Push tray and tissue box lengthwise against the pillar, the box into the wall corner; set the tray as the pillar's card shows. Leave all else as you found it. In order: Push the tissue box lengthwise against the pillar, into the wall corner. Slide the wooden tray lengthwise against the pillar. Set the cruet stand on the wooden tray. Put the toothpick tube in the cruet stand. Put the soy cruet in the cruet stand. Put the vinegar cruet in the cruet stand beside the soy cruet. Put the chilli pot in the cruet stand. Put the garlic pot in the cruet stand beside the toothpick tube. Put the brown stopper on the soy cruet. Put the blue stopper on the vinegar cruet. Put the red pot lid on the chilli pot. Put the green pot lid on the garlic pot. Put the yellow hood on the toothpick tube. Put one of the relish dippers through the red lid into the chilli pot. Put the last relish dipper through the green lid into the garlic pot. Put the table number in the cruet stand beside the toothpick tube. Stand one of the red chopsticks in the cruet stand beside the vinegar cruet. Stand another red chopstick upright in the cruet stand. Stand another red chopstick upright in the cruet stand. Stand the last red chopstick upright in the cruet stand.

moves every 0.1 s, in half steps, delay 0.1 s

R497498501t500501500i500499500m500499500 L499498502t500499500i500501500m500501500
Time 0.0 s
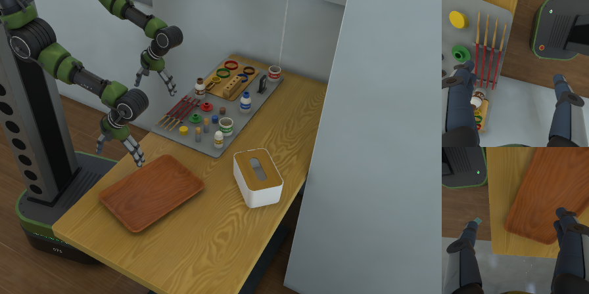C543 R427756515500600500595500470126t500425646i512574647m488574647e370670544 L445756608500600500405500530126t500575645i512426647m488426647e394672649

R501494492502494494500t500509500i500491500m500491500 L510496497499506496500t500491500i500509500m500509500
R503486474507486486500t500512500i500488500m500488500 L526494488501514492500t500488500i500512500m500512500
R504472448512474472500t500511500i500489500m500489500 L550486474501528485500t500489500i500511500m500511500
R498458423514462461500t500510499i500490499m500490499 L573478458501540479500t500489500i500511500m500511500
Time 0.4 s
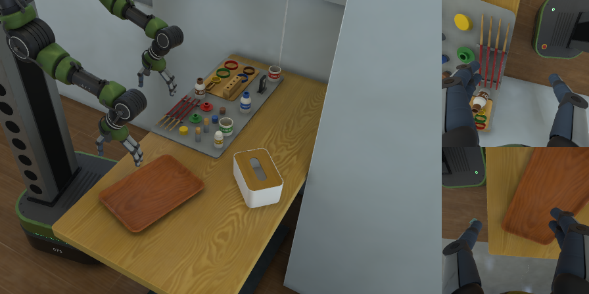C543 R428755512505600503597496475111t500435646i512563647m488563647e369670544 L448756607503600500406503534112t500565646i512436647m488436647e395672649

R487446408512452455500t500511500i500489500m500489500 L590466445503550475500t500489500i500511500m500511500
R470436400508446456500t500511500i500489500m500489500 L597458437505558474500t500489500i500511500m500511500
R453430402501442462500t500512500i500488500m500488500 L599448434508562473500t500489500i500511500m500511500
R435428408496440469500t500511500i500489500m500489500 L596442430511562474500t500489500i500511500m500511500
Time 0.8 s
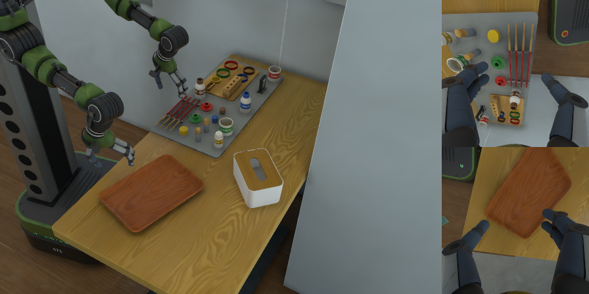C543 R426746497528595515596472501086t500448646i512551647m488551647e362671542 L463750598517599499422514560086t500552646i512449647m488449647e402668641

R421430418492442476500t500505500i500497500m500497500 L592434429513562475500t500495500i500505500m500505500
R412432426490444481500t500516498i500488499m500488499 L586428427515562478500t500491499i500507499m500507499
R405436434487446489500t500504500i500496500m500496500 L580422425516562478500t500497500i500503500m500503500
R398440442485450495500t500515498i500487499m500487499 L574418425520562480500t500498500i500502500m500502500
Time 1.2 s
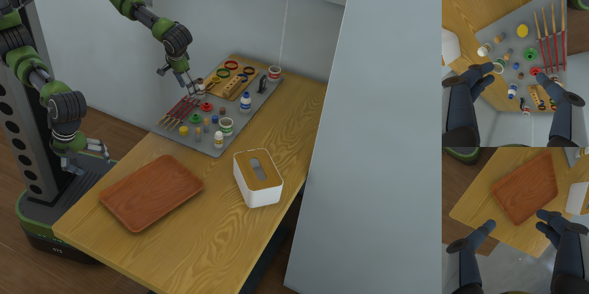C543 R413734482535591522585459533061t500461645i512540647m488540647e355673543 L480739585529596498451517586067t500542645i512458646m488458646e410663631

R393442448483452500500t500494500i500503500m500503500 L569412423524560481500t500486498i500512499m500512499
R389444455482454504500 L561408424526558482500t500498500i500501500m500501500
R387444459482456508500t500491501 L555402424528556482500t500491498i500508499m500508499
R384448467483460513500 L550400427530554483500t500506501i500496501m500496501
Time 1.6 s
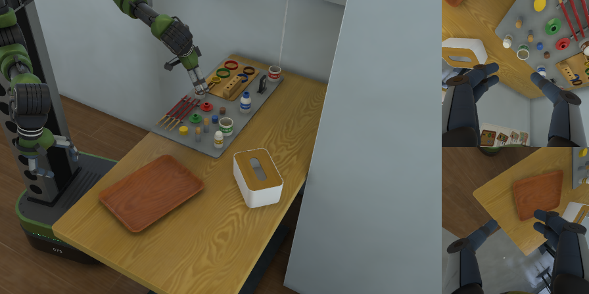C543 R395724473530593522571463559063t500459645i512540646m488540646e350674546 L492724572539592499486507599054t500535645i512464646m488464646e415655620

R389450472486464516500 L544400431530550483500i500497500m500497500
R396454477488468517500 L535404438529544485500t500506501
R414462484490474516500 L527418450526536488500i500498500m500498500
R434470489491480512500 L517436464521526490500
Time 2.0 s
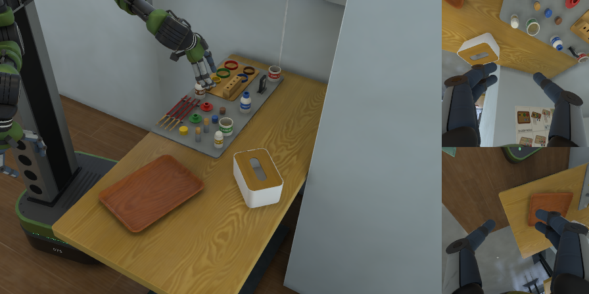C543 R376716467517597519560474576067t500457646i512541646m488541646e347674549 L500708560547588502515490598061t500540646i512461646m488461646e418647610

R458482498495488509500 L510458478513516494500
R478490501
hold
hold
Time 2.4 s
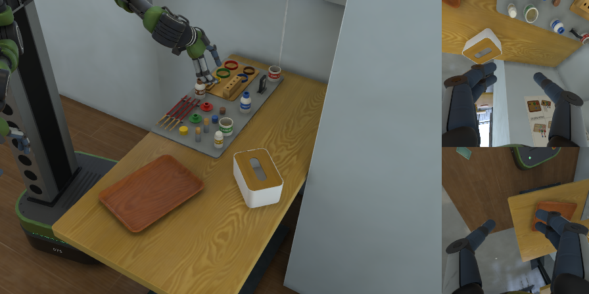C543 R369713466512598517555479581067t500457646i512541646m488541646e346674551 L502701555550587504524481595062t500540646i512461647m488461647e418643605

hold
hold
hold
R499496504 L498496506
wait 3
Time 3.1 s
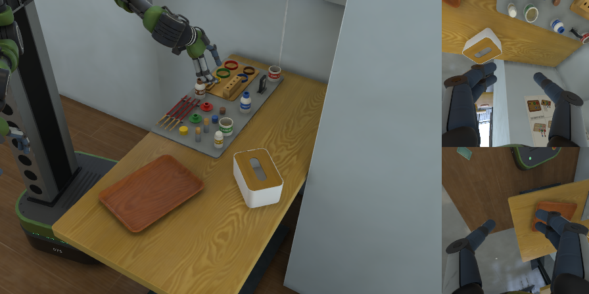C543 R369713466511598517555479581067t500457646i512541646m488541646e346674551 L502701556550586504524482595062t500540646i512461647m488461647e418643606

hold
L497498503
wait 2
B505500497
B514499492
R501498503 L501500503 B525497487
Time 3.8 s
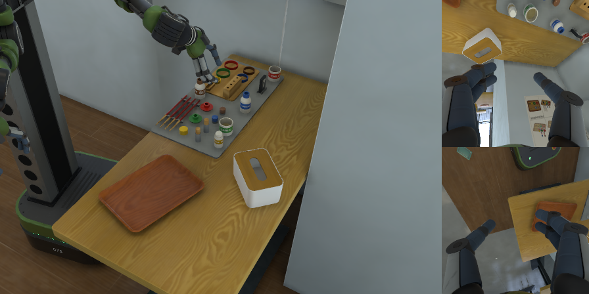C543 R369713466511598517555479581067t500457646i512541646m488541646e346674551 L502700555550586504524482595062t500540646i512461647m488461647e419644605

B533496483
B541495478
B547495475
B550494473
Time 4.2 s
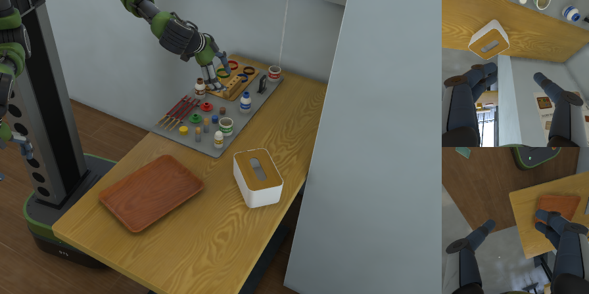C543 R374713459512598517559479578067t500457646i512541646m488541646e355674545 L511700542550586501529482594062t500540646i512461647m488461647e430643596

B551494472
B550494472
B548494474
B544495476
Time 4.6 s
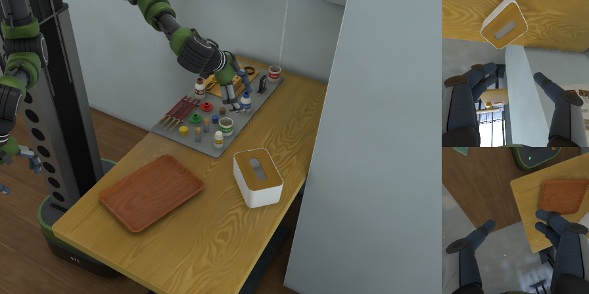C543 R381713448513598516566479572067t500457646i512541646m488541646e369674535 L525701518550587497537482591062t500540646i512461647m488461647e449644579

R497498503 B538496480
B529497484
B520498489
B510499494
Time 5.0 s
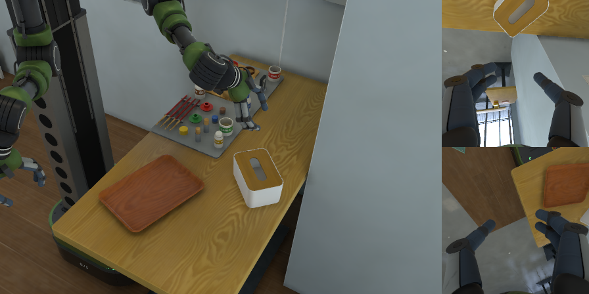C543 R386713438514598515570479568067t500457646i512541646m488541646e379674526 L534701500550587494542482589062t500540646i512461647m488461647e461644566

hold
hold
hold
hold
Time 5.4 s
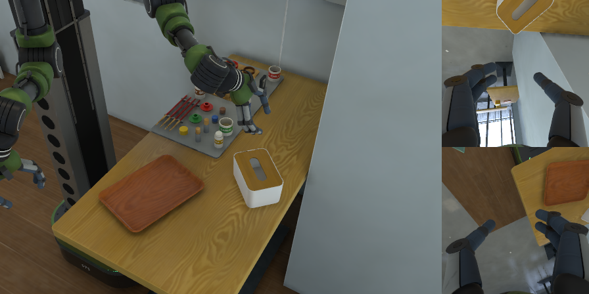C543 R386713437515598515571479568067t500457646i512541646m488541646e381674525 L534700497550586494543482588062t500540646i512461647m488461647e463644564

hold
hold
hold
hold
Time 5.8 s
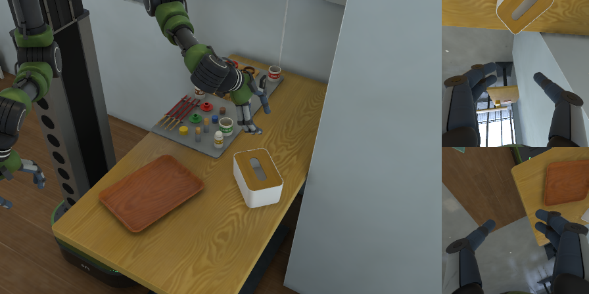C543 R386713437515598515571479567067t500457646i512541646m488541646e381674525 L535701497550587494543482588062t500540646i512461647m488461647e463643563

hold
hold
R499504502 L499504504
R502514501e501516496 L501514503e504510495
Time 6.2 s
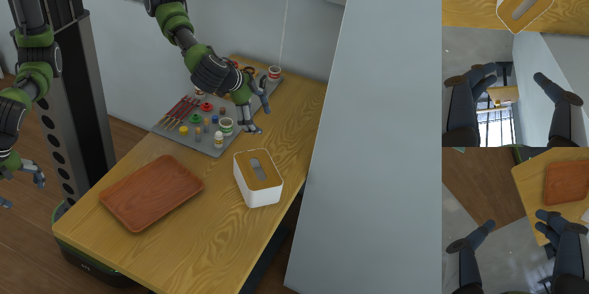C543 R386713437515598515571479568067t500457646i512541646m488541646e381674525 L534700497550586494543482588062t500540646i512461647m488461647e463644564

R502526501e501528496 L501526503e503524497
R501538503e501542498 L501538503e501540498
R499548504e501548498 L499548504e501544496
R499558504e500552500 L499558504e501546496
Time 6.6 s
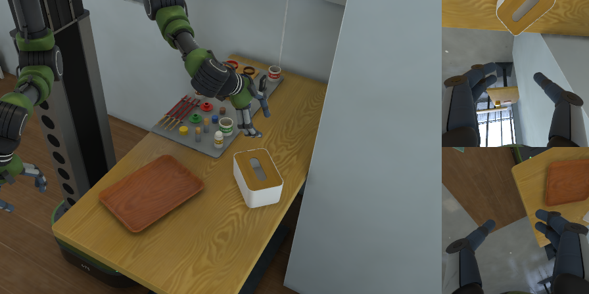C543 R386717437515598515571479567067t500457646i512541646m488541646e381678525 L535705497550587494543482588062t500540646i512461647m488461647e463647563

R499558504e500552500 L499560504e501548496
R499558504e501552498 L499558504e502548494
R499554502e501552498 L499552504e501548496
R499550502e501552498 L499548504e501548496
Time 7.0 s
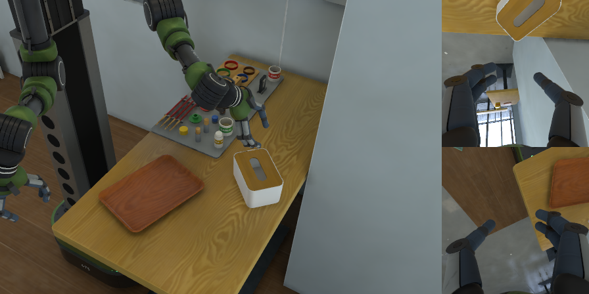C543 R386727437515598515571479567067t500457646i512541646m488541646e381687525 L535715497550586494543482588062t500540646i512461647m488461647e463656563

R499548502e501552498 L499548504e501548496
R499546504e501552498 L499548504e501548496
R499550504e501552498 L499550504e501548496
R499548504e501552498 L499548502e501548496
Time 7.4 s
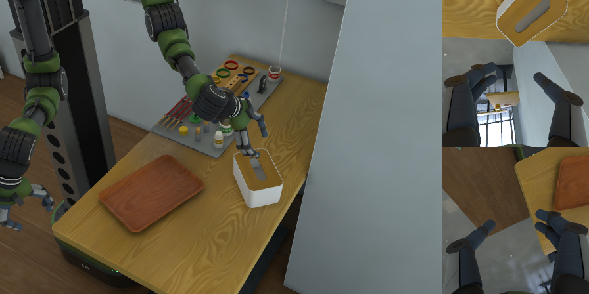C543 R386735437515598515571479567067t500457646i512541646m488541646e381696525 L535723497550587494543482588062t500540646i512461647m488461647e463665563

R499550502e501552498 L499550502e501548496
R499548502e501552496 L499548502e501548496
R499550502e501552498 L499550504e501550498
R499552502e501552498 L499550504e501550498
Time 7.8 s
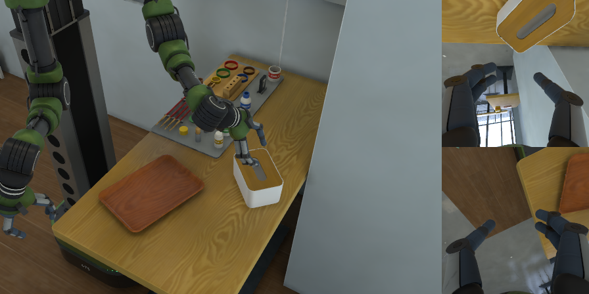C543 R386745437515598515571479567067t500457646i512541646m488541646e381705525 L535733497550587494543482588062t500540646i512461647m488461647e463674563

R499552504e501552498 L499552504e501550498
R499550504e501552498 L499550504e501550496
R499548504e501552498 L499548504e501550498
R499548502e501552498 L499548504e501548496
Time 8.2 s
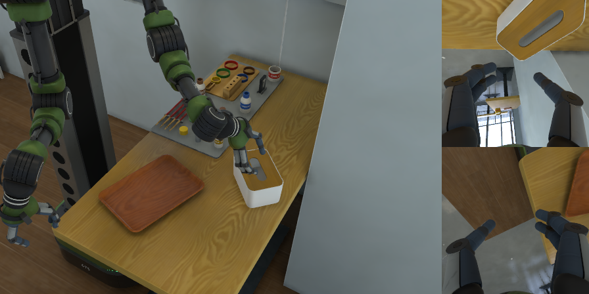C543 R386754437515598515571479567067t500457646i512541646m488541646e381713525 L535742497550587494543482588062t500540646i512461647m488461647e463683563

R499548502e501552498 L499548502e501548496
R499550502e501552498 L499550502e501548496
R499550502e501552498 L499550502e501550496
R499546502e501552496 L499546504e501550498
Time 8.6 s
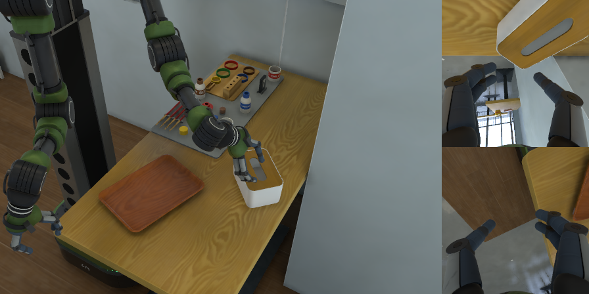C543 R386763437515598515571479567067t500457646i512541646m488541646e381722525 L535750497550587494543482588062t500540646i512461647m488461647e463691563

R499538502e499552496 L499538504e500552500
R499526502e499540496 L499526504e500540500
hold
hold
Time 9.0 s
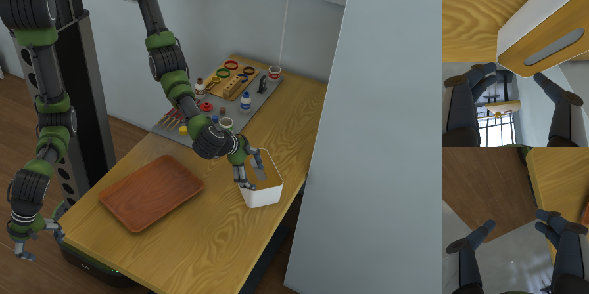C543 R386770437515598515571479568067t500457646i512541646m488541646e381731525 L535758497550587494543482588062t500540646i512461647m488461647e463700563

hold
hold
L502520501
L503538499500502500500
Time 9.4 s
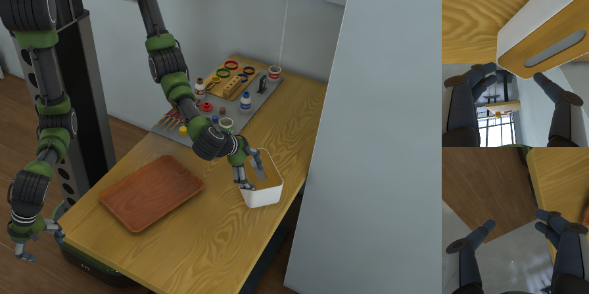C543 R386770437515598515571479568067t500457646i512541646m488541646e381732525 L535758497550586494543482588062t500540646i512461647m488461647e463701563

L503550499
L502546501
L499532502
hold
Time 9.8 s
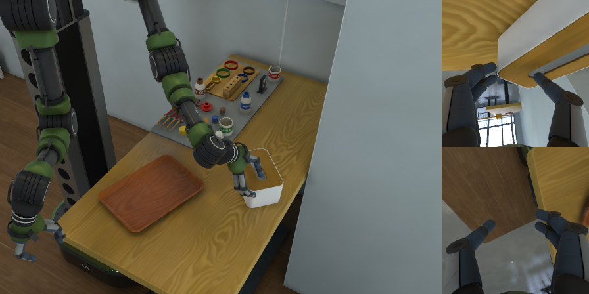C543 R386771437515598515571479567067t500457646i512541646m488541646e381732525 L535766497550587494544481588062t500540646i512461647m488461647e464698561

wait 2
L499498504
hold
Rt500508500i500492500m500492500 Lt500492500i500508500m500508500
R499496502t500512500i500488500m500488500 L499500504t500498500i500501500m500501500
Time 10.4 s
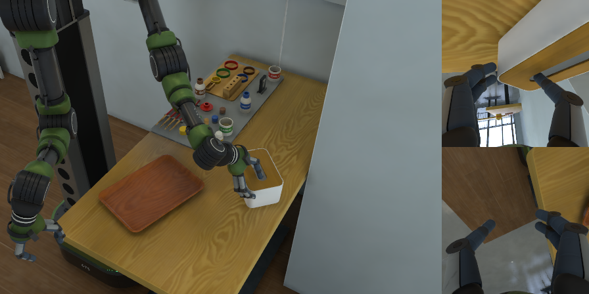C543 R386771437515598515571479567066t500457646i512541646m488541646e381732525 L535767497550587493544482588062t500540646i512461647m488461647e465697560

Rt500512500i500488500m500488500 Lt500494499i500504499m500504499
Rt500512500i500488500m500488500 Lt500499500i500501500m500505500
Rt500503500i500499500m500499500 L504500512498502499500t500499500i500501500m500505500
Rt500505499i500497500m500497500 L515500529498506499500t500501500i500500501m500505500
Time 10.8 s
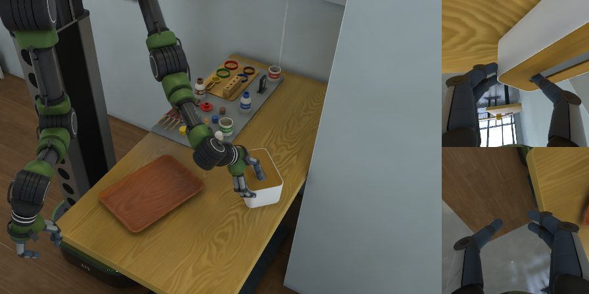C543 R386770437515598515571479567038t500472646i512527647m488527647e381732524 L535768497550587493544482588053t500536645i512464646m488467646e465697560

Rt500504500i500497500m500497500 L529502555500510500500m500505500
Rt500505500i500495500m500495500 L540502583500514500500t500496500i500503500m500502500
Rt500504500i500495500m500495500 L551500606500518500500t500491499i500506499m500504499
Rt500503499i500498499m500498499 L557500619500522500500t500488497i500509498m500506498
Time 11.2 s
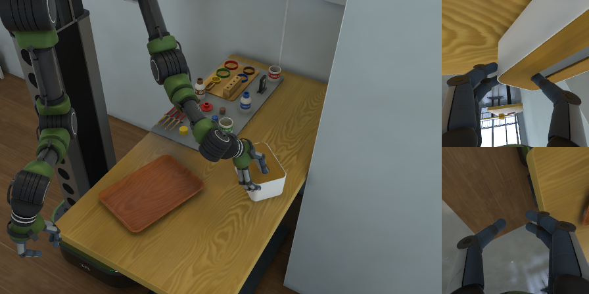C543 R386770437515598515571479567031t500476646i512524647m488524647e381732524 L540768506549587490549482585051t500535645i512464647m488470647e464707570

Rt500507498i500495499m500495499 L561498624501524498500t500490498i500509498m500507498
Rt500502500i500499500m500499500 L563498625501524498500t500490498i500511498m500510498
Rt500504499i500497500m500497500 L563498625499524497500
Rt500497501i500500501m500500501 L563498625499524497500
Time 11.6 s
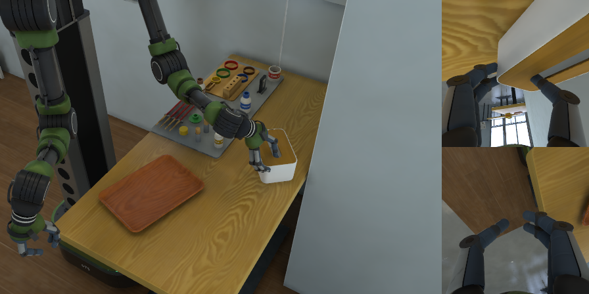C543 R386770437515598515571479567022t500481644i512521646m488521646e381732524 L549768524547587484559482578047t500532645i512465646m488471646e462720589

L563498625501524498500t500490498m500508499
L563498625501524498500
L564498623501524498500
L564500623501522498500m500509498
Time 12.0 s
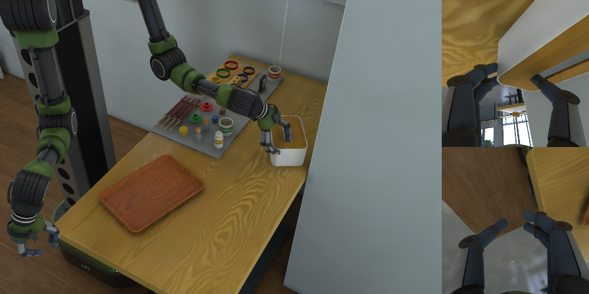C543 R386770437515598515571479567025t500478645i512521647m488521647e381732524 L562768547544587476571482568047t500533645i512465646m488471646e459726604

L563500621501522498500
L557500612501520498500
L548498596499516497500
L537498573499512497500
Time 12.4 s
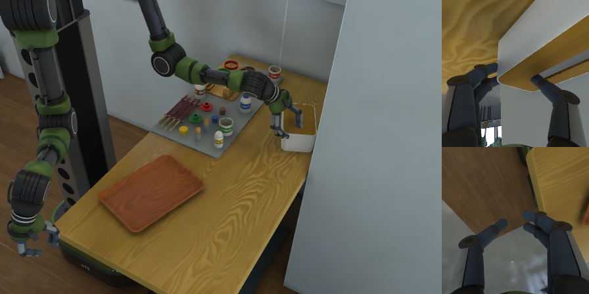C543 R386770437515598515571479567025t500478645i512521647m488521647e381732524 L572768567541587471580482558047t500533645i512465646m488471646e459728613

L523498547501508498500
R499498502 L512498526i500510499
hold
L501498504500500500500
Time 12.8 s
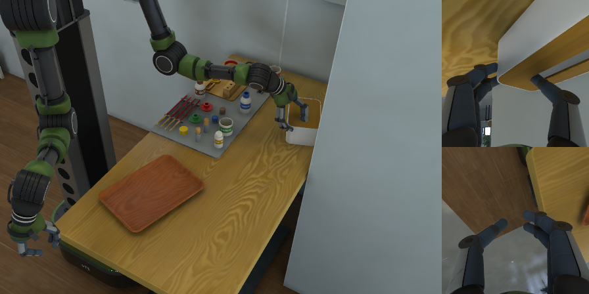C543 R386770437515598515571479567025t500478645i512521647m488521647e381732524 L576768575540586469582482554047t500533645i512465646m488471646e460728616

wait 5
L498500499
hold
L497498497 B500501500
L495498496 B500503500
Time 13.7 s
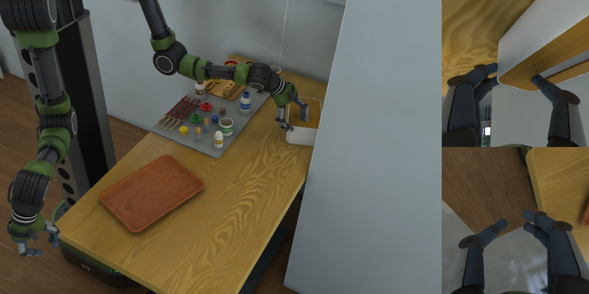C543 R386770437515598515571479568025t500478645i512521647m488521647e381732524 L576768575539586469582482554047t500533645i512466647m488471646e460728616

L494498494 B500504500
L494500494 B500505500
L491500490 B500506500
L490498488 B500507500
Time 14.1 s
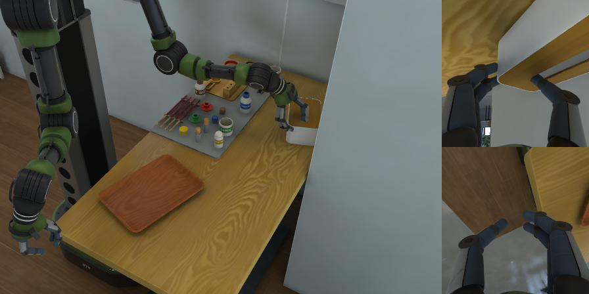C543 R387770438515598515571479567025t500478645i512521647m488521647e382732526 L576768575539587469582482554047t500533645i512466647m488471646e460728617

L488498485 B500508500
L489498483 B500509500
L488500481 B500510500
L486500480 B500511500
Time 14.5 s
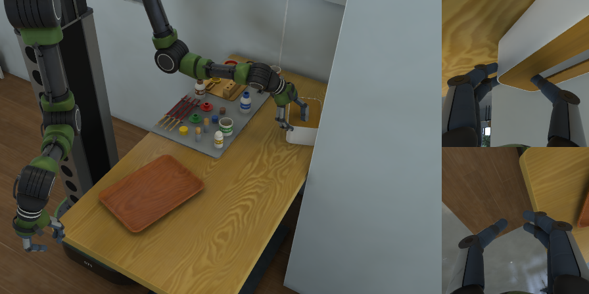C543 R389770441515598515571479567025t500478645i512521647m488521647e383732529 L576768575539587469582482554047t500533645i512466647m488471646e461728619

L483500477 B500512500
L483498477 B500512500
L482498472 B501513500
L482498472 B501514500
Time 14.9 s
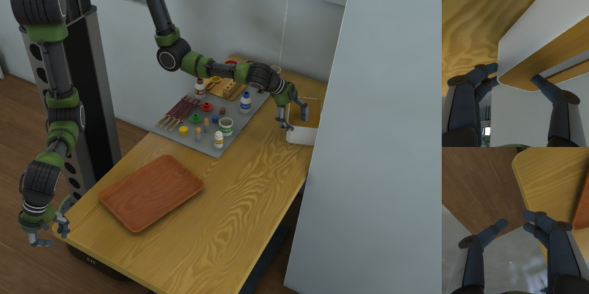C543 R391770446515598515571479567025t500478645i512521647m488521647e386732533 L576768575539586469582482554047t500533645i512466647m488471646e463728623

L481500470 B500515500
L481498470 B500515500
L479498469 B500515500
L478498467 B500516500
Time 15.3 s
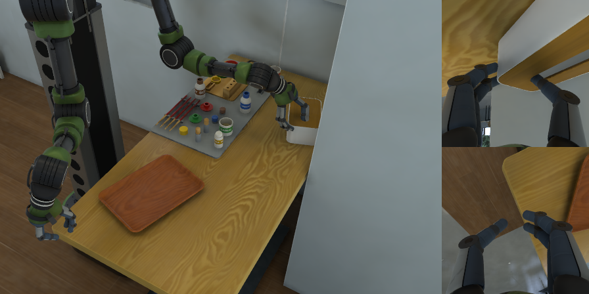C543 R394770451515598515571479567025t500478645i512521647m488521647e389732538 L577768575539587469582482554047t500533645i512466647m488471646e466728627

L479500465 B500517500
L479500465 B500517500
L478500467 B500517500
L476498466 B500517500
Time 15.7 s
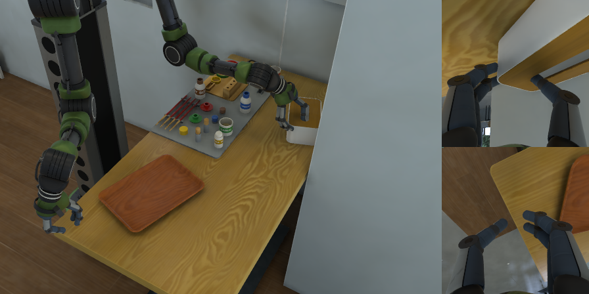C543 R398770457515598515571479567025t500478645i512521647m488521647e393732545 L577768575539586469582482554047t500533645i512466647m488471646e469728632

L477498464 B500517500
L477498464 B500517500
L477498464 B500517500
L477500464 B500517500
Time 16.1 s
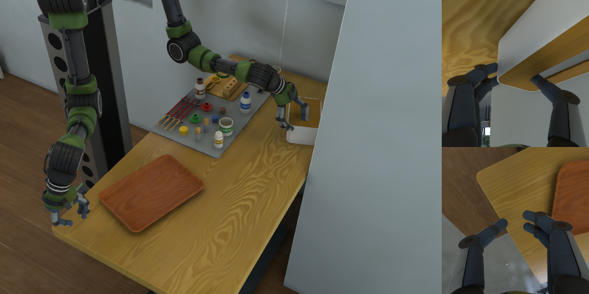C543 R402770464515598515571479567025t500478645i512521647m488521647e396732551 L576768575539587469582482554047t500533645i512466647m488471646e472728636

L479500465 B500517500
L479498465 B500517500
L478498467 B501516500
L478498467 B501516500
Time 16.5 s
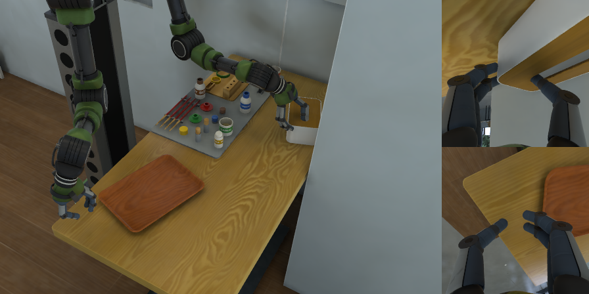C543 R405770469515598515571479567025t500478645i512521647m488521647e400732558 L576768575540586469582482554047t500533645i512466647m488471646e475727640

L480500467 B500515500
L479500469 B500515500
L479498471 B500514500
L481498472 B500514500
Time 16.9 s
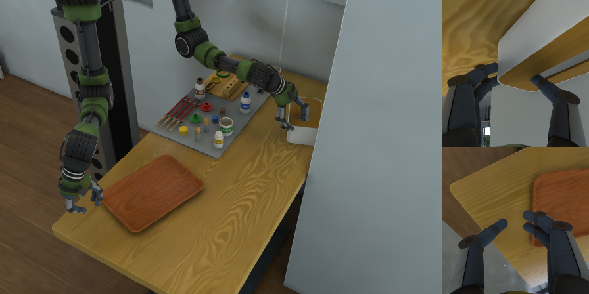C543 R409770476515598515571479568025t500478645i512521647m488521647e403732563 L577768575539586469582482554047t500533645i512466647m488472646e478727644

L484498473 B500513500
L484500473 B500512500
L485500476 B500511500
L485498477 B500511500
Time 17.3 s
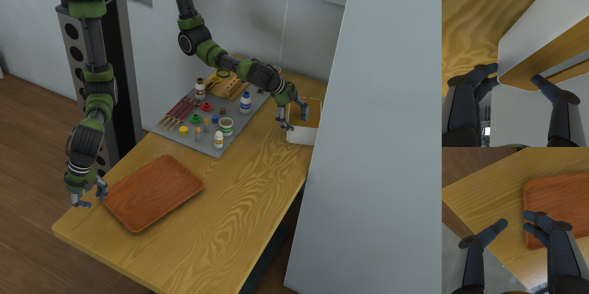C543 R411770481515598515571479567025t500478645i512521647m488521647e406732568 L577768575540586469582482554047t500533645i512466647m488472646e481726646

L486498480t500489498 B500510500
L487498483 B500509500
L488498485 B500508500
L490498486 B500507500
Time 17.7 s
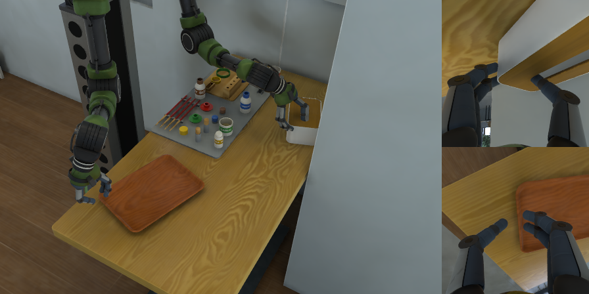C543 R414770485515598515571479568025t500478645i512521647m488521647e408732572 L576768575539586469582482554047t500533645i512466647m488472646e484726648

L491500488 B500505500
L493500491 B500504500
L494498494 B500504500
L495498496
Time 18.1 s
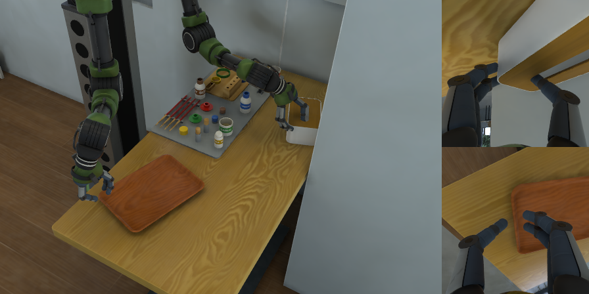C543 R415770487515598515571479568025t500478645i512521647m488521647e409732574 L576768575539586469582482554047t500533645i512466647m488472646e485725649

hold
L498498499
hold
hold
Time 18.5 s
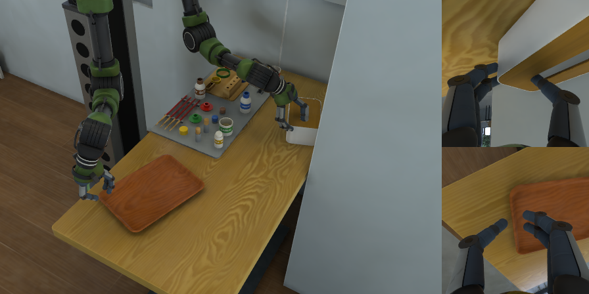C543 R415770487515598515571479568025t500478645i512521647m488521647e410732575 L576768575539586469582482554047t500533645i512466647m488472646e485725650

hold
hold
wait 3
L508498520500504500500
L518498543500508500500
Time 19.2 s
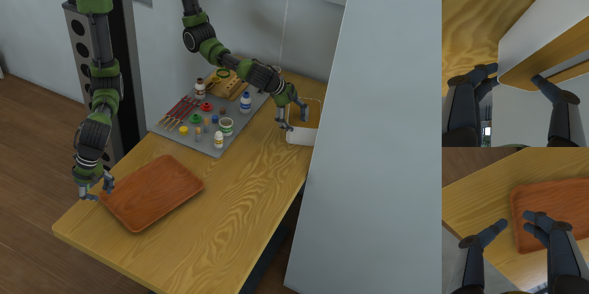C543 R415770487515598515571479567025t500478645i512521647m488521647e410732575 L576768574539586469582482554047t500533645i512466647m488472646e485725649

L535498572500512500500
L548498596498516499500
L559500613498520499500
L564500621499522497500
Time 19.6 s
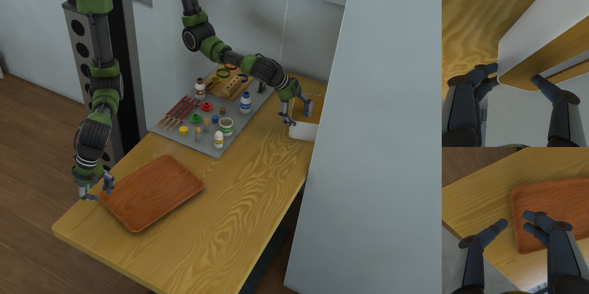C543 R415770487515598515571479567025t500478645i512521647m488521647e410732575 L581768584537587467585483549047t500533645i512466647m488472646e484727655

L568500625501522498500
L568500625501522498500
L571500621501520498500
L573500616501520498500
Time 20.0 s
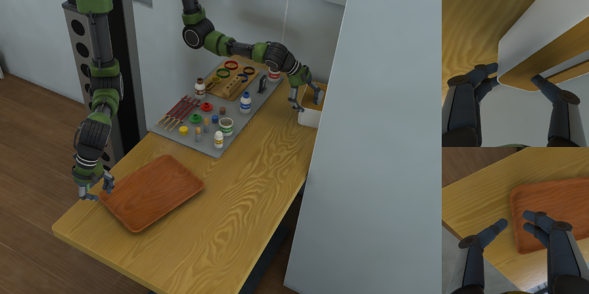C543 R415770487515598515571479567025t500478645i512521647m488521647e410732575 L592768604532587462591483537047t500533645i512466647m488472646e484729664

L571500598501516498500
L568500578501512498500
L556500550501508498500
L549500530501506498500
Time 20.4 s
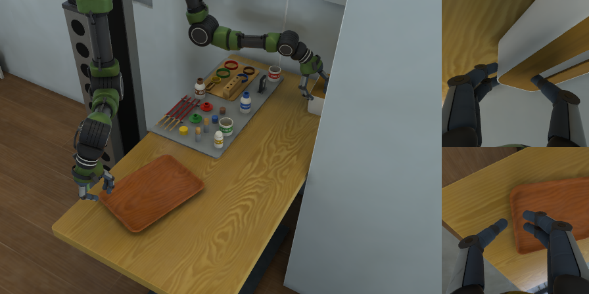C543 R415770487515598515571479567025t500478645i512521647m488521647e410732575 L604768621528586458594482528047t500533645i512466647m488472646e490728668

L540500519500506500500
L536500517500506500500
L534500519
L532500524501504498500
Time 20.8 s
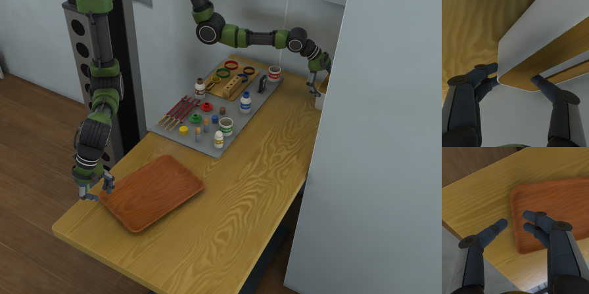C543 R415770487515598515571479567025t500478645i512521647m488521647e410732575 L612768626526587457596483524047t500533645i512466647m488471646e497725668

L529500525t500492499m500511498
L527500525499500497500m500513498
L522500516t500494499
Li500513499
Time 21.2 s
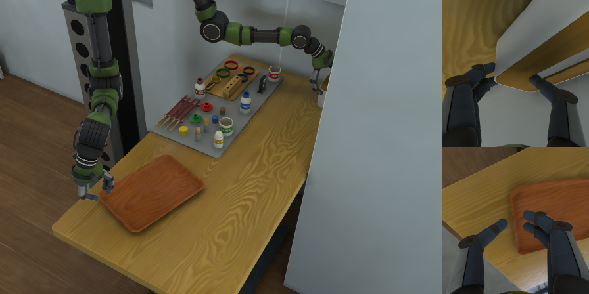C543 R415770488515598515571479568025t500478645i512521647m488521647e410732575 L615768630525587457596483522047t500529645i512462647m488468646e500724669

Lt500494498m500512498
Li500515498
Lm500513498
Lt500496499m500514498
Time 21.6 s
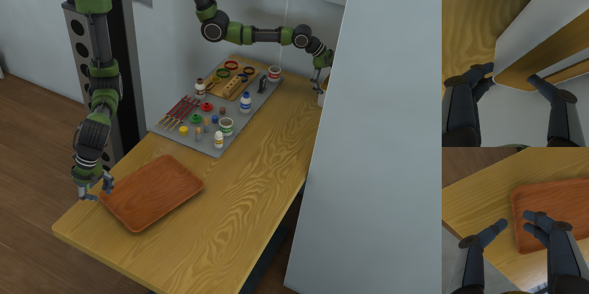C543 R415770487515598515571479567025t500478645i512521647m488521647e410732575 L616768631525587457596483522047t500527644i512459647m488465647e501724669

Lm500515498
hold
hold
hold
hold
hold
hold
L509502503
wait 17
L509500503t500498500i500510500m500509499
R501500503 L509498503t500499500i500502500m500502500
R504514506 Lt500501500i500499500m500499500
R505532508 Lt500503500i500499500m500499500
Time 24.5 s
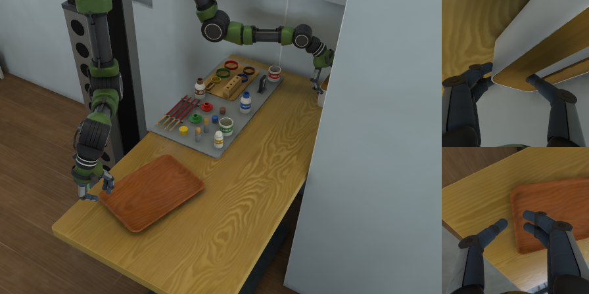C543 R415770487515598515571479567025t500478645i512521647m488521647e410732575 L616768631525587457596483522050t500526644i512456647m488462647e501724669

R505548508 Lt500505500i500499500m500499500
R502556507 L502496501t500510500i500497500m500498500
R501552504 L500482500t500512501m500498500
R499544504 L497466501t500510501
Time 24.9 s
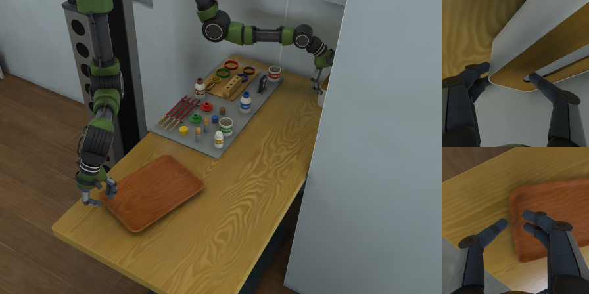C543 R416778488515598515571479567025t500478645i512521647m488521647e410732577 L617768631526586457596483522062t500533644i512451646m488457647e501724669

R497528501498500499500 L484458503500498500500
R497514501 L466458505500494500500t500505501
L435468508499486504500m500502499
L408476513496478505500i500503500
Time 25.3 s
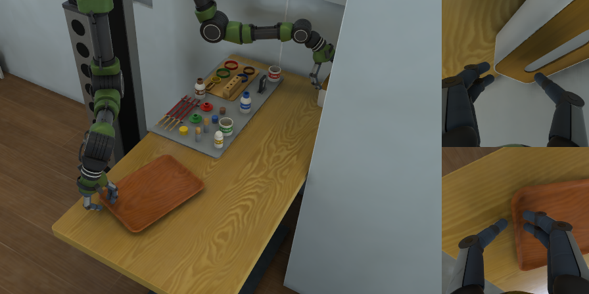C543 R416783488515598514571479568025t500478645i512521647m488521647e409732578 L614762632527587458595483524071t500542645i512451646m488456647e499724669

L386482516496472505500i500505500m500502500
L372488517496468505500i500507500
L367490520494468506500i500506500
L365494519494470506500
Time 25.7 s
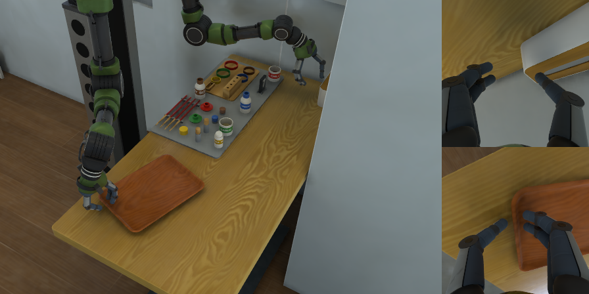C543 R416783489515598514571479568025t500478645i512521647m488521647e409732578 L595759634531586460590486540068t500542646i512456646m488459647e483730672

L367496520494470506500
L365498519495470507500
L365500519495470507500
L365502521494470506500
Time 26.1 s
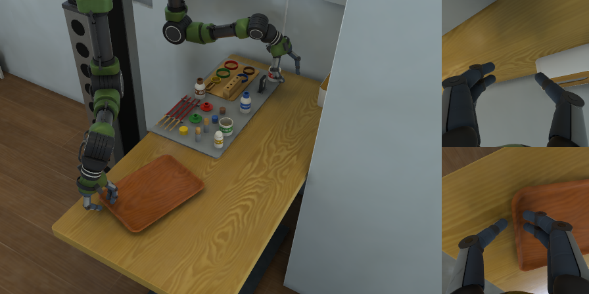C543 R416783488515598514571479568025t500478645i512521647m488521647e409732578 L575758637535586463583490554067t500542646i512458646m488459647e462732677

L365504521494472504500
L365506519494472504500
L365508519494470504500
L367510520492470504500
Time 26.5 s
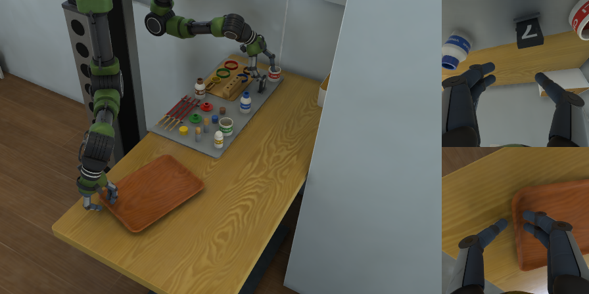C543 R416783488515598514571479568025t500478645i512521647m488521647e409732578 L549759640539586467571494570067t500542646i512458646m488459647e444729688

L369512521492468504500
L374516520492470504500
L389520517492472504500
L409524516495478502500
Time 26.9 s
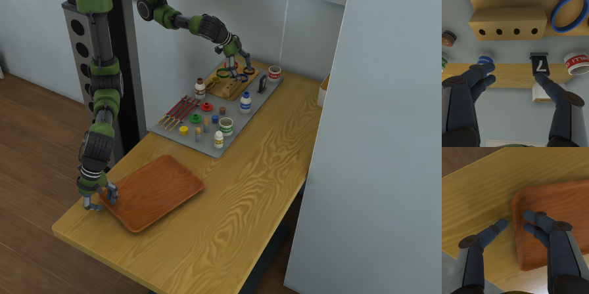C543 R416783488515598514571479568025t500478645i512521647m488521647e409732578 L527761643544585471557499582067t500542646i512458646m488459647e434723705

L441526510497486503500
L468524505
L487516502
hold
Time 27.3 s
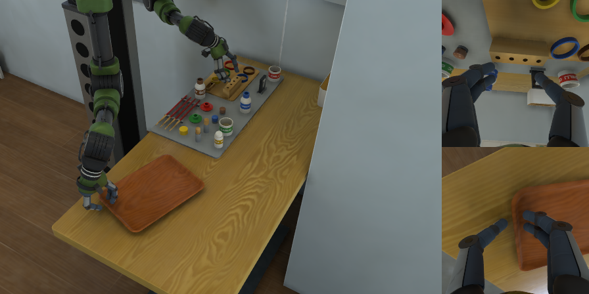C543 R416783489515598514571479568025t500478645i512521647m488521647e409732578 L518765645546585473550501587067t500542646i512458646m488459647e437719718

hold
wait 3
L500500500
L501502498
hold
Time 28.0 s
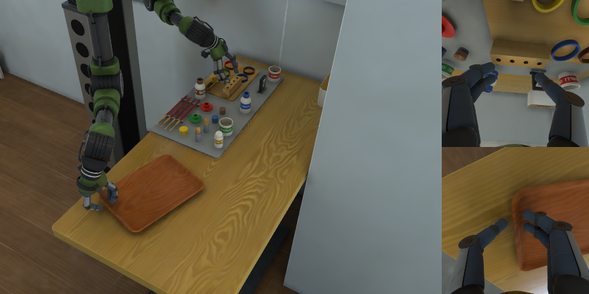C543 R416783488515598514571479568025t500478645i512521647m488521647e409732578 L517765645545585473550501587067t500542646i512458646m488459647e437719718

L501500498
hold
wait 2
Rt500504500i500495500m500495500 Lt500508500i500492500m500491500
R499502502 L499498502t500517500i500483500m500483500
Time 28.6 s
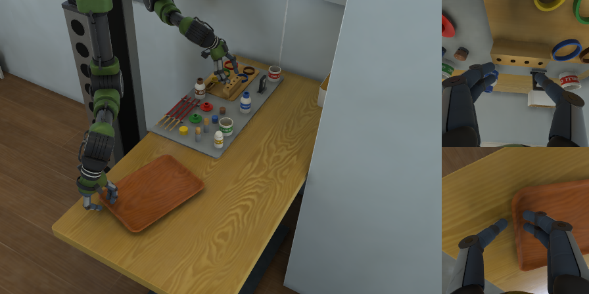C543 R416783488515598514571479568025t500478645i512521647m488521647e409732578 L517766645545585473550501587067t500543646i512458646m488459647e437719718

Rt500505500i500494500m500494500 Lt500524500i500477500m500476500
Rt500504500i500494500m500494500 Lt500520500i500481500m500480500
R500500500t500504500i500494500m500494500 Li500488499
R500500500t500505500i500494500m500494500
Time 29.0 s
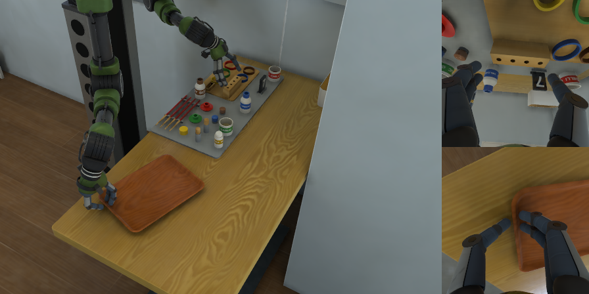C543 R416784489515598514571479568012t500484645i512514647m488514647e409732578 L517765645545585473550501587116t500567646i512435647m488434647e437719718

Rt500504500i500494500m500494500 Li500498500
Rt500505500i500499499m500499499
Rt500505498i500495498m500495498
R502502501500502500500t500516492i500486494m500486494
R516502502500514500500t500526484i500478489m500477489
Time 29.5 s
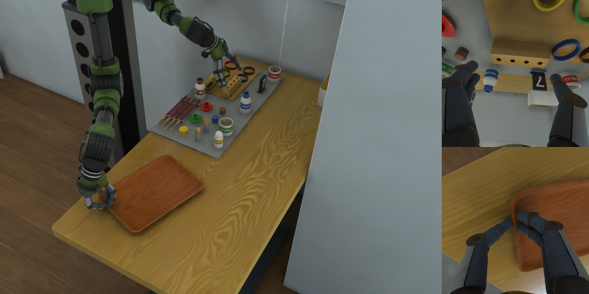C543 R416784488515598514571479568004t500488645i512510647m488510647e409732578 L517765645545585473550501587121t500570646i512432647m488431647e437719718

R540500502500526500500t500528482i500475487m500475487 L500498500
R571500504500532500500
R598502506500530500500m500474486
R618502509500526500500i500478488
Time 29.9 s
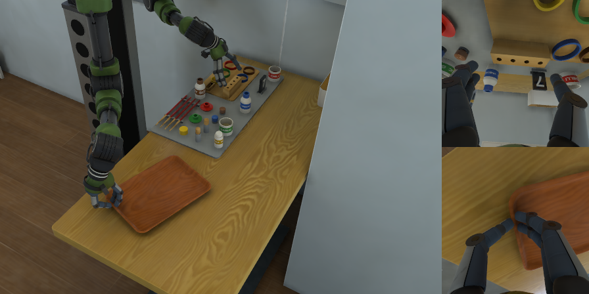C543 R423784489517598512579479557001t500490644i512507646m488509647e410732577 L517765645545585473550501587121t500570646i512432647m488431647e437719718

R630502511500522500500
R636502513
R637502516
R637502520500498500500
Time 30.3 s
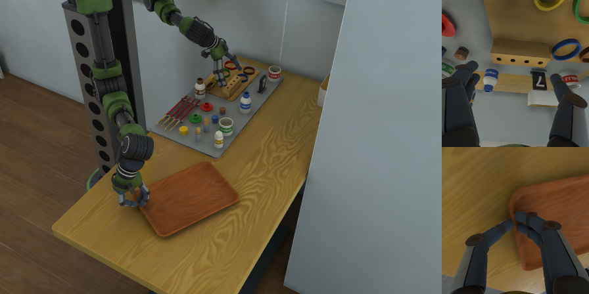C543 R445784490518598510585480548001t500490644i512507646m488509647e413732572 L517765645545585473550501587121t500570646i512432647m488431647e438719718

R635502526501492498500
R627502531501484498500
R614502533501480498500
R590502528500480500500
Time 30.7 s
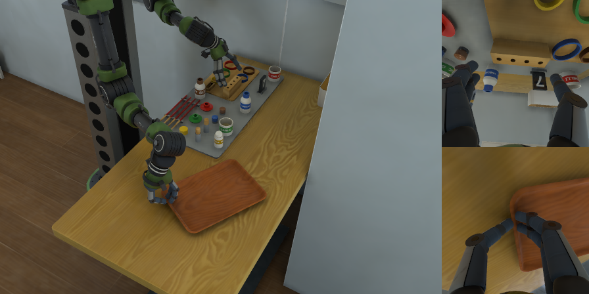C543 R467784495517598511583480552001t500489644i512507646m488508646e419730567 L518765645545585473550501587121t500570646i512432647m488431647e438719717

R565502521500484500500
R538502514
hold
hold
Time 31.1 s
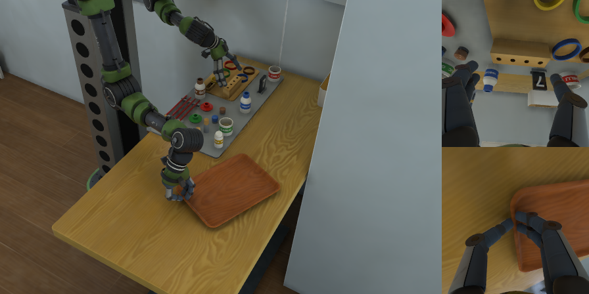C543 R478784498516598512578480559001t500489644i512508646m488508646e424729565 L518765645545585473550501587121t500570646i512432647m488431647e438719717

hold
hold
R516502510500492500500
R537502520500486500500
R569502533500478500500
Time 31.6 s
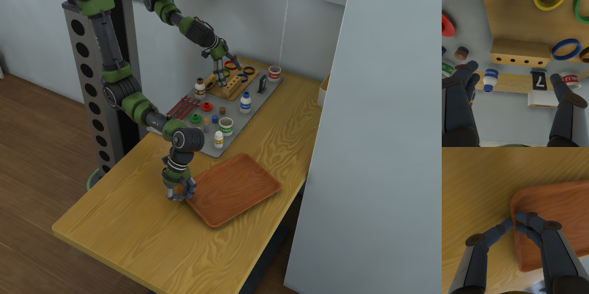C543 R479784498516598512578480560001t500490644i512508646m488508646e424729565 L518765645545585473550501587121t500570646i512432647m488431647e437719717

R592502546500476500500
R606502560500474500500
R613502571500472500500
R614502580500472500500
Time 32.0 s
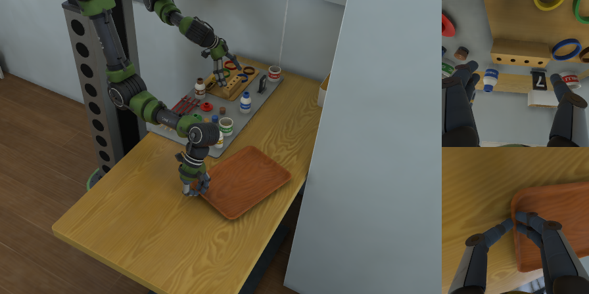C543 R492784505514598514570480569001t500489644i512508646m488508646e430728564 L518765645545585473550501587121t500570646i512432647m488431647e438719718

R612502585501472498500
R608502588501474498500
R605502591501476498500
R599502598502482501500
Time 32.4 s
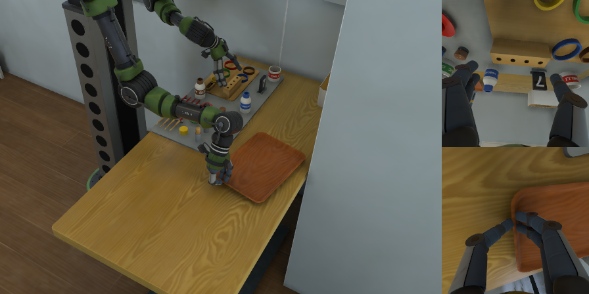C543 R511784519512598516558480579001t500489644i512508646m488508646e439726565 L518765645545585473550501587121t500570646i512432647m488431647e438719717

R588502602
R574502595500500500500
R559502583501508498500
R551502559501512498500
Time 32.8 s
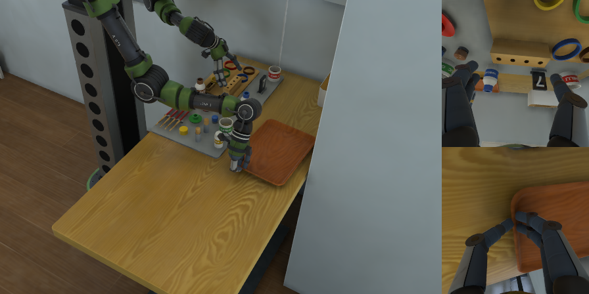C543 R527784535511598517553480583001t500489644i512508646m488508646e449722567 L518765645545585473550501587121t500570646i512432647m488431647e438719717

R550502539500512500500
R551502525500510500500
R552502521500508500500
R552502521
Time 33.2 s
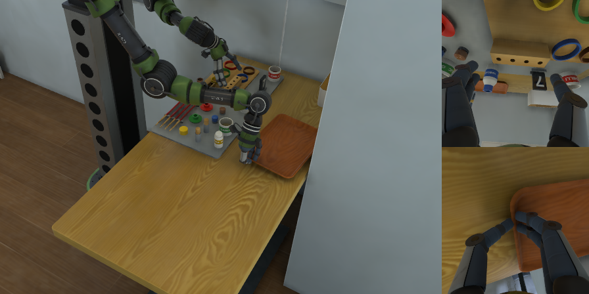C543 R536784543512598516558480579001t500489644i512508646m488508646e456718569 L518765645545585473550501587121t500570646i512432647m488431647e438719718

R552502521500504500500
R551502525500504500500
R548502526
R545502533500504500500
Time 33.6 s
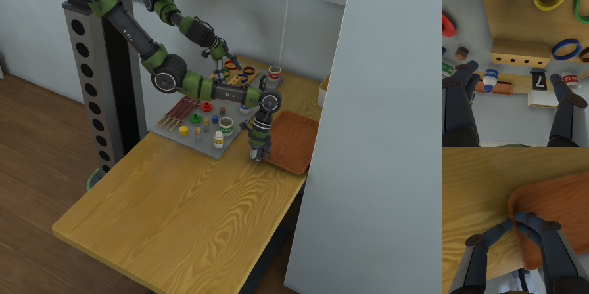C543 R545784547512598516560480577001t500489644i512506646m488509647e465713569 L518765645545585473550501587121t500570646i512432647m488431647e438719717

R541502538
R532502539501504498500
R531502537t500528484i500481490
R523502525501502498500
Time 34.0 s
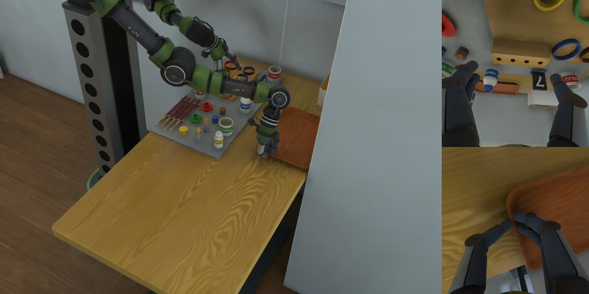C543 R551784553512598516561480576001t500488644i512505645m488509646e472707571 L517765645545585473550501586121t500570646i512432647m488431647e438719718

L500500500
hold
hold
hold
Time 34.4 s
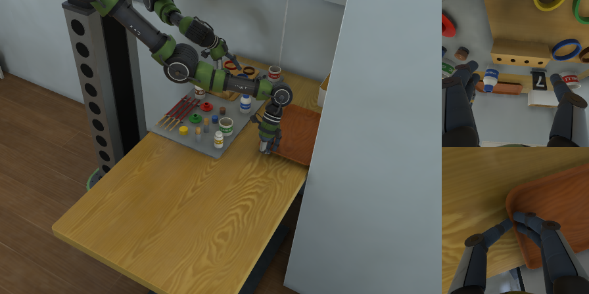C543 R553784556512598516562480576001t500488644i512505645m488509646e474705572 L517765645545585473550501587121t500570646i512432647m488431647e438719718

hold
Rt500515493i500491496m500486494 L500498500t500499500i500502500m500501500
R509500499t500499500i500499500m500499500 L500500500t500493502i500506502m500505502
Rt500499500i500502500m500502500 L503512503t500498501i500502501m500501501
Rt500498500i500503500m500503500 L506528506t500493501i500506501m500505501
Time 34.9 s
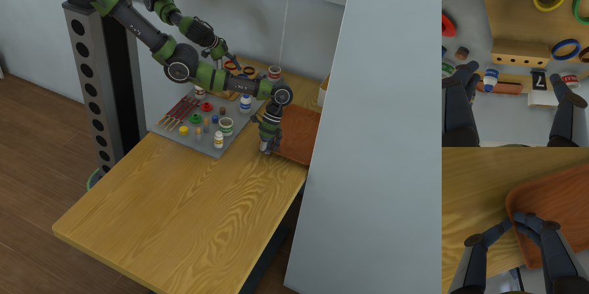C543 R553784556513598516562480576003t500486645i512505645m488509646e474705572 L517765645545585473550501587118t500568646i512434647m488432647e438719718

Rt500498499i500505500m500504500 L505544508t500501499i500499499m500499499
R498494499t500494500i500512501m500510500 L500552506t500496500i500503500m500503500
R496478501t500492500 L497548503501498498500t500505499i500496499m500497499
R492464499t500495501i500509501 L497540501t500504499m500498499
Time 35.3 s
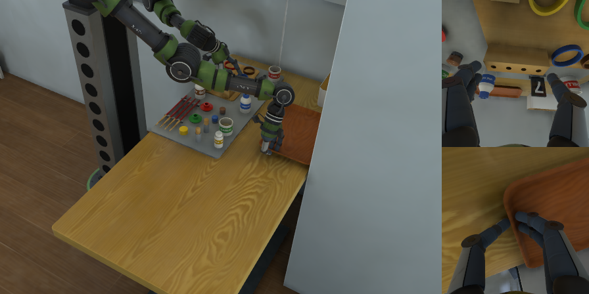C543 R555784556513598516562479576012t500482644i512510645m488513647e475704572 L519771646545585473550501587112t500564647i512436647m488435648e436719717

R480456491500498500500t500500501 L498524499i500496499
R459456479499496502500m500501500 L498512499500500500500
R430458464497490503500 L498502499
R406458453495486502500i500501500
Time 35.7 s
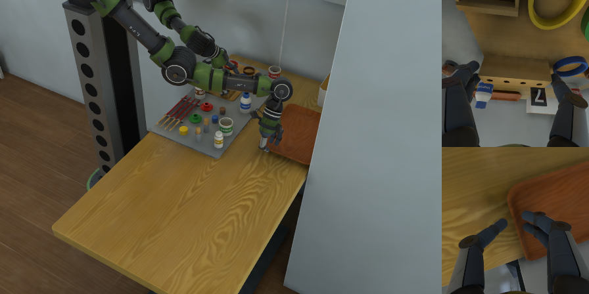C543 R552777555513598516561480576024t500479646i512519646m488520647e471709572 L519777646546585473549501587118t500568646i512433647m488433647e437719717

R390458445494484504500
R383460441494484504500
R380462439494484504500
R378464439494484504500
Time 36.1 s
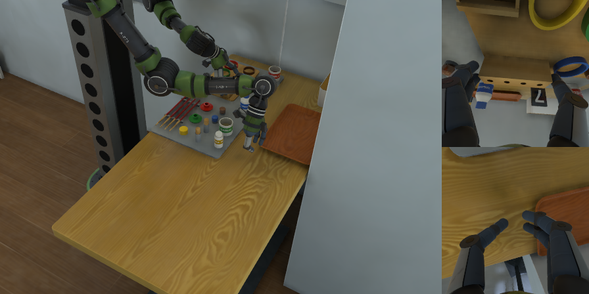C543 R535770546510599514555483582023t500479646i512520646m488520647e455719571 L518777646546585473550501587118t500568646i512433646m488433647e437719717

R378466439494484504500
R378468439494484504500
R378468439494484504500
R378468439494484504500
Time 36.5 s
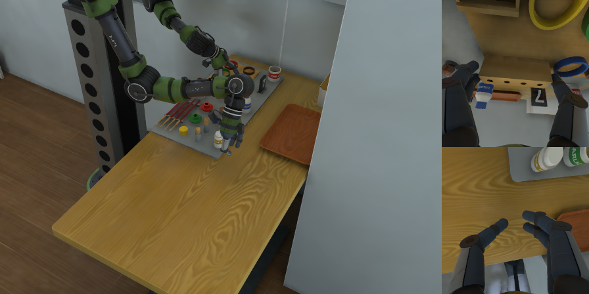C543 R515764535507599511547487587023t500479646i512520646m488520647e439726571 L518777646546585473550501587118t500568646i512433646m488433647e437719717

R378468439494484504500
R380470439492486504500
R380470439492486504500
R380470439492484504500
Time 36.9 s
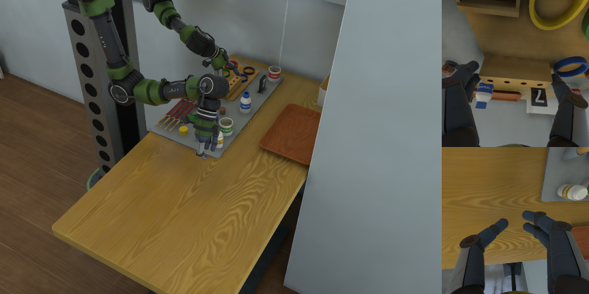C543 R494759524504600509539490592023t500479646i512520646m488520647e426730572 L518777646546585473550501587118t500568646i512433646m488433647e437719717

R377470440492484504500
R377470440492484504500
R377472440492484504500
R381472440492484504500
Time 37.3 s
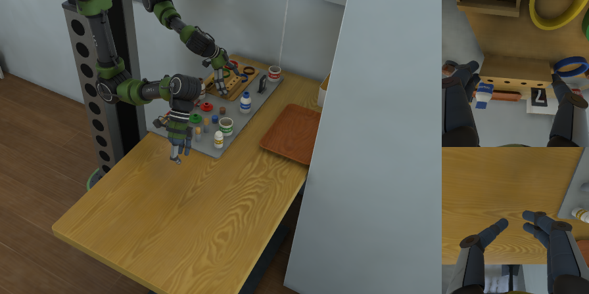C543 R473754514502600505530494595023t500479646i512520646m488520647e415732576 L518777646546585473550501587118t500568646i512433646m488433647e437719717

R392474446492484504500
R406478453492484504500
R429484466
R452490478
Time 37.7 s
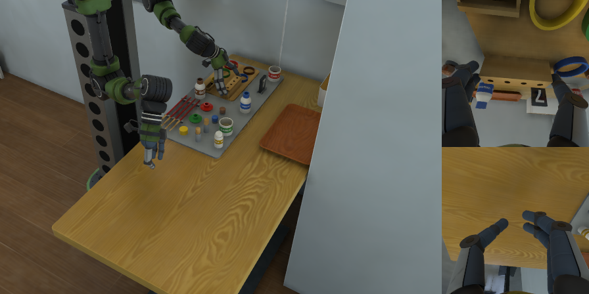C543 R454750504500600501521498598023t500479646i512520646m488520647e409732580 L518777646546585473550501587118t500568646i512433646m488433647e437719717

R476494489
hold
hold
hold
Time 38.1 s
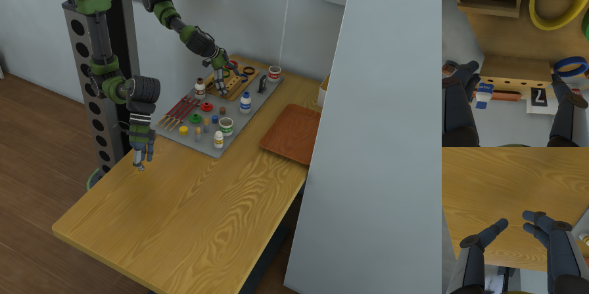C543 R448749501500600500519500598023t500479646i512520646m488520647e408732582 L518777646546585473550501587118t500568646i512433646m488433647e437719717

hold
hold
hold
R498500499
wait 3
Lt500497500i500505500m500504500
Lt500489500i500512500m500511500
Lt500491500i500507500m500507500
Lt500493501i500505501m500504501
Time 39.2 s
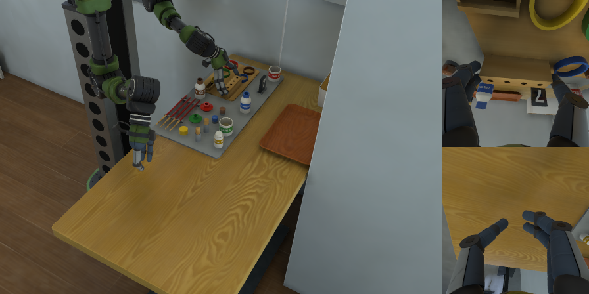C543 R448749501500600500519500598023t500479646i512520646m488520647e408732581 L518777646546585473550501587114t500566646i512436647m488435647e437719717

Lt500481503i500515503m500513503
Lt500467502i500526503m500526503
L499496502t500465501i500529502m500528502
L499480502t500464498i500532500m500531500
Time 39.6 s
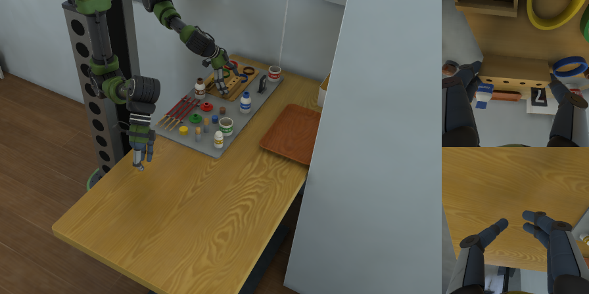C543 R448749501500600500519500598023t500479646i512520646m488520647e408732581 L518777646545585473550501587103t500560646i512439647m488439648e436719717

L500456500
L500424500
L501400498
L506384489
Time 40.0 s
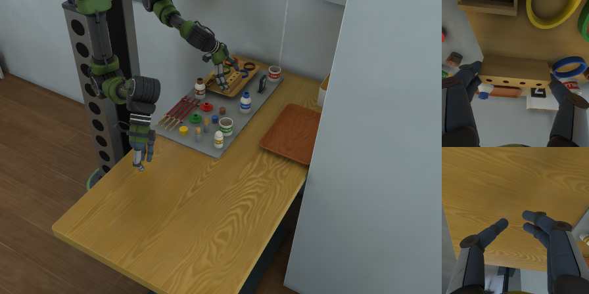C543 R448749501499600500519500598023t500479646i512520646m488520647e408732581 L519769646545585473550501587102t500559646i512440647m488440647e436719717

L518384475
R500500500 L537400450
L559422426
L572446407
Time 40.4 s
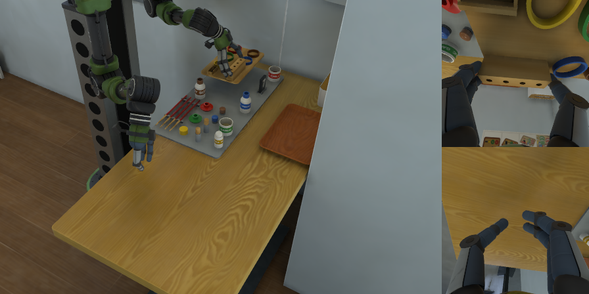C543 R448749501500600500519500598023t500479646i512520646m488520647e408732581 L522751640546585473550501587102t500559646i512440647m488440647e439722711

L579462399
L583478396
L583486394
L583496394
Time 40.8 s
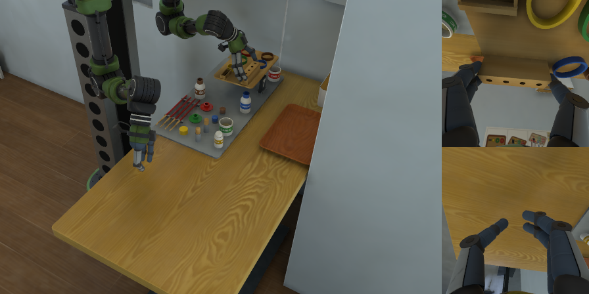C543 R449749501499600500519500598023t500479646i512520646m488520647e408732581 L536745623545585473549501587102t500559646i512440647m488440647e454731690

L581500395
L581506395
L581510395
L581516395
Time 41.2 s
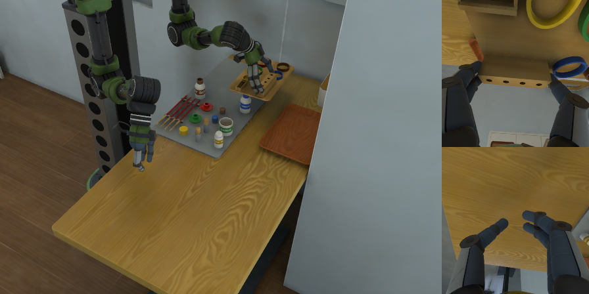C543 R449749501499600500519500598023t500479646i512520646m488520647e408732581 L551746605545585473549501587102t500559646i512440647m488440647e468732671

L580518397
L580522397
L579526399
L579534399
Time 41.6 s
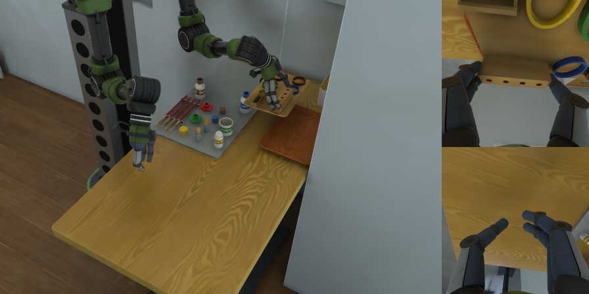C543 R448749501499600500519500598023t500479646i512520646m488520647e408732582 L565750586545585473549501587102t500559646i512440647m488440647e480728654

L579538401
L575546404
L571552411
L556558427
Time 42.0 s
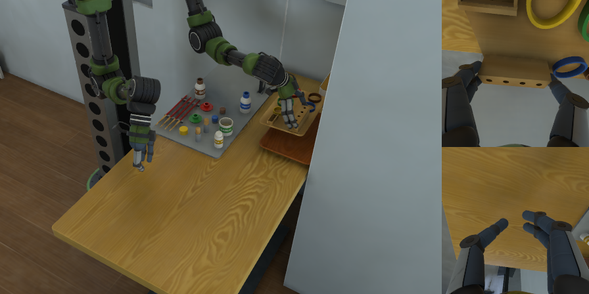C543 R448749501499600500519500598023t500479646i512520646m488520647e408732582 L579757569545585473549501587102t500559646i512440647m488440647e491719639

L543560445
L524552470
L509538488
L500520500
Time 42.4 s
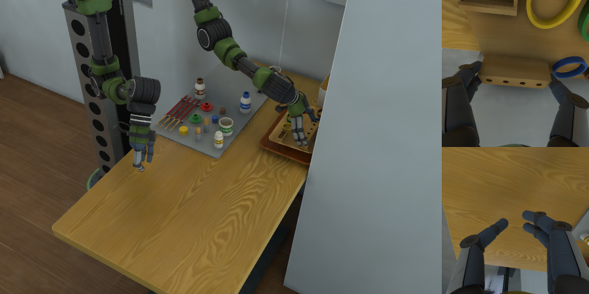C543 R449749500499600500519500598023t500479646i512520646m488520647e408732582 L586767560546585473549501587102t500559646i512440647m488440647e500710628

hold
hold
hold
hold
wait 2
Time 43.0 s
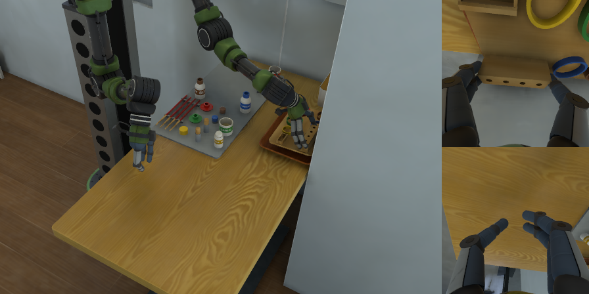C543 R448749501500600500519500598023t500479646i512520646m488520647e408732582 L586769559546585473550501587102t500559646i512440647m488440647e500709628

L498496506
hold
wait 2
L497508501505504504500
L496520501507508509500
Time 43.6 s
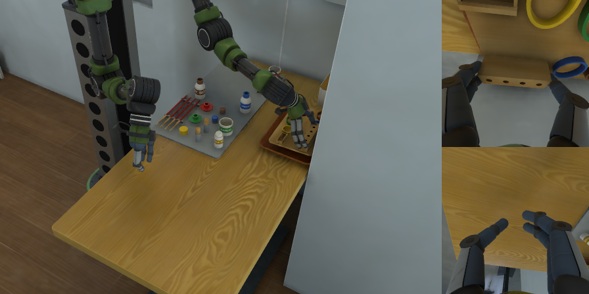C543 R448749501500600500519500598023t500479646i512520646m488520647e408732582 L586769560546585473550501587102t500559646i512440647m488440647e500709628

L496526501
L497526501504504506500
L497524503
L497522503
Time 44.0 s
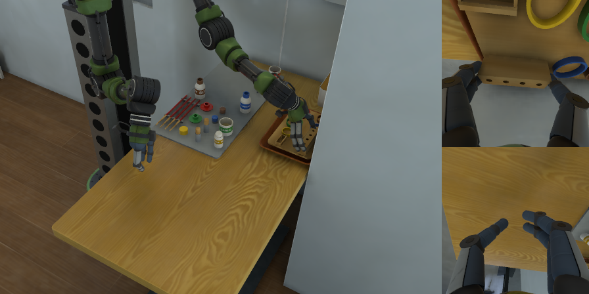C543 R448749501500600500519500598023t500479646i512520646m488520647e408732582 L586773560541587474552501585102t500559646i512440647m488440647e502708627

L497520503
L497520503
L499518504
Lt500464499i500530500m500530500
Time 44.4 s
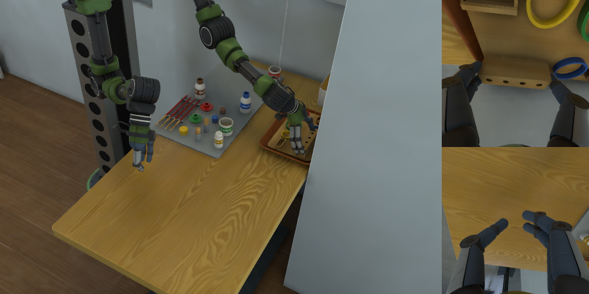C543 R448749501500600500519500598023t500479646i512520646m488520647e408732582 L586776559542587475552500585102t500559645i512440647m488440647e502706625

hold
hold
Lt500465500i500529500m500529501
hold
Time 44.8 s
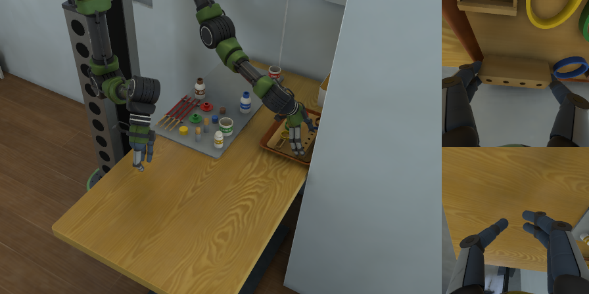C543 R448749501500600500519500598023t500479646i512520646m488520647e408732582 L586778560542587475552500586102t500559645i512440647m488440647e503705625

L499502504t500466500i500528500m500528501
L497494508497502503500
L497492509
L496492511497500503500
L495494509
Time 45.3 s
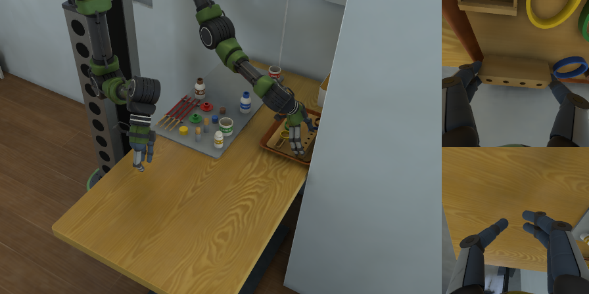C543 R449749500499600500519500598023t500479646i512520646m488520647e408732582 L585777560541588474552501586102t500559645i512440647m488440647e502707626

L495502507
L497504503
L499502502500500500500
hold
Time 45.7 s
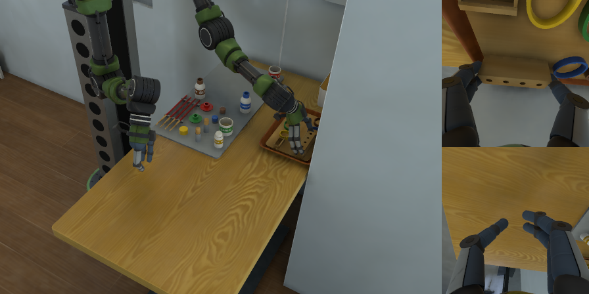C543 R448749501500600500519500598023t500479646i512520646m488520647e408732582 L585778561540588474552502586103t500559645i512440647m488440647e501708627

hold
L499500504498500499500t500475501i500521501m500521501
L499498504t500492501i500507501m500507501
Lt500501500i500499500m500499500
Lt500502500i500498500m500498500
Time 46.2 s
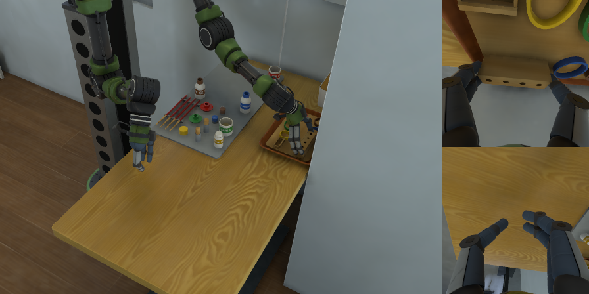C543 R448749501500600500519500598023t500479646i512520646m488520647e408732582 L585778561541587473552502586104t500560645i512439647m488439647e501708627

Lt500503500i500497500m500497500
L499494502t500503500i500497500m500497500
L499484502
L499470502t500503500i500499500m500500501
L499458502m500501500
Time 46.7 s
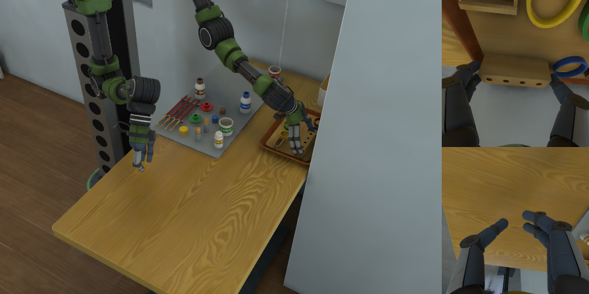C543 R448749501500600500519500598023t500479646i512520646m488520647e408732582 L585777561541587473552503586112t500564645i512435647m488435647e501708628

L499452502m500500499
L497462501
Lm500499500
hold
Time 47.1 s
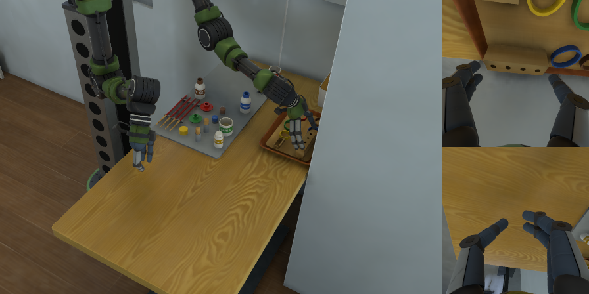C543 R448749501500600500519500598023t500479646i512520646m488520647e408732582 L585770561541587473552503586114t500567645i512435647m488435646e500710629

hold
hold
L486486503501504503500t500490501i500508500m500508500
L466474505502512505500t500487501i500512500m500511500
L436466507507526511500t500487500i500511500m500511500
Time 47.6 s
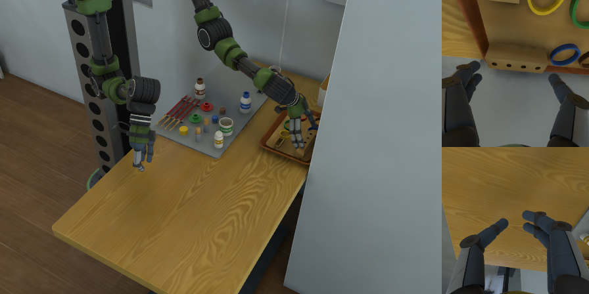C543 R448749501500600500519500598023t500479646i512520646m488520647e408732582 L584769561540588473552503585111t500565645i512436647m488436647e500710629

L411464506512536515500t500489500i500511500m500511500
L389468507515546516500t500489500i500512500m500511500
L376470506515548516500t500488500i500512500m500511500
L370474506517550517500t500489500i500512500m500511500
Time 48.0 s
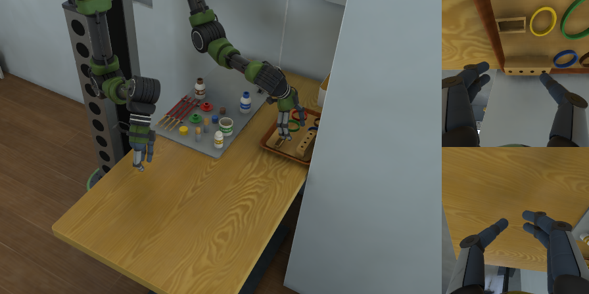C543 R448749501500600500519500598023t500479646i512520646m488520647e408732582 L571764561528592472567502575081t500549646i512451647m488451647e493716634

L368478505518550515500t500489500i500512500m500512500
L368482505521550514500t500488500i500512500m500512500
L368484507521550512500t500493500i500511500m500512500
L366486507522550510500t500494500i500505500m500505500
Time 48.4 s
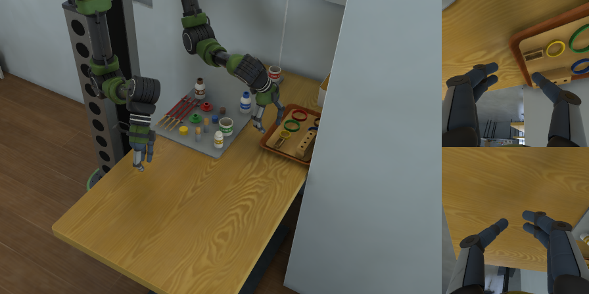C543 R448749501500600500519500598023t500479646i512520646m488520647e408732582 L548760562512596476585502552053t500535646i512466647m488464647e484722640

L366490505522550510500t500499500i500501500
L366494505524550509500t500493499i500504499m500504499
L371498504525550507500t500498500i500502500m500503500
L386504503522546504500t500495499i500504499m500504499
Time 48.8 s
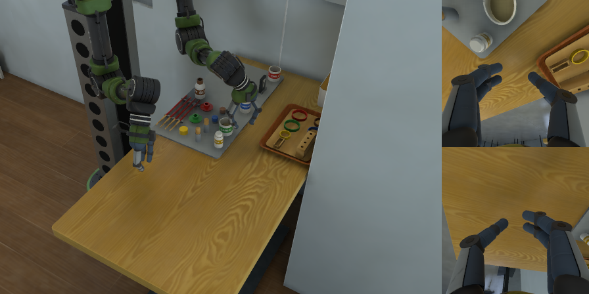C543 R448749501500600500519500598023t500479646i512520646m488520647e408732582 L525758563501599487597502525042t500529646i512471647m488470647e476725643

L405512504518538502500t500501500i500500501m500501500
L438518505512526502500i500499500
L467520503i500499500
hold
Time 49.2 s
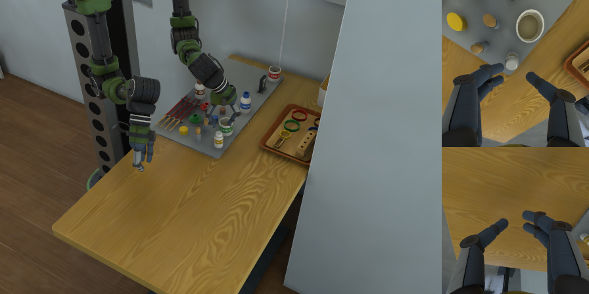C543 R448749501500600500519500598023t500479646i512520646m488520647e408732581 L508760563498600499600502502037t500527645i512473647m488473646e471726645

hold
L499502504
L499500504
hold
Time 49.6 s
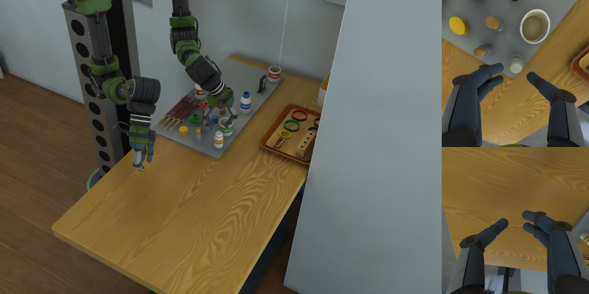C543 R448749501500600500519500598023t500479646i512520646m488520647e408732581 L506762563498600500600502500038t500528645i512473646m488473646e471726645

L499498502
L500506500t500498500i500501500m500501500
L503520497t500494499i500504499m500504499
L503538497t500498500i500501500m500501500
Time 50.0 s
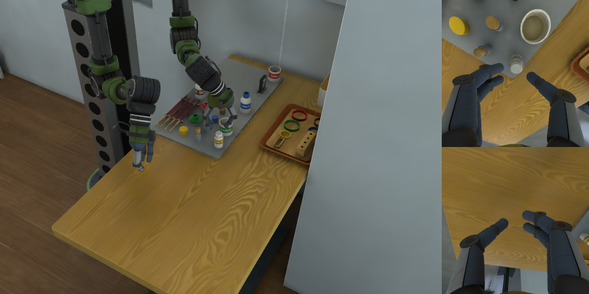C543 R448749501500600500519500598023t500479646i512520646m488520647e408732581 L506762563498600500600502500037t500527645i512473646m488473646e470726645

L503552499t500501500
L500556500
L499548502
L499534502
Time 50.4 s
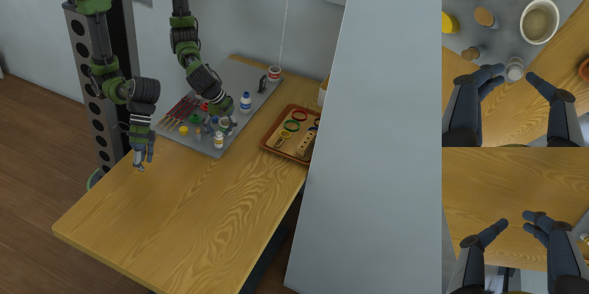C543 R448749501500600500519500598023t500479646i512520646m488520647e408732581 L507771563498600500600502500035t500526645i512474646m488474646e470726646

hold
hold
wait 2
Lt500496500i500504500m500505500
hold
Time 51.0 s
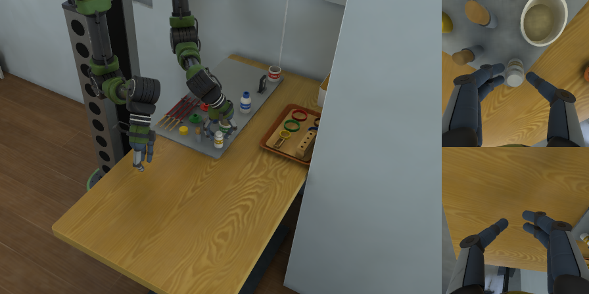C543 R448749501500600500519500598023t500479646i512520646m488520647e408732581 L507774563498600500600502500035t500527645i512474646m488474646e470727646

Lt500496500i500504500
Lt500496500i500504500m500505500
Lt500496500i500504500
Lt500499500i500500501m500501500
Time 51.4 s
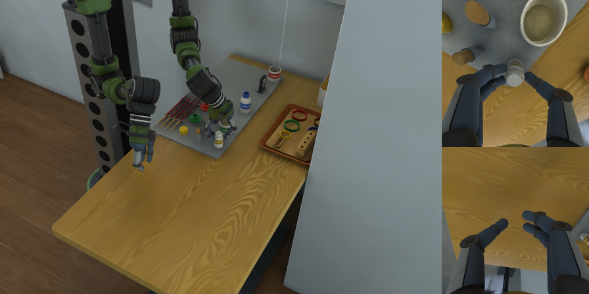C543 R448749501500600500519500598023t500479646i512520646m488520647e408732581 L507774563498600500600502500028t500523645i512478646m488479646e470727646

Lt500494498i500504499m500504499
Lt500488496i500509497m500509497
Lt500484494i500512496m500512496
hold
L503490503i500513496m500514496
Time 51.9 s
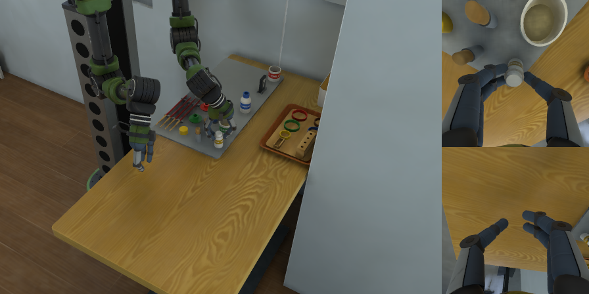C543 R448749501500600500519500598023t500479646i512520646m488520647e408732581 L507774563498600500600502500024t500520645i512479646m488480647e470727646

L507476505
L527464508
L555460513m500513495
L585462523
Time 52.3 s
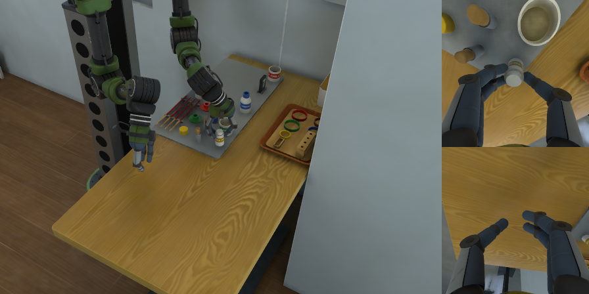C543 R448749501500600500519500598023t500479646i512520646m488520647e408732581 L508771563498600500600502500023t500520645i512480646m488480647e471726646

L611466528
L625472531
L631478533
L634482534
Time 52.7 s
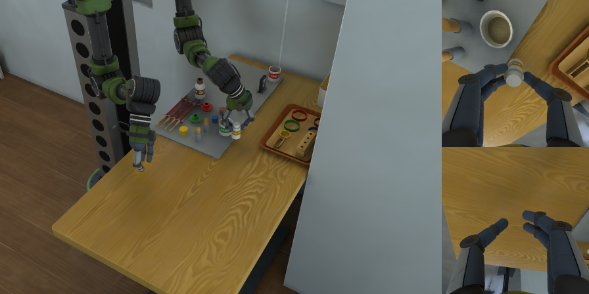C543 R448749501500600500519500598023t500479646i512520646m488520647e408732581 L525766567497600500600503500023t500520645i512480646m488480646e476725645

L634488534
L635492532
L633498533
L623504532
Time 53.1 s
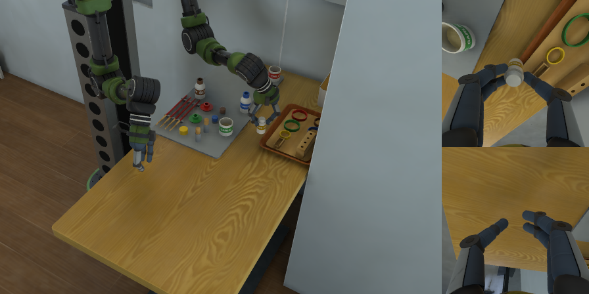C543 R448749501500600500519500598023t500479646i512520646m488520647e408732582 L548764572497600500600503500023t500520645i512480646m488480646e485723643

L603512527
L572520520
L541524511
L515520505
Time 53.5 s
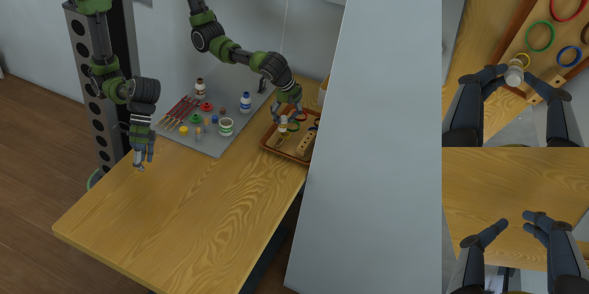C543 R449749501500600500519500598023t500479646i512520646m488520647e408732582 L567766577497600500600503500023t500520645i512480646m488480646e494719641

hold
hold
hold
L499498502
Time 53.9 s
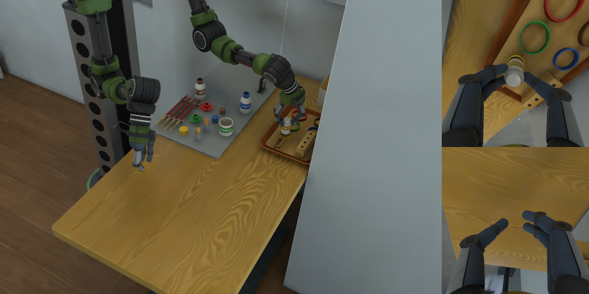C543 R448749501500600500519500598023t500479646i512520646m488520647e408732582 L569768577497600500600503500023t500520645i512480646m488480646e495719641

hold
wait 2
L500510500499500504500
L500522500498500506500
L502530501
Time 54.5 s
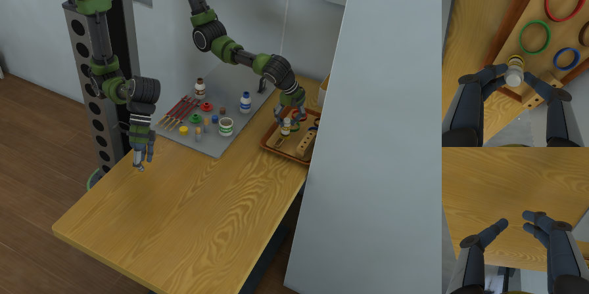C543 R448749501500600500519500598023t500479646i512520646m488520647e408732582 L569769577497600500600503500023t500520645i512480646m488480646e495719641

L501530503
L499520502
hold
hold
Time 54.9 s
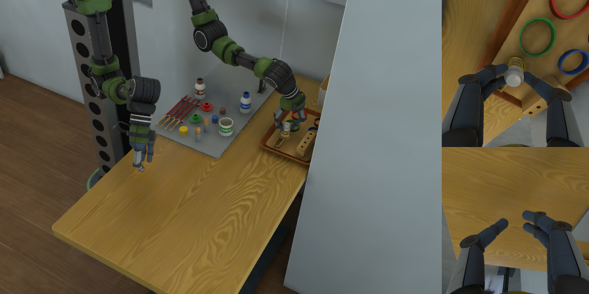C543 R448749501500600500519500598023t500479646i512520646m488520647e408732582 L569774577495600499600505500023t500520645i512480646m488480646e496718641

hold
L499498502t500493498i500507498m500507498
Lt500500501i500501500m500501500
Lt500501500i500498500m500499500
L499498502t500502500i500497500m500497500
L499498502t500503499i500496500m500496500
L499494502t500506500i500494500m500493500
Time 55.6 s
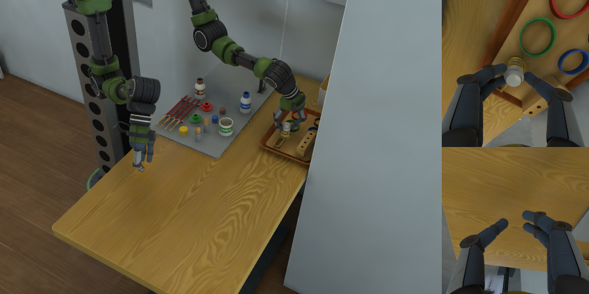C543 R448749501500600500519500598023t500479646i512520646m488520647e408732582 L569774577495600499600505500028t500523645i512477647m488478647e496718641

L497476503
L491456507
L468440524500498500500m500499500
L442434543500496500500t500501501
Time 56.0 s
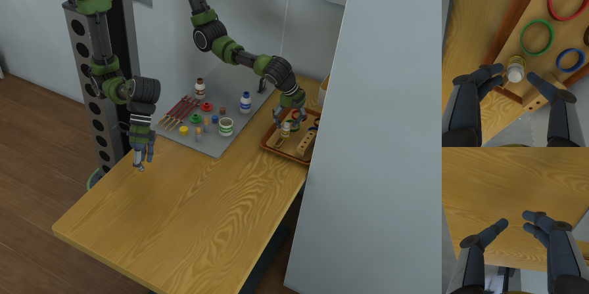C543 R448749501500600500519500598023t500479646i512520646m488520647e408732582 L569769577495600499600505500039t500528645i512472647m488472647e496719641

L415438563500494500500
L401446575500494500500t500501500
L392456582502494501500
L388464585502494501500
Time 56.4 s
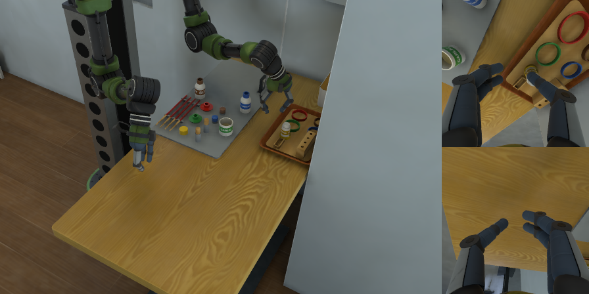C543 R448749501500600500519500598023t500479646i512520646m488520647e408732582 L555759587496600499600504503040t500529646i512472647m488472647e487725649

L386472586502492501500
L384476585502492501500
L383480587502492501500
L383482587500494500500
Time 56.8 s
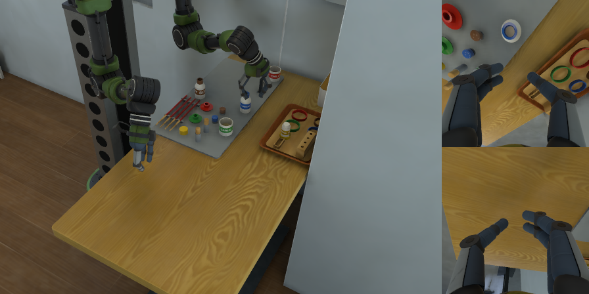C543 R448749501500600500519500598023t500479646i512520646m488520647e408732581 L535754601496600499600504507040t500529645i512472647m488472647e474730663

L383486587501494498500
L383490587503494499500
L383492587502494501500
L385496588502492501500
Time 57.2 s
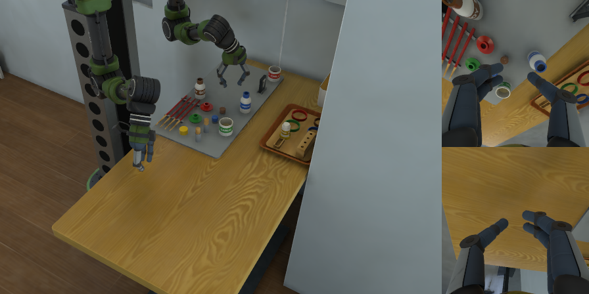C543 R448749501500600500519500598023t500479646i512520646m488520647e408732581 L516752616498600499599502511040t500529645i512472647m488472647e461732680

L386500586500492500500
L388504585502492501500
L400508576502494501500
L415514563502496501500
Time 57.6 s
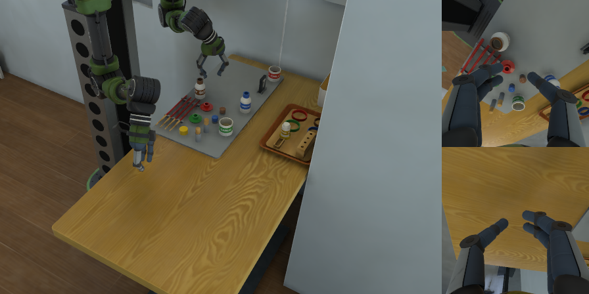C543 R448749501500600500519500598023t500479646i512520646m488520647e409732581 L496752630498600499599502516040t500529645i512472647m488472647e454728701

L444520542500496500500
L468522523
L488516510
hold
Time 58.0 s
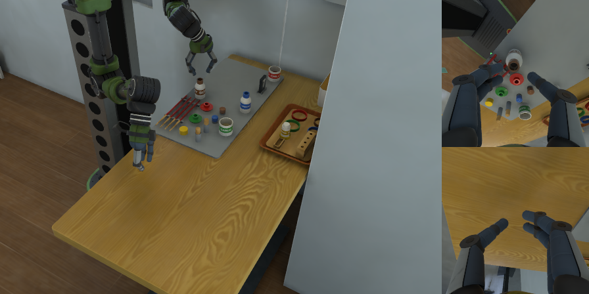C543 R448749501500600500519500598023t500479646i512520646m488520647e409732581 L487755637499600499598501518040t500529645i512472647m488472647e456724715

hold
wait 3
L498500499
L499500497
hold
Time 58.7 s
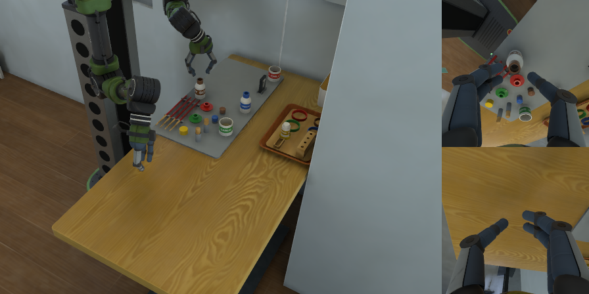C543 R448749501500600500519500598023t500479646i512520646m488520647e408732581 L487756637498600499598502518040t500529645i512472647m488472647e456723716

hold
hold
L498520499t500504500i500497500m500497500
L499544497
L499570497t500503500i500497500m500497500
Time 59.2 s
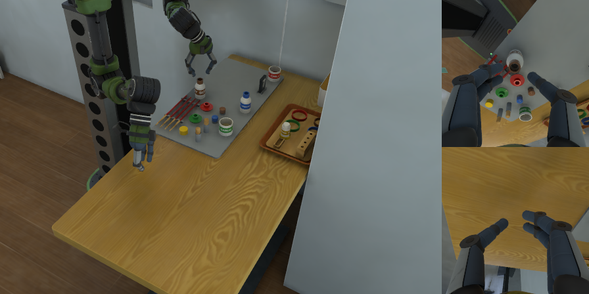C543 R448749501500600500519500598023t500479646i512520646m488520647e408732581 L487757637498600499598502518042t500530645i512471647m488471647e456723716

L499582497
L499576497
L498560499
L498536499
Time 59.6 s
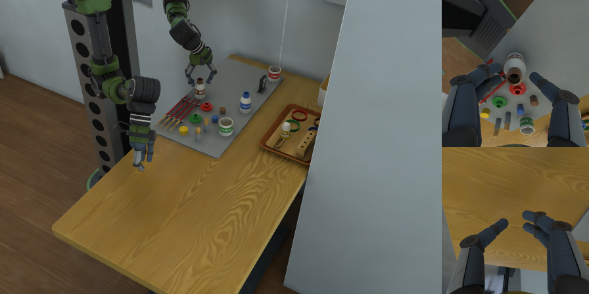C543 R448749501500600500519500598023t500479646i512520646m488520647e408732581 L487769636498600500598502518047t500533645i512469647m488469647e456723718

hold
hold
hold
hold
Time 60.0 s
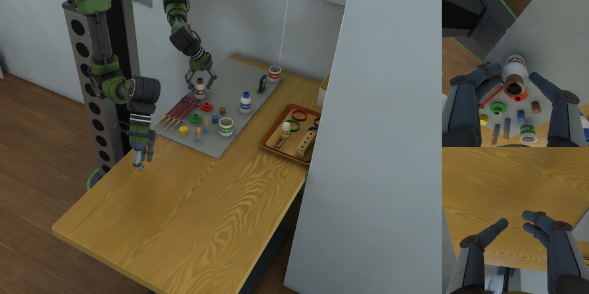C543 R448749501500600500519500598023t500479646i512520646m488520647e408732581 L487774636498600499598502518047t500533645i512469647m488469647e456722718

Lt500495500i500505500m500505500
hold
Lt500495500i500505500m500505500
Lt500495500i500505500m500506500
Lt500499500i500501500m500501500
Lt500492498i500507498m500506498
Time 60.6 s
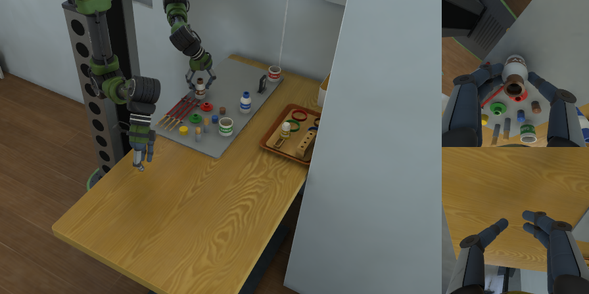C543 R448749501500600500519500598023t500479646i512520646m488520647e408732581 L487774636498600499598502518036t500527646i512473647m488475647e456722718

Lt500484494i500513496m500511496
Lt500480492i500517495m500515495
L499488502t500481493
L500468500t500481493i500518494m500516495
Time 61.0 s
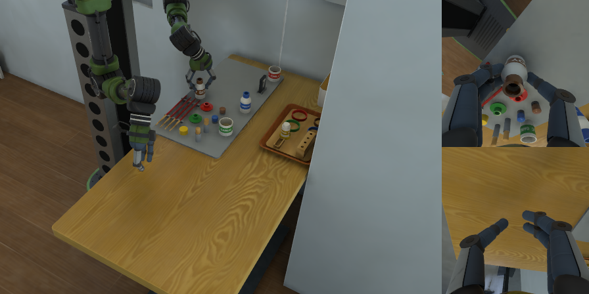C543 R448749501500600500519500598023t500479646i512520646m488520647e408732581 L487774636498600499598502518032t500525644i512474646m488476646e456722718

L510442497
L524416492i500519494
L549406484500498500500
L575408474
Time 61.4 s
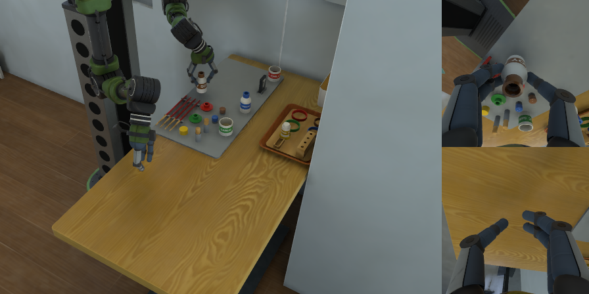C543 R448749501500600500519500598023t500479646i512520646m488520647e408732581 L489764635498600499598502518032t500525644i512474646m488476646e455723716

L598424465500496500500
L614440461500494500500
L623458460501494498500
L628470459501494498500
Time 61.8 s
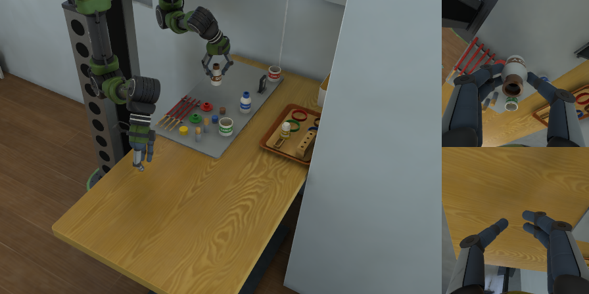C543 R448749501500600500519500598023t500479646i512520646m488520647e408732581 L506751629497600499598503520032t500525644i512474646m488476646e452729699

L630482458
L630490458501494498500
L630498458
L630502458499494497500
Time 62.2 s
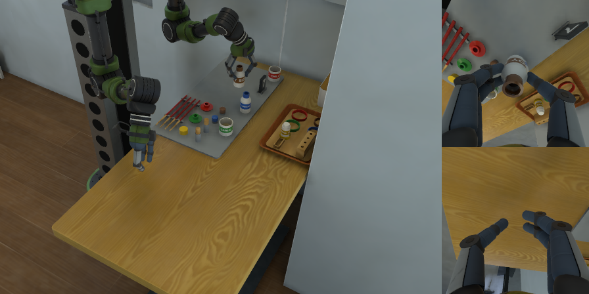C543 R449749501500600500519500598023t500479646i512520646m488520647e408732581 L528749622497600500597503523032t500525644i512474646m488476646e462732679

L628506457499494497500
L629510455499494497500
L629516455
L626520457501496498500
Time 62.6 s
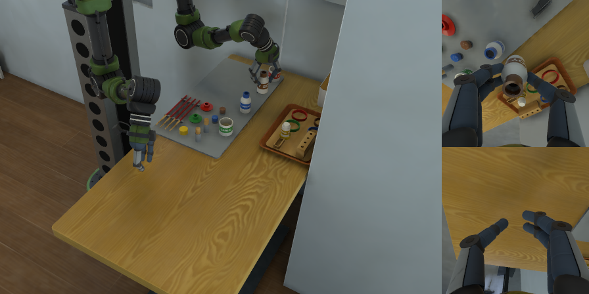C543 R448749501500600500519500598023t500479646i512520646m488520647e408732581 L551750614498600500596502527032t500525644i512474646m488476646e476730665

L626522457501494498500
L626524457499494497500
L626528457498494499500
L625530456498494499500
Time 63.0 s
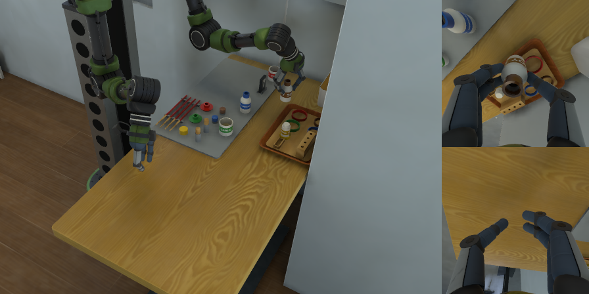C543 R448749501500600500519500598023t500479646i512520646m488520647e408732582 L571753608498600500596502529032t500525644i512474646m488476646e491725654

L623534455499494497500
L620538456499494497500
L608542461
L591542467499496497500
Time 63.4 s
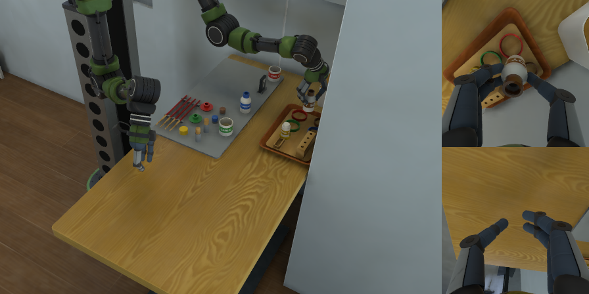C543 R449749501500600500519500598023t500479646i512520646m488520647e408732582 L595760600497600500594503533032t500525644i512474646m488476646e507715645

L564538476
L535532485
L511524493
hold
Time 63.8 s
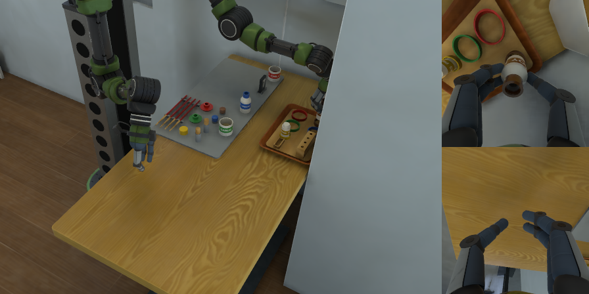C543 R449749501499600500519500598023t500479646i512520646m488520647e408732582 L606767596498600500594502534032t500525644i512474646m488476646e519704639

L496504499
hold
hold
hold
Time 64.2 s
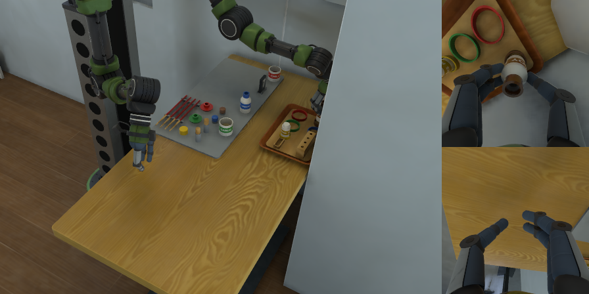C543 R448749501500600500519500598023t500479646i512520646m488520647e408732582 L606768596498600499594502534032t500525644i512474646m488476646e519703639

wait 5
L499496504
hold
hold
hold
L499510502499500504500
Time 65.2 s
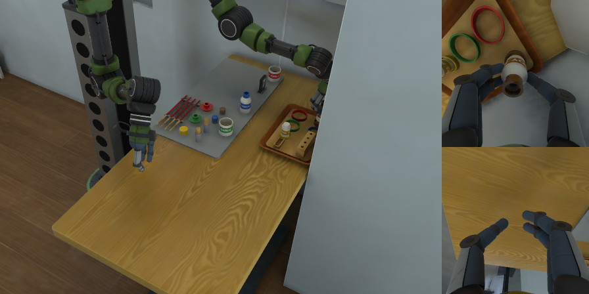C543 R448749501500600500519500598023t500479646i512520646m488520647e408732582 L606768596498600499594502534032t500525644i512474646m488476646e519704639

L499522502500500506500
L500528500500500506500
L500526500
L497518501
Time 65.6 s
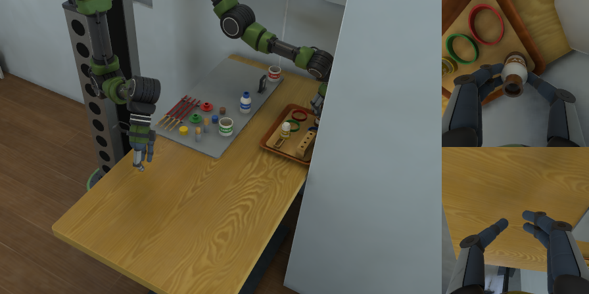C543 R449749501500600500519500598023t500479646i512520646m488520647e408732582 L606772596495600499594505534032t500525644i512474646m488476646e521701638

hold
Lt500482494
hold
hold
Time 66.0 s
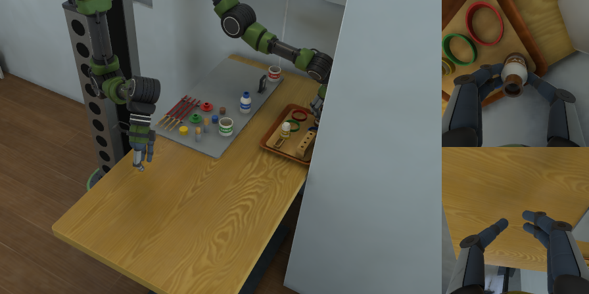C543 R448749501500600500519500598023t500479646i512520646m488520647e408732582 L606773596495600499594505534032t500525644i512474646m488476646e521701638

Lt500486496i500515496m500512497
L499498502t500495499i500505499m500504499
Lt500501500i500499500m500499500
Lt500502500i500498500m500498500
Lt500503500i500497500m500497500
L499494502t500504500i500496500m500496500
L497478501t500506501i500495500m500494500
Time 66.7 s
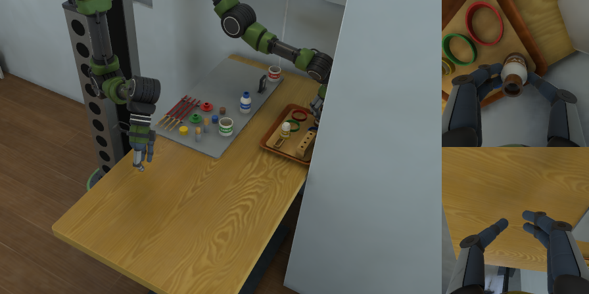C543 R448749501500600500519500598023t500479646i512520646m488520647e408732582 L606773596495600499594505534039t500528644i512471647m488473646e521700638

L495458502i500497500
L481432506
L464414510500502500500
L436412519500504500500t500501500
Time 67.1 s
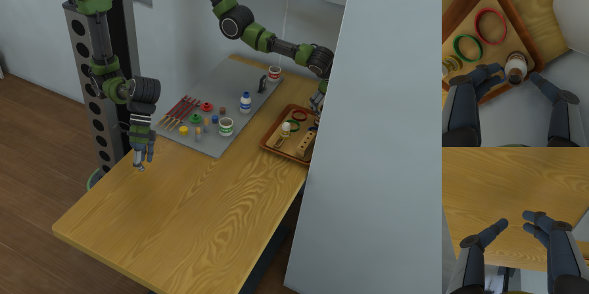C543 R449749501499600500519500598023t500479646i512520646m488520647e408732582 L605766596495600499594505534048t500533645i512467647m488468646e520703639

L412420525500506500500
L394436529500508500500
L382450532500508500500
L377464534500508500500
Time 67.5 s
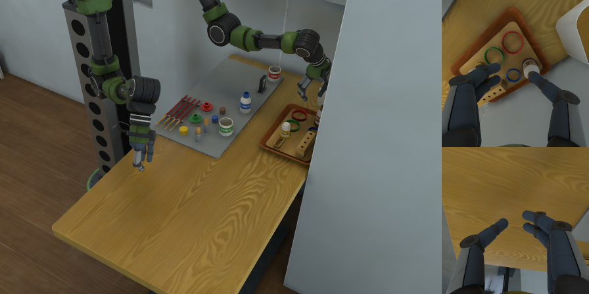C543 R448749501500600500519500598023t500479646i512520646m488520647e408732582 L590753600496600499595504531049t500533645i512467647m488468646e509713644

L372476536500508500500
L372486536500508500500
L370492536502510501500
L370500536502510501500
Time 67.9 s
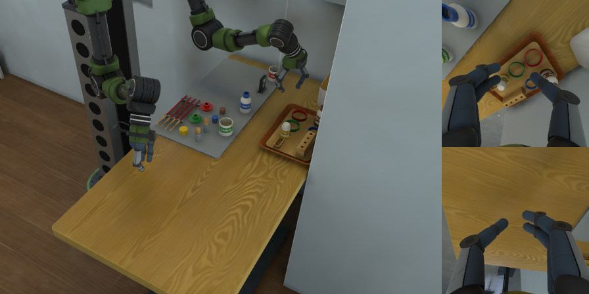C543 R448749501500600500519500598023t500479646i512520646m488520647e408732582 L569748605497600499596503526049t500533645i512467647m488468646e494723652

L372506536502508501500
L372514536500508500500
L377518534500508500500
L391524531500508500500
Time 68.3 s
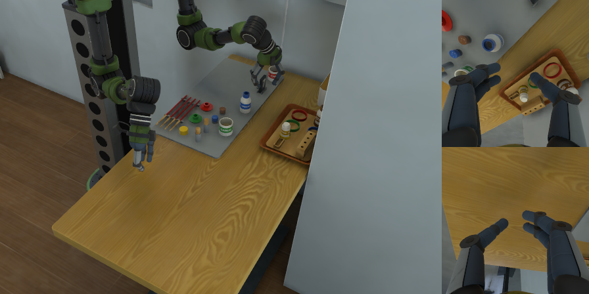C543 R448749501500600500519500598023t500479646i512520646m488520647e408732582 L547750611498600499598502521049t500534645i512467647m488468646e478730662

L412528525500506500500
L444530518500504500500
L471526511
L488518504
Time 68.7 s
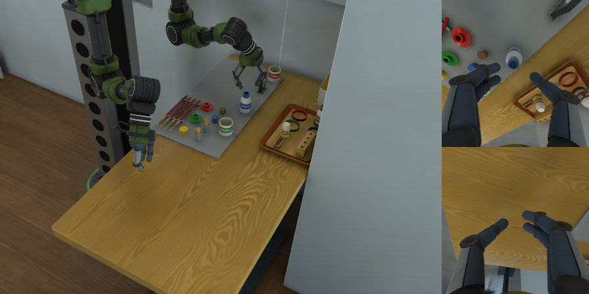C543 R448749501500600500519500598023t500479646i512520646m488520647e408732581 L533754615499600499598501518049t500533645i512467647m488468646e466732673

hold
hold
hold
hold
L499520502t500499500i500501500m500501500
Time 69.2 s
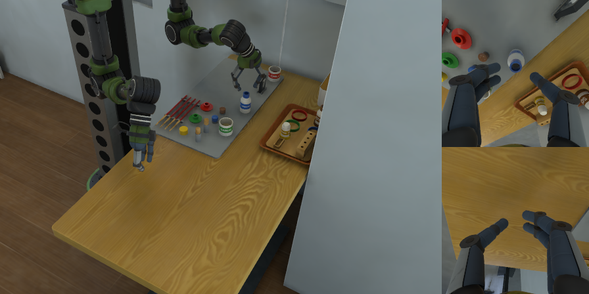C543 R448749501500600500519500598023t500479646i512520646m488520647e408732581 L532756615498600499598502517049t500534645i512467647m488468646e465732674

L499542502
L499568502
L500578500
L499576502
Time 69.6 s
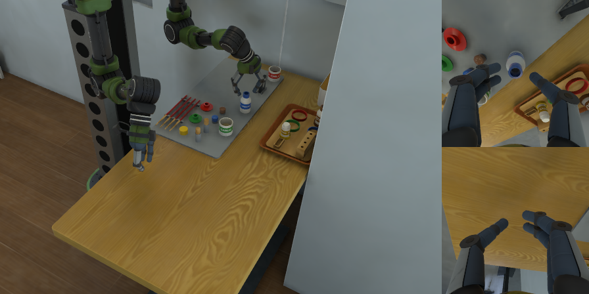C543 R448749501500600500519500598023t500479646i512520646m488520647e408732581 L533764615498600500598502517047t500533645i512468647m488468646e464732676

L499560502
L499536502
hold
hold
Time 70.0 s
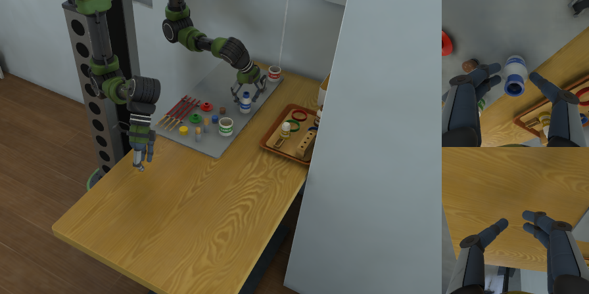C543 R448749501500600500519500598023t500479646i512520646m488520647e408732581 L533773615498600500598502517047t500533645i512468647m488469646e462732678

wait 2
Lt500495500i500505500m500505500
hold
Lt500495500i500505500
Lt500495500i500505500m500505500
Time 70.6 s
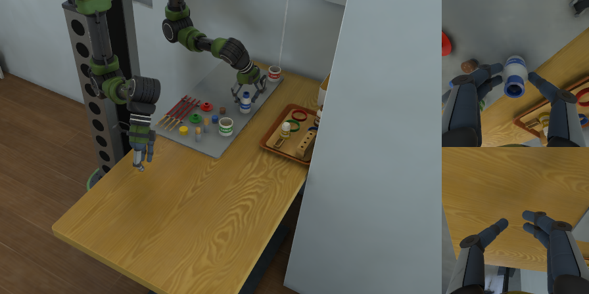C543 R448749501500600500519500598023t500479646i512520646m488520647e408732581 L533774615498600500598502517040t500529645i512472647m488472646e462732678

Lt500499500i500501500m500501500
Lt500493498i500506498m500504499
Lt500486496i500511497m500509498
Lt500481493i500515495m500514496
L502492501
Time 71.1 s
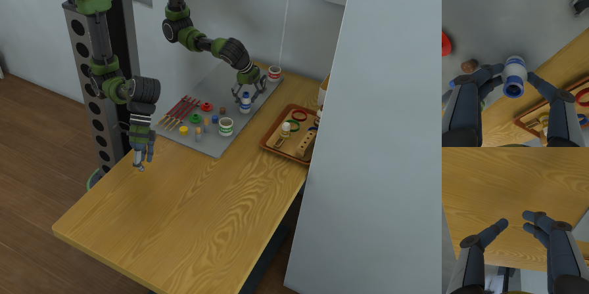C543 R448749501500600500519500598023t500479646i512520646m488520647e408732581 L533774615498600500598502517034t500526645i512474646m488475646e462732678

L505478498t500481493i500517495m500515495
L521466489m500516495
L544462478
L573462463t500481493i500518495m500517495
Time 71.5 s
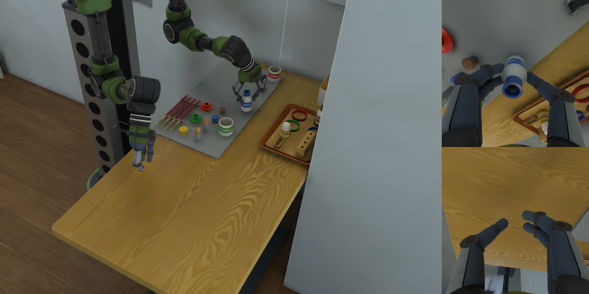C543 R448749501500600500519500598023t500479646i512520646m488520647e408732581 L535770614498600499598502517033t500525644i512474646m488475646e463732677

L596466452
L612470445
L617476442
L617480441
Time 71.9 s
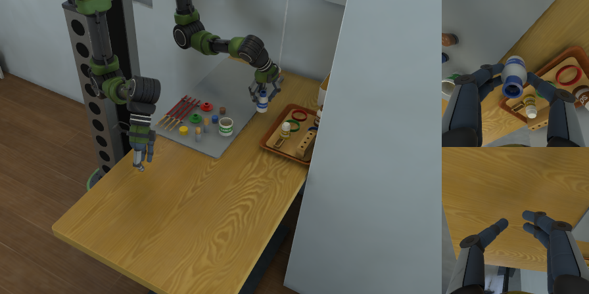C543 R449749501500600500519500598023t500479646i512520646m488520647e408732581 L551765606498600500598502517033t500525644i512475646m488475646e475731665

L619484441
L620486439
L620490439
L617494441
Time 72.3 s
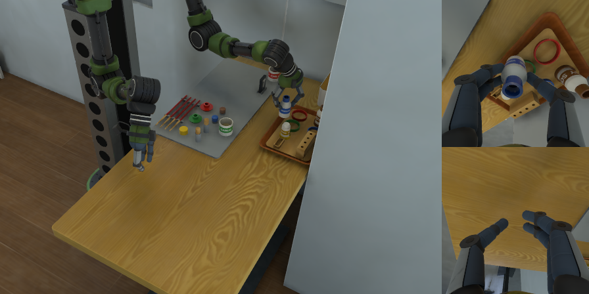C543 R448749501500600500519500598023t500479646i512520646m488520647e408732582 L572763595498600500598502517033t500525644i512475646m488475646e491724651

L615498442
L605504446
L589512456
L562518471
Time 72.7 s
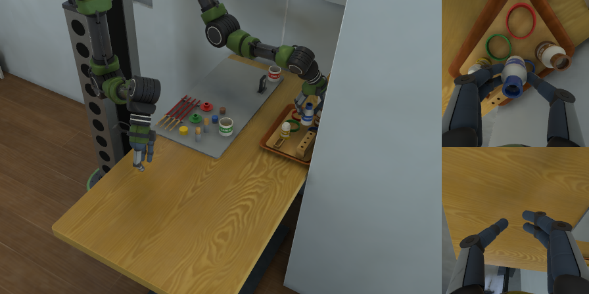C543 R449749501499600500519500598023t500479646i512520646m488520647e408732582 L591764585497600500598502517033t500525644i512475646m488475646e507712639

L531522484
L511518493
L500510500
hold
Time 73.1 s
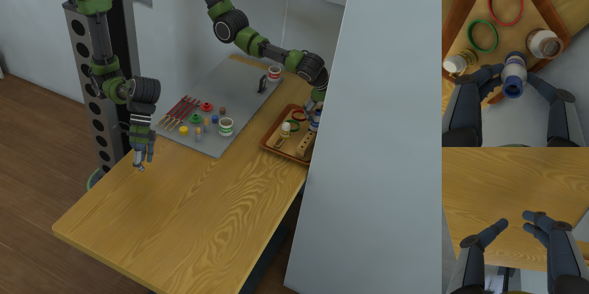C543 R448749501500600500519500598023t500479646i512520646m488520647e408732582 L598767582498600500598502517033t500525644i512475646m488475646e514704634

hold
hold
hold
L499498502
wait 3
L500510500499500504500
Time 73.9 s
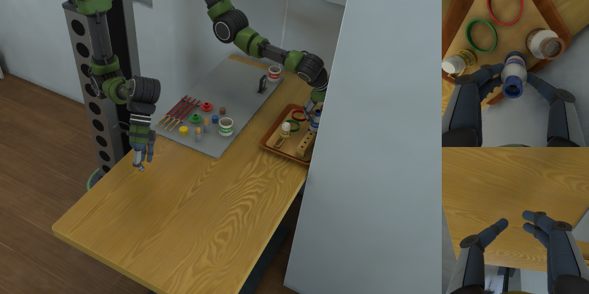C543 R448749501500600500519500598023t500479646i512520646m488520647e408732582 L598768582498600500598502517033t500525644i512475646m488475646e514704634

L501522498498500506500
L500530500
L497528501
L497518501
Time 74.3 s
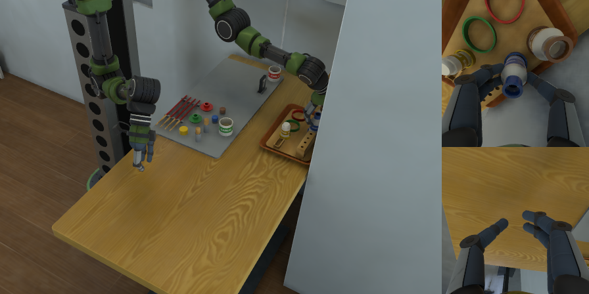C543 R448749501500600500519500598023t500479646i512520646m488520647e408732582 L598772582496600499598504517033t500525644i512475646m488475646e516703634

L497506501500500500500
hold
hold
hold
Lt500490498i500509498m500509498
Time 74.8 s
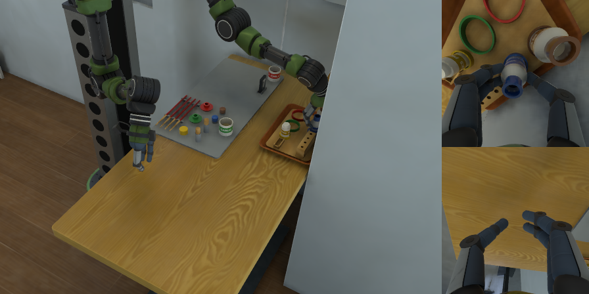C543 R448749501500600500519500598023t500479646i512520646m488520647e408732582 L598773582496600499598505517033t500525644i512474646m488475646e516702633

L499498502t500501500i500501500m500501500
Lt500502500i500499500m500499500
L499498502t500502500i500497500m500497500
Lt500503500i500496500m500496500
L499494502t500506500i500494500m500494500
L499478504
L495456507t500505501
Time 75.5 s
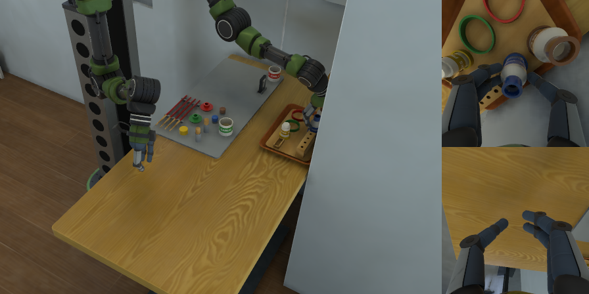C543 R448749501499600500519500598023t500479646i512520646m488520647e408732582 L598773582496600499598505517042t500529645i512470647m488470647e517702633

L490432526
L483416547500498500500
L473420580500496500500
L465432602500494500500
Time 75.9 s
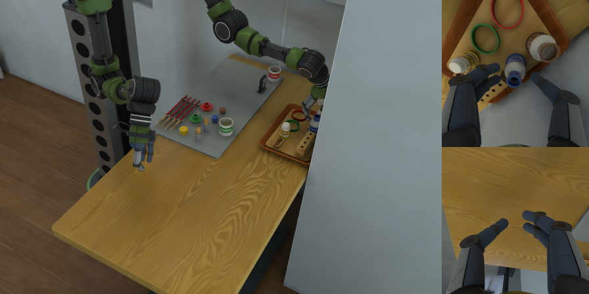C543 R448749501500600500519500598023t500479646i512520646m488520647e408732582 L597763585496600499598504518050t500534646i512467647m488467646e514706636

L458452621500492500500
L455468629502492501500
L454482632502492501500
L456490633503494499500
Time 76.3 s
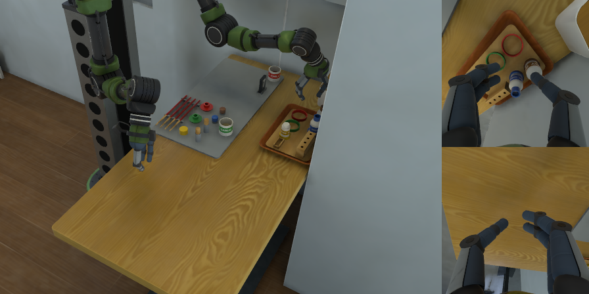C543 R448749501500600500519500598023t500479646i512520646m488520647e408732582 L590754603497600498598504522051t500535646i512467647m488467646e505717648

L455498635503494499500
L453502634501494498500
L454508632500492500500
L454512632500492500500
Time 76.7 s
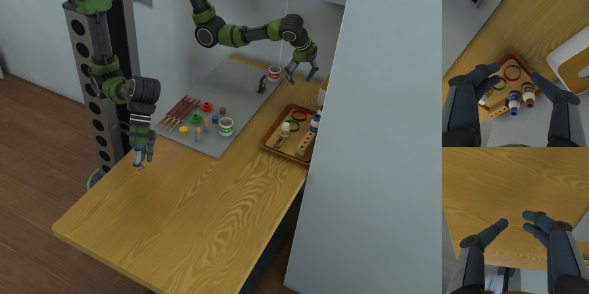C543 R448749501500600500519500598023t500479646i512520646m488520647e408732582 L583753626498600499597503525051t500535646i512467647m488467646e495725660

L455516630502492501500
L455520630502492501500
L455526629503492499500
L457530625
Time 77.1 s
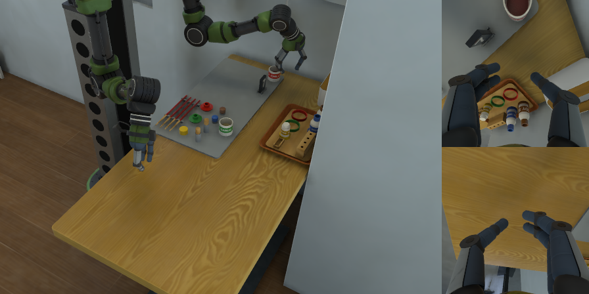C543 R448749501500600500519500598023t500479646i512520646m488520647e408732582 L575756648498600499595503530051t500535646i512467647m488467646e483730670

L460534611501494498500
L467534590
L478532560
L488528532502498501500
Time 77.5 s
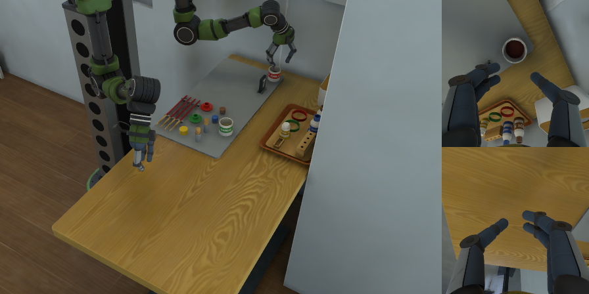C543 R448749501500600500519500598023t500479646i512520646m488520647e408732581 L568761668499600499594502533051t500535646i512467647m488467646e471732676

L495518513
hold
hold
L497500501
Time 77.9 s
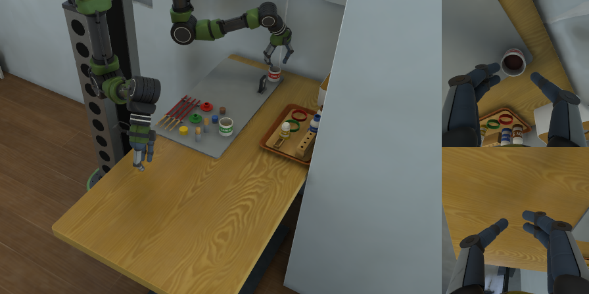C543 R449749501499600500519500598023t500479646i512520646m488520647e408732581 L567765672498600499594502534051t500535646i512467647m488467646e469732676

hold
hold
L495510502t500503500i500497500m500496500
L491524501
L489538502t500503500i500497500
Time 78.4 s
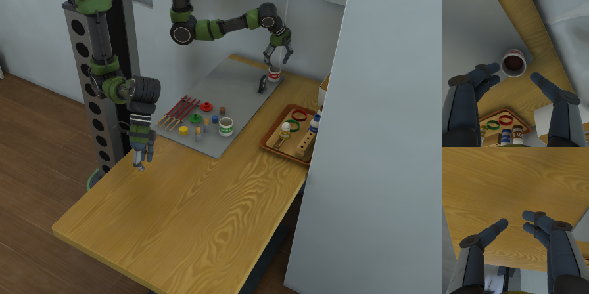C543 R449749501499600500519500598023t500479646i512520646m488520647e408732581 L567766672498600500594502534053t500536646i512466647m488466646e469732676

L491546501
L496544501
L497536501
L500522500
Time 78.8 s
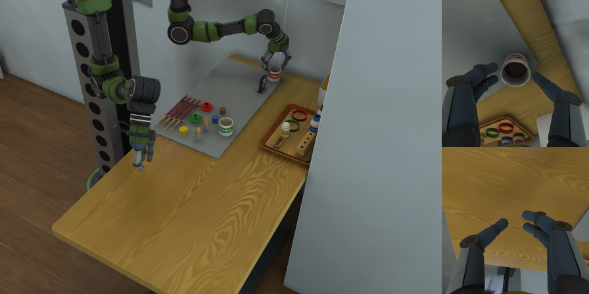C543 R448749501500600500519500598023t500479646i512520646m488520647e408732581 L566773672498600500594502534057t500538646i512464647m488464646e466732677

hold
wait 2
L497498501t500496500i500504500m500504500
Lt500495500i500505500m500505500
Lt500495500i500505500m500505500
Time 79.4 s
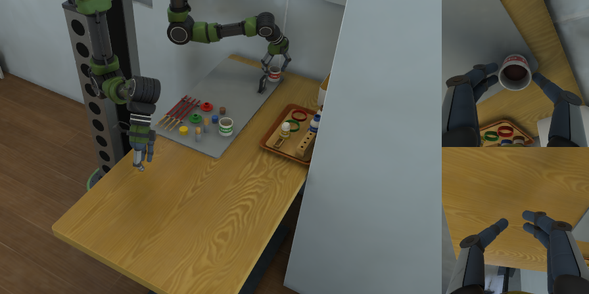C543 R448749501500600500519500598023t500479646i512520646m488520647e408732581 L566776672498600500594502534056t500537646i512464647m488464646e465732677

Lt500495500i500505500m500505500
Lt500499500i500501500m500501500
Lt500492498i500506499m500505499
Lt500483495i500512497m500511497
Lt500478493i500517496m500516496
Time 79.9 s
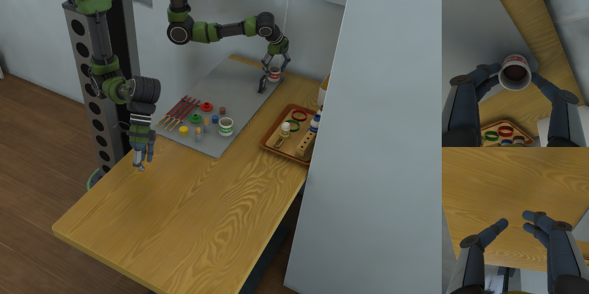C543 R448749501499600500519500598023t500479646i512520646m488520647e408732581 L566775672498600500594502534047t500532646i512469647m488469646e465732677

L498496499
L499484497t500480494i500518495m500517496
L502472490
L510464467t500481495
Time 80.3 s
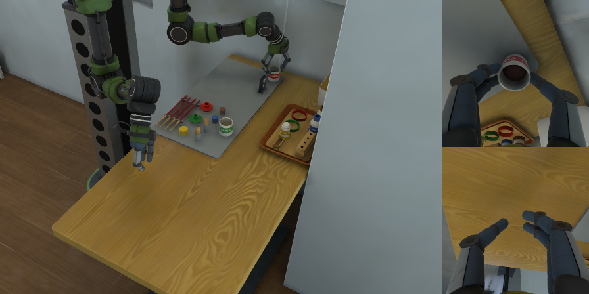C543 R449749501499600500519500598023t500479646i512520646m488520647e408732581 L566775672498600500594502534043t500530644i512469647m488470646e465732677

L519462443i500517496
L527464414
L531470396
L534474383
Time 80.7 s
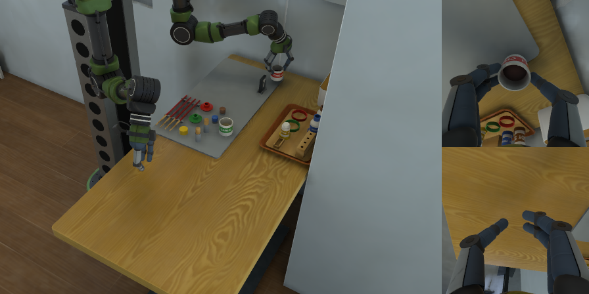C543 R448749501499600500519500598023t500479646i512520646m488520647e408732581 L569769664498600500594502534043t500530645i512469646m488470646e470732675

L536478379t500482495m500516496
L536482377
L536486377
L536490377
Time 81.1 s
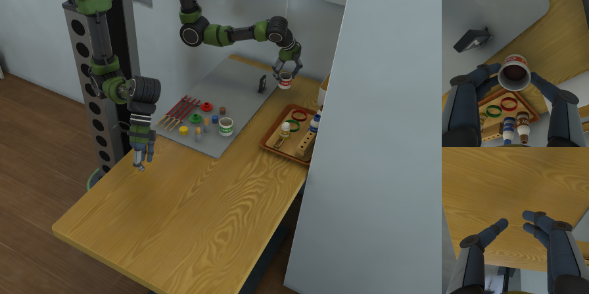C543 R449749501499600500519500598023t500479646i512520646m488520647e408732581 L575766643498600500594502534043t500530645i512469646m488470646e482730669

L538492378
L537496381
L533502386
L529510404
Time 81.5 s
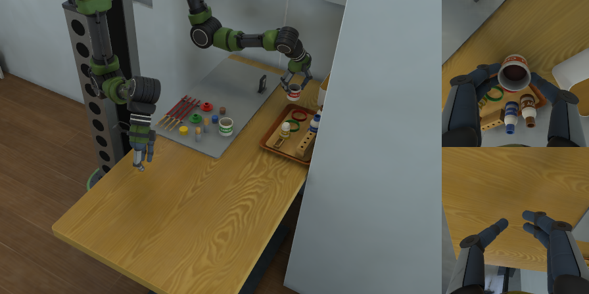C543 R449749501499600500519500598023t500479646i512520646m488520647e408732582 L582765622498600500594502534043t500530645i512469646m488470646e493725659

L521516425
L513520454
L506520479
L502514494
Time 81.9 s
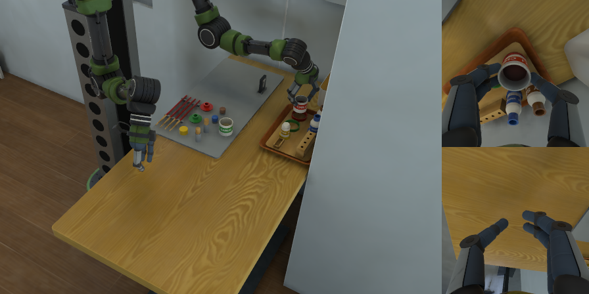C543 R449749501499600500519500598023t500479646i512520646m488520647e408732582 L586767607498600500594502534043t500530645i512469646m488470646e500721651

hold
hold
hold
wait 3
L497510501497500501500
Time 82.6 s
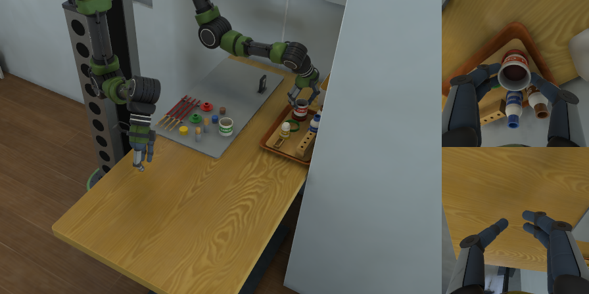C543 R448749501500600500519500598023t500479646i512520646m488520647e408732582 L586770606498600499594502534043t500530645i512469646m488470646e500720651

L497522501497500503500
L497530501
L497528501
L497518501
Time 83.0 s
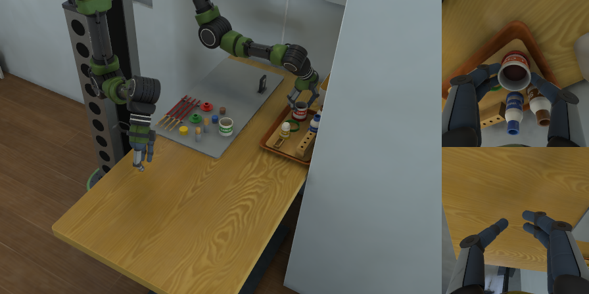C543 R448749501500600500519500598023t500479646i512520646m488520647e408732582 L586773606497600498594504534043t500530645i512469646m488470646e500720651

hold
hold
L499500502
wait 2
Lt500491498i500509498m500508498
L497498501t500501500i500501500m500501500
Lt500501500i500499500m500499500
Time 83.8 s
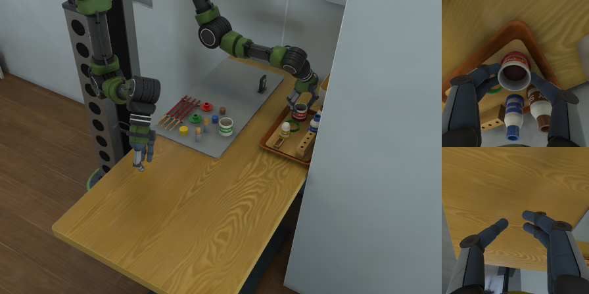C543 R448749501500600500519500598023t500479646i512520646m488520647e408732582 L586775606497600498594504534045t500531645i512469646m488469646e500720651

Lt500502500i500497500m500497500
L499498502t500503500i500496500m500496500
L499494502t500506500i500494500m500494500
L497478501
L490456498i500497500
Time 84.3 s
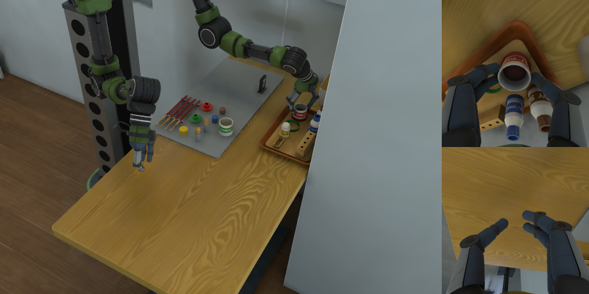C543 R448749501500600500519500598023t500479646i512520646m488520647e408732582 L586775606497600498594504534053t500535645i512465647m488465646e500720651

L465440490500504500500t500502501
L435432481500510500500
L402440471500514500500
L381452463500516500500
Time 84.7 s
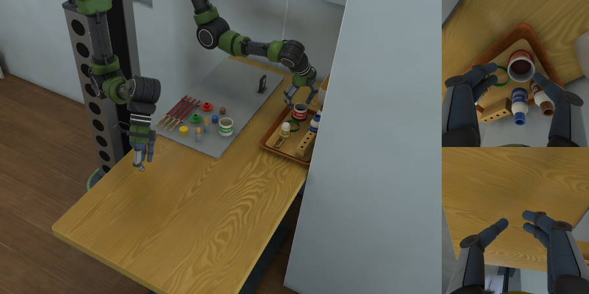C543 R449749501499600500519500598023t500479646i512520646m488520647e408732582 L582766605497600498595503532060t500539645i512462646m488462646e497722651

L370466459502518501500
L366476458502518501500
L366484458502518501500
L366490458500518500500
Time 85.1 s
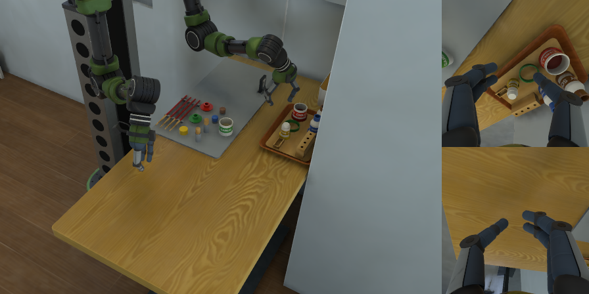C543 R448749501500600500519500598023t500479646i512520646m488520647e408732582 L561760598498600499597502522060t500539646i512462646m488462646e486726654

L366496458500518500500
L366500460500518500500
L366506460500518500500
L368512460500518500500
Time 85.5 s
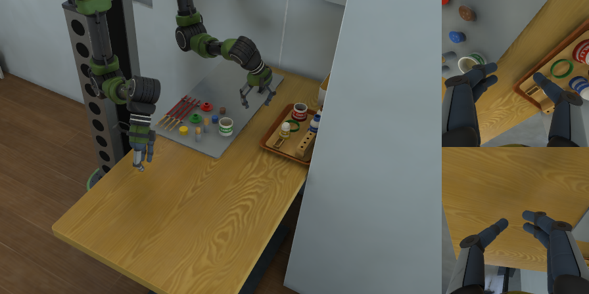C543 R448749501499600500519500598023t500479646i512520646m488520647e408732581 L538758590498600500599502512060t500539646i512462646m488462646e476729657

L383520464500516500500
L402526471499514502500
L437526481
L465524491
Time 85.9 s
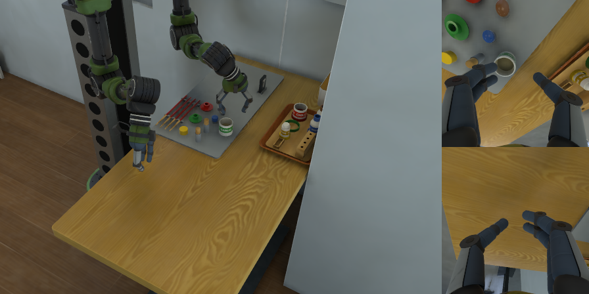C543 R448749501500600500519500598023t500479646i512520646m488520647e408732581 L517761583499600500600501502060t500539646i512462646m488462646e470730660

L486516497
hold
hold
hold
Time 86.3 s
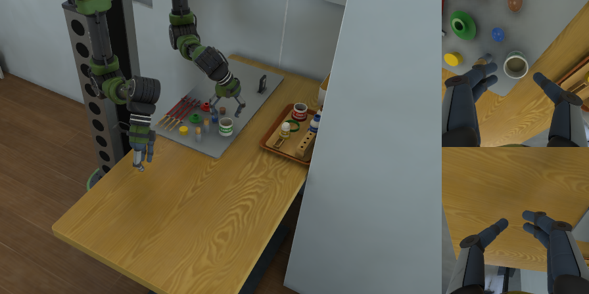C543 R448749501500600500519500598023t500479646i512520646m488520647e408732581 L513765582498600500600502500060t500539646i512462646m488462646e469731661

L500512500t500499500i500501500
L501526498t500496499i500503500m500503500
L501540498t500499500i500501500m500500501
L501548498m500501500
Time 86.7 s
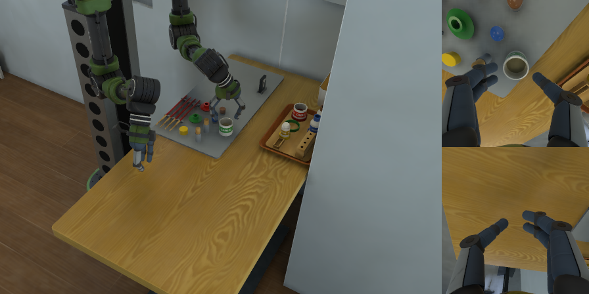C543 R448749501500600500519500598023t500479646i512520646m488520647e408732581 L513768582498600500600502500057t500537645i512464647m488463646e469731661

L500544500
L499536502
L499522504
hold
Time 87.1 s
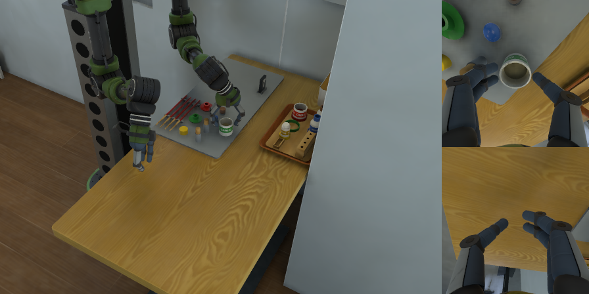C543 R448749501500600500519500598023t500479646i512520646m488520647e408732581 L513775581498600500600502500057t500538646i512464647m488464646e468731662

hold
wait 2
L499498502t500495500i500505500m500505500
hold
Lt500495500i500505500
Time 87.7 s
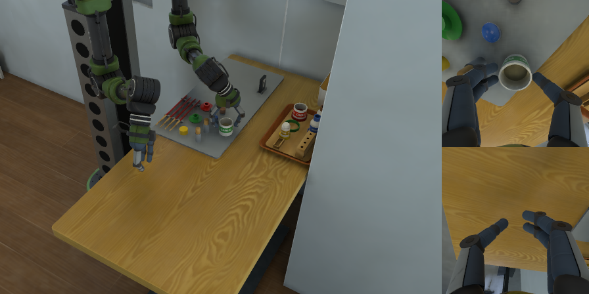C543 R448749501500600500519500598023t500479646i512520646m488520647e408732581 L513776581498600500600502500056t500537646i512464647m488464646e468731662

Lt500495500i500505500m500505500
Lt500498500i500501500m500501500
Lt500490498i500507499m500506499
Lt500482495i500513497m500512497
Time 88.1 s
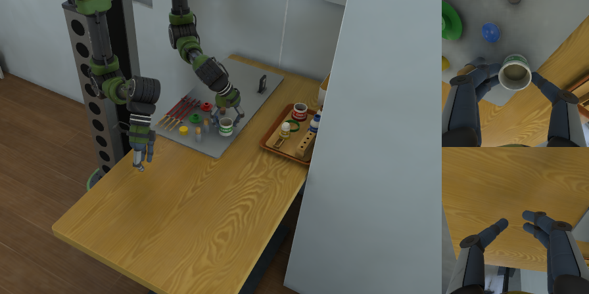C543 R448749501500600500519500598023t500479646i512520646m488520647e408732581 L513776581498600500600502500047t500533646i512469647m488469646e468731662

Lt500478493i500517496m500516496
L501490503t500481494i500516496
L503472503t500481494i500518495m500517496
L518450504t500482495i500518496
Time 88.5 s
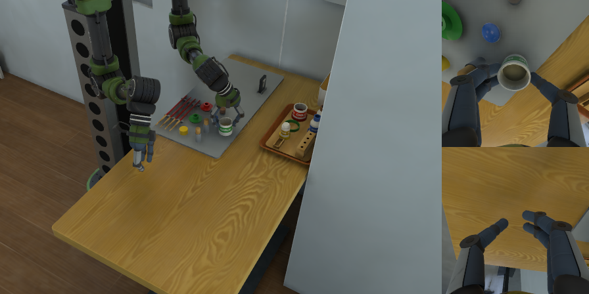C543 R448749501500600500519500598023t500479646i512520646m488520647e408732581 L513775581498600500600502500043t500530645i512469647m488470646e468731662

L540434506i500517496m500516497
L569430510t500483495m500515497
L593436515i500516496
L611448517
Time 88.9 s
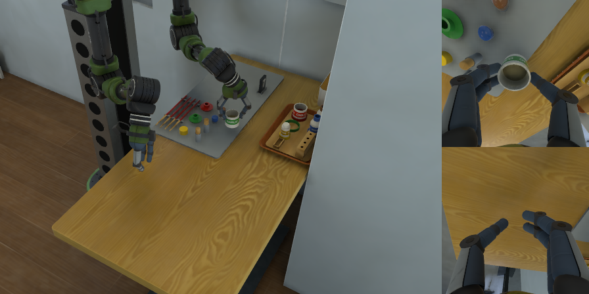C543 R448749501500600500519500598023t500479646i512520646m488520647e408732581 L521765582498600500600502500043t500530645i512469647m488470646e470730660

L621460518t500484496
L625470520m500514497
L625480520
L627488520i500515497
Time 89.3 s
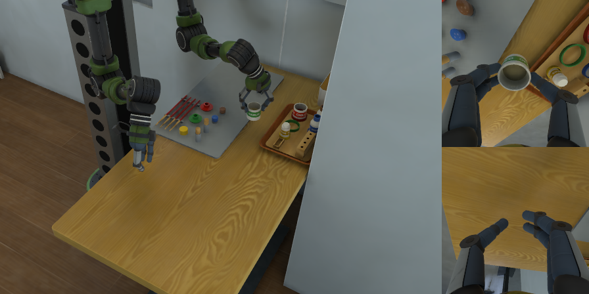C543 R448749501500600500519500598023t500479646i512520646m488520647e408732581 L541758585497600500600503500043t500530645i512469647m488470646e478728654

L627498520
L624510522
L620522520
L604536519
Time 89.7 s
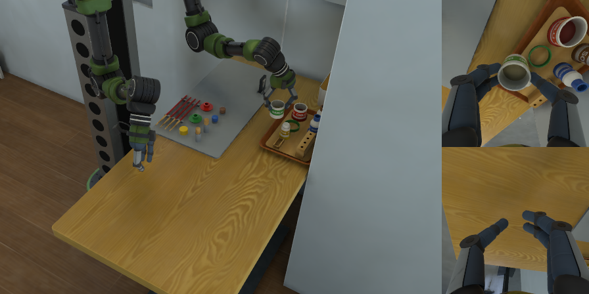C543 R448749501500600500519500598023t500479646i512520646m488520647e408732582 L563759588497600500600503500043t500530645i512469647m488470646e488724650

L578548513t500485497
L548550509
L522542504
L506528502i500513497m500512497
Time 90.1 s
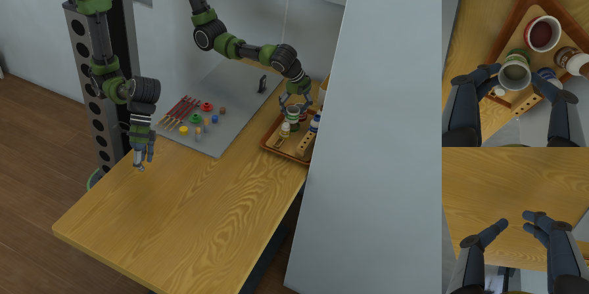C543 R449749501500600500519500598023t500479646i512520646m488520647e408732582 L576767590497600500600503500044t500531645i512470647m488471646e496721648

Lt500485496m500511497
Li500512497
Lt500486496
hold
hold
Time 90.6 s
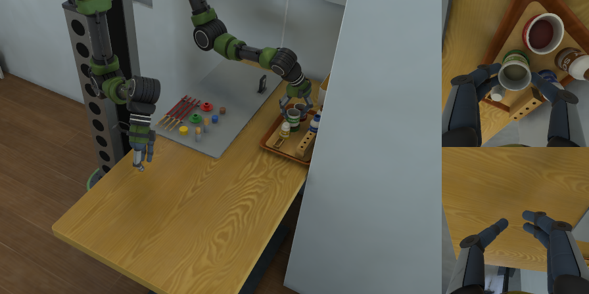C543 R448749501500600500519500598023t500479646i512520646m488520647e408732582 L577770590498600500600502500044t500531645i512470647m488470646e496721648

hold
Lt500484496i500513496m500512497
hold
hold
L500510500
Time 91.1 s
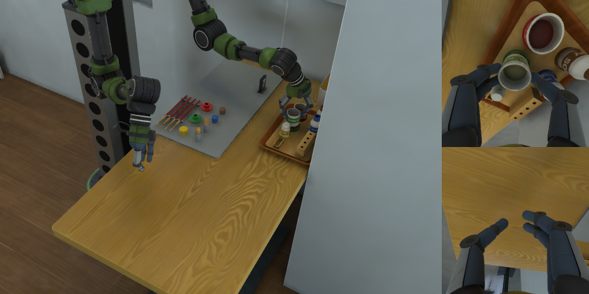C543 R448749501500600500519500598023t500479646i512520646m488520647e408732582 L577770590498600500600502500044t500531645i512470646m488471646e496721648

L500522500501500503500t500483496i500514497m500513497
L500530500
L500528500
L499518502
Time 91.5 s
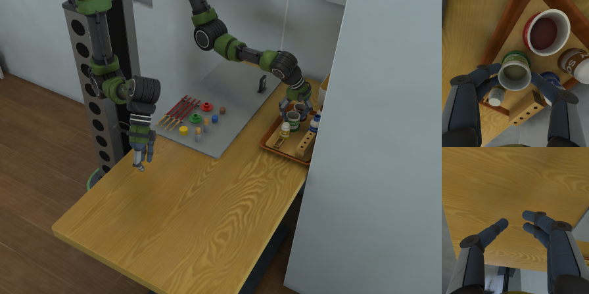C543 R448749501500600500519500598023t500479646i512520646m488520647e408732582 L577774590497600501600503500043t500531645i512470646m488471646e496721647

hold
hold
L497500501
hold
hold
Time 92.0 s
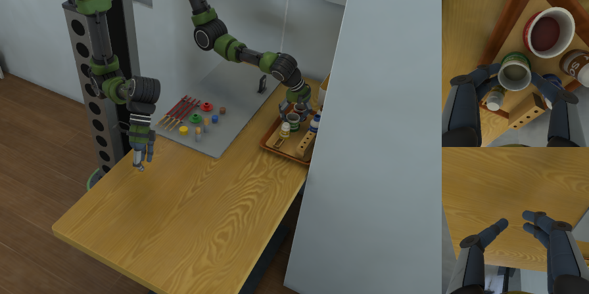C543 R448749501500600500519500598023t500479646i512520646m488520647e408732582 L577775590497600500600503500043t500531645i512470646m488470646e496721647

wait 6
Lt500491498i500508498m500507498
L499498502t500499500i500501500m500501500
Lt500501500i500499500m500499500
Lt500503500i500498500m500498500
Lt500503500i500496500m500497500
L499494502t500503500m500497500
L497478501m500497500
L492460504t500502500
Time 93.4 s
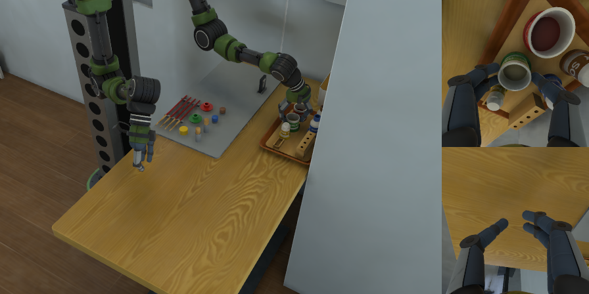C543 R448749501500600500519500598023t500479646i512520646m488520647e408732582 L577775590497600501600503500051t500535645i512466646m488467646e496721647

L471446509m500498500
L444442518500496500500
L414452526500494500500
L394464534500492500500
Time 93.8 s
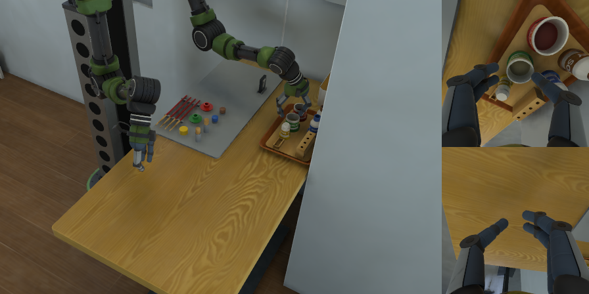C543 R449749501499600500519500598023t500479646i512520646m488520647e408732582 L573767591497600500600503501054t500536645i512465646m488465646e493722649

L380482537499492502500
L375492540499490502500
L373502539500490500500
L373508539500490500500
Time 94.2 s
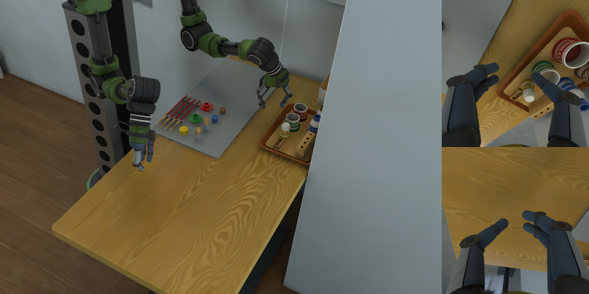C543 R448749501500600500519500598023t500479646i512520646m488520647e408732582 L554763597497600500600503506055t500536645i512465646m488465646e481728658

L373516539502490501500
L373520539501490503500
L376526538501492503500
L382530538499492502500
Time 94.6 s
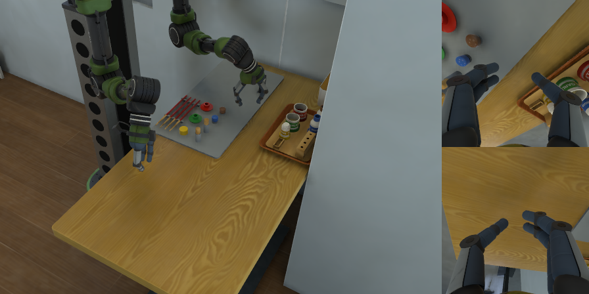C543 R448749501500600500519500598023t500479646i512520646m488520647e408732581 L535765602498600500599502511055t500536645i512465646m488465646e468732670

L396534535500492500500
L415536529500492500500
L444534518
L471528511
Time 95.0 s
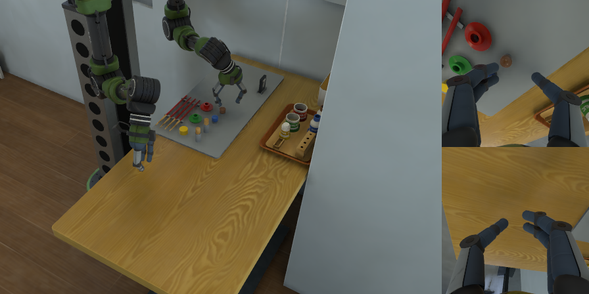C543 R448749501500600500519500598023t500479646i512520646m488520647e408732581 L514771609498600499599502517055t500536645i512465646m488465646e461732682

L488518504
hold
hold
hold
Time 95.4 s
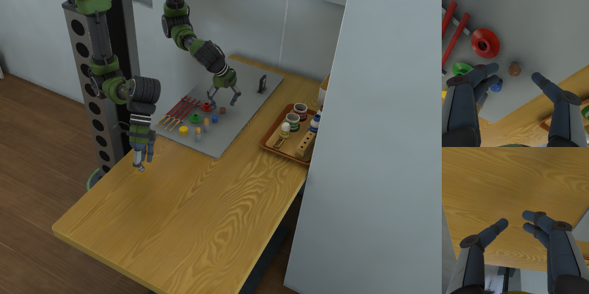C543 R449749501499600500519500598023t500479646i512520646m488520647e409732581 L510775610498600500598502518055t500536645i512465646m488465646e459732685

hold
L500504500t500492500i500508500m500508500
L501508498t500488500i500512500m500512500
L499512497t500492500i500507500m500508500
L499514497t500495499i500504499m500504499
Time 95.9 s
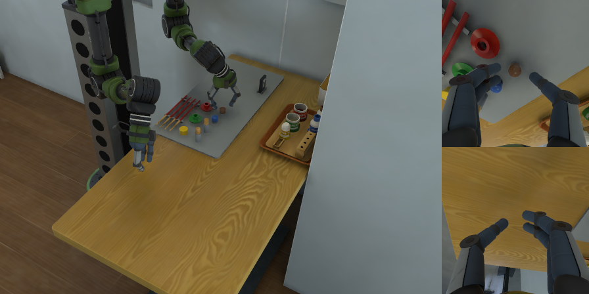C543 R448749501500600500519500598023t500479646i512520646m488520647e408732581 L510775610498600500598502518043t500530645i512471647m488470646e460732685

L498516499t500498500i500503500m500502500
L500518500t500495499i500504499m500504499
L499518502t500488497i500509498m500509498
L499514502t500499500i500501500m500501500
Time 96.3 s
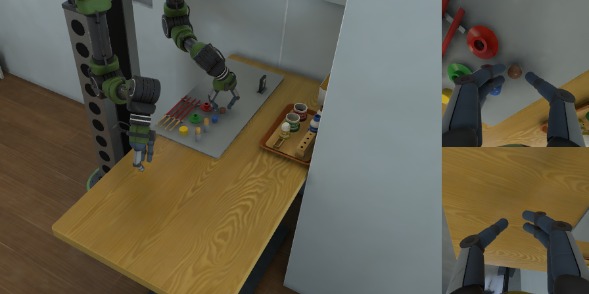C543 R448749501500600500519500598023t500479646i512520646m488520647e408732581 L510778609498600500598502518032t500525645i512476646m488475646e460732685

L499512502t500494498i500506499m500505499
L499508502t500505502i500497502m500497502
L499506502i500497501
Lt500505502
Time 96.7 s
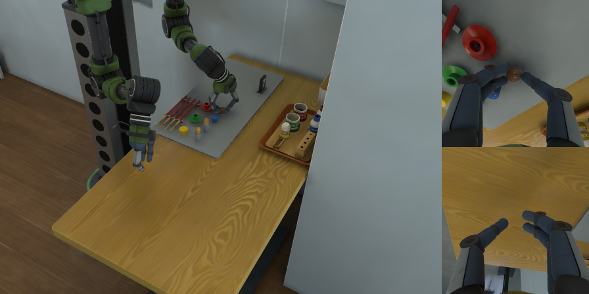C543 R448749501500600500519500598023t500479646i512520646m488520647e408732581 L510780609498600500598502518022t500519644i512480645m488480645e459732685

hold
hold
Lt500496500i500504500m500505500
Lt500495500
Lt500495500i500505500m500506500
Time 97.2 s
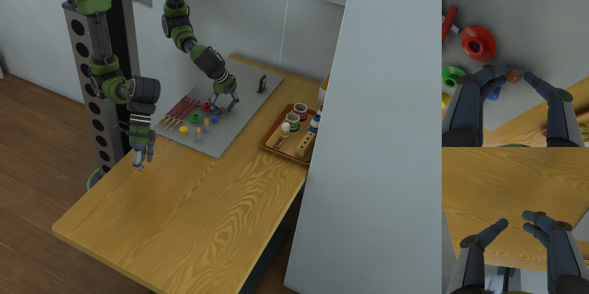C543 R448749501500600500519500598023t500479646i512520646m488520647e408732581 L510781609498600500598502518026t500522645i512478646m488479647e459732685

Lt500495500i500505500m500506500
Lt500496500i500505500
Lt500496498i500503499m500504498
Lt500486494i500510496m500511495
Lt500478489i500516493m500517492
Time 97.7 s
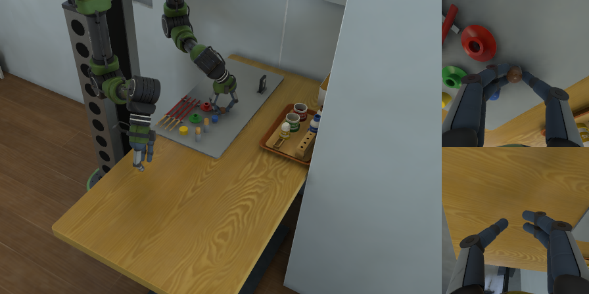C543 R448749501500600500519500598023t500479646i512520646m488520647e408732581 L510781609498600500598502518018t500518646i512482647m488484647e459732685

L497496501t500480491i500515494m500515494
L497482501t500480491i500516494m500516494
L502466501t500479491i500517493m500517493
L515456499
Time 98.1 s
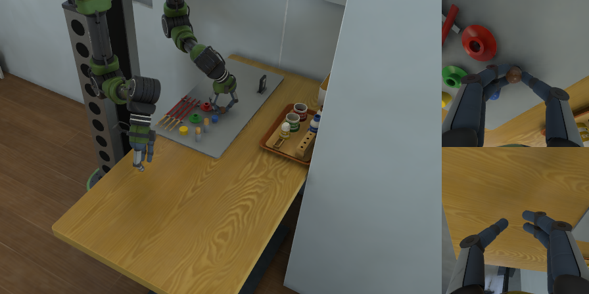C543 R448749501500600500519500598023t500479646i512520646m488520647e408732581 L510780609498600499598502518015t500516644i512483646m488484646e459732685

L536454496
L565456492
L590456488
L609456486
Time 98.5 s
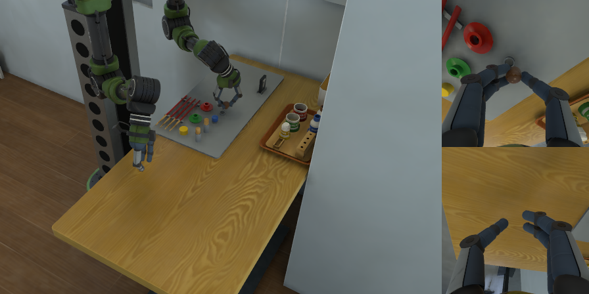C543 R448749501500600500519500598023t500479646i512520646m488520647e408732581 L515773608497600499598503517015t500516644i512483646m488484646e461732681

L618458485
L624462486
L625464484
L627466484
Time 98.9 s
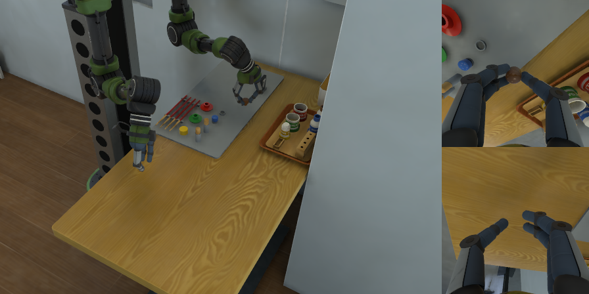C543 R448749501500600500519500598023t500479646i512520646m488520647e408732581 L535766605497600500598503518015t500516644i512483646m488484646e469732669

L627466484
L627468484
L625468484
L626470482
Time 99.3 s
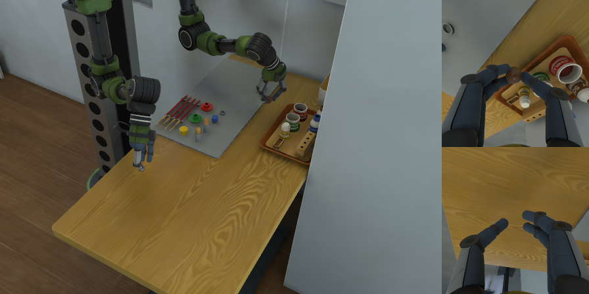C543 R448749501500600500519500598023t500479646i512520646m488520647e408732581 L557761602497600500598503518015t500516644i512483646m488484646e482728658

L628472483
L627474484
L627478484
L625482484
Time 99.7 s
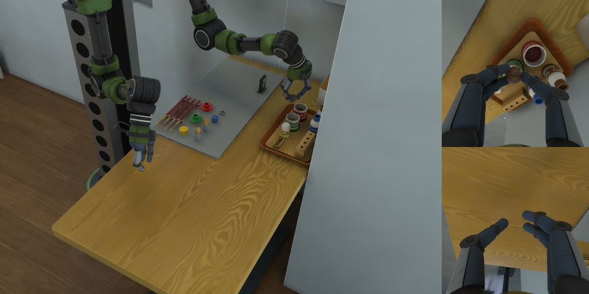C543 R448749501500600500519500598023t500479646i512520646m488520647e408732582 L579756599497600500598503518015t500516644i512483646m488484646e498721649

L618486485t500481491i500518493
L600494488
L576502489
L547510494
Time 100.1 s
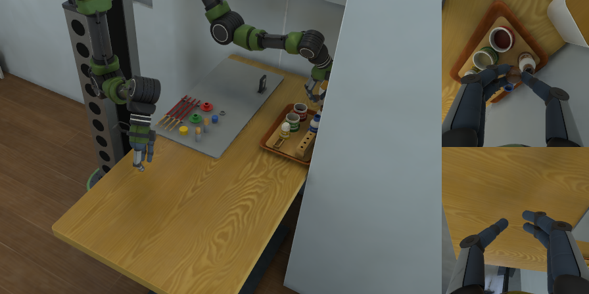C543 R449749501500600500519500598023t500479646i512520646m488520647e408732582 L600754597497600500598503518015t500516644i512483646m488485646e513710642

L522516497
hold
hold
hold
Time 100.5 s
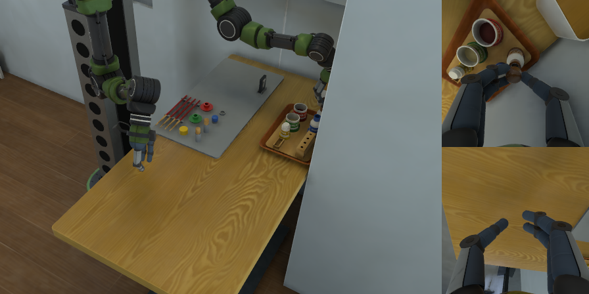C543 R448749501500600500519500598023t500479646i512520646m488520647e408732582 L606756596497600500598503518015t500516644i512483646m488485646e518705641

hold
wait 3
L497508501t500474487i500523489m500522490
L497518501t500473485i500525488m500524489
L497524501
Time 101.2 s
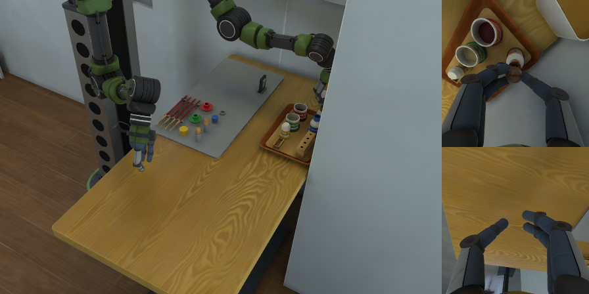C543 R448749501500600500519500598023t500479646i512520646m488520647e408732582 L606757596498600500598502518015t500516644i512483646m488485646e518705641

L497524501
L497522501
L497520501
L497528503
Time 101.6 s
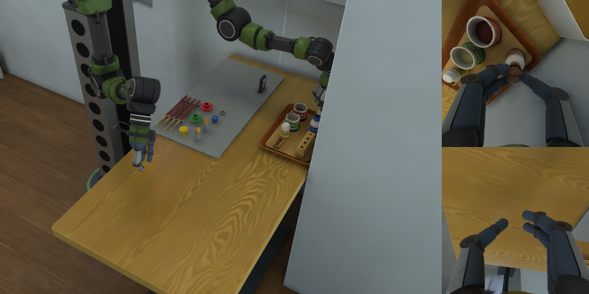C543 R448749501500600500519500598023t500479646i512520646m488520647e408732582 L606760595498600500598502518014t500515644i512483646m488485646e518705641

L497532503
L499534502
L497532501
L497532503t500472485i500523490
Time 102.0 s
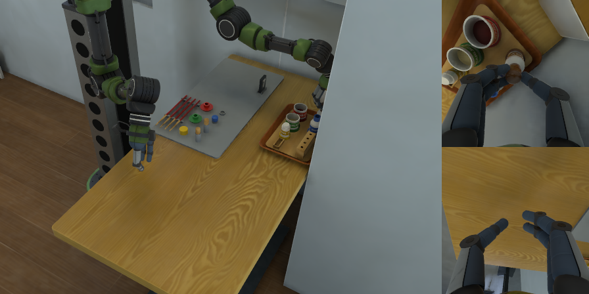C543 R448749501500600500519500598023t500479646i512520646m488520647e408732582 L606762595498600499598502517014t500515643i512483645m488485646e518705640

hold
hold
hold
L497514503t500485494i500512497m500512496
L497502503t500501500i500501500m500501500
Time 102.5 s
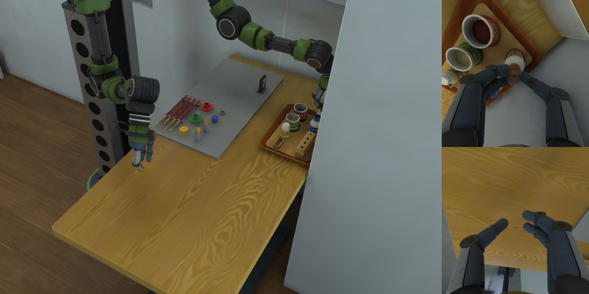C543 R448749501500600500519500598023t500479646i512520646m488520647e408732581 L606763595498600499598502517014t500515643i512483645m488485645e518705640

L497500503t500502500i500499500m500499500
L497500503t500502500i500498500m500498500
Lt500503500i500497500m500497500
Li500497500m500497500
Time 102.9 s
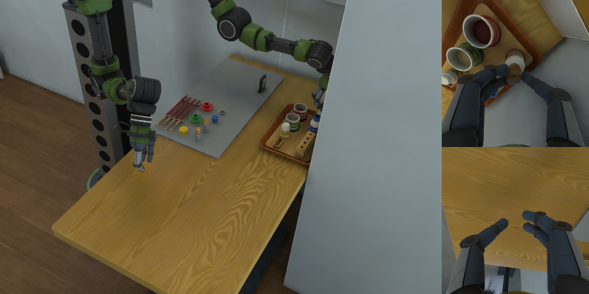C543 R449749500499600500519500598023t500479646i512520646m488520647e409732581 L606763595497600500598503517020t500518644i512480645m488483646e518705640

Lt500502500m500497500
L497494501t500502500m500496500
L497480501t500503501i500499501m500496500
L491462501t500504501i500498501
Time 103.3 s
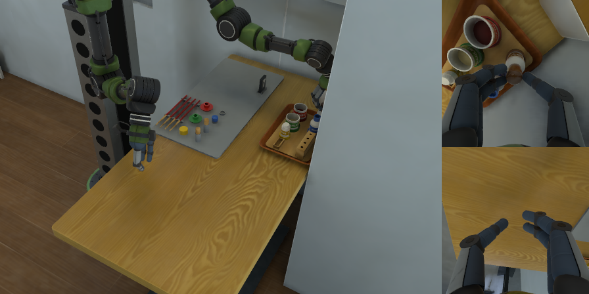C543 R448749501500600500519500598023t500479646i512520646m488520647e408732582 L606762596498600500598502518026t500521644i512478645m488479646e517706641

L465450502t500503502m500498501
L435448502t500502501
L403458503
L382470504t500501500
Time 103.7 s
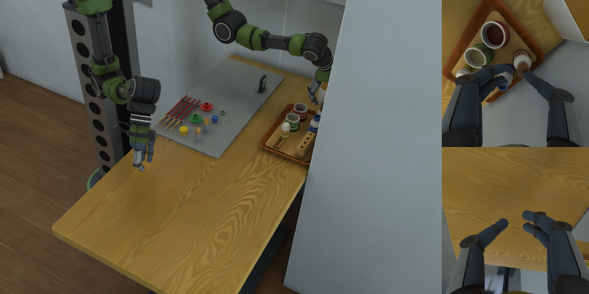C543 R449749501499600500519500598023t500479646i512520646m488520647e408732582 L599755596498600499598502518031t500525645i512476646m488476647e514709642

L371484504
L366492505
L364500504
L364506504
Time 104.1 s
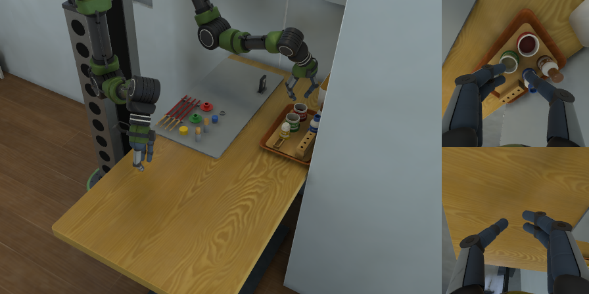C543 R448749501500600500519500598023t500479646i512520646m488520647e408732582 L578752596498600499598502518032t500526645i512476646m488476647e500719646

L364510504
L364514504
L364518504
L365520502
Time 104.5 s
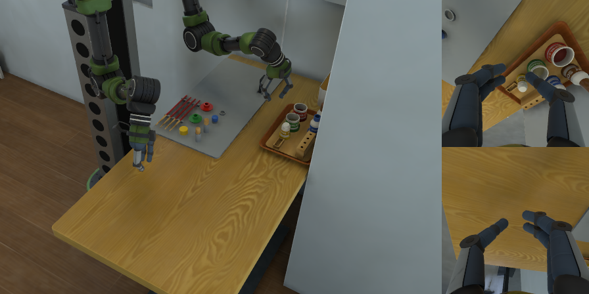C543 R448749501499600500519500598023t500479646i512520646m488520647e408732582 L555753596498600499598502518032t500526645i512476646m488476647e485726653

L367524503
L369528503
L371532504
L371536504
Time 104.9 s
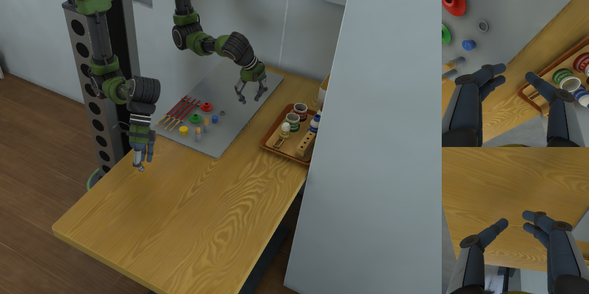C543 R448749501500600500519500598023t500479646i512520646m488520647e408732581 L532758596498600499598502518032t500526645i512476646m488476647e473730661

L373544505
L379550505
L399558504
L422560504
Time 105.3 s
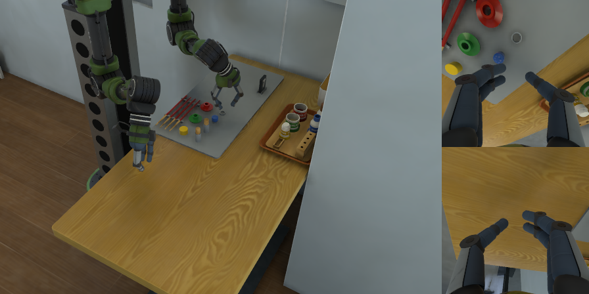C543 R448749501500600500519500598023t500479646i512520646m488520647e408732581 L511765596498600500598502518032t500526645i512476646m488476647e465732671

L452552502
L476538502
L491520501
hold
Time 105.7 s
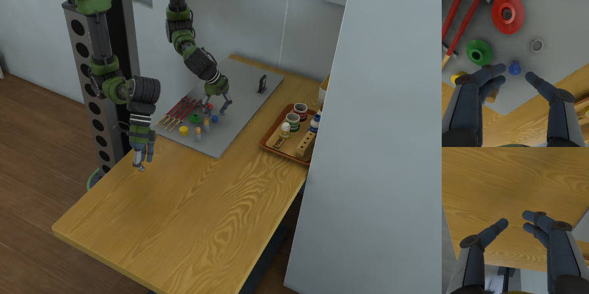C543 R448749501500600500519500598023t500479646i512520646m488520647e408732581 L503774596498600500598502518032t500526645i512476646m488476647e463732676

hold
hold
L502514501m500501500
L503526499t500496499i500502500m500503499
L501534498t500500501i500499501m500501500
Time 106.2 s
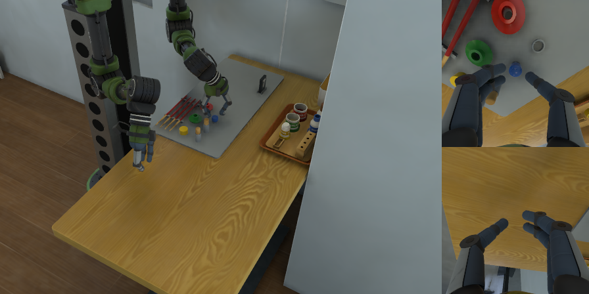C543 R448749501500600500519500598023t500479646i512520646m488520647e408732581 L503775596498600499598502517032t500526645i512476646m488476647e463732676

L500532500t500497499i500502500m500503499
L499522502t500501500i500500501m500499500
Li500501500
L499502502t500501501
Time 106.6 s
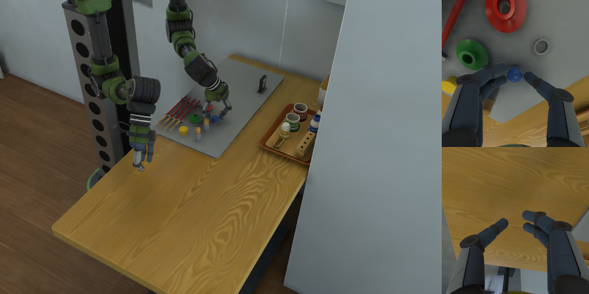C543 R448749501500600500519500598023t500479646i512520646m488520647e408732581 L503781596498600500598502518029t500523645i512477647m488478646e463732676

hold
hold
Lt500495500i500505500m500504500
Lt500494500
Lt500494500i500505500m500504500
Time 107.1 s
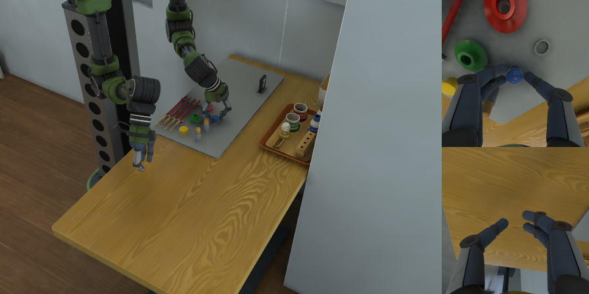C543 R448749501500600500519500598023t500479646i512520646m488520647e408732581 L503781596498600500598502518026t500522646i512479647m488479646e463732676

Lt500494500i500505500m500504500
Lm500504501
Lt500500499i500500499m500504500
Lt500493497i500505498m500503499
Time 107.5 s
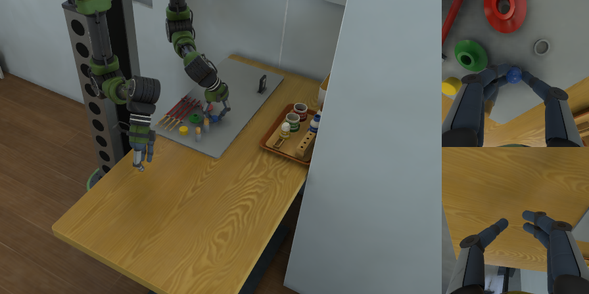C543 R448749501500600500519500598023t500479646i512520646m488520647e408732581 L503781596498600499598502518019t500518646i512482647m488482647e463732676

Lt500483493i500513495m500510496
L499490502t500482493m500511496
L499474502t500485494
L508460501t500487495m500510496
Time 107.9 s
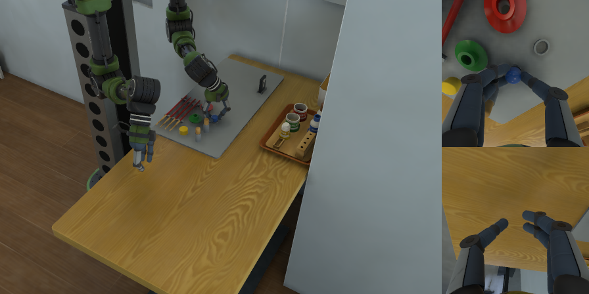C543 R448749501500600500519500598023t500479646i512520646m488520647e408732581 L503780596498600500598502518016t500516645i512483646m488483647e463732676

L522454497t500488495i500512496
L550454492i500511496
L577456488m500509497
L599456485t500488496
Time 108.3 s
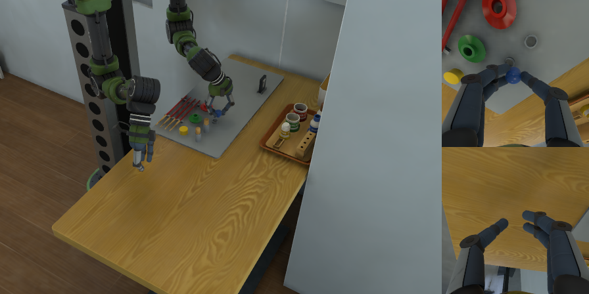C543 R448749501500600500519500598023t500479646i512520646m488520647e408732581 L508773595498600499598503517016t500516645i512483646m488483646e464732674

L612458483
L619460484
L623462483
L625464484
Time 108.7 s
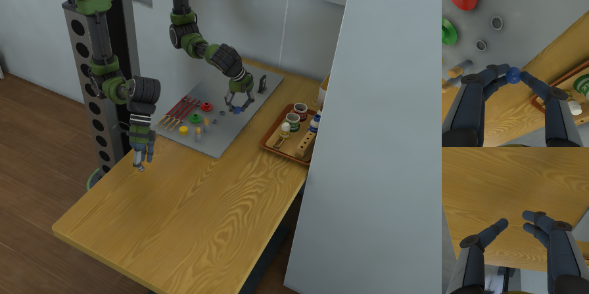C543 R448749501500600500519500598023t500479646i512520646m488520647e408732581 L527766592497600500598503518016t500516645i512483646m488483646e470731664

L626466482t500486494i500512496m500511496
L626468482t500485493i500513495m500512495
L624470481i500514495
L626470482m500513495
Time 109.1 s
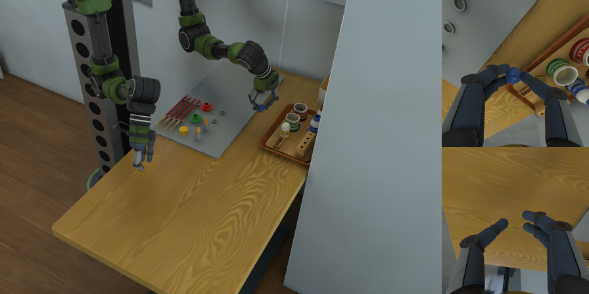C543 R448749501500600500519500598023t500479646i512520646m488520647e408732581 L549761589497600500598503518016t500515645i512483646m488483646e481727653

L625472484t500484493i500515494
L626474482t500483492i500516494m500515494
L626476482t500482492
L623478483
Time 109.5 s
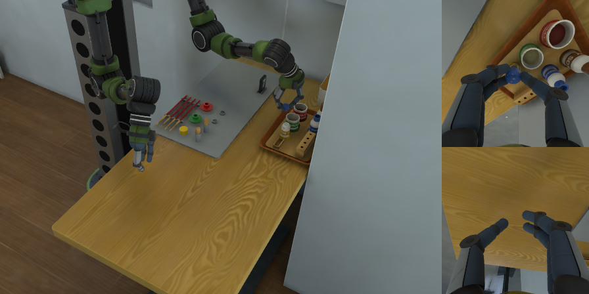C543 R448749501500600500519500598023t500479646i512520646m488520647e408732582 L571756585497600500598503518015t500515645i512483646m488483646e494720644

L621482484i500517494
L607490486
L590498488
L560508492
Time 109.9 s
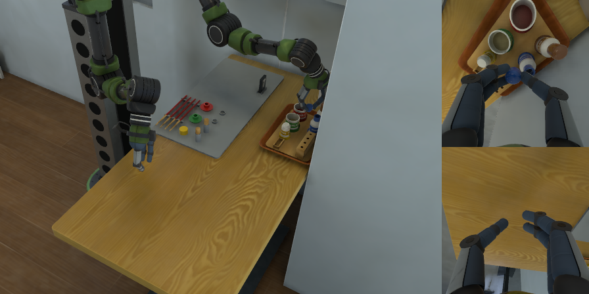C543 R449749501500600500519500598023t500479646i512520646m488520647e408732582 L591754582497600500598503518015t500515645i512483646m488483646e509710636

L533514497
L513514500
L502508501
hold
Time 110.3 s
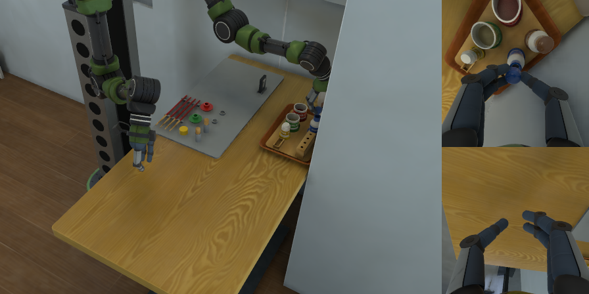C543 R448749501500600500519500598023t500479646i512520646m488520647e408732582 L597756581497600500598503517015t500515645i512483646m488483646e515704634

hold
Lt500483493
hold
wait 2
L501508503t500475487i500522490m500521490
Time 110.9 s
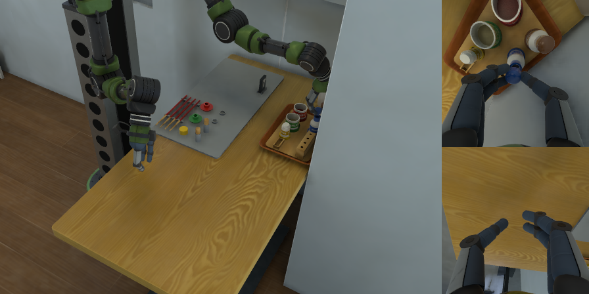C543 R448749501500600500519500598023t500479646i512520646m488520647e408732582 L597757581498600500598502518015t500515645i512483646m488483646e514704634

L504516501t500472485i500525489m500524489
L504522501i500526488m500524488
L501522503t500472485
L499522502
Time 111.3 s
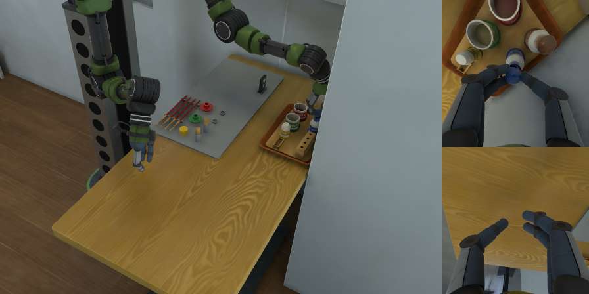C543 R448749501500600500519500598023t500479646i512520646m488520647e408732582 L598759581498600500598502518014t500515644i512484646m488483646e515704634

L497522501
L497526503
L497530501
L497532501
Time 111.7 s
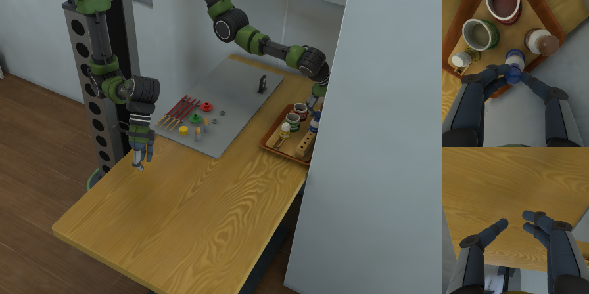C543 R448749501500600500519500598023t500479646i512520646m488520647e408732582 L598762581498600500598502517014t500515644i512484646m488484645e515703634

L497532501
L497532503t500471483i500524489m500522491
hold
hold
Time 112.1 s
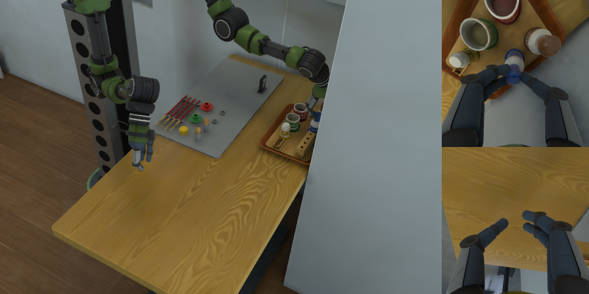C543 R448749501500600500519500598023t500479646i512520646m488520647e408732581 L598763581498600499598502517014t500515644i512483645m488483645e516703633

hold
L495514502t500478489i500519493m500517494
L495502502t500492497i500507498m500506498
L495500502t500501500i500499500m500499500
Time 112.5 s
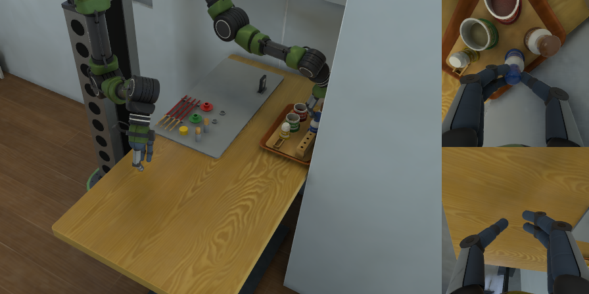C543 R448749501500600500519500598023t500479646i512520646m488520647e408732581 L598763581498600499598502517015t500515644i512483645m488483645e516703633

Lt500502500i500498500m500498500
Lt500503500i500497500m500497500
Lt500503500i500497500m500497500
Lm500497500
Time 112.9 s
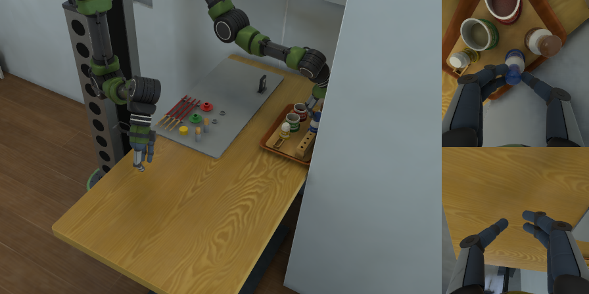C543 R449749501499600500519500598023t500479646i512520646m488520647e408732581 L598763581497600500598503518021t500518644i512480645m488480645e515704634

L497494501i500499500m500499500
L497478503m500501500
L492462505t500502500m500501500
L467452514500504500500t500503501i500499501m500499501
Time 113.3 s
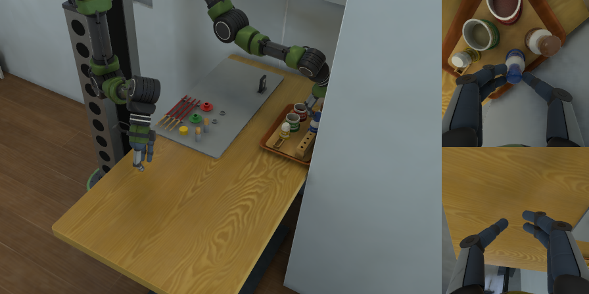C543 R448749501500600500519500598023t500479646i512520646m488520647e408732582 L598761581498600500598502517024t500520644i512478645m488479645e515704634

L436452524500510500500t500504501i500498501m500498501
L405462534500516500500t500504501i500498501m500497501
L385476541499518502500
L373490545499520502500
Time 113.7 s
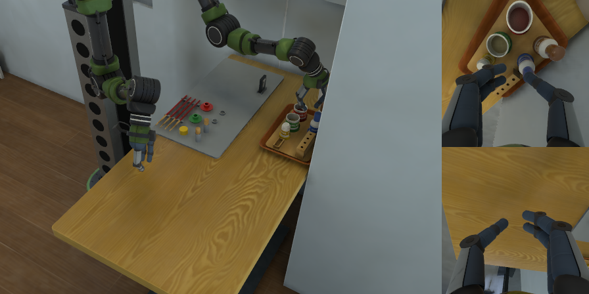C543 R448749501499600500519500598023t500479646i512520646m488520647e408732582 L587754585498600499599502512030t500524645i512477646m488477646e508711638

L370498548501520503500i500499500
L368506548502520501500
L368510548502518501500
L368514548499518502500
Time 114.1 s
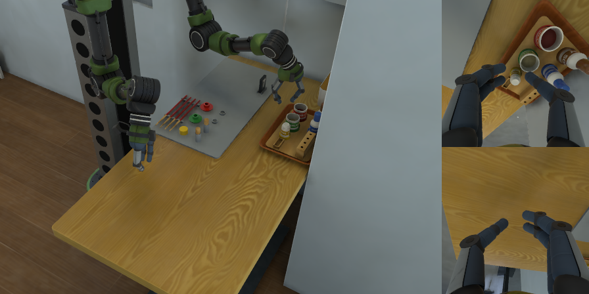C543 R448749501500600500519500598023t500479646i512520646m488520647e408732582 L565754593498600500600502500032t500525645i512476646m488476646e492723649

L368516548499518502500
L370518547499518502500
L370520547501518503500
L370522547501518503500
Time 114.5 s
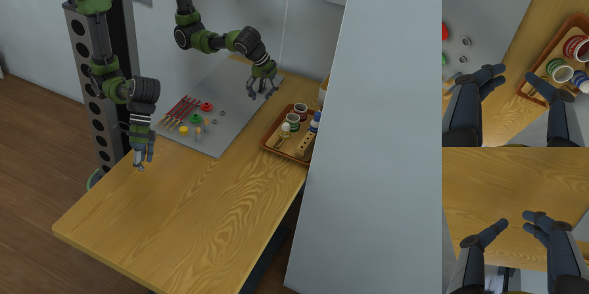C543 R448749501500600500519500598023t500479646i512520646m488520647e408732581 L542756600498600500599502489032t500525645i512476646m488476646e475730662

L370526547502518501500
L372528547500518500500
L372530547499518502500
L375532546499518502500
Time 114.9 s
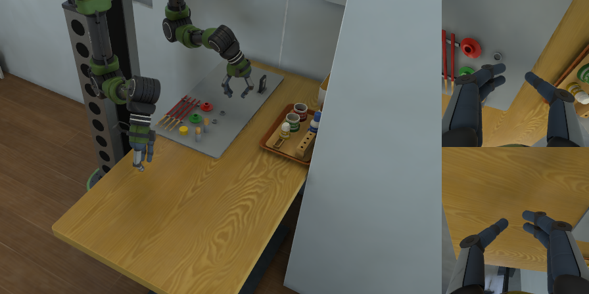C543 R448749501500600500519500598023t500479646i512520646m488520647e408732581 L520761608498600501598502479032t500525645i512476646m488476646e462732679

L377536545499518502500
L392538539499518502500
L411538534499514502500
L441534523
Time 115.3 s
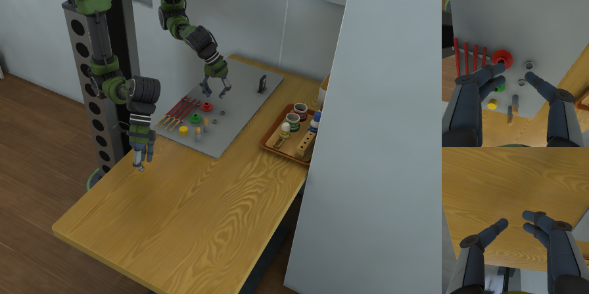C543 R448749501500600500519500598023t500479646i512520646m488520647e409732581 L500767615498600501595502468032t500525645i512476646m488476646e455729697

L466528511500504500500
L485518505
hold
hold
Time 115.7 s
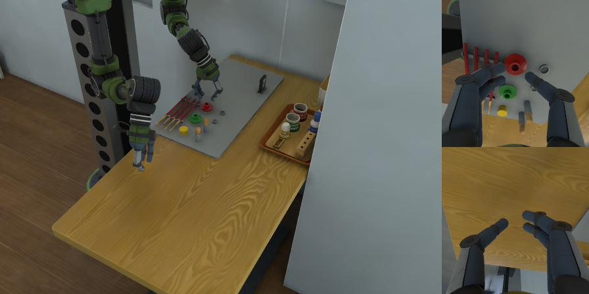C543 R448749501500600500519500598023t500479646i512520646m488520647e409732581 L494771617498600501594502466032t500525645i512476646m488476646e455728704

hold
L499518497t500498500i500502500m500502500
L499536496t500496499i500503499m500503499
L499548497t500498500i500502500m500502500
L500546500t500495499i500504499m500503499
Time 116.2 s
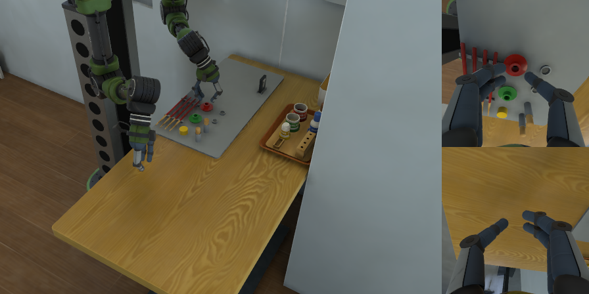C543 R448749501500600500519500598023t500479646i512520646m488520647e408732581 L494774616498600501594502466029t500523645i512477646m488477646e455728705

L499532502t500501501i500500501m500500501
L499516502500500500500t500496500i500503500m500503500
Lt500502501i500499501m500499501
Li500499500
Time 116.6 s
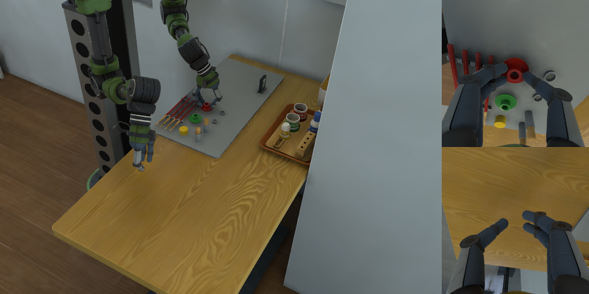C543 R448749501500600500519500598023t500479646i512520646m488520647e408732581 L494780616498600501594503466025t500521645i512479646m488479646e455727705

hold
Lt500502500
Lt500495500i500505500m500505500
Lt500495500i500505500
Lm500505500
Lt500495500i500505500m500505500
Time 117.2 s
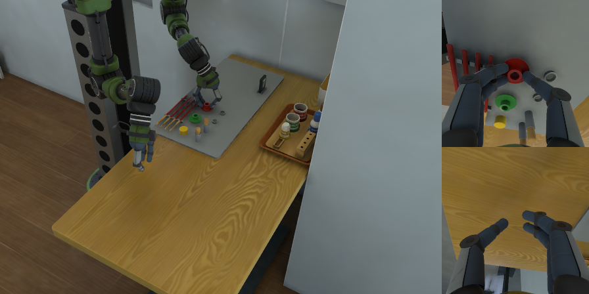C543 R448749501500600500519500598023t500479646i512520646m488520647e408732581 L494780616498600501594503466021t500519645i512481647m488482647e455727705

Lt500498499i500501499m500502499
Lt500492497i500506498m500506498
Lt500487494i500510496m500510496
Lt500485494i500511496m500511496
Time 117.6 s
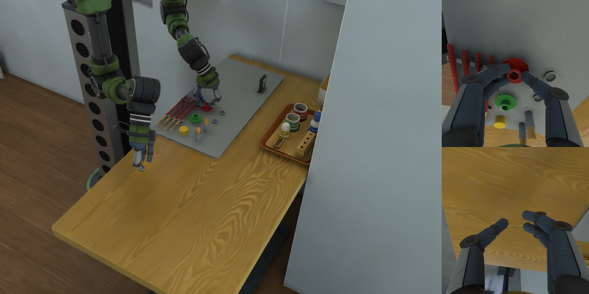C543 R448749501500600500519500598023t500479646i512520646m488520647e408732581 L494780616498600501594503466016t500517645i512484646m488484646e455727705

L502492501i500512496m500511496
L506478500m500511496
L522466497500498500500
L547460494500494500500
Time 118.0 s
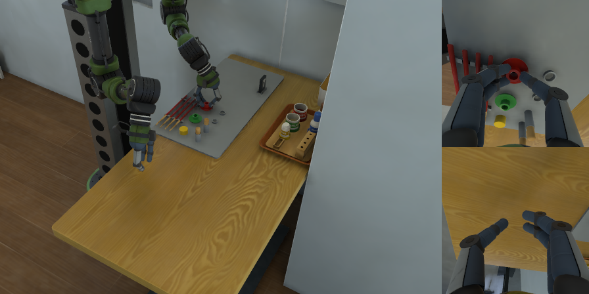C543 R448749501500600500519500598023t500479646i512520646m488520647e408732581 L495779616498600501594503466013t500515644i512484646m488485646e455728704

L576462491500490500500
L602462488500488500500
L617464487500486500500
L626466488500486500500
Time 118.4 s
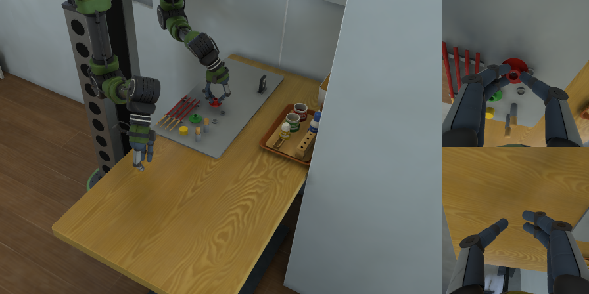C543 R448749501500600500519500598023t500479646i512520646m488520647e408732581 L506773615497600501595503470013t500515644i512484646m488485646e454729697

L628470487501486498500
L630472488501486498500
L630474488501486498500
L630474488501488498500
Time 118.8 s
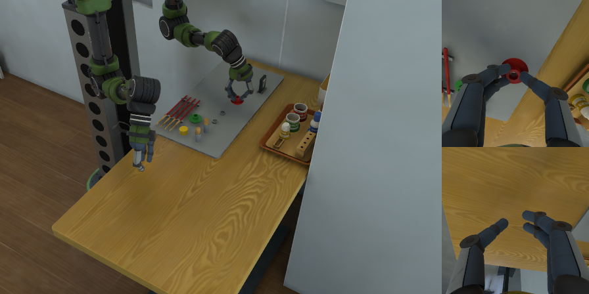C543 R448749501500600500519500598023t500479646i512520646m488520647e408732581 L528768612497600501598503478013t500515644i512484646m488485646e460732681

L630476488501488498500
L631478486499486497500
L631482486499486497500
L631484486499486497500
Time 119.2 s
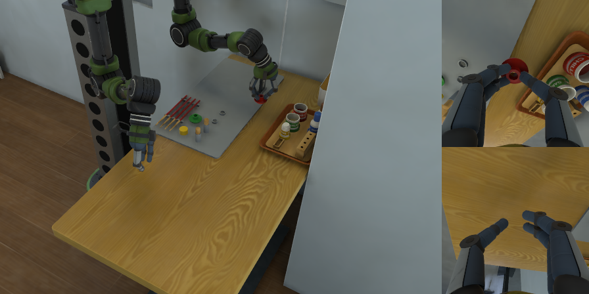C543 R448749501500600500519500598023t500479646i512520646m488520647e408732581 L550764610497600501599503486013t500515644i512484646m488485646e473731668

L628486487500486500500
L626490486500486500500
L613496488501486498500
L593504491499488497500
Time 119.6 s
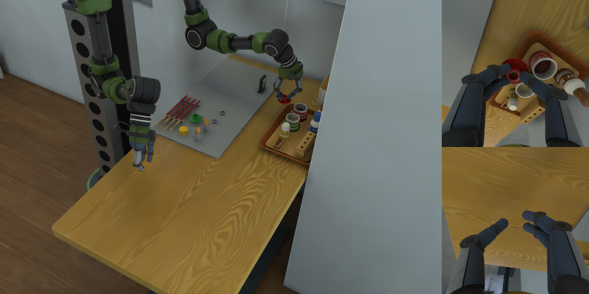C543 R448749501500600500519500598023t500479646i512520646m488520647e408732582 L573762607496600500600504494013t500515644i512484646m488485646e489726658

L563510495499492497500
L535516498
L513516500
hold
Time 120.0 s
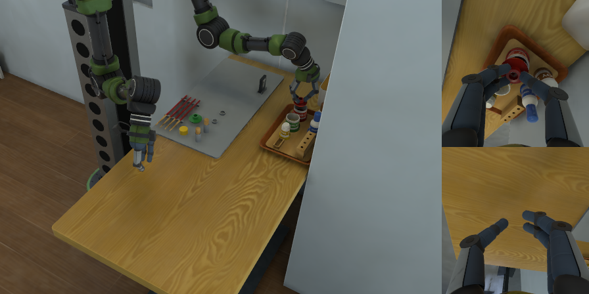C543 R449749501500600500519500598023t500479646i512520646m488520647e408732582 L586764606497600500600503500013t500515644i512484646m488485646e499722653

L499504502
Lt500488495i500513495
hold
hold
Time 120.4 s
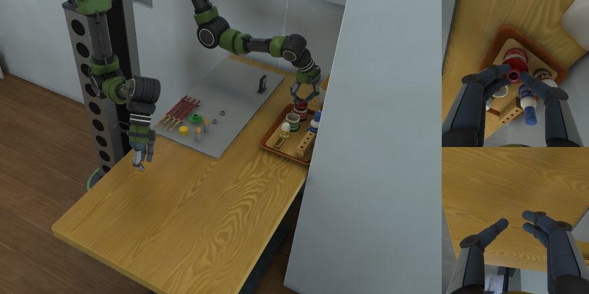C543 R448749501500600500519500598023t500479646i512520646m488520647e408732582 L586765606497600500600503500013t500515644i512484646m488485646e499722653

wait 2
L498508499
L498516499501500503500
L498522499
L500520500
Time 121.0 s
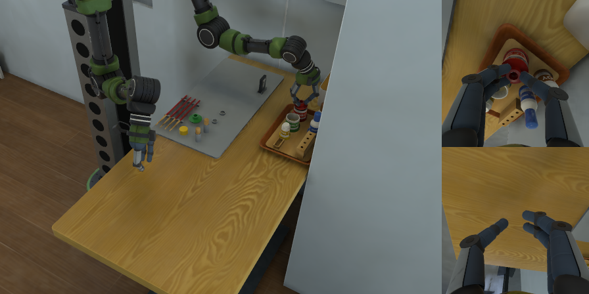C543 R448749501500600500519500598023t500479646i512520646m488520647e408732582 L586767606497600500600503500013t500515644i512484646m488485646e499722653

hold
L499506502
hold
hold
Lt500491497i500510497m500509497
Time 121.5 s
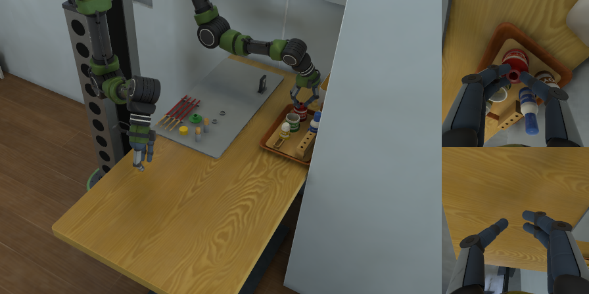C543 R448749501500600500519500598023t500479646i512520646m488520647e408732582 L586769606496600500600504500013t500515644i512484646m488485646e499721653

L499498502t500497499i500503499m500503499
Lt500501500i500499500m500499500
Lt500502500i500498500m500498500
Lt500503500i500497500m500497500
L497496501t500504500i500496500m500496500
L496484501t500506500i500495500m500494500
L491470501t500505501
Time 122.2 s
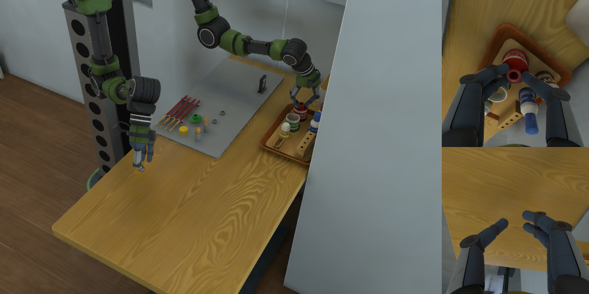C543 R448749501500600500519500598023t500479646i512520646m488520647e408732582 L586769606496600500600504500020t500519644i512481646m488482646e499722653

L471464498
L448464498500502500500
L415470495500504500500
L391474495500506500500
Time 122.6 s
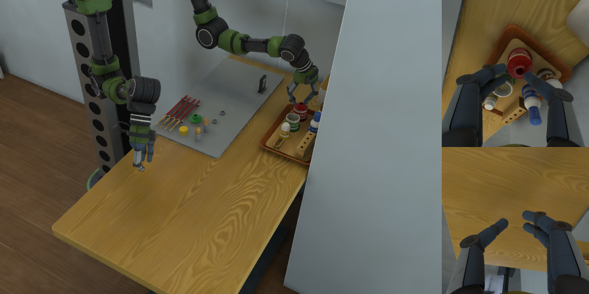C543 R449749501499600500519500598023t500479646i512520646m488520647e408732582 L583764605496600500600504500029t500523645i512477646m488477646e497723654

L375480493500506500500
L369484493500506500500
L366488494500506500500t500501500
L366490494500508500500
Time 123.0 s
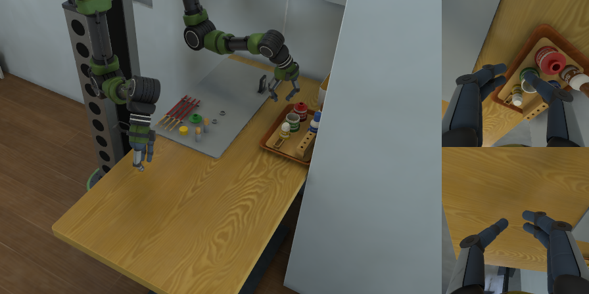C543 R448749501500600500519500598023t500479646i512520646m488520647e408732582 L563760604497600500600503496029t500523645i512477646m488477646e484728659

L368492495
L366494494499506502500
L366498494499506502500
L367500492499506502500
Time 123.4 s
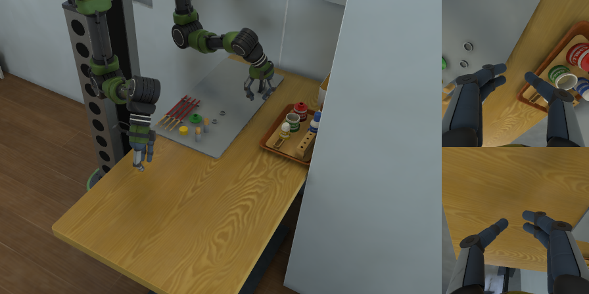C543 R448749501499600500519500598023t500479646i512520646m488520647e408732581 L540759602498600500600502492030t500524645i512477646m488477646e472731666

L367504492499506502500
L367506492499506502500
L366510494499508502500
L368514495
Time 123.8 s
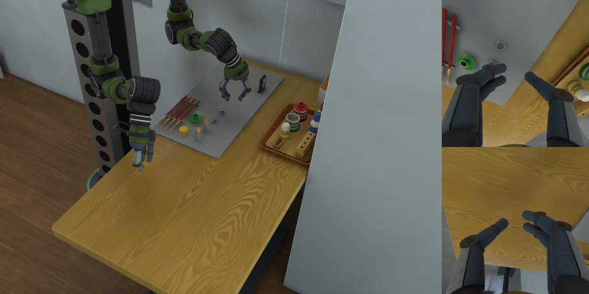C543 R448749501500600500519500598023t500479646i512520646m488520647e408732581 L517759601498600500599502489030t500524645i512477646m488477646e464732675

L370522495502508501500
L375530493500506500500
L394540493499506502500
L414548496499504502500
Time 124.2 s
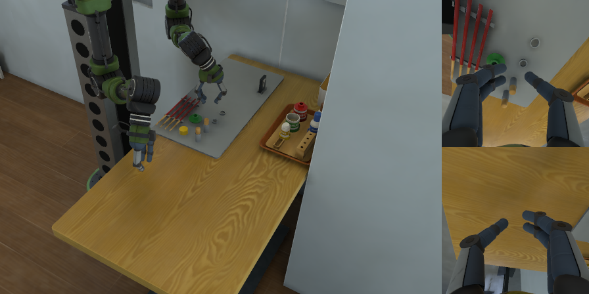C543 R448749501500600500519500598023t500479646i512520646m488520647e408732581 L495763599498600501599502485030t500524645i512477646m488477646e462732682

L448544498
L472536501
hold
L497510501
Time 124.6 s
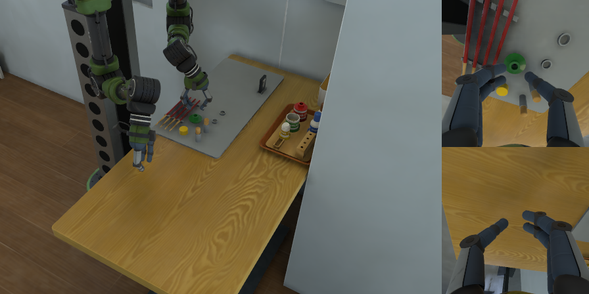C543 R448749501500600500519500598023t500479646i512520646m488520647e409732581 L484770598498600501598502483030t500524645i512477646m488477646e463732685

hold
L499500502
hold
hold
L501518498t500498500i500501500m500501500
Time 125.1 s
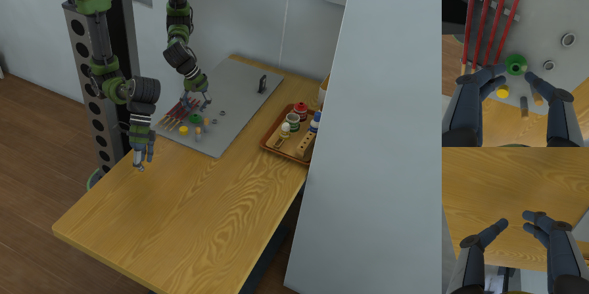C543 R448749501500600500519500598023t500479646i512520646m488520647e408732581 L484772598497600500598503483030t500524645i512477646m488477646e462732686

L501536496t500494498i500504499m500504499
L501548496t500498500i500501500m500501500
L501546498t500501500
L500532500
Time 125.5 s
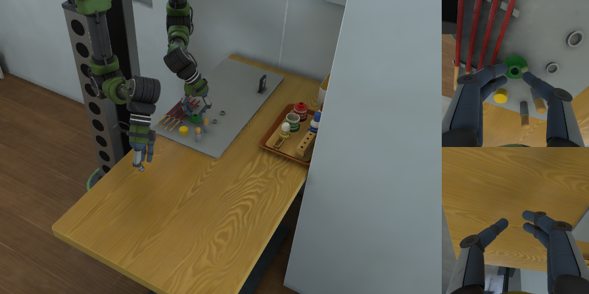C543 R448749501500600500519500598023t500479646i512520646m488520647e408732581 L484777598497600501598503483025t500521645i512479646m488479646e462732686

hold
hold
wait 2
Lt500493500i500504500m500504500
Lt500491500
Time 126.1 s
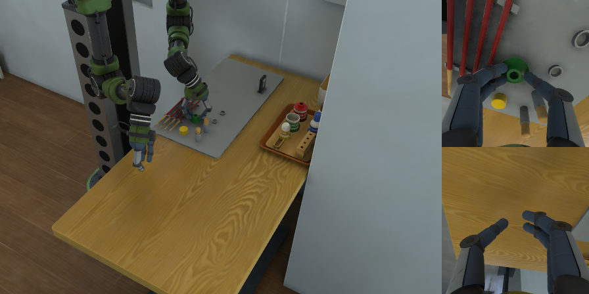C543 R448749501500600500519500598023t500479646i512520646m488520647e408732581 L484780597497600500598503483028t500523645i512478646m488479646e462732686

Lt500496500i500504500m500504500
Lt500496500i500504500m500504500
Li500499500m500504500
Lt500501500i500499500m500504500
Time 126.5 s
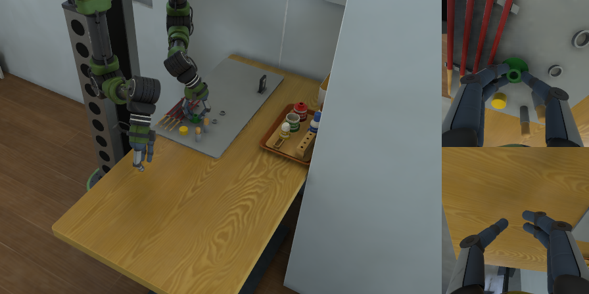C543 R448749501500600500519500598023t500479646i512520646m488520647e408732581 L484780597497600500598503483017t500517645i512482647m488483646e462732686

Lt500495498i500505498m500503499
Lt500490496i500509497m500506497
L501492503t500493497i500506498m500503498
L506478502t500493497i500506498m500504498
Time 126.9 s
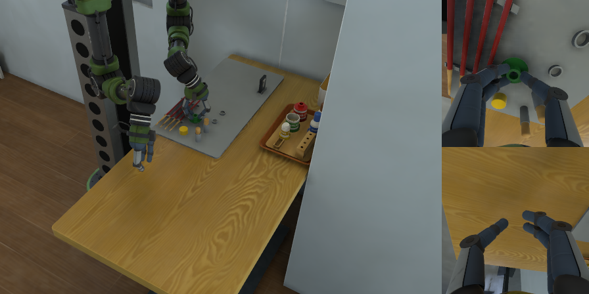C543 R448749501500600500519500598023t500479646i512520646m488520647e408732581 L484780597497600500598503483014t500515645i512483646m488485646e462732686

L523466500t500492497i500508498m500506498
L548460496t500491497
L577460494
L603462493m500507498
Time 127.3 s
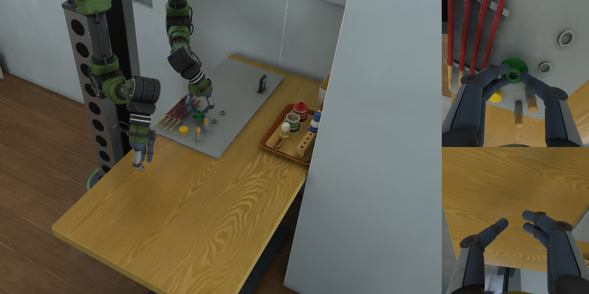C543 R448749501500600500519500598023t500479646i512520646m488520647e408732581 L489775597497600500598503483013t500514644i512483646m488485646e462732685

L618464492i500509497
L627466491
L629470491t500490496i500510497m500508497
L631472492t500488495i500511496m500509497
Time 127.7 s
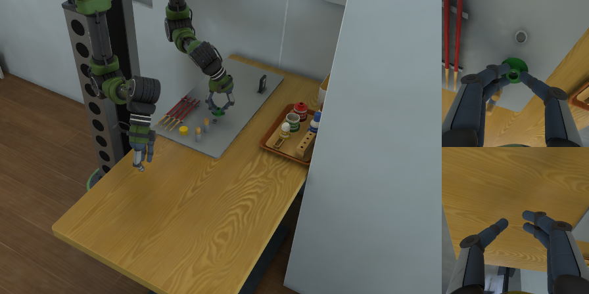C543 R448749501500600500519500598023t500479646i512520646m488520647e408732581 L509769595497600500598503483013t500514644i512483646m488485646e463732678

L631474492t500487494i500512495m500510496
L631476490
L631478490i500512496
L631480490
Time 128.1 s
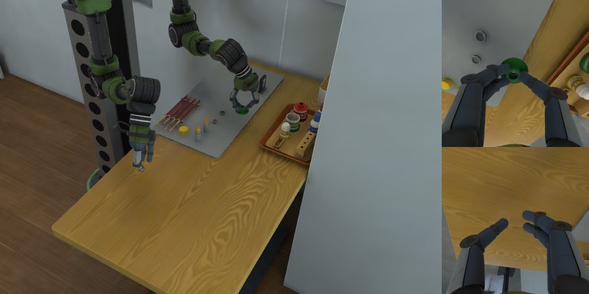C543 R448749501500600500519500598023t500479646i512520646m488520647e408732581 L532765594497600501598503483012t500514644i512483646m488486646e469731667

L631480492
L631482492
L631486492
L629490491
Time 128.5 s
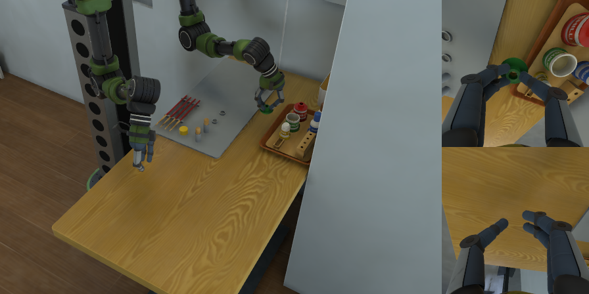C543 R448749501500600500519500598023t500479646i512520646m488520647e408732581 L554762592497600501598503483012t500514644i512483646m488486646e481728657

L615496493
L594504494
L565512496
L537516498
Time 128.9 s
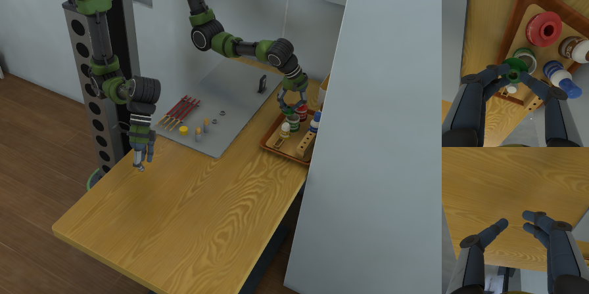C543 R449749501500600500519500598023t500479646i512520646m488520647e408732582 L574762590497600501598503483012t500514644i512483646m488486646e493723650

L513516500
L501510503t500492497i500509497m500507498
hold
hold
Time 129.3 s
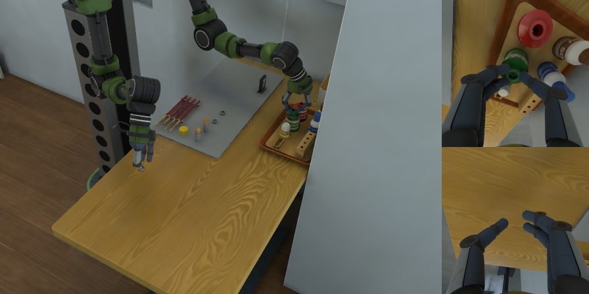C543 R448749501500600500519500598023t500479646i512520646m488520647e408732582 L577765590497600501598503483013t500514644i512483646m488485646e496721649

hold
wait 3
L500508500501500503500
L503516499
L503522499501500503500
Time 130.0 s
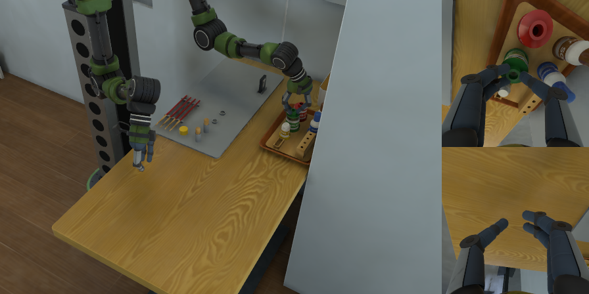C543 R448749501500600500519500598023t500479646i512520646m488520647e408732582 L577765590497600501598503483013t500514644i512483646m488485646e496721649

L500522500
L500514500
hold
hold
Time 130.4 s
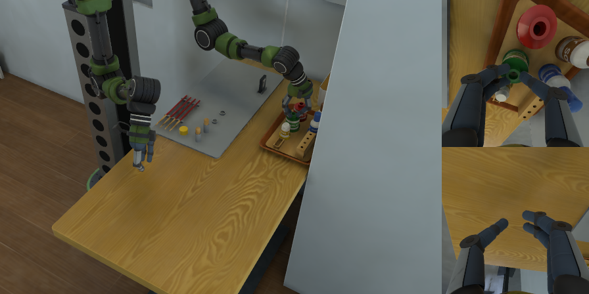C543 R448749501500600500519500598023t500479646i512520646m488520647e408732582 L577769590496600501598504483013t500514644i512483646m488485646e497721648

Lt500490497i500511497m500508497
Lt500489496i500512496m500510496
Lt500487495i500513495m500511496
Lt500494498i500507498m500505498
L499498502t500501500i500499500m500499500
Lt500502500i500498500m500498500
Lt500503500i500497500m500497500
Lt500503500i500496500m500496500
Lt500507500i500494500m500493500
L497490501t500509501
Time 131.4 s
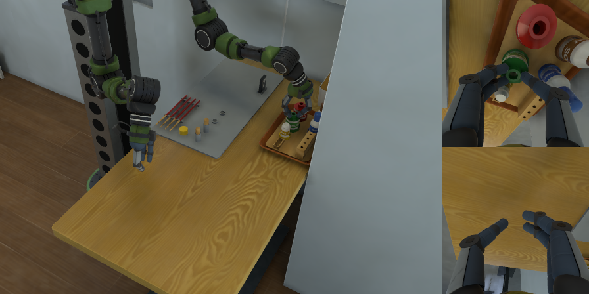C543 R448749501500600500519500598023t500479646i512520646m488520647e408732582 L577769590496600501598504483019t500517644i512480646m488482646e497721648

L495474502t500506501i500498500
L478462501
L454460498500502500500
L423464495500504500500m500499501
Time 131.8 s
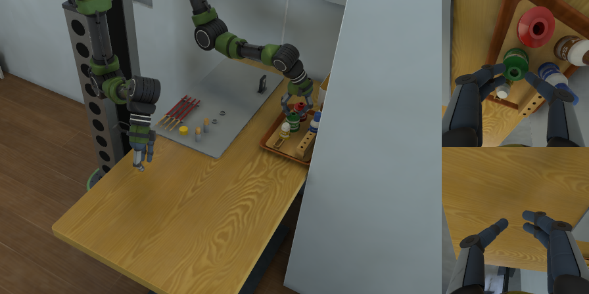C543 R448749501500600500519500598023t500479646i512520646m488520647e408732582 L576766590496600501598504483031t500525645i512476646m488477646e496721648

L395468491500506500500
L376472491500506500500
L366476489500508500500
L361482490
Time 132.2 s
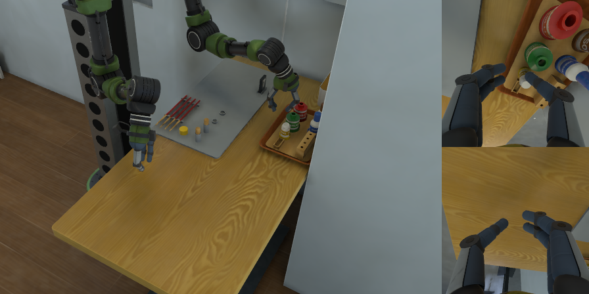C543 R448749501499600500519500598023t500479646i512520646m488520647e408732582 L564761588496600501598504481032t500525645i512476646m488476647e487725651

L361486490500506500500
L361490490500506500500
L361492490500508500500
L360496492
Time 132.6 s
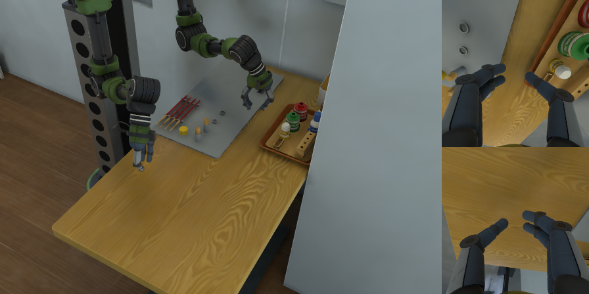C543 R448749501500600500519500598023t500479646i512520646m488520647e408732581 L537758586498600501597503476032t500525645i512476646m488476647e476729657

L360500492499506502500
L361506490499506502500
L361510490499508502500
L361516490
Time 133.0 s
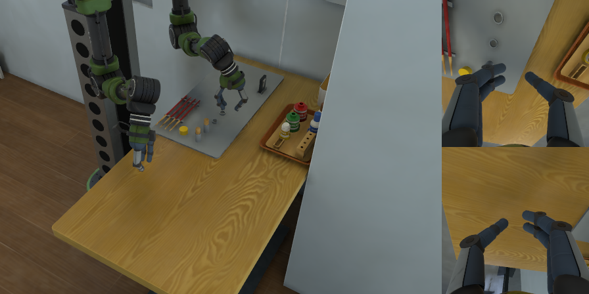C543 R448749501500600500519500598023t500479646i512520646m488520647e408732581 L513757584498600501596502473032t500525645i512476646m488476647e468731664

L363522491500506500500
L367534490500506500500
L373550492500508500500
L389564494499506502500
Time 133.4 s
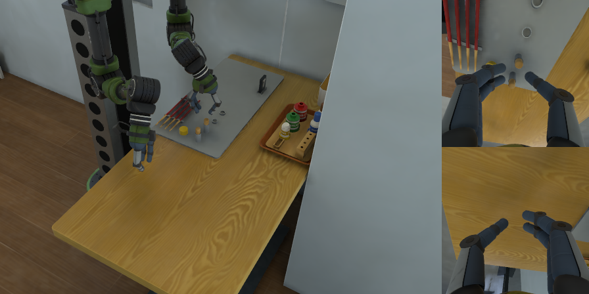C543 R448749501500600500519500598023t500479646i512520646m488520647e408732581 L490761581498600501595502469032t500525645i512476646m488476647e464732668

L417574495
L448570498499502502500
L474556501
L489534500
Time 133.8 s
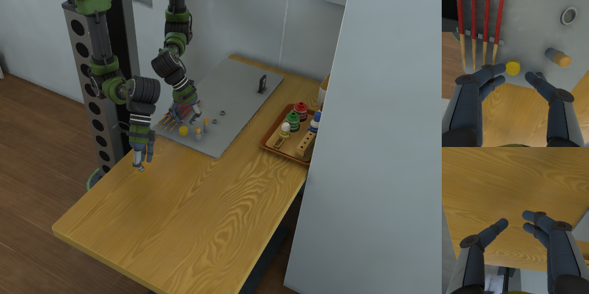C543 R448749501500600500519500598023t500479646i512520646m488520647e408732581 L474773580498600501594502466032t500525645i512476646m488476647e463732670

hold
L497506501
hold
hold
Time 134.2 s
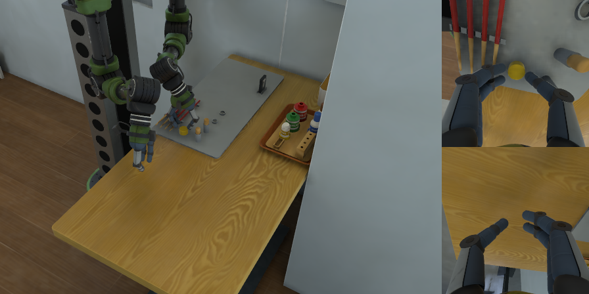C543 R448749501500600500519500598023t500479646i512520646m488520647e409732581 L473777580498600501594502466032t500525645i512476646m488476647e463732671

hold
L503508499t500503500i500497500m500498500
L504520495
L502526494
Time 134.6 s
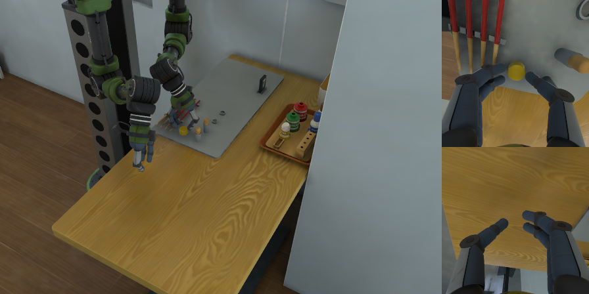C543 R448749501500600500519500598023t500479646i512520646m488520647e408732581 L473778580498600501594503466034t500526646i512475647m488475647e463732671

L501526498
L499518502
hold
hold
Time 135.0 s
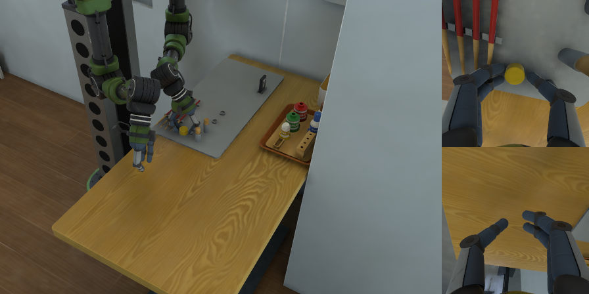C543 R448749501500600500519500598023t500479646i512520646m488520647e408732581 L473782579498600501594503466037t500528646i512473647m488474647e463732670

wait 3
Lt500495500i500505500m500506500
hold
Lt500495500i500505500m500506500
Lt500495500i500505500m500505500
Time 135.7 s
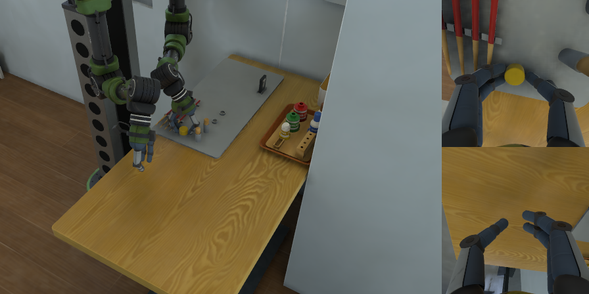C543 R448749501500600500519500598023t500479646i512520646m488520647e408732581 L473783579498600501594502466030t500524646i512476647m488477647e463732671

Lt500498499i500501500m500503499
Lt500492497i500506498m500507497
Lt500486495i500510497m500511496
Lt500484494i500511496m500512496
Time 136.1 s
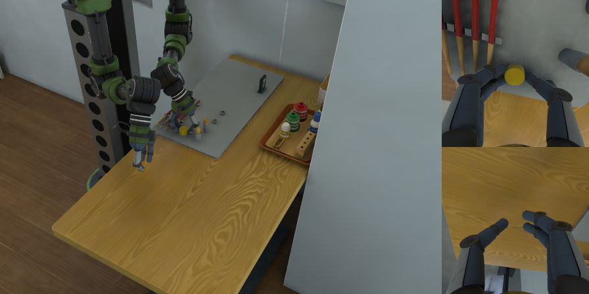C543 R448749501500600500519500598023t500479646i512520646m488520647e408732581 L473783579498600501594502466026t500522645i512479647m488480647e463732671

L499488502i500512496m500513496
L501468503
L515442501
L539420499
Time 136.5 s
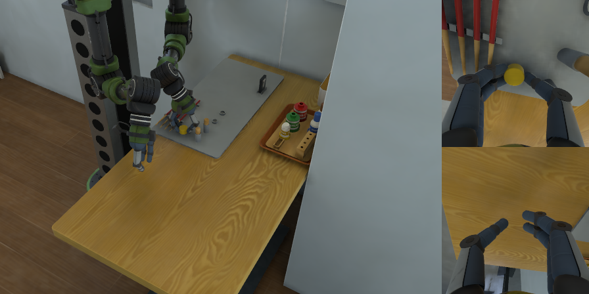C543 R448749501500600500519500598023t500479646i512520646m488520647e408732581 L473781579498600501594502466023t500520644i512479646m488481646e463732671

L568414499
L594418498
L613432499
L627446497
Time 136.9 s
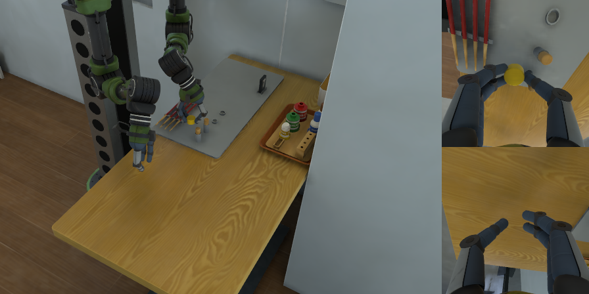C543 R448749501500600500519500598023t500479646i512520646m488520647e408732581 L483768579497600501594503466023t500520644i512479646m488481646e463732668

L632460499
L637468497
L637476499
L639482497
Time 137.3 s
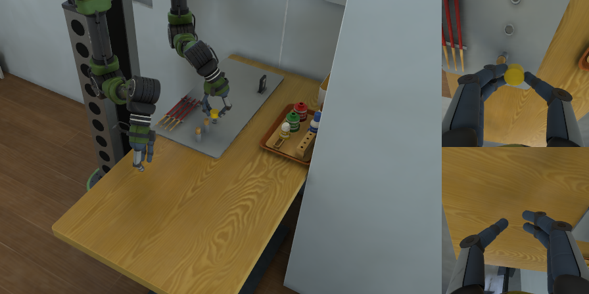C543 R448749501500600500519500598023t500479646i512520646m488520647e408732581 L505760578497600501594503466023t500520644i512479646m488481646e467731662

L639488497
L639492497
L639496497
L639500497
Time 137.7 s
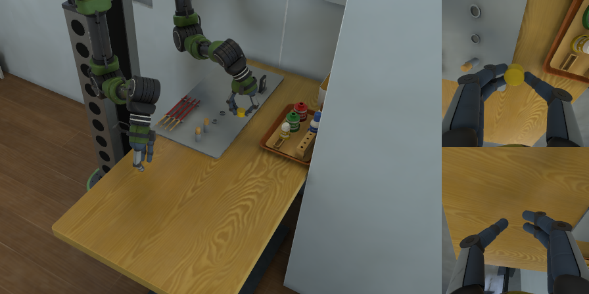C543 R448749501500600500519500598023t500479646i512520646m488520647e408732581 L529757577497600501594503466023t500520644i512479646m488481646e475728654

L637506497
L637510499
L624516498
L604522500
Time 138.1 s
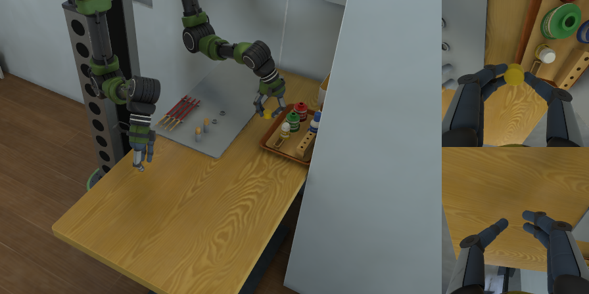C543 R448749501500600500519500598023t500479646i512520646m488520647e408732582 L553758576497600502594503466023t500520644i512479646m488481646e486724647

L572526501
L540526500
L516520502
hold
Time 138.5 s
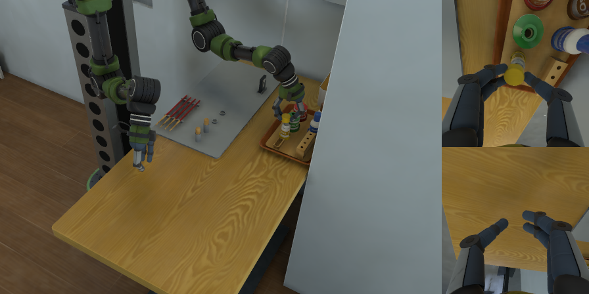C543 R449749501500600500519500598023t500479646i512520646m488520647e408732582 L568762576497600501594503466023t500520644i512479646m488481646e494720644

hold
L497500501498500499500
hold
hold
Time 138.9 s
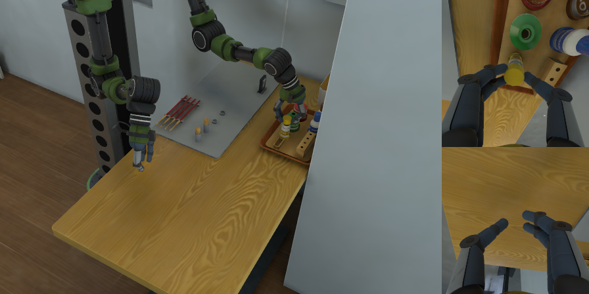C543 R448749501500600500519500598023t500479646i512520646m488520647e408732582 L569764576498600501594503466023t500520644i512479646m488481646e494720644

hold
hold
L499510502
L498520499
L498528499
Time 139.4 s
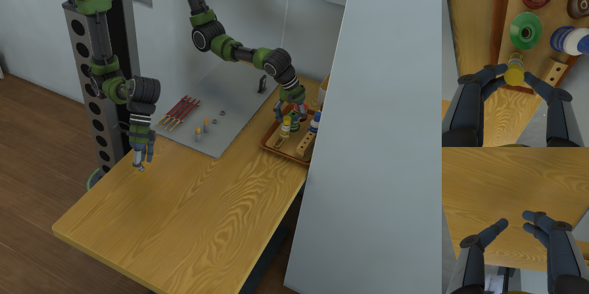C543 R448749501500600500519500598023t500479646i512520646m488520647e408732582 L569765576498600501594502466023t500520644i512479646m488481646e494720644

L498526499
L499518502
hold
hold
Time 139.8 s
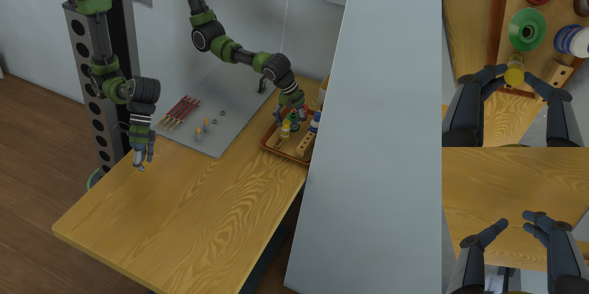C543 R448749501500600500519500598023t500479646i512520646m488520647e408732582 L569769576498600501594502466023t500520644i512479646m488481646e494720644

hold
L499498502t500493498i500506498m500507498
Lt500499500i500501500m500501500
Lt500501500i500499500m500498500
Lt500502500i500497500m500497500
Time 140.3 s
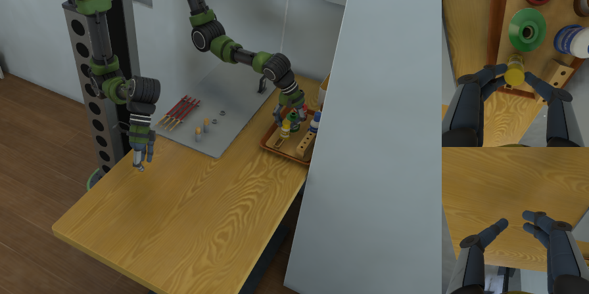C543 R448749501500600500519500598023t500479646i512520646m488520647e408732582 L569769576498600501594502466025t500521645i512479646m488480647e494720644

Lt500503500i500496500m500496500
L497494501t500503500i500496500
L497478501i500498500m500496500
L491458501t500502500i500499500
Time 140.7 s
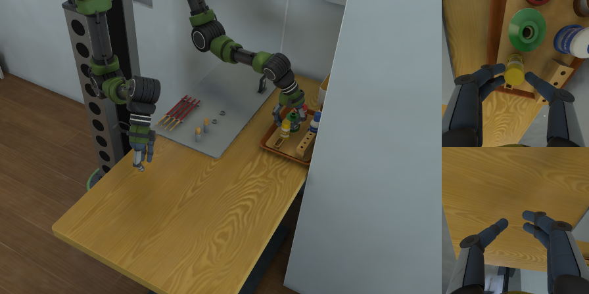C543 R448749501500600500519500598023t500479646i512520646m488520647e408732582 L569769576498600501594502466033t500525645i512475646m488476647e494721644

L466444505500498500500t500502500i500499500
L435440508500496500500
L402450511500494500500
L380464514502492501500
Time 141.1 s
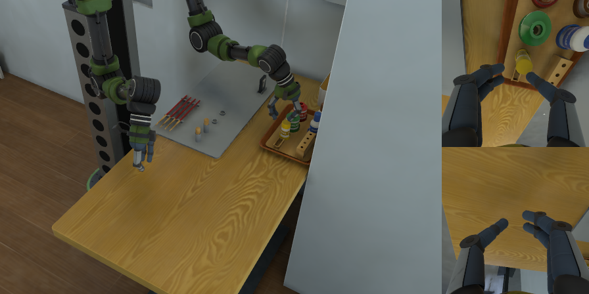C543 R449749501499600500519500598023t500479646i512520646m488520647e408732582 L562760576498600500595502467036t500527645i512474646m488474647e492722645

L367480514502490501500
L363492514501490503500
L362502516501490503500
L362508516501492503500
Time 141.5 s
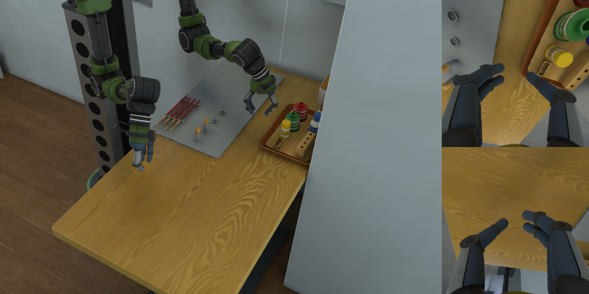C543 R448749501500600500519500598023t500479646i512520646m488520647e408732582 L540757578498600501596502473036t500527645i512474646m488474647e481727651

L362512516501492503500
L365516515499492502500
L365522515499490502500
L369528514499490502500
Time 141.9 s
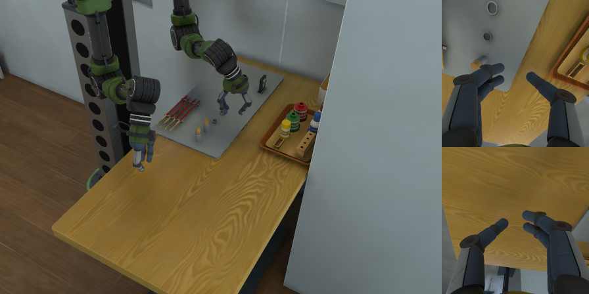C543 R448749501500600500519500598023t500479646i512520646m488520647e408732581 L516759580497600500597503477036t500527645i512474646m488474647e471730659

L384532513501492503500
L404536512501494503500
L438534507
L466530505
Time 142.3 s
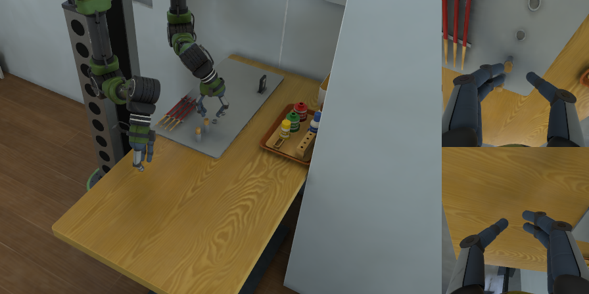C543 R448749501500600500519500598023t500479646i512520646m488520647e408732581 L497765582497600500598503482036t500527645i512474646m488474647e465731666

hold
L497508503500500500500
hold
hold
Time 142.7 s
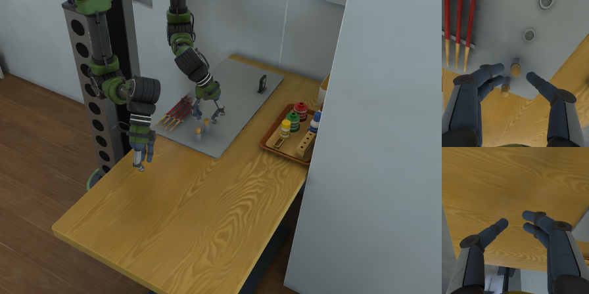C543 R448749501500600500519500598023t500479646i512520646m488520647e408732581 L495768582497600501598504482036t500527645i512474646m488474647e465732668

hold
L500502500t500496500i500505500m500505500
L501508498
L503514499t500496500m500505500
L503516499t500496500i500505500m500505500
L502518501t500496500
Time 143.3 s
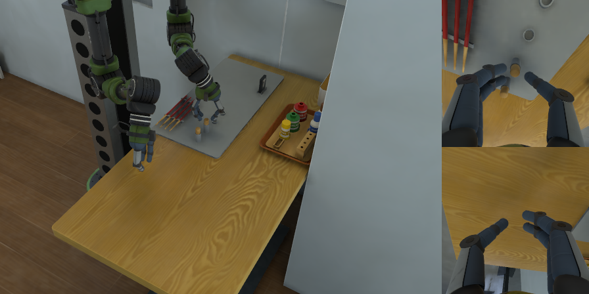C543 R448749501500600500519500598023t500479646i512520646m488520647e408732581 L495769582497600501598504482029t500524645i512478646m488478647e465732667

L499516502t500498500i500502500m500502499
L499514504t500493498i500505498m500506498
L499510502t500499500i500501500m500502500
L499506502t500495499i500504499m500505499
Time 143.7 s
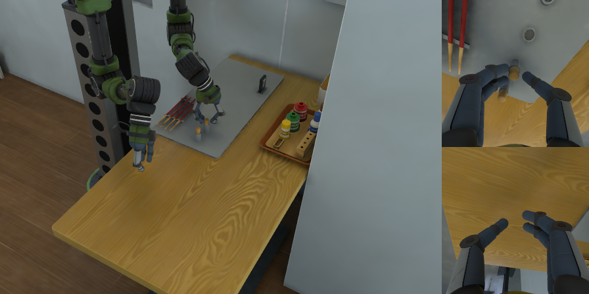C543 R448749501500600500519500598023t500479646i512520646m488520647e408732581 L495772582497600501598504482020t500519645i512482646m488482646e465732668

Lt500502501i500498501m500497501
Lt500502501m500497501
Li500498501
hold
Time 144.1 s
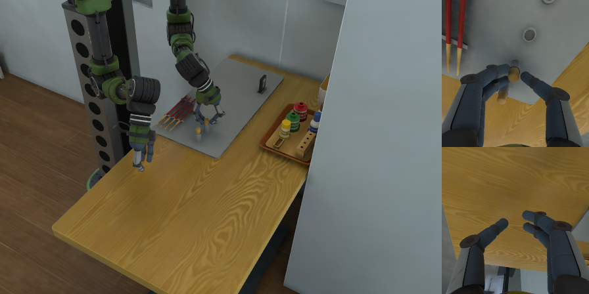C543 R448749501500600500519500598023t500479646i512520646m488520647e408732581 L495773582497600501598503482018t500518645i512482646m488483646e465732668

hold
Lt500496500i500505500m500505500
hold
Lt500496500i500505500m500506500
Lt500496500i500505500m500506500
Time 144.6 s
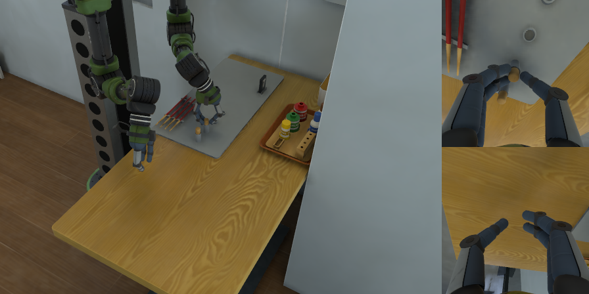C543 R448749501500600500519500598023t500479646i512520646m488520647e408732581 L495773582497600501598503482013t500516645i512485647m488486647e465732668

Lt500496500i500505500
Lt500497499i500502499m500503499
Lt500492496i500506497m500507497
Lt500486493i500510495m500511494
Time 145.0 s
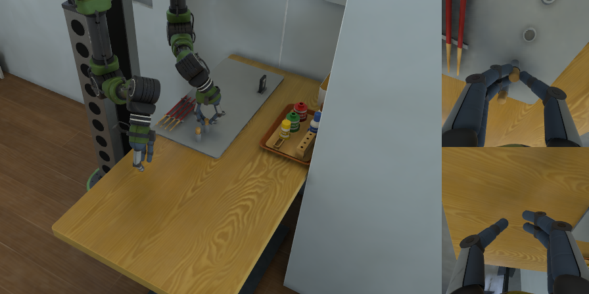C543 R448749501500600500519500598023t500479646i512520646m488520647e408732581 L495773582497600501598503482010t500514646i512488647m488488647e465732668

L499488502t500486493i500511495m500511494
L499468502t500486494i500512496m500512495
L499448502i500512495
L499434502
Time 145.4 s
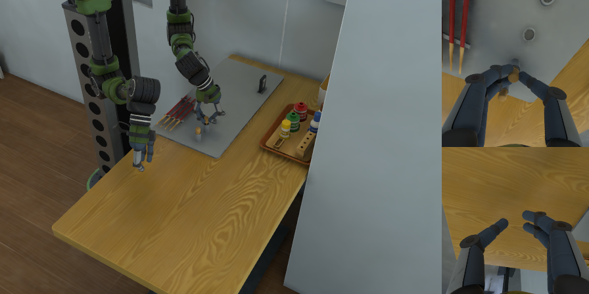C543 R448749501500600500519500598023t500479646i512520646m488520647e408732581 L495770582497600501598503482007t500512644i512488646m488489646e465732668

L511432504
L533442510500498500500
L562456518500496500500
L589464526500494500500
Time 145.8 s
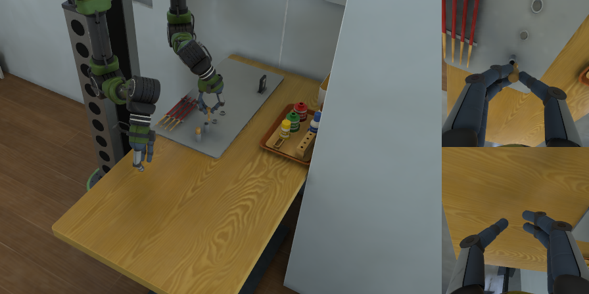C543 R448749501500600500519500598023t500479646i512520646m488520647e408732581 L498759582497600500598504483007t500512644i512488646m488489646e465731665

L612468532500494500500
L624472534500492500500
L630476534501492498500
L632478535501492498500
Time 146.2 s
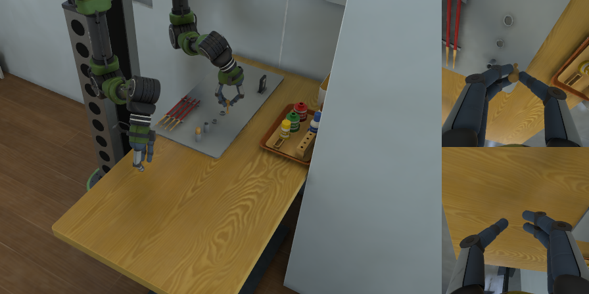C543 R448749501500600500519500598023t500479646i512520646m488520647e408732581 L517754587496600500599504487007t500512644i512488646m488489646e469731663

L633480538501494498500
L633482538501494498500
L633484538499494497500
L633486538499492497500
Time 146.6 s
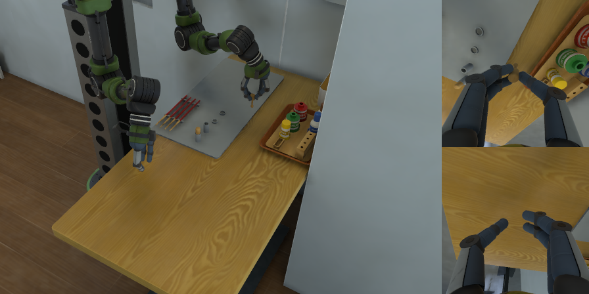C543 R448749501500600500519500598023t500479646i512520646m488520647e408732581 L540751593496600501600504491007t500512644i512488646m488489646e476729659

L631488537498492499500
L634492536500492500500
L632494535501492498500
L630498534501492498500
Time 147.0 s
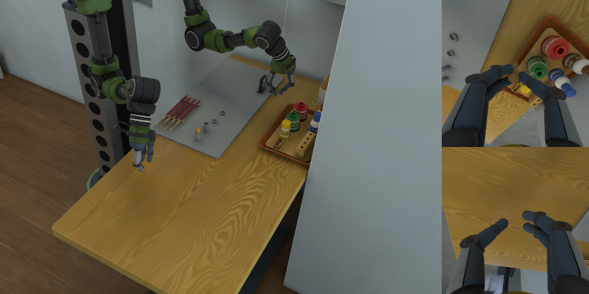C543 R448749501500600500519500598023t500479646i512520646m488520647e408732582 L563750599496600500600504495006t500512644i512488646m488489646e487726654

L617502534
L598510529499494497500
L569516521
L538520512
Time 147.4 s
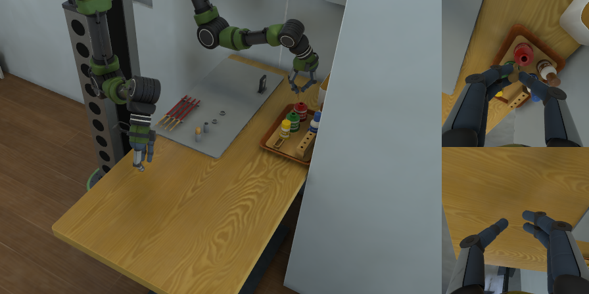C543 R449749501500600500519500598023t500479646i512520646m488520647e408732582 L583751604496600500600504499006t500512644i512488646m488489646e499721652

L515516505
L501510503
hold
hold
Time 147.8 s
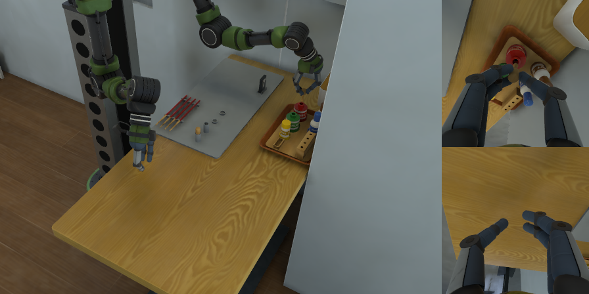C543 R448749501500600500519500598023t500479646i512520646m488520647e408732582 L586753605497600500600503500006t500512644i512488646m488489646e501720652

L500498500500500500500
hold
hold
L497500501
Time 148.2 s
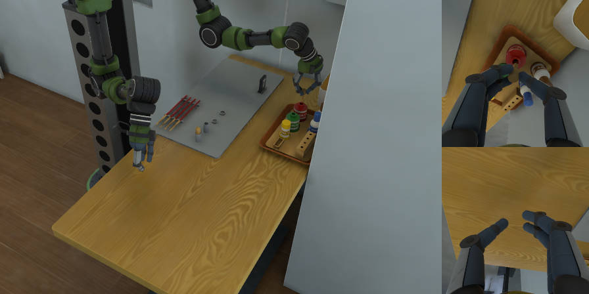C543 R448749501500600500519500598023t500479646i512520646m488520647e408732582 L586753605497600500600503500006t500512644i512488646m488489646e501720652

hold
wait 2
L499508504498500506500
L500516506497500509500
L500524506
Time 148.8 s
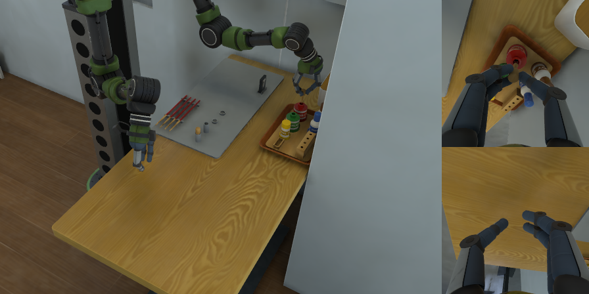C543 R448749501500600500519500598023t500479646i512520646m488520647e408732582 L586754605495600499600505500006t500512644i512488646m488489646e501720652

L501528504
L499528502
L497528501
L497528501
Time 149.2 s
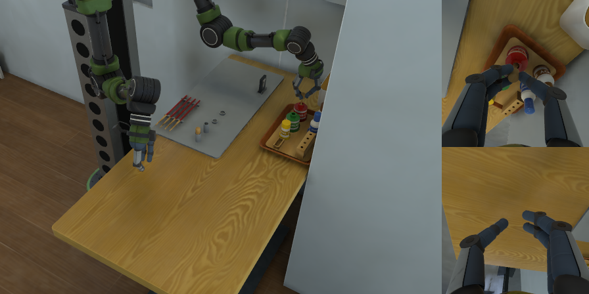C543 R449749501500600500519500598023t500479646i512520646m488520647e408732582 L586759606492600499600508500006t500512644i512488646m488489646e502720652

L497528501500500500500
L499528502
L499524502
L499516502
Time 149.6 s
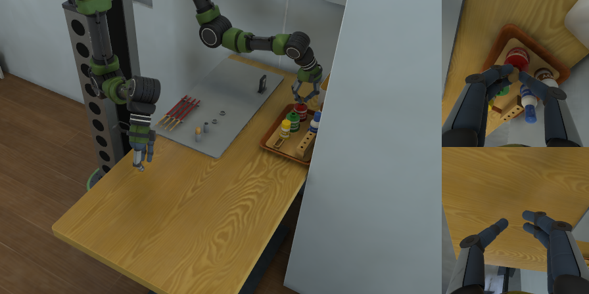C543 R448749501500600500519500598023t500479646i512520646m488520647e408732582 L586764606492600499600508500006t500512644i512488646m488489646e501721653

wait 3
L499498502t500494498i500506498m500506498
Lt500499500i500500501m500501500
Lt500501500i500498500m500499500
Lt500503500i500497500m500497500
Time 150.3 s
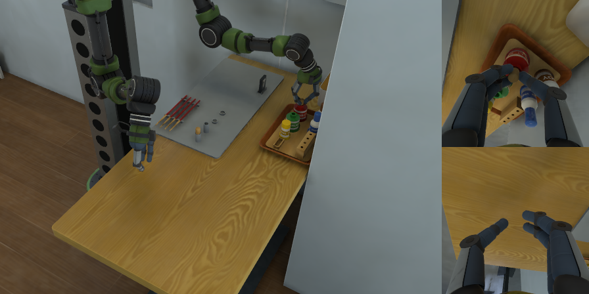C543 R448749501500600500519500598023t500479646i512520646m488520647e408732582 L586766606492600499600508500008t500513645i512488647m488489647e501721653

L497498501t500504499i500497499m500496499
L497494501t500505500i500495500m500493500
L498478499t500505501i500495500m500494500
L492462497t500503501
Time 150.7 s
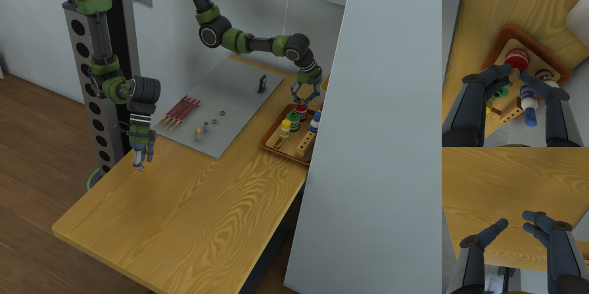C543 R448749501500600500519500598023t500479646i512520646m488520647e408732582 L586765606492600499600508500016t500517644i512484646m488484646e501721653

L470450489
L441448481500502500500
L411456470501504498500
L390468462501506498500
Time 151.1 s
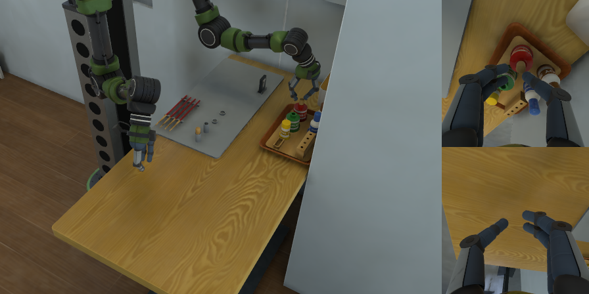C543 R449749501499600500519500598023t500479646i512520646m488520647e408732582 L582758604492600499600508500022t500520645i512481646m488480647e499721652

L379480458501508498500
L375490457
L373498456500506500500
L373502456500506500500
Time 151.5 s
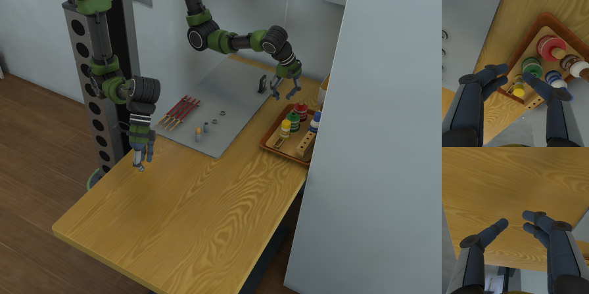C543 R448749501500600500519500598023t500479646i512520646m488520647e408732582 L565754598494600499600506496023t500520645i512480646m488480647e488726654

L373504456500506500500
L373506456500506500500
L373510456500506500500
L373512456500506500500
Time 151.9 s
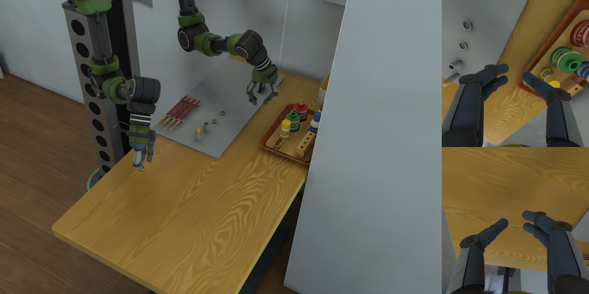C543 R448749501499600500519500598023t500479646i512520646m488520647e408732582 L541755589495600500600505492023t500520645i512480646m488480647e478728656

L375514457500506500500
L375516457500506500500
L375520459500506500500
L376522459500508500500
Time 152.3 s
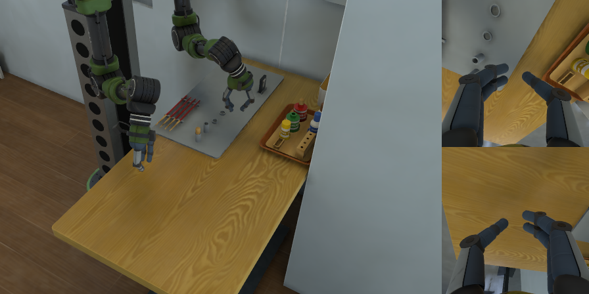C543 R448749501499600500519500598023t500479646i512520646m488520647e408732581 L520757581496600500599504489023t500520645i512480646m488480647e472730657

L376526459500508500500
L383526460500506500500
L396530464500506500500
L415530471
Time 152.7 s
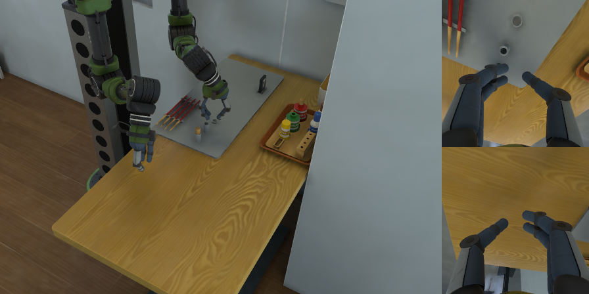C543 R448749501500600500519500598023t500479646i512520646m488520647e408732581 L499762574496600501599504485023t500520645i512480646m488480647e467730657

L443530481
L469526491
hold
hold
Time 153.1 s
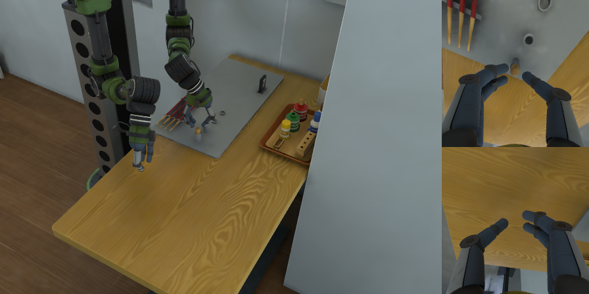C543 R448749501500600500519500598023t500479646i512520646m488520647e408732581 L487767569497600501598504483023t500520645i512480646m488480647e465730656

hold
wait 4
L501500503
hold
hold
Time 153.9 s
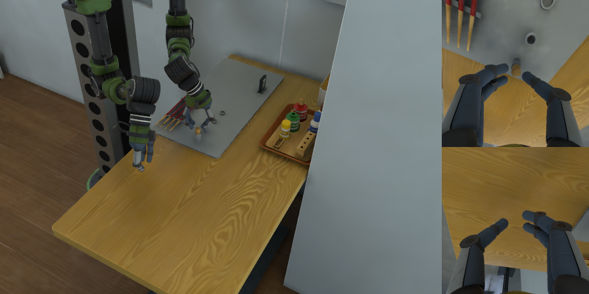C543 R448749501500600500519500598023t500479646i512520646m488520647e408732581 L487768569496600501598504483023t500520645i512480646m488480647e465730656

hold
L502510501
L505520498t500497499i500503499m500503499
L505526498t500501500i500500501m500501500
L503526499t500497499i500503499m500503499
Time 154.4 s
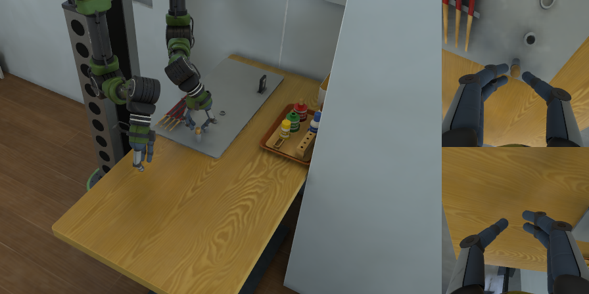C543 R448749501500600500519500598023t500479646i512520646m488520647e408732581 L488769569496600501598504483022t500520645i512481646m488481646e465730656

Lt500494498i500505498m500505498
Lt500492497i500507497m500506498
Lt500502501i500498501m500498501
L499500502t500505503
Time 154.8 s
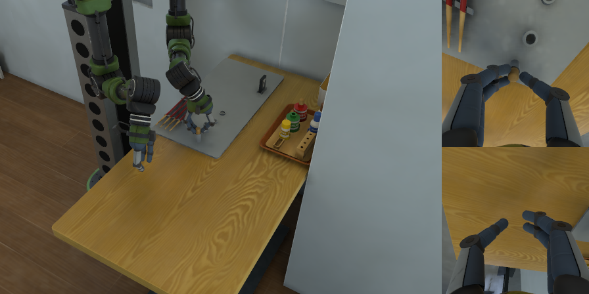C543 R448749501500600500519500598023t500479646i512520646m488520647e408732581 L488773568496600501598504483012t500514643i512485645m488485645e465730656

Lt500507503
Lt500503501
Lt500495500i500504500m500504500
Lt500494500
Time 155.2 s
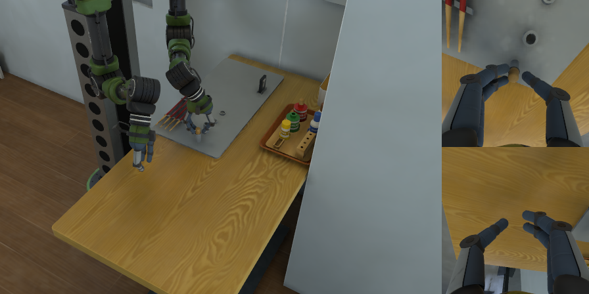C543 R448749501500600500519500598023t500479646i512520646m488520647e408732581 L488773568496600501598504483021t500520646i512482646m488482646e465730656

Li500505500m500504500
Lt500495500i500505500m500504500
Li500505500m500504500
Lt500498499i500501500m500501500
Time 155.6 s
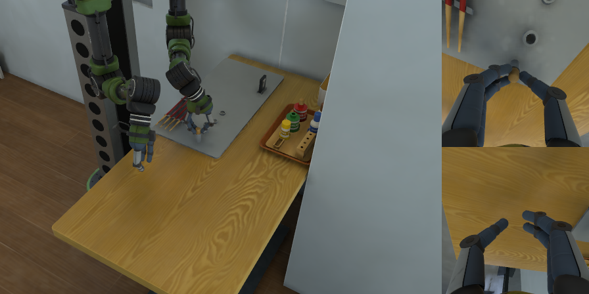C543 R448749501500600500519500598023t500479646i512520646m488520647e408732581 L488773568496600501598504483011t500514646i512486647m488486646e465730656

Lt500493497i500504498m500504498
Lt500487494i500509496m500508496
Lt500484493i500512495m500512495
Lt500485493i500512495
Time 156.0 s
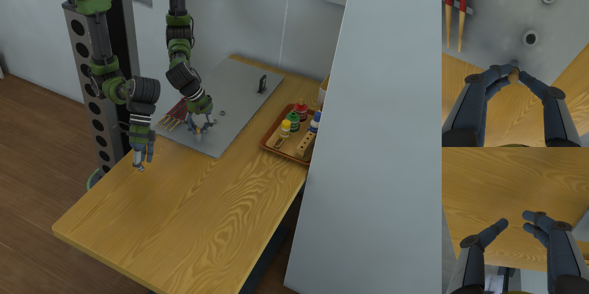C543 R448749501500600500519500598023t500479646i512520646m488520647e408732581 L488773568496600501598504483008t500512645i512487647m488487646e465730656

L499488502m500512495
L499470502
L499448502i500513495
L499434502
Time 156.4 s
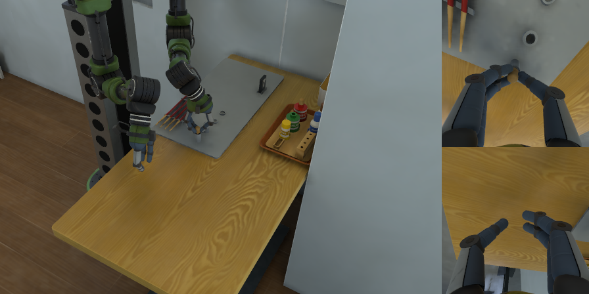C543 R448749501500600500519500598023t500479646i512520646m488520647e408732581 L488771568496600501598504483007t500511645i512488646m488487646e465730656

L511432506
L528442510
L558454517
L585462523
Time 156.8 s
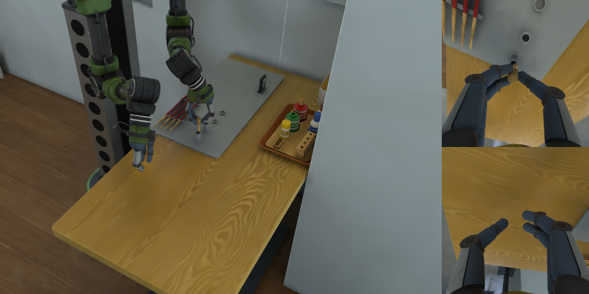C543 R448749501500600500519500598023t500479646i512520646m488520647e408732581 L490761569496600500598504483007t500511645i512488646m488487646e465729654

L609468527
L623472532
L628476534
L630478534
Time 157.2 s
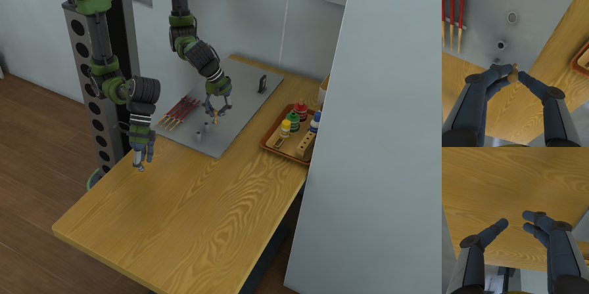C543 R448749501500600500519500598023t500479646i512520646m488520647e408732581 L507755573496600501598504483007t500511645i512488646m488487646e470729653

L630480534
L630482534
L630484534
L631486533
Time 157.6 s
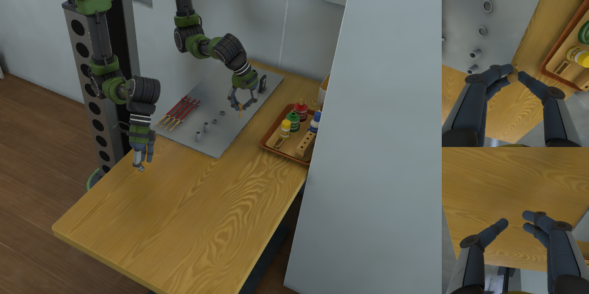C543 R448749501500600500519500598023t500479646i512520646m488520647e408732581 L529752578495600501598505483007t500511645i512488646m488487646e476728652

L632488535
L632490535
L630494534
L626498533499500497500
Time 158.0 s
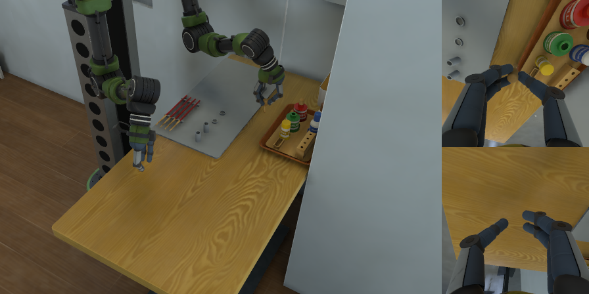C543 R448749501500600500519500598023t500479646i512520646m488520647e408732582 L552750584495600501598505483007t500511645i512488646m488487646e486725649

L614504531
L595510526
L566516518
L536520511
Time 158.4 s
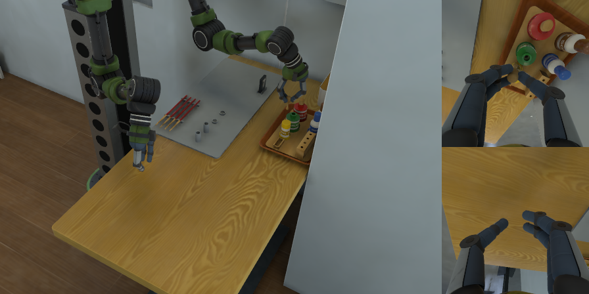C543 R448749501500600500519500598023t500479646i512520646m488520647e408732582 L572750589496600501598504483007t500511645i512488646m488487646e496721647

L515516505
L503510503
hold
hold
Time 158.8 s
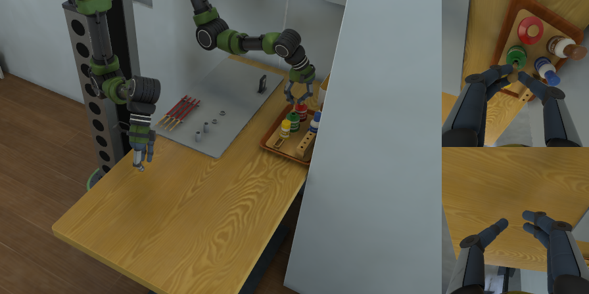C543 R448749501500600500519500598023t500479646i512520646m488520647e408732582 L577753590496600501598504483007t500511645i512488646m488487646e498720647

Lt500487494i500513494m500513495
hold
hold
hold
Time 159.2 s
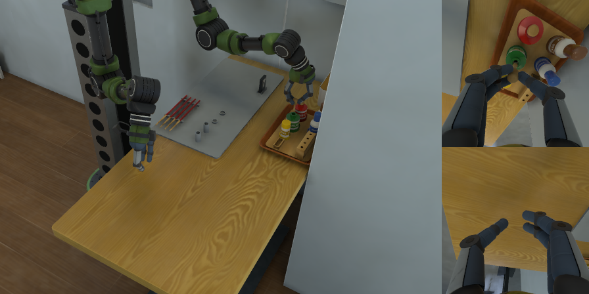C543 R448749501500600500519500598023t500479646i512520646m488520647e408732582 L577754590497600500598504483007t500511645i512488646m488488646e498720647

L502508501500500506500
L504518501500500511500
L504526501
L502528501
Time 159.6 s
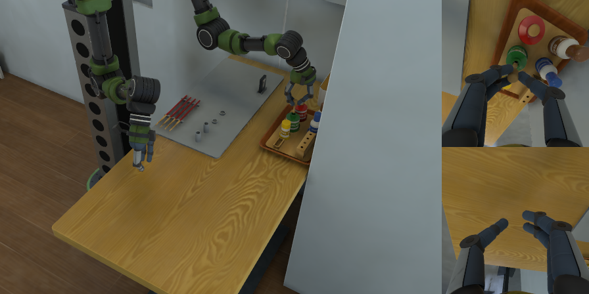C543 R448749501500600500519500598023t500479646i512520646m488520647e408732582 L577756590493600501598507483007t500512645i512488646m488488646e499719647

L499528502499500502500
L497528501
L497528501
L497528501
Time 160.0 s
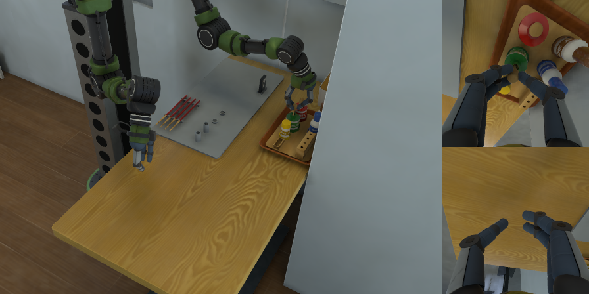C543 R448749501500600500519500598023t500479646i512520646m488520647e408732582 L577761590491600501598509483007t500512645i512488646m488488646e499719647

L499526502
L499524502
L499516502
hold
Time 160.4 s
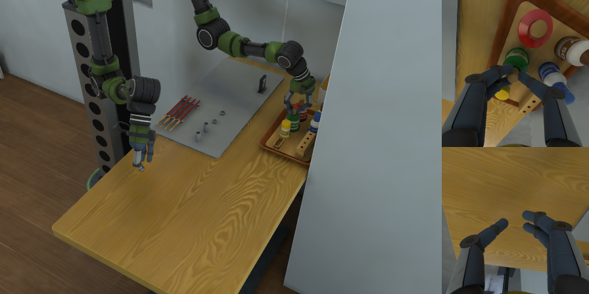C543 R448749501500600500519500598023t500479646i512520646m488520647e408732582 L577765590491600501598509483007t500512645i512488646m488488646e499720647

hold
hold
Lt500493498i500506498m500506498
R501498504 L499498502t500499500i500501500m500501500
R508492518500498500500 Lt500502500i500499500m500499500
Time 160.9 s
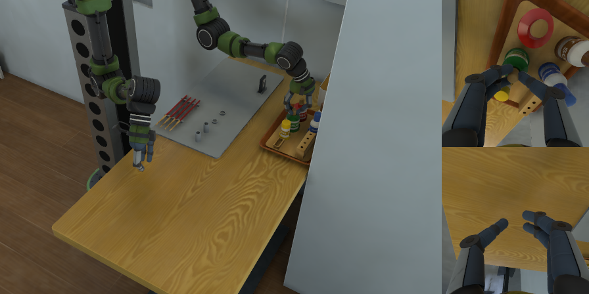C543 R448749501500600500519500598023t500479646i512520646m488520647e408732582 L577766590491600500598509483007t500512645i512488646m488487646e499720647

R523486536501494498500 Lt500503500i500498500m500497500
R541484562499486497500 Lt500504500i500496500m500496500
R557488584499478496500 L499496502
R569492604499472496500 L497482503t500503500
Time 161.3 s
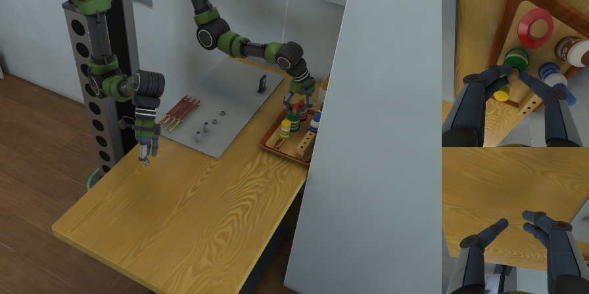C543 R453747507500600500514500599023t500479646i512520646m488520647e407732583 L577766590491600501598509483014t500516645i512485646m488484646e499720647

R574494612502470494500 L497468509i500498500
R577498615502470494500 L490460526498496499500t500502500
R579500616502470494500 L483460551499492497500
R578502618502470494500 L475462580501486498500
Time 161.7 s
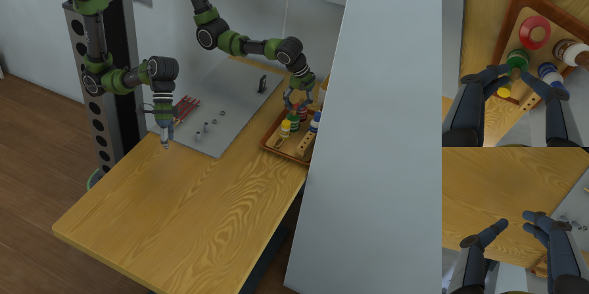C543 R466746526503600500497500600023t500479646i512520646m488520647e401732586 L577761592492600500598508484019t500518645i512482647m488482647e498720648

R578502618504472495500 L469462602501482498500t500501500
R580502619504472495500 L467464616501480498500m500499500
R580504619503474497500 L464466623501480498500
R581504617503472497500 L463470625501480498500
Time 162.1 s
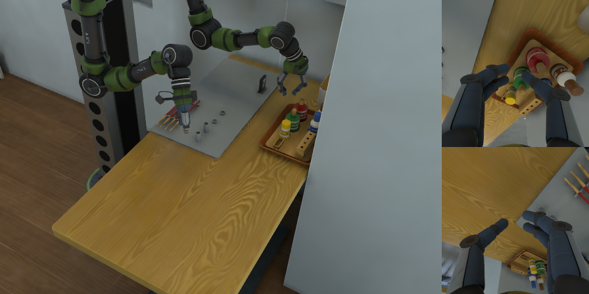C543 R480747546505600501480500598023t500479646i512520646m488520647e400732584 L572755609493600499600507494020t500519645i512482647m488482647e492725656

R581506617504472495500 L461472624501478498500
R581506617504472495500 L461472624501478496500
R581506617504474495500 L461472624503480497500
R581508617504474495500 L461474626503480499500
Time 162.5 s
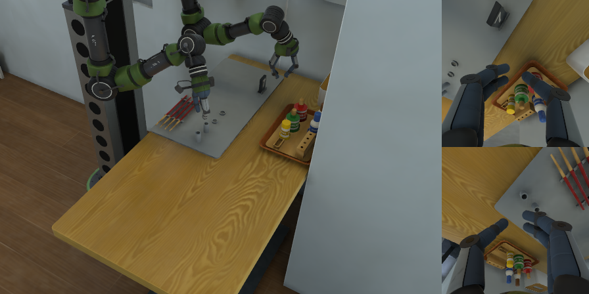C543 R494748565506600503464499593023t500479646i512520646m488520647e406732581 L565750631496600498600505507021t500519645i512482647m488482647e482729666

R579508616503474497500 L461474626503480499500
R579508616503474497500 L461476624503480499500
R579508616503474497500 L461476624503480497500
R579508616506472496500 L461476624503480497500
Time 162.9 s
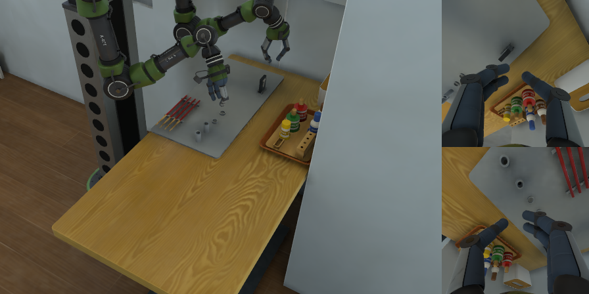C543 R507749585507600505451499587023t500479646i512520646m488520647e417732582 L559746652497600498598503519021t500519645i512482647m488482647e473731673

R579510616506472496500 L461476624501480496500
R579510616506472496500 L461476624501478498500
R580510614504474495500 L463478620503478499500
R580510614503472497500 L466480611503480497500
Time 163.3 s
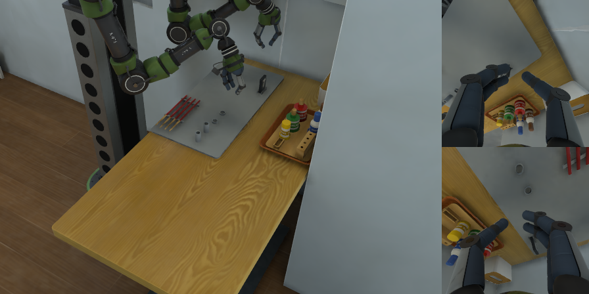C543 R521751605507599509437498578023t500479646i512520646m488520647e429730587 L553742674499600498595502531021t500519645i512482647m488482647e465732677

R578512613503472497500 L470482593503482497500
R578514613505472498500 L477486568503486499500
R578514613506472496500 L484490543
R577516611506470496500 L490494522
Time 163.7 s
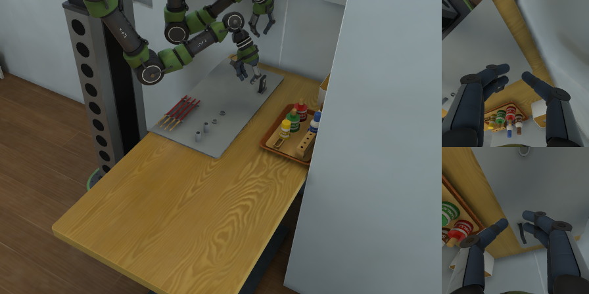C543 R535754625507599512425497566023t500479646i512520646m488520647e442725595 L548739689500600499592500540021t500519645i512482647m488482647e461732677

R576518608506470496500
R567520597505474498500
R556520580505478498500
R536522553
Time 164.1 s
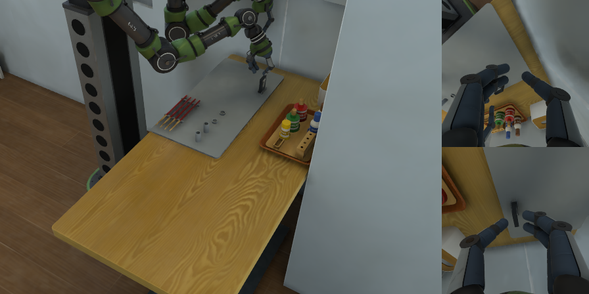C543 R548757643505599515415496553023t500479646i512520646m488520647e453718604 L548739691500600500591500541021t500519645i512482647m488482647e461732677

R519520528
R507514511501498498500
hold
hold
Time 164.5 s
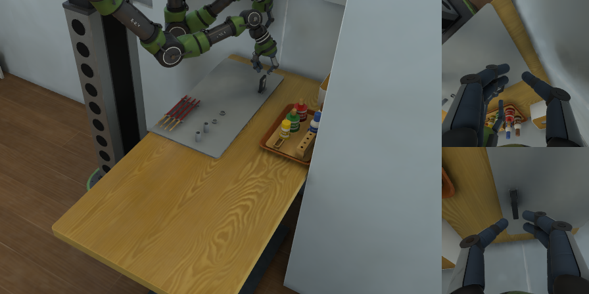C543 R552760649505598517413496549023t500479646i512520646m488520647e458714607 L548739691500600500591500541021t500519645i512482647m488482647e461732677

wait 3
R497498497 L496500499
R495498496
L495498496
hold
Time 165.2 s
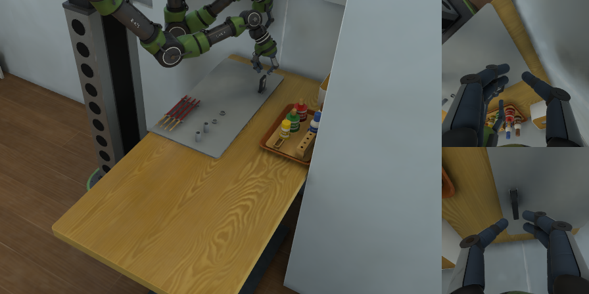C543 R552761649505598517413497549023t500479646i512520646m488520647e457714607 L548739691500600500591500541021t500519645i512482647m488482647e461732677

L496498499
hold
hold
R496510499t500503499i500498500m500498500
R496526499t500506498i500496499m500496499
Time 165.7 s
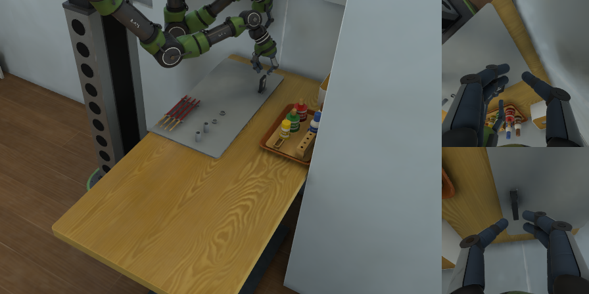C543 R551761649505598517413497549023t500479646i512520646m488520647e457714607 L547739691500600500591500541021t500519645i512482647m488482647e461732677

R494542498500498500500t500502500i500499500m500498500
R496550499t500499500
R496548499t500497501
R498538499m500501500
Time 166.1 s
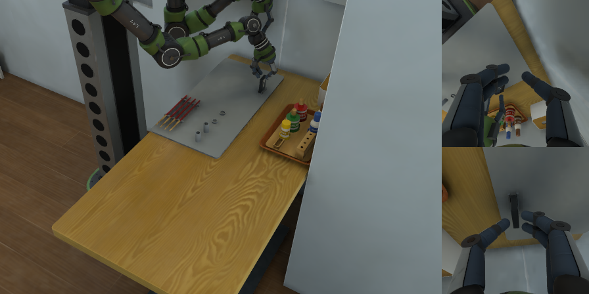C543 R551768648505598517413496548019t500482645i512518646m488518647e457715607 L547739691500600500591500541021t500519645i512482647m488482647e461732677

R498522499
hold
hold
hold
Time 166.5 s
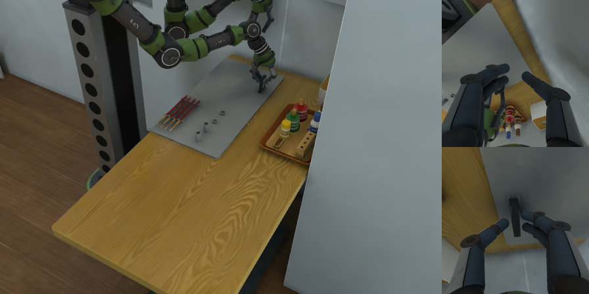C543 R551772648505598517413496548021t500481645i512518646m488519647e457715607 L547739691500600500591500541021t500519645i512482647m488482647e461732677

Rt500504500i500496500m500496500
Rt500505500m500495500
Rt500505500i500495500
Rt500505500i500495500m500495500
Rt500505500i500495500m500495500
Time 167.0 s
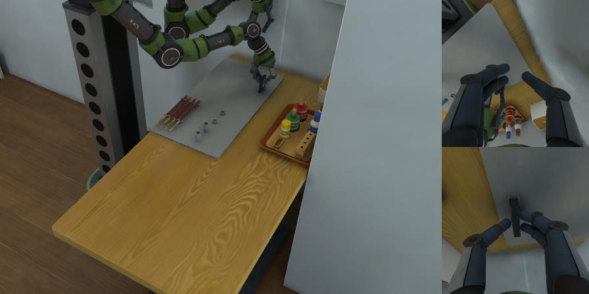C543 R551772648505598517413496548013t500485646i512515646m488515647e457715607 L547739691500600500591500541021t500519645i512482647m488482647e461732677

Rt500503499i500499499m500498499
Rt500508496i500495497m500494497
Rt500513493i500490495m500490495
R498496499t500514493i500489495m500489495
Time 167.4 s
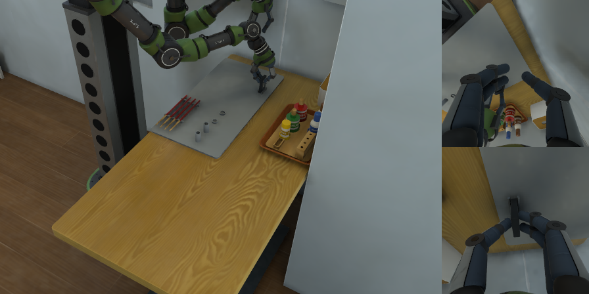C543 R551772648505598517413496548008t500487645i512513646m488513646e457715607 L547739691500600500591500541021t500519645i512482647m488482647e461732677

R498480499i500488496m500489496
R496464499
R498454489
R499456474501500498500t500513494m500488495
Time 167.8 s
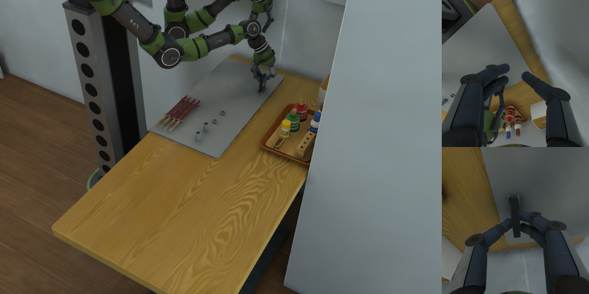C543 R551769648505598517412497548007t500489644i512512646m488512646e457715606 L547739691500600500591500541021t500519645i512482647m488482647e461732677

R501462445503500497500
R502470418505502498500
R503476393505502498500
R503480380506500496500
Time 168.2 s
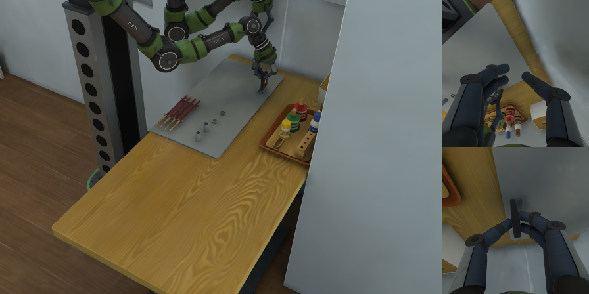C543 R552763641507598518413497548006t500489644i512512646m488512646e455717602 L547739691500600500591500541021t500519645i512482647m488482647e461732677

R504482372506500496500
R505486370508500496500
R505490370508502496500
R505492370506500496500
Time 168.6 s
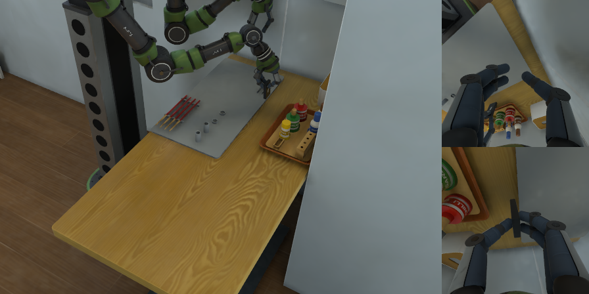C543 R553760620509597522413497549006t500489644i512512646m488512646e451721593 L547739690500600500591500541021t500519645i512482647m488482647e461732677

R503494369506500496500
R503496369506500496500
R503500369506502496500
R505502370506502496500
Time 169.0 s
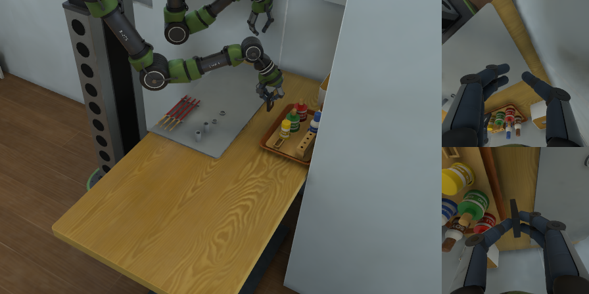C543 R554759598511596526413497549006t500489644i512512646m488512646e448723584 L547739691500600500591500541021t500519645i512482647m488482647e461732677

R506504372506502496500
R504510378506500496500
R502516396
R502520420503500497500
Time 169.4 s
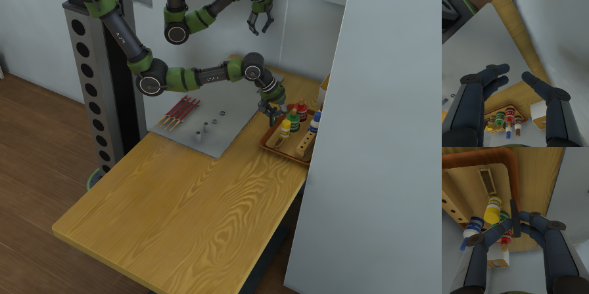C543 R555760576513595529413497549006t500489644i512512646m488512646e448723577 L547739690500600500591500541021t500519645i512482647m488482647e461732677

R501522451
R498522476
hold
hold
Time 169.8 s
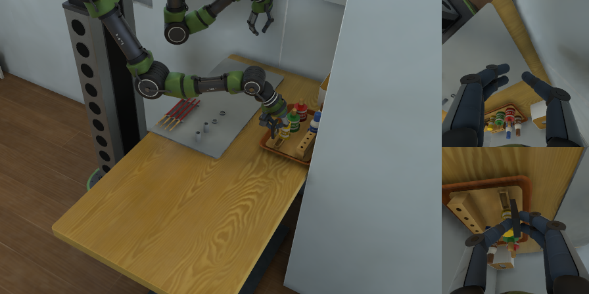C543 R556764565514594531413497549006t500489644i512512646m488512646e449723573 L547739690500600500591500541021t500519645i512482647m488482647e461732677

hold
L498498499
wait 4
R509500493504500501500
R518502485505500504500t500512495i500488495
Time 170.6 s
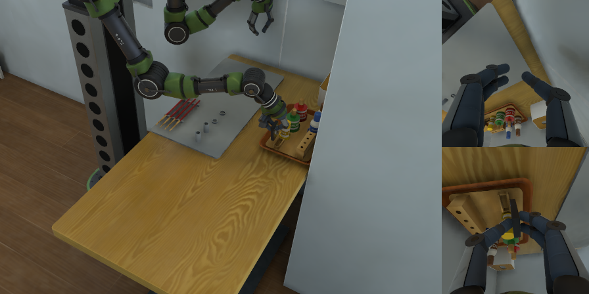C543 R556765565514594531413497549006t500489644i512512646m488512646e448723573 L547739690500600500591500541021t500519645i512482647m488482647e461732677

R526504482504498506500
R523504485502498505500
R514504490
R506506494502500501500
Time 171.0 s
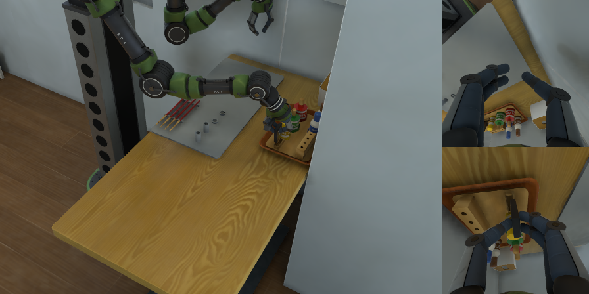C543 R560766563511594533413493548006t500488644i512512646m488512646e454720571 L548739690500600500591500541021t500519645i512482647m488482647e461732677

R501510498
R498512499
R496512499
R495512496498500499500
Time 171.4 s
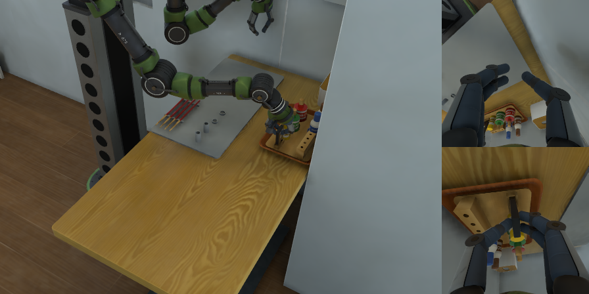C543 R561767562511593534413492548006t500488644i512512646m488512646e455719570 L547739690500600500591500541021t500519645i512482647m488482647e461732677

R498508499492500504500
R501506504487500508500
R504504512483500511500
R506506513481500512500
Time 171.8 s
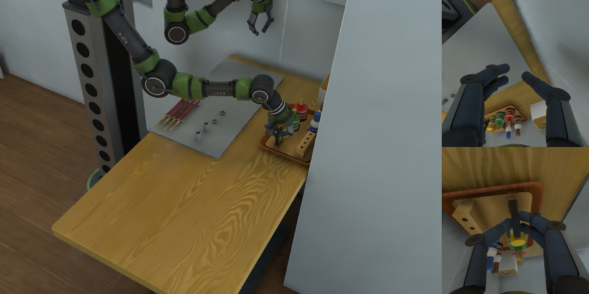C543 R561769562509595531413492548006t500488644i512512646m488512646e455719571 L547739690500600500591500541021t500519645i512482647m488482647e461732677

R504508512481500510500
R503510510487500508500
R501506504492500504500
R499502502
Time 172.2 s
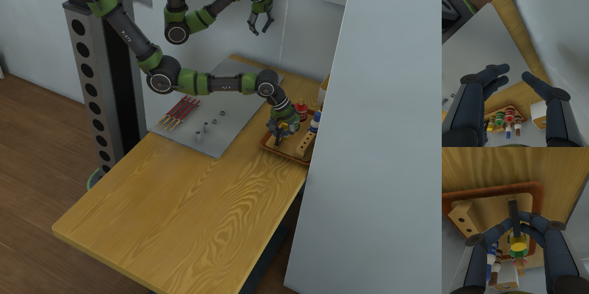C543 R561771564503598521413492549006t500488644i512512646m488512646e459717573 L548739690500600500591500541021t500519645i512482647m488482647e461732677

hold
hold
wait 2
R497500501
hold
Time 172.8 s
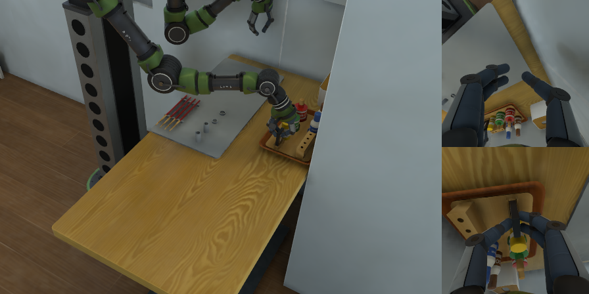C543 R562772564502598519413492549006t500488644i512512646m488512646e459717574 L547739690500600500591500541021t500519645i512482647m488482647e461732677

hold
hold
hold
hold
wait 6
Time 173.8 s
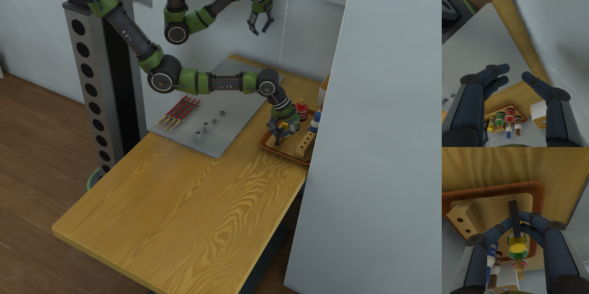C543 R562772564502598519413492549006t500488644i512512646m488512646e459717574 L547739690500600500591500541021t500519645i512482647m488482647e461732677

Ri500487494
hold
hold
hold
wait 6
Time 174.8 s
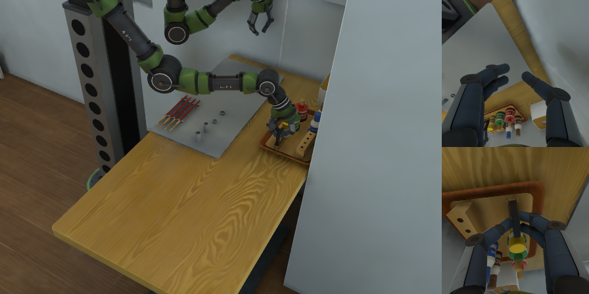C543 R562772564502598519413492549006t500488644i512512646m488512646e459717574 L547739690500600500591500541021t500519645i512482647m488482647e461732677

hold
hold
hold
hold
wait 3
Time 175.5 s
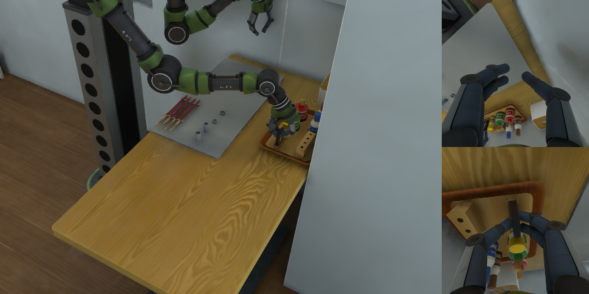C543 R562772564502598519413492549006t500488644i512512646m488512646e459717574 L547739690500600500591500541021t500519645i512482647m488482647e461732677

hold
hold
hold
hold
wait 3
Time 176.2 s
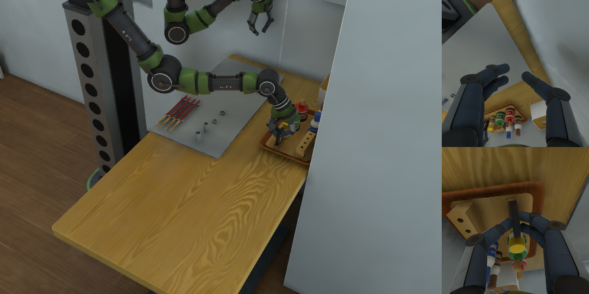C543 R562772564502598519413492549006t500488644i512512646m488512646e459717574 L547739690500600500591500541021t500519645i512482647m488482647e461732677

hold
hold
hold
hold
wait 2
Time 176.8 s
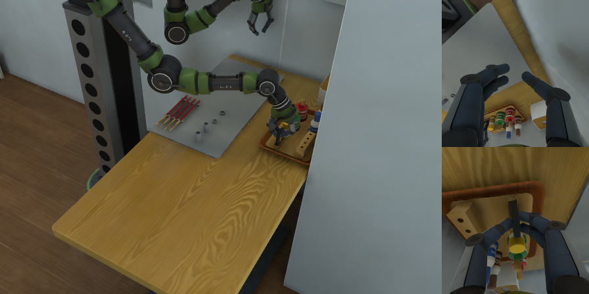C543 R562772564502598519413492549006t500488644i512512646m488512646e459717574 L547739690500600500591500541021t500519645i512482647m488482647e461732677

hold
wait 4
R498498499t500508497i500492497m500492497
R498496499t500502499i500498499m500498499
Rt500499500i500501500m500501500
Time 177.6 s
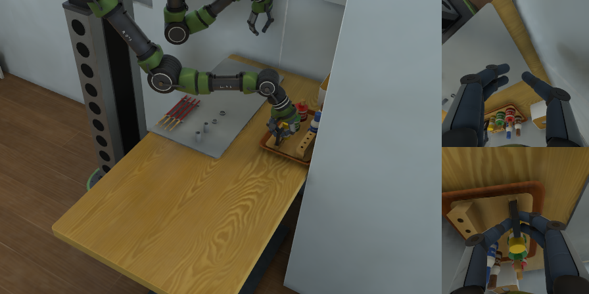C543 R562772564502598519413492549007t500488645i512512646m488512646e459717574 L547739690500600500591500541021t500519645i512482647m488482647e461732677

Rt500498500i500502500m500503500
Rt500497500i500503500m500503500
R497494501t500497500i500503500m500503500
R496478501t500497500
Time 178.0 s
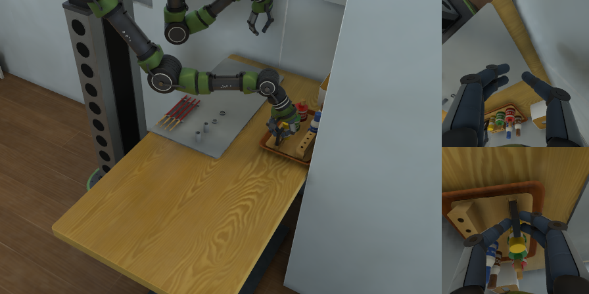C543 R562771564502598519413492549012t500485645i512514646m488515646e459717574 L548739690500600500591500541021t500519645i512482647m488482647e461732677

R490462503t500497500i500502500m500502500
R468450512497500501500i500502500m500502500
R440446525t500498500
R408456537495500502500
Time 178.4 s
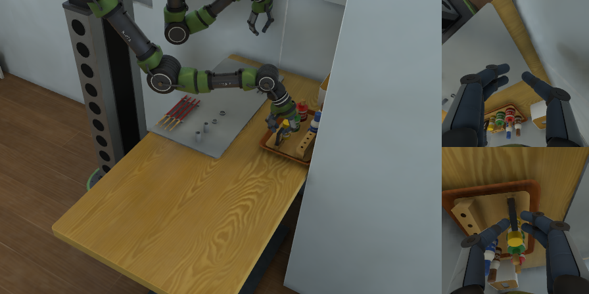C543 R560766565502598519413492549018t500482645i512517646m488517646e458718574 L548739690500600500591500541021t500519645i512482647m488482647e461732677

R387468546494500504500
R375482550494500504500
R373490552494500504500
R370498553494498504500
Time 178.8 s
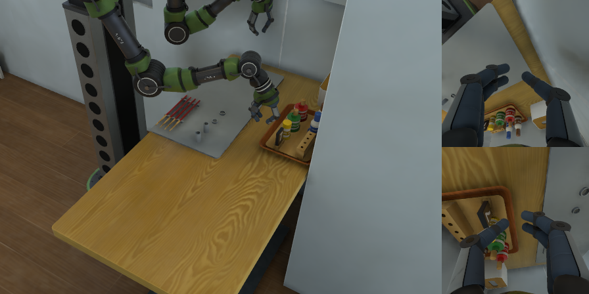C543 R543760572501599516414493550020t500481645i512518646m488518646e444725578 L547739690500600500591500541021t500519645i512482647m488482647e461732677

R372504554494498504500i500501500
R372508554494498504500
R373510552494500504500
R371514551494500504500
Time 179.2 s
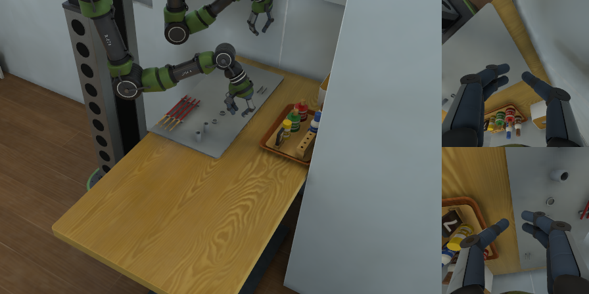C543 R522760581499599512413493549020t500481645i512518646m488518646e425731581 L547739690500600500591500541021t500519645i512482647m488482647e461732677

R373516552494500504500
R373520552494500504500
R375522550494500504500
R375526550494500504500
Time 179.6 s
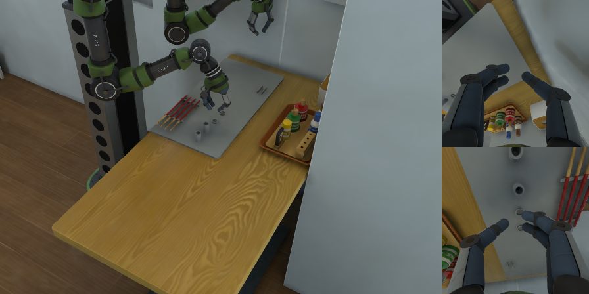C543 R500763590497600508413494550020t500481645i512519646m488518646e405732580 L547739690500600500591500541021t500519645i512482647m488482647e461732677

R380528550496498505500
R393532544496498505500
R413534534
R443532522497500503500
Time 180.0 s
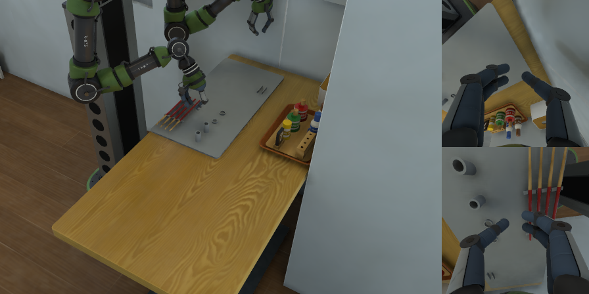C543 R480768598495600505413494549020t500481645i512519646m488518646e389729572 L547739690500600500591500541021t500519645i512482647m488482647e461732677

R468526512
R485518505
hold
hold
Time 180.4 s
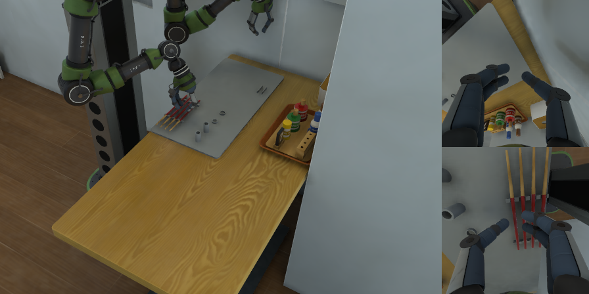C543 R472773601494600503413493550020t500481645i512519646m488518646e385728568 L547739690500600500591500541021t500519645i512482647m488482647e461732677

hold
hold
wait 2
R504516499505500504500t500504500i500496500m500496500
R508532496507498509500
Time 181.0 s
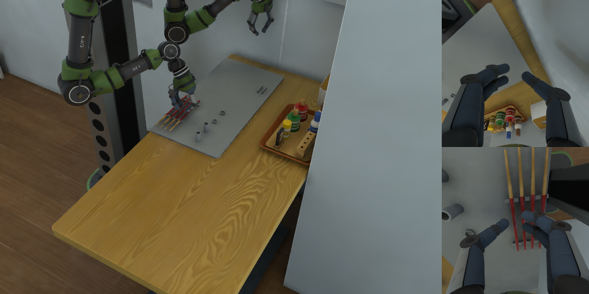C543 R472773601494600503413493550020t500481645i512519646m488518646e385728568 L547739690500600500591500541021t500519645i512482647m488482647e461732677

R508542495507498511500i500496500
R503540497504498508500t500502499m500498499
R501534498t500501500m500499500
R498528499t500504499i500497499m500497499
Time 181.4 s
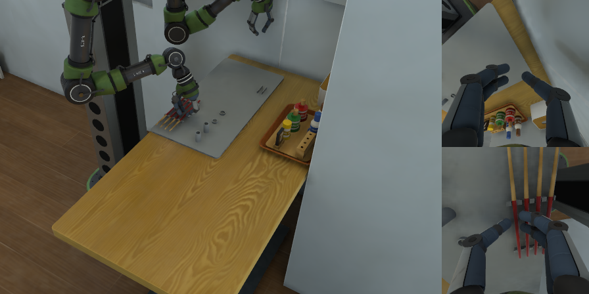C543 R473780600488599507414486548012t500485644i512515646m488514646e386729570 L547739690500600500591500541021t500519645i512482647m488482647e461732677

R498518499t500508497i500493498m500493498
Rt500498501i500501501m500501501
Rt500497502i500502501m500502501
hold
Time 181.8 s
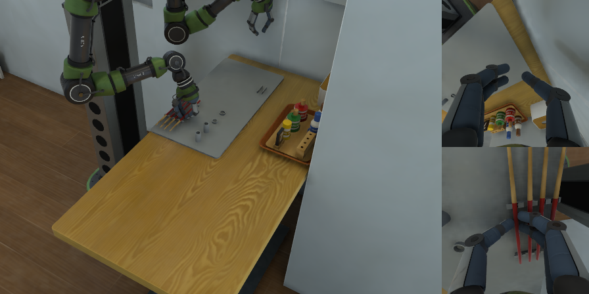C543 R473783600488599507413486548007t500488644i512512646m488512646e386728570 L547739690500600500591500541021t500519645i512482647m488482647e461732677

Ri500502501m500502501
Ri500502501m500502501
Ri500502501m500502501
Rt500504501
Rt500504500i500501500m500501500
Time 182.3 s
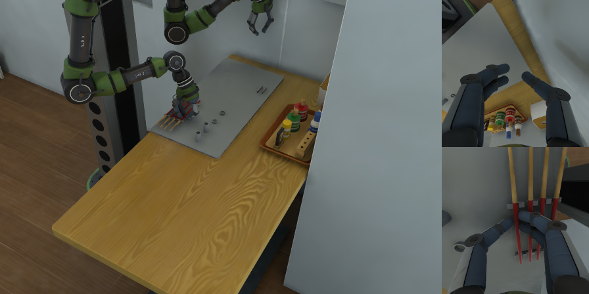C543 R473783600488599507413486548010t500486645i512513646m488513646e386729570 L547739690500600500591500541021t500519645i512482647m488482647e461732677

Rt500505500
Rt500506500
Rt500501499
Rt500503498i500497499m500497499
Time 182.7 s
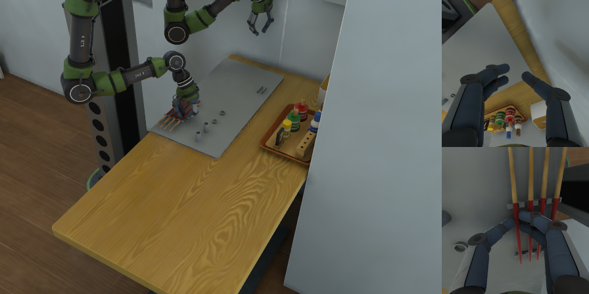C543 R473783600488599507413486548005t500491646i512514646m488514646e386729570 L547739690500600500591500541021t500519645i512482647m488482647e461732677

Rt500508496i500493498m500493498
Rt500511494i500491497m500491497
R498498499
R498496499m500492497
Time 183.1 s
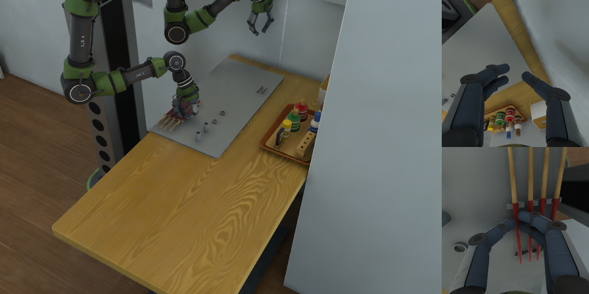C543 R473783600488599507413486548003t500492645i512512646m488512646e386729570 L547739690500600500591500541021t500519645i512482647m488482647e461732677

R498490499t500510496i500491497
R499486502
R502476501501500498500m500491497
R507468498504502495500
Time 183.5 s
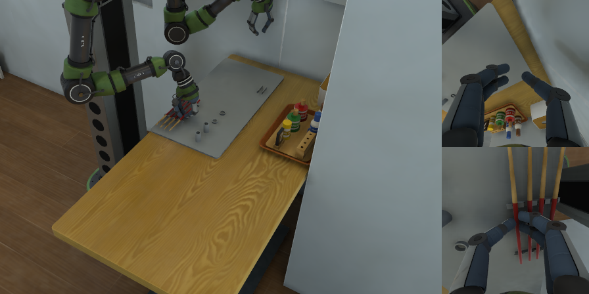C543 R473782600488599507414486548002t500493644i512512646m488512646e386729570 L547739690500600500591500541021t500519645i512482647m488482647e461732677

R520462492515518488500
R535462485533540486500
R557460478553566483500
R574460472569586480500
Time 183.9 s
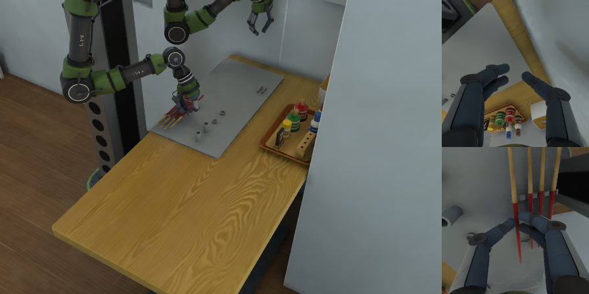C543 R476776600494599515418486555002t500493645i512512646m488512646e384728572 L547739690500600500591500541021t500519645i512482647m488482647e461732677

R591458465580596478500
R603458463587600478500
R612458462590596480500
R616458461592590482500
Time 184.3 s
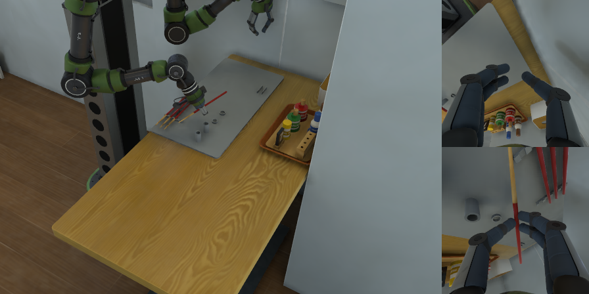C543 R492769595523582553452463579002t500493645i512512646m488512646e385729581 L547739690500600500591500541021t500519645i512482647m488482647e461732677

R618458462593582485500
R620460463594576487500
R619462465594570492500
R619464465598564495500
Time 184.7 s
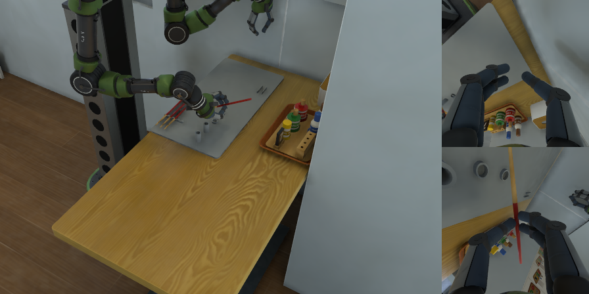C543 R513761590561543567485424563002t500493645i512512646m488512646e393731585 L547739690500600500591500541021t500519645i512482647m488482647e461732677

R620464467598558499500
R622464468601554503500
R622464468602548507500
R622466468604544512500
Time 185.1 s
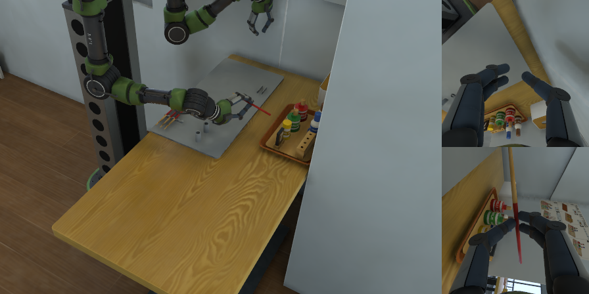C543 R535754584584506554499401513002t500493645i512512646m488512646e406732582 L547739690500600500591500541021t500519645i512482647m488482647e461732677

R624466470605542515500
R625466471608540518500
R625466471611536521500
R625466471614534525500
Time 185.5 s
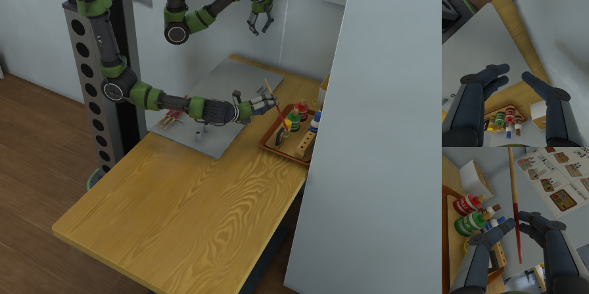C543 R554749578594488532502408460002t500493645i512512646m488512646e421731577 L547739690500600500591500541021t500519645i512482647m488482647e461732677

R623468472617530530500
R617470472618528532500
R601478475604522529500
R579488482580516525500
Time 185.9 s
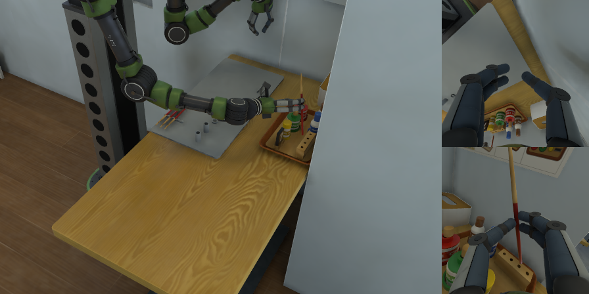C543 R579743572600493501499463407002t500493645i512512646m488512646e439727574 L548739690500600500591500541021t500519645i512482647m488482647e461732677

R552500487551510518500
R526510492t500509496i500491496
R510512497509502505500
hold
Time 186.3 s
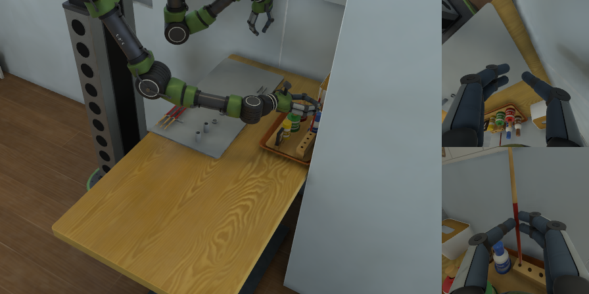C543 R590743569600507493494499400002t500493645i512512646m488512646e450722572 L548739690500600500591500541021t500519645i512482647m488482647e461732677

R498502499501500503500
hold
R498498499
hold
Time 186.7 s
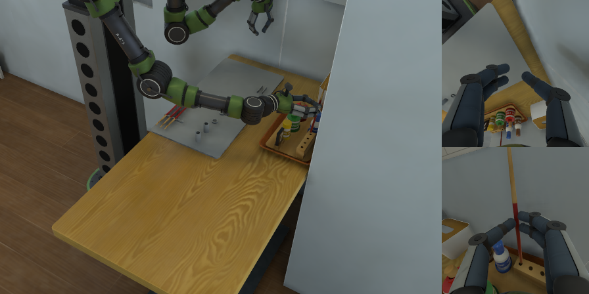C543 R590744569599509493493500400002t500492645i512512646m488512646e451722572 L547739690500600500591500541021t500519645i512482647m488482647e461732677

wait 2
R497502501
R499506502502500501500
R501510503
R502510501
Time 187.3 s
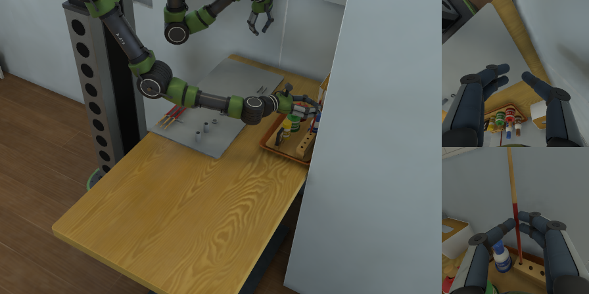C543 R590745569599509493493500400002t500492645i512512646m488512646e451722572 L547739690500600500591500541021t500519645i512482647m488482647e461732677

hold
R500504500
hold
hold
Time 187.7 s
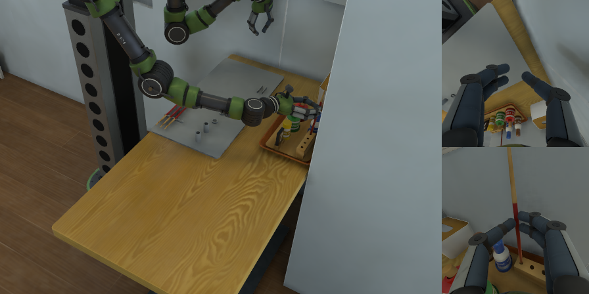C543 R591746569599509493493501400002t500492645i512512646m488512646e452721572 L548739690500600500591500541021t500519645i512482647m488482647e461732677

hold
R498498499499500502500
R499500497
R499500497501500503500
R501502498
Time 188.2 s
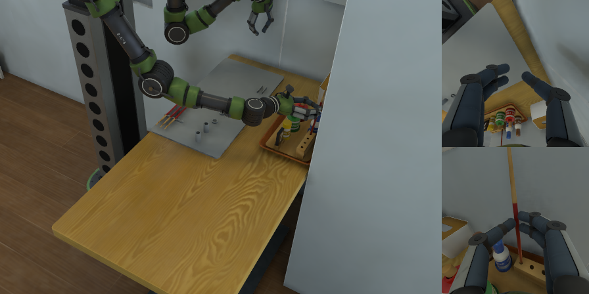C543 R591747569599510493493501400002t500492645i512512646m488512646e452721572 L547739690500600500591500541021t500519645i512482647m488482647e461732677

R500504500m500490496
R500508500
R497510501
R496510501499500496500
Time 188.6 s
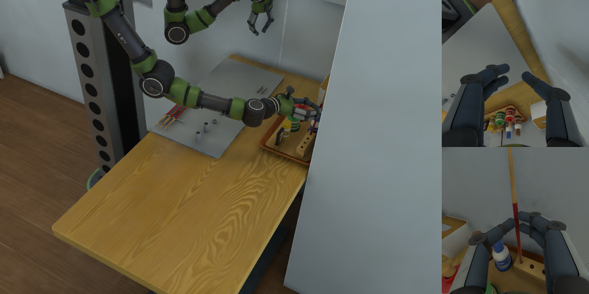C543 R592748569599511494493501400002t500492645i512512646m488512646e453721572 L547739690500600500591500541021t500519645i512482647m488482647e461732677

R494512500
R492512499498500493500
R492512499
R491512501500500494500
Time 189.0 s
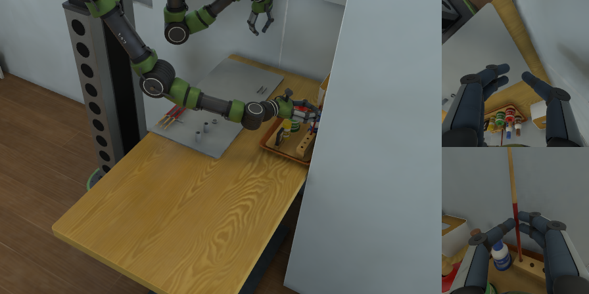C543 R591750569599508493493501400002t500492645i512512646m488512646e453721572 L547739690500600500591500541021t500519645i512482647m488482647e461732677

R491512501
R493512502499500496500
R494512500499500496500
R494512500499500496500
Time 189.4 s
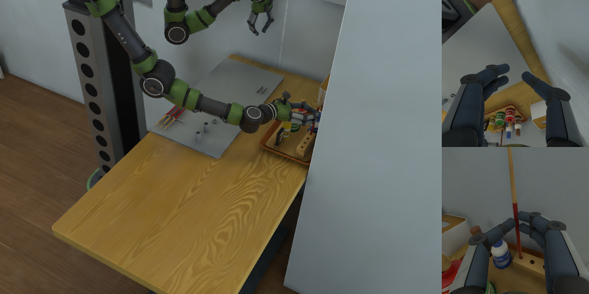C543 R590752569600506494493501400002t500492645i512512646m488512646e453720572 L547739690500600500591500541021t500519645i512482647m488482647e461732677

R494514498
R496512499
R496512499
R496512501501500498500t500508497
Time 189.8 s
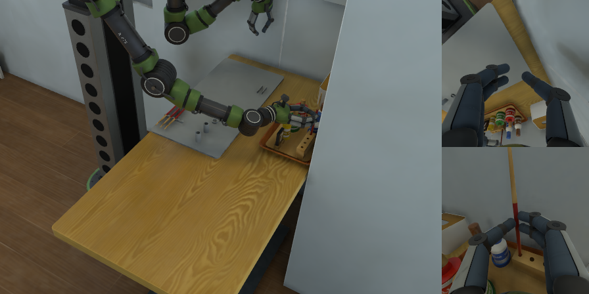C543 R590755569600504493493501400002t500492645i512512646m488512646e454720571 L547739690500600500591500541021t500519645i512482647m488482647e461732677

R496512501
R496512501
hold
R498504499
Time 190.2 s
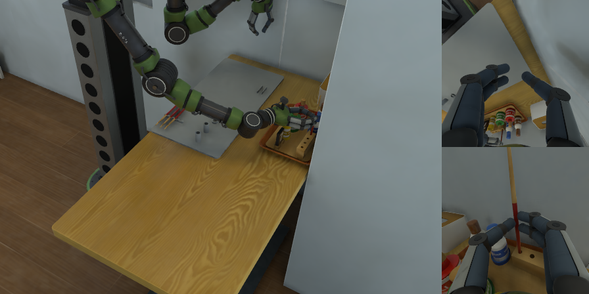C543 R589757569600503493493501400002t500492645i512511645m488511646e455719571 L547739690500600500591500541021t500519645i512482647m488482647e461732677

hold
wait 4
R497498501t500506498i500495499m500495498
R497496501t500501500i500499500m500499500
Rt500499500i500501500m500501500
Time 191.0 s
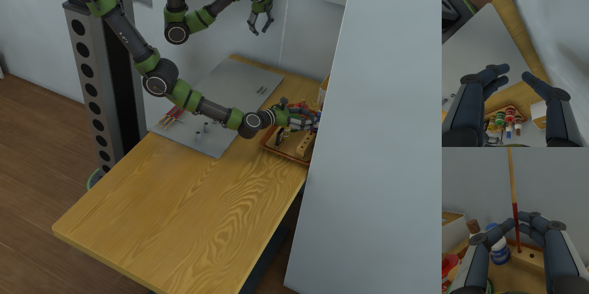C543 R589758569600503493493501400003t500492645i512512646m488511646e456719571 L547739690500600500591500541021t500519645i512482647m488482647e461732677

Rt500498500i500502500m500502500
Rt500497499i500503499m500503499
R494496500m500502500
R477496500t500496500i500501500
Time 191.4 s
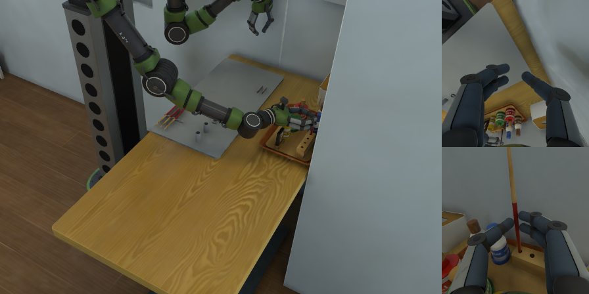C543 R589757569600503493493501400007t500489645i512514646m488514646e456719571 L548739690500600500591500541021t500519645i512482647m488482647e461732677

R454496503t500496501i500499501m500500501
R424496504t500497500i500500501
R404494508499500497500t500498500
R406494506498502493500
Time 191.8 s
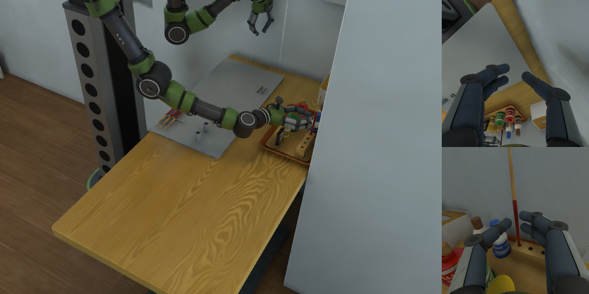C543 R585757569600504493493501400012t500485646i512515646m488515646e448723572 L548739690500600500591500541021t500519645i512482647m488482647e461732677

R420496505496502488500
R431500507485500482500
R432504511471496481500
R418506519438488477500
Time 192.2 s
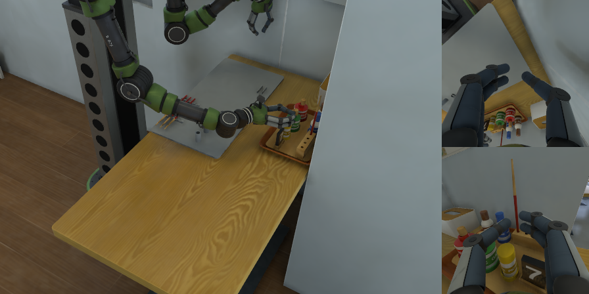C543 R569757571600498493493499400013t500484645i512514646m488515646e432729575 L547739690500600500591500541021t500519645i512482647m488482647e461732677

R399508525406480472500
R380510531383472470500
R371512534374466471500
R366512534371460474500
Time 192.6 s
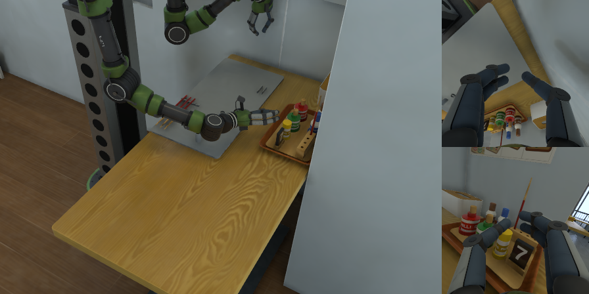C543 R553758575598483507499454411013t500484645i512514646m488515646e419731578 L548739690500600500591500541021t500519645i512482647m488482647e461732677

R368512535370456478500
R367510537371452481500
R369510538374448484500
R369508538374442488500
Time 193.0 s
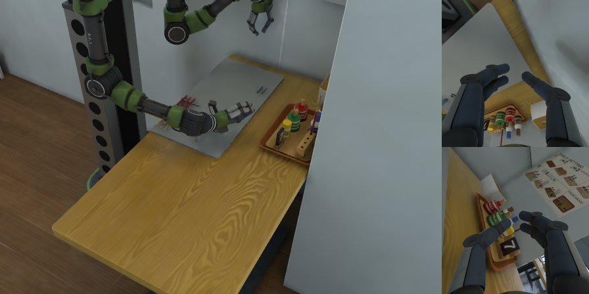C543 R530760582589489544504405469013t500484645i512514646m488515646e402732583 L547739690500600500591500541021t500519645i512482647m488482647e461732677

R373508539377436494500
R376508538379428499500
R379508539384422503500
R386508539390416505500
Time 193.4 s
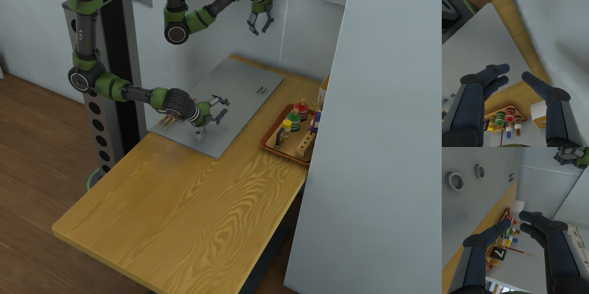C543 R508763589568528568496409541013t500484645i512514646m488515646e388729588 L547739690500600500591500541021t500519645i512482647m488482647e461732677

R389508541393410508500
R396510541397406509500
R403512539400402511500
R410514537407400511500
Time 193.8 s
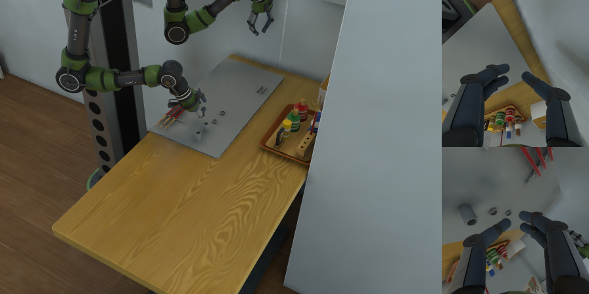C543 R488766596531574560466450579013t500484645i512514646m488515646e379727583 L547739690500600500591500541021t500519645i512482647m488482647e461732677

R419516535411400510500
R430518530424412509500
R444518524440428508500
R462522516461454507500
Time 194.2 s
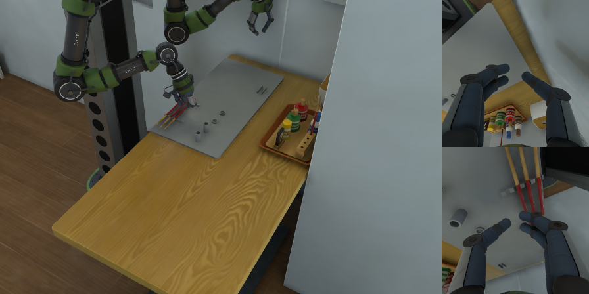C543 R472769601501598521424487564013t500484645i512514646m488515646e379726569 L547739690500600500591500541021t500519645i512482647m488482647e461732677

R478522509481476506500
R490516505
R495508502499498504500
R497502501499500502500
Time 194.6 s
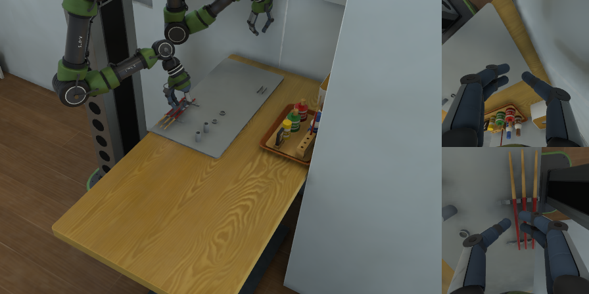C543 R467773602495600504413494549013t500484645i512514646m488515646e382727564 L547739690500600500591500541021t500519645i512482647m488482647e461732677

hold
hold
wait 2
R506516502t500502499i500499500m500499499
R510532502t500505498i500497499m500496499
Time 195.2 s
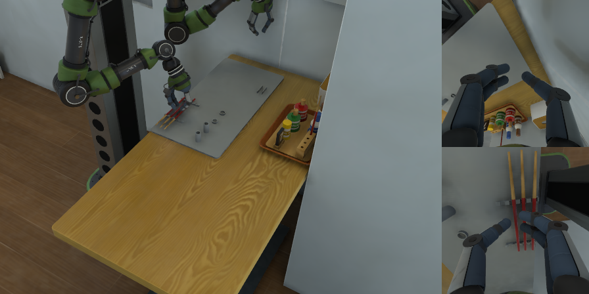C543 R467773602494600503413493548013t500484645i512514646m488515646e382727564 L547739690500600500591500541021t500519645i512482647m488482647e461732677

R510542502t500501500i500499500m500499500
R506540502t500503499i500498499m500497499
R502534501t500498501i500501501m500502501
R500526500
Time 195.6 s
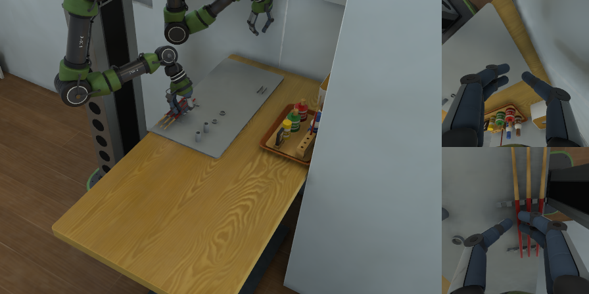C543 R469780603494600503413493549008t500487644i512513646m488512646e383727565 L547739690500600500591500541021t500519645i512482647m488482647e461732677

R498516499
hold
Ri500501501
R500504500
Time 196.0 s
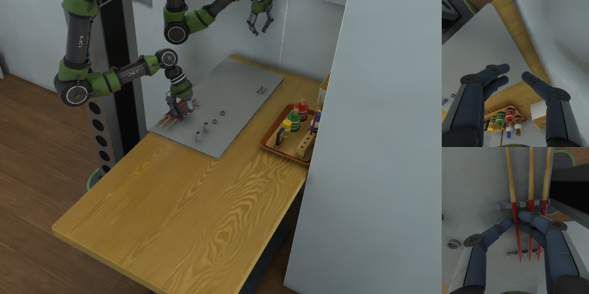C543 R469783603494600503413493549011t500485645i512514647m488514647e383727565 L547739690500600500591500541021t500519645i512482647m488482647e461732677

hold
hold
Ri500499500m500499500
Rt500504500i500494500m500495500
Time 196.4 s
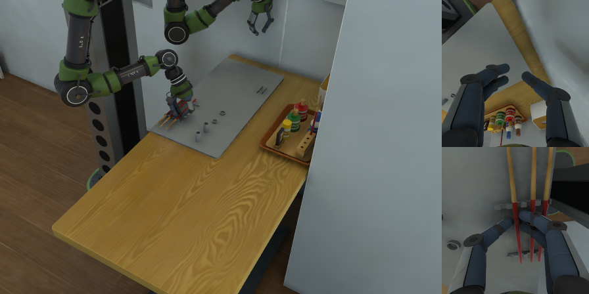C543 R469783603494600503413493549012t500485645i512514647m488514647e383727565 L547739690500600500591500541021t500519645i512482647m488482647e461732677

Rm500495500
Rt500504501i500494500m500495500
Rt500504500i500500499m500500499
Rt500502500m500500499
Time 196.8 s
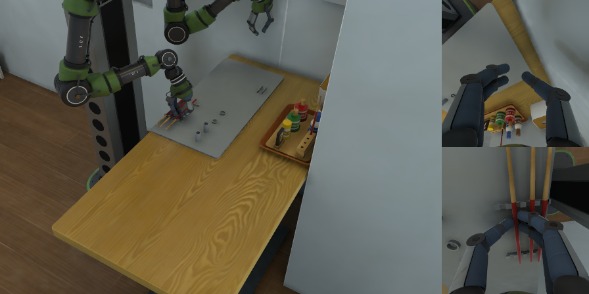C543 R469783603494600503413493549005t500489646i512511648m488511647e383727565 L547739690500600500591500541021t500519645i512482647m488482647e461732677

Rt500504498i500493498m500494498
Rt500508496i500489497m500490497
Rt500512494i500486495m500487495
R500498500
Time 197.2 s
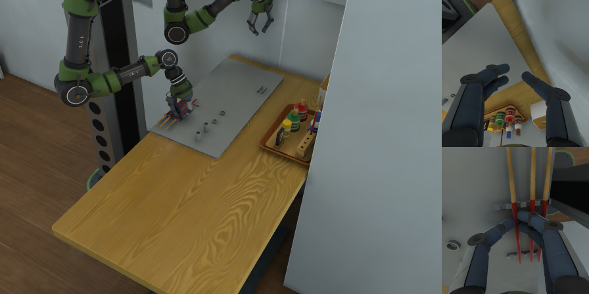C543 R469783603494600503413493549003t500491645i512511647m488511647e383727565 L547739690500600500591500541021t500519645i512482647m488482647e461732677

R500496500
R500490500m500489496
R500486500
R503476499501500498500
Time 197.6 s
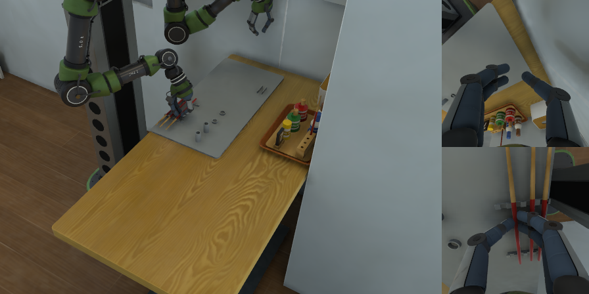C543 R469782603494600503413493549002t500491645i512510647m488510647e383727565 L547739690500600500591500541021t500519645i512482647m488482647e461732677

R506468496505504493500
R521462490516520491500
R536462483535544487500
R556462474554570486500
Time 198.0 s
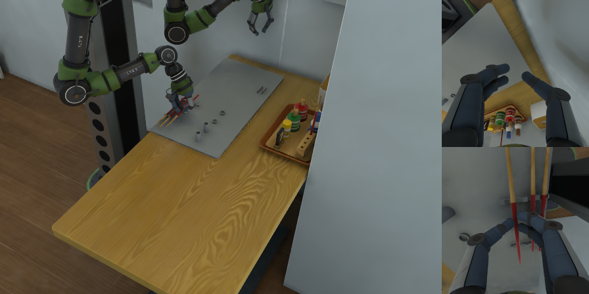C543 R471777602498600509416493554002t500491645i512510647m488510647e382727566 L547739690500600500591500541021t500519645i512482647m488482647e461732677

R574460465572588484500
R591458461583598481500
R603456457589602479500
R612458456590598480500
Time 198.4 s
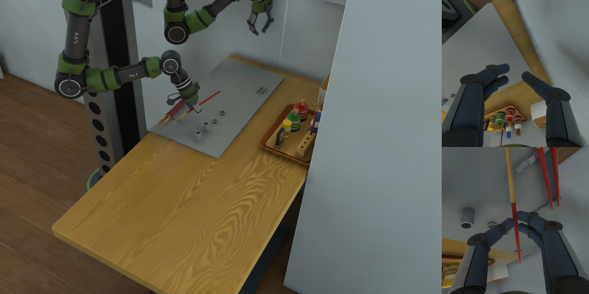C543 R485770597521587545450470581002t500491645i512510647m488510647e379727576 L547739690500600500591500541021t500519645i512482647m488482647e461732677

R615460452592592480500
R617462453592586482500
R619462454593578485500
R620462456593570489500
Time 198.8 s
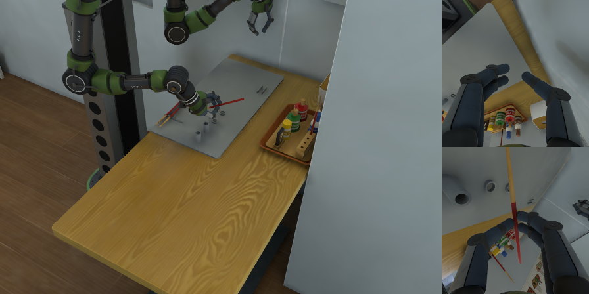C543 R506762590559551562488430570002t500491645i512510647m488510647e385729585 L547739690500600500591500541021t500519645i512482647m488482647e461732677

R622462457594564492500
R622464457598560495500
R622466457599554498500
R623466460599550502500
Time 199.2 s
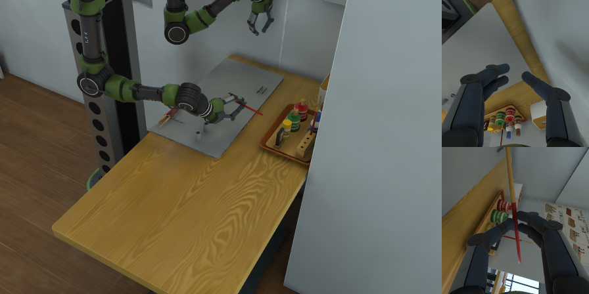C543 R528755583584514553502403522002t500490645i512510647m488510647e398731584 L547739690500600500591500541021t500519645i512482647m488482647e461732677

R623464460602546505500
R624464462605542509500
R624466462609538512500
R624466462611536517500
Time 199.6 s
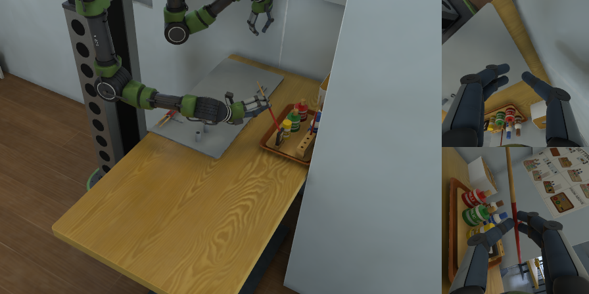C543 R550749575595491529504408461002t500490645i512510647m488510647e413732579 L547739690500600500591500541021t500519645i512482647m488482647e461732677

R625466460614534520500
R624468462616530525500
R620472463620528527500
R603480467606522526500
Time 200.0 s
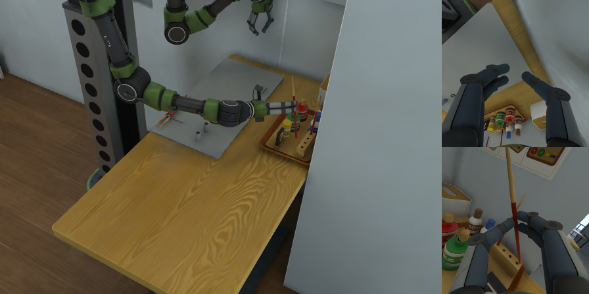C543 R572743568600493503500453412002t500490645i512510647m488510647e431729574 L547739690500600500591500541021t500519645i512482647m488482647e461732677

R582488474584516522500
R553500483552510515500
R527510491526504510500
R510512495509502505500
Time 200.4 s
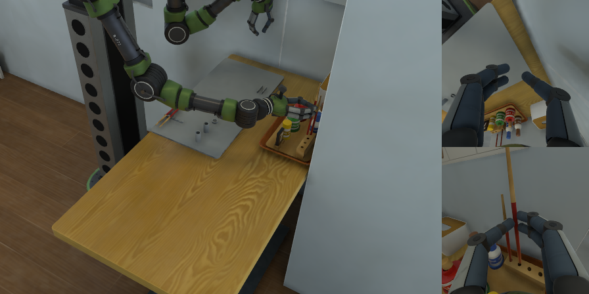C543 R586743564600506494494498400002t500490645i512510647m488510647e446724571 L548739690500600500591500541021t500519645i512482647m488482647e461732677

hold
R498502499501500503500
hold
hold
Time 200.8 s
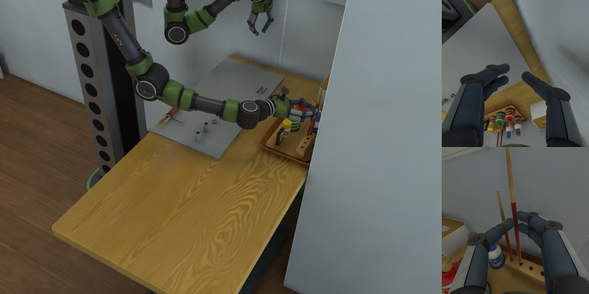C543 R587744563599508493493500400002t500490645i512510647m488510647e448723571 L547739690500600500591500541021t500519645i512482647m488482647e461732677

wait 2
R499502497
R499508497
R499510496
R501510498
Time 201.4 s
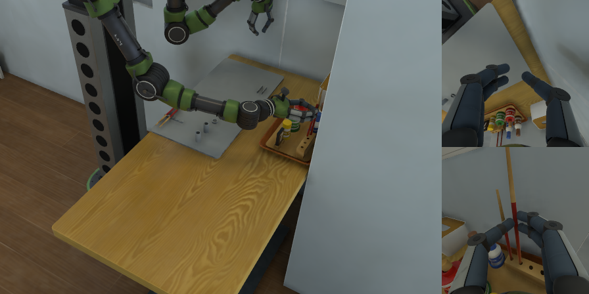C543 R587745563599509494493500400002t500490645i512510647m488510647e448723570 L547739690500600500591500541021t500519645i512482647m488482647e461732677

R501506498
R500504500
hold
hold
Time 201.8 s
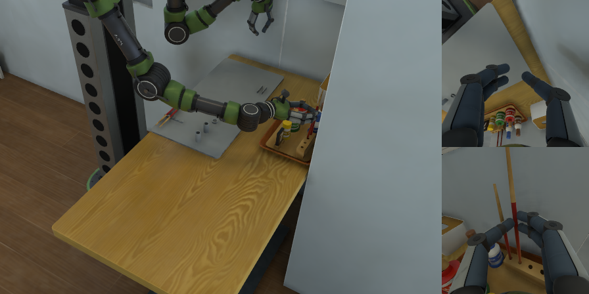C543 R587747563599509494493500400002t500490645i512510647m488510647e449722570 L548739690500600500591500541021t500519645i512482647m488482647e461732677

hold
R500498500
R502500501501500503500
hold
R502502501
R500504500
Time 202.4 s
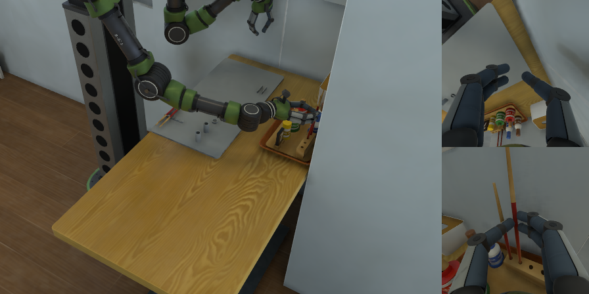C543 R588747563599510494493501400002t500490645i512510647m488510647e450722570 L547739690500600500591500541021t500519645i512482647m488482647e461732677

R500508500
R498510499501500498500
R496512501499500496500
R494512500
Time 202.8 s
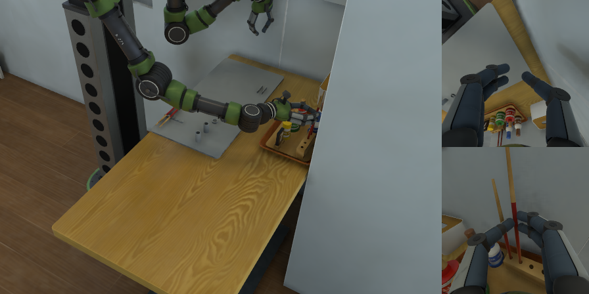C543 R588748563599510494493501400002t500490645i512510647m488510647e450722570 L547739690500600500591500541021t500519645i512482647m488482647e461732677

R491512501500500494500
R492512499500500494500
R492512499500500494500
R492512499
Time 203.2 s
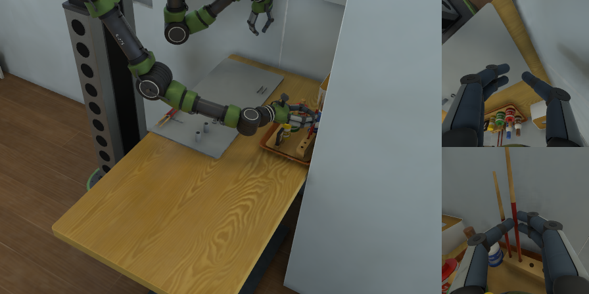C543 R587751563600506494494501400002t500490645i512510647m488510647e451722570 L547739690500600500591500541021t500519645i512482647m488482647e461732677

R492512499499500496500
R493512502499500496500
R494512500499500496500
R496512501
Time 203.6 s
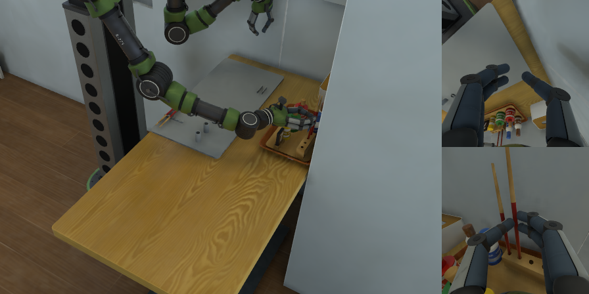C543 R587753563600504494493501400002t500490645i512510647m488510647e451721570 L547739690500600500591500541021t500519645i512482647m488482647e461732677

R496512501
R496514501
R497512501
R497514501499500497500
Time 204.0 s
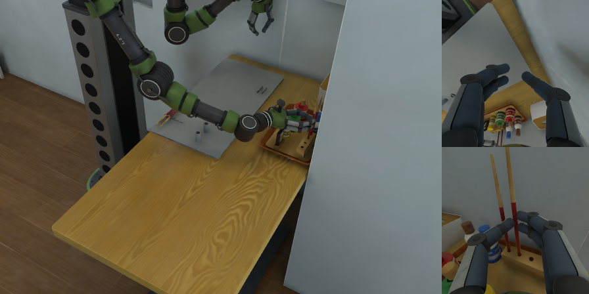C543 R586755563600503493493501400002t500490645i512510647m488510647e452721569 L547739690500600500591500541021t500519645i512482647m488482647e461732677

R498510499
R496508499
hold
hold
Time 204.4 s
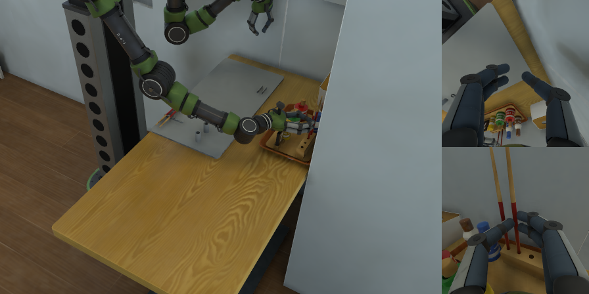C543 R586758563600501493493500400002t500490645i512510647m488510647e453720569 L548739690500600500591500541021t500519645i512482647m488482647e461732677

hold
R497498501t500509496i500492497m500492497
R497496501t500503499i500497499m500497499
Rt500499500i500501500m500501500
Rt500498500i500502500m500502500
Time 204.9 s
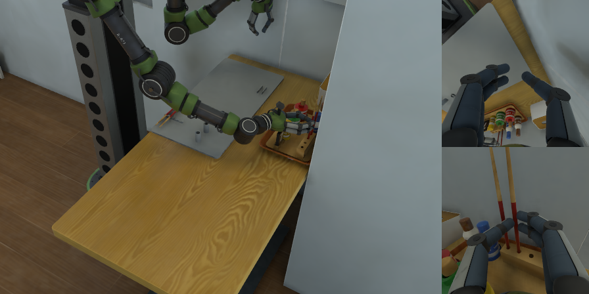C543 R586758563600502493493500400003t500490645i512510647m488510647e453720569 L547739690500600500591500541021t500519645i512482647m488482647e461732677

Rt500497500i500503500m500503500
R496498501t500496500i500504500m500504500
R478496501i500504500
R458498504498500499500
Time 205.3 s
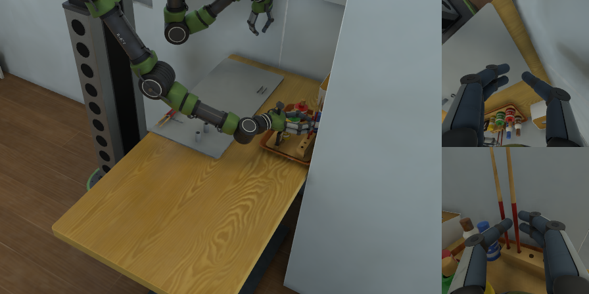C543 R586758563600502493493500400011t500486645i512514647m488514647e453720569 L547739690500600500591500541021t500519645i512482647m488482647e461732677

R437500509486498493500i500501499
R419502517468494484500
R401504526436484477500m500500499
R384506532410476472500
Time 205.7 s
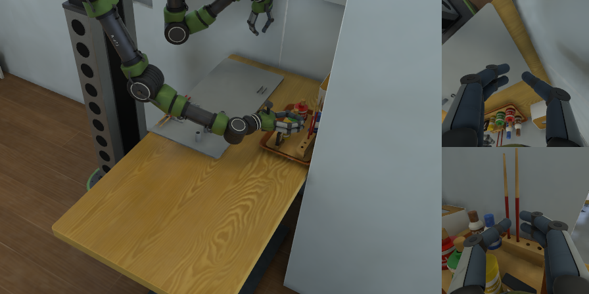C543 R575758565600496496495489401013t500485645i512515647m488515647e443725571 L547739690500600500591500541021t500519645i512482647m488482647e461732677

R374508535393470472500t500499500
R369510539389466472500
R369510539389464477500
R370510542393462478500
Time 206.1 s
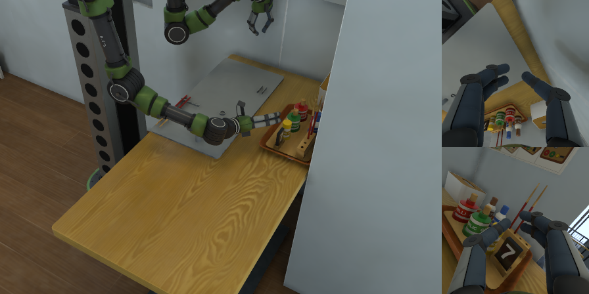C543 R554759572597484520505434425014t500484645i512515646m488515646e425730575 L547739690500600500591500541021t500519645i512482647m488482647e461732677

R370508542394460483500
R372508543395458485500
R372506541396454488500
R374506542397450490500
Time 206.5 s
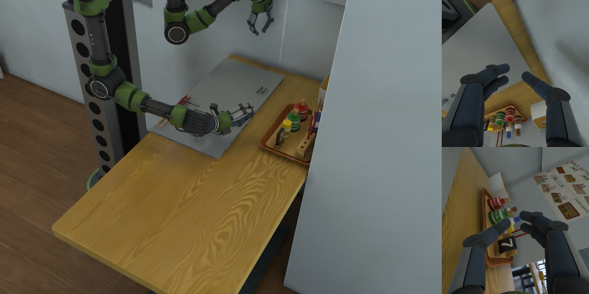C543 R532761580587497549507402481014t500484645i512515646m488515646e408732581 L547739690500600500591500541021t500519645i512482647m488482647e461732677

R374506543398446495500
R373506545398442499500
R375506546399434502500
R377506547402428505500
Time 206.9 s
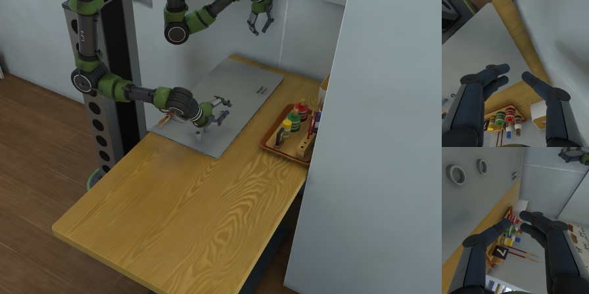C543 R509763587568531567500409542014t500484645i512515646m488515646e392730587 L547739690500600500591500541021t500519645i512482647m488482647e461732677

R378508549404420508500
R378508549403414509500
R383510547405406510500
R390512545407402511500
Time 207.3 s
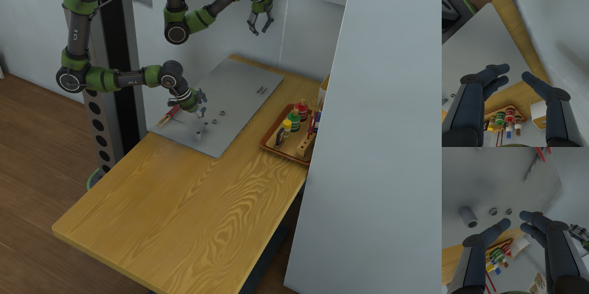C543 R488766596534572561473446579014t500484645i512515646m488515646e380727585 L547739690500600500591500541021t500519645i512482647m488482647e461732677

R399514544411398510500
R408516541416400510500
R423518536429410508500
R438520529445426505500
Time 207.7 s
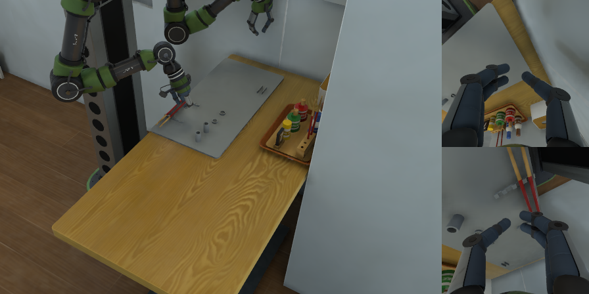C543 R470769602502597525429484568014t500484645i512515646m488515646e377726569 L547739690500600500591500541021t500519645i512482647m488482647e461732677

R459522519466452505500
R477520511483476505500
R490514505494492504500
R495508502
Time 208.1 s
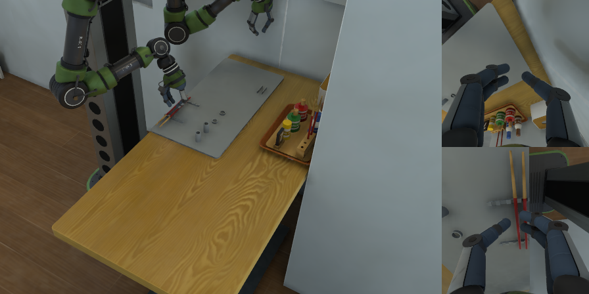C543 R463773605495600504413494549014t500484645i512515646m488515646e381726560 L547739690500600500591500541021t500519645i512482647m488482647e461732677

hold
R499500502500500500500
hold
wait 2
R504516501t500502500i500499500m500499500
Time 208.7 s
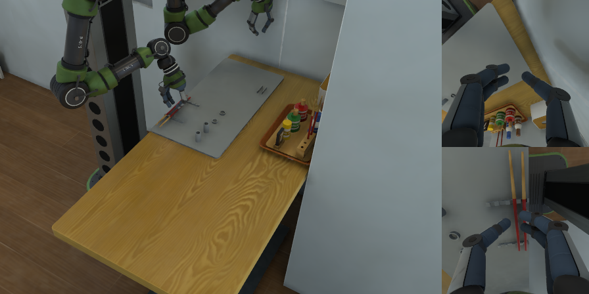C543 R463773605494600504413493549014t500484645i512515646m488515646e382726560 L547739690500600500591500541021t500519645i512482647m488482647e461732677

R508532503t500505498i500496499m500497499
R508542503t500502500i500499500m500499500
R506540502t500499500
R502534501500500500500t500498501
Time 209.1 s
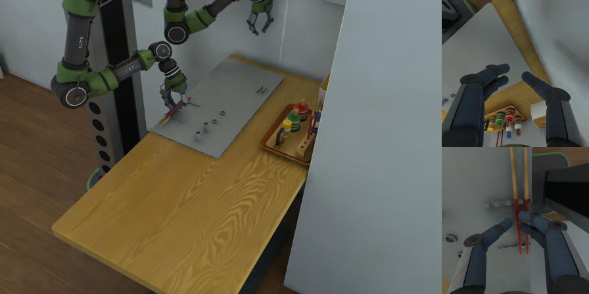C543 R464777605494600503413493548009t500487644i512513646m488514646e382726561 L547739690500600500591500541021t500519645i512482647m488482647e461732677

R500526500
R498516499
R498510499
hold
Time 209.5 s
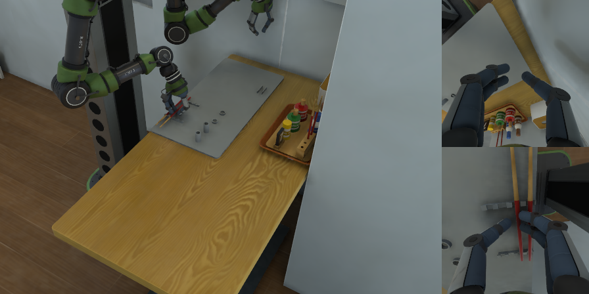C543 R464782605494600503413493548012t500485645i512514646m488514646e382726561 L547739690500600500591500541021t500519645i512482647m488482647e461732677

hold
hold
Rt500504500i500496500m500497500
Rt500505500m500496500
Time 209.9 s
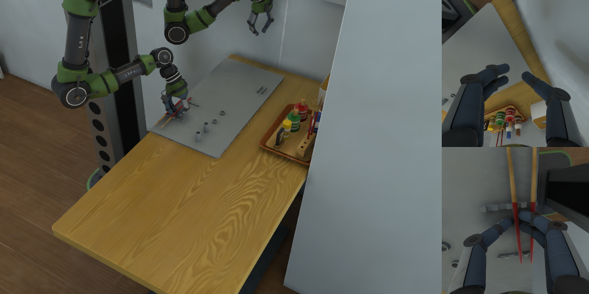C543 R464783605494600503413493548012t500485645i512514646m488514646e382726561 L547739690500600500591500541021t500519645i512482647m488482647e461732677

Rt500505500i500495500m500496500
Rt500505500i500501500m500501500
Rt500505500i500501500m500501500
Rt500503499i500496499m500497499
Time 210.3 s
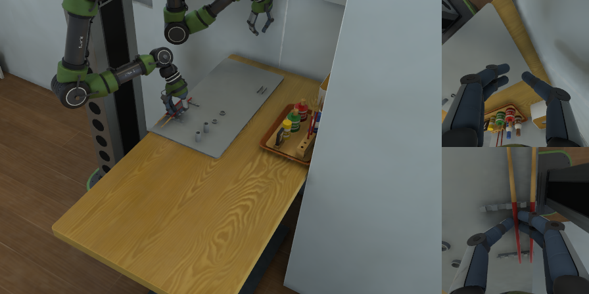C543 R464783605494600503413493548005t500490646i512512647m488512647e382726561 L547739690500600500591500541021t500519645i512482647m488482647e461732677

Rt500506496i500491497m500492497
Rt500510494i500487495m500488495
Rt500511494m500489496
R499498502
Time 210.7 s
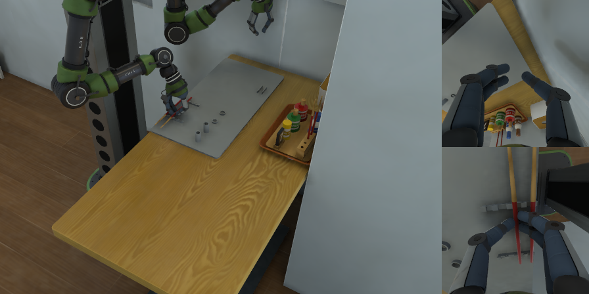C543 R464783605494600503413493548003t500491645i512511647m488511646e382726561 L547739690500600500591500541021t500519645i512482647m488482647e461732677

R499494502
R500488500
R500482500
R503474497501502496500
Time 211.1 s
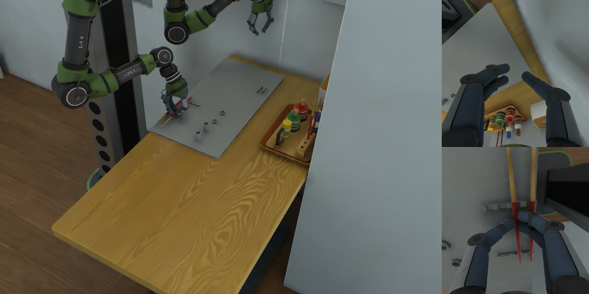C543 R464782605494600503413493548002t500492645i512511647m488511646e383726561 L547739690500600500591500541021t500519645i512482647m488482647e461732677

R508466495506508494500
R522464487521528490500
R540464478538550490500
R558464468555574488500
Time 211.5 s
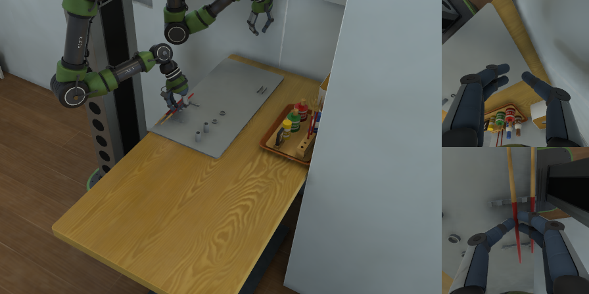C543 R466777605497600508415493553002t500492645i512511646m488511646e381726562 L547739690500600500591500541021t500519645i512482647m488482647e461732677

R573462463569590487500
R586462457576598485500
R596460452581600483500
R604462448581598483500
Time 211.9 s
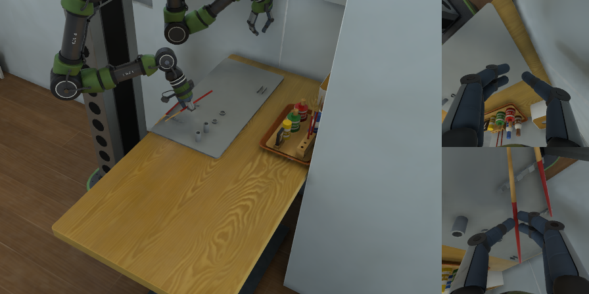C543 R478771600516590541447473581002t500492645i512511646m488511646e376726574 L547739690500600500591500541021t500519645i512482647m488482647e461732677

R608462448583594481500
R610464449583586483500
R612464449583578483500
R611464451582570485500
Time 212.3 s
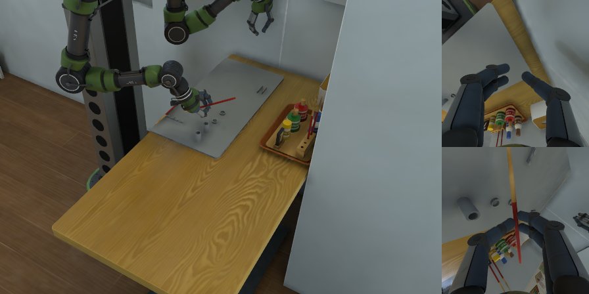C543 R497764592553560560489435575002t500492645i512511646m488511646e381728585 L547739690500600500591500541021t500519645i512482647m488482647e461732677

R613464452583564488500
R613466452586558491500
R615466452588554492500
R614468454589550496500
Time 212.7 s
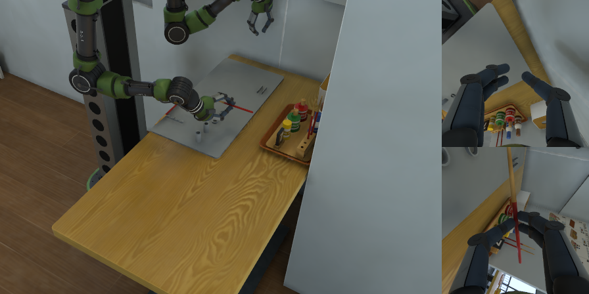C543 R518757584580526555506407536002t500492645i512511646m488511646e392730586 L547739690500600500591500541021t500519645i512482647m488482647e461732677

R614468454590546499500
R614468454593542502500
R614468454594540504500
R616468455597536508500
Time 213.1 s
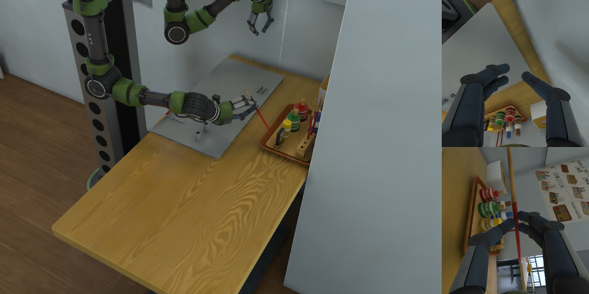C543 R539751575593500536507402481002t500492645i512511646m488511646e407732582 L547739690500600500591500541021t500519645i512482647m488482647e461732677

R616468455598534510500
R618470456603530514500
R616470455606528517500
R614472456610526521500
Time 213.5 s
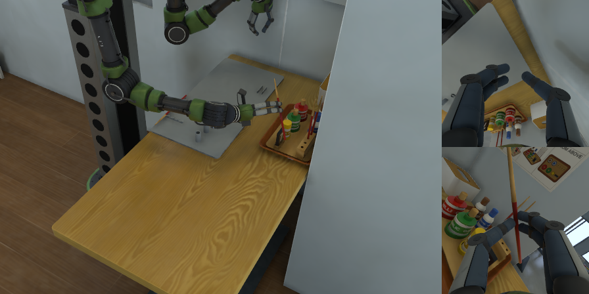C543 R559746567599491512502430429002t500492645i512511646m488511646e423731576 L547739690500600500591500541021t500519645i512482647m488482647e461732677

R606476460607524522500
R588486468588518521500
R566494475564512517500
R538506484535506510500
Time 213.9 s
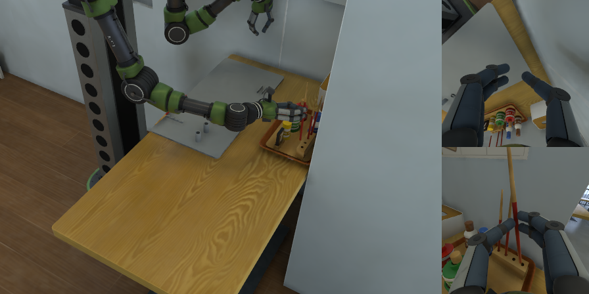C543 R578742560600501495495484401002t500492645i512511646m488511646e440726571 L548739690500600500591500541021t500519645i512482647m488482647e461732677

R518512492515504505500
hold
R498504499501500503500t500510496
hold
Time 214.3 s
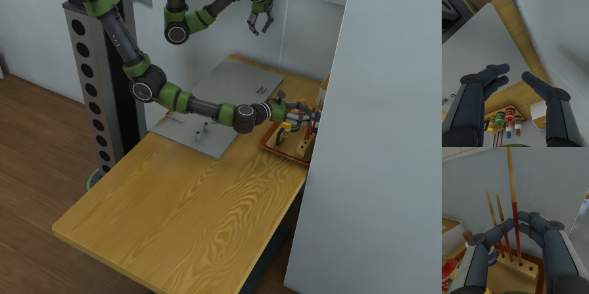C543 R584744557599507493493500400002t500492645i512511646m488511646e445724569 L547739690500600500591500541021t500519645i512482647m488482647e461732677

hold
hold
R498504499501500503500
R499510497
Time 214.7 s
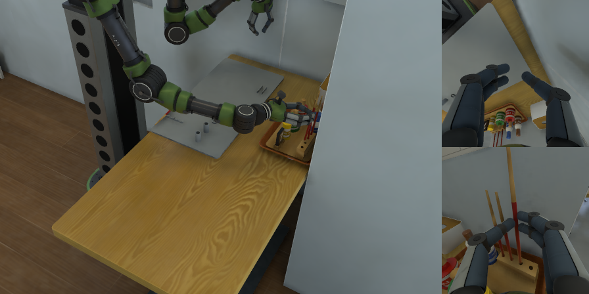C543 R583744557599509493493500400002t500491645i512511646m488511646e445724569 L547739690500600500591500541021t500519645i512482647m488482647e461732677

R501514498
R503512499
R503506499
hold
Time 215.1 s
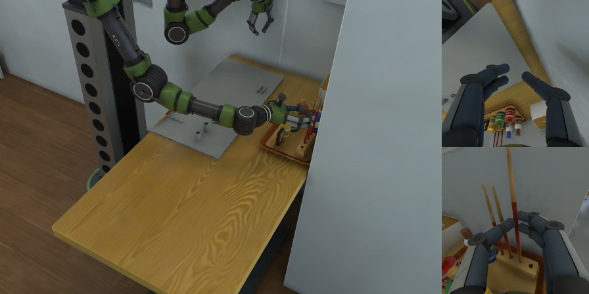C543 R584746557599510493493500400002t500491645i512511646m488511646e446724569 L547739690500600500591500541021t500519645i512482647m488482647e461732677

R500500500
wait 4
R498500499
R500502500
R501504498
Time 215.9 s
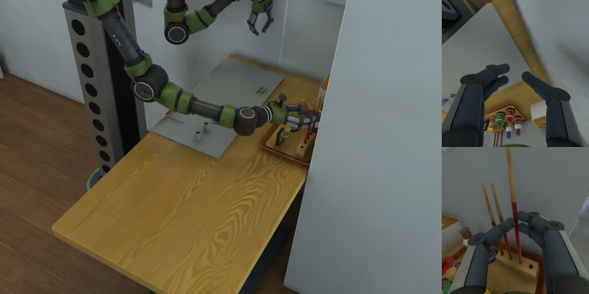C543 R584747557599510493493500400002t500491645i512511646m488511646e447723569 L547739690500600500591500541021t500519645i512482647m488482647e461732677

R500506500
R498508499
R496510501501500498500
R496512501501500496500
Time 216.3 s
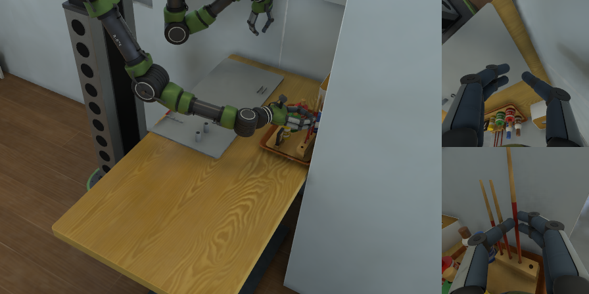C543 R585748557599510493493500400002t500491645i512511646m488511646e448723568 L547739690500600500591500541021t500519645i512482647m488482647e461732677

R493512502500500494500
R491512501500500494500
R491512501500500494500
R492514499499500496500
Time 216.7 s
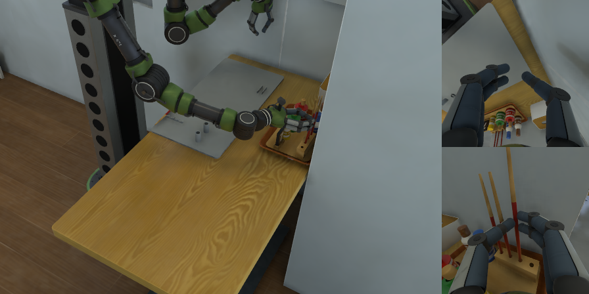C543 R584750557600507493493501400002t500491645i512511646m488511646e448723568 L547739690500600500591500541021t500519645i512482647m488482647e461732677

R494512500499500496500
R494512500499500496500
R494512500499500496500
R494512500
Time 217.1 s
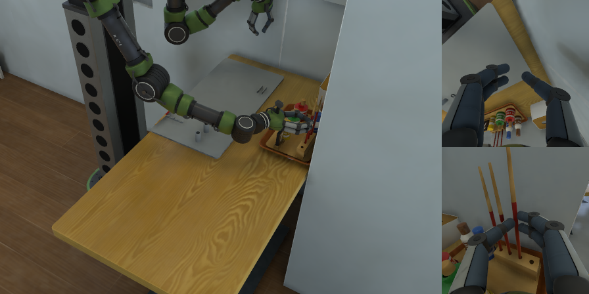C543 R583753557600504493493501400002t500491645i512511646m488511646e448723568 L547739690500600500591500541021t500519645i512482647m488482647e461732677

R496512501
R496512499501500498500
R498512499
R498512499
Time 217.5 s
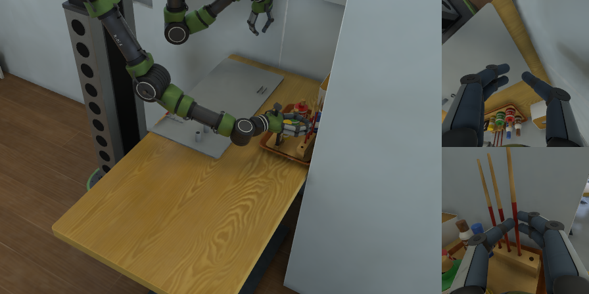C543 R583755557600503493493501400002t500491645i512511646m488511646e449722568 L547739690500600500591500541021t500519645i512482647m488482647e461732677

R497512501
R496510501
hold
hold
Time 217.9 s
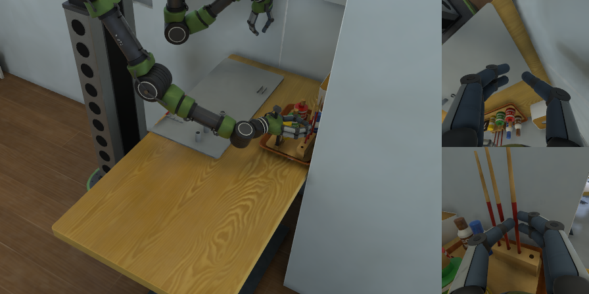C543 R583758557600502493493501400002t500491645i512511646m488511646e450721567 L547739690500600500591500541021t500519645i512482647m488482647e461732677

hold
hold
Rt500508497i500492497m500493497
R497496501t500503499i500497499m500497499
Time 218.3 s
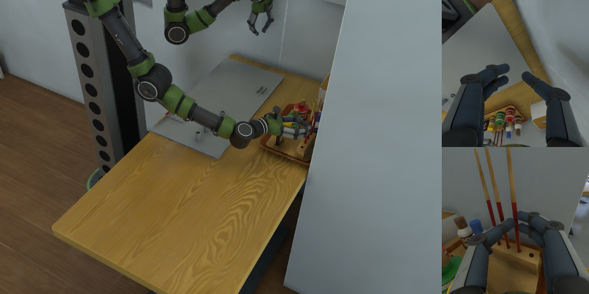C543 R582758557600502493493501400002t500491645i512511646m488511646e450721567 L547739690500600500591500541021t500519645i512482647m488482647e461732677

Rt500499500i500501500m500501500
Rt500498500i500502500m500502500
Rt500497500i500503500m500503500
R496498501t500497500i500503500m500503500
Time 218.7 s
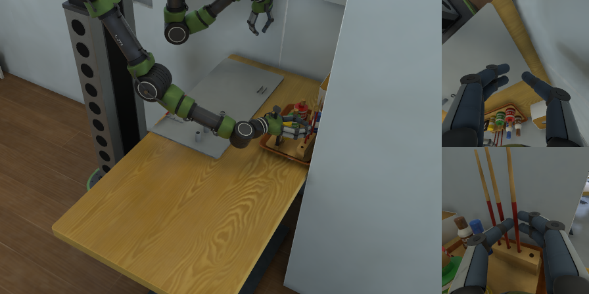C543 R582758557600502493493501400006t500489645i512512647m488512646e450722567 L547739690500600500591500541021t500519645i512482647m488482647e461732677

R478498501499500497500t500497500
R458498504495500496500t500497500i500501500m500501500
R432500511480496491500
R413502522461492486500
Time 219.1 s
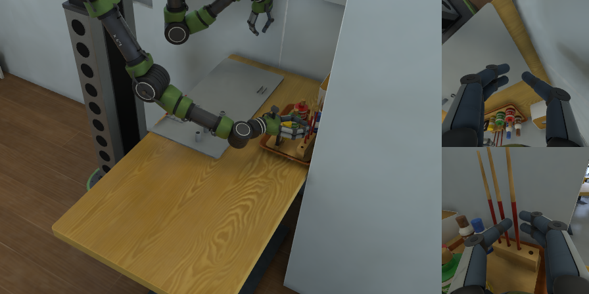C543 R581758557600502493493501400011t500486645i512515647m488515646e447723568 L548739690500600500591500541021t500519645i512482647m488482647e461732677

R394506534433484480500t500499500
R382508542408476477500
R372508547396468477500
R370508548393466478500
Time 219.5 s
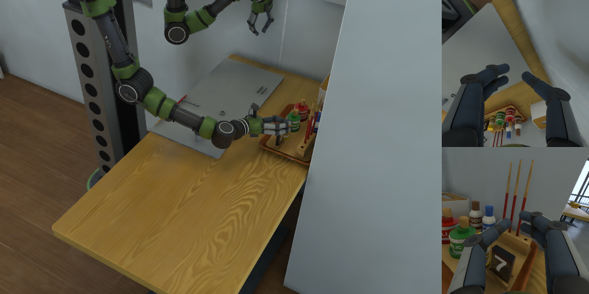C543 R563758562600491502499467405013t500484645i512515647m488515646e431729573 L547739690500600500591500541021t500519645i512482647m488482647e461732677

R369508550394464481500
R371508551395462483500
R371508551396458488500
R373508552399456491500
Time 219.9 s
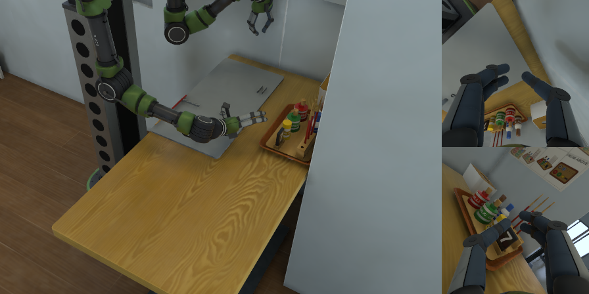C543 R541760572595489530508417444013t500484645i512515647m488515646e413732579 L547739690500600500591500541021t500519645i512482647m488482647e461732677

R373508552400452494500
R375506552401448496500
R374506554402444501500
R376506555403438503500
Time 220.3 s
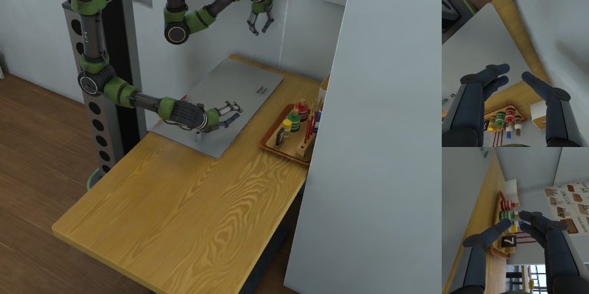C543 R519762581582512555511401504013t500484645i512515647m488515646e397731586 L547739690500600500591500541021t500519645i512482647m488482647e461732677

R376506555406432506500
R375506557407424509500
R377508557407416509500
R379510558407408511500
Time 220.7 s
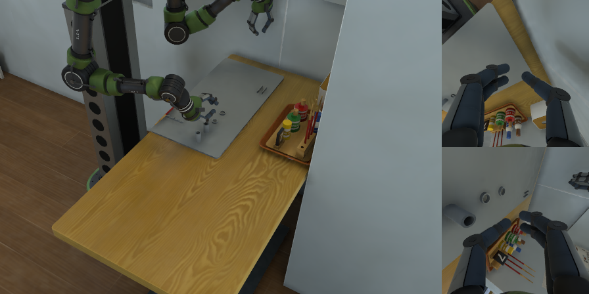C543 R497764591557549566501420560013t500484645i512515647m488515646e383728588 L547739690500600500591500541021t500519645i512482647m488482647e461732677

R384510556409400510500
R391512554411396510500
R401514551416394508500
R410516548421396505500
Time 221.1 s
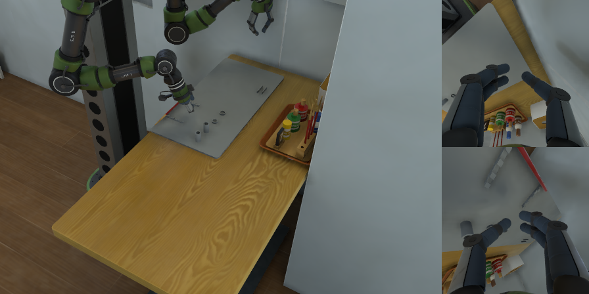C543 R476767600518585550461460583013t500484645i512515647m488515646e375725576 L547739690500600500591500541021t500519645i512482647m488482647e461732677

R426516541433406503500
R438518535444420503500
R457520525463446502500
R473522516482470502500
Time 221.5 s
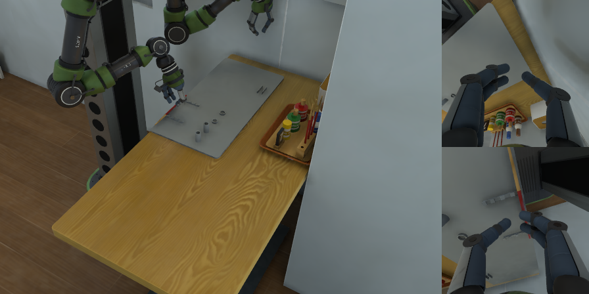C543 R462770607497599513420490559013t500484645i512515647m488515646e380725560 L547739690500600500591500541021t500519645i512482647m488482647e461732677

R487516508494488504500
hold
hold
hold
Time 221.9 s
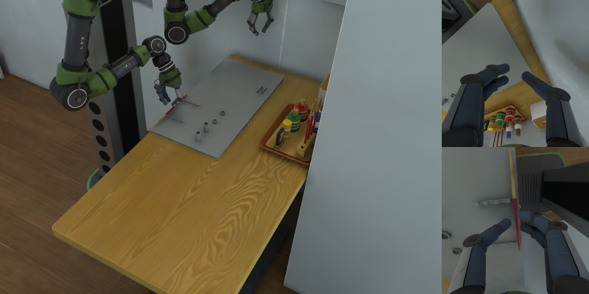C543 R458773608494600504413493548013t500484645i512515647m488515646e383725557 L547739690500600500591500541021t500519645i512482647m488482647e461732677

hold
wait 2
R501516498t500501500i500499500m500499500
R505534498
R503542497498500499500
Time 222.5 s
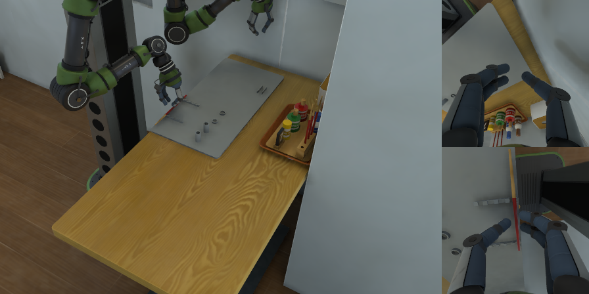C543 R459774608494600504413493548013t500484645i512515647m488515646e383725557 L547739690500600500591500541021t500519645i512482647m488482647e461732677

R503540499
R501532498
R500526500
R498516499
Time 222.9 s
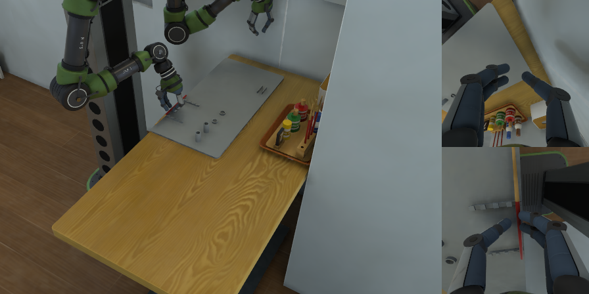C543 R459781608494600503413493548012t500485645i512514647m488514646e383725557 L547739690500600500591500541021t500519645i512482647m488482647e461732677

R498510499
hold
hold
hold
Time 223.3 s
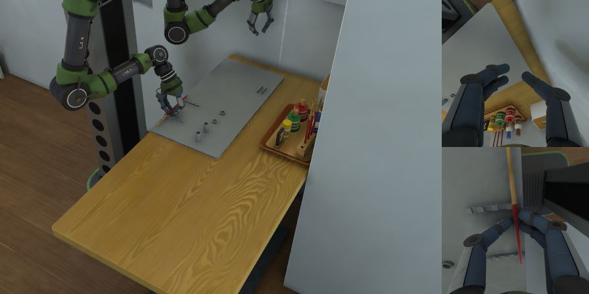C543 R459783608494600503413493548012t500485645i512514647m488514646e383725557 L547739690500600500591500541021t500519645i512482647m488482647e461732677

hold
hold
Rt500505500i500495500m500495500
hold
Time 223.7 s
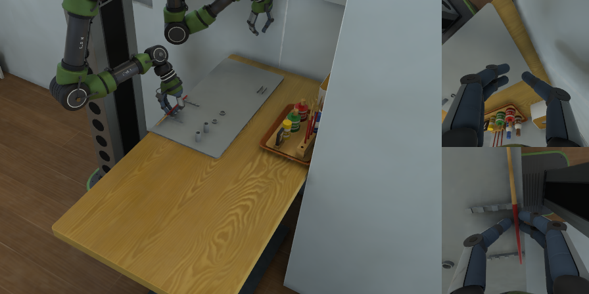C543 R459783608494600503413493548012t500485645i512514647m488514646e383725557 L547739690500600500591500541021t500519645i512482647m488482647e461732677

Rt500505500i500494500m500495500
Rt500505500i500500499m500501500
R500500500t500502499i500497498m500498499
Rt500506497i500493497m500494497
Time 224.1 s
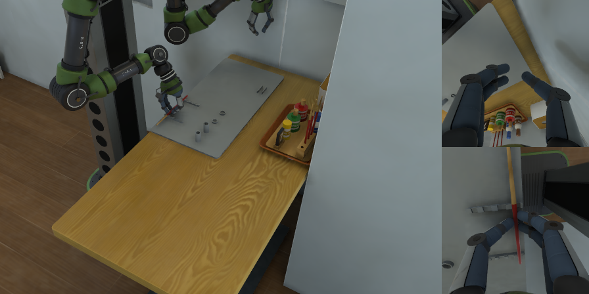C543 R459783608494600503413493548005t500490646i512511648m488512647e383725557 L547739690500600500591500541021t500519645i512482647m488482647e461732677

Rt500510495i500489496m500489496
Rt500511494i500488495m500488495
Rm500489496
R500496500
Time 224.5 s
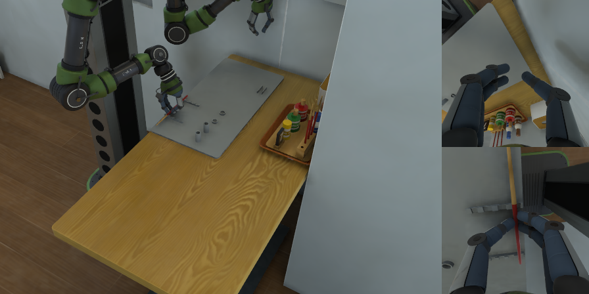C543 R459783608494600503413493549002t500491645i512511647m488511646e383725557 L547739690500600500591500541021t500519645i512482647m488482647e461732677

R500492500i500489496
R500486500
R500480500503502499500
R505470498504504495500
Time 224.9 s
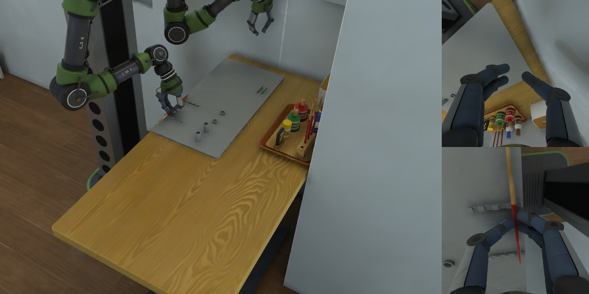C543 R459782608494600503413493549002t500491644i512510646m488510646e383725557 L547739690500600500591500541021t500519645i512482647m488482647e461732677

R516464491513516494500
R533462480528540493500
R550462469545566493500
R566462460561590490500
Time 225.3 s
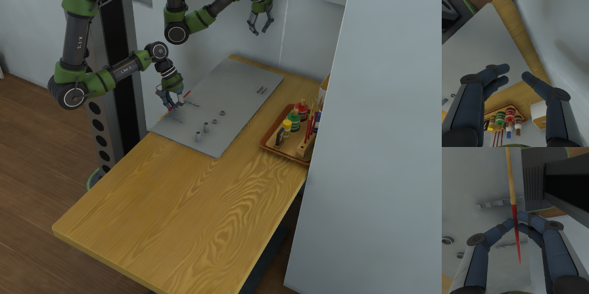C543 R462776607497599511417492556002t500491644i512510647m488510646e380725559 L547739690500600500591500541021t500519645i512482647m488482647e461732677

R581462453570602489500
R591462448576608485500
R601460445578606484500
R606460443579602482500
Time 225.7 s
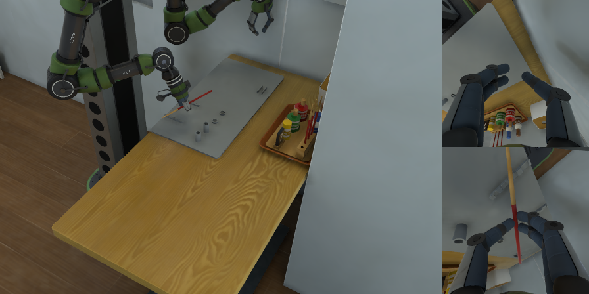C543 R475770600519588544457467584002t500491644i512510647m488510646e373725573 L547739690500600500591500541021t500519645i512482647m488482647e461732677

R611462440579594482500
R611464440579586482500
R613464441579578482500
R612464443580570484500
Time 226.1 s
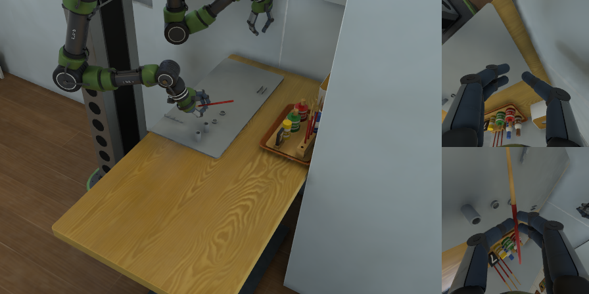C543 R495763591557558558499430572002t500491644i512510647m488510646e379727586 L547739690500600500591500541021t500519645i512482647m488482647e461732677

R612466443580564484500
R614466444581558487500
R614466444583554490500
R615466446586550493500
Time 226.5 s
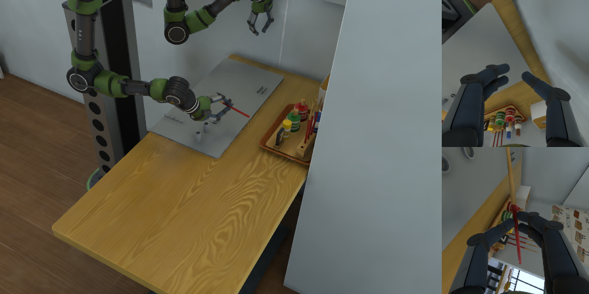C543 R516756581583525550512405528002t500491644i512510647m488510646e390730587 L547739690500600500591500541021t500519645i512482647m488482647e461732677

R615468446589546496500
R617468447590540499500
R617468447591538501500
R617468447594534504500
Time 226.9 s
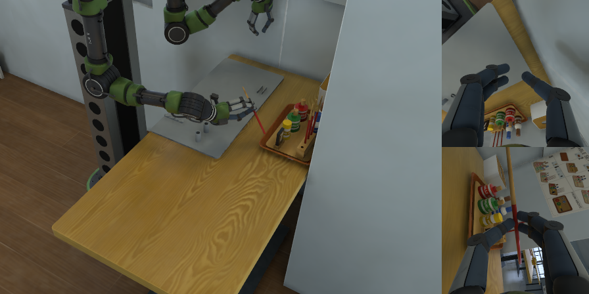C543 R536750572595501531510404474002t500491644i512510647m488510646e405732582 L547739690500600500591500541021t500519645i512482647m488482647e461732677

R617468449597532508500
R617468447602530512500
R617470449605528515500
R615474448608526518500
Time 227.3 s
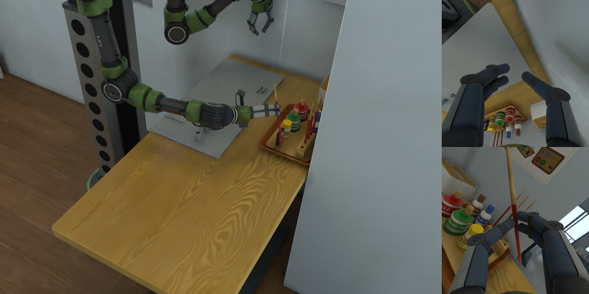C543 R557745562599493509503434425002t500491644i512510647m488510646e422731575 L547739690500600500591500541021t500519645i512482647m488482647e461732677

R603480452600522517500
R585488461581516517500
R558498474555510513500
R531508486
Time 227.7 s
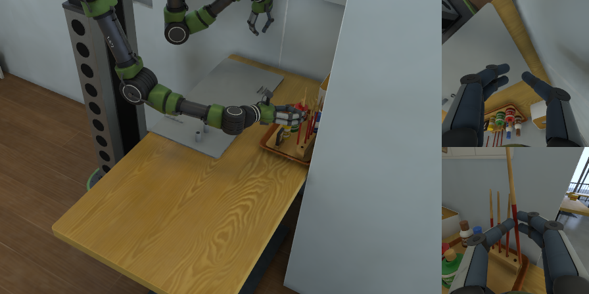C543 R576742553600503494495487401002t500491644i512510647m488510646e439726569 L548739690500600500591500541021t500519645i512482647m488482647e461732677

R511512493511502504500
R501510498
R498502499501500503500
hold
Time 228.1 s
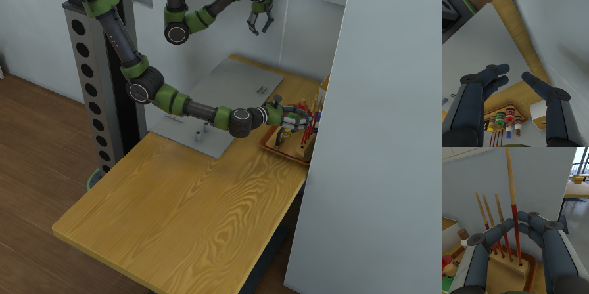C543 R580743551599508493493500400002t500491644i512510647m488510646e443725568 L547739690500600500591500541021t500519645i512482647m488482647e461732677

hold
hold
R500502500
R501508498
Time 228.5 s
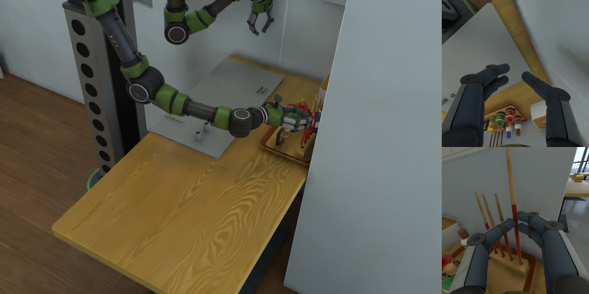C543 R580744551599509493493500400002t500491644i512510647m488510646e443725568 L547739690500600500591500541021t500519645i512482647m488482647e461732677

R503510497502500501500
R503510499
R503506499
R500504500
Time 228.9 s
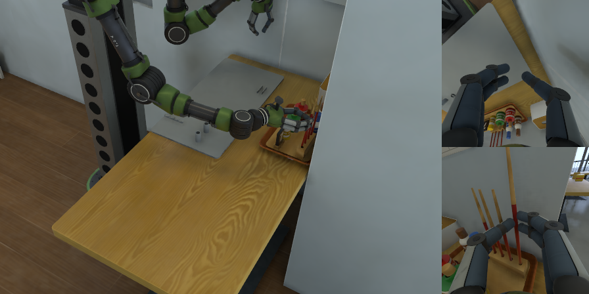C543 R581745551599509493493501400002t500491644i512510647m488510646e444724567 L547739690500600500591500541021t500519645i512482647m488482647e461732677

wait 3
R497500501
R500500500
R500502500
R500502500498500499500
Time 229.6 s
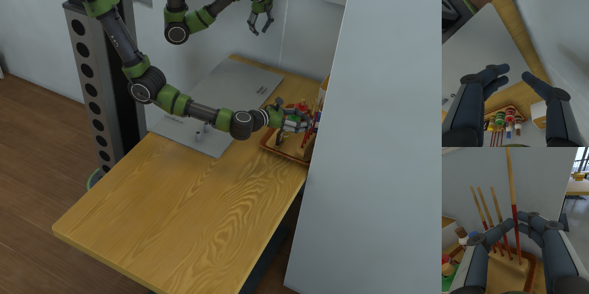C543 R581746551599509493493501400002t500491644i512510647m488510646e445724567 L547739690500600500591500541021t500519645i512482647m488482647e461732677

R500506500
R500508500
R497510501t500510496m500489495
R496510501501500498500
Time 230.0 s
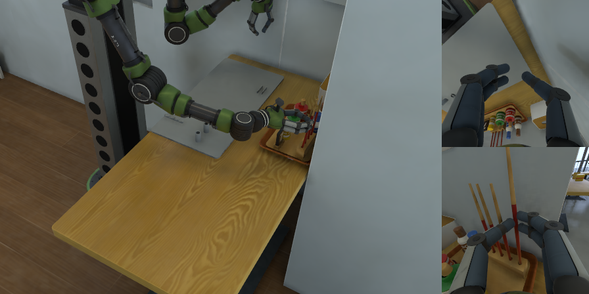C543 R582747551599509493493500400002t500491644i512510647m488510646e446724567 L547739690500600500591500541021t500519645i512482647m488482647e461732677

R493512502499500496500
R491512501500500494500
R492512499
R492512499499500496500
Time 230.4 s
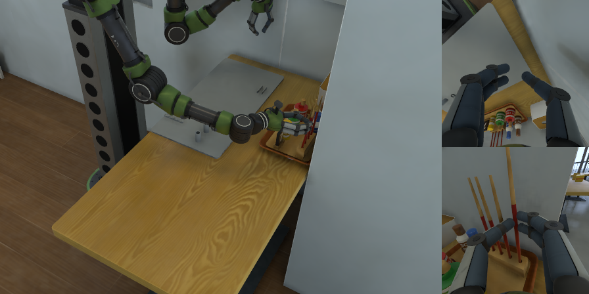C543 R581749551599507493493500400002t500490645i512510647m488510646e446724567 L547739690500600500591500541021t500519645i512482647m488482647e461732677

R494514500499500496500
R494512500499500496500
R494512500499500496500
R494512500499500496500
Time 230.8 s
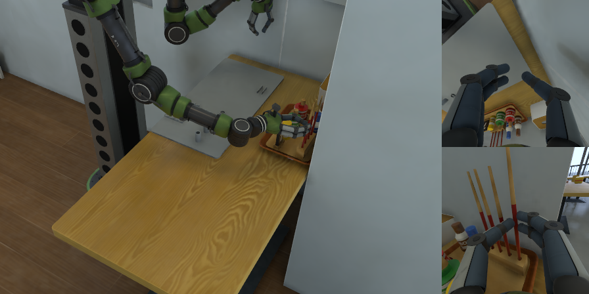C543 R580752551600505493493500400002t500490645i512510647m488510646e446723567 L547739690500600500591500541021t500519645i512482647m488482647e461732677

R496512501
R496512501
R496512501
R496514501501500498500
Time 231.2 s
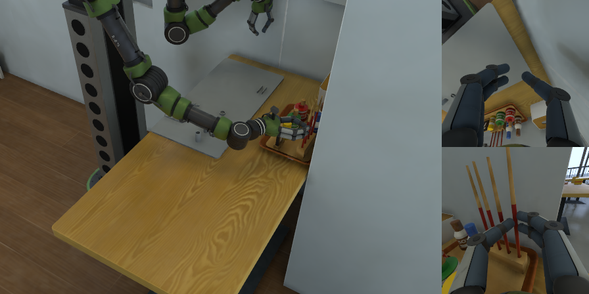C543 R580754551600503493493500400002t500490645i512510647m488510646e447723566 L547739690500600500591500541021t500519645i512482647m488482647e461732677

R497514501
R497512501
R497508501
hold
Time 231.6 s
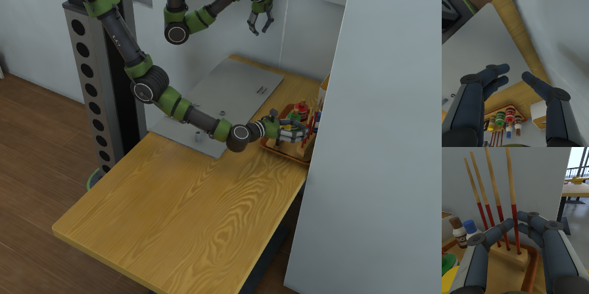C543 R579757551600502493493501400002t500490645i512510647m488510646e448722566 L547739690500600500591500541021t500519645i512482647m488482647e461732677

hold
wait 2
Rm500490496
R498498499t500505498i500495498m500495498
R498496499t500499500i500501500m500501500
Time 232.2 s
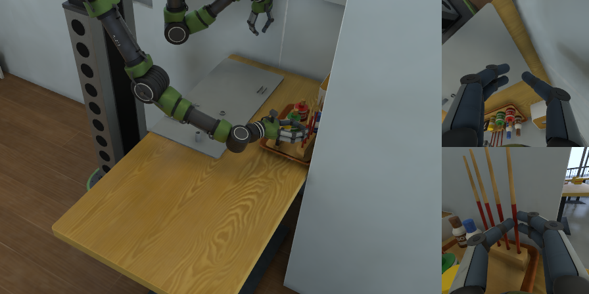C543 R579757551600502493493500400002t500490645i512510647m488510646e448722566 L547739690500600500591500541021t500519645i512482647m488482647e461732677

Rt500498500i500502500m500502500
Rt500497500i500503500m500503500
Rt500497500i500503500m500503500
R496498501
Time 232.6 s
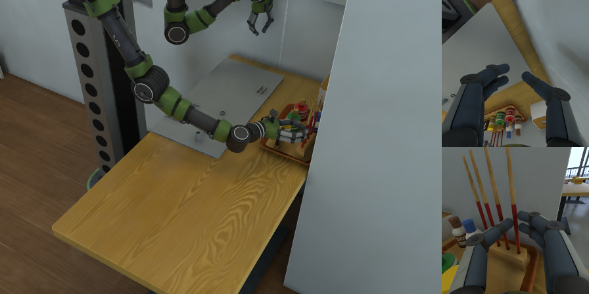C543 R579757551600502493493501400007t500488645i512512647m488512646e448722566 L547739690500600500591500541021t500519645i512482647m488482647e461732677

R480498501t500498500i500502500
R463498503m500501500
R437496505t500499500
R417492506
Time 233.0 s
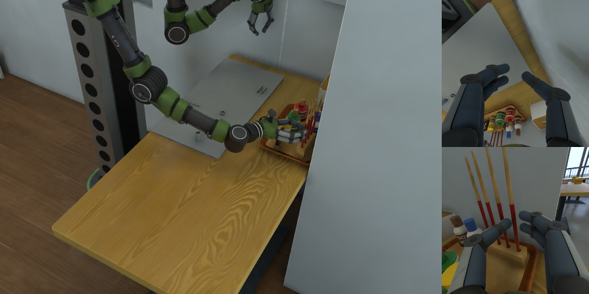C543 R577757551600502493493500400012t500485645i512514647m488514646e445724567 L548739690500600500591500541021t500519645i512482647m488482647e461732677

R400484506
R391472507t500499500
R388458508
R393450508
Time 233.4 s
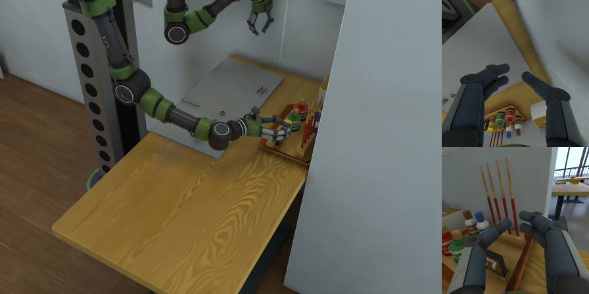C543 R562755552600502493493500400013t500485645i512515647m488514646e429730572 L547739690500600500591500541021t500519645i512482647m488482647e461732677

R406446508
R419448507
R438456505
R456468503
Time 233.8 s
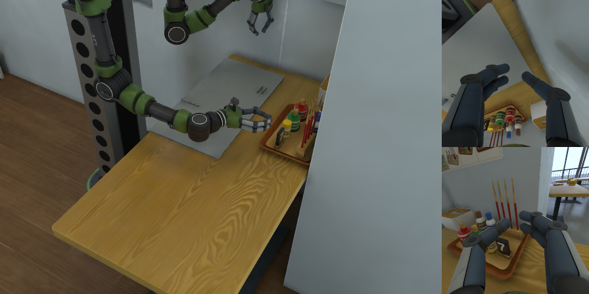C543 R545746554600503493493500400013t500484645i512515647m488515646e412732579 L547739690500600500591500541021t500519645i512482647m488482647e461732677

R476480502
hold
hold
hold
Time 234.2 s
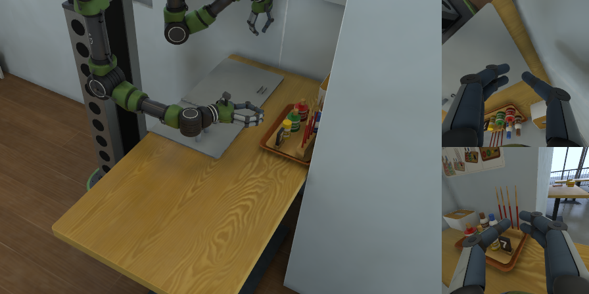C543 R539742554600502493493500400013t500484645i512515647m488515646e407732582 L547739690500600500591500541021t500519645i512482647m488482647e461732677

hold
hold
hold
hold
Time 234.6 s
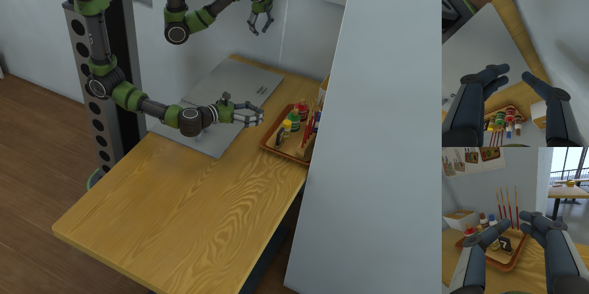C543 R539742554600502493493500400013t500484645i512515647m488515646e407732582 L547739690500600500591500541021t500519645i512482647m488482647e461732677

hold
hold
hold
hold
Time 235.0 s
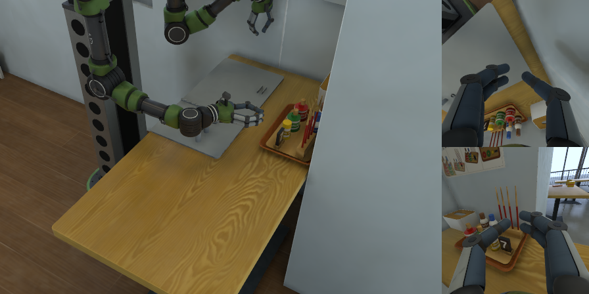C543 R539742554600502493493500400013t500484645i512515647m488515646e407732582 L547739690500600500591500541021t500519645i512482647m488482647e461732677

done
